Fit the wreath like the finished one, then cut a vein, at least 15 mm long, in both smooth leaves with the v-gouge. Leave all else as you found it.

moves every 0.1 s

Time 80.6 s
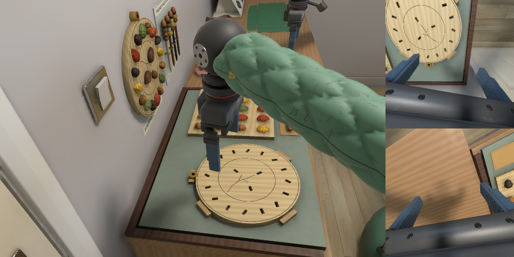C539 R585620515500600500461500408110e686582588 L505603355500600500461500408110e590565262

R501499500 L502498501500500500460
R501497501500499501500 L503499503500500500460
R500493501501497504500 L505501506500499500460
R498487501503493508500 L509503511500498500460
R496480501504489511500 L513506518500498500476
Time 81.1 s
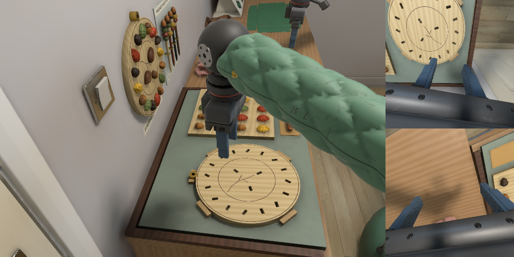C539 R584617515492600503468500405110e688581589 L508605358500600500463500407045e590566262

R495476501504486514500 L515509522500497500500
R494475501503485516500 L516511524500497500500
R494474501502485516500 L517511525500497500500e490499512
R494473501502485516500 L517511525500496500500e490498512
R494473499501485516500 L516510524500496501500e490499512
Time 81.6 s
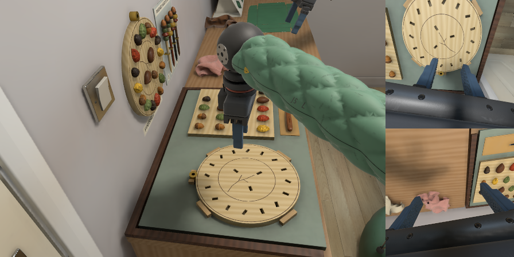C539 R580604516465594502493500400110e695579591 L515611370500600500468500405045e587566265

R494473498500485516500 L516511523500497500500
R494473499499485517500 L516510523500497500500
R494472499497484517500e520506506 L516511524500497500500
R495472498496485516500 L516511524500497500500
R496472497496485516500 L517511525500496500500
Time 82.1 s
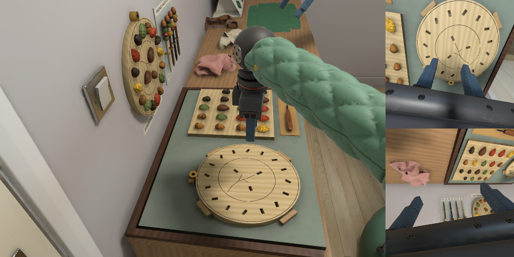C539 R576588514438577484525500403110e706581595 L524618384500600499475499403045e582566271

R496472497495484516500 L517510525501496500500e488500516
R496472497494485516500 L517510523501497500500e488498518
R497471496493485515500 L516511523500497500500
R497473497493486513500 L515510522500497500500
R498478498494489511500 L512508518500497500500
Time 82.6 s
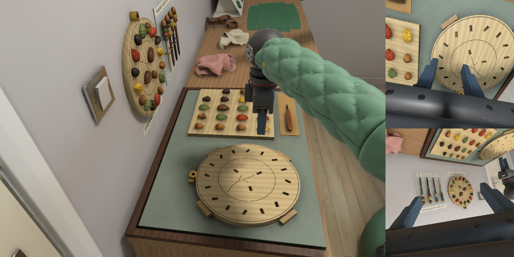C539 R574575513428557460549500413110e714587596 L532624396500600500480500402045e578566278

R499485497495492507500 L508505512
R500491498497496504500 L505501506
L503499501
hold
R501498499
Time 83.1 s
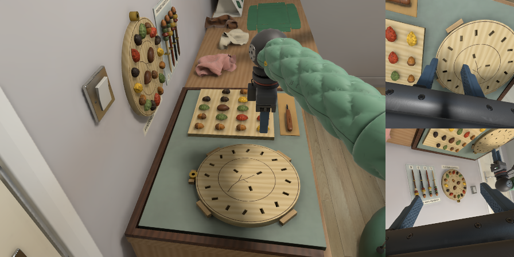C539 R573571512428550452556500417110e716589597 L534626399500600500482500402045e576566280

hold
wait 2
R502498498500499500500 L501497499
hold
hold
L501500501500500500494
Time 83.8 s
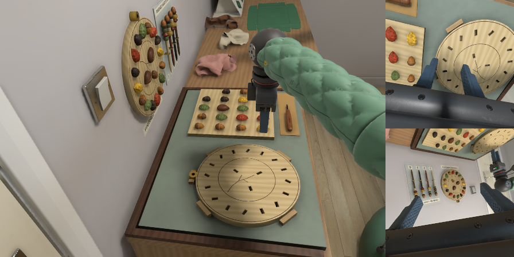C539 R573571512428550451556500417110e715589596 L534626399500600500482500402045e576566280

L499503506
L496506514
L491513526e482501530
L486520536e477502541
L485523543e476505546
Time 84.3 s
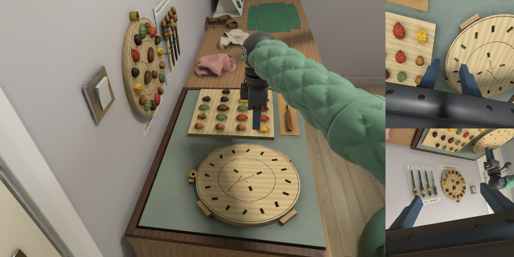C539 R573571512428550451556500417110e715589596 L530632410500600499482499402039e570566290

L485525545e476509550
L487524538e480511544
L490520529e485511535
L494514516e490511524
L498508506e495507512
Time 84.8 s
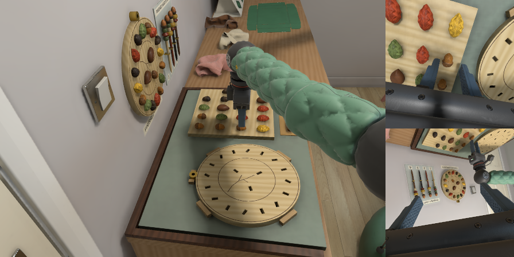C539 R573571512428550451556500417110e715589596 L524644428500600499482499402039e562570309

L500504500
L500501499
L500500499
hold
hold
hold
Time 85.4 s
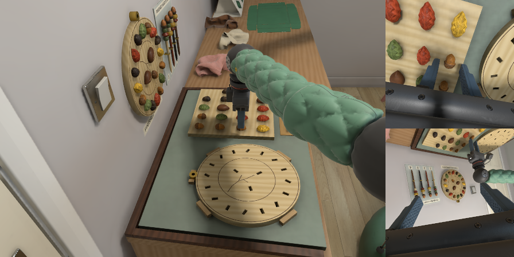C539 R573571512428550451556500417110e716589597 L524646429500600499482499402039e561571310

hold
hold
L501498498
hold
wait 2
L500505499500499500497
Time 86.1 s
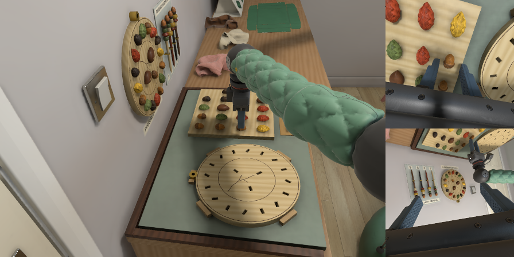C539 R573571512428550451556500417110e715589596 L524646429500600500482499402039e562570309

L500512499
L500513499501500500497
L500510499
L501505498500500500500
L501501499
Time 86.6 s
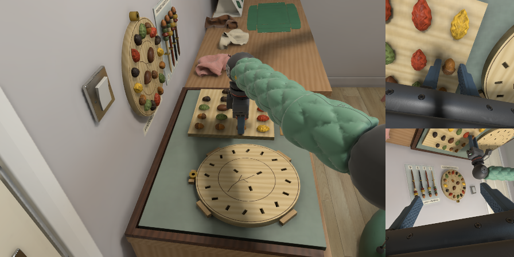C539 R573571512428550451556500417110e715589596 L523652429500600500482500402033e561574309

hold
L501499499500500500497
L501499499500500500496
L500499499500500500497
hold
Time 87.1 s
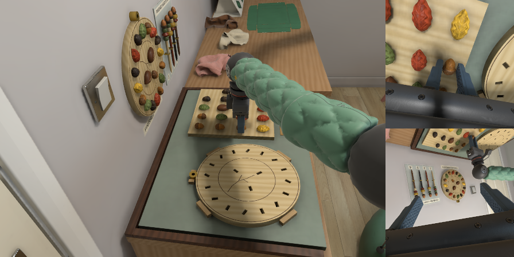C539 R573571512428550451556500417110e715589596 L523652429500600500482500402027e561574310

L501499499500500500497
hold
L501499499500500500497
hold
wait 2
L501492499500500500497
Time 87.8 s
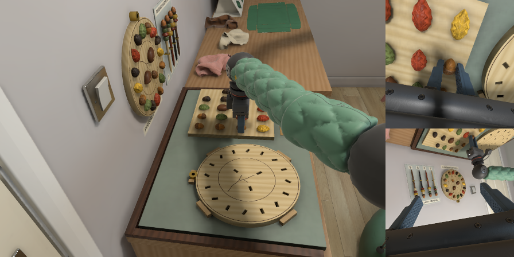C539 R573571512428550451556500417110e715589596 L523652429500600499482499402024e561574310

L501486498
L501485497
L501487495501499500500e500495502
L502486485501495500500
L504485472500490500500
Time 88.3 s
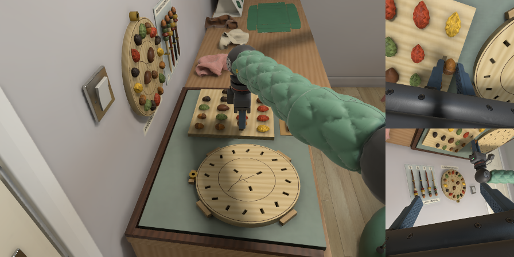C539 R573571512428550451556500417110e715589596 L524645426500600500486500401024e563570306

L507490458500485500500
L507494448500482500500
L508497444500481500500e520503459
L508499444500480500500e523504457
L508500445500480500500e523507461
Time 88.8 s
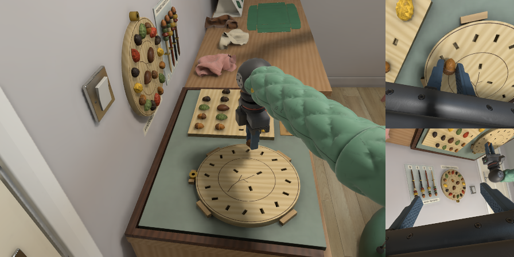C539 R573571512428550451556500417110e716589596 L528643396500600500523500403024e574571282

L507502448499481499500e524506462
L506505460500486499500
L505508473500491500500
L503509486499495500500
L501507496
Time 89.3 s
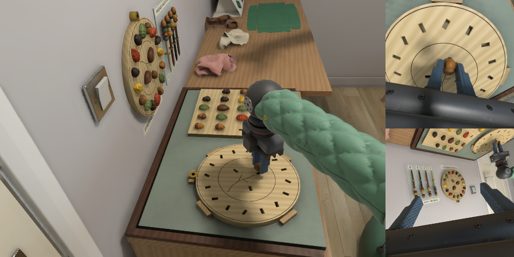C539 R573571512428550451556500417110e715589596 L530647380500600500542500409024e584575267

L501504500
L501501500
L501499500
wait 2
L501499500
hold
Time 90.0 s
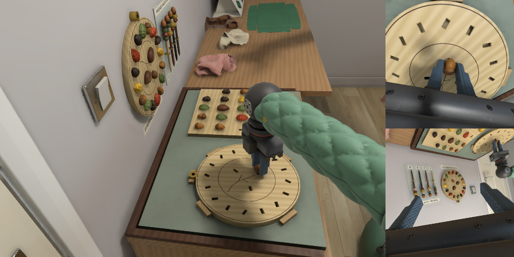C539 R573571512428550451556500417110e715589596 L529648380500600500542499409024e584575267

hold
L502498501
hold
L501499501
hold
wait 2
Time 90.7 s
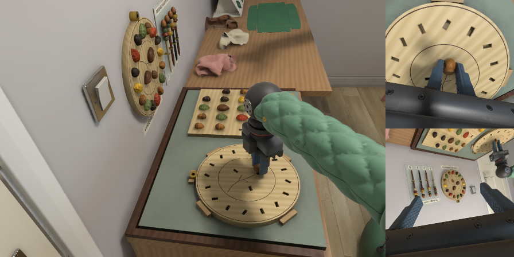C539 R573571512428550451556500417110e715589596 L530648380500600500542499409024e584575267

L501500500
L501501500501500501500
L501502500
L501503500500500500490
L500502500500499500490
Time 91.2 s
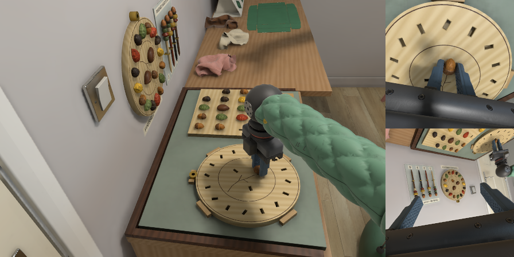C539 R573571512428550451556500417110e715589596 L529649380500600500542500409024e584576267

L500501500500498500490
L501502500500501500500
L503503500500503500500
L503504500
L502506500500499500500
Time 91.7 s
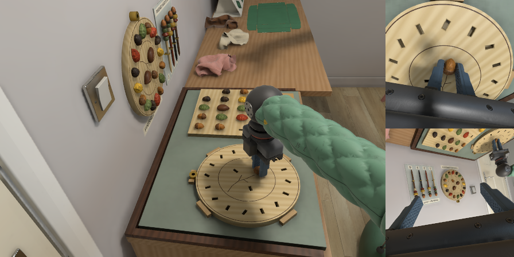C539 R573571512428550451556500417110e715589596 L530650380499600500540500409023e584576267

hold
hold
L501503500
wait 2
L501501500
L501499500501500500510
L501499500501500500508
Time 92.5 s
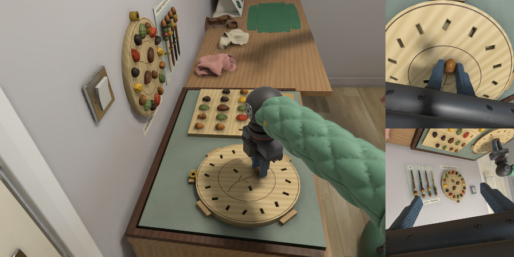C539 R573571512428550451556500417110e715589596 L530651380500600501542501409024e584576267

hold
L501499500500500500500
L502497500
L502492500
L501488500
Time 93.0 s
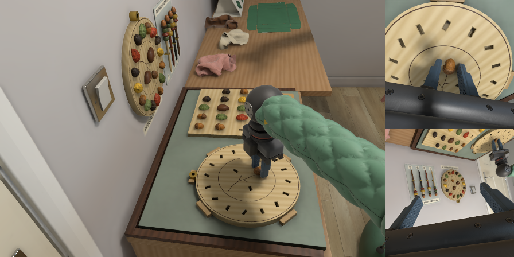C539 R573571512428550451556500417110e715589596 L530649380500600501542501409031e584576266

L500487500
L501488500499500500469e495495507
Le495495507
L501497500
hold
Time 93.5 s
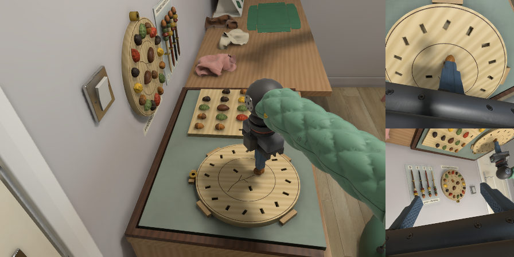C539 R573571512428550451556500417110e715589596 L530646380500600500542500409000e584574267

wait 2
L501499500
L501504500
L501509500
L501510500
L501512500
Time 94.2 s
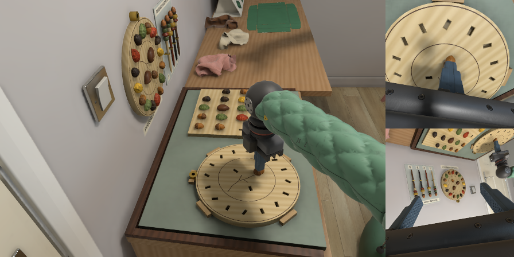C539 R573571512428550451556500417110e715589596 L529648380499600500542500409000e584575267

L502510499500500499500
L501509499
hold
hold
L501503500
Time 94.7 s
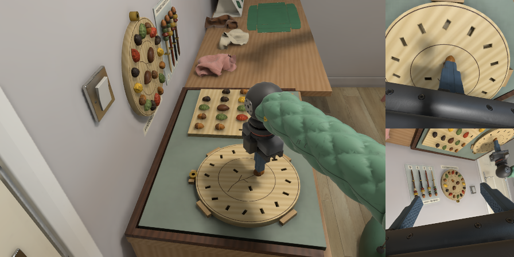C539 R573571512428550451556500417110e715589596 L530648380500600500542500409000e584575267

L501497500
L501494502
L500492506500501500540
L498489517500505500540
L495489530500508500540e479490530
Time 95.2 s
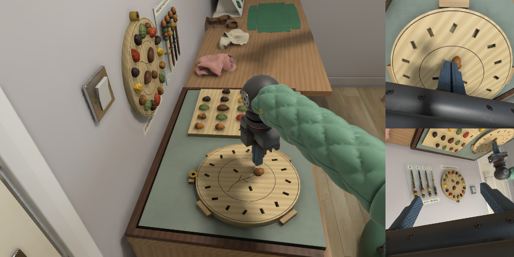C539 R573571512428550451556500417110e715589596 L528645385500600500537499407012e582574270

L491492544500511500540
L488495553500513501521
L487498557500515501500
L487497557501515500500e471498556
L488497556501515500500e473498559
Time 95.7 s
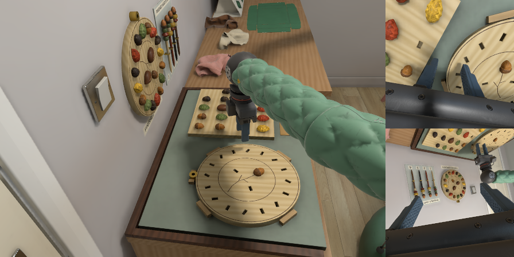C539 R573571512428550451556500417110e715589596 L522644412500600500515499401044e567571294

L488497555500515501500e476498560
L487498554500514501500e479503559
L487497555501514500500e482504559
L488498555501514500500e485504559
L488499553500514501500e488506558
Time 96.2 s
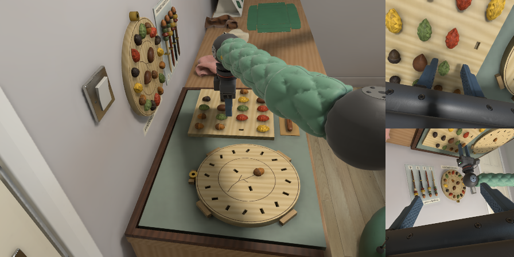C539 R573571512428550451556500417110e715589596 L514643446500600500484500401044e558569324

L490501545500512501500e490509554
L492503533501509500500e494508541
L495504518501506500500e496509528
L498504506
L500502501
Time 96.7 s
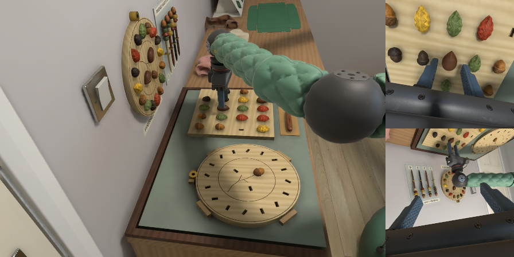C539 R573571512428550451556500417110e715589596 L511646459501600500472500404044e555572341

L501500500
L501500499
hold
hold
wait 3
L500498498
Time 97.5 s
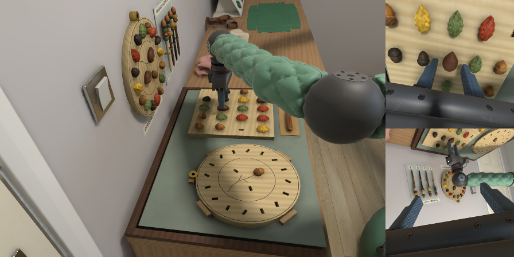C539 R573571512428550451556500417110e715589597 L511646459500600500472500404044e555572341

L500498497
hold
hold
hold
L500505499500498500497
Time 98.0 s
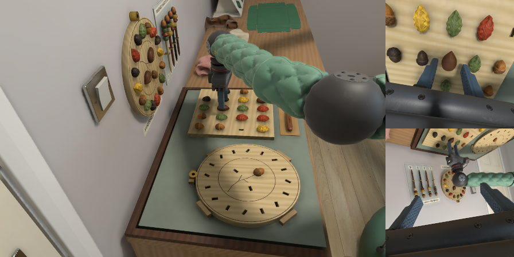C539 R573571512428550451556500417110e715589596 L511646459500600500473500404044e555572341

L500511499500497500500
L501512499
L501510499500499500497
L501506499
hold
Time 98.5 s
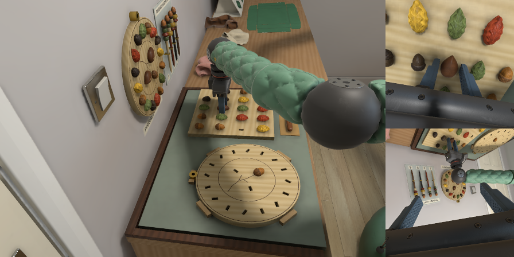C539 R573571512428550451556500417110e715589596 L511652459500600499476500403038e555575341

hold
L501499499500500501497
L501499499500500501496
L500499498501500500497
hold
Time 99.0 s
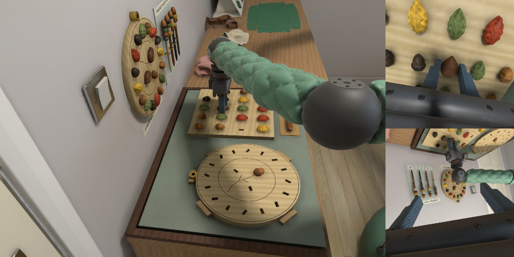C539 R573571512428550451556500417110e715589596 L511652459500600500475500403032e555575341

L500499499500500500497
L501498499
hold
hold
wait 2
L500493499500500500497
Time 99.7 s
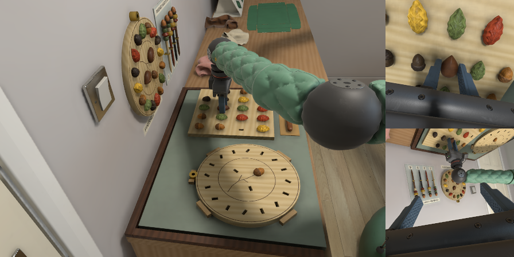C539 R573571512428550451556500417110e715589596 L511652459500600500475500403031e555575341

L501486499500500500497
L501484498500501500497e500496506
L501486494500502500497e500497503
L503486482500506500497e501498491
L504485469500511500497e503498477
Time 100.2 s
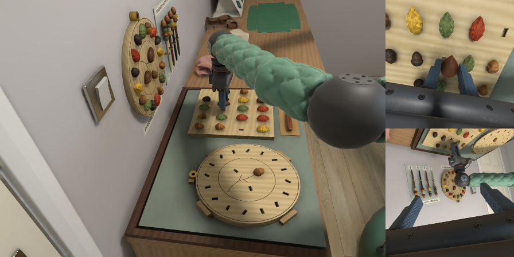C539 R573571512428550451556500417110e715589596 L512644454500600499469499405031e555571337

L506489454501516500497e505500464
L508496445500519499497e508504455
L508499440500520499497e510506453
L507499441500521500497e513506452
L507499440500521500500e515506453
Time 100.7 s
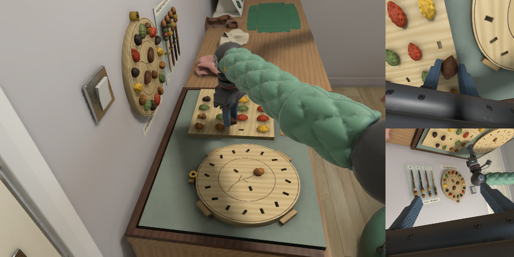C539 R573571512428550451556500417110e716589597 L515643423499600500436500423031e561571309

L508499440500521500497e517507454
L508498440500521500500e519507455
L508499440499521500500e521508456
L508499441499521499500e523509457
L508499442500521499497e525507459
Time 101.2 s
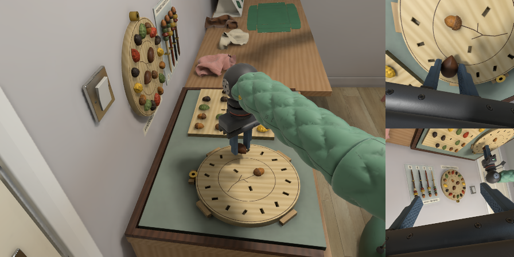C539 R573571512428550451556500417110e716589597 L519643391500600500411500454031e574574281

L508499442500521500500e527506460
L508501445499520500500
L506504457499516500497
L504509470500511500500
L502509486500506500497
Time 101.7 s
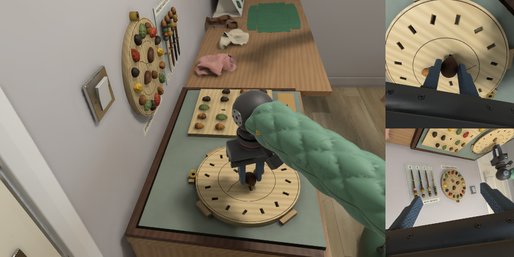C539 R573571512428550451556500417110e715589596 L521645368500600501402500481031e588578261

L502507495499502500497
L502504500499500500497
L501501500
L501499500
hold
hold
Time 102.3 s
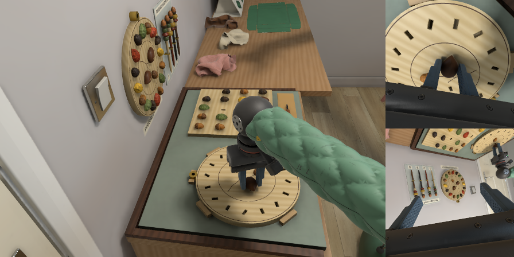C539 R573571512428550451556500417110e715589596 L522648367500600500401500483031e589579260

hold
L501499500500500500497
L501499501500500500497
L501499502500500500497
L501498502500500500497
L502498501500500500497
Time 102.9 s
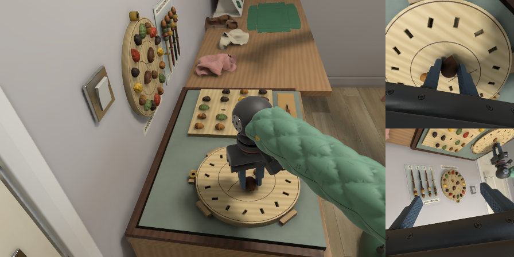C539 R573571512428550451556500417110e715589596 L521648367500600500401500483031e589579261

hold
L501498500
L501498500500500500497
L501498500500500500497
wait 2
L501500500500501501506
L501502500
L501503500
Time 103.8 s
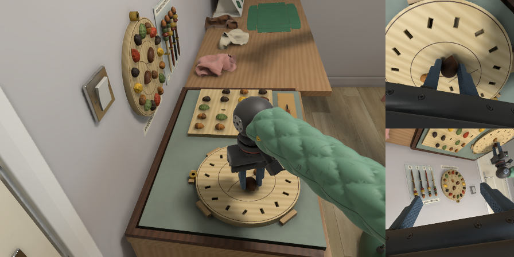C539 R573571512428550451556500417110e715589596 L522649367500600500401500484031e589580260

L501502501500500501490
L501501502500499501500
L501502502
L501502500500501499500
L501503499501503499500
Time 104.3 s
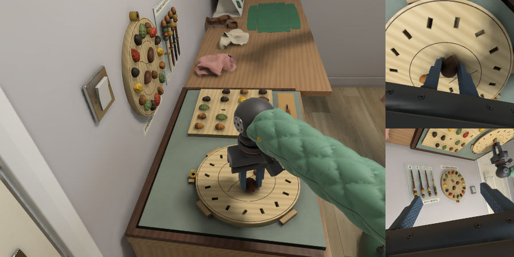C539 R573571512428550451556500417110e715589596 L522649367499600500401499484031e589580261

L501505499500501500500
L501507500
L501505501500499500500
hold
hold
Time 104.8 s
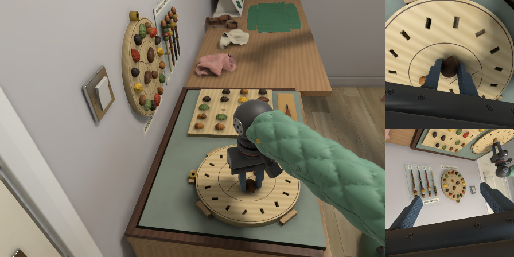C539 R573571512428550451556500417110e715589596 L521650367499600500401499485031e589580261

L501502500e495498506
L501500500500499500510
L501499500500499500507
hold
hold
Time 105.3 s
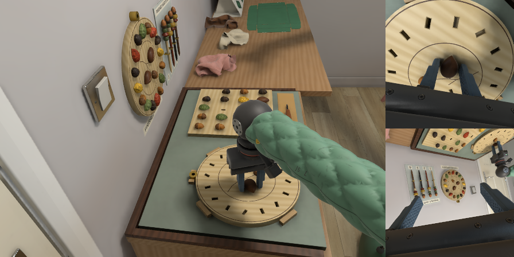C539 R573571512428550451556500417110e715589596 L521651367500600500401499484038e589579261

L502497501
L502493500
L501488500
L501487500
L501489500500499500462
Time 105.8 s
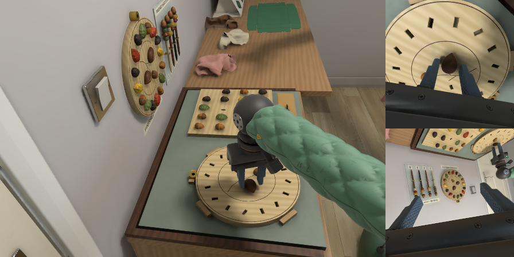C539 R573571512428550451556500417110e715589596 L522647367499600500401499484038e589579260

L501493500
hold
hold
hold
hold
hold
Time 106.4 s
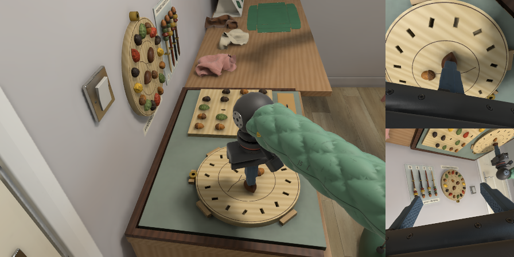C539 R573571512428550451556500417110e715589596 L521646367499600500401499483000e589578260

L501504500
L501510500
L502512500
L502514500500500499500
L501511500
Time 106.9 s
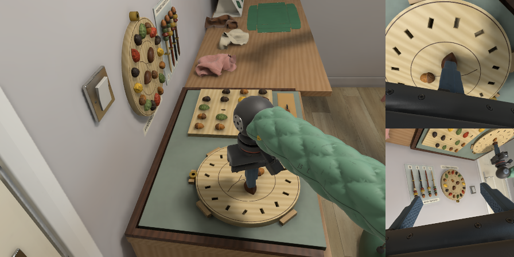C539 R574571512428550451556500417110e715589596 L522648367499600500401499483000e589579261

hold
hold
L501504500
L501498500
L502494503500501500500
L503491508500504501540e494493507
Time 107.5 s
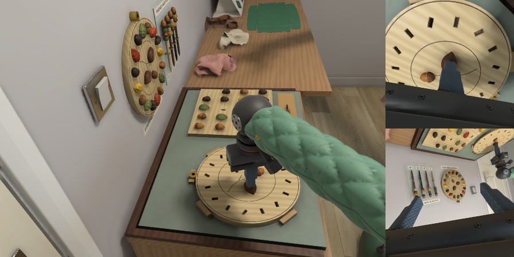C539 R573571512428550451556500417110e715589596 L521648368500600500401500484000e588579261

L507488520501512501540
L511488535501519500540
L514492548500526500521
L515497556499531500500e469493542
L516499559500533500500e469494545
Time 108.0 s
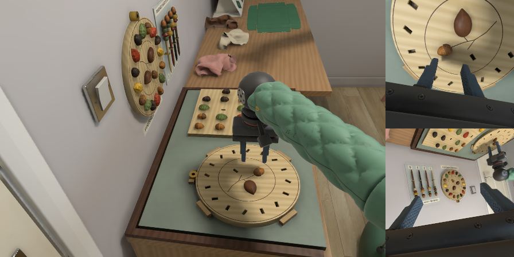C539 R573571512428550451556500417110e715589596 L527644388500600500403500523044e579575273

L517497562500534500500e469495549
L517497559500533500500e471496551
L517497559501534500500e473499552
L517498559501533500500e475502553
L516498559501533500500e477501555
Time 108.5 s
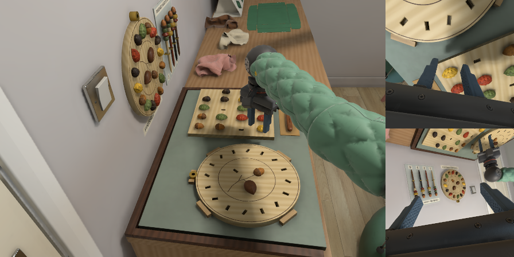C539 R573571512428550451556500417110e715589596 L536643422500600500437500578044e565573299

L516498559500533500500e479501558
L516498559500533500500e482501557
L516498559501534500500e484504560
L516498558501533500500e487504559
L514501548501528501500e491505551
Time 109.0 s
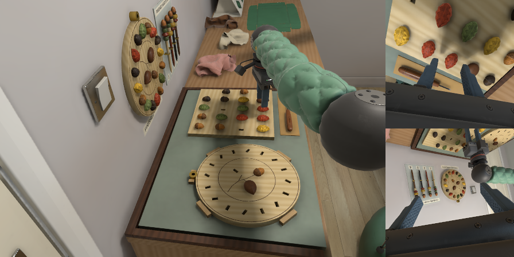C539 R573571512428550451556500417110e715589596 L545643455501600499496501600044e556572330

L511503538501522501500e494507541
L506503522501513500500
L503504509501506500500
L501503501
L501502499500500500500
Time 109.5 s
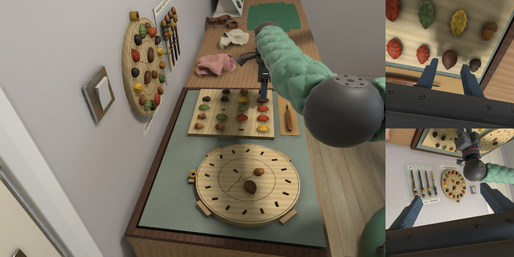C539 R573571512428550451556500417110e715589596 L548646467500600500519500598044e555574341

hold
hold
hold
hold
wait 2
L500498498
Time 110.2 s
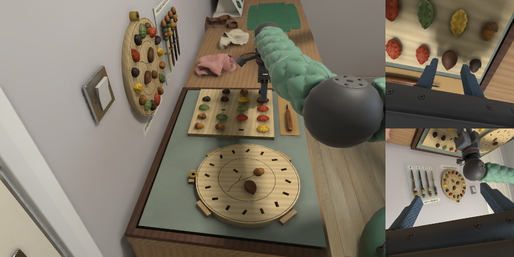C539 R573571512428550451556500417110e715589596 L548646467500600500519500598044e555574341

hold
L500498498
hold
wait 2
L501505499500500500497
L501511499500499500500
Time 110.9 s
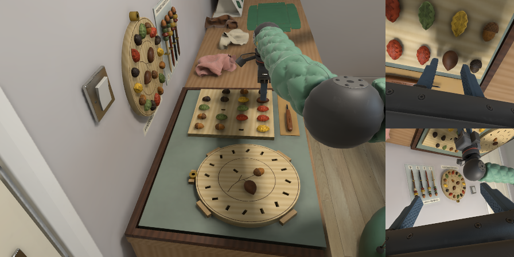C539 R573571512428550451556500417110e715589596 L548647466500600500519500598043e555575341

L500513498
L500509498500500500497
L501505499
L501502499
hold
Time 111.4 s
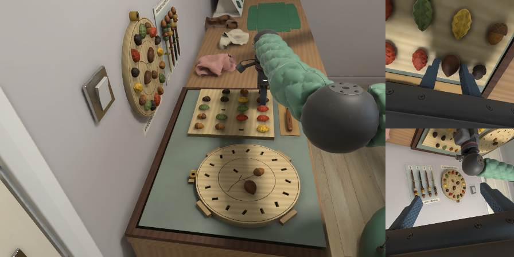C539 R573571512428550451556500417110e715589596 L548652466500600500518500598038e555577341

hold
L501498499501500500497
L501498499501500500496
L500499499500500500497
hold
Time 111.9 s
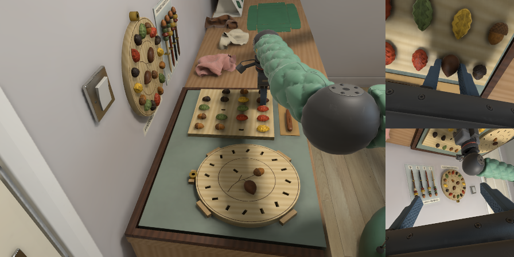C539 R573571512428550451556500417110e715589596 L548652466500600500518500598032e555578341

L501499499500500500497
hold
hold
hold
L500492499500500500497
L500486499500499500497
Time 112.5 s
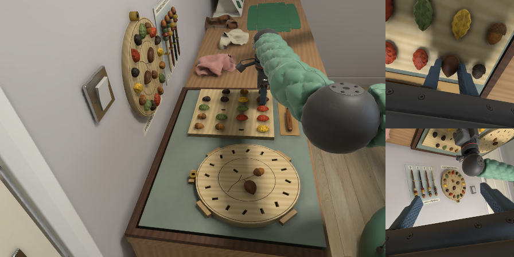C539 R573571512428550451556500417110e715589596 L548651466500600500518500598031e555577341

L500484497500498500497e500494504
L499485493500496500497e501492498
L494485482500487500497
L489486470500476500497
L484490458500465500497
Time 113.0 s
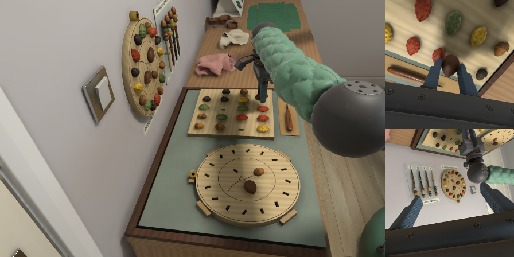C539 R573571512428550451556500417110e715589596 L544643457500600500490500600031e556573333

L481496450500459500497e507500460
L480498448500457500497e509499459
L480498448500456500497e510502460
L480499448500457500497e511504462
L479499446499455500497e513502461
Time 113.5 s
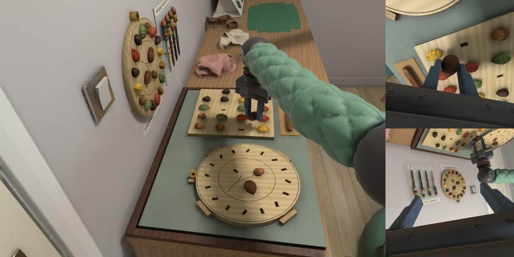C539 R573571512428550451556500417110e715589597 L532643429500600501420500560031e562572308

L480499446499456500497e513504465
L479499446500455500500e514505466
L479499447500455500497e515504467
L479499447500456500497e515504470
L480499447500456500500e516505470
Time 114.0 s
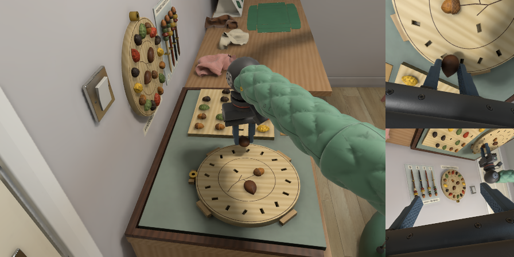C539 R573571512428550451556500417110e715589597 L520643400500600501402500480031e571573286

L481500449499458500500e515504474
L485504459499466500500
L489507472500475500500
L494509484500486500500
L499508494499495501500
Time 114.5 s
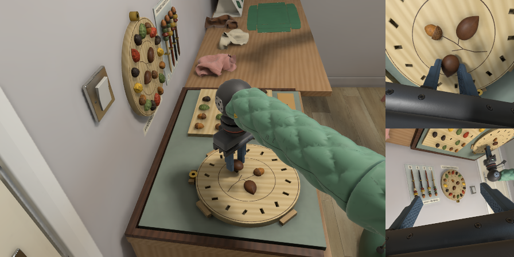C539 R573571512428550451556500417110e715589596 L514647383500600500423500436031e578576275

L501505500
hold
L501499500
hold
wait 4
L502499502
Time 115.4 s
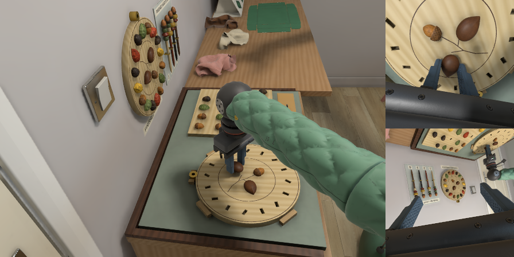C539 R573571512428550451556500417110e715589596 L514648383500600499423499436031e578576275

hold
hold
hold
L501500500501500500506
L501501500
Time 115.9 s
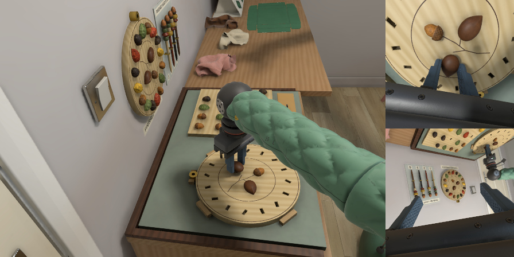C539 R573571512428550451556500417110e715589596 L514649384500600500423500436031e578576275

L501502500500501500500
L501502500500501500490
L502502499500499500500
L502502499500498500500
L501502500500501500500
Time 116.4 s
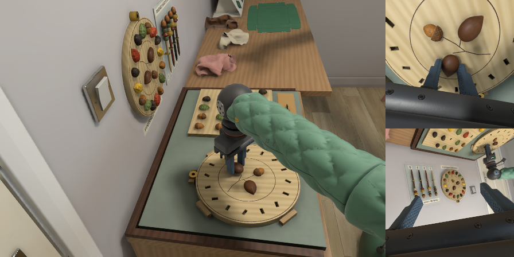C539 R573571512428550451556500417110e715589596 L514649383499600500423500436031e578577275

L500503501500503499500
L500505501
L501506500500499500500
hold
L501505500
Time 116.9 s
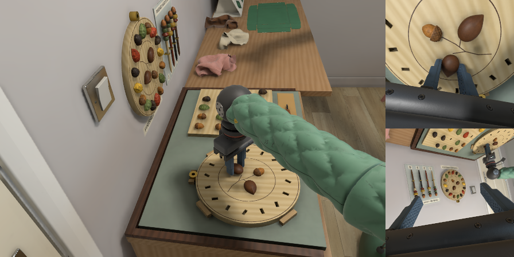C539 R573571512428550451556500417110e715589596 L514650383500600500423500437031e577577275

hold
hold
L501501500
L501499500500500500510
L501498500500500500507
Le496498506
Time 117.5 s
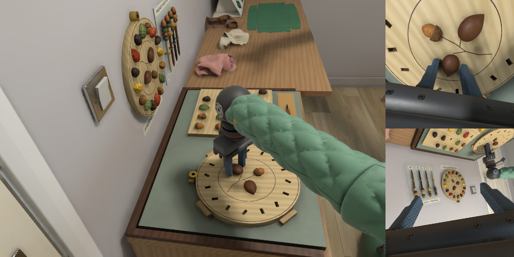C539 R573571512428550451556500417110e715589596 L514651384501600499423500437038e577577276

L502498500
L502497500
L501493499
L501488499
L501488500
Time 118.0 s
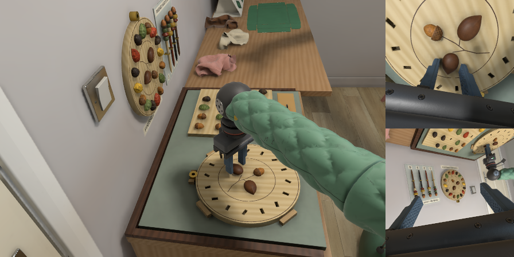C539 R573571512428550451556500417110e715589597 L514648383500600500423500437038e578576275

L501489500500499500462
L501493500
hold
hold
L501499500
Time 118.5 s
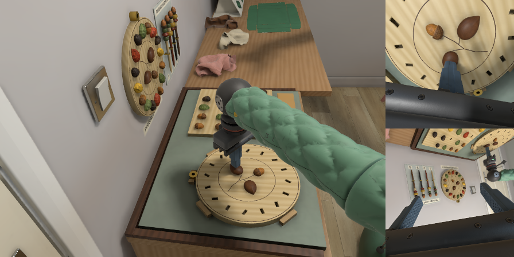C539 R573571512428550451556500417110e715589596 L514646383500600500423500436000e578575275

L501504500
L501509500
L501510500
L501510499
L501509499
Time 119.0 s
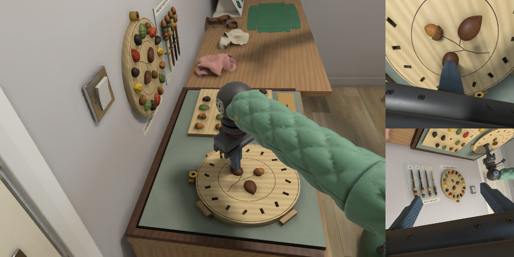C539 R574571512428550451556500417110e715589596 L514648384500600500423500436000e578576275

L501509499500500500500
hold
hold
L501503499
L501497500e497497505
L500493501
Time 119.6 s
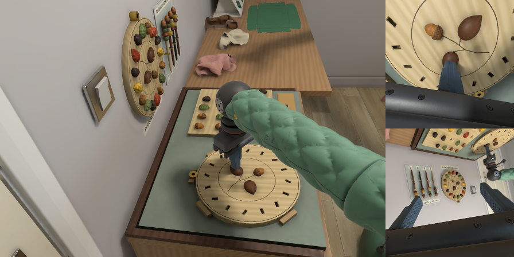C539 R573571512428550451556500417110e715589596 L514648384500600500423500436000e578576275

L499490505501498500539
L494489516500493500500
L487489529500488501500
L480492543500484501500
L476496550500481500500e471496555
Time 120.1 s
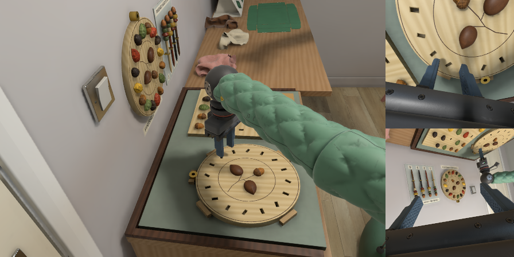C539 R573571512428550451556500417110e715589596 L506644399500600500438500422039e571574287

L475498553500480500500e472495560
L475496554500479501500e474499562
L476496552500479501500e477501563
L476497551500480501500e480501564
L479500542501483501500
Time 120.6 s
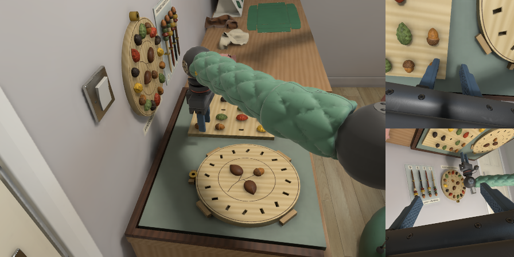C539 R573571512428550451556500417110e715589596 L493643427500600499472499404039e559571317

L484502533501487501500
L491504519500492500500
L496505507500496500500
L499503500
L500501499
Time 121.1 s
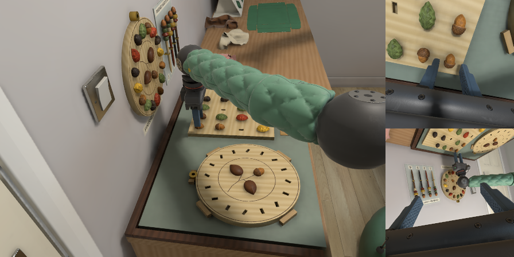C539 R573571512428550451556500417110e715589596 L489646435500600500483500402039e557573328

hold
hold
hold
hold
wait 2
L501498498
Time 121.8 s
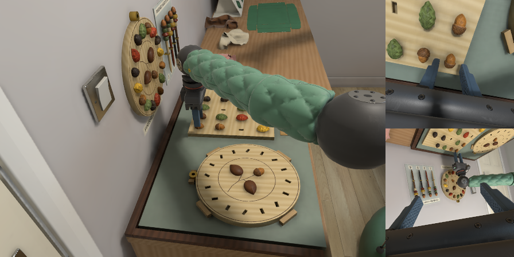C539 R573571512428550451556500417110e716589597 L489646435500600500482500402039e556573329

L501499497
hold
hold
hold
L501505499500500500497
L500511499
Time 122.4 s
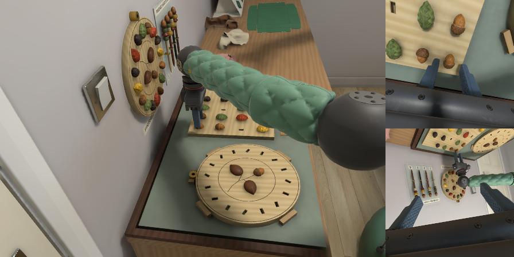C539 R573571512428550451556500417110e716589597 L489647435500600500482500402037e556574328

L500512499500500500497
L501509499e498507509
L501505499501500501497e498504508
L501501499
L501499498500500500500
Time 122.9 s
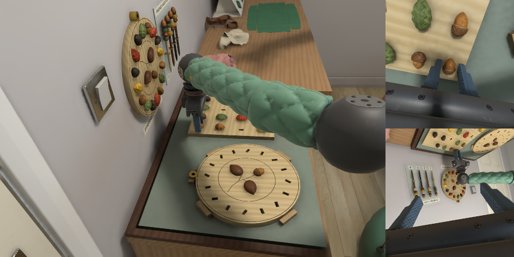C539 R573571512428550451556500417110e716589597 L489652435500600500482500402031e556575328

hold
L500499499500500500497
L501499499500500500496
L501499499500500500497
hold
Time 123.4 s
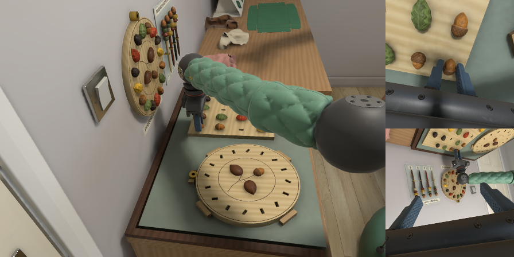C539 R573571512428550451556500417110e716589597 L489652435500600500482500402025e556575329

L501498499500500500497
hold
hold
hold
L500493499500500500497
L500486498
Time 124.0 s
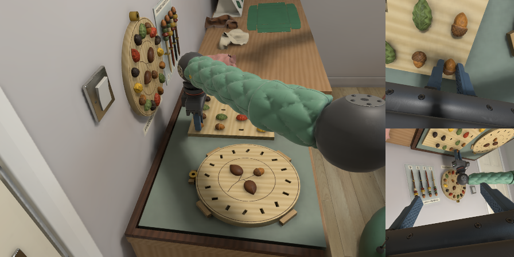C539 R573571512428550451556500417110e716589597 L489651435500600499482499402024e556575329

L501484497501501500500
L502485493501502500500
L505486479500505500500
L508486464500508500500e506498474
L510490449500512500500e510498462
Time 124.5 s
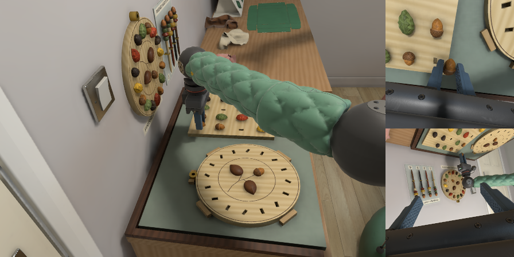C539 R573571512428550451556500417110e715589596 L491643427500600500475500403024e559572319

L512495440500515500500e514503453
L513499437500516500500e516507452
L512500440500515499500e517507456
L510505453500512499500e514505468
L508509465500509500500e510507478
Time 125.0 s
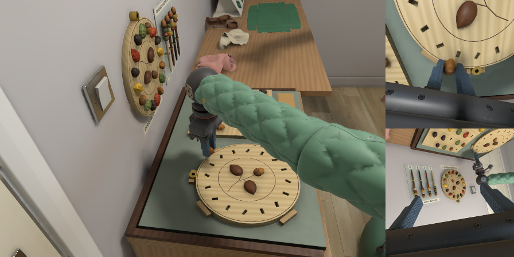C539 R573571512428550451556500417110e716589597 L497644394500600501448500414024e568573292

L505509481499505500500
L502508492
L501505499
L501502500
hold
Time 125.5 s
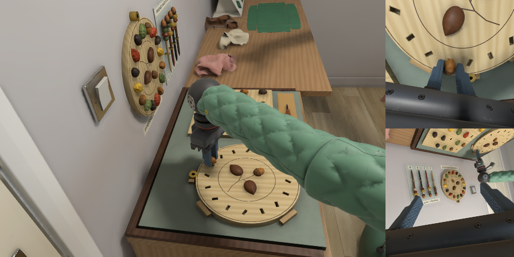C539 R573571512428550451556500417110e715589596 L497648390500600500446500416024e570575288

hold
hold
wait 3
L501498501
hold
L502499501
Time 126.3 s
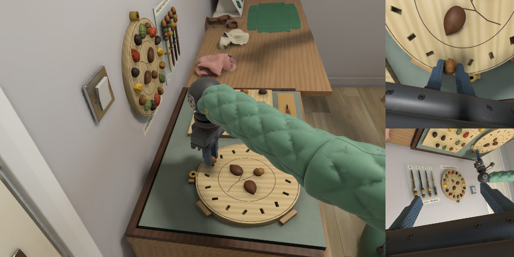C539 R573571512428550451556500417110e715589596 L497648391500600500446500416024e570575288

hold
L501498500
hold
L501499499
L501501499
L501502499
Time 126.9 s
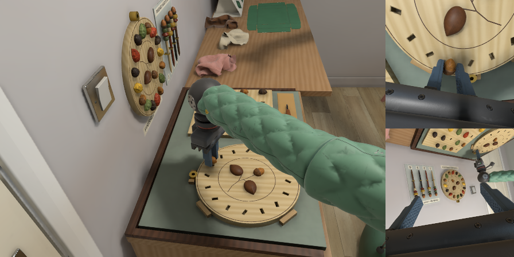C539 R573571512428550451556500417110e715589596 L497649391500600500446500416024e570575288

L501503499
L501503500499500501490
L500501501499499501490
L501501501500499500490
L502501499501502500500
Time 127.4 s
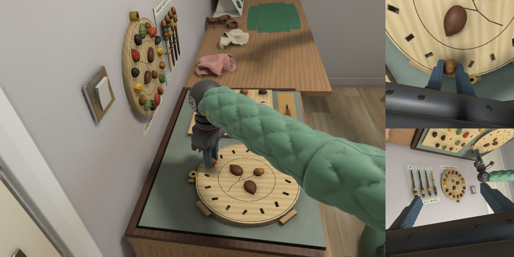C539 R573571512428550451556500417110e715589596 L497650391499600499447499415023e570575288

L503503498
L502505499
L501506500499499499500
hold
hold
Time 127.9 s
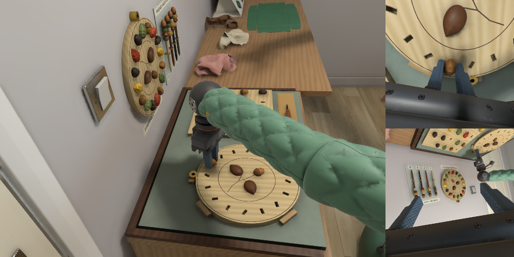C539 R573571512428550451556500417110e715589596 L497650391499600499446498416023e570576288

L501501500
L501499499501500500510
L501499499501500500508
L502499499500500500500
L502498500
L501497500
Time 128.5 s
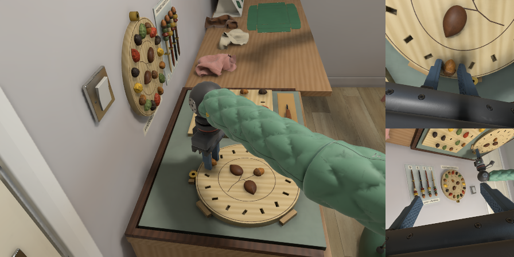C539 R573571512428550451556500417110e715589596 L498651391500600499446499416031e570576288

L501493500
L501488500
L501487500
L500489500501500500469e496496508
L500492500
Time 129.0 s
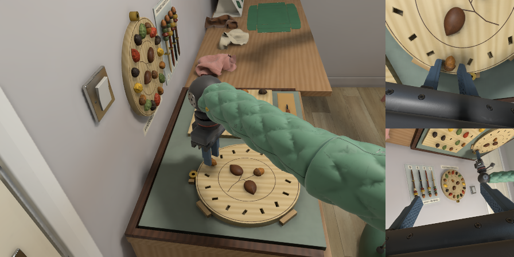C539 R573571512428550451556500417110e715589596 L497646391500600500446499416031e570574288

hold
hold
L501500499
L501505499
L501510500
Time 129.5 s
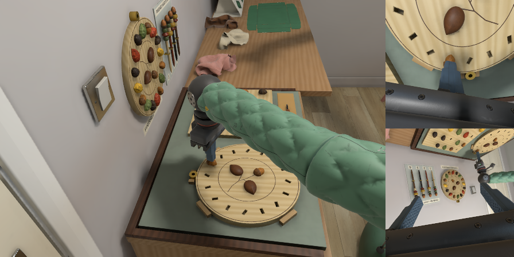C539 R573571512428550451556500417110e715589596 L497647391500600500446500416000e570574288

L501511500
L502514499
hold
hold
hold
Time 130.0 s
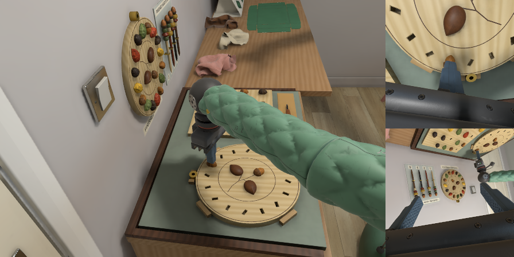C539 R573571512428550451556500417110e715589596 L497648391499600500446499416000e570575288

L501503500
L501497500
L502493502
L503490506500499500539
L505488518500497500500
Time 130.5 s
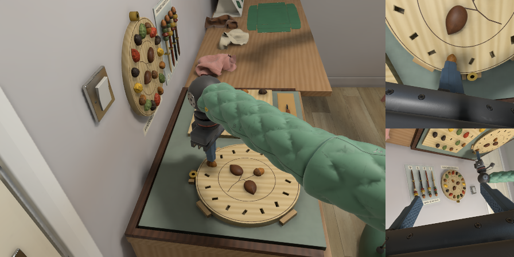C539 R573571512428550451556500417110e715589596 L498647392500600500446500416000e570575288

L507488532500496500500e486494529
L510493546500494500500e483493538
L511496555500492500500e481497545
L511498557500492500500e481502548
L512497559500492500500e482501551
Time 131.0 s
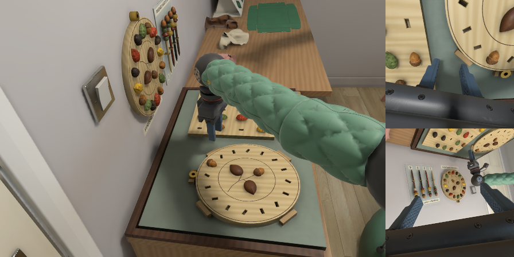C539 R573571512428550451556500417110e715589596 L502644417500600499457500410039e562572306

L512498557500492500500e484501552
L512497557501492500500e486500553
L512497557501492501500e488501554
L512497557500492501500e490503555
L512498557500492500500e491505559
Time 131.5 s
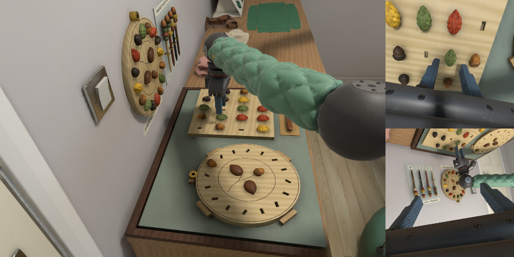C539 R573571512428550451556500417110e715589596 L509643449500600499472499404039e556570333

L511499555500493500500e494504558
L510501547501494500500e496506551
L508503535501495500500e498509539
L505504519e499508526
L502504508501499501500e499508517
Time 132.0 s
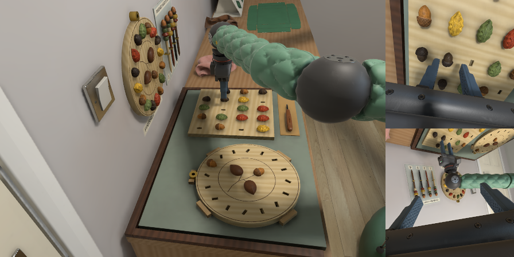C539 R573571512428550451556500417110e715589596 L514645472500600499481499402039e555570353

L500502501
L501502499500500500500
hold
hold
hold
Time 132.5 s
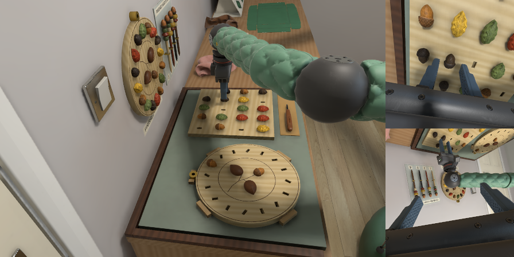C539 R573571512428550451556500417110e715589596 L513646473500600499482499402039e555571354

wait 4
L500498498
hold
hold
L501499498
hold
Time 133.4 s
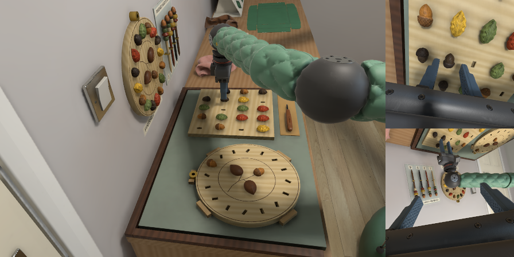C539 R573571512428550451556500417110e715589596 L513646472500600500482500402039e555571353

L501502499500500500497
L501508499
L500511499
L500511499501499500497
L501508499
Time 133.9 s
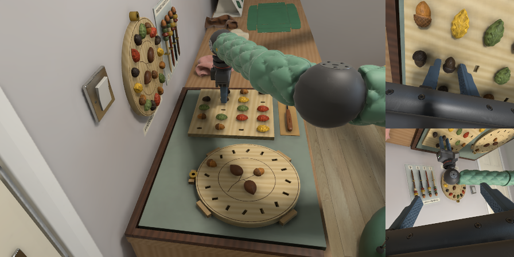C539 R573571512428550451556500417110e715589596 L513651473500600500482500402033e555574354

L501504498500500500500
hold
hold
L501498499500500500497
L501498499500500500496
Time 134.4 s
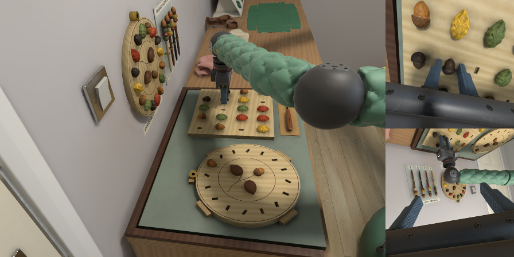C539 R573571512428550451556500417110e715589596 L513652472500600500482500402029e554575354

L500499499500500500497
hold
L501499499500500500497
hold
L501498498500500500497
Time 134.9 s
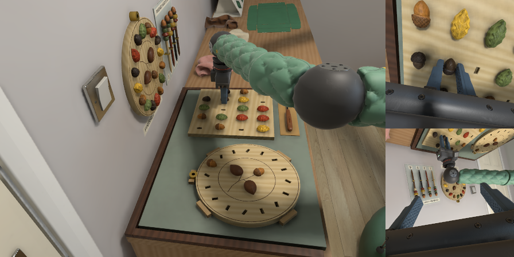C539 R573571512428550451556500417110e715589596 L513652472500600500482500402024e554575354

hold
hold
hold
L501492499500500500497
L501486499
L501484497500501501500
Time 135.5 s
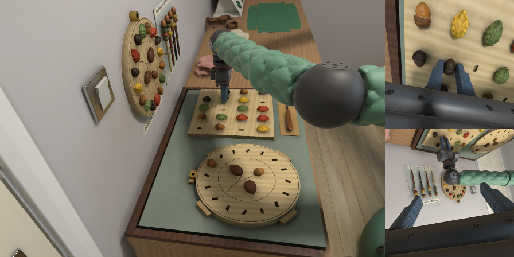C539 R573571512428550451556500417110e715589596 L513650472500600499482499402024e555573354

L501485493501503500500e500496502
L500485481501509500500
L500485466500516500500
L502491451500522500500
L502495441500527500500e504503453
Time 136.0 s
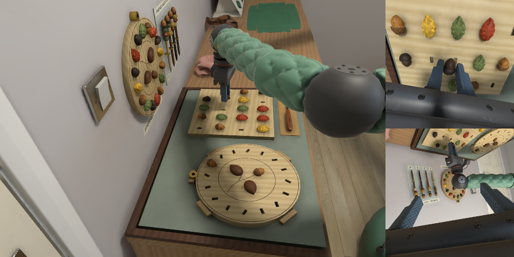C539 R573571512428550451556500417110e715589596 L514643462500600500465500406024e555570339

L502498436500530499500e507504449
L502499438500530499500e509506451
L502500439500529500500e511508452
L502498438499530500500e513507453
L502498439499529500500e515506455
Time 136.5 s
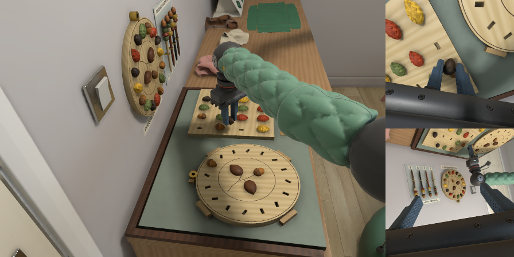C539 R573571512428550451556500417110e716589597 L514643425500600500417500444024e562571308

L502500441500528500500e516506458
L502505451500523499500
L501509467500516499500
L500510483500509500500
L501508493
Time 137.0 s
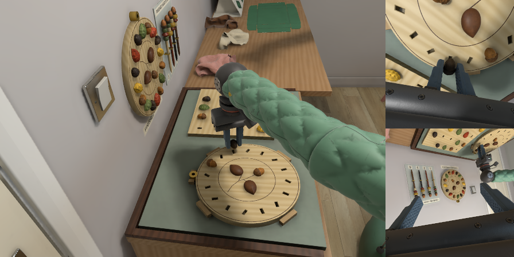C539 R573571512428550451556500417110e715589596 L514646402500600501402500478024e570575289

L502504499
L501501500499500500500
L501500500
hold
hold
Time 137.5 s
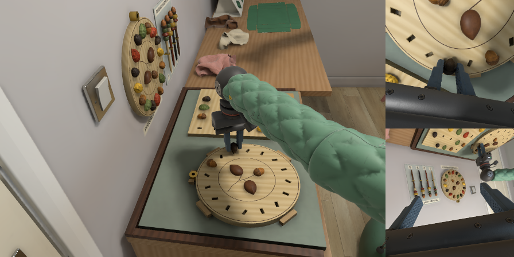C539 R573571512428550451556500417110e715589596 L514648402500600500402500479024e570575289

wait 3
L501498501
hold
hold
L501499500
hold
L501499499
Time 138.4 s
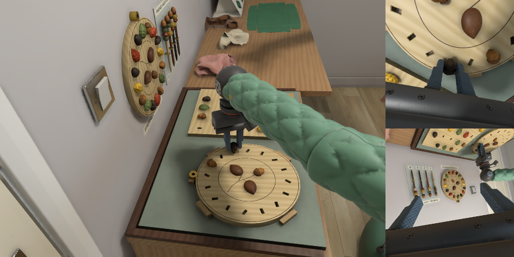C539 R573571512428550451556500417110e715589596 L514648403500600500402500479024e569575289

L501500499
L501502499500501500500
L501503500
L501503500500500500490
L501502501500499500490
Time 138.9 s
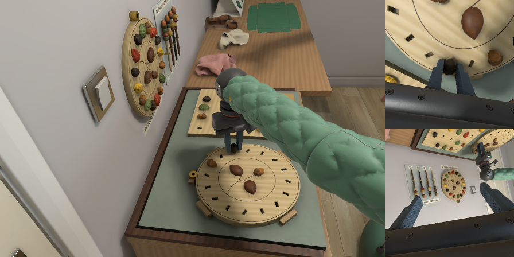C539 R573571512428550451556500417110e715589596 L514650403500600500402500479023e569576290

L501501501500499500490
L501502499501501500500
L501503497501503500500
L501505497
L501505500500499500500
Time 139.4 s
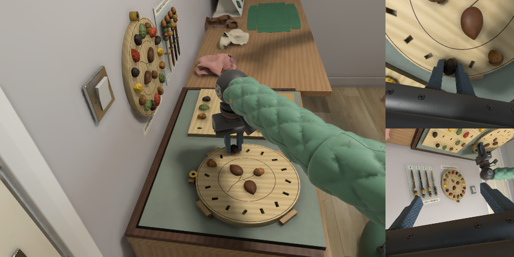C539 R573571512428550451556500417110e715589596 L514650402500600500402500481023e569577289

L501505500
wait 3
L501501499
L501499499500500500510
L501499499500500500508
hold
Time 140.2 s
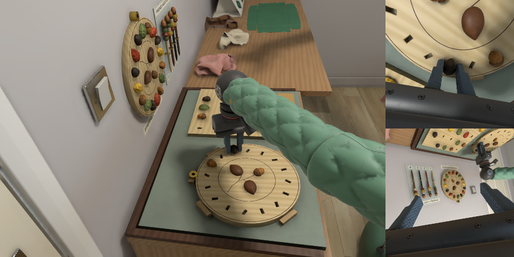C539 R573571512428550451556500417110e715589596 L514651403500600500402500480024e569577289

hold
L501497500
L501493500
L501488500e497494507
L501487500500499500500
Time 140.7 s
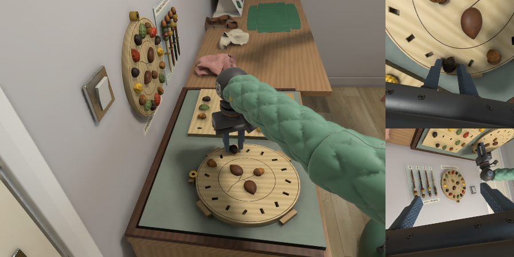C539 R573571512428550451556500417110e715589596 L514648403500600500402500480031e569576289

L501488500500499500469
L501493499
hold
hold
hold
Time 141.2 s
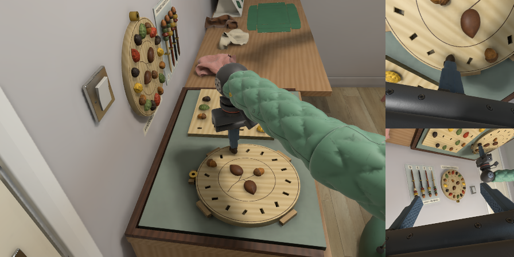C539 R573571512428550451556500417110e715589596 L514646402500600500402500479000e570574289

L501504500
L501510500
L501511499
L501513498
hold
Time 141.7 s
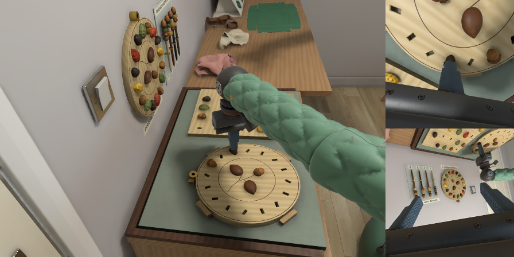C539 R574571512428550451556500417110e715589596 L514648403499600501402499479000e569576289

hold
L501503498
L501497499
L500494500499498500500
L499491503500496500539
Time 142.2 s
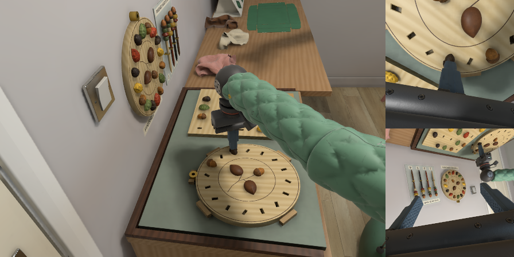C539 R573571512428550451556500417110e715589596 L514647403500600500403500477000e569576289

L495489513500490500500
L489489524500482500500e485495532
L482492537500473500500e480494546
L477495546500467500500e478498555
L476497549500464501500e479500559
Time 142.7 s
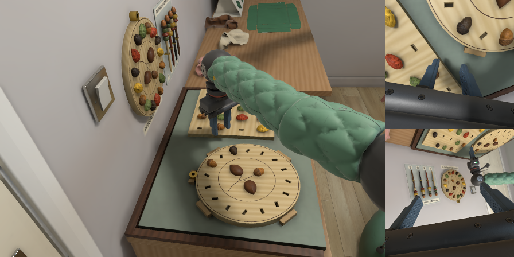C539 R573571512428550451556500417110e715589596 L505644421501600500423500436039e562572306

L476497549500463501500e482502559
L477497547500464501500e484503561
L477498546500465501500e487504561
L481500537501472501500e490505553
L486503528501479501500e494507541
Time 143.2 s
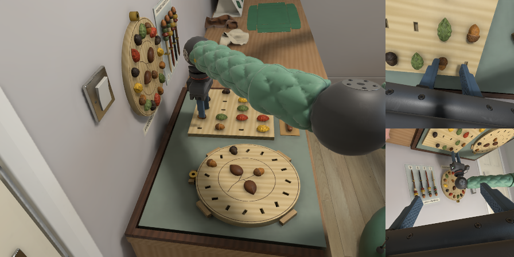C539 R573571512428550451556500417110e715589596 L493644446500600499474500403039e556572334

L492504515501487500500
L497504504500495500500
L499502499
L501501499
hold
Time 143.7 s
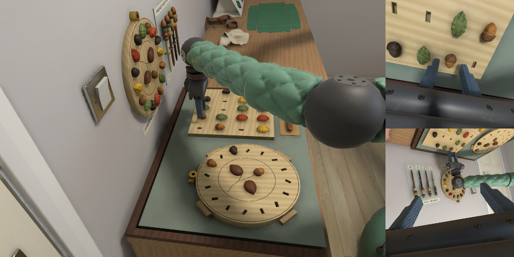C539 R573571512428550451556500417110e715589596 L491646449500600499482500402039e555573340

hold
hold
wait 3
L500499498
L500499497
hold
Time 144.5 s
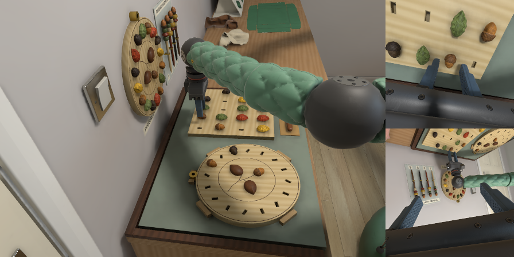C539 R573571512428550451556500417110e715589596 L491646449500600499482499402039e555573339

L501498498
hold
hold
L501505499500501500497
L501511499500503500500
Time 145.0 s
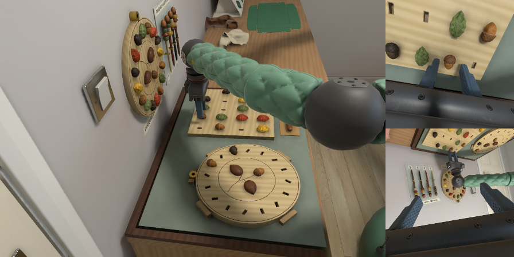C539 R573571512428550451556500417110e715589596 L491647448500600499481499402039e555574339

L500512499
L500510499501501500497
L501505499
L501501499
hold
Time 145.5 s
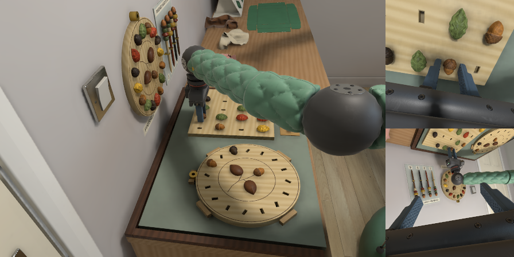C539 R573571512428550451556500417110e715589596 L491652448500600500479500402033e555577339

L501499499500500500497
L501499499500500500496
L500499499500500500497
hold
L501498498500500501497
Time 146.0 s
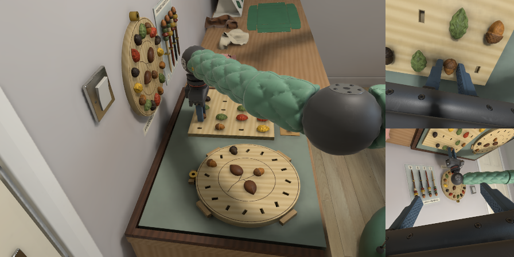C539 R573571512428550451556500417110e715589596 L491652449500600500479500402024e555577340

hold
L501498499500500500497
hold
hold
hold
L501493498500500500497
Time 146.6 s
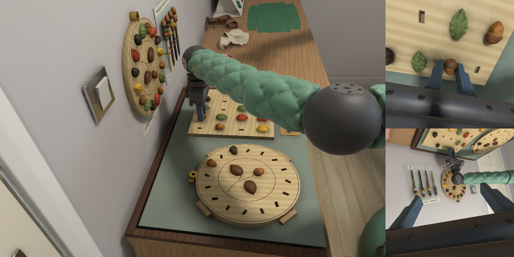C539 R573571512428550451556500417110e715589596 L491652449500600500479500402024e555577340

L501486498e500495508
L501484498500499500500
L504485495500497500500
L512486486500491500500
L520485476500484500500
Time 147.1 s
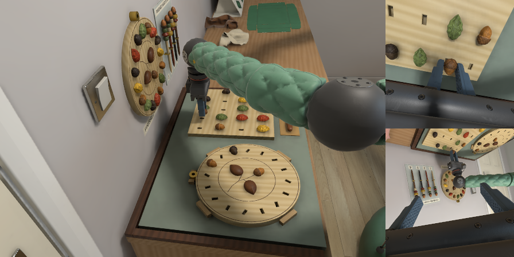C539 R573571512428550451556500417110e715589596 L494645446500600499485499401024e556572336

L530489465501477500500
L537496458500472500500e509496457
L540499454500469500500e512494454
L540498456500469499500e514498454
L540500454500468499500e516501453
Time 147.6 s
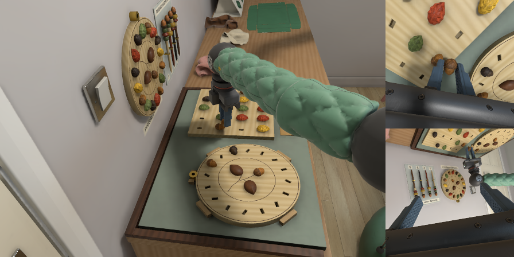C539 R573571512428550451556500417110e716589597 L513643424499600500537500407024e562568308

L539499455500469499500e517500457
L539500455500469499500
L537501458500471499500
L530505467500477499500
L521509477500483499500
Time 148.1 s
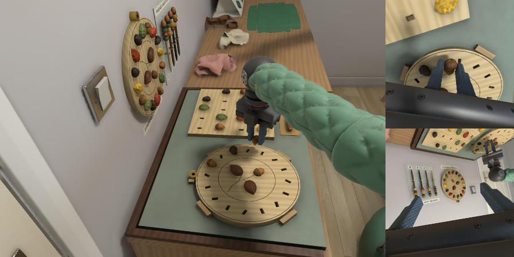C539 R573571512428550451556500417110e716589597 L531643403500600500577500436024e573569283

L511509488499491500500
L504507495e498502503
L502505499e497501504
Le497501504
L501500500
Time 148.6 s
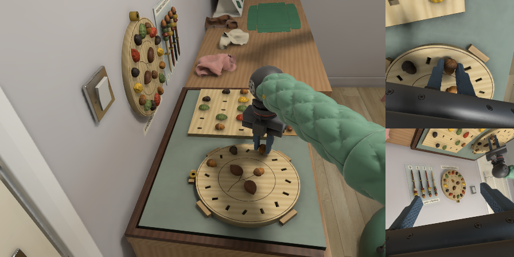C539 R573571512428550451556500417110e715589596 L535648398500600499584500446024e575570280

hold
hold
hold
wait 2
L501498501
hold
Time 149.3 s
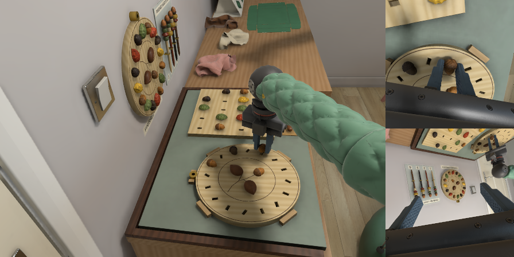C539 R573571512428550451556500417110e715589596 L535648399500600499584500446024e575570281

hold
hold
L501500499500501498500
L501502499499502497500
L501503500499502498500
L501503500499501499490
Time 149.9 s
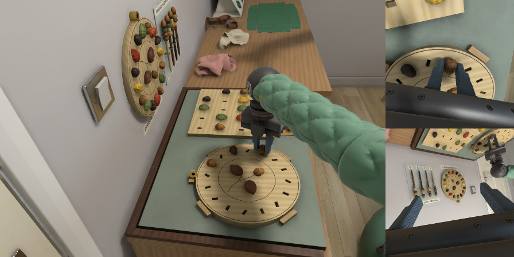C539 R573571512428550451556500417110e715589596 L535649399503600498583497444024e574571282

L501502500500499500490
L502501501500498500490
L501501499500501500500
L500502497500503500500
L500504497
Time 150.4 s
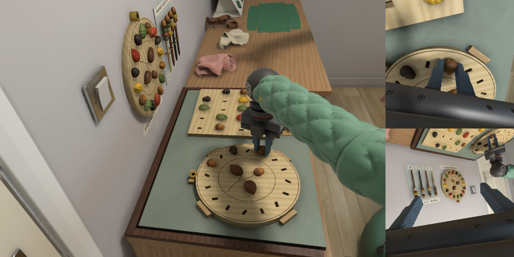C539 R573571512428550451556500417110e715589596 L535650399503600498582496443023e574571282

L500506499500499500500
hold
L501504499
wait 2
L501501499
L501499499500500500510
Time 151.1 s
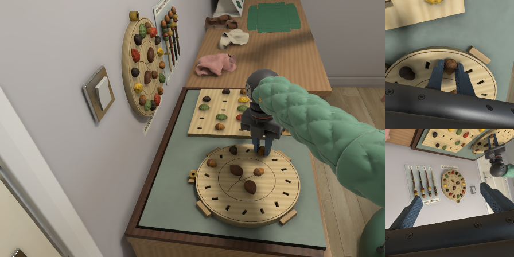C539 R573571512428550451556500417110e715589596 L535651399503600498582496443023e574572282

L501499499500500500508
hold
hold
L501497499
L500493499
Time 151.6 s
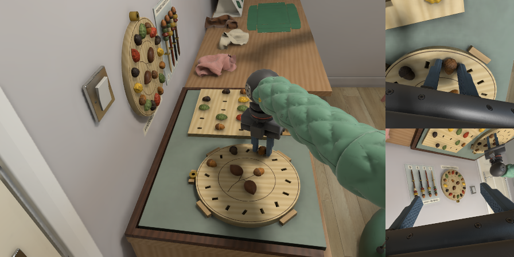C539 R573571512428550451556500417110e715589596 L535651399503600498582496443031e574572282

L500488500500499501500
L501487500501498502500e499495503
L501489500502498503469e501495499
L501493499
L501497499
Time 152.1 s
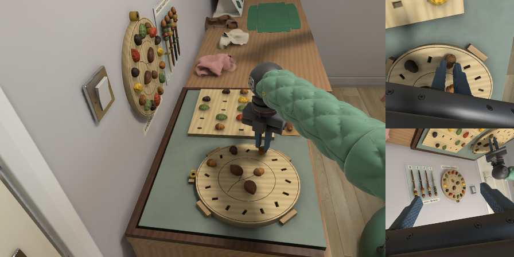C539 R573571512428550451556500417110e715589596 L535646399500600500584500445004e575569280

hold
L501500500
L501505500
L501510500
L501511499
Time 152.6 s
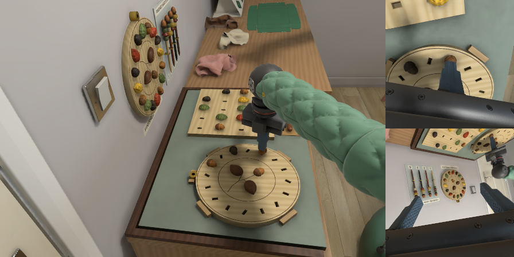C539 R574571512428550451556500417110e715589596 L535647399500600500584500445000e575570281

L501514498500499500500
hold
L500514498
hold
L501514498
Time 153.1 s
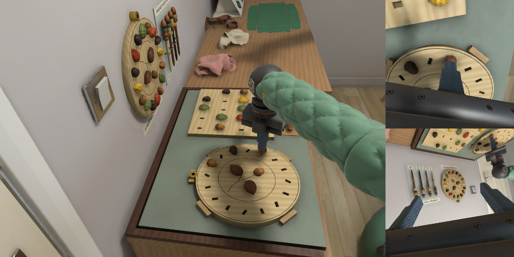C539 R573571512428550451556500417110e715589596 L535647399500600500584500446000e575570281

hold
L501512498
L501507497
L500504496
L499504494
L499504494
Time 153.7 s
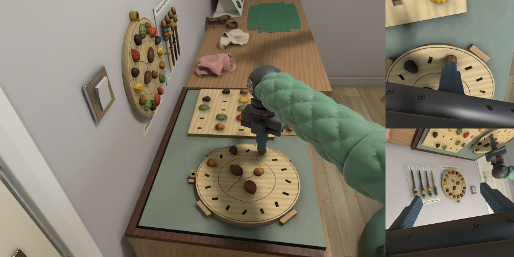C539 R573571512428550451556500417110e715589596 L534647399500600500584500446000e575571280

L500506495
L501508497
L501510498
L502512499
L502512500
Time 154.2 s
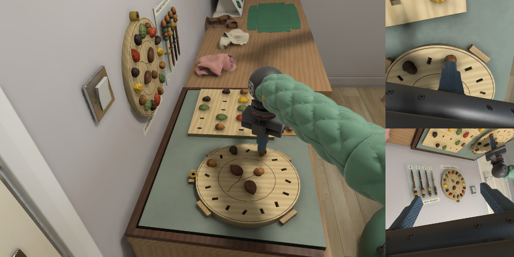C539 R574571512428550451556500417110e715589596 L534648398500600500584500446000e575571280

L502512501
hold
L502512500
hold
hold
L502504500
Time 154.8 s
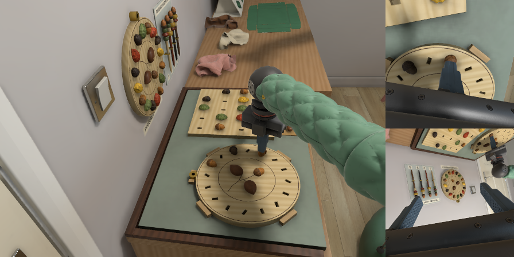C539 R573571512428550451556500417110e715589596 L534648398500600500584500446000e575571281

L502498501e497496506
L502494503500501500500e497494506
L502491507500503500539e495497508
L502488518500508500500e489497519
L501489532500513500500e482495533
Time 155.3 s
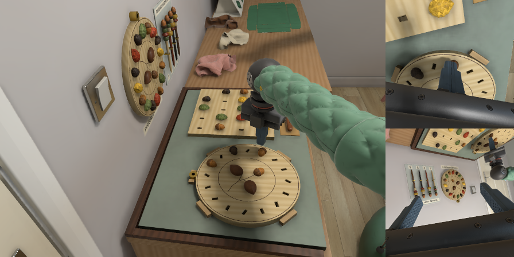C539 R573571512428550451556500417110e715589597 L535645405500600500579499439010e573569284

L500493546500518500500e477497544
L499497555500522500500e475497553
L499499560500524500500e475499559
L499498559501524501500e478501560
L500497559501524501500e481502560
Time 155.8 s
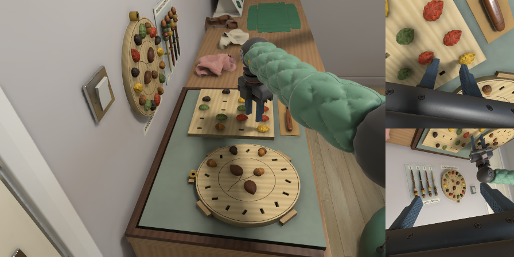C539 R573571512428550451556500417110e715589596 L534644436500600499547499412039e562566311

L500497558501524500500e484504559
L499498558500524500500e486507562
L499498558500524500500e489507562
L499498559501524500500e492507562
L499498556501523501500e495508559
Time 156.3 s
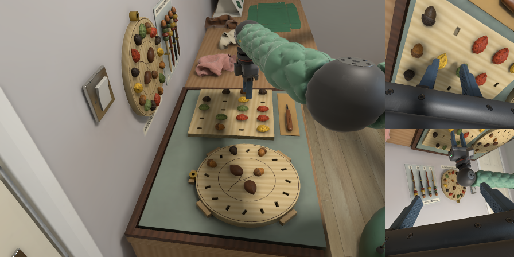C539 R573571512428550451556500417110e715589596 L533643469501600499502499400039e556567342

L499501547501520501500e497511553
L500503536501515500500e499511543
L500504521501509500500
L500504509
L500503501500501501500
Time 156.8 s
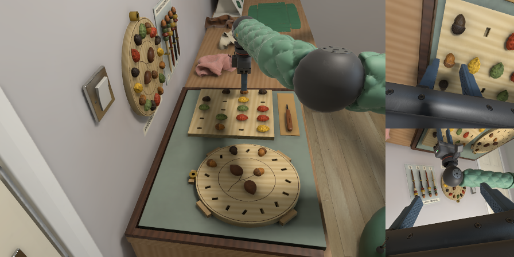C539 R573571512428550451556500417110e715589596 L533645483500600500483500402039e555570359

L501501499
hold
hold
hold
L500499498
L500499497
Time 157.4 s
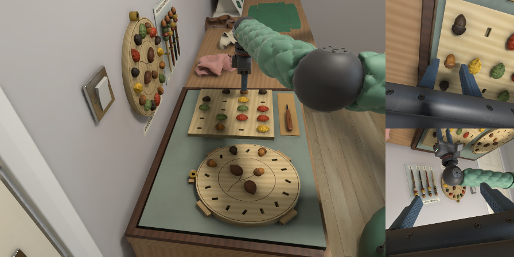C539 R573571512428550451556500417110e715589596 L533646483500600499482499402039e555570360

hold
hold
hold
L501505499500500500497
L500511499
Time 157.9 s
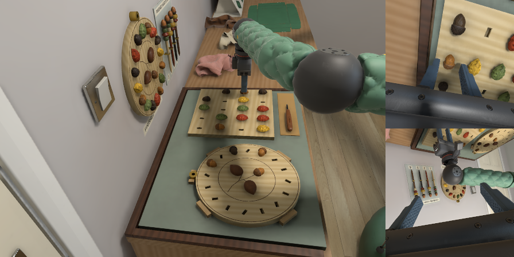C539 R573571512428550451556500417110e715589596 L533648483500600499482499402036e555570360

L500512499
L500510498501500500497
L501505498
L501501499
L501499500
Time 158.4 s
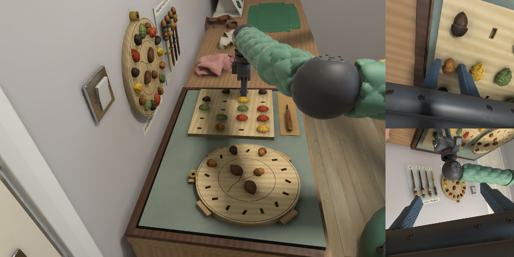C539 R573571512428550451556500417110e715589596 L533652483500600500482500402033e555573359

L501499499500500500497
L501499499500500500496
L500499499500500500497
hold
L501498498500500500497
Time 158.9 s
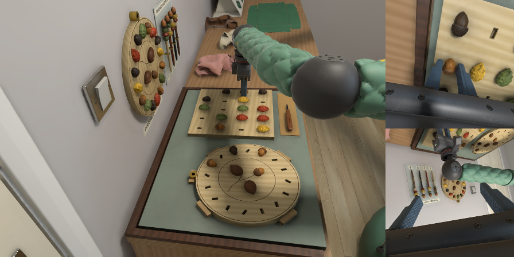C539 R573571512428550451556500417110e715589596 L533652483500600500482500402024e555573360

hold
L501498499500500500497
hold
L500499499
hold
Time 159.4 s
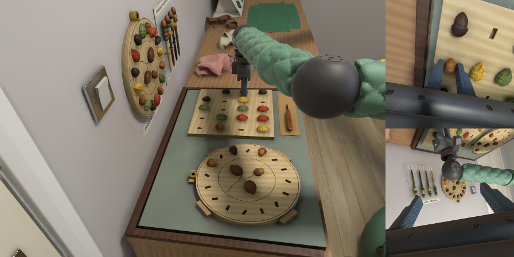C539 R573571512428550451556500417110e715589596 L533652483500600500482500402024e555573360

hold
L501492499500500500497
L501486498
L501484497500501500500
L502485493500504500500e500497501
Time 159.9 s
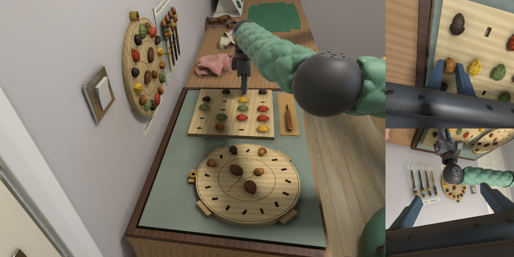C539 R573571512428550451556500417110e715589596 L533647482500600499481499402024e555572359

L503485482500513500500e500496489
L504485468501523500500e500496475
L506491455501533500500
L508495446500541500500
L508499443499544500500e504506451
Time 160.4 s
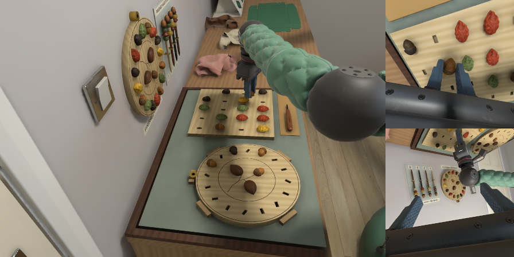C539 R573571512428550451556500417110e715589596 L536643461499600500430500428024e556569339

L508499443500545500500e506506452
L509499444500544499500e508508452
L509499444499543499500e510509453
L508499443499544500500e513508451
L508499443500544500500e516506451
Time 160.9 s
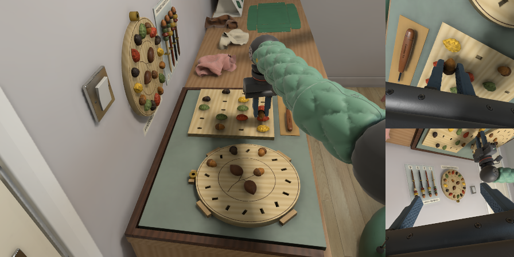C539 R573571512428550451556500417110e716589597 L540643430500600500400500504024e561572309

L508499442500544500500e519507450
L508499444500543500500e520509454
L508499444499544500500e522508455
L509498445499544500500e524506457
L509499445499543500500
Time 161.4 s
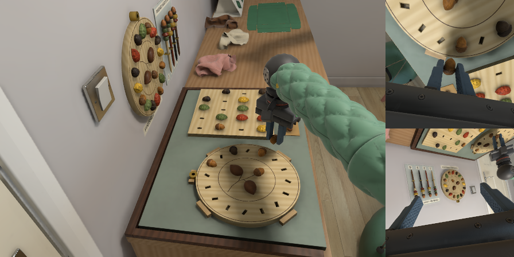C539 R573571512428550451556500417110e715589596 L544642399499600500436499577024e575574279

L508500447500541499500
L506505456500534499500
L505509468500525500500
L503509483499514500500
L502507495499505500500
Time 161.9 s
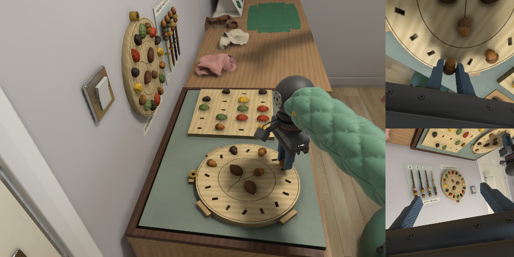C539 R573571512428550451556500417110e715589596 L546646381500600500478500597024e587580262

L501505500
L501502500
hold
hold
L501499500
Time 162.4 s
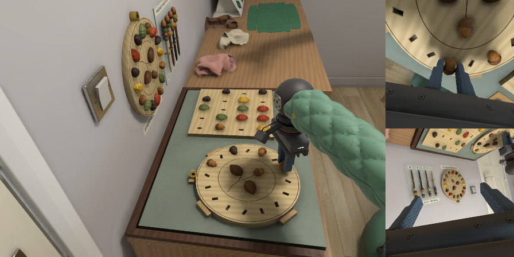C539 R573571512428550451556500417110e715589596 L546648381500600500478500598024e587580262

hold
L501499502e495496506
hold
hold
hold
L502500500501501500500
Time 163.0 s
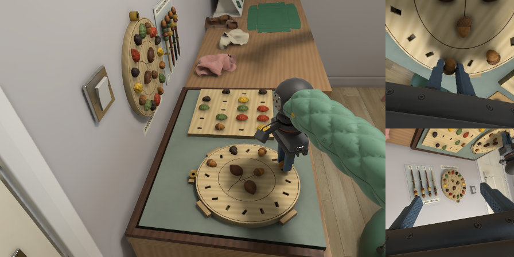C539 R573571512428550451556500417110e715589596 L546648382500600500478500598024e587579263

L502502500
L502503500
L501503500500500500490
L502502500500499500490
L503502500500498500490
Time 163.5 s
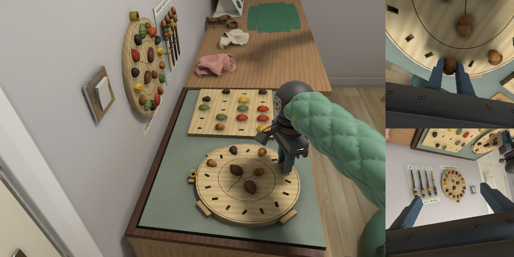C539 R573571512428550451556500417110e715589596 L547650382500600501479499598023e587580262

L501502500500501500500
L499503500500503500500
L500505500
L502507500500499500500
hold
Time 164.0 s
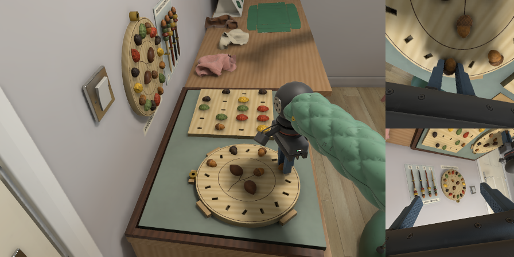C539 R573571512428550451556500417110e715589596 L547650382500600500480500598023e587580263

hold
hold
L502502500
L502500500500500500510
L502499500500500500508
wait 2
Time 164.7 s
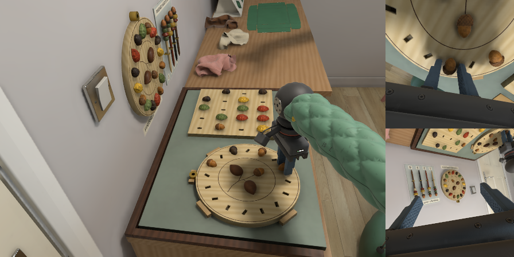C539 R573571512428550451556500417110e715589596 L547651382500600500479500598031e587580263

L501498500
L501494500
L501489500
L501487500
L500488500500499500469
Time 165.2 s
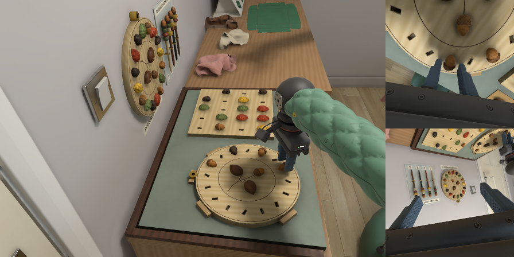C539 R573571512428550451556500417110e715589596 L547647382500600500479500598031e587579262

L500492499
hold
hold
L501500500
L501505500
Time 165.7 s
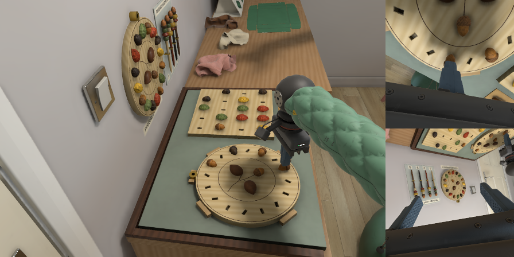C539 R573571512428550451556500417110e715589596 L547646382500600500479500598000e587579262

L501509500
L501511500
L501513500
L500511499
hold
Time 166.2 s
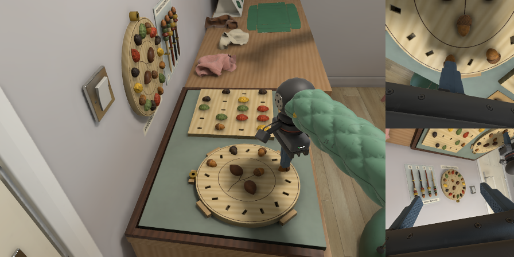C539 R574571512428550451556500417110e715589596 L547648382500600500478499598000e587580263

hold
hold
L501504500
L500498500
L500494502e496496505
L500492506500501500539e493495508
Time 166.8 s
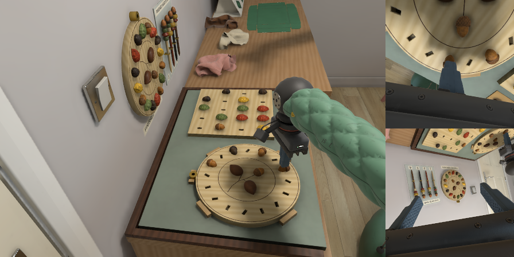C539 R573571512428550451556500417110e715589596 L546648382500600500479500598000e587579263

L497489517500502500500e485495518
L492489531500504501500e476494530
L488493544500505501500e468494544
L485497552500505500500e466493550
L484498555500506500500
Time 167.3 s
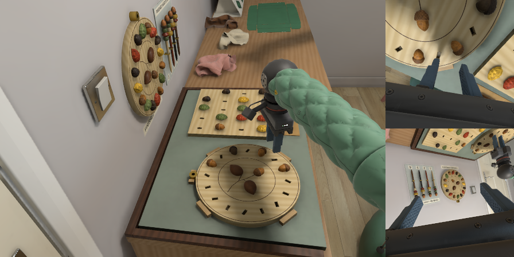C539 R573571512428550451556500417110e715589596 L541644401500600500486500599039e575576280

L484497557500506500500
L485497555501506500500
L484498556501506501500e475499558
L484498555500506501500e478498559
L484497556500506501500e480499563
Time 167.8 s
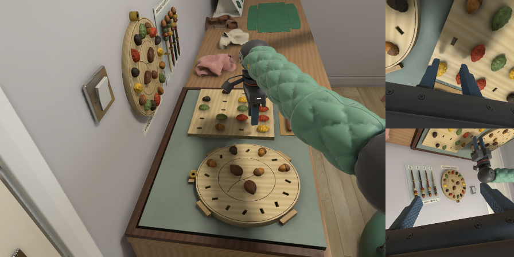C539 R573571512428550451556500417110e715589596 L532643432500600500497500600039e561574310

L484498555501506500500e484502560
Re495500499 L483498556501506500500
L483498555500506501500
L484497554500506501500
L484498555501506501500
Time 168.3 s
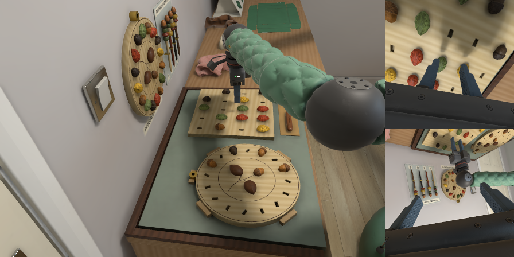C539 R573571512428550451556500417110e716588597 L523643464501600499509501600039e555574342

L483499553501506501500e498510562
L485501545501505501500e500509557
L490503533501504501500e501509546
L494505518
L497504507500501500500
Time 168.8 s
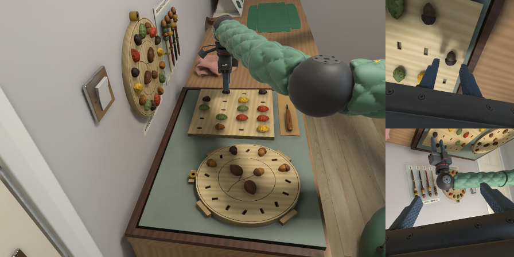C539 R573571512428550451556500417110e715587597 L516645486500600500517500598039e555576365

L499503500
L500501499
hold
hold
hold
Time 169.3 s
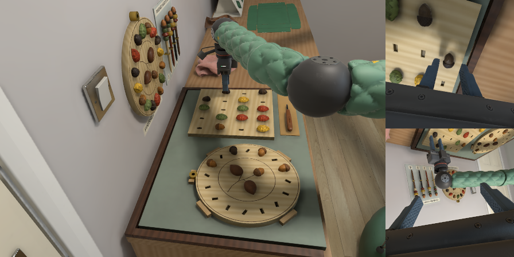C539 R573571512428550451556500417110e716588597 L516646486500600500518500598039e555577366

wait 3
L501498498
L501498497
L500498497
hold
hold
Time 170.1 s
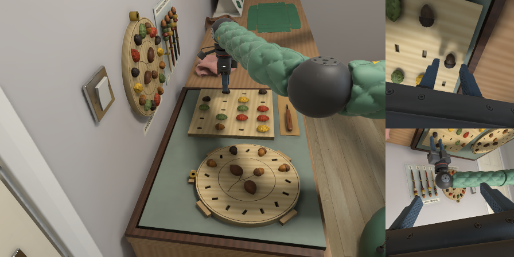C539 R573571512428550451556500417110e716588597 L516646486500600500518500598039e555577365

L501505499501496500497
L501511499501492500500
L501512499500494500500
L501510499500498500497
L501506499
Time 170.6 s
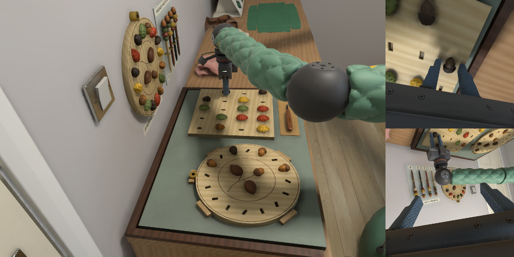C539 R573571512428550451556500417110e716588597 L516651486501600500510500599033e555580365

hold
hold
L500498499500500501497
L500499499500500501496
L501499499500500500497
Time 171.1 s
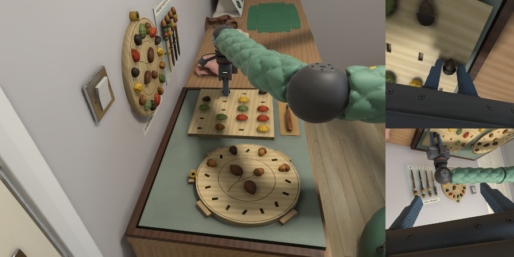C539 R573571512428550451556500417110e716588597 L516652486500600500510500599029e555580365

hold
L500498498500500500497
hold
L501498498500500500497
L501499499
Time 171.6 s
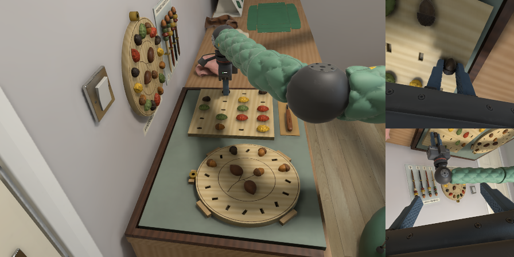C539 R573571512428550451556500417110e716588597 L516652486500600500510500599024e555580365

hold
hold
L501492499500500500497e501500509
L501486498e501496508
L501483497e501496506
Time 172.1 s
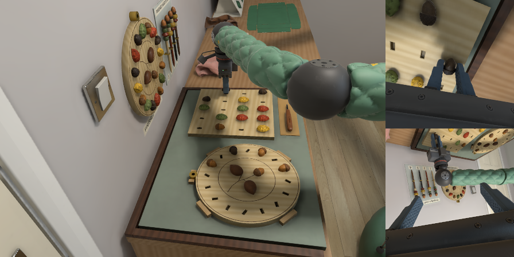C539 R573571512428550451556500417110e715588597 L516649486500600500510500599024e555578365

L502485493
L505485480500502500500
L508485465500504500500
L511490450501505500500e499498456
L514496441500506500500e501499449
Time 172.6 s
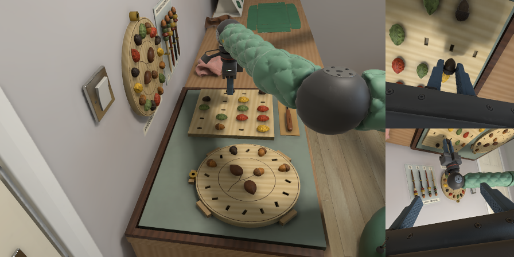C539 R573571512428550451556500417110e715588596 L520643468500600500516500599024e554574350

L514498438500507499500e504501445
L515499439500507499500
L515499439500507499500
L515499437499507500500e512504445
L514499437499506500500e514503449
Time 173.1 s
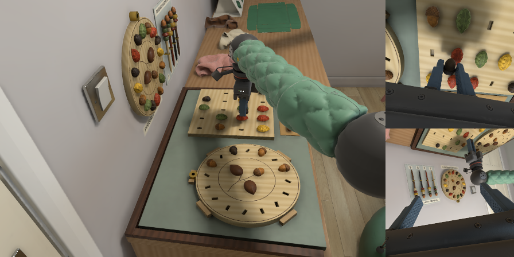C539 R573571512428550451556500417110e716588597 L527643435499600500529500596024e559574316

L514499437500506499500e517505448
L514499437500507499500e521504445
L514499437500507500500e523504449
L515499437500507500500
L515499438499507499500
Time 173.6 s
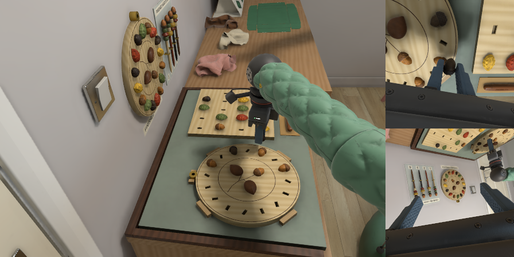C539 R573571512428550451556500417110e716588597 L535642401499600501541500591024e572576283

L514499438499507499500
L514499440500506499500e533507455
L514500439500506500500e537505455
L514500441500506500500
L512503452499505500500
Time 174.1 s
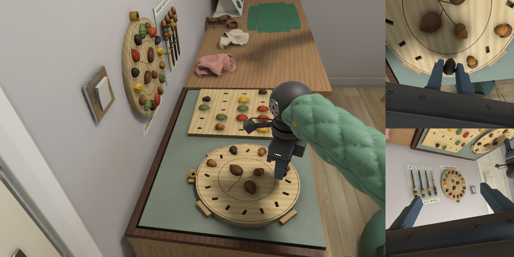C539 R573571512428550451556500417110e715589597 L542643368500600501552499586024e594580255

L509508466499504500500
L504510483
L501508494
L501504500
L502501501
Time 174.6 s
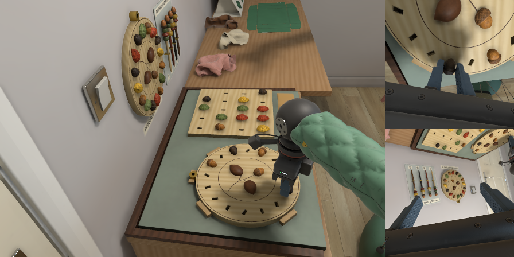C539 R573571512428550451556500417110e715589596 L543648361500600500554500584024e601583249

L502500500
L501499500
hold
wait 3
L502498501
L502498502
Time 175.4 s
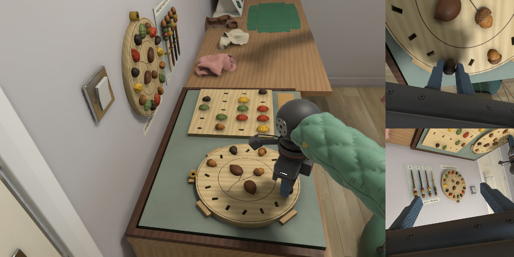C539 R573571512428550451556500417110e715589596 L543648361500600500554500584024e601583249

hold
hold
hold
L500500501499499501500
L500502501498498501500
L501503500498498501500
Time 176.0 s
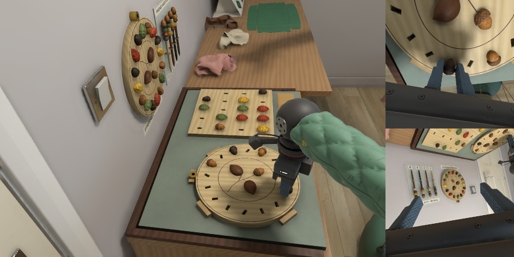C539 R573571512428550451556500417110e715589596 L543649362499600498553502585024e600583250

L501502500499499501490
L502501499500499500490
L502501499500498500490
L501501501500501500500
L499502502500503500500
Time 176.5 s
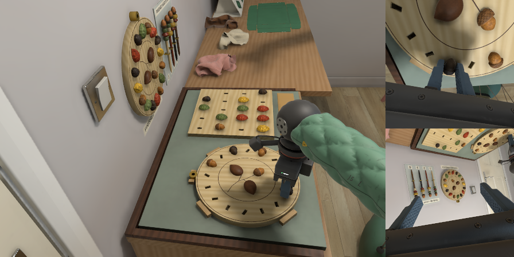C539 R573571512428550451556500417110e715589596 L543650361499600497551503586023e599583250

L500504502
L501506501500499500500
L501505500
hold
hold
L501500500
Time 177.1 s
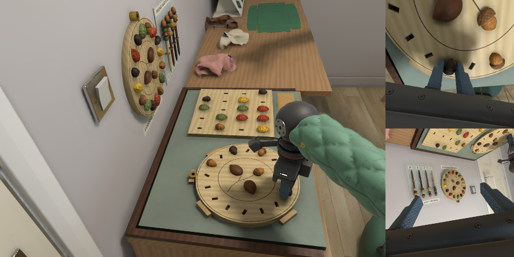C539 R573571512428550451556500417110e715589596 L543651362499600497552503585023e599583250

L501499500501500500510
L501499500501500500508
hold
hold
L501497500
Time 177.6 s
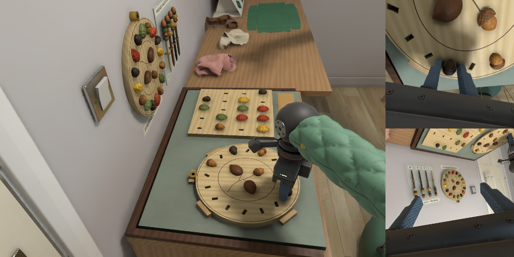C539 R573571512428550451556500417110e715589596 L543651362499600498552503585031e599584250

L501492501
L501488501
L501487500501502500500
L501488500502503499469e498495502
L501492500502502499500
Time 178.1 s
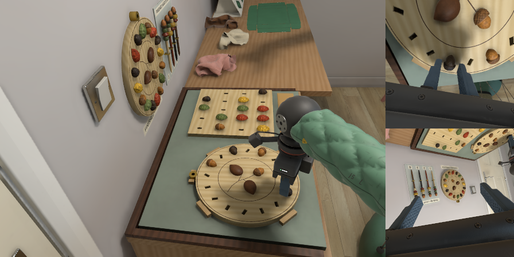C539 R573571512428550451556500417110e715588596 L543646362500600499554501584025e600582249

hold
hold
L501500500
L501504500
L502508500
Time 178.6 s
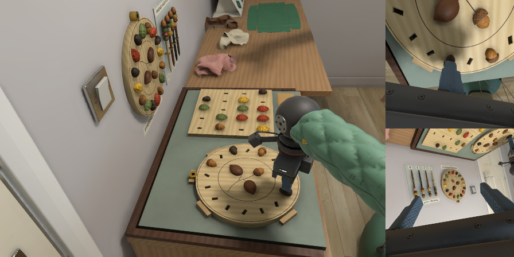C539 R573571512428550451556500417110e715588597 L543647362500600500554500584000e600582249

L502510500
L501512500
hold
L501509500
hold
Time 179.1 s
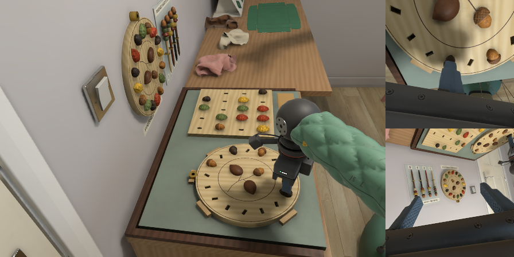C539 R573571512428550451556500417110e715588596 L543648362500600500554500584000e600583249

hold
L501503500
L501497500
L500493502
L499491505500499500539
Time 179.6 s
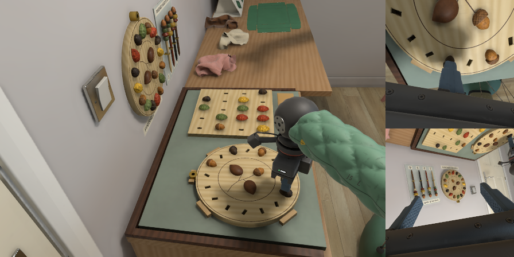C539 R573571512428550451556500417110e715588596 L542647362500600500554500584000e600583250

L494489515500497500500
L487489527500495500500
L480493539500494501500e465491535
L476496547500493501500e460489544
L475497551500492500500
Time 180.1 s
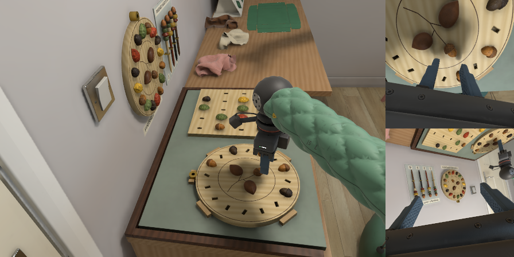C539 R573571512428550451556500417110e715588596 L532644381500600500545500589039e586579264

L475497551500492500500
L475497550500492501500
L475497549500492501500e467495554
L474497550501492501500
L474497551501492501500
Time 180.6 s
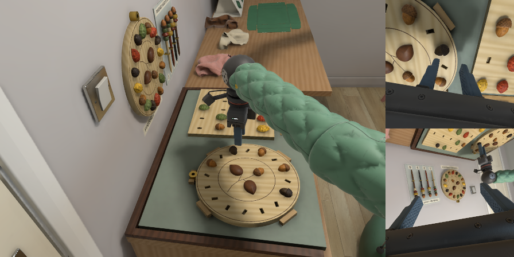C539 R573571512428550451556500417110e715588596 L518643409500600500530500595039e569576290

L475498550500492500500
L475499548500492500500e478500556
L479501540501493501500e483500549
L485503530501495501500
L492504515
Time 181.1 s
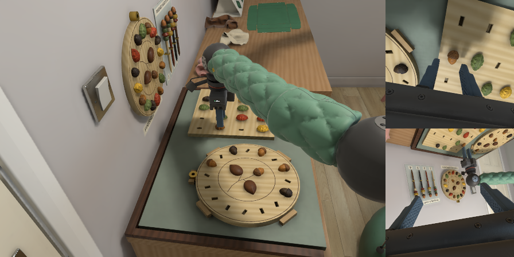C539 R573571512428550451556500417110e716588597 L507644432501600500518500598039e559575315

L496504505500499501500
L499503500
hold
L501500499
hold
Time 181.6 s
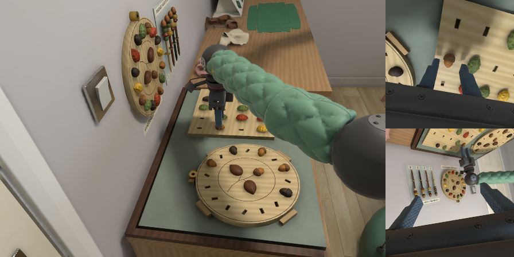C539 R573571512428550451556500417110e716588597 L506646432500600500518500598039e559576317

hold
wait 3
L500499497
hold
hold
hold
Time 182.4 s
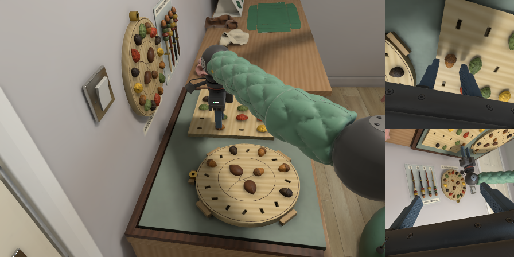C539 R573571512428550451556500417110e716588597 L506646432500600500518500598039e559576317

L500505499500500500497
L500511499500500500496
L501512499
L501509499500500500497
L501506499
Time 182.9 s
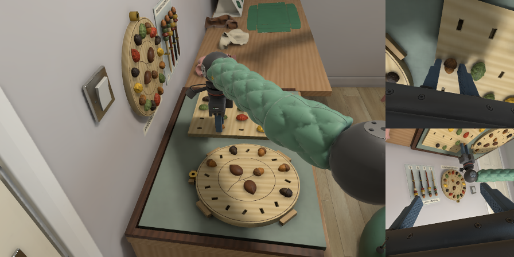C539 R573571512428550451556500417110e716588597 L506651432500600500518500598032e558579317

hold
hold
L500499499501500500497
L500499499501500500496
L501499498500500500497
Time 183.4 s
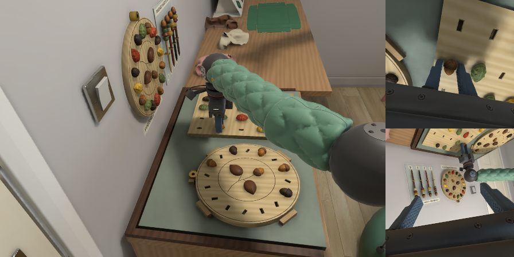C539 R573571512428550451556500417110e716588597 L506652432500600500518500598028e558580317

hold
L501499499500500500497
hold
L500498499500500500497
hold
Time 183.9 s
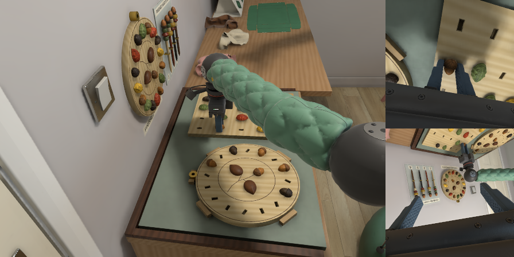C539 R573571512428550451556500417110e716588597 L506652432500600500518500598024e558579317

L501499499
L501499499
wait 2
L501492499500500500497
L501486499
L501484497500499500500e499495505
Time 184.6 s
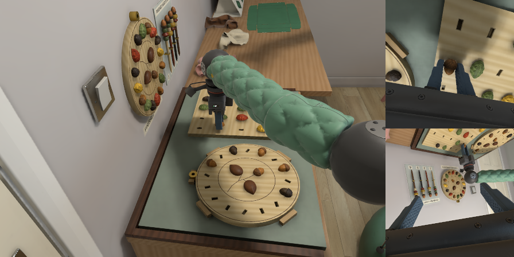C539 R573571512428550451556500417110e716588597 L506649432500600500518500598024e559578317

L502486493500496500500e500495501
L505485481500488500500e504496488
L509486467500478500500e508498475
L512490452500468500500e513500462
L514496443500462500500e518500454
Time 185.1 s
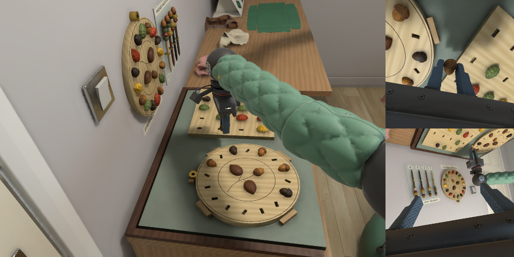C539 R573571512428550451556500417110e716588597 L509643418500600500486500599024e563575303

L515499438500459500500e522503450
L515499439500458500500e524504452
L515499440500459499500e526504454
L516499439500459499500e528506455
L516498441500459500500e530506457
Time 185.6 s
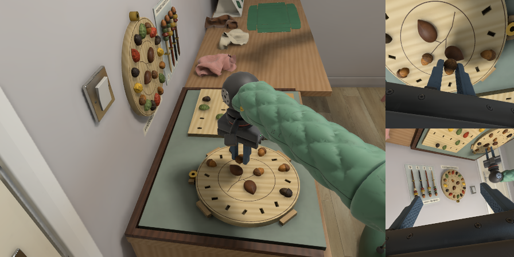C539 R573571512428550451556500417110e716588597 L517643385500600500420500559024e579576274

L516498441500458500500e531506460
L516499441500459499500e532507463
L514500444499461499500
L512504453499468500500
L509508467500477500500
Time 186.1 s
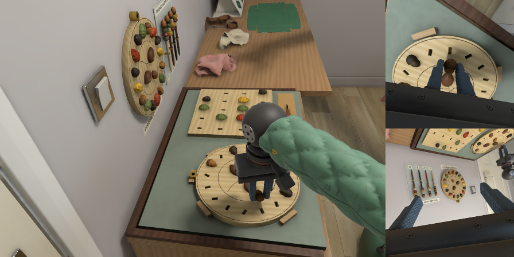C539 R573571512428550451556500417110e715589596 L525644352499600500401499486024e598580251

L506509482500487500500
L503508494
L501504500
L501501501
hold
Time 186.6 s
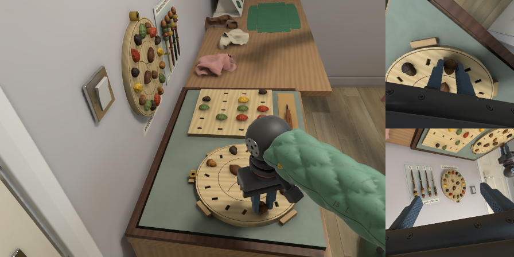C539 R573571512428550451556500417110e715589596 L526648349500600500402500479024e602582248

hold
hold
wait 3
L501498501
L501498503
hold
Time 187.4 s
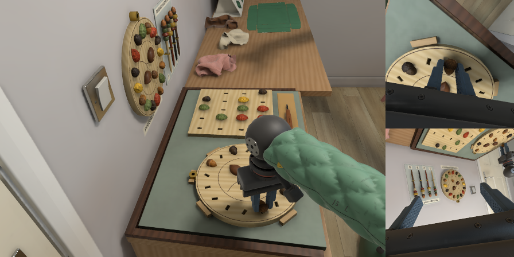C539 R573571512428550451556500417110e715589596 L526648350500600500402500479024e601582248

hold
hold
L502500500500500499500
L502502500
L501503500500500499500
L501502500500500499490
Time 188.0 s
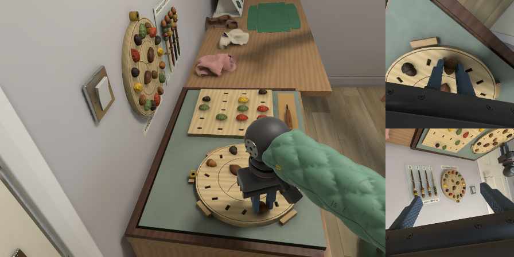C539 R573571512428550451556500417110e715589596 L526649350501600500402501479024e601582248

L502501499500499500490
L502501499500498500490
L501501501500500500500
L500501502500503500500
L500503502500502500500
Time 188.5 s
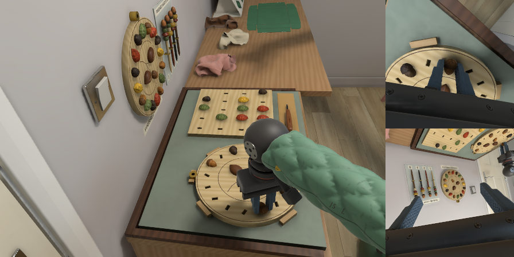C539 R573571512428550451556500417110e715589596 L526650350501600500402501480023e601582249

L501505500500499500500
L501505500
hold
hold
L501500500
L501499500500500500510
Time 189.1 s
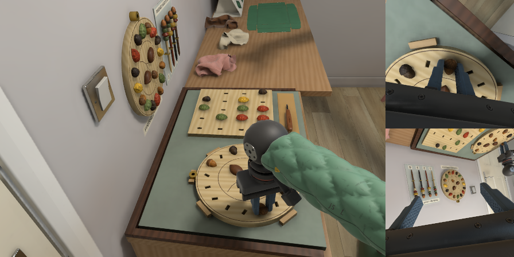C539 R573571512428550451556500417110e715589596 L526651350502600500402502479023e601583249

L501499500500500500508
hold
hold
L502496501
L501492501
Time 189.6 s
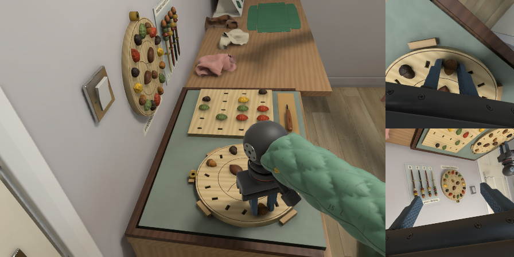C539 R573571512428550451556500417110e715589596 L526651350502600500402502479031e601583249

L501488500500500501500
L501487500e496493504
L501488501500500501469e495494505
L501492501
hold
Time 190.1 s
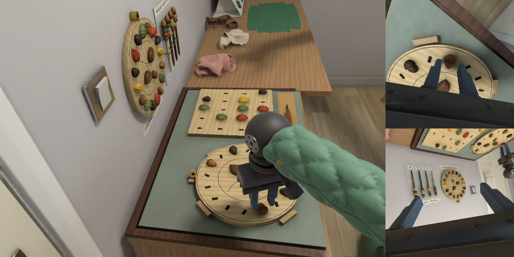C539 R573571512428550451556500417110e715589596 L526646350500600500402500479027e601581248

hold
hold
hold
hold
L501503501
L501509501
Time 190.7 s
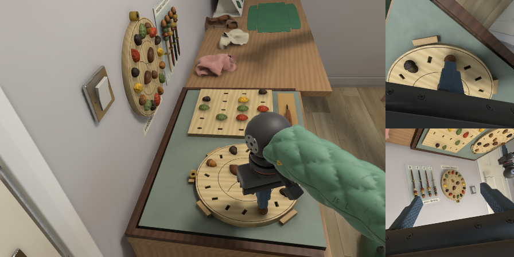C539 R573571512428550451556500417110e715589596 L526647350500600500402500479000e601581248

L501510500
L501511500
L501509500
hold
L501509500500500500500
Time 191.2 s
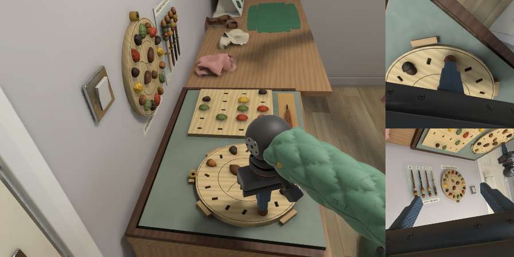C539 R573571512428550451556500417110e715589596 L526648350500600500402500479000e601582249

hold
L501508500
L501503500
L501497501
L501493503500499500500
L500490507500498500539
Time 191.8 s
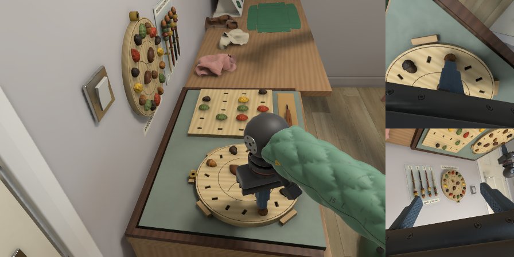C539 R573571512428550451556500417110e715589596 L525647351500600500402500478000e601582249

L497488520500495501500
L493489535500491501500
L489493549500487500500e463489537
L487497557500484500500e458489546
L487498561500484500500e458492550
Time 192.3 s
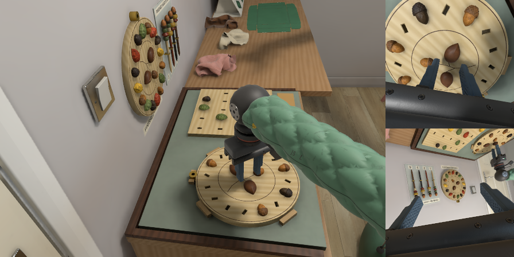C539 R573571512428550451556500417110e715588597 L520644374500600499410500457039e586577264

L487498560500484500500e460495553
L487497560501484501500e463493555
L487497559501484501500
L487497560500484500500
L487498559500484500500
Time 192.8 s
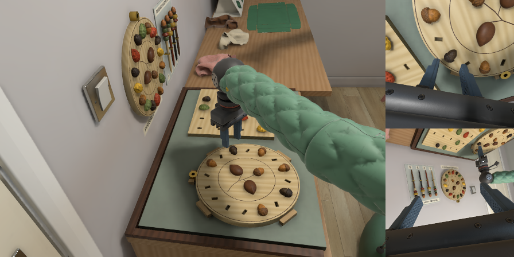C539 R573571512428550451556500417110e715588596 L513643404501600500425500434039e569574291

L486498560500484501500e474500560
L486497559500484501500e477498562
L487498558501484501500e480500563
L487498558501484501500e483502564
L486498558500484500500e486505566
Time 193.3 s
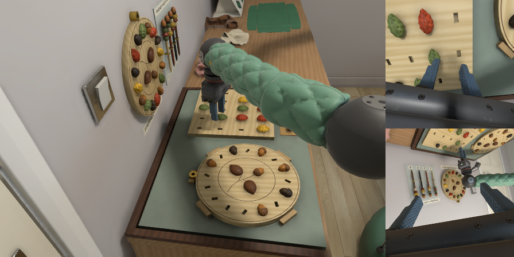C539 R573571512428550451556500417110e716588597 L504643441500600499452500412039e558572323

L486498560500484500500e489505569
L486498559501484501500e492505570
L486497557501484501500
L489501548500487501500
L491504538500490501500
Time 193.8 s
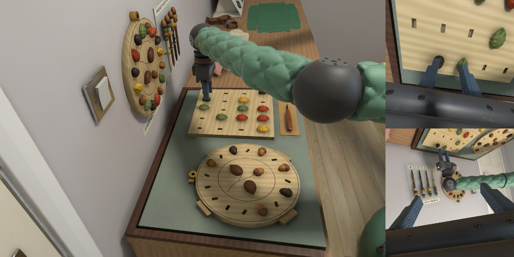C539 R573571512428550451556500417110e716588597 L498644472501600499478499402039e555573356

L494504522501494501500
L497503507501497501500
L500502500
L501501499
hold
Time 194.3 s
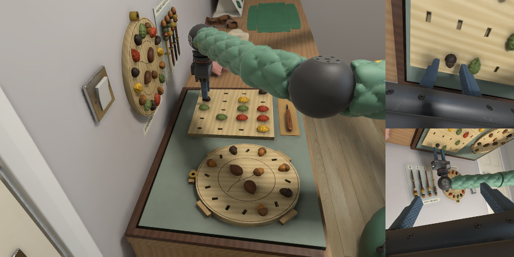C539 R573571512428550451556500417110e716588597 L496646476500600500482500402039e555575363

hold
hold
hold
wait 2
L501499498
L501499497
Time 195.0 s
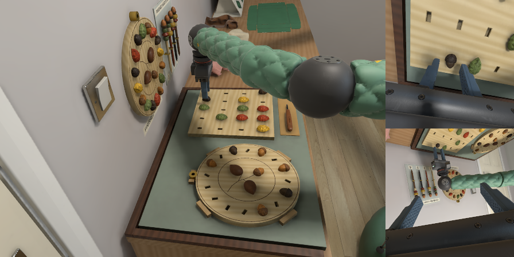C539 R573571512428550451556500417110e716588597 L496646476500600500482500402039e555576363

L500499497
hold
hold
L501499499500499500497
L501505499500496500496e501505511
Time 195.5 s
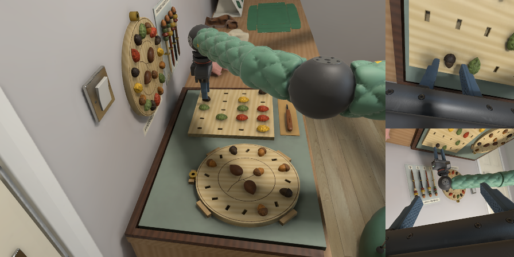C539 R573571512428550451556500417110e716588597 L496646476500600500483500401036e555576363

L501510499500494500497
L501511499500496500500
L501509498
L501505498
L501502499
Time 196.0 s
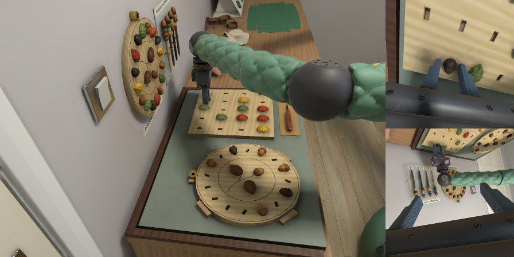C539 R573571512428550451556500417110e715588597 L496651475500600500488500401033e555578363

hold
L500498499500499500497
L500498499500499500496
hold
L501499498500500500497
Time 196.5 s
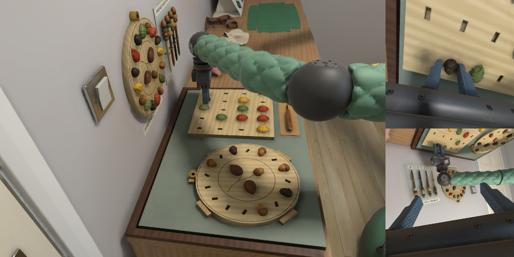C539 R573571512428550451556500417110e716588597 L496652476500600499489499401029e555578364

hold
L501498499500500500497
hold
L500498499501500500497
hold
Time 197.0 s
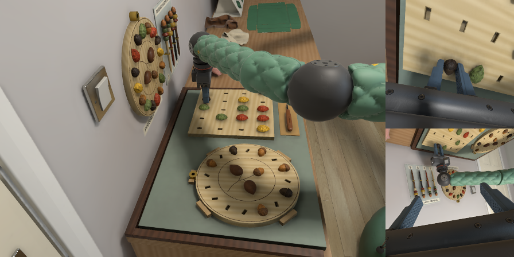C539 R573571512428550451556500417110e715588597 L496652476500600500489500401024e555578364

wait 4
L501499499
hold
hold
hold
L501492499500501500497
L501486499
L501484497
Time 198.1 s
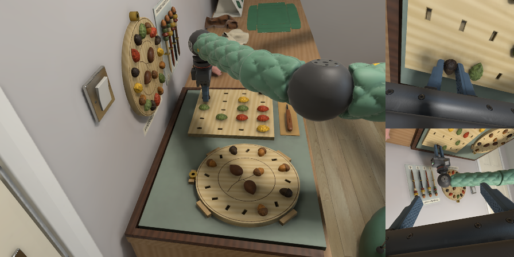C539 R573571512428550451556500417110e716588597 L496649476500600500488500401024e555577363

L501485493500502500500
L502485481500508500500e500496491
L503486467500515500500e499495478
L504489452500522500500e499499463
L505496443500526500500e501504453
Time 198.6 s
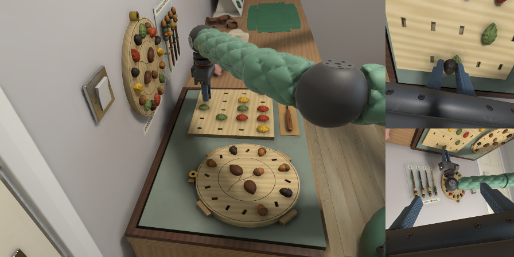C539 R573571512428550451556500417110e715588596 L497643462500600500467500405024e555572349

L505499438500529499500e503506450
L506499437500530499500e505507450
L506498439500529500500e508506450
L506499440500528500500e510507452
L505498438500529499500e512507453
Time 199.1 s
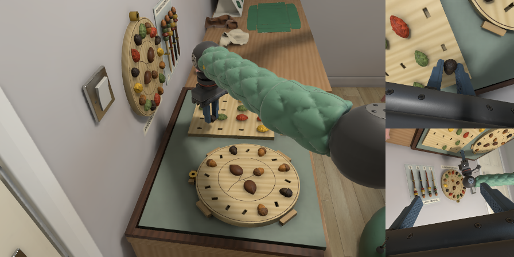C539 R573571512428550451556500417110e716588597 L500643429499600500422500437024e559574317

L505498438499529499500e514506455
L506499438499529500500e516505456
L506499438500529500500e519505455
L506499438500529500500e520507457
L506499438500529500500e522507458
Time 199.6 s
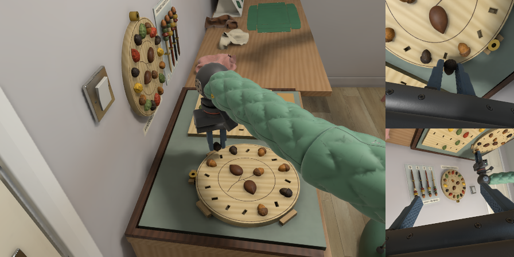C539 R573571512428550451556500417110e716588597 L502643398499600500402500482024e570575287

L506499440500529499500e522507462
L506499438499530499500e523506464
L505499442499528500500
L505500443500527500500
L505504455500522500500
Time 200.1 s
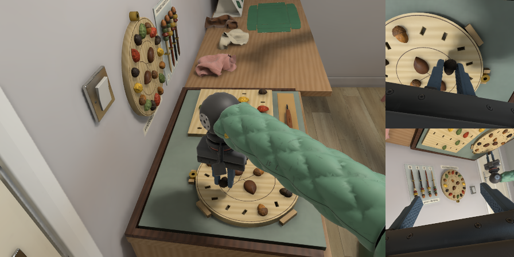C539 R573571512428550451556500417110e716588597 L505643362500600500408500540024e586579264

L504508468500516500500
L503509483499509500500
L501507495
L501504500
hold
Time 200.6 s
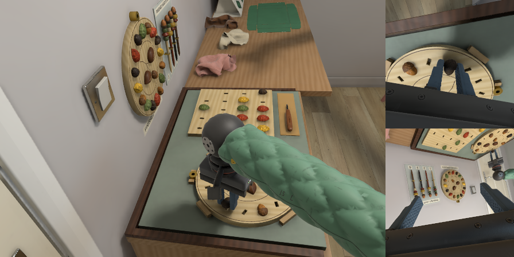C539 R573571512428550451556500417110e716588597 L505648353500600500416500554024e590581259

hold
L501498500
hold
hold
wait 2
L502498502
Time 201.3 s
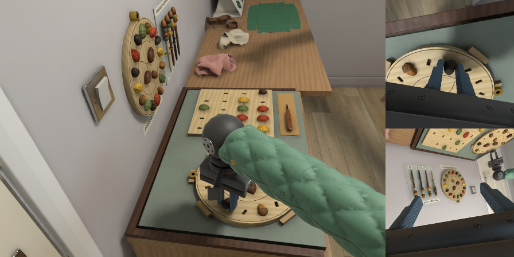C539 R573571512428550451556500417110e716588597 L505648353500600500416500554024e590581259

hold
hold
hold
L501499501501499502500
L501501501502498503500
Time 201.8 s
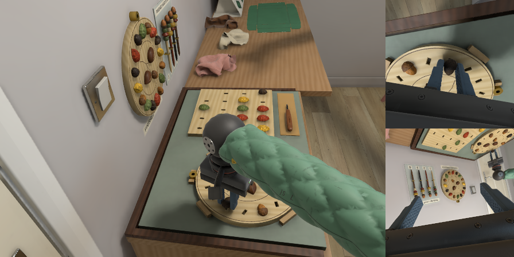C539 R573571512428550451556500417110e716588597 L505648354499600500415499553024e590581259

L502502500
L501503500500499501490
L500502500500499500490e495499505
L501501500500498500490e495498506
L502501501500501500500
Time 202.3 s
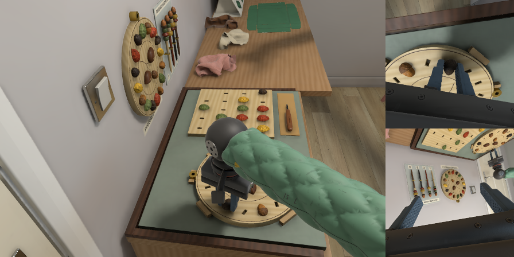C539 R573571512428550451556500417110e715588596 L505650353497600502414497551023e591581258

L502502503500503500500
L502503503
L502505501500500500500
hold
hold
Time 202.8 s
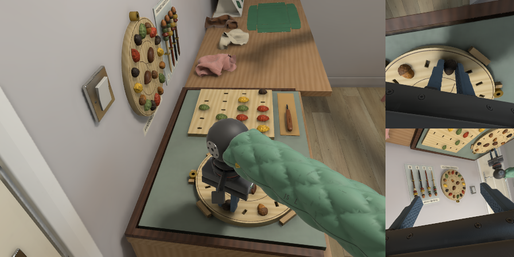C539 R573571512428550451556500417110e715589596 L505651353497600501415497552023e591582258

L502503501
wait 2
L502501501
L502499501501499499510
L502498501501499499508
L502498501500500500500
hold
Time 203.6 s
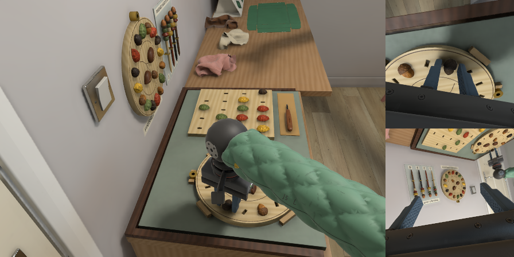C539 R573571512428550451556500417110e715589596 L505651354498600501414497552031e591582258

hold
L501493500
L501488500
L501486500499502499500
L502487501499503498469
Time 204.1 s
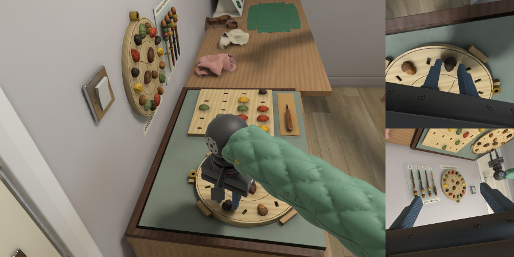C539 R573571512428550451556500417110e715589596 L506647354498600501415498553031e591581258

L501491501499502498500
hold
hold
L502500500
L502505500
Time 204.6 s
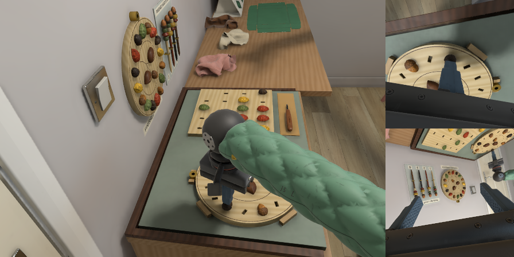C539 R573571512428550451556500417110e715589596 L506646354500600500416500554000e590581259

L501510500
L501511500
L501513501
L501511501
hold
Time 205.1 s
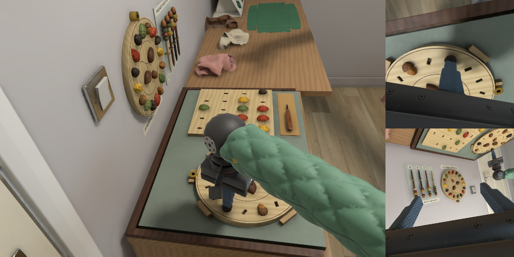C539 R574571512428550451556500417110e715589596 L506648354499600500416500554000e590581259

hold
L501503500
L501497501
L502493503501499500500
L504490506501497500539e494495507
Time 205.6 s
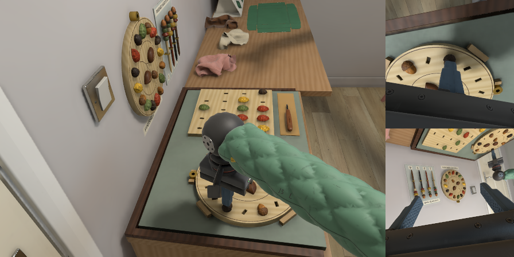C539 R573571512428550451556500417110e715589596 L505648354500600500416500554000e590582260

L509488516500492500500e490493512
L512488530500487501500e486494516
L516493544500482500500e479494525
L519496552500477500500
L520499556500475500500
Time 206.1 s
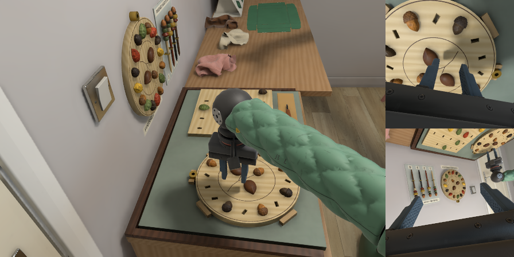C539 R573571512428550451556500417110e715589596 L512644373500600500404500528039e583578268

L520498555500476500500
L521497556500475500500e473494540
L520497555500475500500e474494541
L520497556501475500500e475495543
L520499555501475500500e477496543
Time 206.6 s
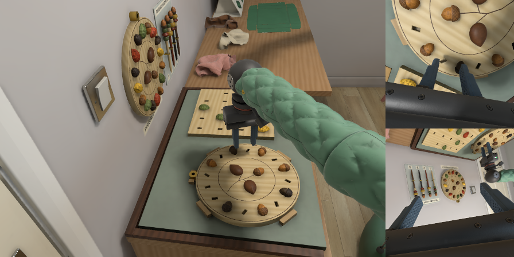C539 R573571512428550451556500417110e715589596 L523643403500600500402500481039e571575286

L520498554500475500500e478496545
L520498554500476500500e479497547
L520498555500476500500e480498550
L519498554500475500500e482498551
L519498554501475500500e484498553
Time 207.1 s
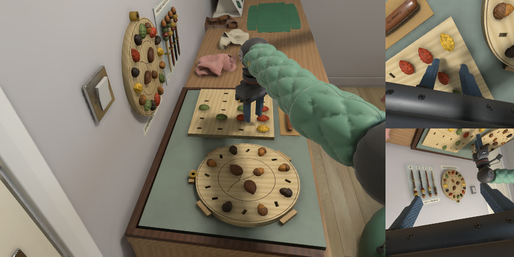C539 R573571512428550451556500417110e715589596 L534643434500600499422499438039e561571311

L520498554501476500500e486499554
L520498553501476500500e488500555
L520498553500475500500e490501556
L519498553500475500500e493499555
L519499551501477501500e495501556
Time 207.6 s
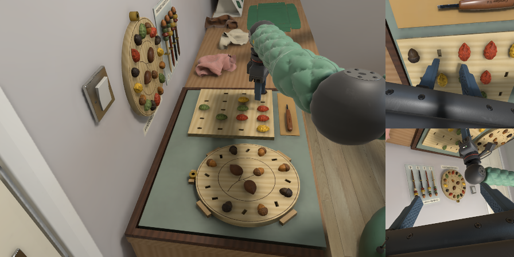C539 R573571512428550451556500417110e715589596 L545643464500600499459499409039e556569340

L516500543501480501500e497504549
L513503533501484500500e499504539
L507505518501491500500e499507525
L503504507501496500500e499508513
L501502501
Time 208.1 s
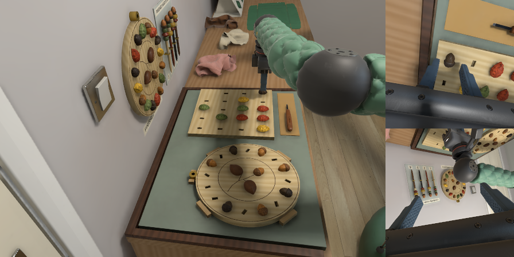C539 R573571512428550451556500417110e715589596 L550645480500600500482500402039e555569355

L501501498500500500500
hold
hold
L500499499
L500499499
hold
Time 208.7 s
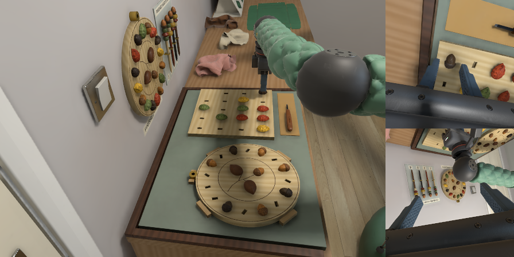C539 R573571512428550451556500417110e715589596 L550646480500600500482500402039e555569355

hold
L501499498
L500499497
hold
hold
hold
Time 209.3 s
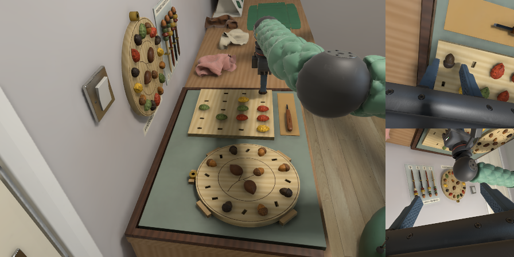C539 R573571512428550451556500417110e715589596 L550646480500600500482500402039e555569355

L501505499500500500497
L501511499
L500512499
L500509499500500500497
L501505499
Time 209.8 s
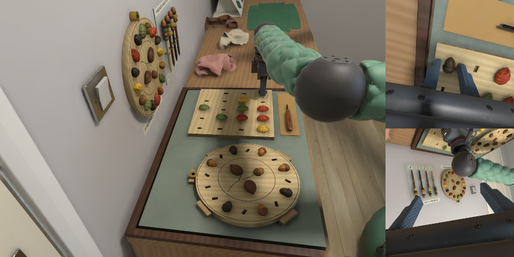C539 R573571512428550451556500417110e715589596 L550651480500600499482499402033e555572355

L501501499
hold
L500498499501500500497
L500498499501500500496
L501499499500500500497
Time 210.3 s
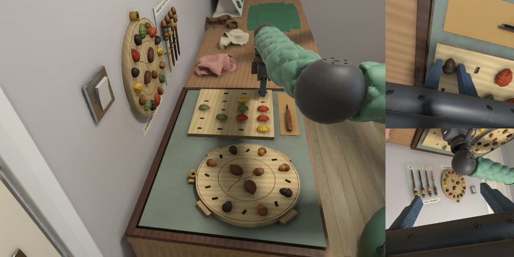C539 R573571512428550451556500417110e715589596 L550652480500600500482500402029e555573355

L501499499
L501499499500500500497
hold
L500498499500500500497
hold
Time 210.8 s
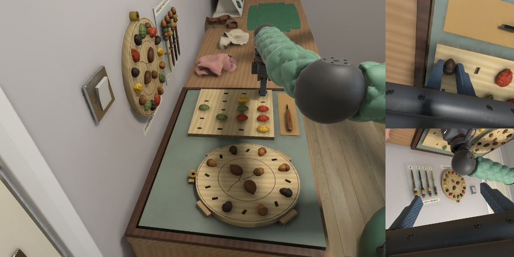C539 R573571512428550451556500417110e715589596 L550652480500600500482500402024e555573355

hold
hold
L501492498500500501497
L501486498
L500484497
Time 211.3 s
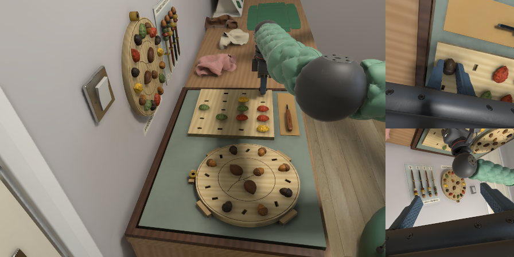C539 R573571512428550451556500417110e715589596 L550648480500600500482499402024e555571355

L498485494e501495500
L492486483500498500500e501495488
L486486470500497499500e500499478
L480490457500496499500e501500465
L475496448500495500500e502504459
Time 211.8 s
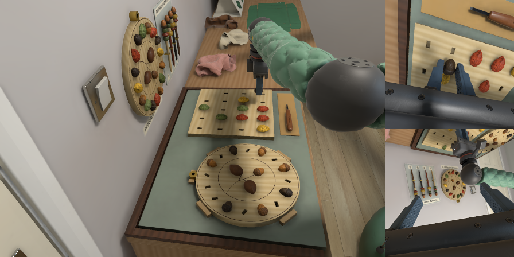C539 R573571512428550451556500417110e715589596 L544643468500600500486500401024e556567343

L473499445500494500500e504507456
L473498444500494500500e506506456
L474499446500495500500e507506460
L473499445500494500500e508507461
L473499445500494500500e509507463
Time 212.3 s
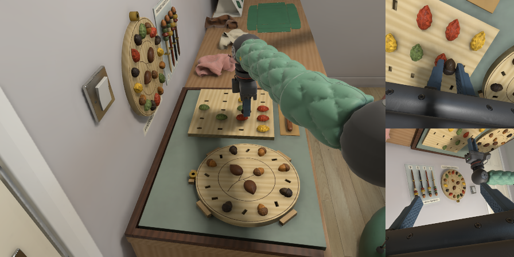C539 R573571512428550451556500417110e715589597 L529643438500600500497500400024e560569316

L474499445500495500500e510506466
L473498444500495500500e511506467
L473498445500494500500e512506468
L473498446499494500500e512505471
L473499445499494501500e512506473
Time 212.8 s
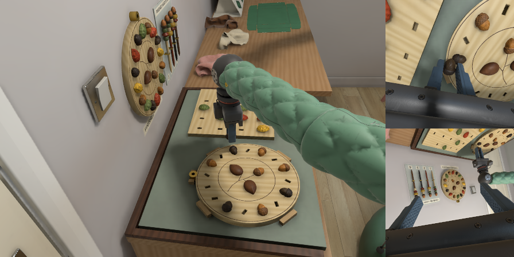C539 R573571512428550451556500417110e715589597 L511643405500600500509500400024e568571294

L473499445500495501500e512508474
L474499446500495500500e511507478
L474499446500494500500e511506480
L475500448499494500500e509507484
L481504460499496500500e505507491
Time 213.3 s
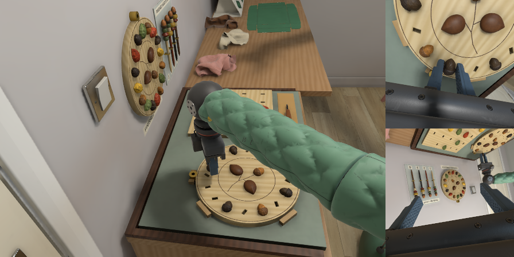C539 R573571512428550451556500417110e715589596 L498643378500600500519500402024e576574279

L486508472500497500500e502506496
L493509485
L498507495
L501504500
hold
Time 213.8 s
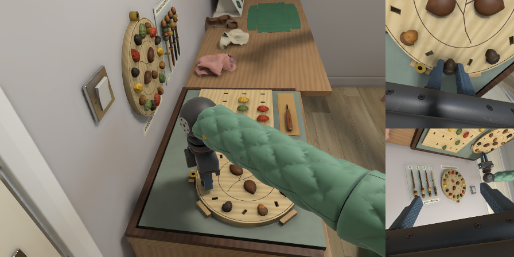C539 R573571512428550451556500417110e715589596 L494648370501600500521500402024e577576276

L501499500
hold
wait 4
L502498502
hold
hold
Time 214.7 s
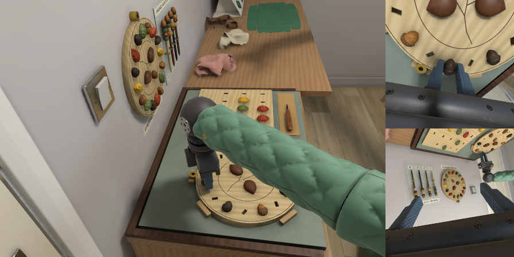C539 R573571512428550451556500417110e715589596 L494648371500600500521500402024e577576276

hold
L501500500499500500500
L501501500
L501502500499500500500
L501502500499500500490
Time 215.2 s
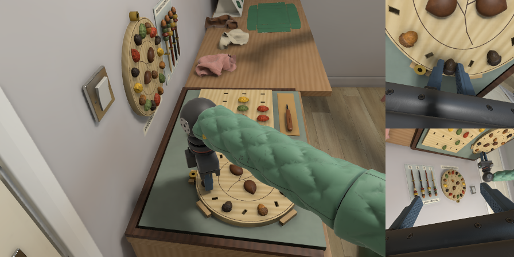C539 R573571512428550451556500417110e715589596 L494649371501600499521498402024e577576277

L500502500500499500490
L500501500500499501490
L502501500500501501500
L504502501500503500500
L503504500
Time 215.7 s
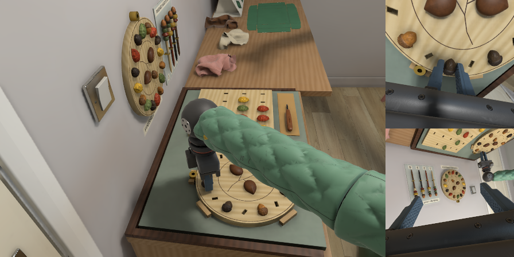C539 R573571512428550451556500417110e715589596 L494650371500600498520499402023e577577276

L502506500500499499500
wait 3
L502501500
L502499500500500500510
L502499500500500500508
hold
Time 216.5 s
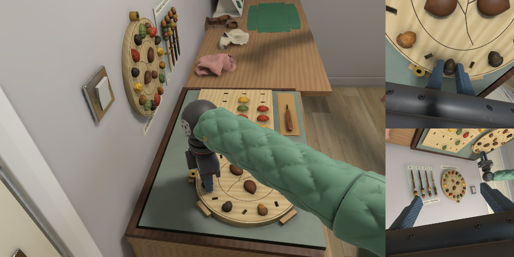C539 R573571512428550451556500417110e715589596 L494651371500600498521498402026e577577277

hold
L501497500
L501492500
L501488501
L501486501501500500500
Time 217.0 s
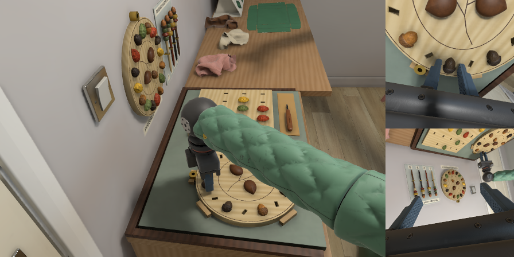C539 R573571512428550451556500417110e715589596 L494649371500600498521498402031e577577276

L501488500501500500469
L501493499
hold
hold
L501499500
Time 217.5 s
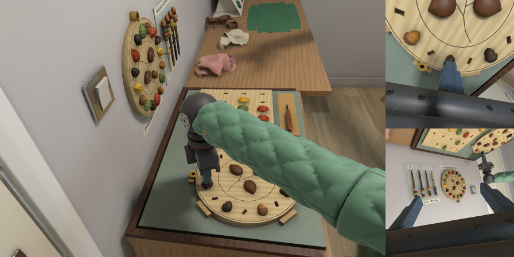C539 R573571512428550451556500417110e715589596 L494646371500600499521499402000e577576276

L501504500e496501506
L501510500e496502506
L501511500
L501513500
L501511500
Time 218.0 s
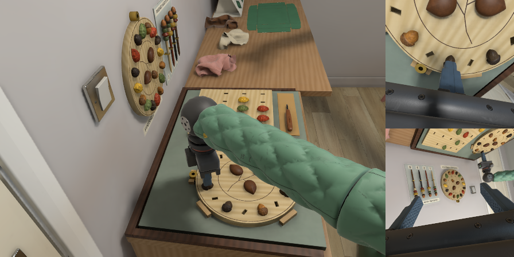C539 R574571512428550451556500417110e715589596 L494648371500600499521499402000e577576276

hold
hold
L501503500
L501497501
L501493503501500500500
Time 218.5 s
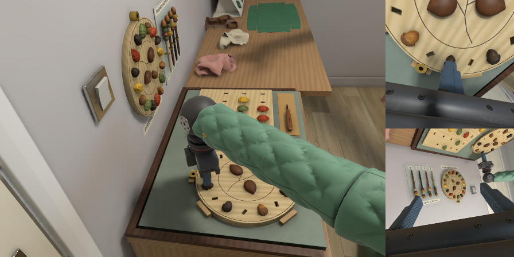C539 R573571512428550451556500417110e715589596 L493648371500600499521499402000e577576277

L502490508501501500540
L502487522501503500500
L502488538500505501500e481492532
L501493552500506501500
L500496560500507500500
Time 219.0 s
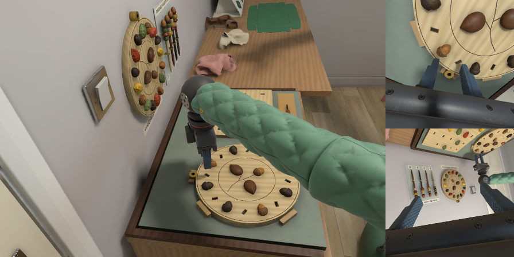C539 R573571512428550451556500417110e715589596 L494644390500600500513500401040e571573287

L501498564500507500500e474498554
L501498562500507500500e477498554
L501497562500508500500e478502557
L501497563500508500500e480502560
L500497562500507501500e483503560
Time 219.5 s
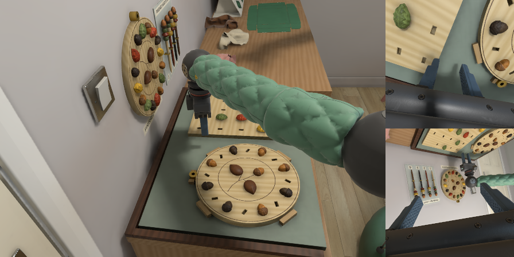C539 R573571512428550451556500417110e715589596 L494643425501600499499499400040e560572314

L500497565501508501500e485504563
L501498563501508500500e488506563
L501498560500507500500e491507564
L501500553500506501500e493509560
L500503540501505501500e496511547
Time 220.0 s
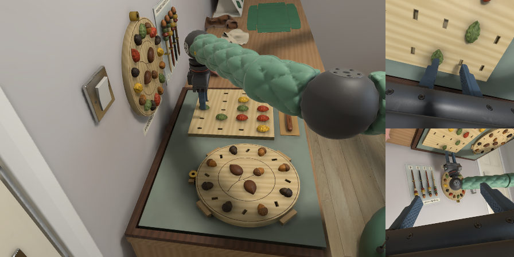C539 R573571513428550451556500417110e715589596 L494644457500600499486499401040e555573345

L500504524501503500500e498511533
L500504510e499509521
L500503501
L501502499
hold
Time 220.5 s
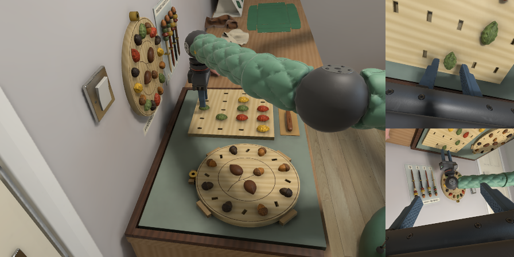C539 R573571512428550451556500417110e715589596 L494646462500600500484500401040e555574351

hold
hold
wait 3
L500499498
L500499497
hold
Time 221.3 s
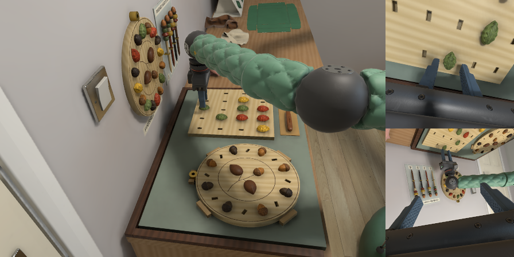C539 R573571512428550451556500417110e715589596 L494646462500600500484500401040e555574351

hold
L501505499500501500497
L501511499500502500496
L501512499500501500497
L500509499
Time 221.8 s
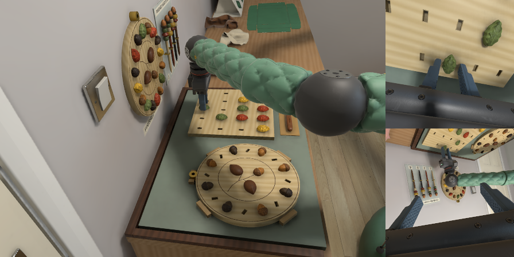C539 R573571512428550451556500417110e715589596 L494650462500600500483500402034e554577351

L500505498
L501501498
hold
hold
L500499499500500500497
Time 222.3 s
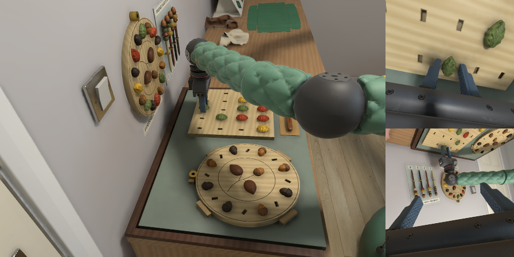C539 R573571512428550451556500417110e715589596 L494652462500600500483500402034e554578351

hold
L501499499
L501499499500500500497
hold
L501498499501500501497
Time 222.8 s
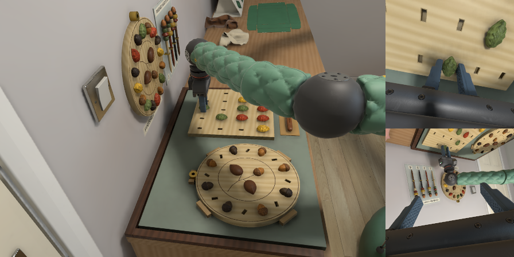C539 R573571512428550451556500417110e715589596 L494652462500600499483500402026e554578352

hold
L501498498500500500497
hold
hold
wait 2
L501492499500500500497
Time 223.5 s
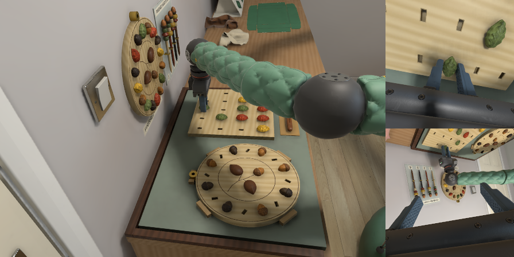C539 R573571512428550451556500417110e715589596 L494652462500600500483500402026e554578351

L501486499
L501484497e500497508
L502486494500501500500e501496503
L506485484500505500500
L511486472500510499500
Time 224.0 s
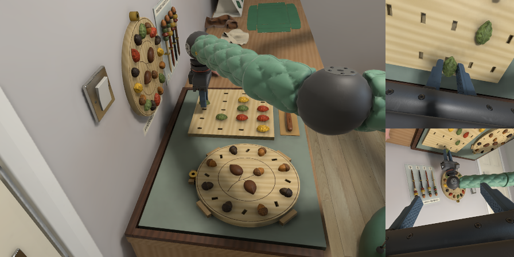C539 R573571512428550451556500417110e715589596 L495645459500600499479499402026e555574347

L516490458500514500500
L520495450500517500500e505500455
L522497445500519500500e508500450
L523498445500519499500e510504450
L523500444500519499500e512507450
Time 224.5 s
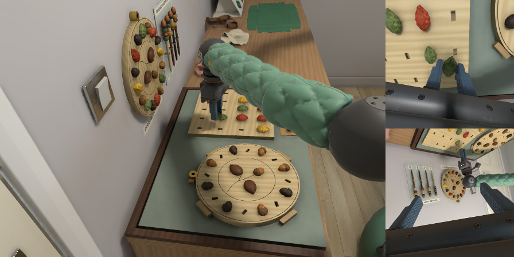C539 R573571512428550451556500417110e715589596 L505642433499600500450499414026e559572318

L521499445500519499500e514505453
L521499443500520499500e517504452
L522499444500519500500
L523499445500519500500
L522499446500519499500
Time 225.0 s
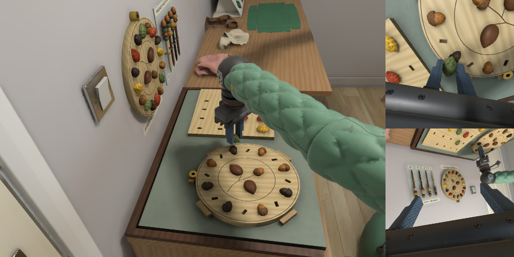C539 R573571512428550451556500417110e715589597 L515643406499600500424500434026e570574288

L522499444499519499500e526505456
L522499445499519500500
L522498445500519500500
L522499446500519499500
L522500446500518499500
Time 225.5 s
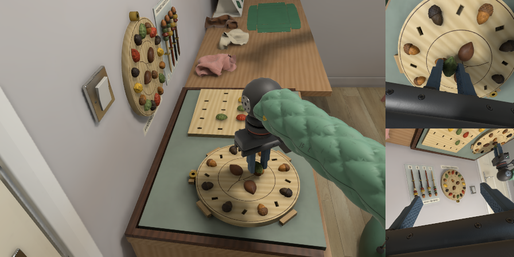C539 R573571512428550451556500417110e715589596 L528643372500600500405500470026e589578261

L521501450499517500500
L517505461499514500500
L511508474500510500500e516504486
L506509487500505500500
L503507496
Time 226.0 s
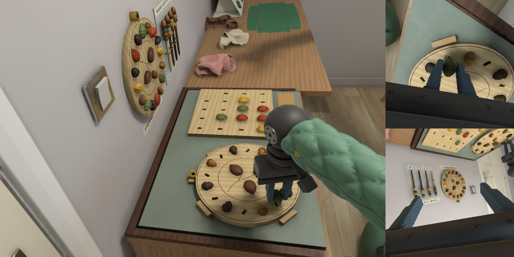C539 R573571512428550451556500417110e715589596 L535646354500600501400500492026e603582247

L501504499
L501501500
hold
hold
hold
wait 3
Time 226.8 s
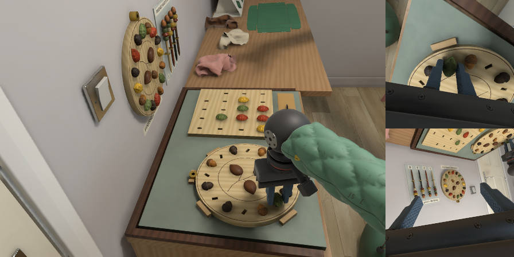C539 R573571512428550451556500417110e715589596 L535648353500600500400500492026e603583247

L501498502
L501498503
hold
hold
hold
L502500500
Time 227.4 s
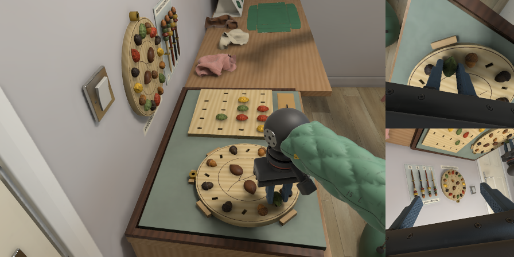C539 R573571512428550451556500417110e715589596 L535648354500600500400500492026e603583247

L502502500500500501500
L501503500
L501502501500500501490
L501501502500499500490
L501500502500499500490
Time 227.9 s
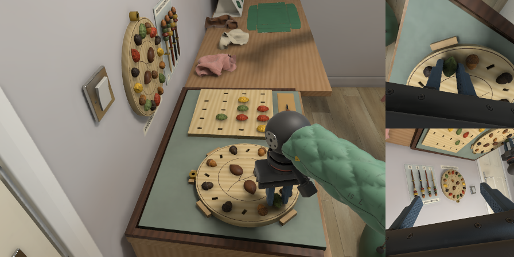C539 R573571512428550451556500417110e715589596 L535650354499600500400499491026e603583247

L501501500500501500500
L501502498500503500500
L501503499500501500500
L501505500
L501505501500499500500
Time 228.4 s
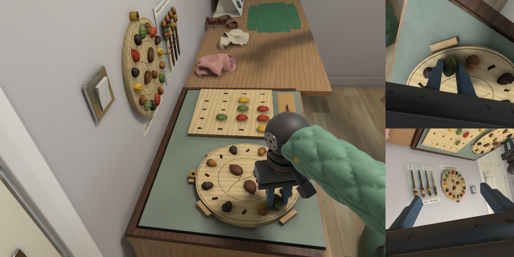C539 R573571512428550451556500417110e715589596 L535651354499600500400499492025e603583247

hold
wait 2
L501501500
L501499500500500500510
L501499500500500500506
hold
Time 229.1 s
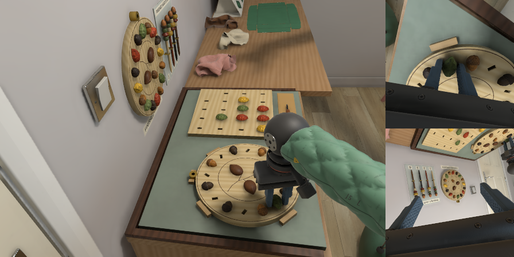C539 R573571512428550451556500417110e715589596 L535651354499600500400499492035e603583247

L502498500
hold
hold
L501497501
L501493501
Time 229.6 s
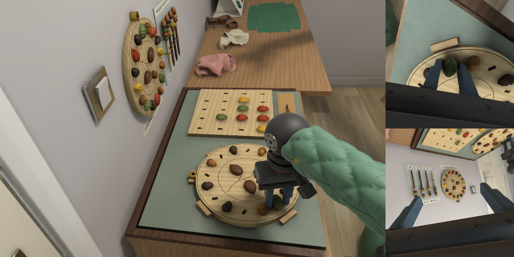C539 R573571512428550451556500417110e715589596 L536651354499600500400499492031e603583247

L501488500
L501487500
L501488501500500499469
hold
hold
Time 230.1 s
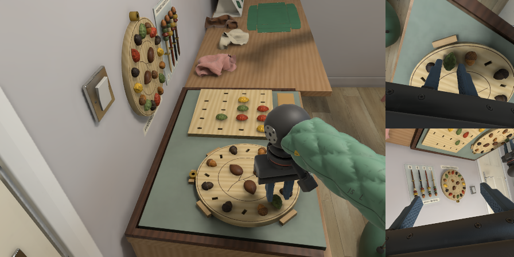C539 R573571512428550451556500417110e715589596 L536646354500600500400500492019e603583247

L501498500
L501498500
hold
L501500500
L501504500
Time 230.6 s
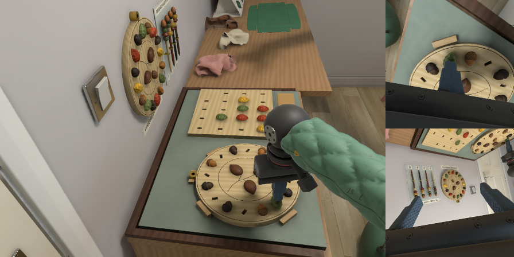C539 R573571512428550451556500417110e715589596 L535646354500600500400500492000e603583247

L501509500
L502510500
L502512500
hold
hold
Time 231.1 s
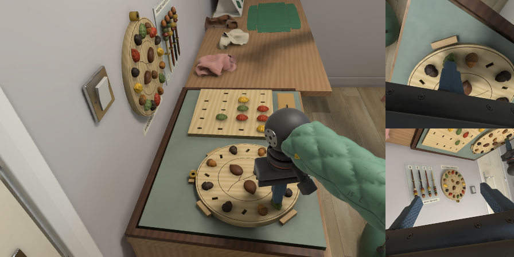C539 R573571512428550451556500417110e715589596 L535648354499600500400499492000e602583247

hold
hold
L501503500
L501497500
L501493502500499500500e496495503
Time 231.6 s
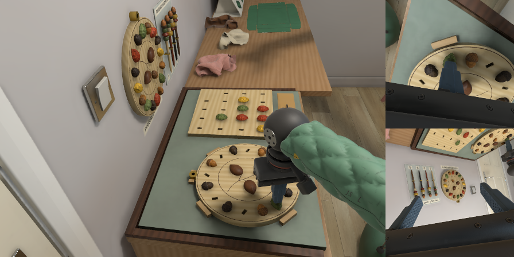C539 R573571512428550451556500417110e715589596 L535648354500600500400500492000e602583247

L502490506500496500540
L504488519500490500500
L504489534500483500500
L504492549500475500500
L504497556500471500500e461489541
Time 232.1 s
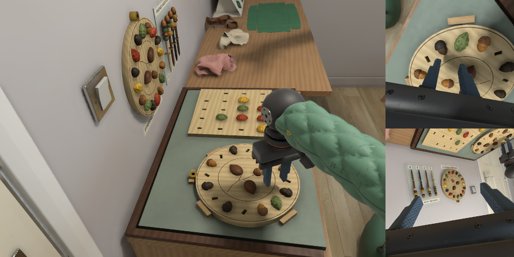C539 R573571512428550451556500417110e715589596 L536644368500600500406500467040e593580256

L505497561500469500500e460488545
L505496560500468501500e462489547
L505497560500467501500e463490551
L505497559501468500500e466493552
L505497560501468500500e467495556
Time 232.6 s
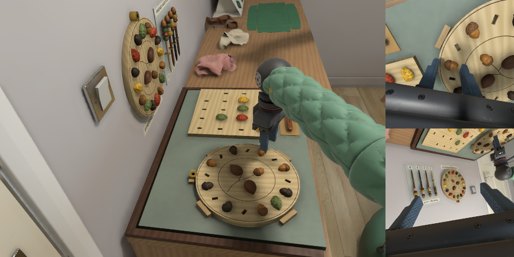C539 R573571512428550451556500417110e715589596 L539643402500600500442500419040e574573281

L505498557500470500500e471495554
L505501550500474500500e476497549
L503503537501479500500e483501538
L502504522501487500500
L501504508501495501500
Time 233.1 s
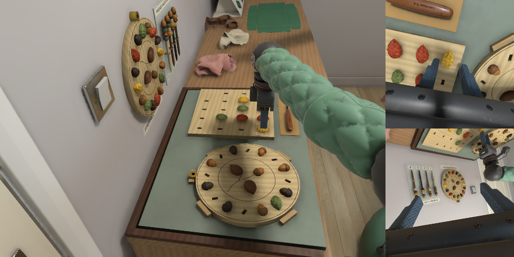C539 R573571512428550451556500417110e715589596 L540644425500600499481500402040e564571302

L501503501
L501502499500500500500
hold
hold
hold
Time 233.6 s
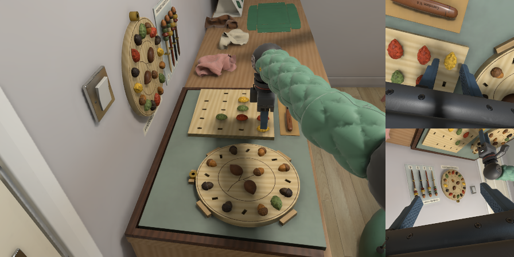C539 R573571512428550451556500417110e715589596 L541646426500600500483500402040e564572303

hold
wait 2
L500499498
L500499497
hold
L501499498
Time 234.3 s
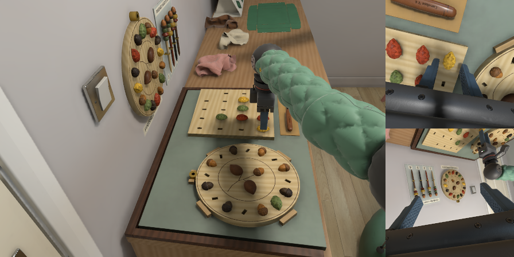C539 R573571512428550451556500417110e715589596 L540646426500600500483500402040e564572303

hold
hold
L501505499500500500497
L501511500500500500496
L500512500
L500510499
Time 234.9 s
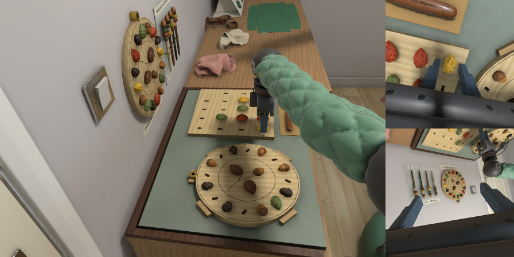C539 R573571512428550451556500417110e715589596 L540650426500600499483499402036e563574303

L501505499501500500497
L501501499
hold
L501499499500500500497
hold
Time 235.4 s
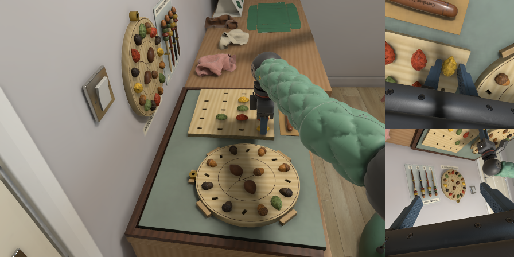C539 R573571512428550451556500417110e715589596 L541652426500600500483500402030e563575303

L501500499500500500497
hold
L500499499500500500497
L500498499
hold
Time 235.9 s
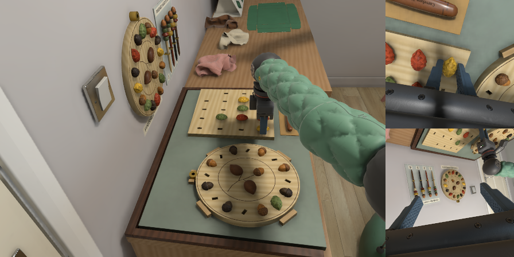C539 R573571512428550451556500417110e715589596 L540652426500600500483500402026e563575303

hold
L501492499500500500497
L501486499500501500497e499494504
L500485497500502501497
L499485494500504500500
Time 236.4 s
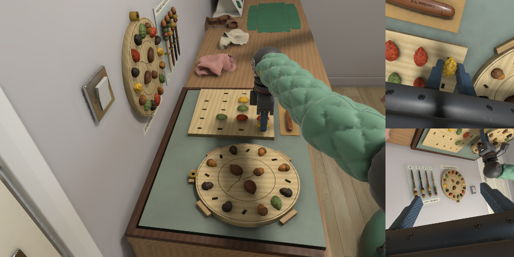C539 R573571512428550451556500417110e715589596 L540647425500600500480500402026e564573302

L495485482500513500500
L490486468500524500500
L487491455500534500500e514505469
L484496448500540500500e518506463
L482498444500543500500e520506463
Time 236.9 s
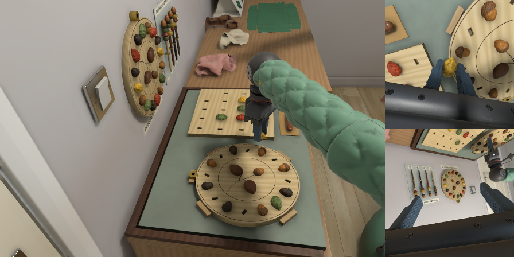C539 R573571512428550451556500417110e715589596 L533643404500600500430500428026e571573286

L482499443500544500500
L483499445500544500500
L484499447500543500500
L484498447500542500500e521505472
L484498447499542500500e520503475
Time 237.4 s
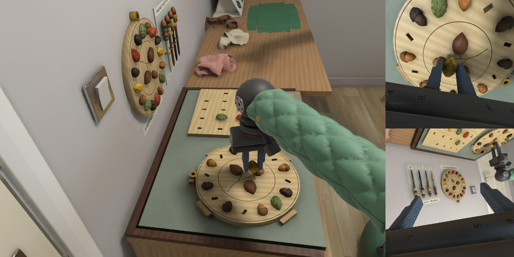C539 R573571512428550451556500417110e715589596 L523643374500600501400500502026e585578265

L484498448499542501500e518505479
L485500449500541501500
L487503455500536500500
L490507466499528500500
L494508481499517501500
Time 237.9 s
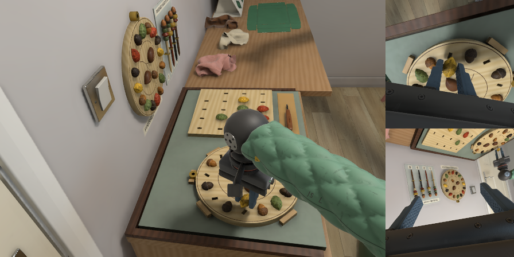C539 R573571512428550451556500417110e715589596 L516645350500600500421500562026e596581253

L498508492500507501500
L500505499500502500500
L501502500
hold
hold
L501498501
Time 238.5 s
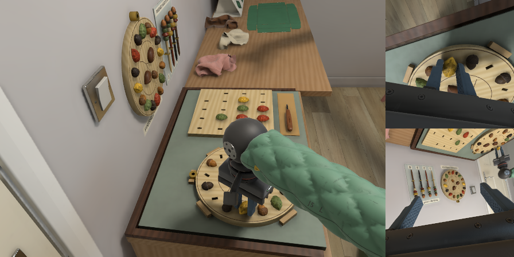C539 R573571512428550451556500417110e715589596 L515648349500600500423500564026e597582252

hold
hold
hold
L502498501
L502497502
L502497502
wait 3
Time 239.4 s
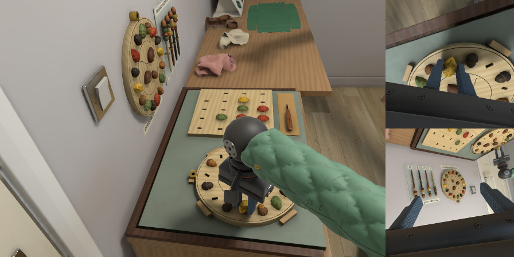C539 R573571512428550451556500417110e715589596 L515648350500600500423500564026e597582253

L501500500501500501500
L500502500
L500502500
L501502501500500501490
L502502501500499501490
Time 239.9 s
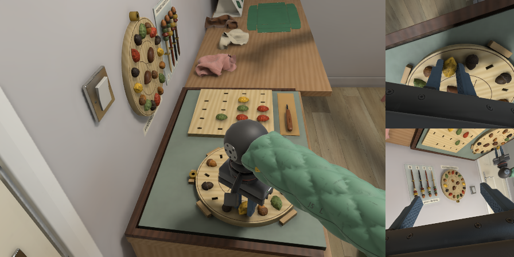C539 R573571512428550451556500417110e715589596 L515650350499600501423498564025e597583252

L503500501500499500490
L501501500500501500500
L500502499500503500500
L500504499
L501506500500499500500
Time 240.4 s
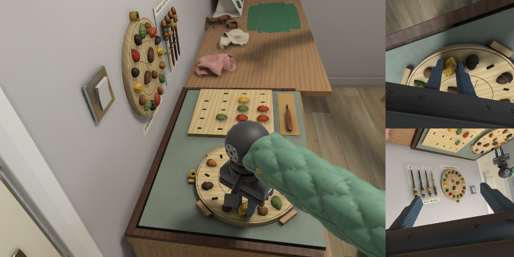C539 R573571512428550451556500417110e715589596 L515650350499600501424498565025e597583252

hold
hold
L501503500
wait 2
L501501500
L501499500499500500510
L501498500500500500506
L501498500500500500500e495496505
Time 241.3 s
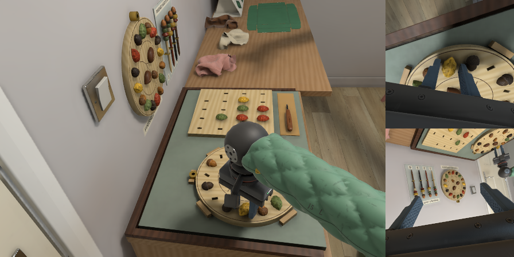C539 R573571512428550451556500417110e715589596 L515651350499600501424499565035e597583252

hold
hold
L502493500
L501488501
L501486501
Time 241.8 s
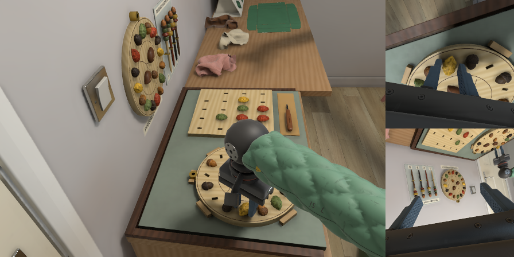C539 R573571512428550451556500417110e715589596 L515648350499600501424498564031e597582252

L502488501499500499469
L502493501
hold
hold
hold
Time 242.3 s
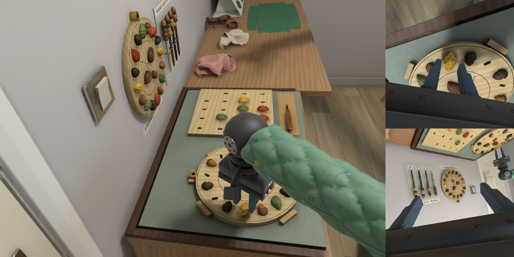C539 R573571512428550451556500417110e715589596 L515646350500600500424500564023e597581253

hold
hold
hold
L501499500
L501504500
L501510500
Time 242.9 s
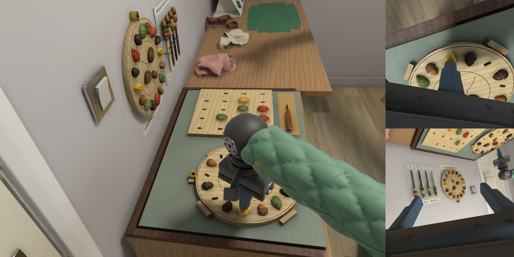C539 R573571512428550451556500417110e715589596 L515647350500600500424500564000e597582253

L502511501
L502513500
L501511499
hold
hold
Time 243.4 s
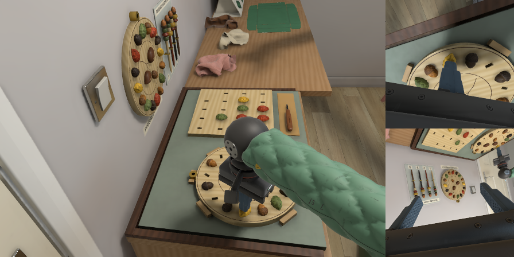C539 R573571512428550451556500417110e715589596 L515648350499600500424499564000e596582253

L501503500
L501497500
L502493502500499500500
L503490506500497500540
L507488518500490500500
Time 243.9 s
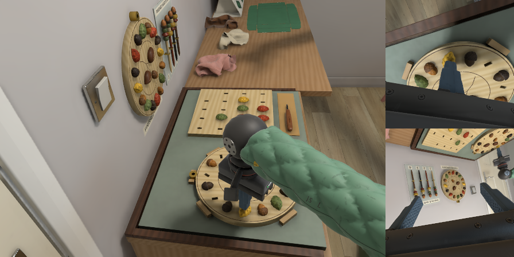C539 R573571512428550451556500417110e715589596 L515647351500600500422500563004e596582253

L511489531500482500500e483493517
L514492544500475500500e477491524
L515496553500470500500e471492532
L516498556500468500500e470493535
L517498556500467500500e470495537
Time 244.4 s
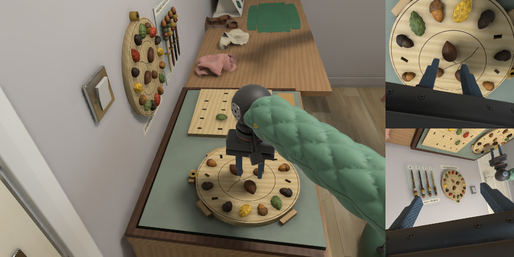C539 R573571512428550451556500417110e715589596 L522644375500600500402500520040e585578265

L518497557500467500500e470493540
L517497555500468500500
L517497557500467500500
L517498557500466500500e472495548
L517498555501467500500e475493548
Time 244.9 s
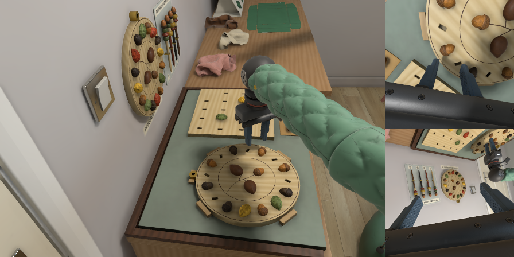C539 R573571512428550451556500417110e715589596 L532643406500600499409500458040e571574287

L517497555501467501500e477495548
L516497554500467501500e478497551
L517498556500467500500e479496554
L517498556501467500500e482496554
L517499553501468500500e484499555
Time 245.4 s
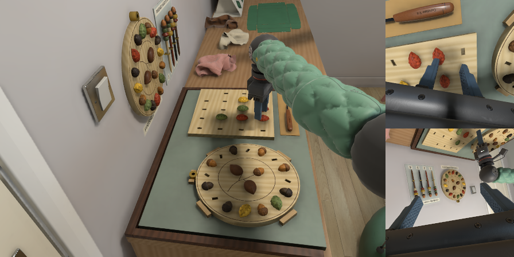C539 R573571512428550451556500417110e715589596 L541643437500600499451499413040e561570313

L513501544500473500500e488500547
L511503534501479500500
L506505518501488500500
L503504507501495500500
L501503501
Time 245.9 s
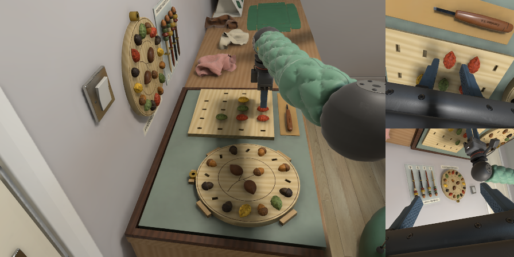C539 R573571512428550451556500417110e715589596 L545645453500600500482500402040e557570328

L501501499
hold
hold
hold
hold
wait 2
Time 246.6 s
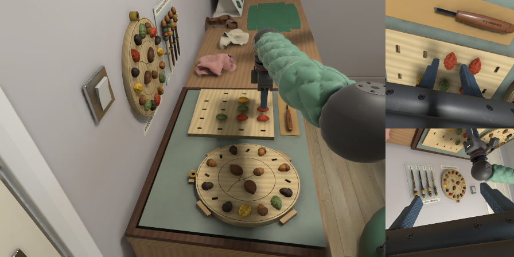C539 R573571512428550451556500417110e715589596 L546646453500600500482500402040e557570329

L500499498
L500499497
hold
hold
hold
L500505499500500500497
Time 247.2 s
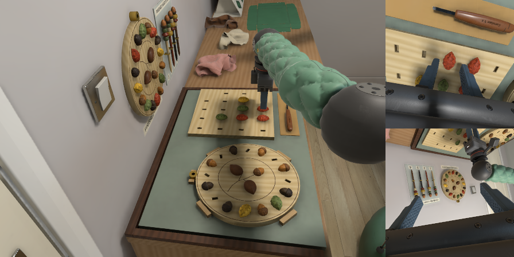C539 R573571512428550451556500417110e715589596 L545646453500600500482500402040e557570328

L500512499
L501513499
L501509499500500500497
L501505499
L500502499
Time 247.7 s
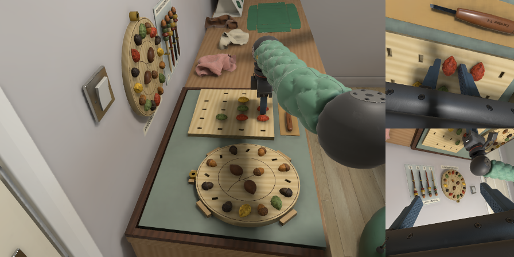C539 R573571512428550451556500417110e715589596 L545651453500600500482500402034e557573329

hold
hold
L501498499500500500497
L501498499500500500496
L501499499500500500497
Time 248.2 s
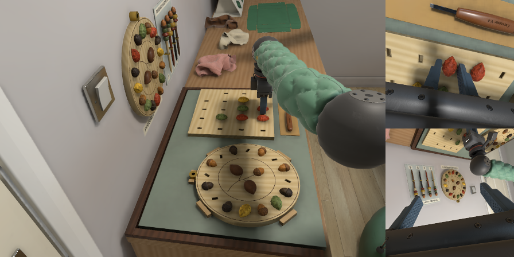C539 R573571512428550451556500417110e715589596 L545652453500600500482500402030e557573329

hold
L500499499500500500497
hold
L501498499501500501497
hold
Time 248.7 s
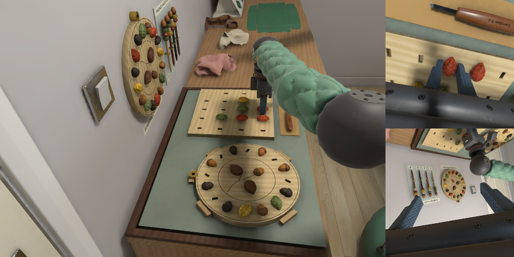C539 R573571512428550451556500417110e715589596 L545652453500600500482500402026e557573329

L501499498500500500500
L500499499
hold
hold
hold
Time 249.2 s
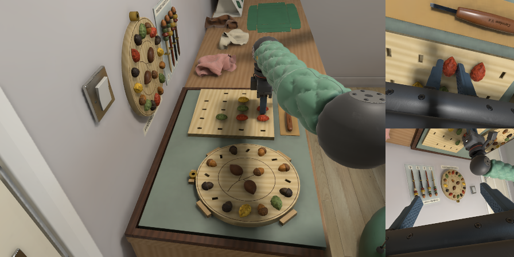C539 R573571512428550451556500417110e715589596 L545652453500600500482500402026e557574329

L501492498500500500497e499498506
L501486498e500494504
L500485498500501500500
L499487495500504500500
L494485486500511500500
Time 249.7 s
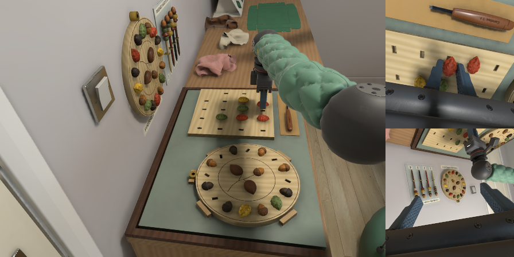C539 R573571512428550451556500417110e715589596 L545646451500600499477499403026e557570328

L489485475500520500500
L483490464501530500500e506503472
L479496457501538500500e508506466
L478498454500540500500e508510468
L477499452499542500500e510509466
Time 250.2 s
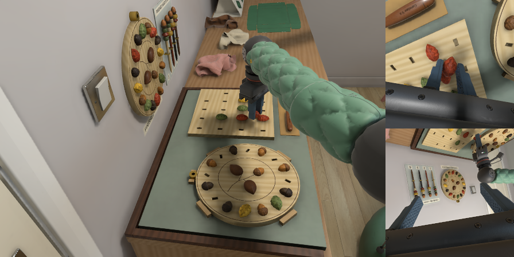C539 R573571512428550451556500417110e715589596 L535643433500600500429500430026e561571310

L477499453499542500500e510508470
L477499454500541500500e511509470
L477498454500541500500e512509470
L478499452500542500500e512508473
L478499453500542500500e512507475
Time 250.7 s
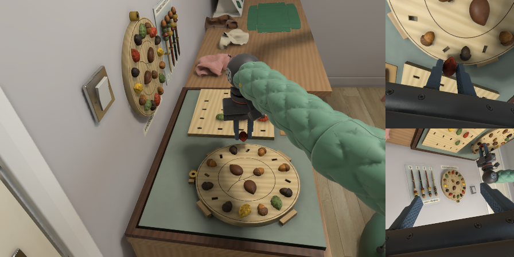C539 R573571512428550451556500417110e715589597 L522643407500600500400500502026e569575290

L477498453500542501500e512506477
L477499453500542501500e512508478
L478499454500542500500e511508481
L477499453499542500500e510505484
L478498454500541501500e510504485
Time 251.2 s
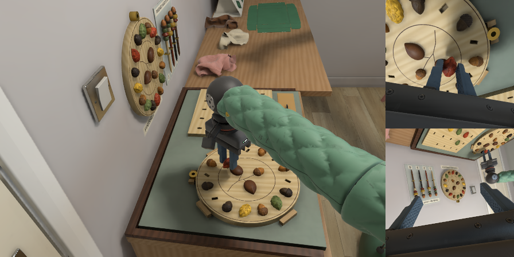C539 R573571512428550451556500417110e715589596 L507643379500600500437500578026e578578275

L479498456500540501500e508505488
L480500457500539500500e506506491
L484504466500531500500e504506494
L489508477500522501500e501506498
L495508489499512501500
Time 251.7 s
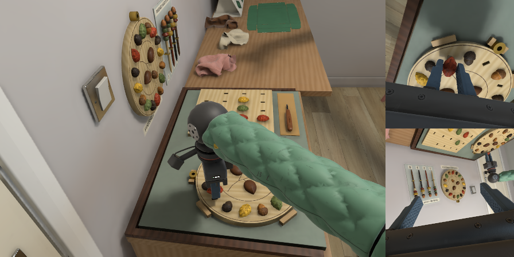C539 R573571512428550451556500417110e715589596 L498646361500600500490500600026e583580267

L499507497
L501504500
L501501500500500500500
hold
L501498501
hold
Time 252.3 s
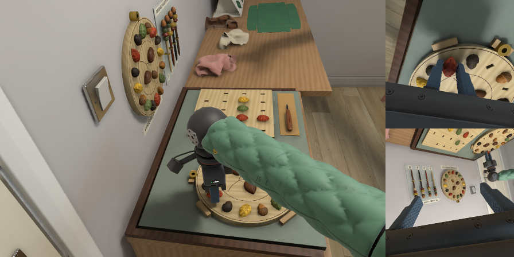C539 R573571512428550451556500417110e715589596 L498648360500600500491500600026e583581267

hold
hold
hold
L502498501
L502498502
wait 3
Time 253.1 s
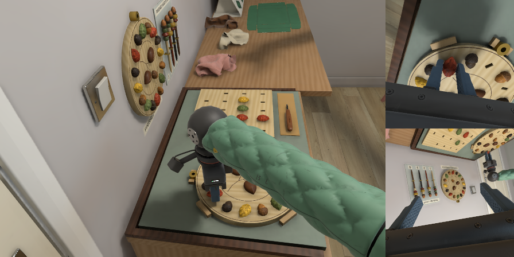C539 R573571512428550451556500417110e715589596 L498648361500600500491500600026e583581267

L501500500
L501501500501500500500
L501502500
L501502500500500500490
L502502500500499500490
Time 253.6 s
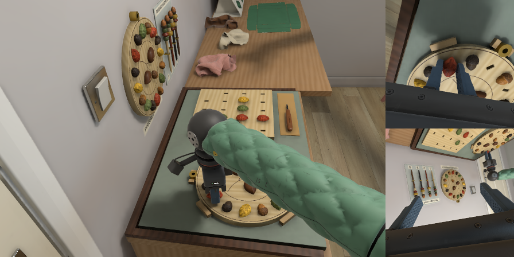C539 R573571512428550451556500417110e715589596 L498650361500600501491499600026e583582267

L503501500500498501490
L501501500500501500500
L499501500500504499500
L500503500500502500500
L501505500500499501500
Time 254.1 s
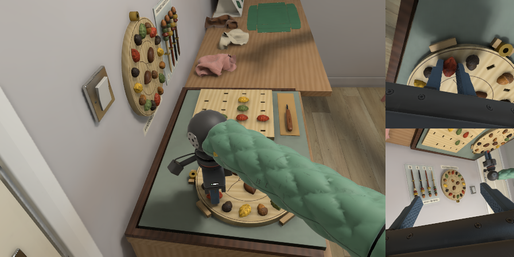C539 R573571512428550451556500417110e715589596 L498650361500600501492499600025e583582267

L502505500
hold
hold
L501501500
L501499500500500500510
L501498500500500500506
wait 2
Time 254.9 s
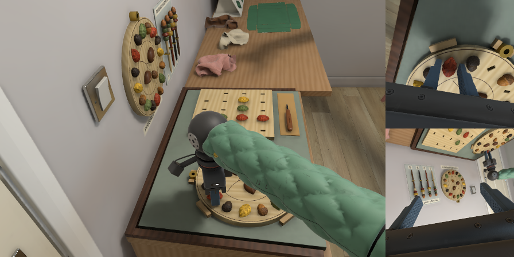C539 R573571512428550451556500417110e715589596 L498651361500600501492499600031e583582267

L502497500
L502493500
L501488500
L501487500
L502488501499500500469
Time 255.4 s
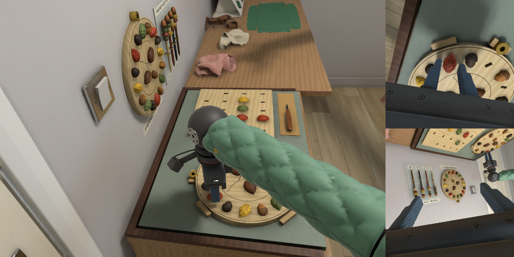C539 R573571512428550451556500417110e715589596 L498647361500600501492499600031e584581267

L502492501
hold
hold
L501499500
L501504500
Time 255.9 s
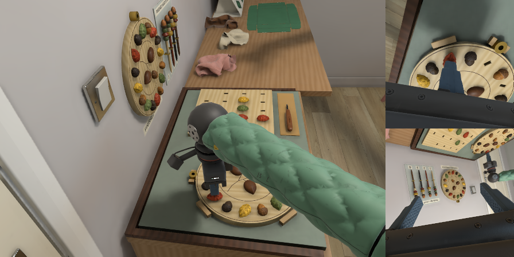C539 R573571512428550451556500417110e715589596 L498646361500600500492500600000e583581267

L501510500e495502506
L501511500e495502506
L501513500e495504506
L501510499e496504505
hold
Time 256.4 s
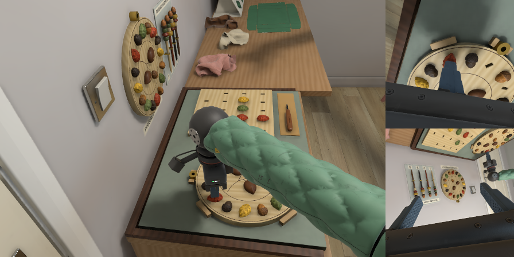C539 R574571512428550451556500417110e715589596 L498648361499600500492500600000e583581267

hold
hold
L501503500
L501497500
L501493502
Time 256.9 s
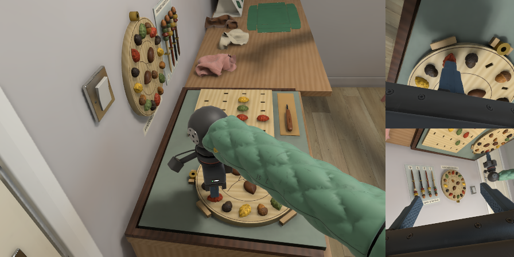C539 R573571512428550451556500417110e715589596 L498648361500600500492500600000e583581267

L502490507500500500540
L505488520500501500500
L506488534500503500500
L507492547500504500500e477494533
L507496556500505500500e474493540
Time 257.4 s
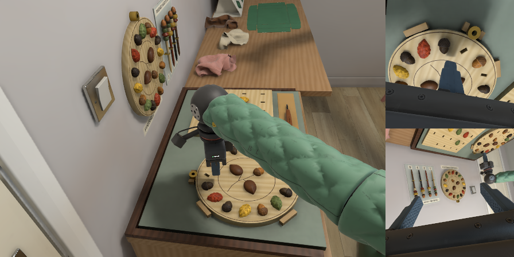C539 R573571512428550451556500417110e715589596 L500644375500600500495500600000e577579275

L508497559500505500500e474498542
L508498559500505500500e474501545
L508497559500505500500e475498548
L508497559501506501500e477497549
L508497559501505501500
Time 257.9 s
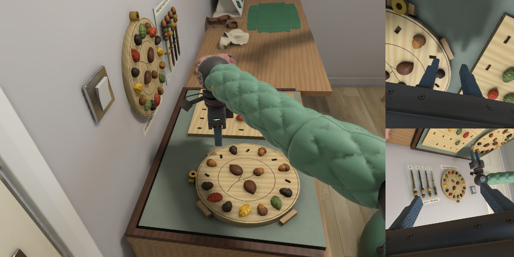C539 R573571512428550451556500417110e715589596 L504643411500600500507500600040e566576297

L508498560500505500500
L508498559500505500500e481503555
L508498557501505500500e484501554
L507500548501504500500e488502547
L506504537500504500500
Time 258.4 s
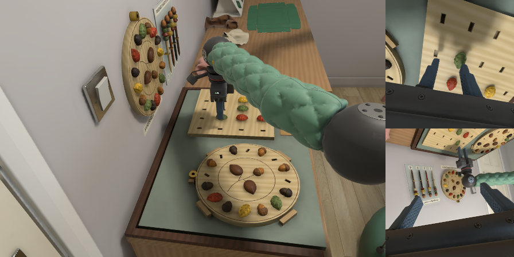C539 R573571512428550451556500417110e715589596 L508643442501600500515500599040e557575323

L503504520
L501504509
L501503501501500501500
hold
hold
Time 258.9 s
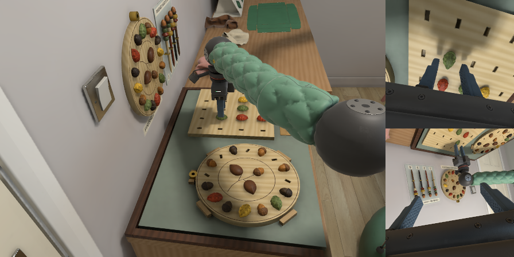C539 R573571512428550451556500417110e715589596 L509646446500600500517500599040e556577328

L500499499
hold
hold
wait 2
L501498498
L500499497
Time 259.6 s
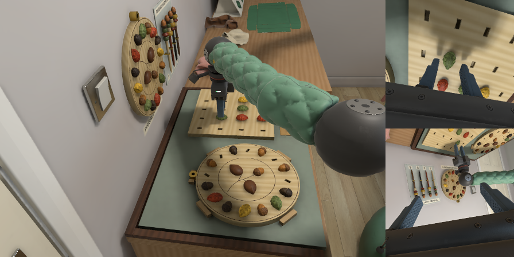C539 R573571512428550451556500417110e715589597 L509646446500600500517500599040e556577328

L500499497
hold
hold
L501505499500500500497
L501511499500501500500
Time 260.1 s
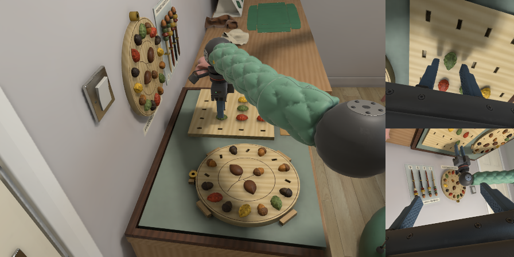C539 R573571512428550451556500417110e715589597 L509647445500600500517500599040e556578328

L500512499
L500510499500500500497
L501506499
hold
hold
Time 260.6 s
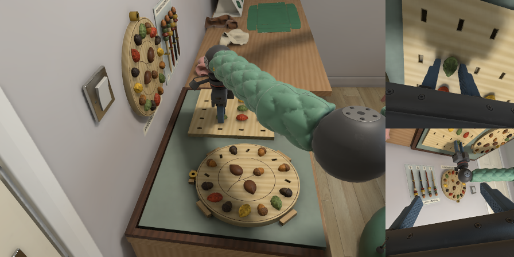C539 R573571512428550451556500417110e715589597 L508652445500600500518500598035e556580328

L501499499501500500497
hold
L500499499500500500497
hold
L501498499500500500497
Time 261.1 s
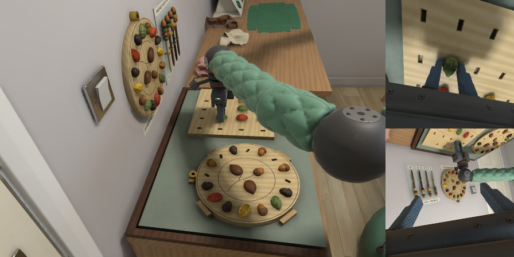C539 R573571512428550451556500417110e715589597 L508652445500600500518500598029e556580328

hold
L501498499500500500497
hold
hold
hold
L501493498500500500497e499498507
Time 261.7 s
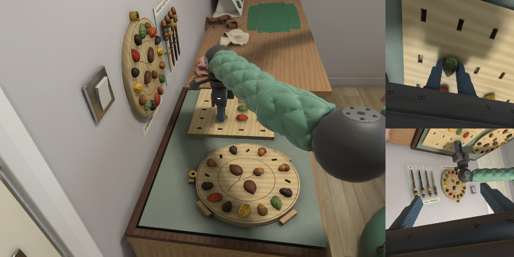C539 R573571512428550451556500417110e715589597 L509652445500600500518500598026e556580328

L501486498
L500484498500499500500
L500486496500496500500
L498486488500488500500
L496486480500479500500
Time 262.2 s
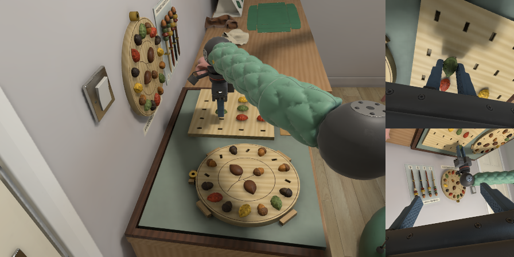C539 R573571512428550451556500417110e715589596 L508644442500600500505500600026e557577326

L494490471501469500500e504496483
L493495465501461500500e505498479
L493498463500459500500e505501480
L492499462499457500500e505503481
L492499464500458500500e506503480
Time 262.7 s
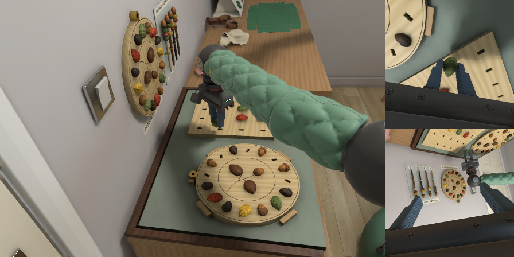C539 R573571512428550451556500417110e715589596 L503643424500600500435500576026e560574312

L492499463500457500500e506502481
L493499463500458500500e506503482
L493499463500458500500e507503481
L493499462500458500500e507503482
L493498464500458500500e507501484
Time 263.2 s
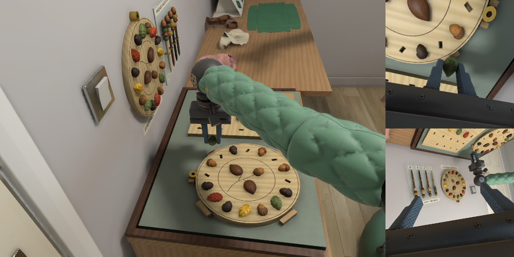C539 R573571512428550451556500417110e715589596 L499643403500600500400500506026e566574297

L493498464500458500500e507500485
L493498464500458500500e507502485
L493499463500458499500e506504487
L493501466500462500500e506504488
L494504473499469500500e504505492
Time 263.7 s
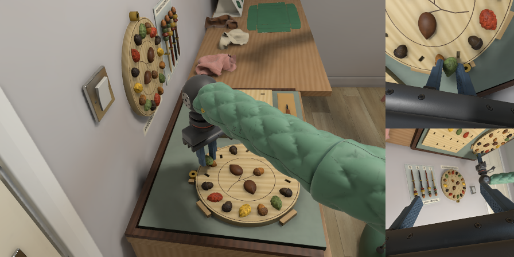C539 R573571512428550451556500417110e715589596 L494643384500600500424500435026e572574285

L497507481500477500500e501505497
L499509491500488500500
L500508496
L501504500
L502501500500500500500
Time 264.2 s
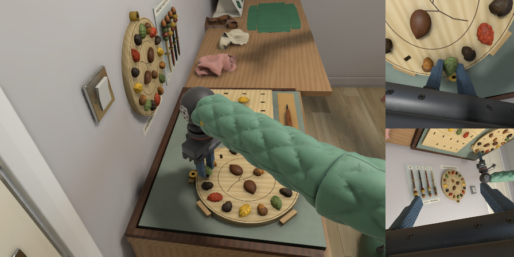C539 R573571512428550451556500417110e715589596 L493648381500600500435500424026e573576283

hold
L501499500
hold
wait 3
L502498501
hold
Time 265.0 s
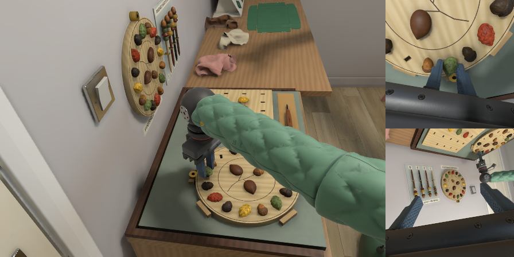C539 R573571512428550451556500417110e715589596 L494648381500600500435500424026e573576283

L501498501
hold
L501498500
hold
L501499500
L501501500499500501500
L501502499
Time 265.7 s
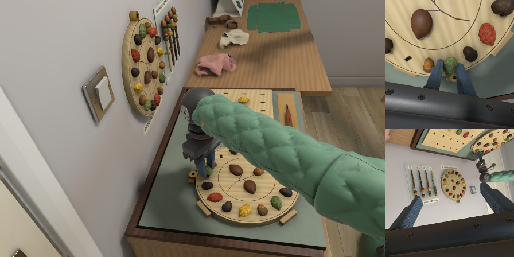C539 R573571512428550451556500417110e715589596 L494649381500600499435499424026e573576283

L501502499
L501502499500499500490
L502501499500498500490
L502501499500499501490
L500501500500503500500
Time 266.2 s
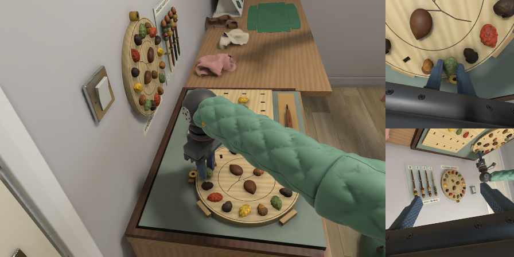C539 R573571512428550451556500417110e715589596 L494650381499600499437499423025e573577283

L499503500
L500506500500500500500
L502506500
hold
hold
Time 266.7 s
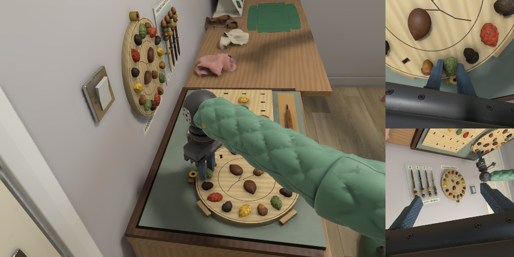C539 R573571512428550451556500417110e715589596 L494650381499600499435498424025e573577283

L501501499
L501499499500500499510
L501499499500500500505
hold
hold
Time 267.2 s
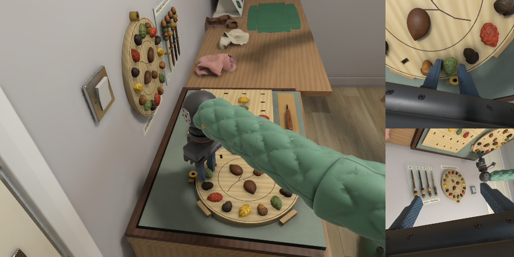C539 R573571512428550451556500417110e715589596 L493651381499600499435499424030e573577283

L502497500
hold
L501497500
L501493500
L501488500
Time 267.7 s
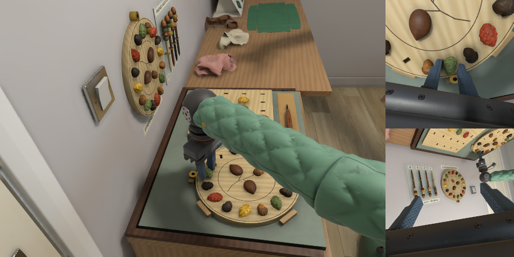C539 R573571512428550451556500417110e715589596 L494650381499600499435499424030e573577283

L500487500
L500489500501499499470e495496509
L501493500
hold
hold
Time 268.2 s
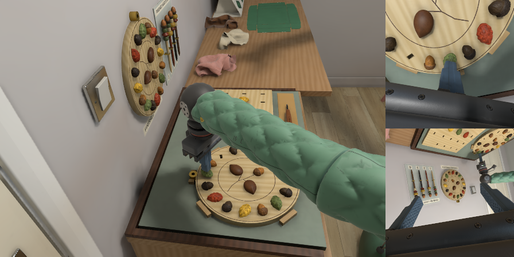C539 R573571512428550451556500417110e715589596 L494646381500600500436500423000e573575283

L501499500
L501505500
L501511500
L501512500
L501515500
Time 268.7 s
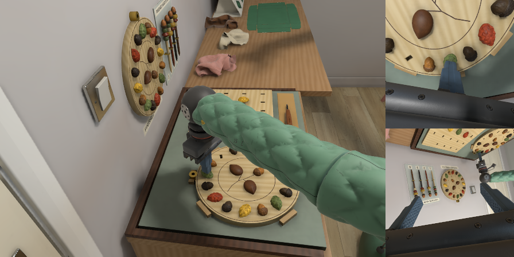C539 R574571512428550451556500417110e715589596 L494648381500600500436500423000e573576283

L500513500
hold
hold
L500504500
L500497500
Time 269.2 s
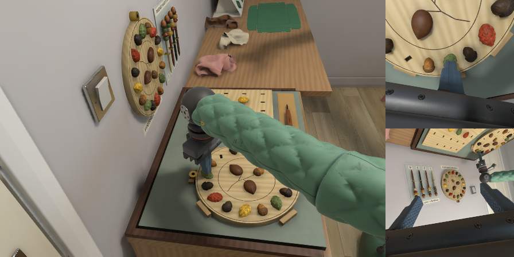C539 R573571512428550451556500417110e715589596 L494648381500600499436500423000e573577283

L501493502
L504490505500499501540
L511487516500496501500
L517488528500493500500e490493519
L522492540500490500500e487494525
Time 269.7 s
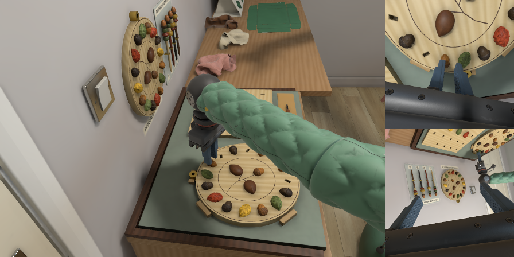C539 R573571512428550451556500417110e715589597 L498644390500600500442500418030e571574286

L526496549500488500500e484497531
L527498552500488500500e484498533
L528497552500488500500e484496536
L529497553501487500500e484498538
L528497551501487500500e485498539
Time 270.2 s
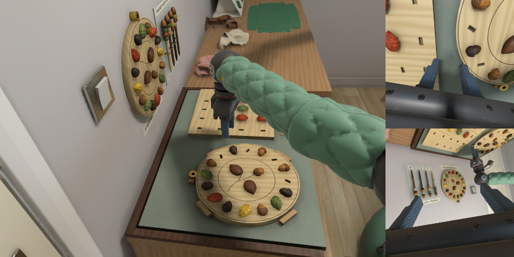C539 R573571512428550451556500417110e715589596 L513643419500600500464500407040e565571301

L528497552500487500500e485497543
L526498549500487500500e486498544
L523501542500489500500e489501537
L518503531501492500500e491504531
L511504518501496500500e494505521
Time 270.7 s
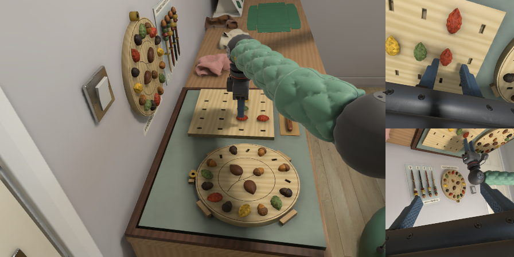C539 R573571512428550451556500417110e715589596 L525644442500600499483499402040e559569320

L505504507
L502503501500499500500
L501502499
hold
hold
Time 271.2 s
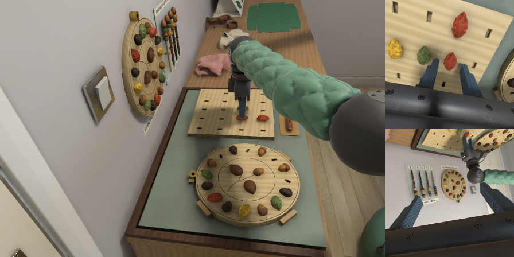C539 R573571512428550451556500417110e715589596 L526646443500600499484499401040e558570322

hold
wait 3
L500499497
L499499497
hold
hold
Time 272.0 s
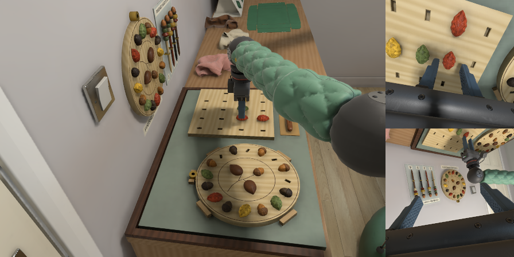C539 R573571512428550451556500417110e715589596 L526646442500600499484499401040e558570321

hold
L501505499501501500497
L501511499
L501512499500501500500
L500510499500501500497
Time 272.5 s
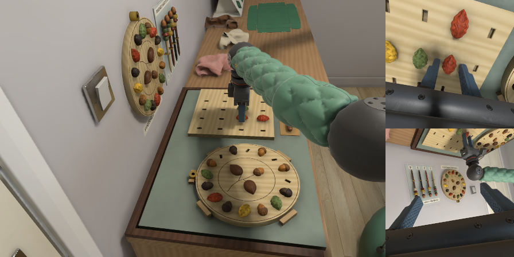C539 R573571512428550451556500417110e715589596 L526651442500600500482500402034e558572322

L501505499500500500500
L501501499
hold
L501499499500500500497
L501499499500500500496
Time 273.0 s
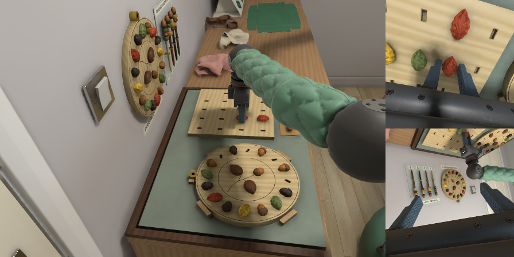C539 R573571512428550451556500417110e715589596 L526652442500600500482500402030e558573322

L500499499500500500497
hold
L501499499500500500497
hold
L501499499501500500497
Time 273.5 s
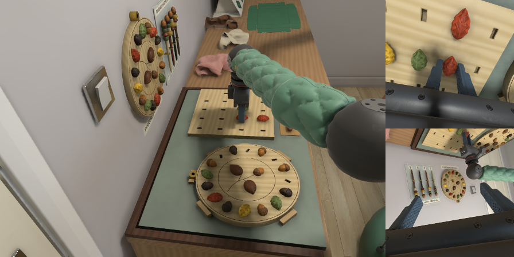C539 R573571512428550451556500417110e715589596 L526652442500600499482499402026e558573322

hold
L501499498500500500500
hold
L501499499
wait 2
L501493499500500500497
L501487499e499497506
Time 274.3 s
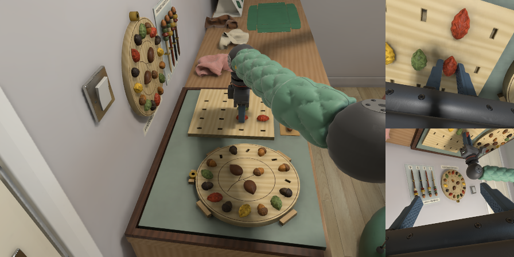C539 R573571512428550451556500417110e715589596 L526651442500600500482500402026e558573322

L500484498500499500500e500494504
L499485496500497500500
L496485490500489500500
L493486482500481500500
L489491474500472500500e504498486
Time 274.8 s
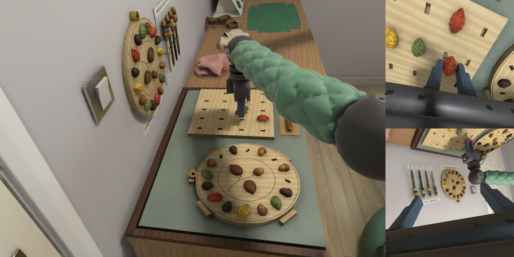C539 R573571512428550451556500417110e715589596 L524644438500600499499499400026e559569318

L486495469500464500500e505498483
L485497466500460500500e505502482
L485499465500460500500e506503480
L484499465500459500500e506502482
L484498465500460500500e506502483
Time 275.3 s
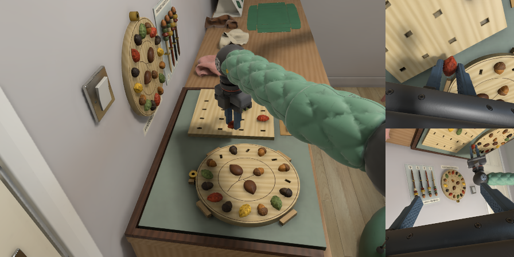C539 R573571512428550451556500417110e715589597 L515643421500600500566499425026e564568305

L485499465500460501500e506502484
L485499465500460501500e506502485
L486499467500462500500e505504487
L486501468500463500500e504505489
L490505476500471500500e502504494
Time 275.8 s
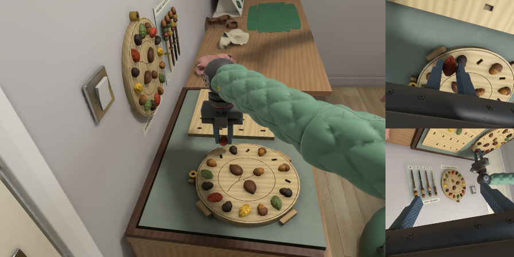C539 R573571512428550451556500417110e715589596 L507643403500600500599500489026e569568293

L493509483500480500500
L497508492500490500500
L500507497
L501504500
L501501500
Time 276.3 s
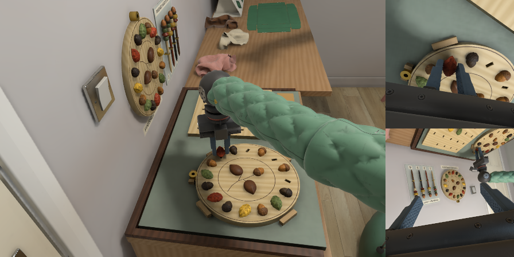C539 R573571512428550451556500417110e715589596 L504648398501600500600499508026e569570291

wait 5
L501498501
hold
hold
L501499500
hold
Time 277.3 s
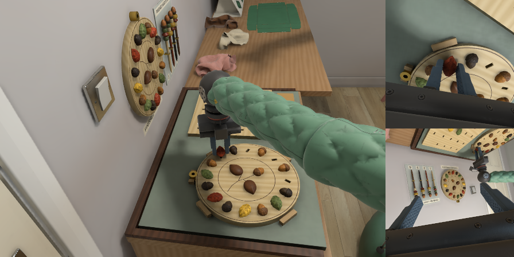C539 R573571512428550451556500417110e715589596 L504648399500600500600500508026e569570291

hold
L502500499
L502502499500499499500
L501503499
L501502499500500500490
L501501498500499501490
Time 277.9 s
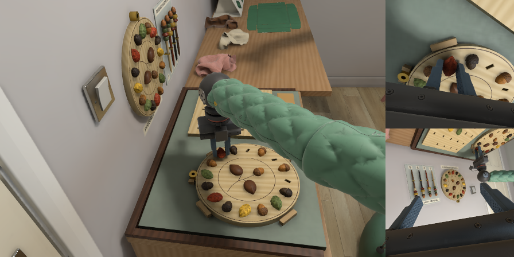C539 R573571512428550451556500417110e715589596 L505649398501600500600499509026e569570291

L501502498500499500490
L501502500500501500500
L501503502500503500500
L501504501
L501506500500499500500
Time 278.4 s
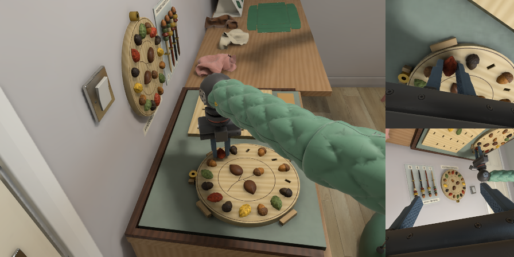C539 R573571512428550451556500417110e715589596 L505650398501600500600499507025e569571292

L501506500
hold
hold
L501502500
L501499500501500500510
L501499500501500500506
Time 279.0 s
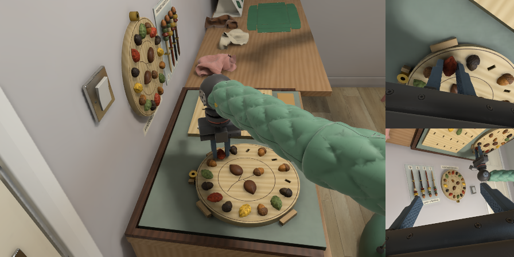C539 R573571512428550451556500417110e715589596 L505650398501600500600499509025e569571291

hold
L501499500500500500500
hold
hold
L501498500
L501493500
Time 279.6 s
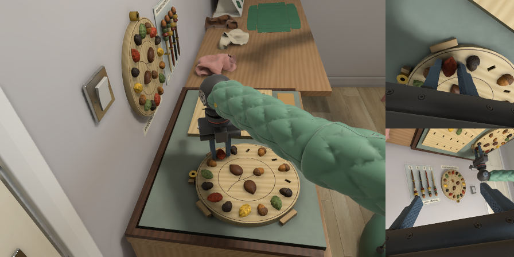C539 R573571512428550451556500417110e715589597 L505651398501600500600499508031e569571292

L501488500
L501487499e498495506
L501488499500500501469
L501492500
hold
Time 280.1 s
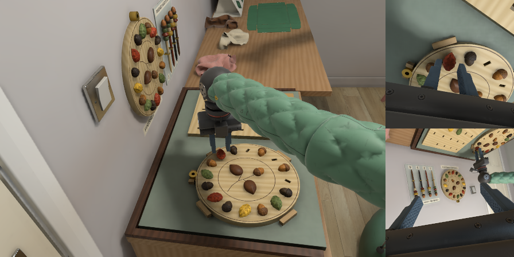C539 R573571512428550451556500417110e715589596 L505645399500600500600500509021e570569291

hold
hold
hold
L501500499
L501505499
L501511500
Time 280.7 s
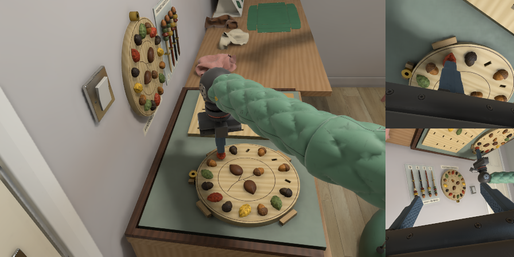C539 R573571512428550451556500417110e715589596 L505647398500600500600500509000e569569291

L501512500
L501515499
hold
L501511500
hold
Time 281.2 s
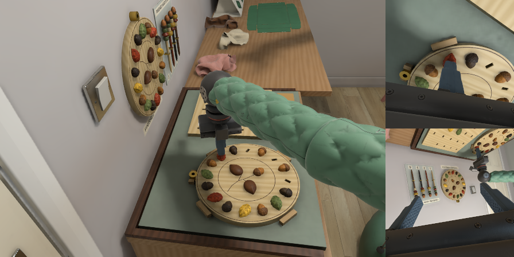C539 R573571512428550451556500417110e715589596 L505648398500600500600500509000e569570291

hold
L501504500
L501497500
L502493502501502500500
L504490507501505500540
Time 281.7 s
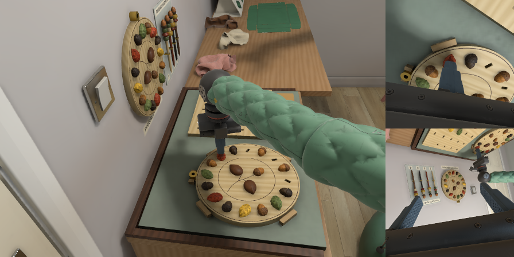C539 R573571512428550451556500417110e715589596 L505647399501600500600499506000e569570292

L509488520500515500500e492495518
L514489534500525501500e487495529
L518493547500534501500e484498537
L521497555500541500500e482499545
L521498558500543500500
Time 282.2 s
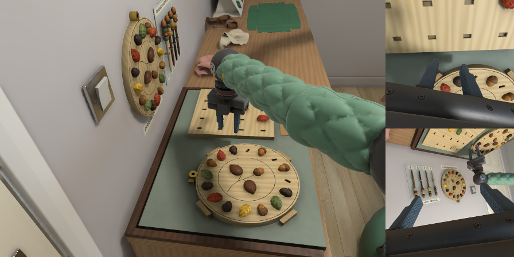C539 R573571512428550451556500417110e715589596 L513644422500600500586500450040e564567305

L522497559500543500500
L522497559500544500500e485503552
L522497558500544500500e487503553
L521497556500542500500e489506553
L521499555501541500500e491507552
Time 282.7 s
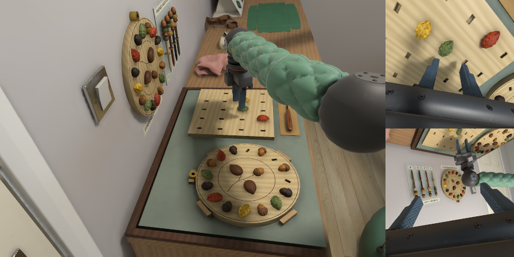C539 R573571512428550451556500417110e715589596 L525643455500600499522499402040e557567331

L519500549501537500500
L515502539500530500500
L509505522500518500500
L504504508501508500500
L501502501
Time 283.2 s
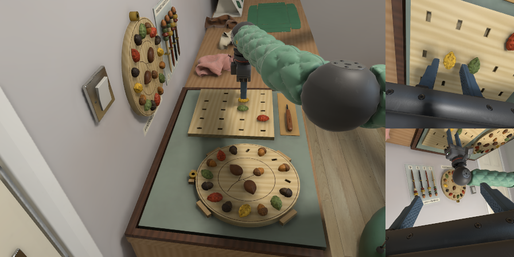C539 R573571512428550451556500417110e715589596 L531645470500600499483499401040e555570346

L500501499
hold
L501500499
hold
hold
hold
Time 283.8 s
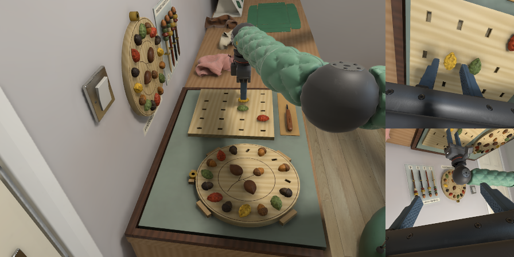C539 R573571512428550451556500417110e715589596 L531646470500600500483500401040e555571346

hold
hold
L500498498
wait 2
L501499498
hold
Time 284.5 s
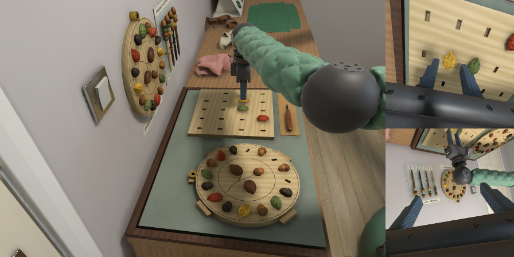C539 R573571512428550451556500417110e715589596 L531646469500600500483500401040e555571346

L501502499500500500497
L501508500
L500512499500501500500e499508508
L500511499
L501507499500500500497
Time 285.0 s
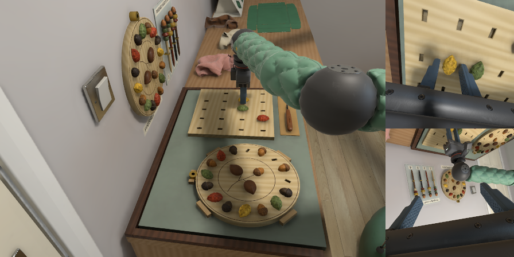C539 R573571512428550451556500417110e715589596 L531651470500600500482500402034e555572347

hold
L501500498
L500499499500500500497
L500499499
L500499499500500500497
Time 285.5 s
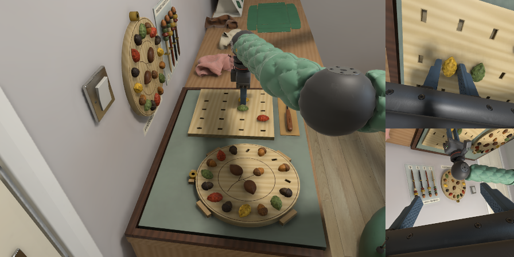C539 R573571512428550451556500417110e715589596 L531652469500600499482499402028e555573347

hold
L501498499501500500497
hold
L501498498500500500497
hold
L501499499
hold
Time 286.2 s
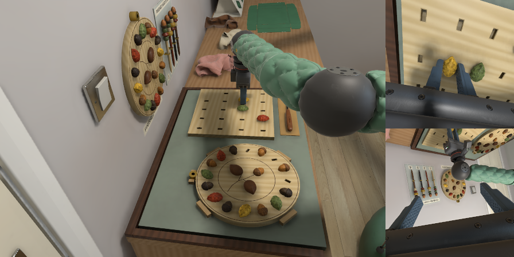C539 R573571512428550451556500417110e715589596 L531652469500600500482500402026e555573347

hold
L501492499500500500497
L501486499
L501484497500499500500
L500486493500497500500
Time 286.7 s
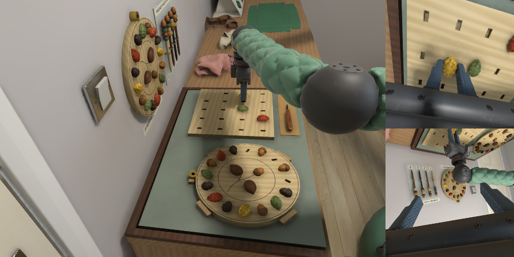C539 R573571512428550451556500417110e715589596 L531648469500600500483500401026e555571346

L499485482500493500500
L498485469500487500500e502495478
L497490453501480500500e504495464
L496495443500475500500e507497454
L496499439500473500500e509501452
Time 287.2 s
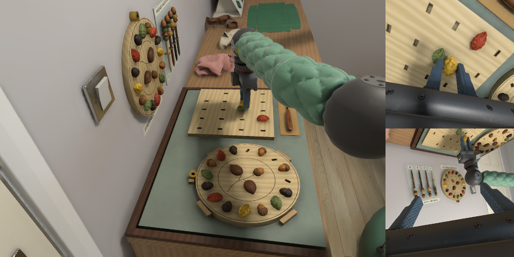C539 R573571512428550451556500417110e715589596 L529643447500600500518500402026e558567328

L495498440500473500500e511502452
L496499440500473499500e512505455
L496500440500473499500e514506455
L496499440500474500500e516504457
L496500443499475500500
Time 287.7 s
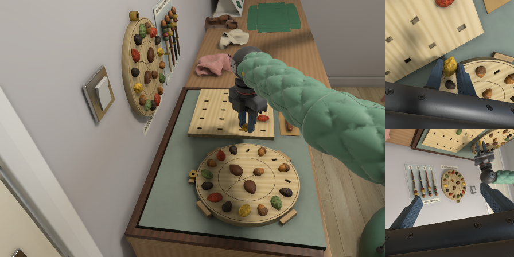C539 R573571512428550451556500417110e715589597 L526643414500600500563500423026e566567298

L497505454499480500500
L498509468500486500500
L499509484500493500500
L501507494
L501504500
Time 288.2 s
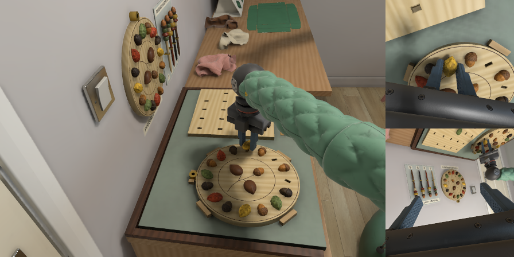C539 R573571512428550451556500417110e715589596 L525648402500600500576500435026e572571286

L501501500
hold
hold
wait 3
L501499500
L501499501
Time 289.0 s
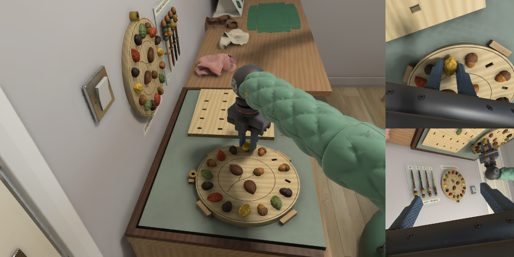C539 R573571512428550451556500417110e715589596 L525648403500600500576500435026e572571286

hold
hold
hold
L501500500
L501502500
L501503499
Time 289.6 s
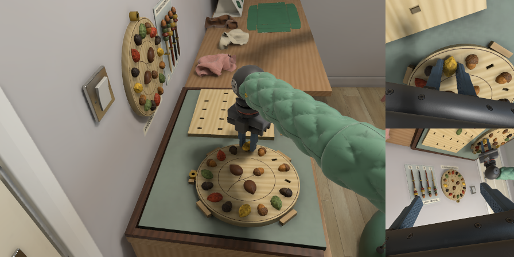C539 R573571512428550451556500417110e715589596 L525649403500600500576500435026e571572287

L500503499500500500490
L500502499500499500490
L500501499500498500490
L501501500500501500500
L502502501500503500500
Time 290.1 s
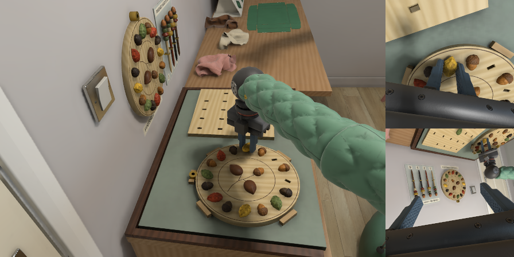C539 R573571512428550451556500417110e715589596 L525650403500600500576499435025e571572287

L502504501e496501507
L501506500500499500500e496501507
hold
L501504500
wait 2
L501501500
L501500500500500500510
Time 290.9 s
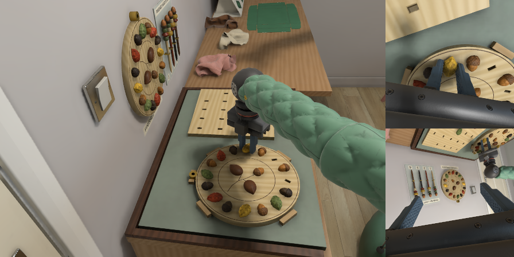C539 R573571512428550451556500417110e715589596 L525651403500600499576499435025e571572288

L501499500500500500506
hold
hold
hold
L501493499
L501488499
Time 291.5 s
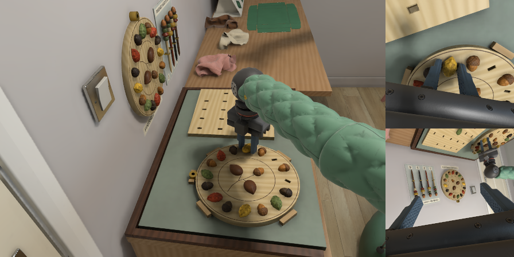C539 R573571512428550451556500417110e715589596 L525650403500600499576499435031e571571287

L501487500501500500500
L501489500501500500469
L501493499
L501496499
hold
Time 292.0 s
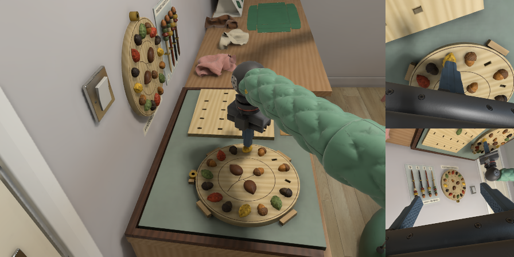C539 R573571512428550451556500417110e715589596 L525646403500600500576500435000e572570287

L501500500
L501505500
L501510499
L501511499
L500512499
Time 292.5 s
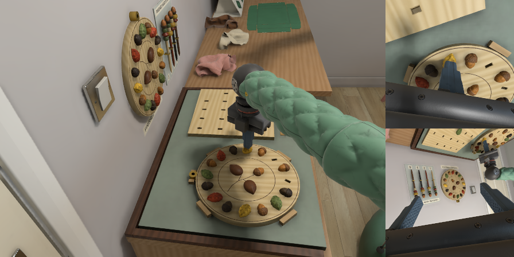C539 R573571512428550451556500417110e715589596 L525648403500600500576500435000e571572287

L500510500
hold
hold
L501503499e498499504
L501497500
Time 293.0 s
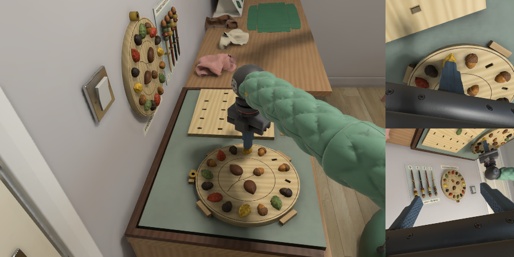C539 R573571512428550451556500417110e715589596 L525648403500600500576499435000e571571287

L501494501
L501491505500503501540
L503489515500510501500
L504489529500516500500
L503492543500523500500e481497541
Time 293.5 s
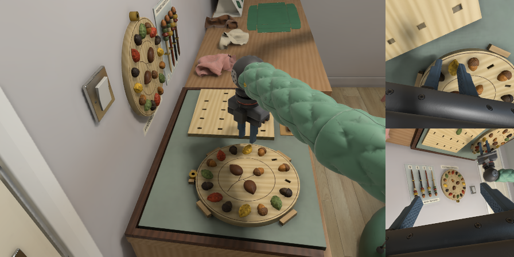C539 R573571512428550451556500417110e715589597 L525645408500600500569500428030e569569293

L503496552500529500500e479496550
L504497556500532500500e479500554
L504497557500532500500e481503554
L504497554501531500500e484504553
L505498553501531500500e486505554
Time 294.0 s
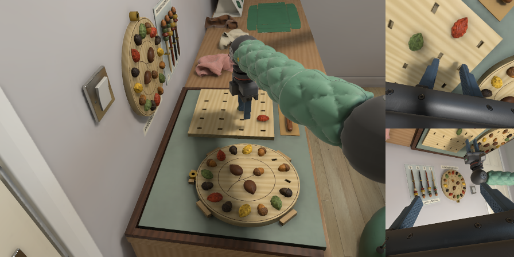C539 R573571512428550451556500417110e715589596 L527643440500600499514499401040e559568319

L503500544500525500500e489507548
L502503534500519501500e492508539
L501505518501511501500e495508524
L501504506501505500500
L501502500
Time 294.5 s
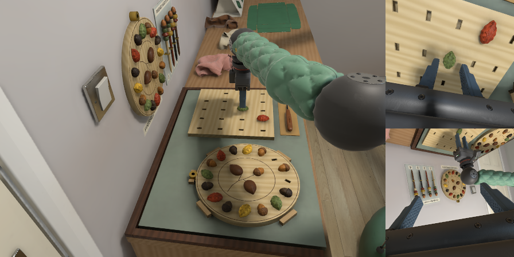C539 R573571512428550451556500417110e715589596 L528645456500600499484499401040e556569334

L501501499
hold
hold
hold
hold
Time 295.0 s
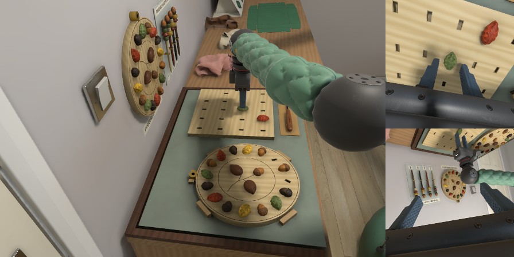C539 R573571512428550451556500417110e715589597 L528646456500600500484500401040e556570334

hold
hold
L501499498
L501499497
hold
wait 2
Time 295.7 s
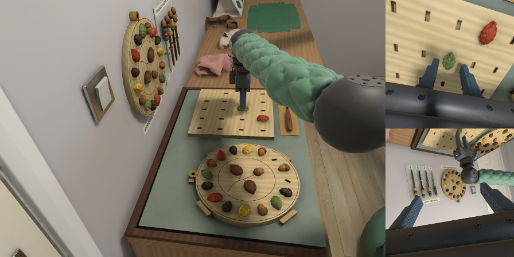C539 R573571512428550451556500417110e715589596 L528646456500600500484500401040e556570333

L500505500500501500497
L500511500
L500512499
L500510499500500500497
L501506499
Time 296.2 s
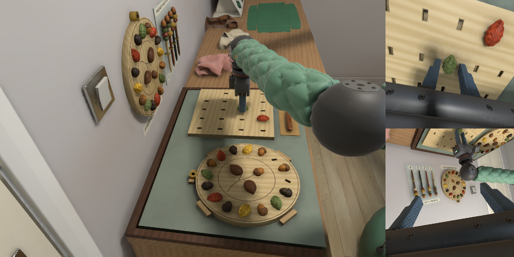C539 R573571512428550451556500417110e715589596 L528651456500600499483499401034e556573334

hold
hold
L500499499501500500497
L500499499501500500496
L501499498500500500497
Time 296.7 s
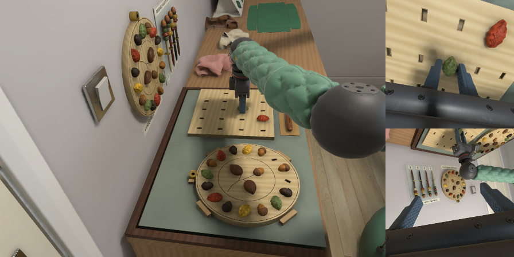C539 R573571512428550451556500417110e715589596 L528652456500600500483500401030e556573334

hold
L500499499500500501497
hold
L501498499500500500497
hold
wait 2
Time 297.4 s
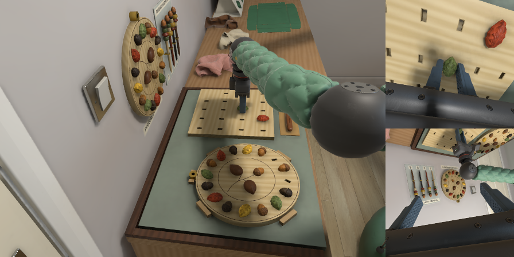C539 R573571512428550451556500417110e715589596 L528652456500600500483500401026e556573334

L500492499500500500497
L500486499
L501485497e500495505
L502486493
L505486483500498500500
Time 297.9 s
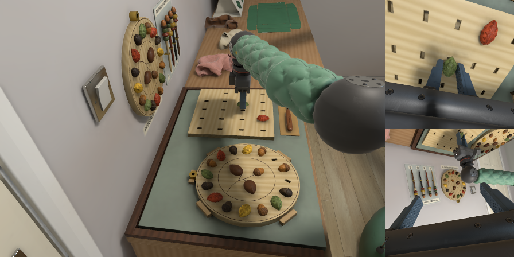C539 R573571512428550451556500417110e715589596 L528647455500600499483499402026e556570333

L507485470500496500500
L510490456501495500500e508498462
L513496445501494500500e511501454
L514498440500493500500e514504450
L513498443500494499500e516505452
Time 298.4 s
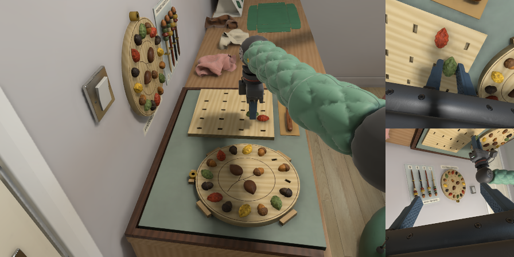C539 R573571512428550451556500417110e715589596 L534643431499600500493500400026e562568308

L513499442500494499500e519506451
L514500442499493500500e521506452
L513499443499493500500e523507453
L513500445500494499500e524508457
L510505456500495499500
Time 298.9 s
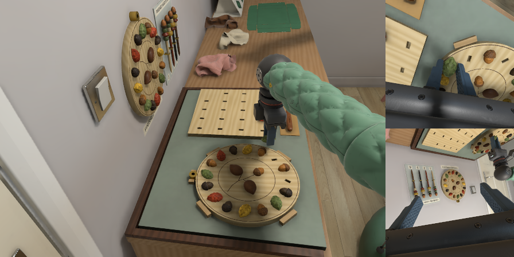C539 R573571512428550451556500417110e715589596 L540643400500600500505500400026e576571279

L507509471499497500500
L504510485499498500500
L502507496
L501504499
L501502499
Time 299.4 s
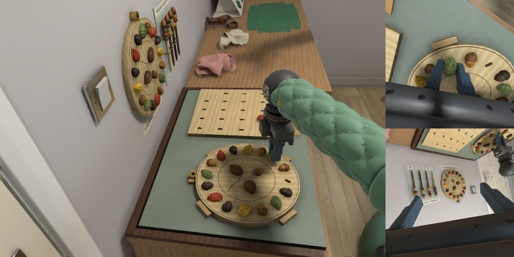C539 R573571512428550451556500417110e715589596 L542648391500600500509500400026e580574272

hold
hold
hold
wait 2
L501498501
L501498502
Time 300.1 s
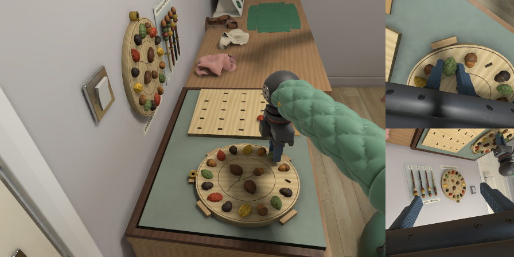C539 R573571512428550451556500417110e715589596 L542648391500600500509500400026e580574272

hold
L501499500
hold
hold
L502500500500499500500
L502502500
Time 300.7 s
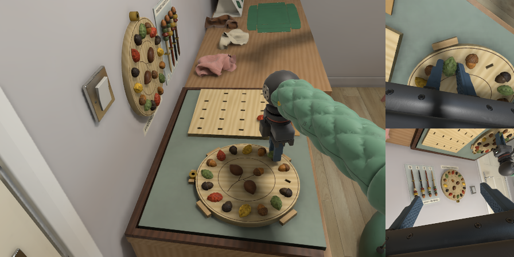C539 R573571512428550451556500417110e715589596 L542648392500600500509500400026e580574273

L501503499
L501503499500499500490
L500502500500498500490
L500501500500499500490
L502501500500501500500
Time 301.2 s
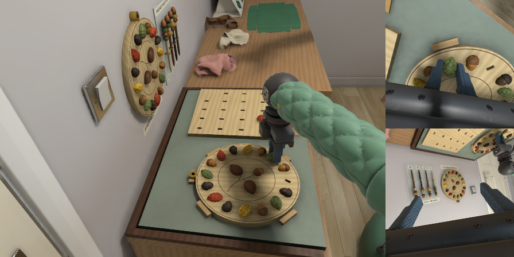C539 R573571512428550451556500417110e715589596 L542650392500600499511499401025e580575273

L503502500500503500500
L503504500500502500500
L502506500500499500500
hold
L501504500
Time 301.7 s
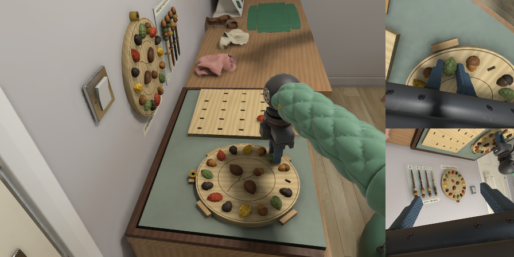C539 R573571512428550451556500417110e715589596 L542651392499600499510499400025e580575273

hold
hold
L502501500
L502500500500500500510
L502499500500500499506
hold
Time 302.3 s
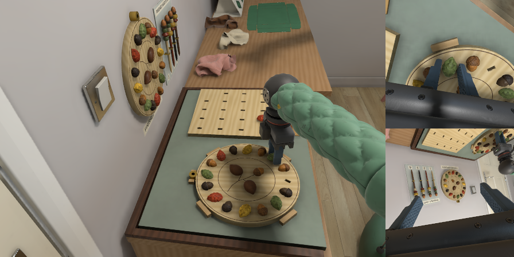C539 R573571512428550451556500417110e715589596 L542651392500600499510499400035e579575273

hold
hold
L501493500
L501488500
L500487499501501501500e499494503
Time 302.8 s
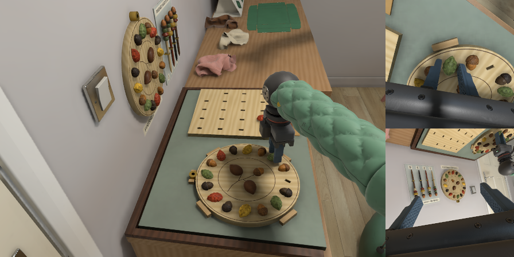C539 R573571512428550451556500417110e715589596 L542649392501600499510499400031e580575273

L500489499501502501469
hold
hold
hold
hold
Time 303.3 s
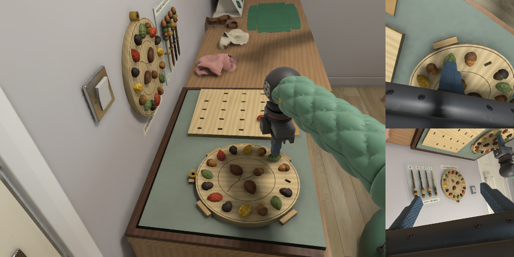C539 R573571512428550451556500417110e715589596 L542646392500600500508500400000e580573272

hold
hold
L501504499
L501510500
L500512500
L500514499
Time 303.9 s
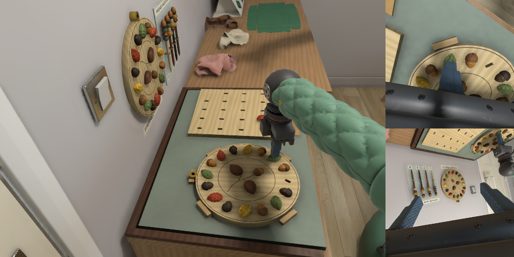C539 R574571512428550451556500417110e715589596 L542648392499600500508500400000e580574272

L501511499
hold
hold
hold
L501504500
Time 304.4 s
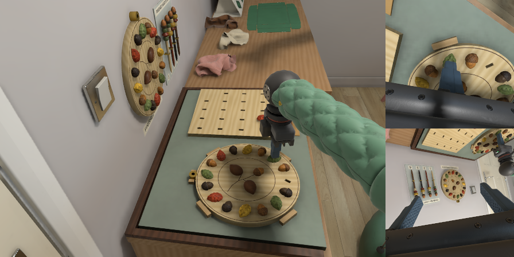C539 R573571512428550451556500417110e715589596 L542648392499600500508500400000e580574273

L501498500
L501493502
L501490507500501500540
L502488521500503500500
L502490536500505500500e478490535
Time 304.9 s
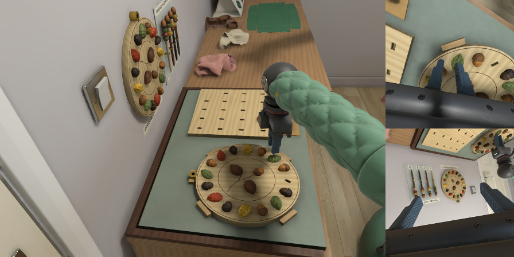C539 R573571512428550451556500417110e715589596 L542645398500600500505500400034e578573276

L502493550500508500500e472490548
L501495558500509500500e470493556
L502497562500509500500e471495560
L502497559501509500500e475497560
L502499551501508501500
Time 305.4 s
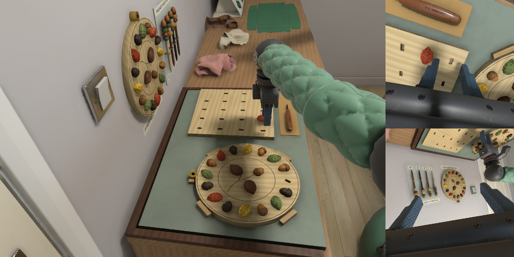C539 R573571512428550451556500417110e715589596 L543643430500600499488499401040e564568304

L501502541501507501500
L501504524
L500505509
L500503501500501500500
L501501499
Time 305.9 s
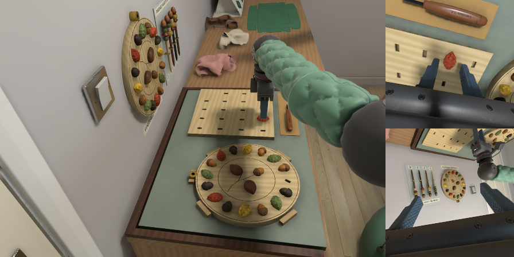C539 R573571512428550451556500417110e715589596 L543646440500600499483499401040e560569316

L501500499
hold
hold
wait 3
L500499498
L500499497
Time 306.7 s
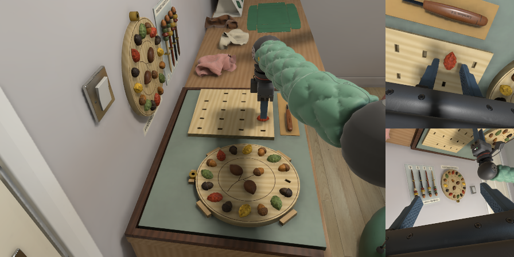C539 R573571512428550451556500417110e715589596 L543646439500600499483499401040e560569316

hold
hold
hold
L501505499501500500497
L501511499
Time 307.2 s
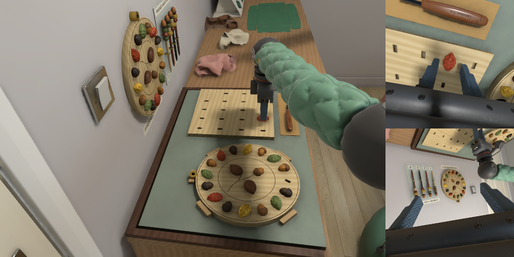C539 R573571512428550451556500417110e715589596 L543648439500600500483500401037e560570315

L501512499500501500500e497506508
L500510499500501500497
L500505500
L501502499
hold
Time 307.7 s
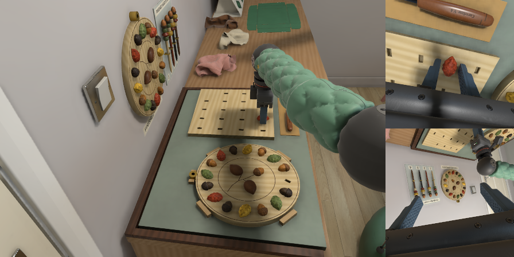C539 R573571512428550451556500417110e715589596 L543652439500600500482500402034e560571316

L501499498500500500497
L500499499500500500496
L500499499500500500497
hold
L501499499500500500497
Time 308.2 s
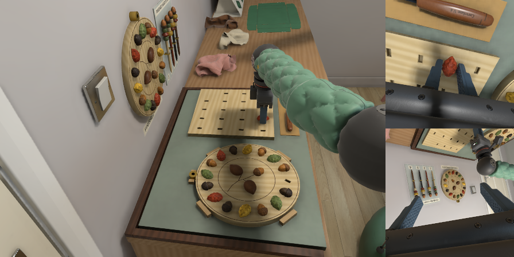C539 R573571512428550451556500417110e715589596 L543652439500600500482500402026e560572316

hold
L501499499500500500497
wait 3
L501492499500500500497
L501486498
L501484497
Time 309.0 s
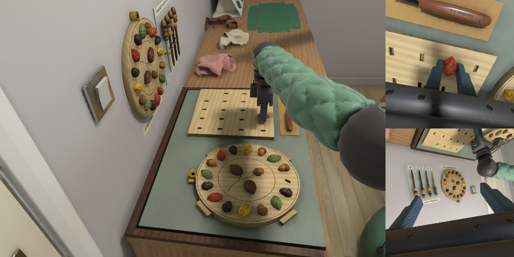C539 R573571512428550451556500417110e715589596 L543649439500600499482499402026e560570316

L501486493501501500500
L501486482500504500500
L502485467500507500500e509497474
L503490453500510500500e514499461
L504495442500512500500e519505451
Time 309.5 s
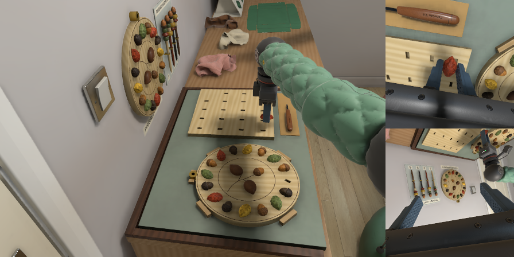C539 R573571512428550451556500417110e715589596 L543643429500600500475500403026e565568302

L505498439500513500500e522509449
L504499439500513500500e525511449
L504499440500513500500e527510453
L504500438499513500500e531509451
L504499441499513500500e531510456
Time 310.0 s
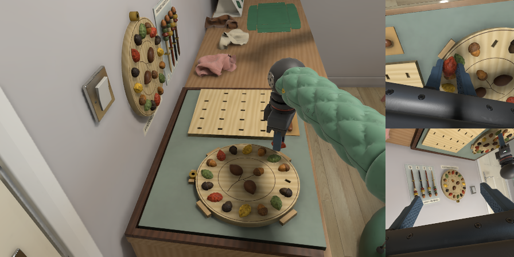C539 R573571512428550451556500417110e715589596 L545643393499600500449500414026e581573272

L504500444500513499500e532511459
L504504454500510499500
L503509468499507500500
L501510483
L501508494500501500500
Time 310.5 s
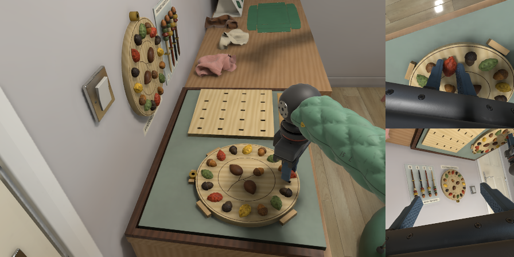C539 R573571512428550451556500417110e715589596 L546646371500600500436500423026e594578255

L501504500
L501501501
hold
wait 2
L501499500
L501499501
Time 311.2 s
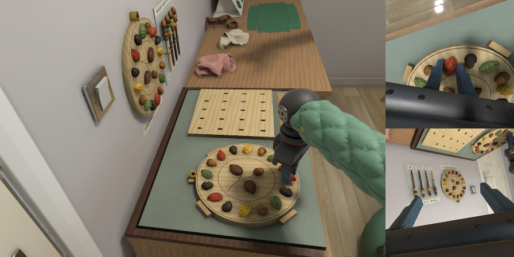C539 R573571512428550451556500417110e715589596 L546648371500600500436500423026e595579255

L502499502
hold
hold
hold
L501500500
L501502500
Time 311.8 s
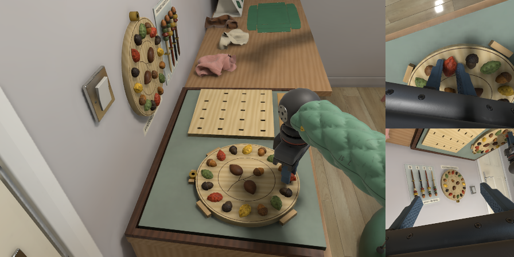C539 R573571512428550451556500417110e715589596 L547649372500600500436500423026e594579255

L501503501
L500502501500500500490
L500501501500499500490
L500502501500498500490
L501502500500501500500
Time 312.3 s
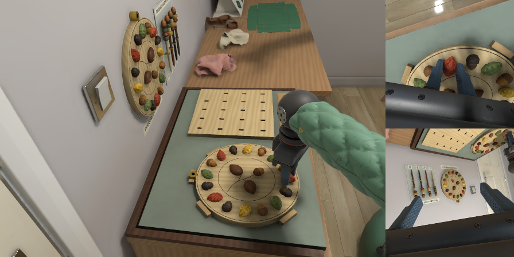C539 R573571512428550451556500417110e715589596 L546650372500600500437500423025e594579256

L503503499500503501500
L502505499
L501506500500499500500
hold
hold
L502501500
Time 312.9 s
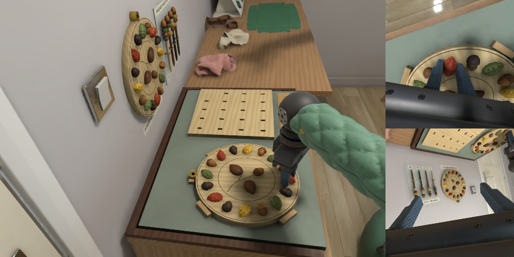C539 R573571512428550451556500417110e715589596 L546651372499600499435499424025e594580256

L502500500501500499510
L502499500501500499505
hold
L501498500
L501497500
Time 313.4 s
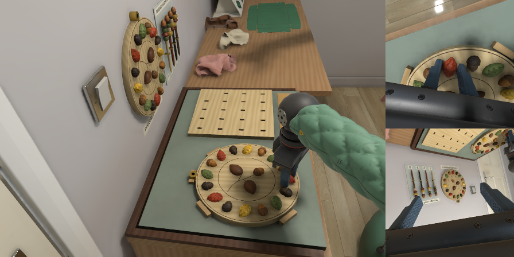C539 R573571512428550451556500417110e715589596 L547651372500600500435500424030e594580255

L501493500
L501489500
L501487501
L501488501500500500470
L501492500
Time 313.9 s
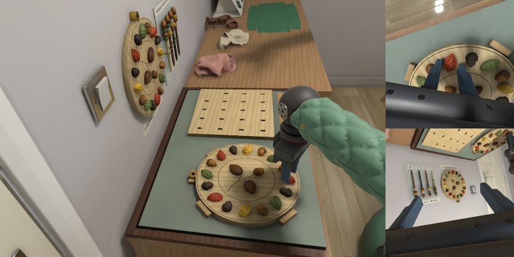C539 R573571512428550451556500417110e715589596 L547646372500600500435500424030e594579255

hold
hold
L501500500
L501504500
L501509500e495499505
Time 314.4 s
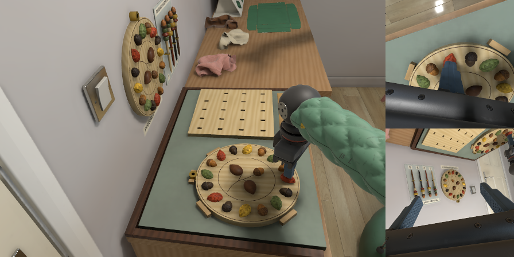C539 R573571512428550451556500417110e715589596 L547647372500600500435500424000e594579255

L501511500
L501513500
L501510500
hold
hold
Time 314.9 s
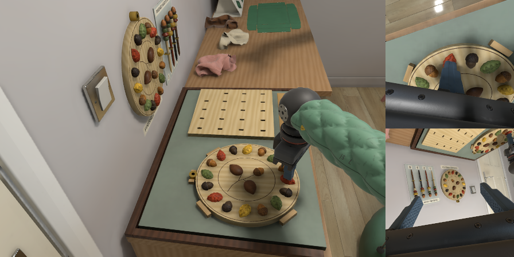C539 R573571512428550451556500417110e715589596 L547648372500600500435500424000e594579255

L501510500500500500500
hold
hold
L501503500
L501498501
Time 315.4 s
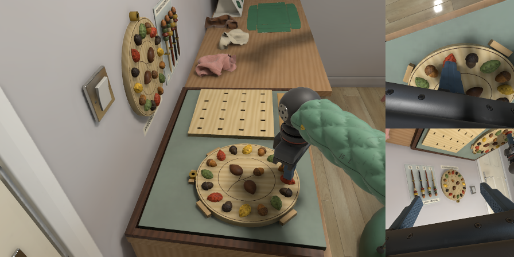C539 R573571512428550451556500417110e715590596 L547648372500600499435499424000e594579256

L501494503
L503490507500503500524
L508489521500508500500
L511490536500513500500e474490529
L513493549500518500500e467487539
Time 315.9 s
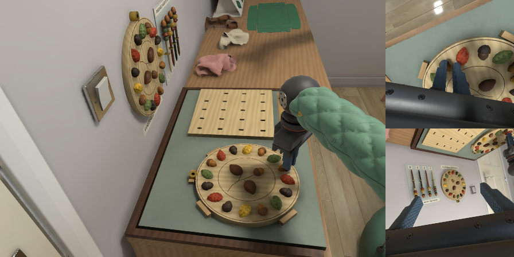C539 R573571512428550451556500417110e715589596 L549645381500600500427500432023e588576262

L515496559500521500500e462489548
L515498560500521500500e463491552
L516498562501522500500e464492557
L516498560501522500500e467495559
L516497560500522500500e469495561
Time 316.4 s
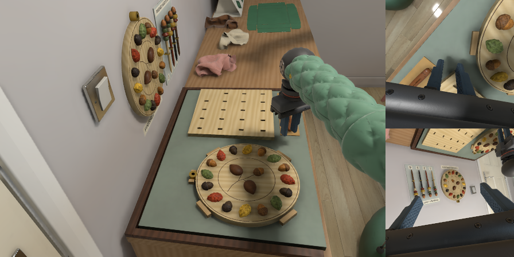C539 R573571512428550451556500417110e715589596 L557644414500600500406500467024e570570290

L516498560500522500500e473496561
L516498560501522500500e476500562
L516499559501522500500e479502562
L514500554501520500500e484501559
L511505542501516500500e489504548
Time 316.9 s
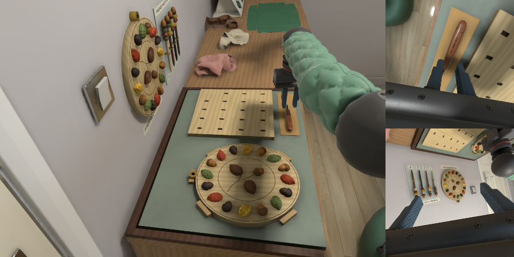C539 R573571512428550451556500417110e715589596 L565644447500600499400500507024e559568322

L508509529501511501500
L504509513
L502508502501501500500
L500505498
L500502499500500500500
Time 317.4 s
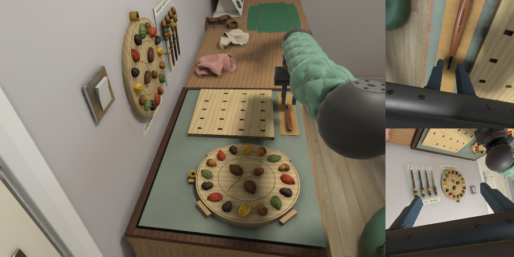C539 R573571512428550451556500417110e715589596 L568649455500600500402500517024e557570331

hold
L501499499
hold
hold
hold
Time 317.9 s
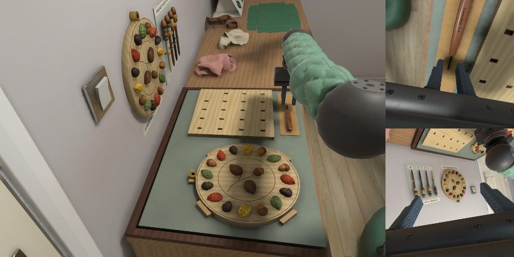C539 R573571512428550451556500417110e715589596 L568649455500600500402500517024e557571331

hold
L500498498
hold
hold
L501499498
hold
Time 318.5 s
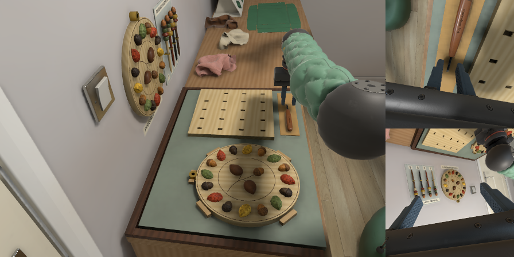C539 R573571512428550451556500417110e715589596 L567649454500600500402500517024e557570330

hold
L500504499500501500494
L500510499500502500500
L501512499
L501509499
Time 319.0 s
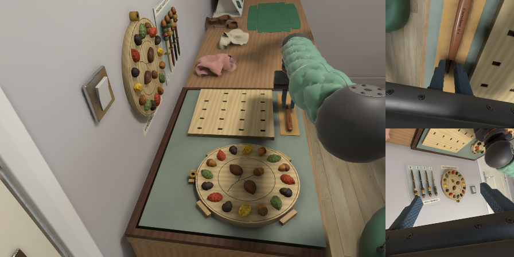C539 R573571512428550451556500417110e715589596 L567652454500600500402500519018e556573331

L501505499
hold
hold
L500499499500500500482
hold
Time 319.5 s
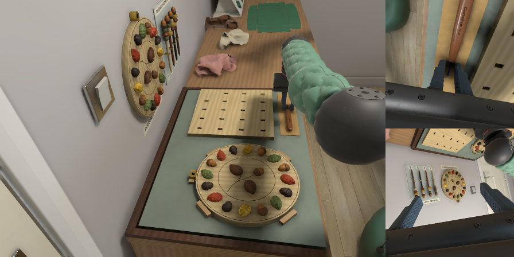C539 R573571512428550451556500417110e715589596 L567654454500600500402500519018e556574331

hold
hold
hold
hold
L501496498
L501492498
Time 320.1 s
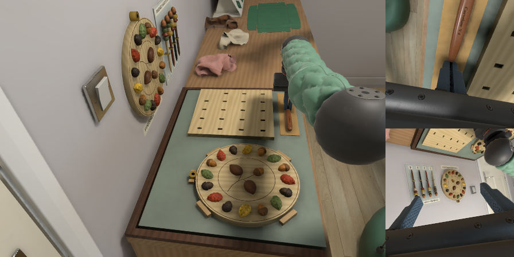C539 R573571512428550451556500417110e715589596 L567653454500600500402500519003e556574331

L500483498
L499476496e501490498
L495475486498499500500e503486493
L489478473496497501500
L481486458493495501500
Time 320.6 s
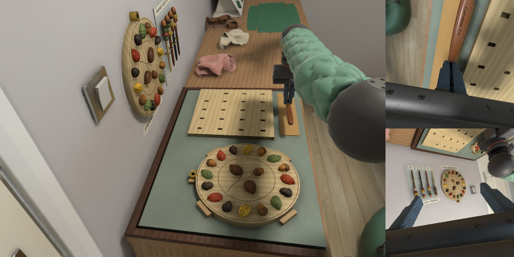C539 R573571512428550451556500417110e715589596 L565643448499600497401500517003e558567325

L476493448491494501500e507497472
L475497443491494501500e509497469
L475498442490494501500e510496468
L475498443490494501500e510498471
L475497443490494501500e510501472
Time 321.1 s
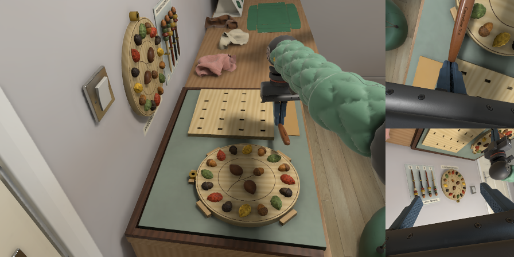C539 R573571512428550451556500417110e715589596 L549642416499598478400500505003e564564306

L475497443490494501500e510502474
L475498443490494500500e510502476
L476498443490494500500e510502478
L475497442490494500500e511502477
L476496444490494500500e509501483
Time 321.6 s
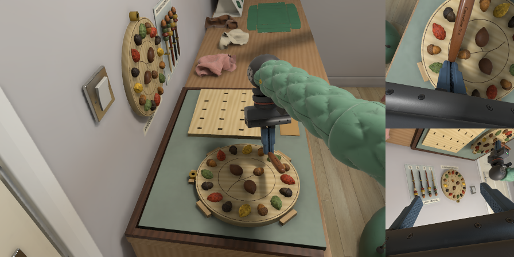C539 R573571512428550451556500417110e715589596 L535641385503592462400500493003e571565289

L476497445490494499500e508504484
L477498446491494499500e508504485
L478499450491495499500e507504487
L484502462493496500500e503504494
L489505475495497500500e499502501
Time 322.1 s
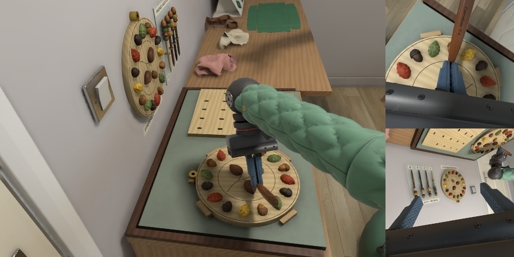C539 R573571512428550451556500417110e715589596 L524642360509586449401500483003e577566278

L495505488e497502504
L499503497
L501501500
hold
hold
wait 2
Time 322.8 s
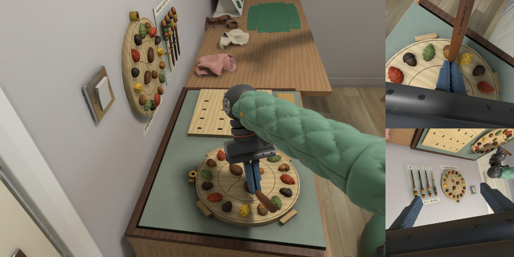C539 R573571512428550451556500417110e715589596 L523643358509585448402500482003e577567278

L502499502
hold
hold
hold
L501501499
L501505499
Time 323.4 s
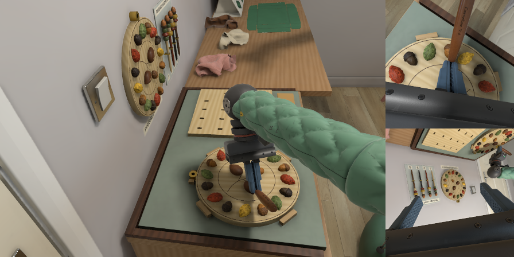C539 R573571512428550451556500417110e715589596 L523644358509585448402500483003e577567278

L501505500
L501502501
L501500502
L500499504
L500499506
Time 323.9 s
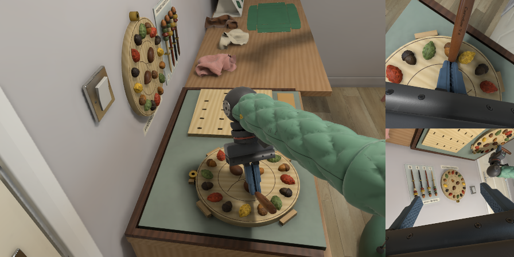C539 R573571512428550451556500417110e715589596 L523646359509585448402500482003e577568279

L500499507
L500500507
L500501507
L501501507
L501501506
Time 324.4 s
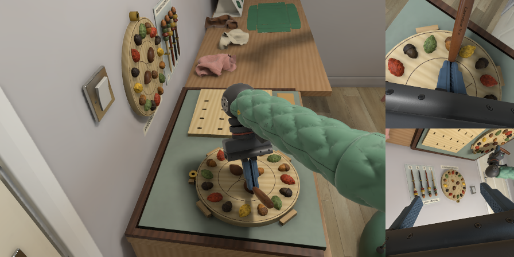C539 R573571512428550451556500417110e715589596 L522645362509585448402500483003e575567282

L500502505
L500501505
L501498503
L501494501
L502493494
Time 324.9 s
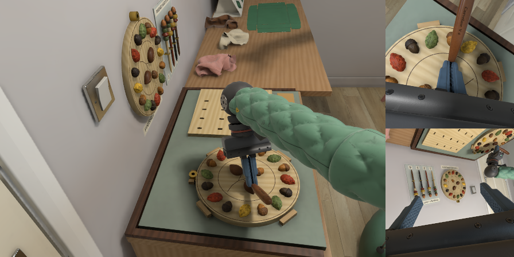C539 R573571512428550451556500417110e715589596 L522645364509585448402500483003e574567283

L503494487
L504498484
L504500486
L502503492e499501501
L501505498e496500506
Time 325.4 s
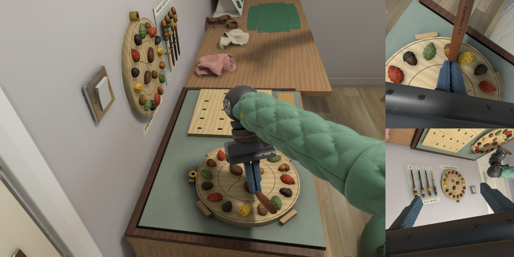C539 R573571512428550451556500417110e715589596 L523644358509585448402500483003e577568278

L500502503
L500499505
L500498506
L501499506
L501500507
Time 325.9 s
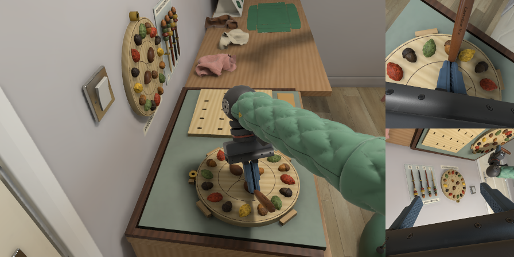C539 R573571512428550451556500417110e715589596 L523645360509585448402500482003e576567280

L500500507
L500501506
L500501506
L500501506
L500501505
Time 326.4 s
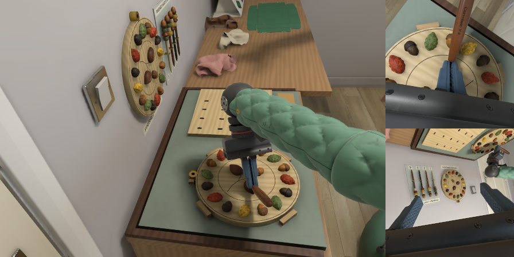C539 R573571512428550451556500417110e715589596 L522646363509585448402500483003e574567283

L501497503
L501494501
L501494501
hold
hold
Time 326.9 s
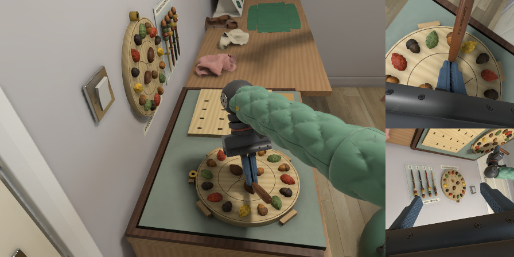C539 R573571512428550451556500417110e715589596 L522644365509585448402500483003e574567284

hold
hold
L500496500
L500493502500498500500
L500491507500490500500
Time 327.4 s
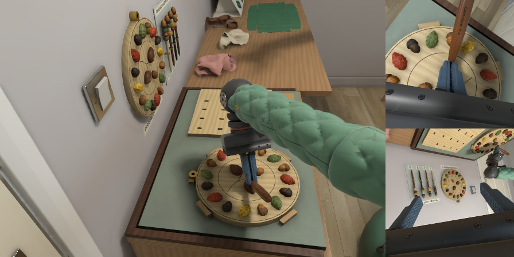C539 R573571512428550451556500417110e715589596 L522643365510585448402500481003e574567284

L499490513500482500500e488498522
L497492520500475500500e486499526
L496495523500471500500e485502528
L497501519500476500500
L498504513500484500500
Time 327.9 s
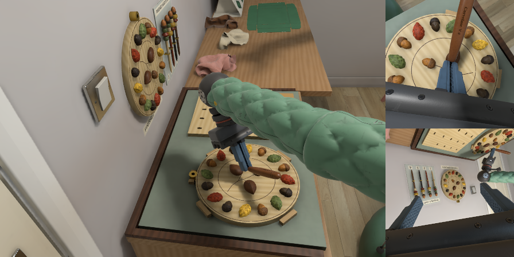C539 R573571512428550451556500417110e715589596 L520641374530585456417500445003e569566293

L500505505500492500500
L501504501
hold
hold
hold
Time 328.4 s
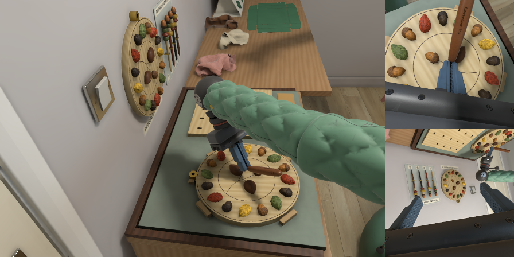C539 R573571512428550451556500417110e715589596 L520643377534585459423500436003e568568294

L500503499
L500506499
L501505499
L501502500
L499500501
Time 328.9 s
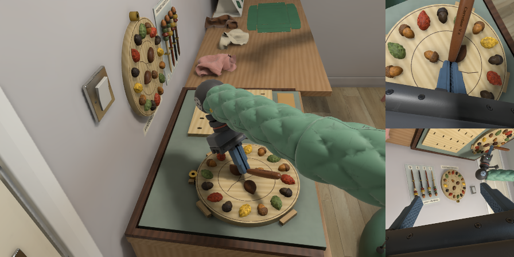C539 R573571512428550451556500417110e715589596 L519646377534585459423500436003e568569295

L498499503
L497499504
L497499504
L497499504
L497500504
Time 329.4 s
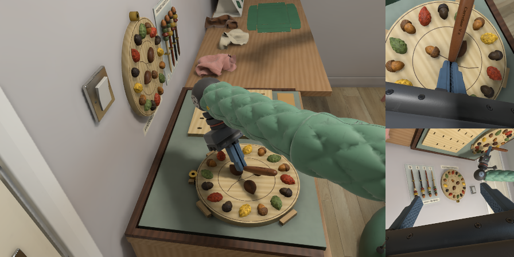C539 R573571512428550451556500417110e715589596 L518645379534584459423500436003e566569297

L497501504
L497502504
L497502504
L497501503
L498498502
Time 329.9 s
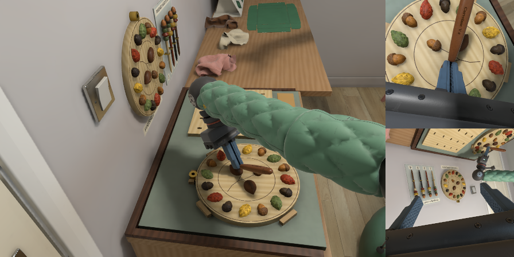C539 R573571512428550451556500417110e715589596 L516646381534585459423500436003e565569300

L500494500
L505492495e500498501
L509494490e503496495
L511497488e503501493
L510500489500499500500e501504496
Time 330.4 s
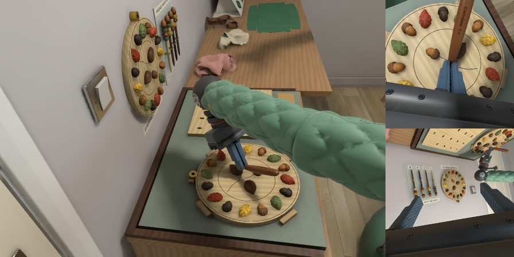C539 R573571512428550451556500417110e715589596 L519644378534585459423500436003e567568296

L506504493
L502505498
L499502501
L498499503
L498498504
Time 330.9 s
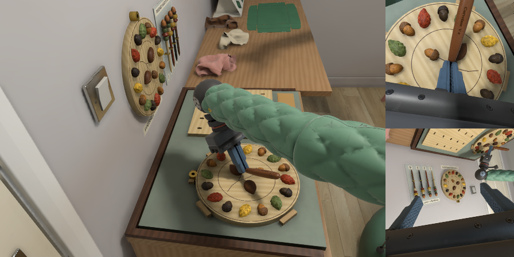C539 R573571512428550451556500417110e715589596 L519646378534585459424500436003e567569296

L497498504
L497499504
L497499504
L497500504
L497501504
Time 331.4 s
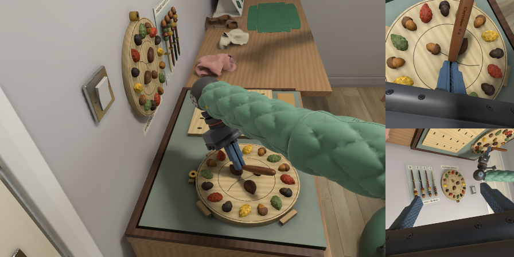C539 R573571512428550451556500417110e715589596 L517645380534585459424500436003e566569299

L497501503
L497501503
L498498502
L499494501
hold
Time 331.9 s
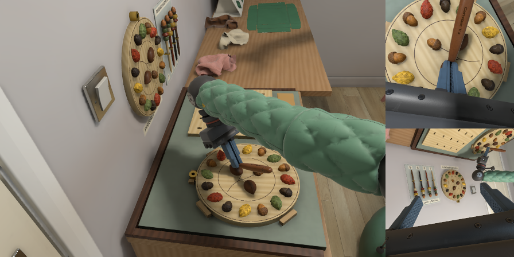C539 R573571512428550451556500417110e715589596 L515645382534585459424500436003e565569301

L501496499
hold
hold
hold
hold
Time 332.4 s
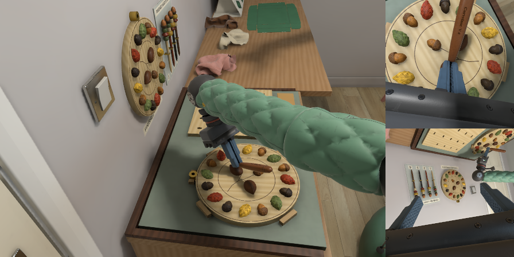C539 R573571512428550451556500417110e715589596 L515645382534585459424500436003e565569300

L501497499
L500495498
L497494495
L494494491
L492494488
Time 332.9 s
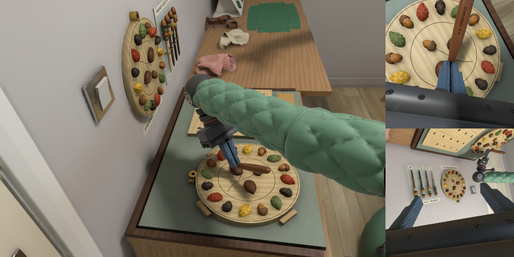C539 R573571512428550451556500417110e715589596 L513643379534585460424500435003e566568299

L492495488e498499505
L493496490
L496497494
L499498496
hold
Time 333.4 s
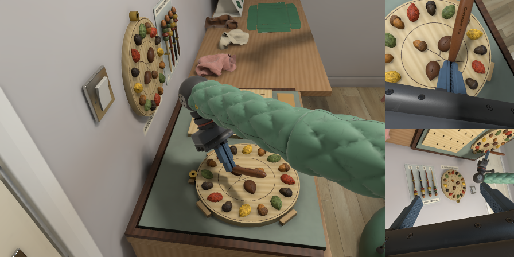C539 R573571512428550451556500417110e715589596 L510642375534585460424500436003e566567298

hold
L501498500
L501498499500501500500
L504498496500504500500
L508499491500507500500
L513499483500514500500
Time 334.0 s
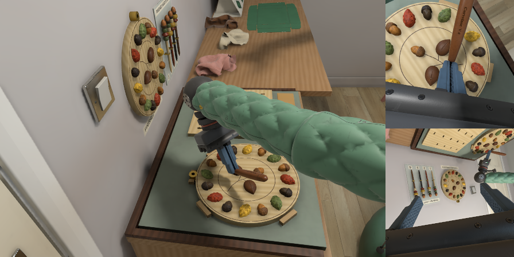C539 R573571512428550451556500417110e715589596 L512642373532585458420500440003e567567296

L518498476500520500500
L521498473500522500500e512497478
L521500473500523500500
L517502479500519500500
L513505485500514500500
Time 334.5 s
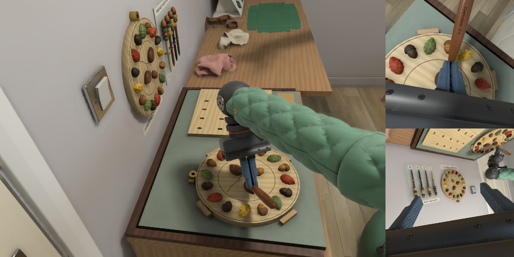C539 R573571512428550451556500417110e715589596 L522643359511585449402500478003e576567281

L507504492499508500500
L502503497
L501503499
L501503500
L502502500
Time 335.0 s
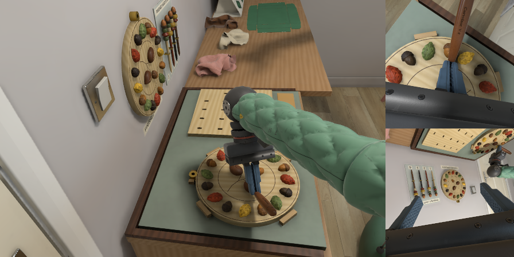C539 R573571512428550451556500417110e715589596 L523645358509585447402500483003e577568278

L502502500
L501501502
L500499504
L500498505
L500499505
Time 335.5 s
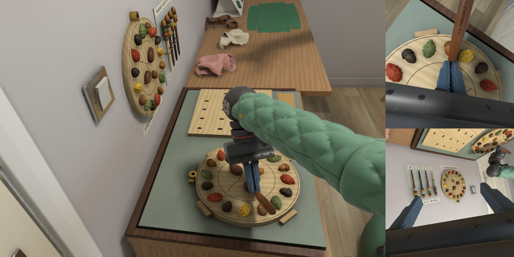C539 R573571512428550451556500417110e715589596 L523646359509585447402499482003e576568280

L500499505
L500500506
L501500505
L501500505
L501501505
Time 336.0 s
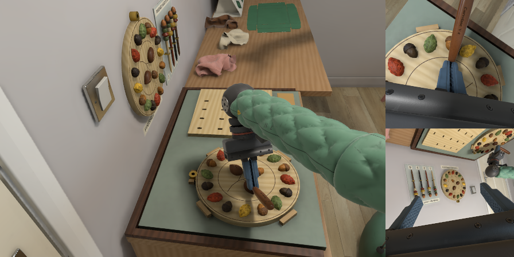C539 R573571512428550451556500417110e715589596 L522646362509585447402499483003e575568282

L500501504
L500501503
L500500503
L500497503e495497509
L500493502
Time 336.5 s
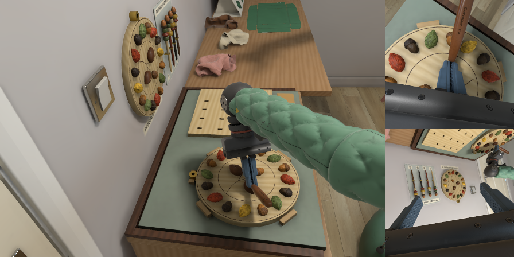C539 R573571512428550451556500417110e715589596 L522646364509585447402500483003e574567284

L501491501
L502493501
L505491503
L507489506
L510489508
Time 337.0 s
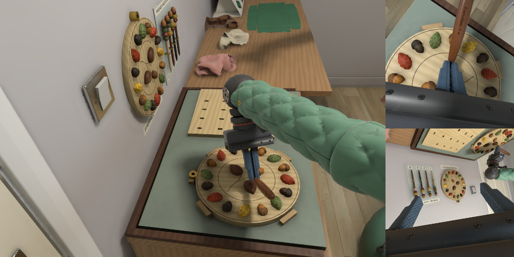C539 R573571512428550451556500417110e715589596 L523642366509585447402500483003e574566284

L511490510
L509492508
L506494505
hold
L502498500
hold
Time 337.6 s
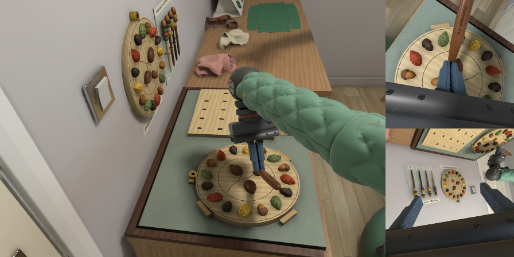C539 R573571512428550451556500417110e715589596 L527639370509585447402500483003e573565285

hold
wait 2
L504499507502501500500
L508499516503502500500e494498511
L515500530505504501500e491496518
L521500543508506501500e488500523
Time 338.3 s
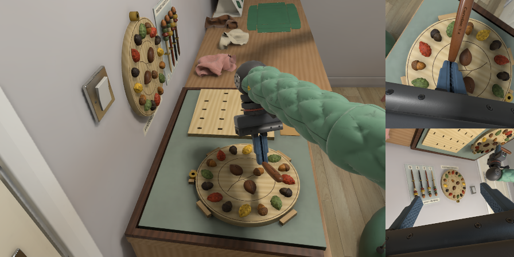C539 R573571512428550451556500417110e715589596 L532639379506588452401500487003e572563288

L524500552510507501500e486502527
L525501554510506501500e486500528
L527501555510506501500e485502532
L527501556511507500500e485505533
L526501555511507500500e486505533
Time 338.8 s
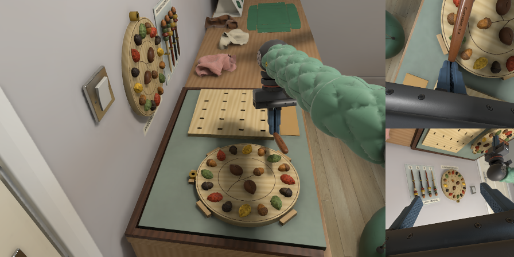C539 R573571512428550451556500417110e715589596 L544640406500595467400500499003e566563302

L526500554510507500500e487503533
L527501554510507499500e487505535
L527501554511507499500e488506536
L527500554511507499500
L526501553510506499500
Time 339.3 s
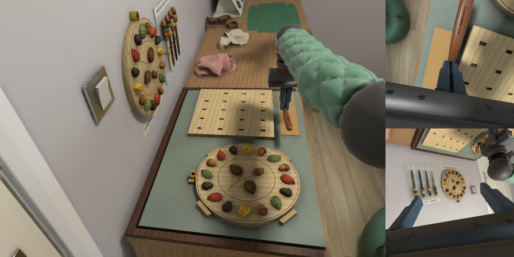C539 R573571512428550451556500417110e715589596 L559641437498599486401500512003e560564320

L523505547509506499500e490512535
L518510537508505499500e492513528
L512517523505503499500e494515520
L506523510503501499500e496516515
L502522502e497515508
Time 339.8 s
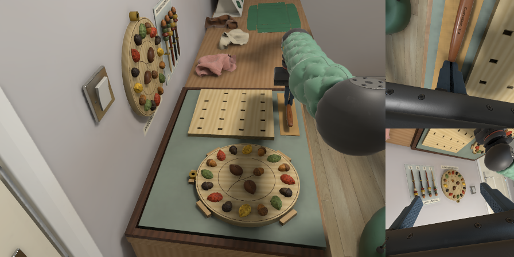C539 R573571512428550451556500417110e715589596 L567649454500600497402500519003e556570332

L500515500e497514505
L501510498e498510505
L501504498
hold
L500499499
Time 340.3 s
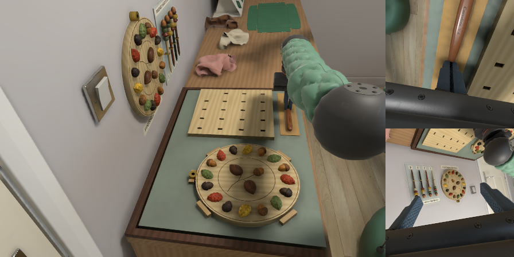C539 R573571512428550451556500417110e715589596 L568654455500600498402500519003e556573333

hold
hold
hold
hold
hold
L500499498
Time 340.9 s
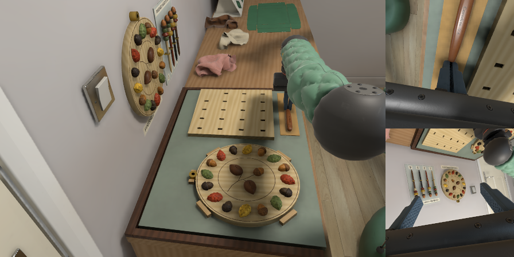C539 R573571512428550451556500417110e715589596 L567654454500600498402500519003e556573333

hold
hold
hold
hold
L501499499500500500523
hold
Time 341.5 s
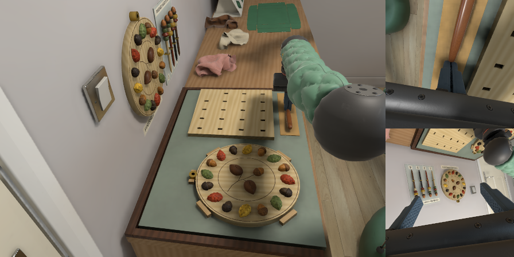C539 R573571512428550451556500417110e715589596 L567654454500600498402500519002e556573332

hold
hold
L500497499
L500494499
L501486499
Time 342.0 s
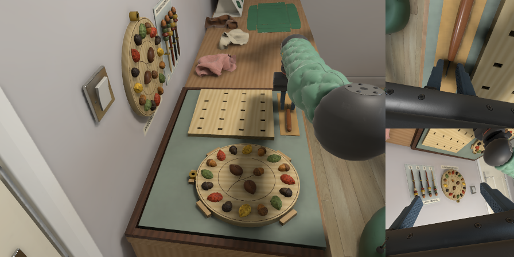C539 R573571512428550451556500417110e715589596 L567653454500600497402500519024e556573332

L501476499
L501465499501500500500
L501457499e503483498
L500453498501500500500e504479499
L501453499e503483499
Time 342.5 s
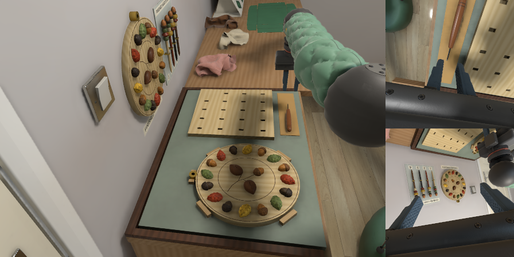C539 R573571512428550451556500417110e715589596 L567632454500600499402500519024e558564330

L501460499501500500500e503486500
L500472499
L500485499
hold
hold
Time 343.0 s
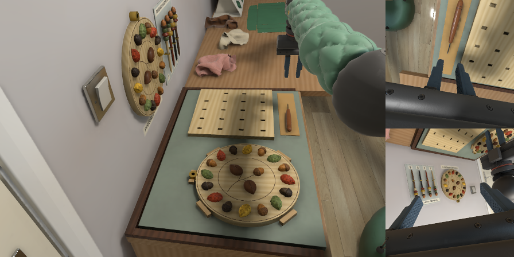C539 R573571512428550451556500417110e715589596 L567622454500600500402500519024e559558329

L501499499
hold
hold
hold
hold
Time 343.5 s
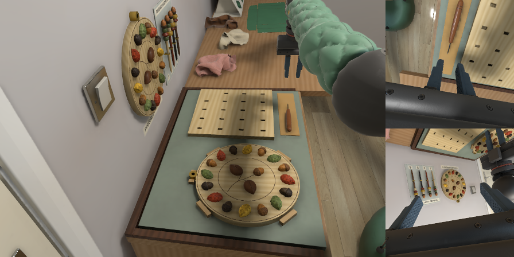C539 R573571512428550451556500417110e715589596 L567622454500600500402500519024e559558329

hold
hold
hold
hold
hold
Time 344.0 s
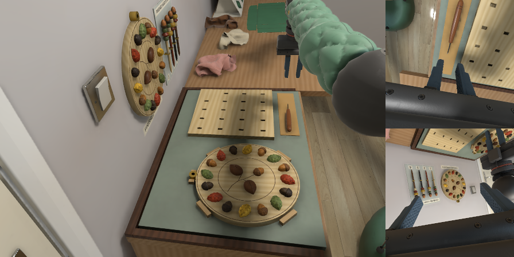C539 R573571512428550451556500417110e715589596 L567622454500600500402500519024e559558329

done
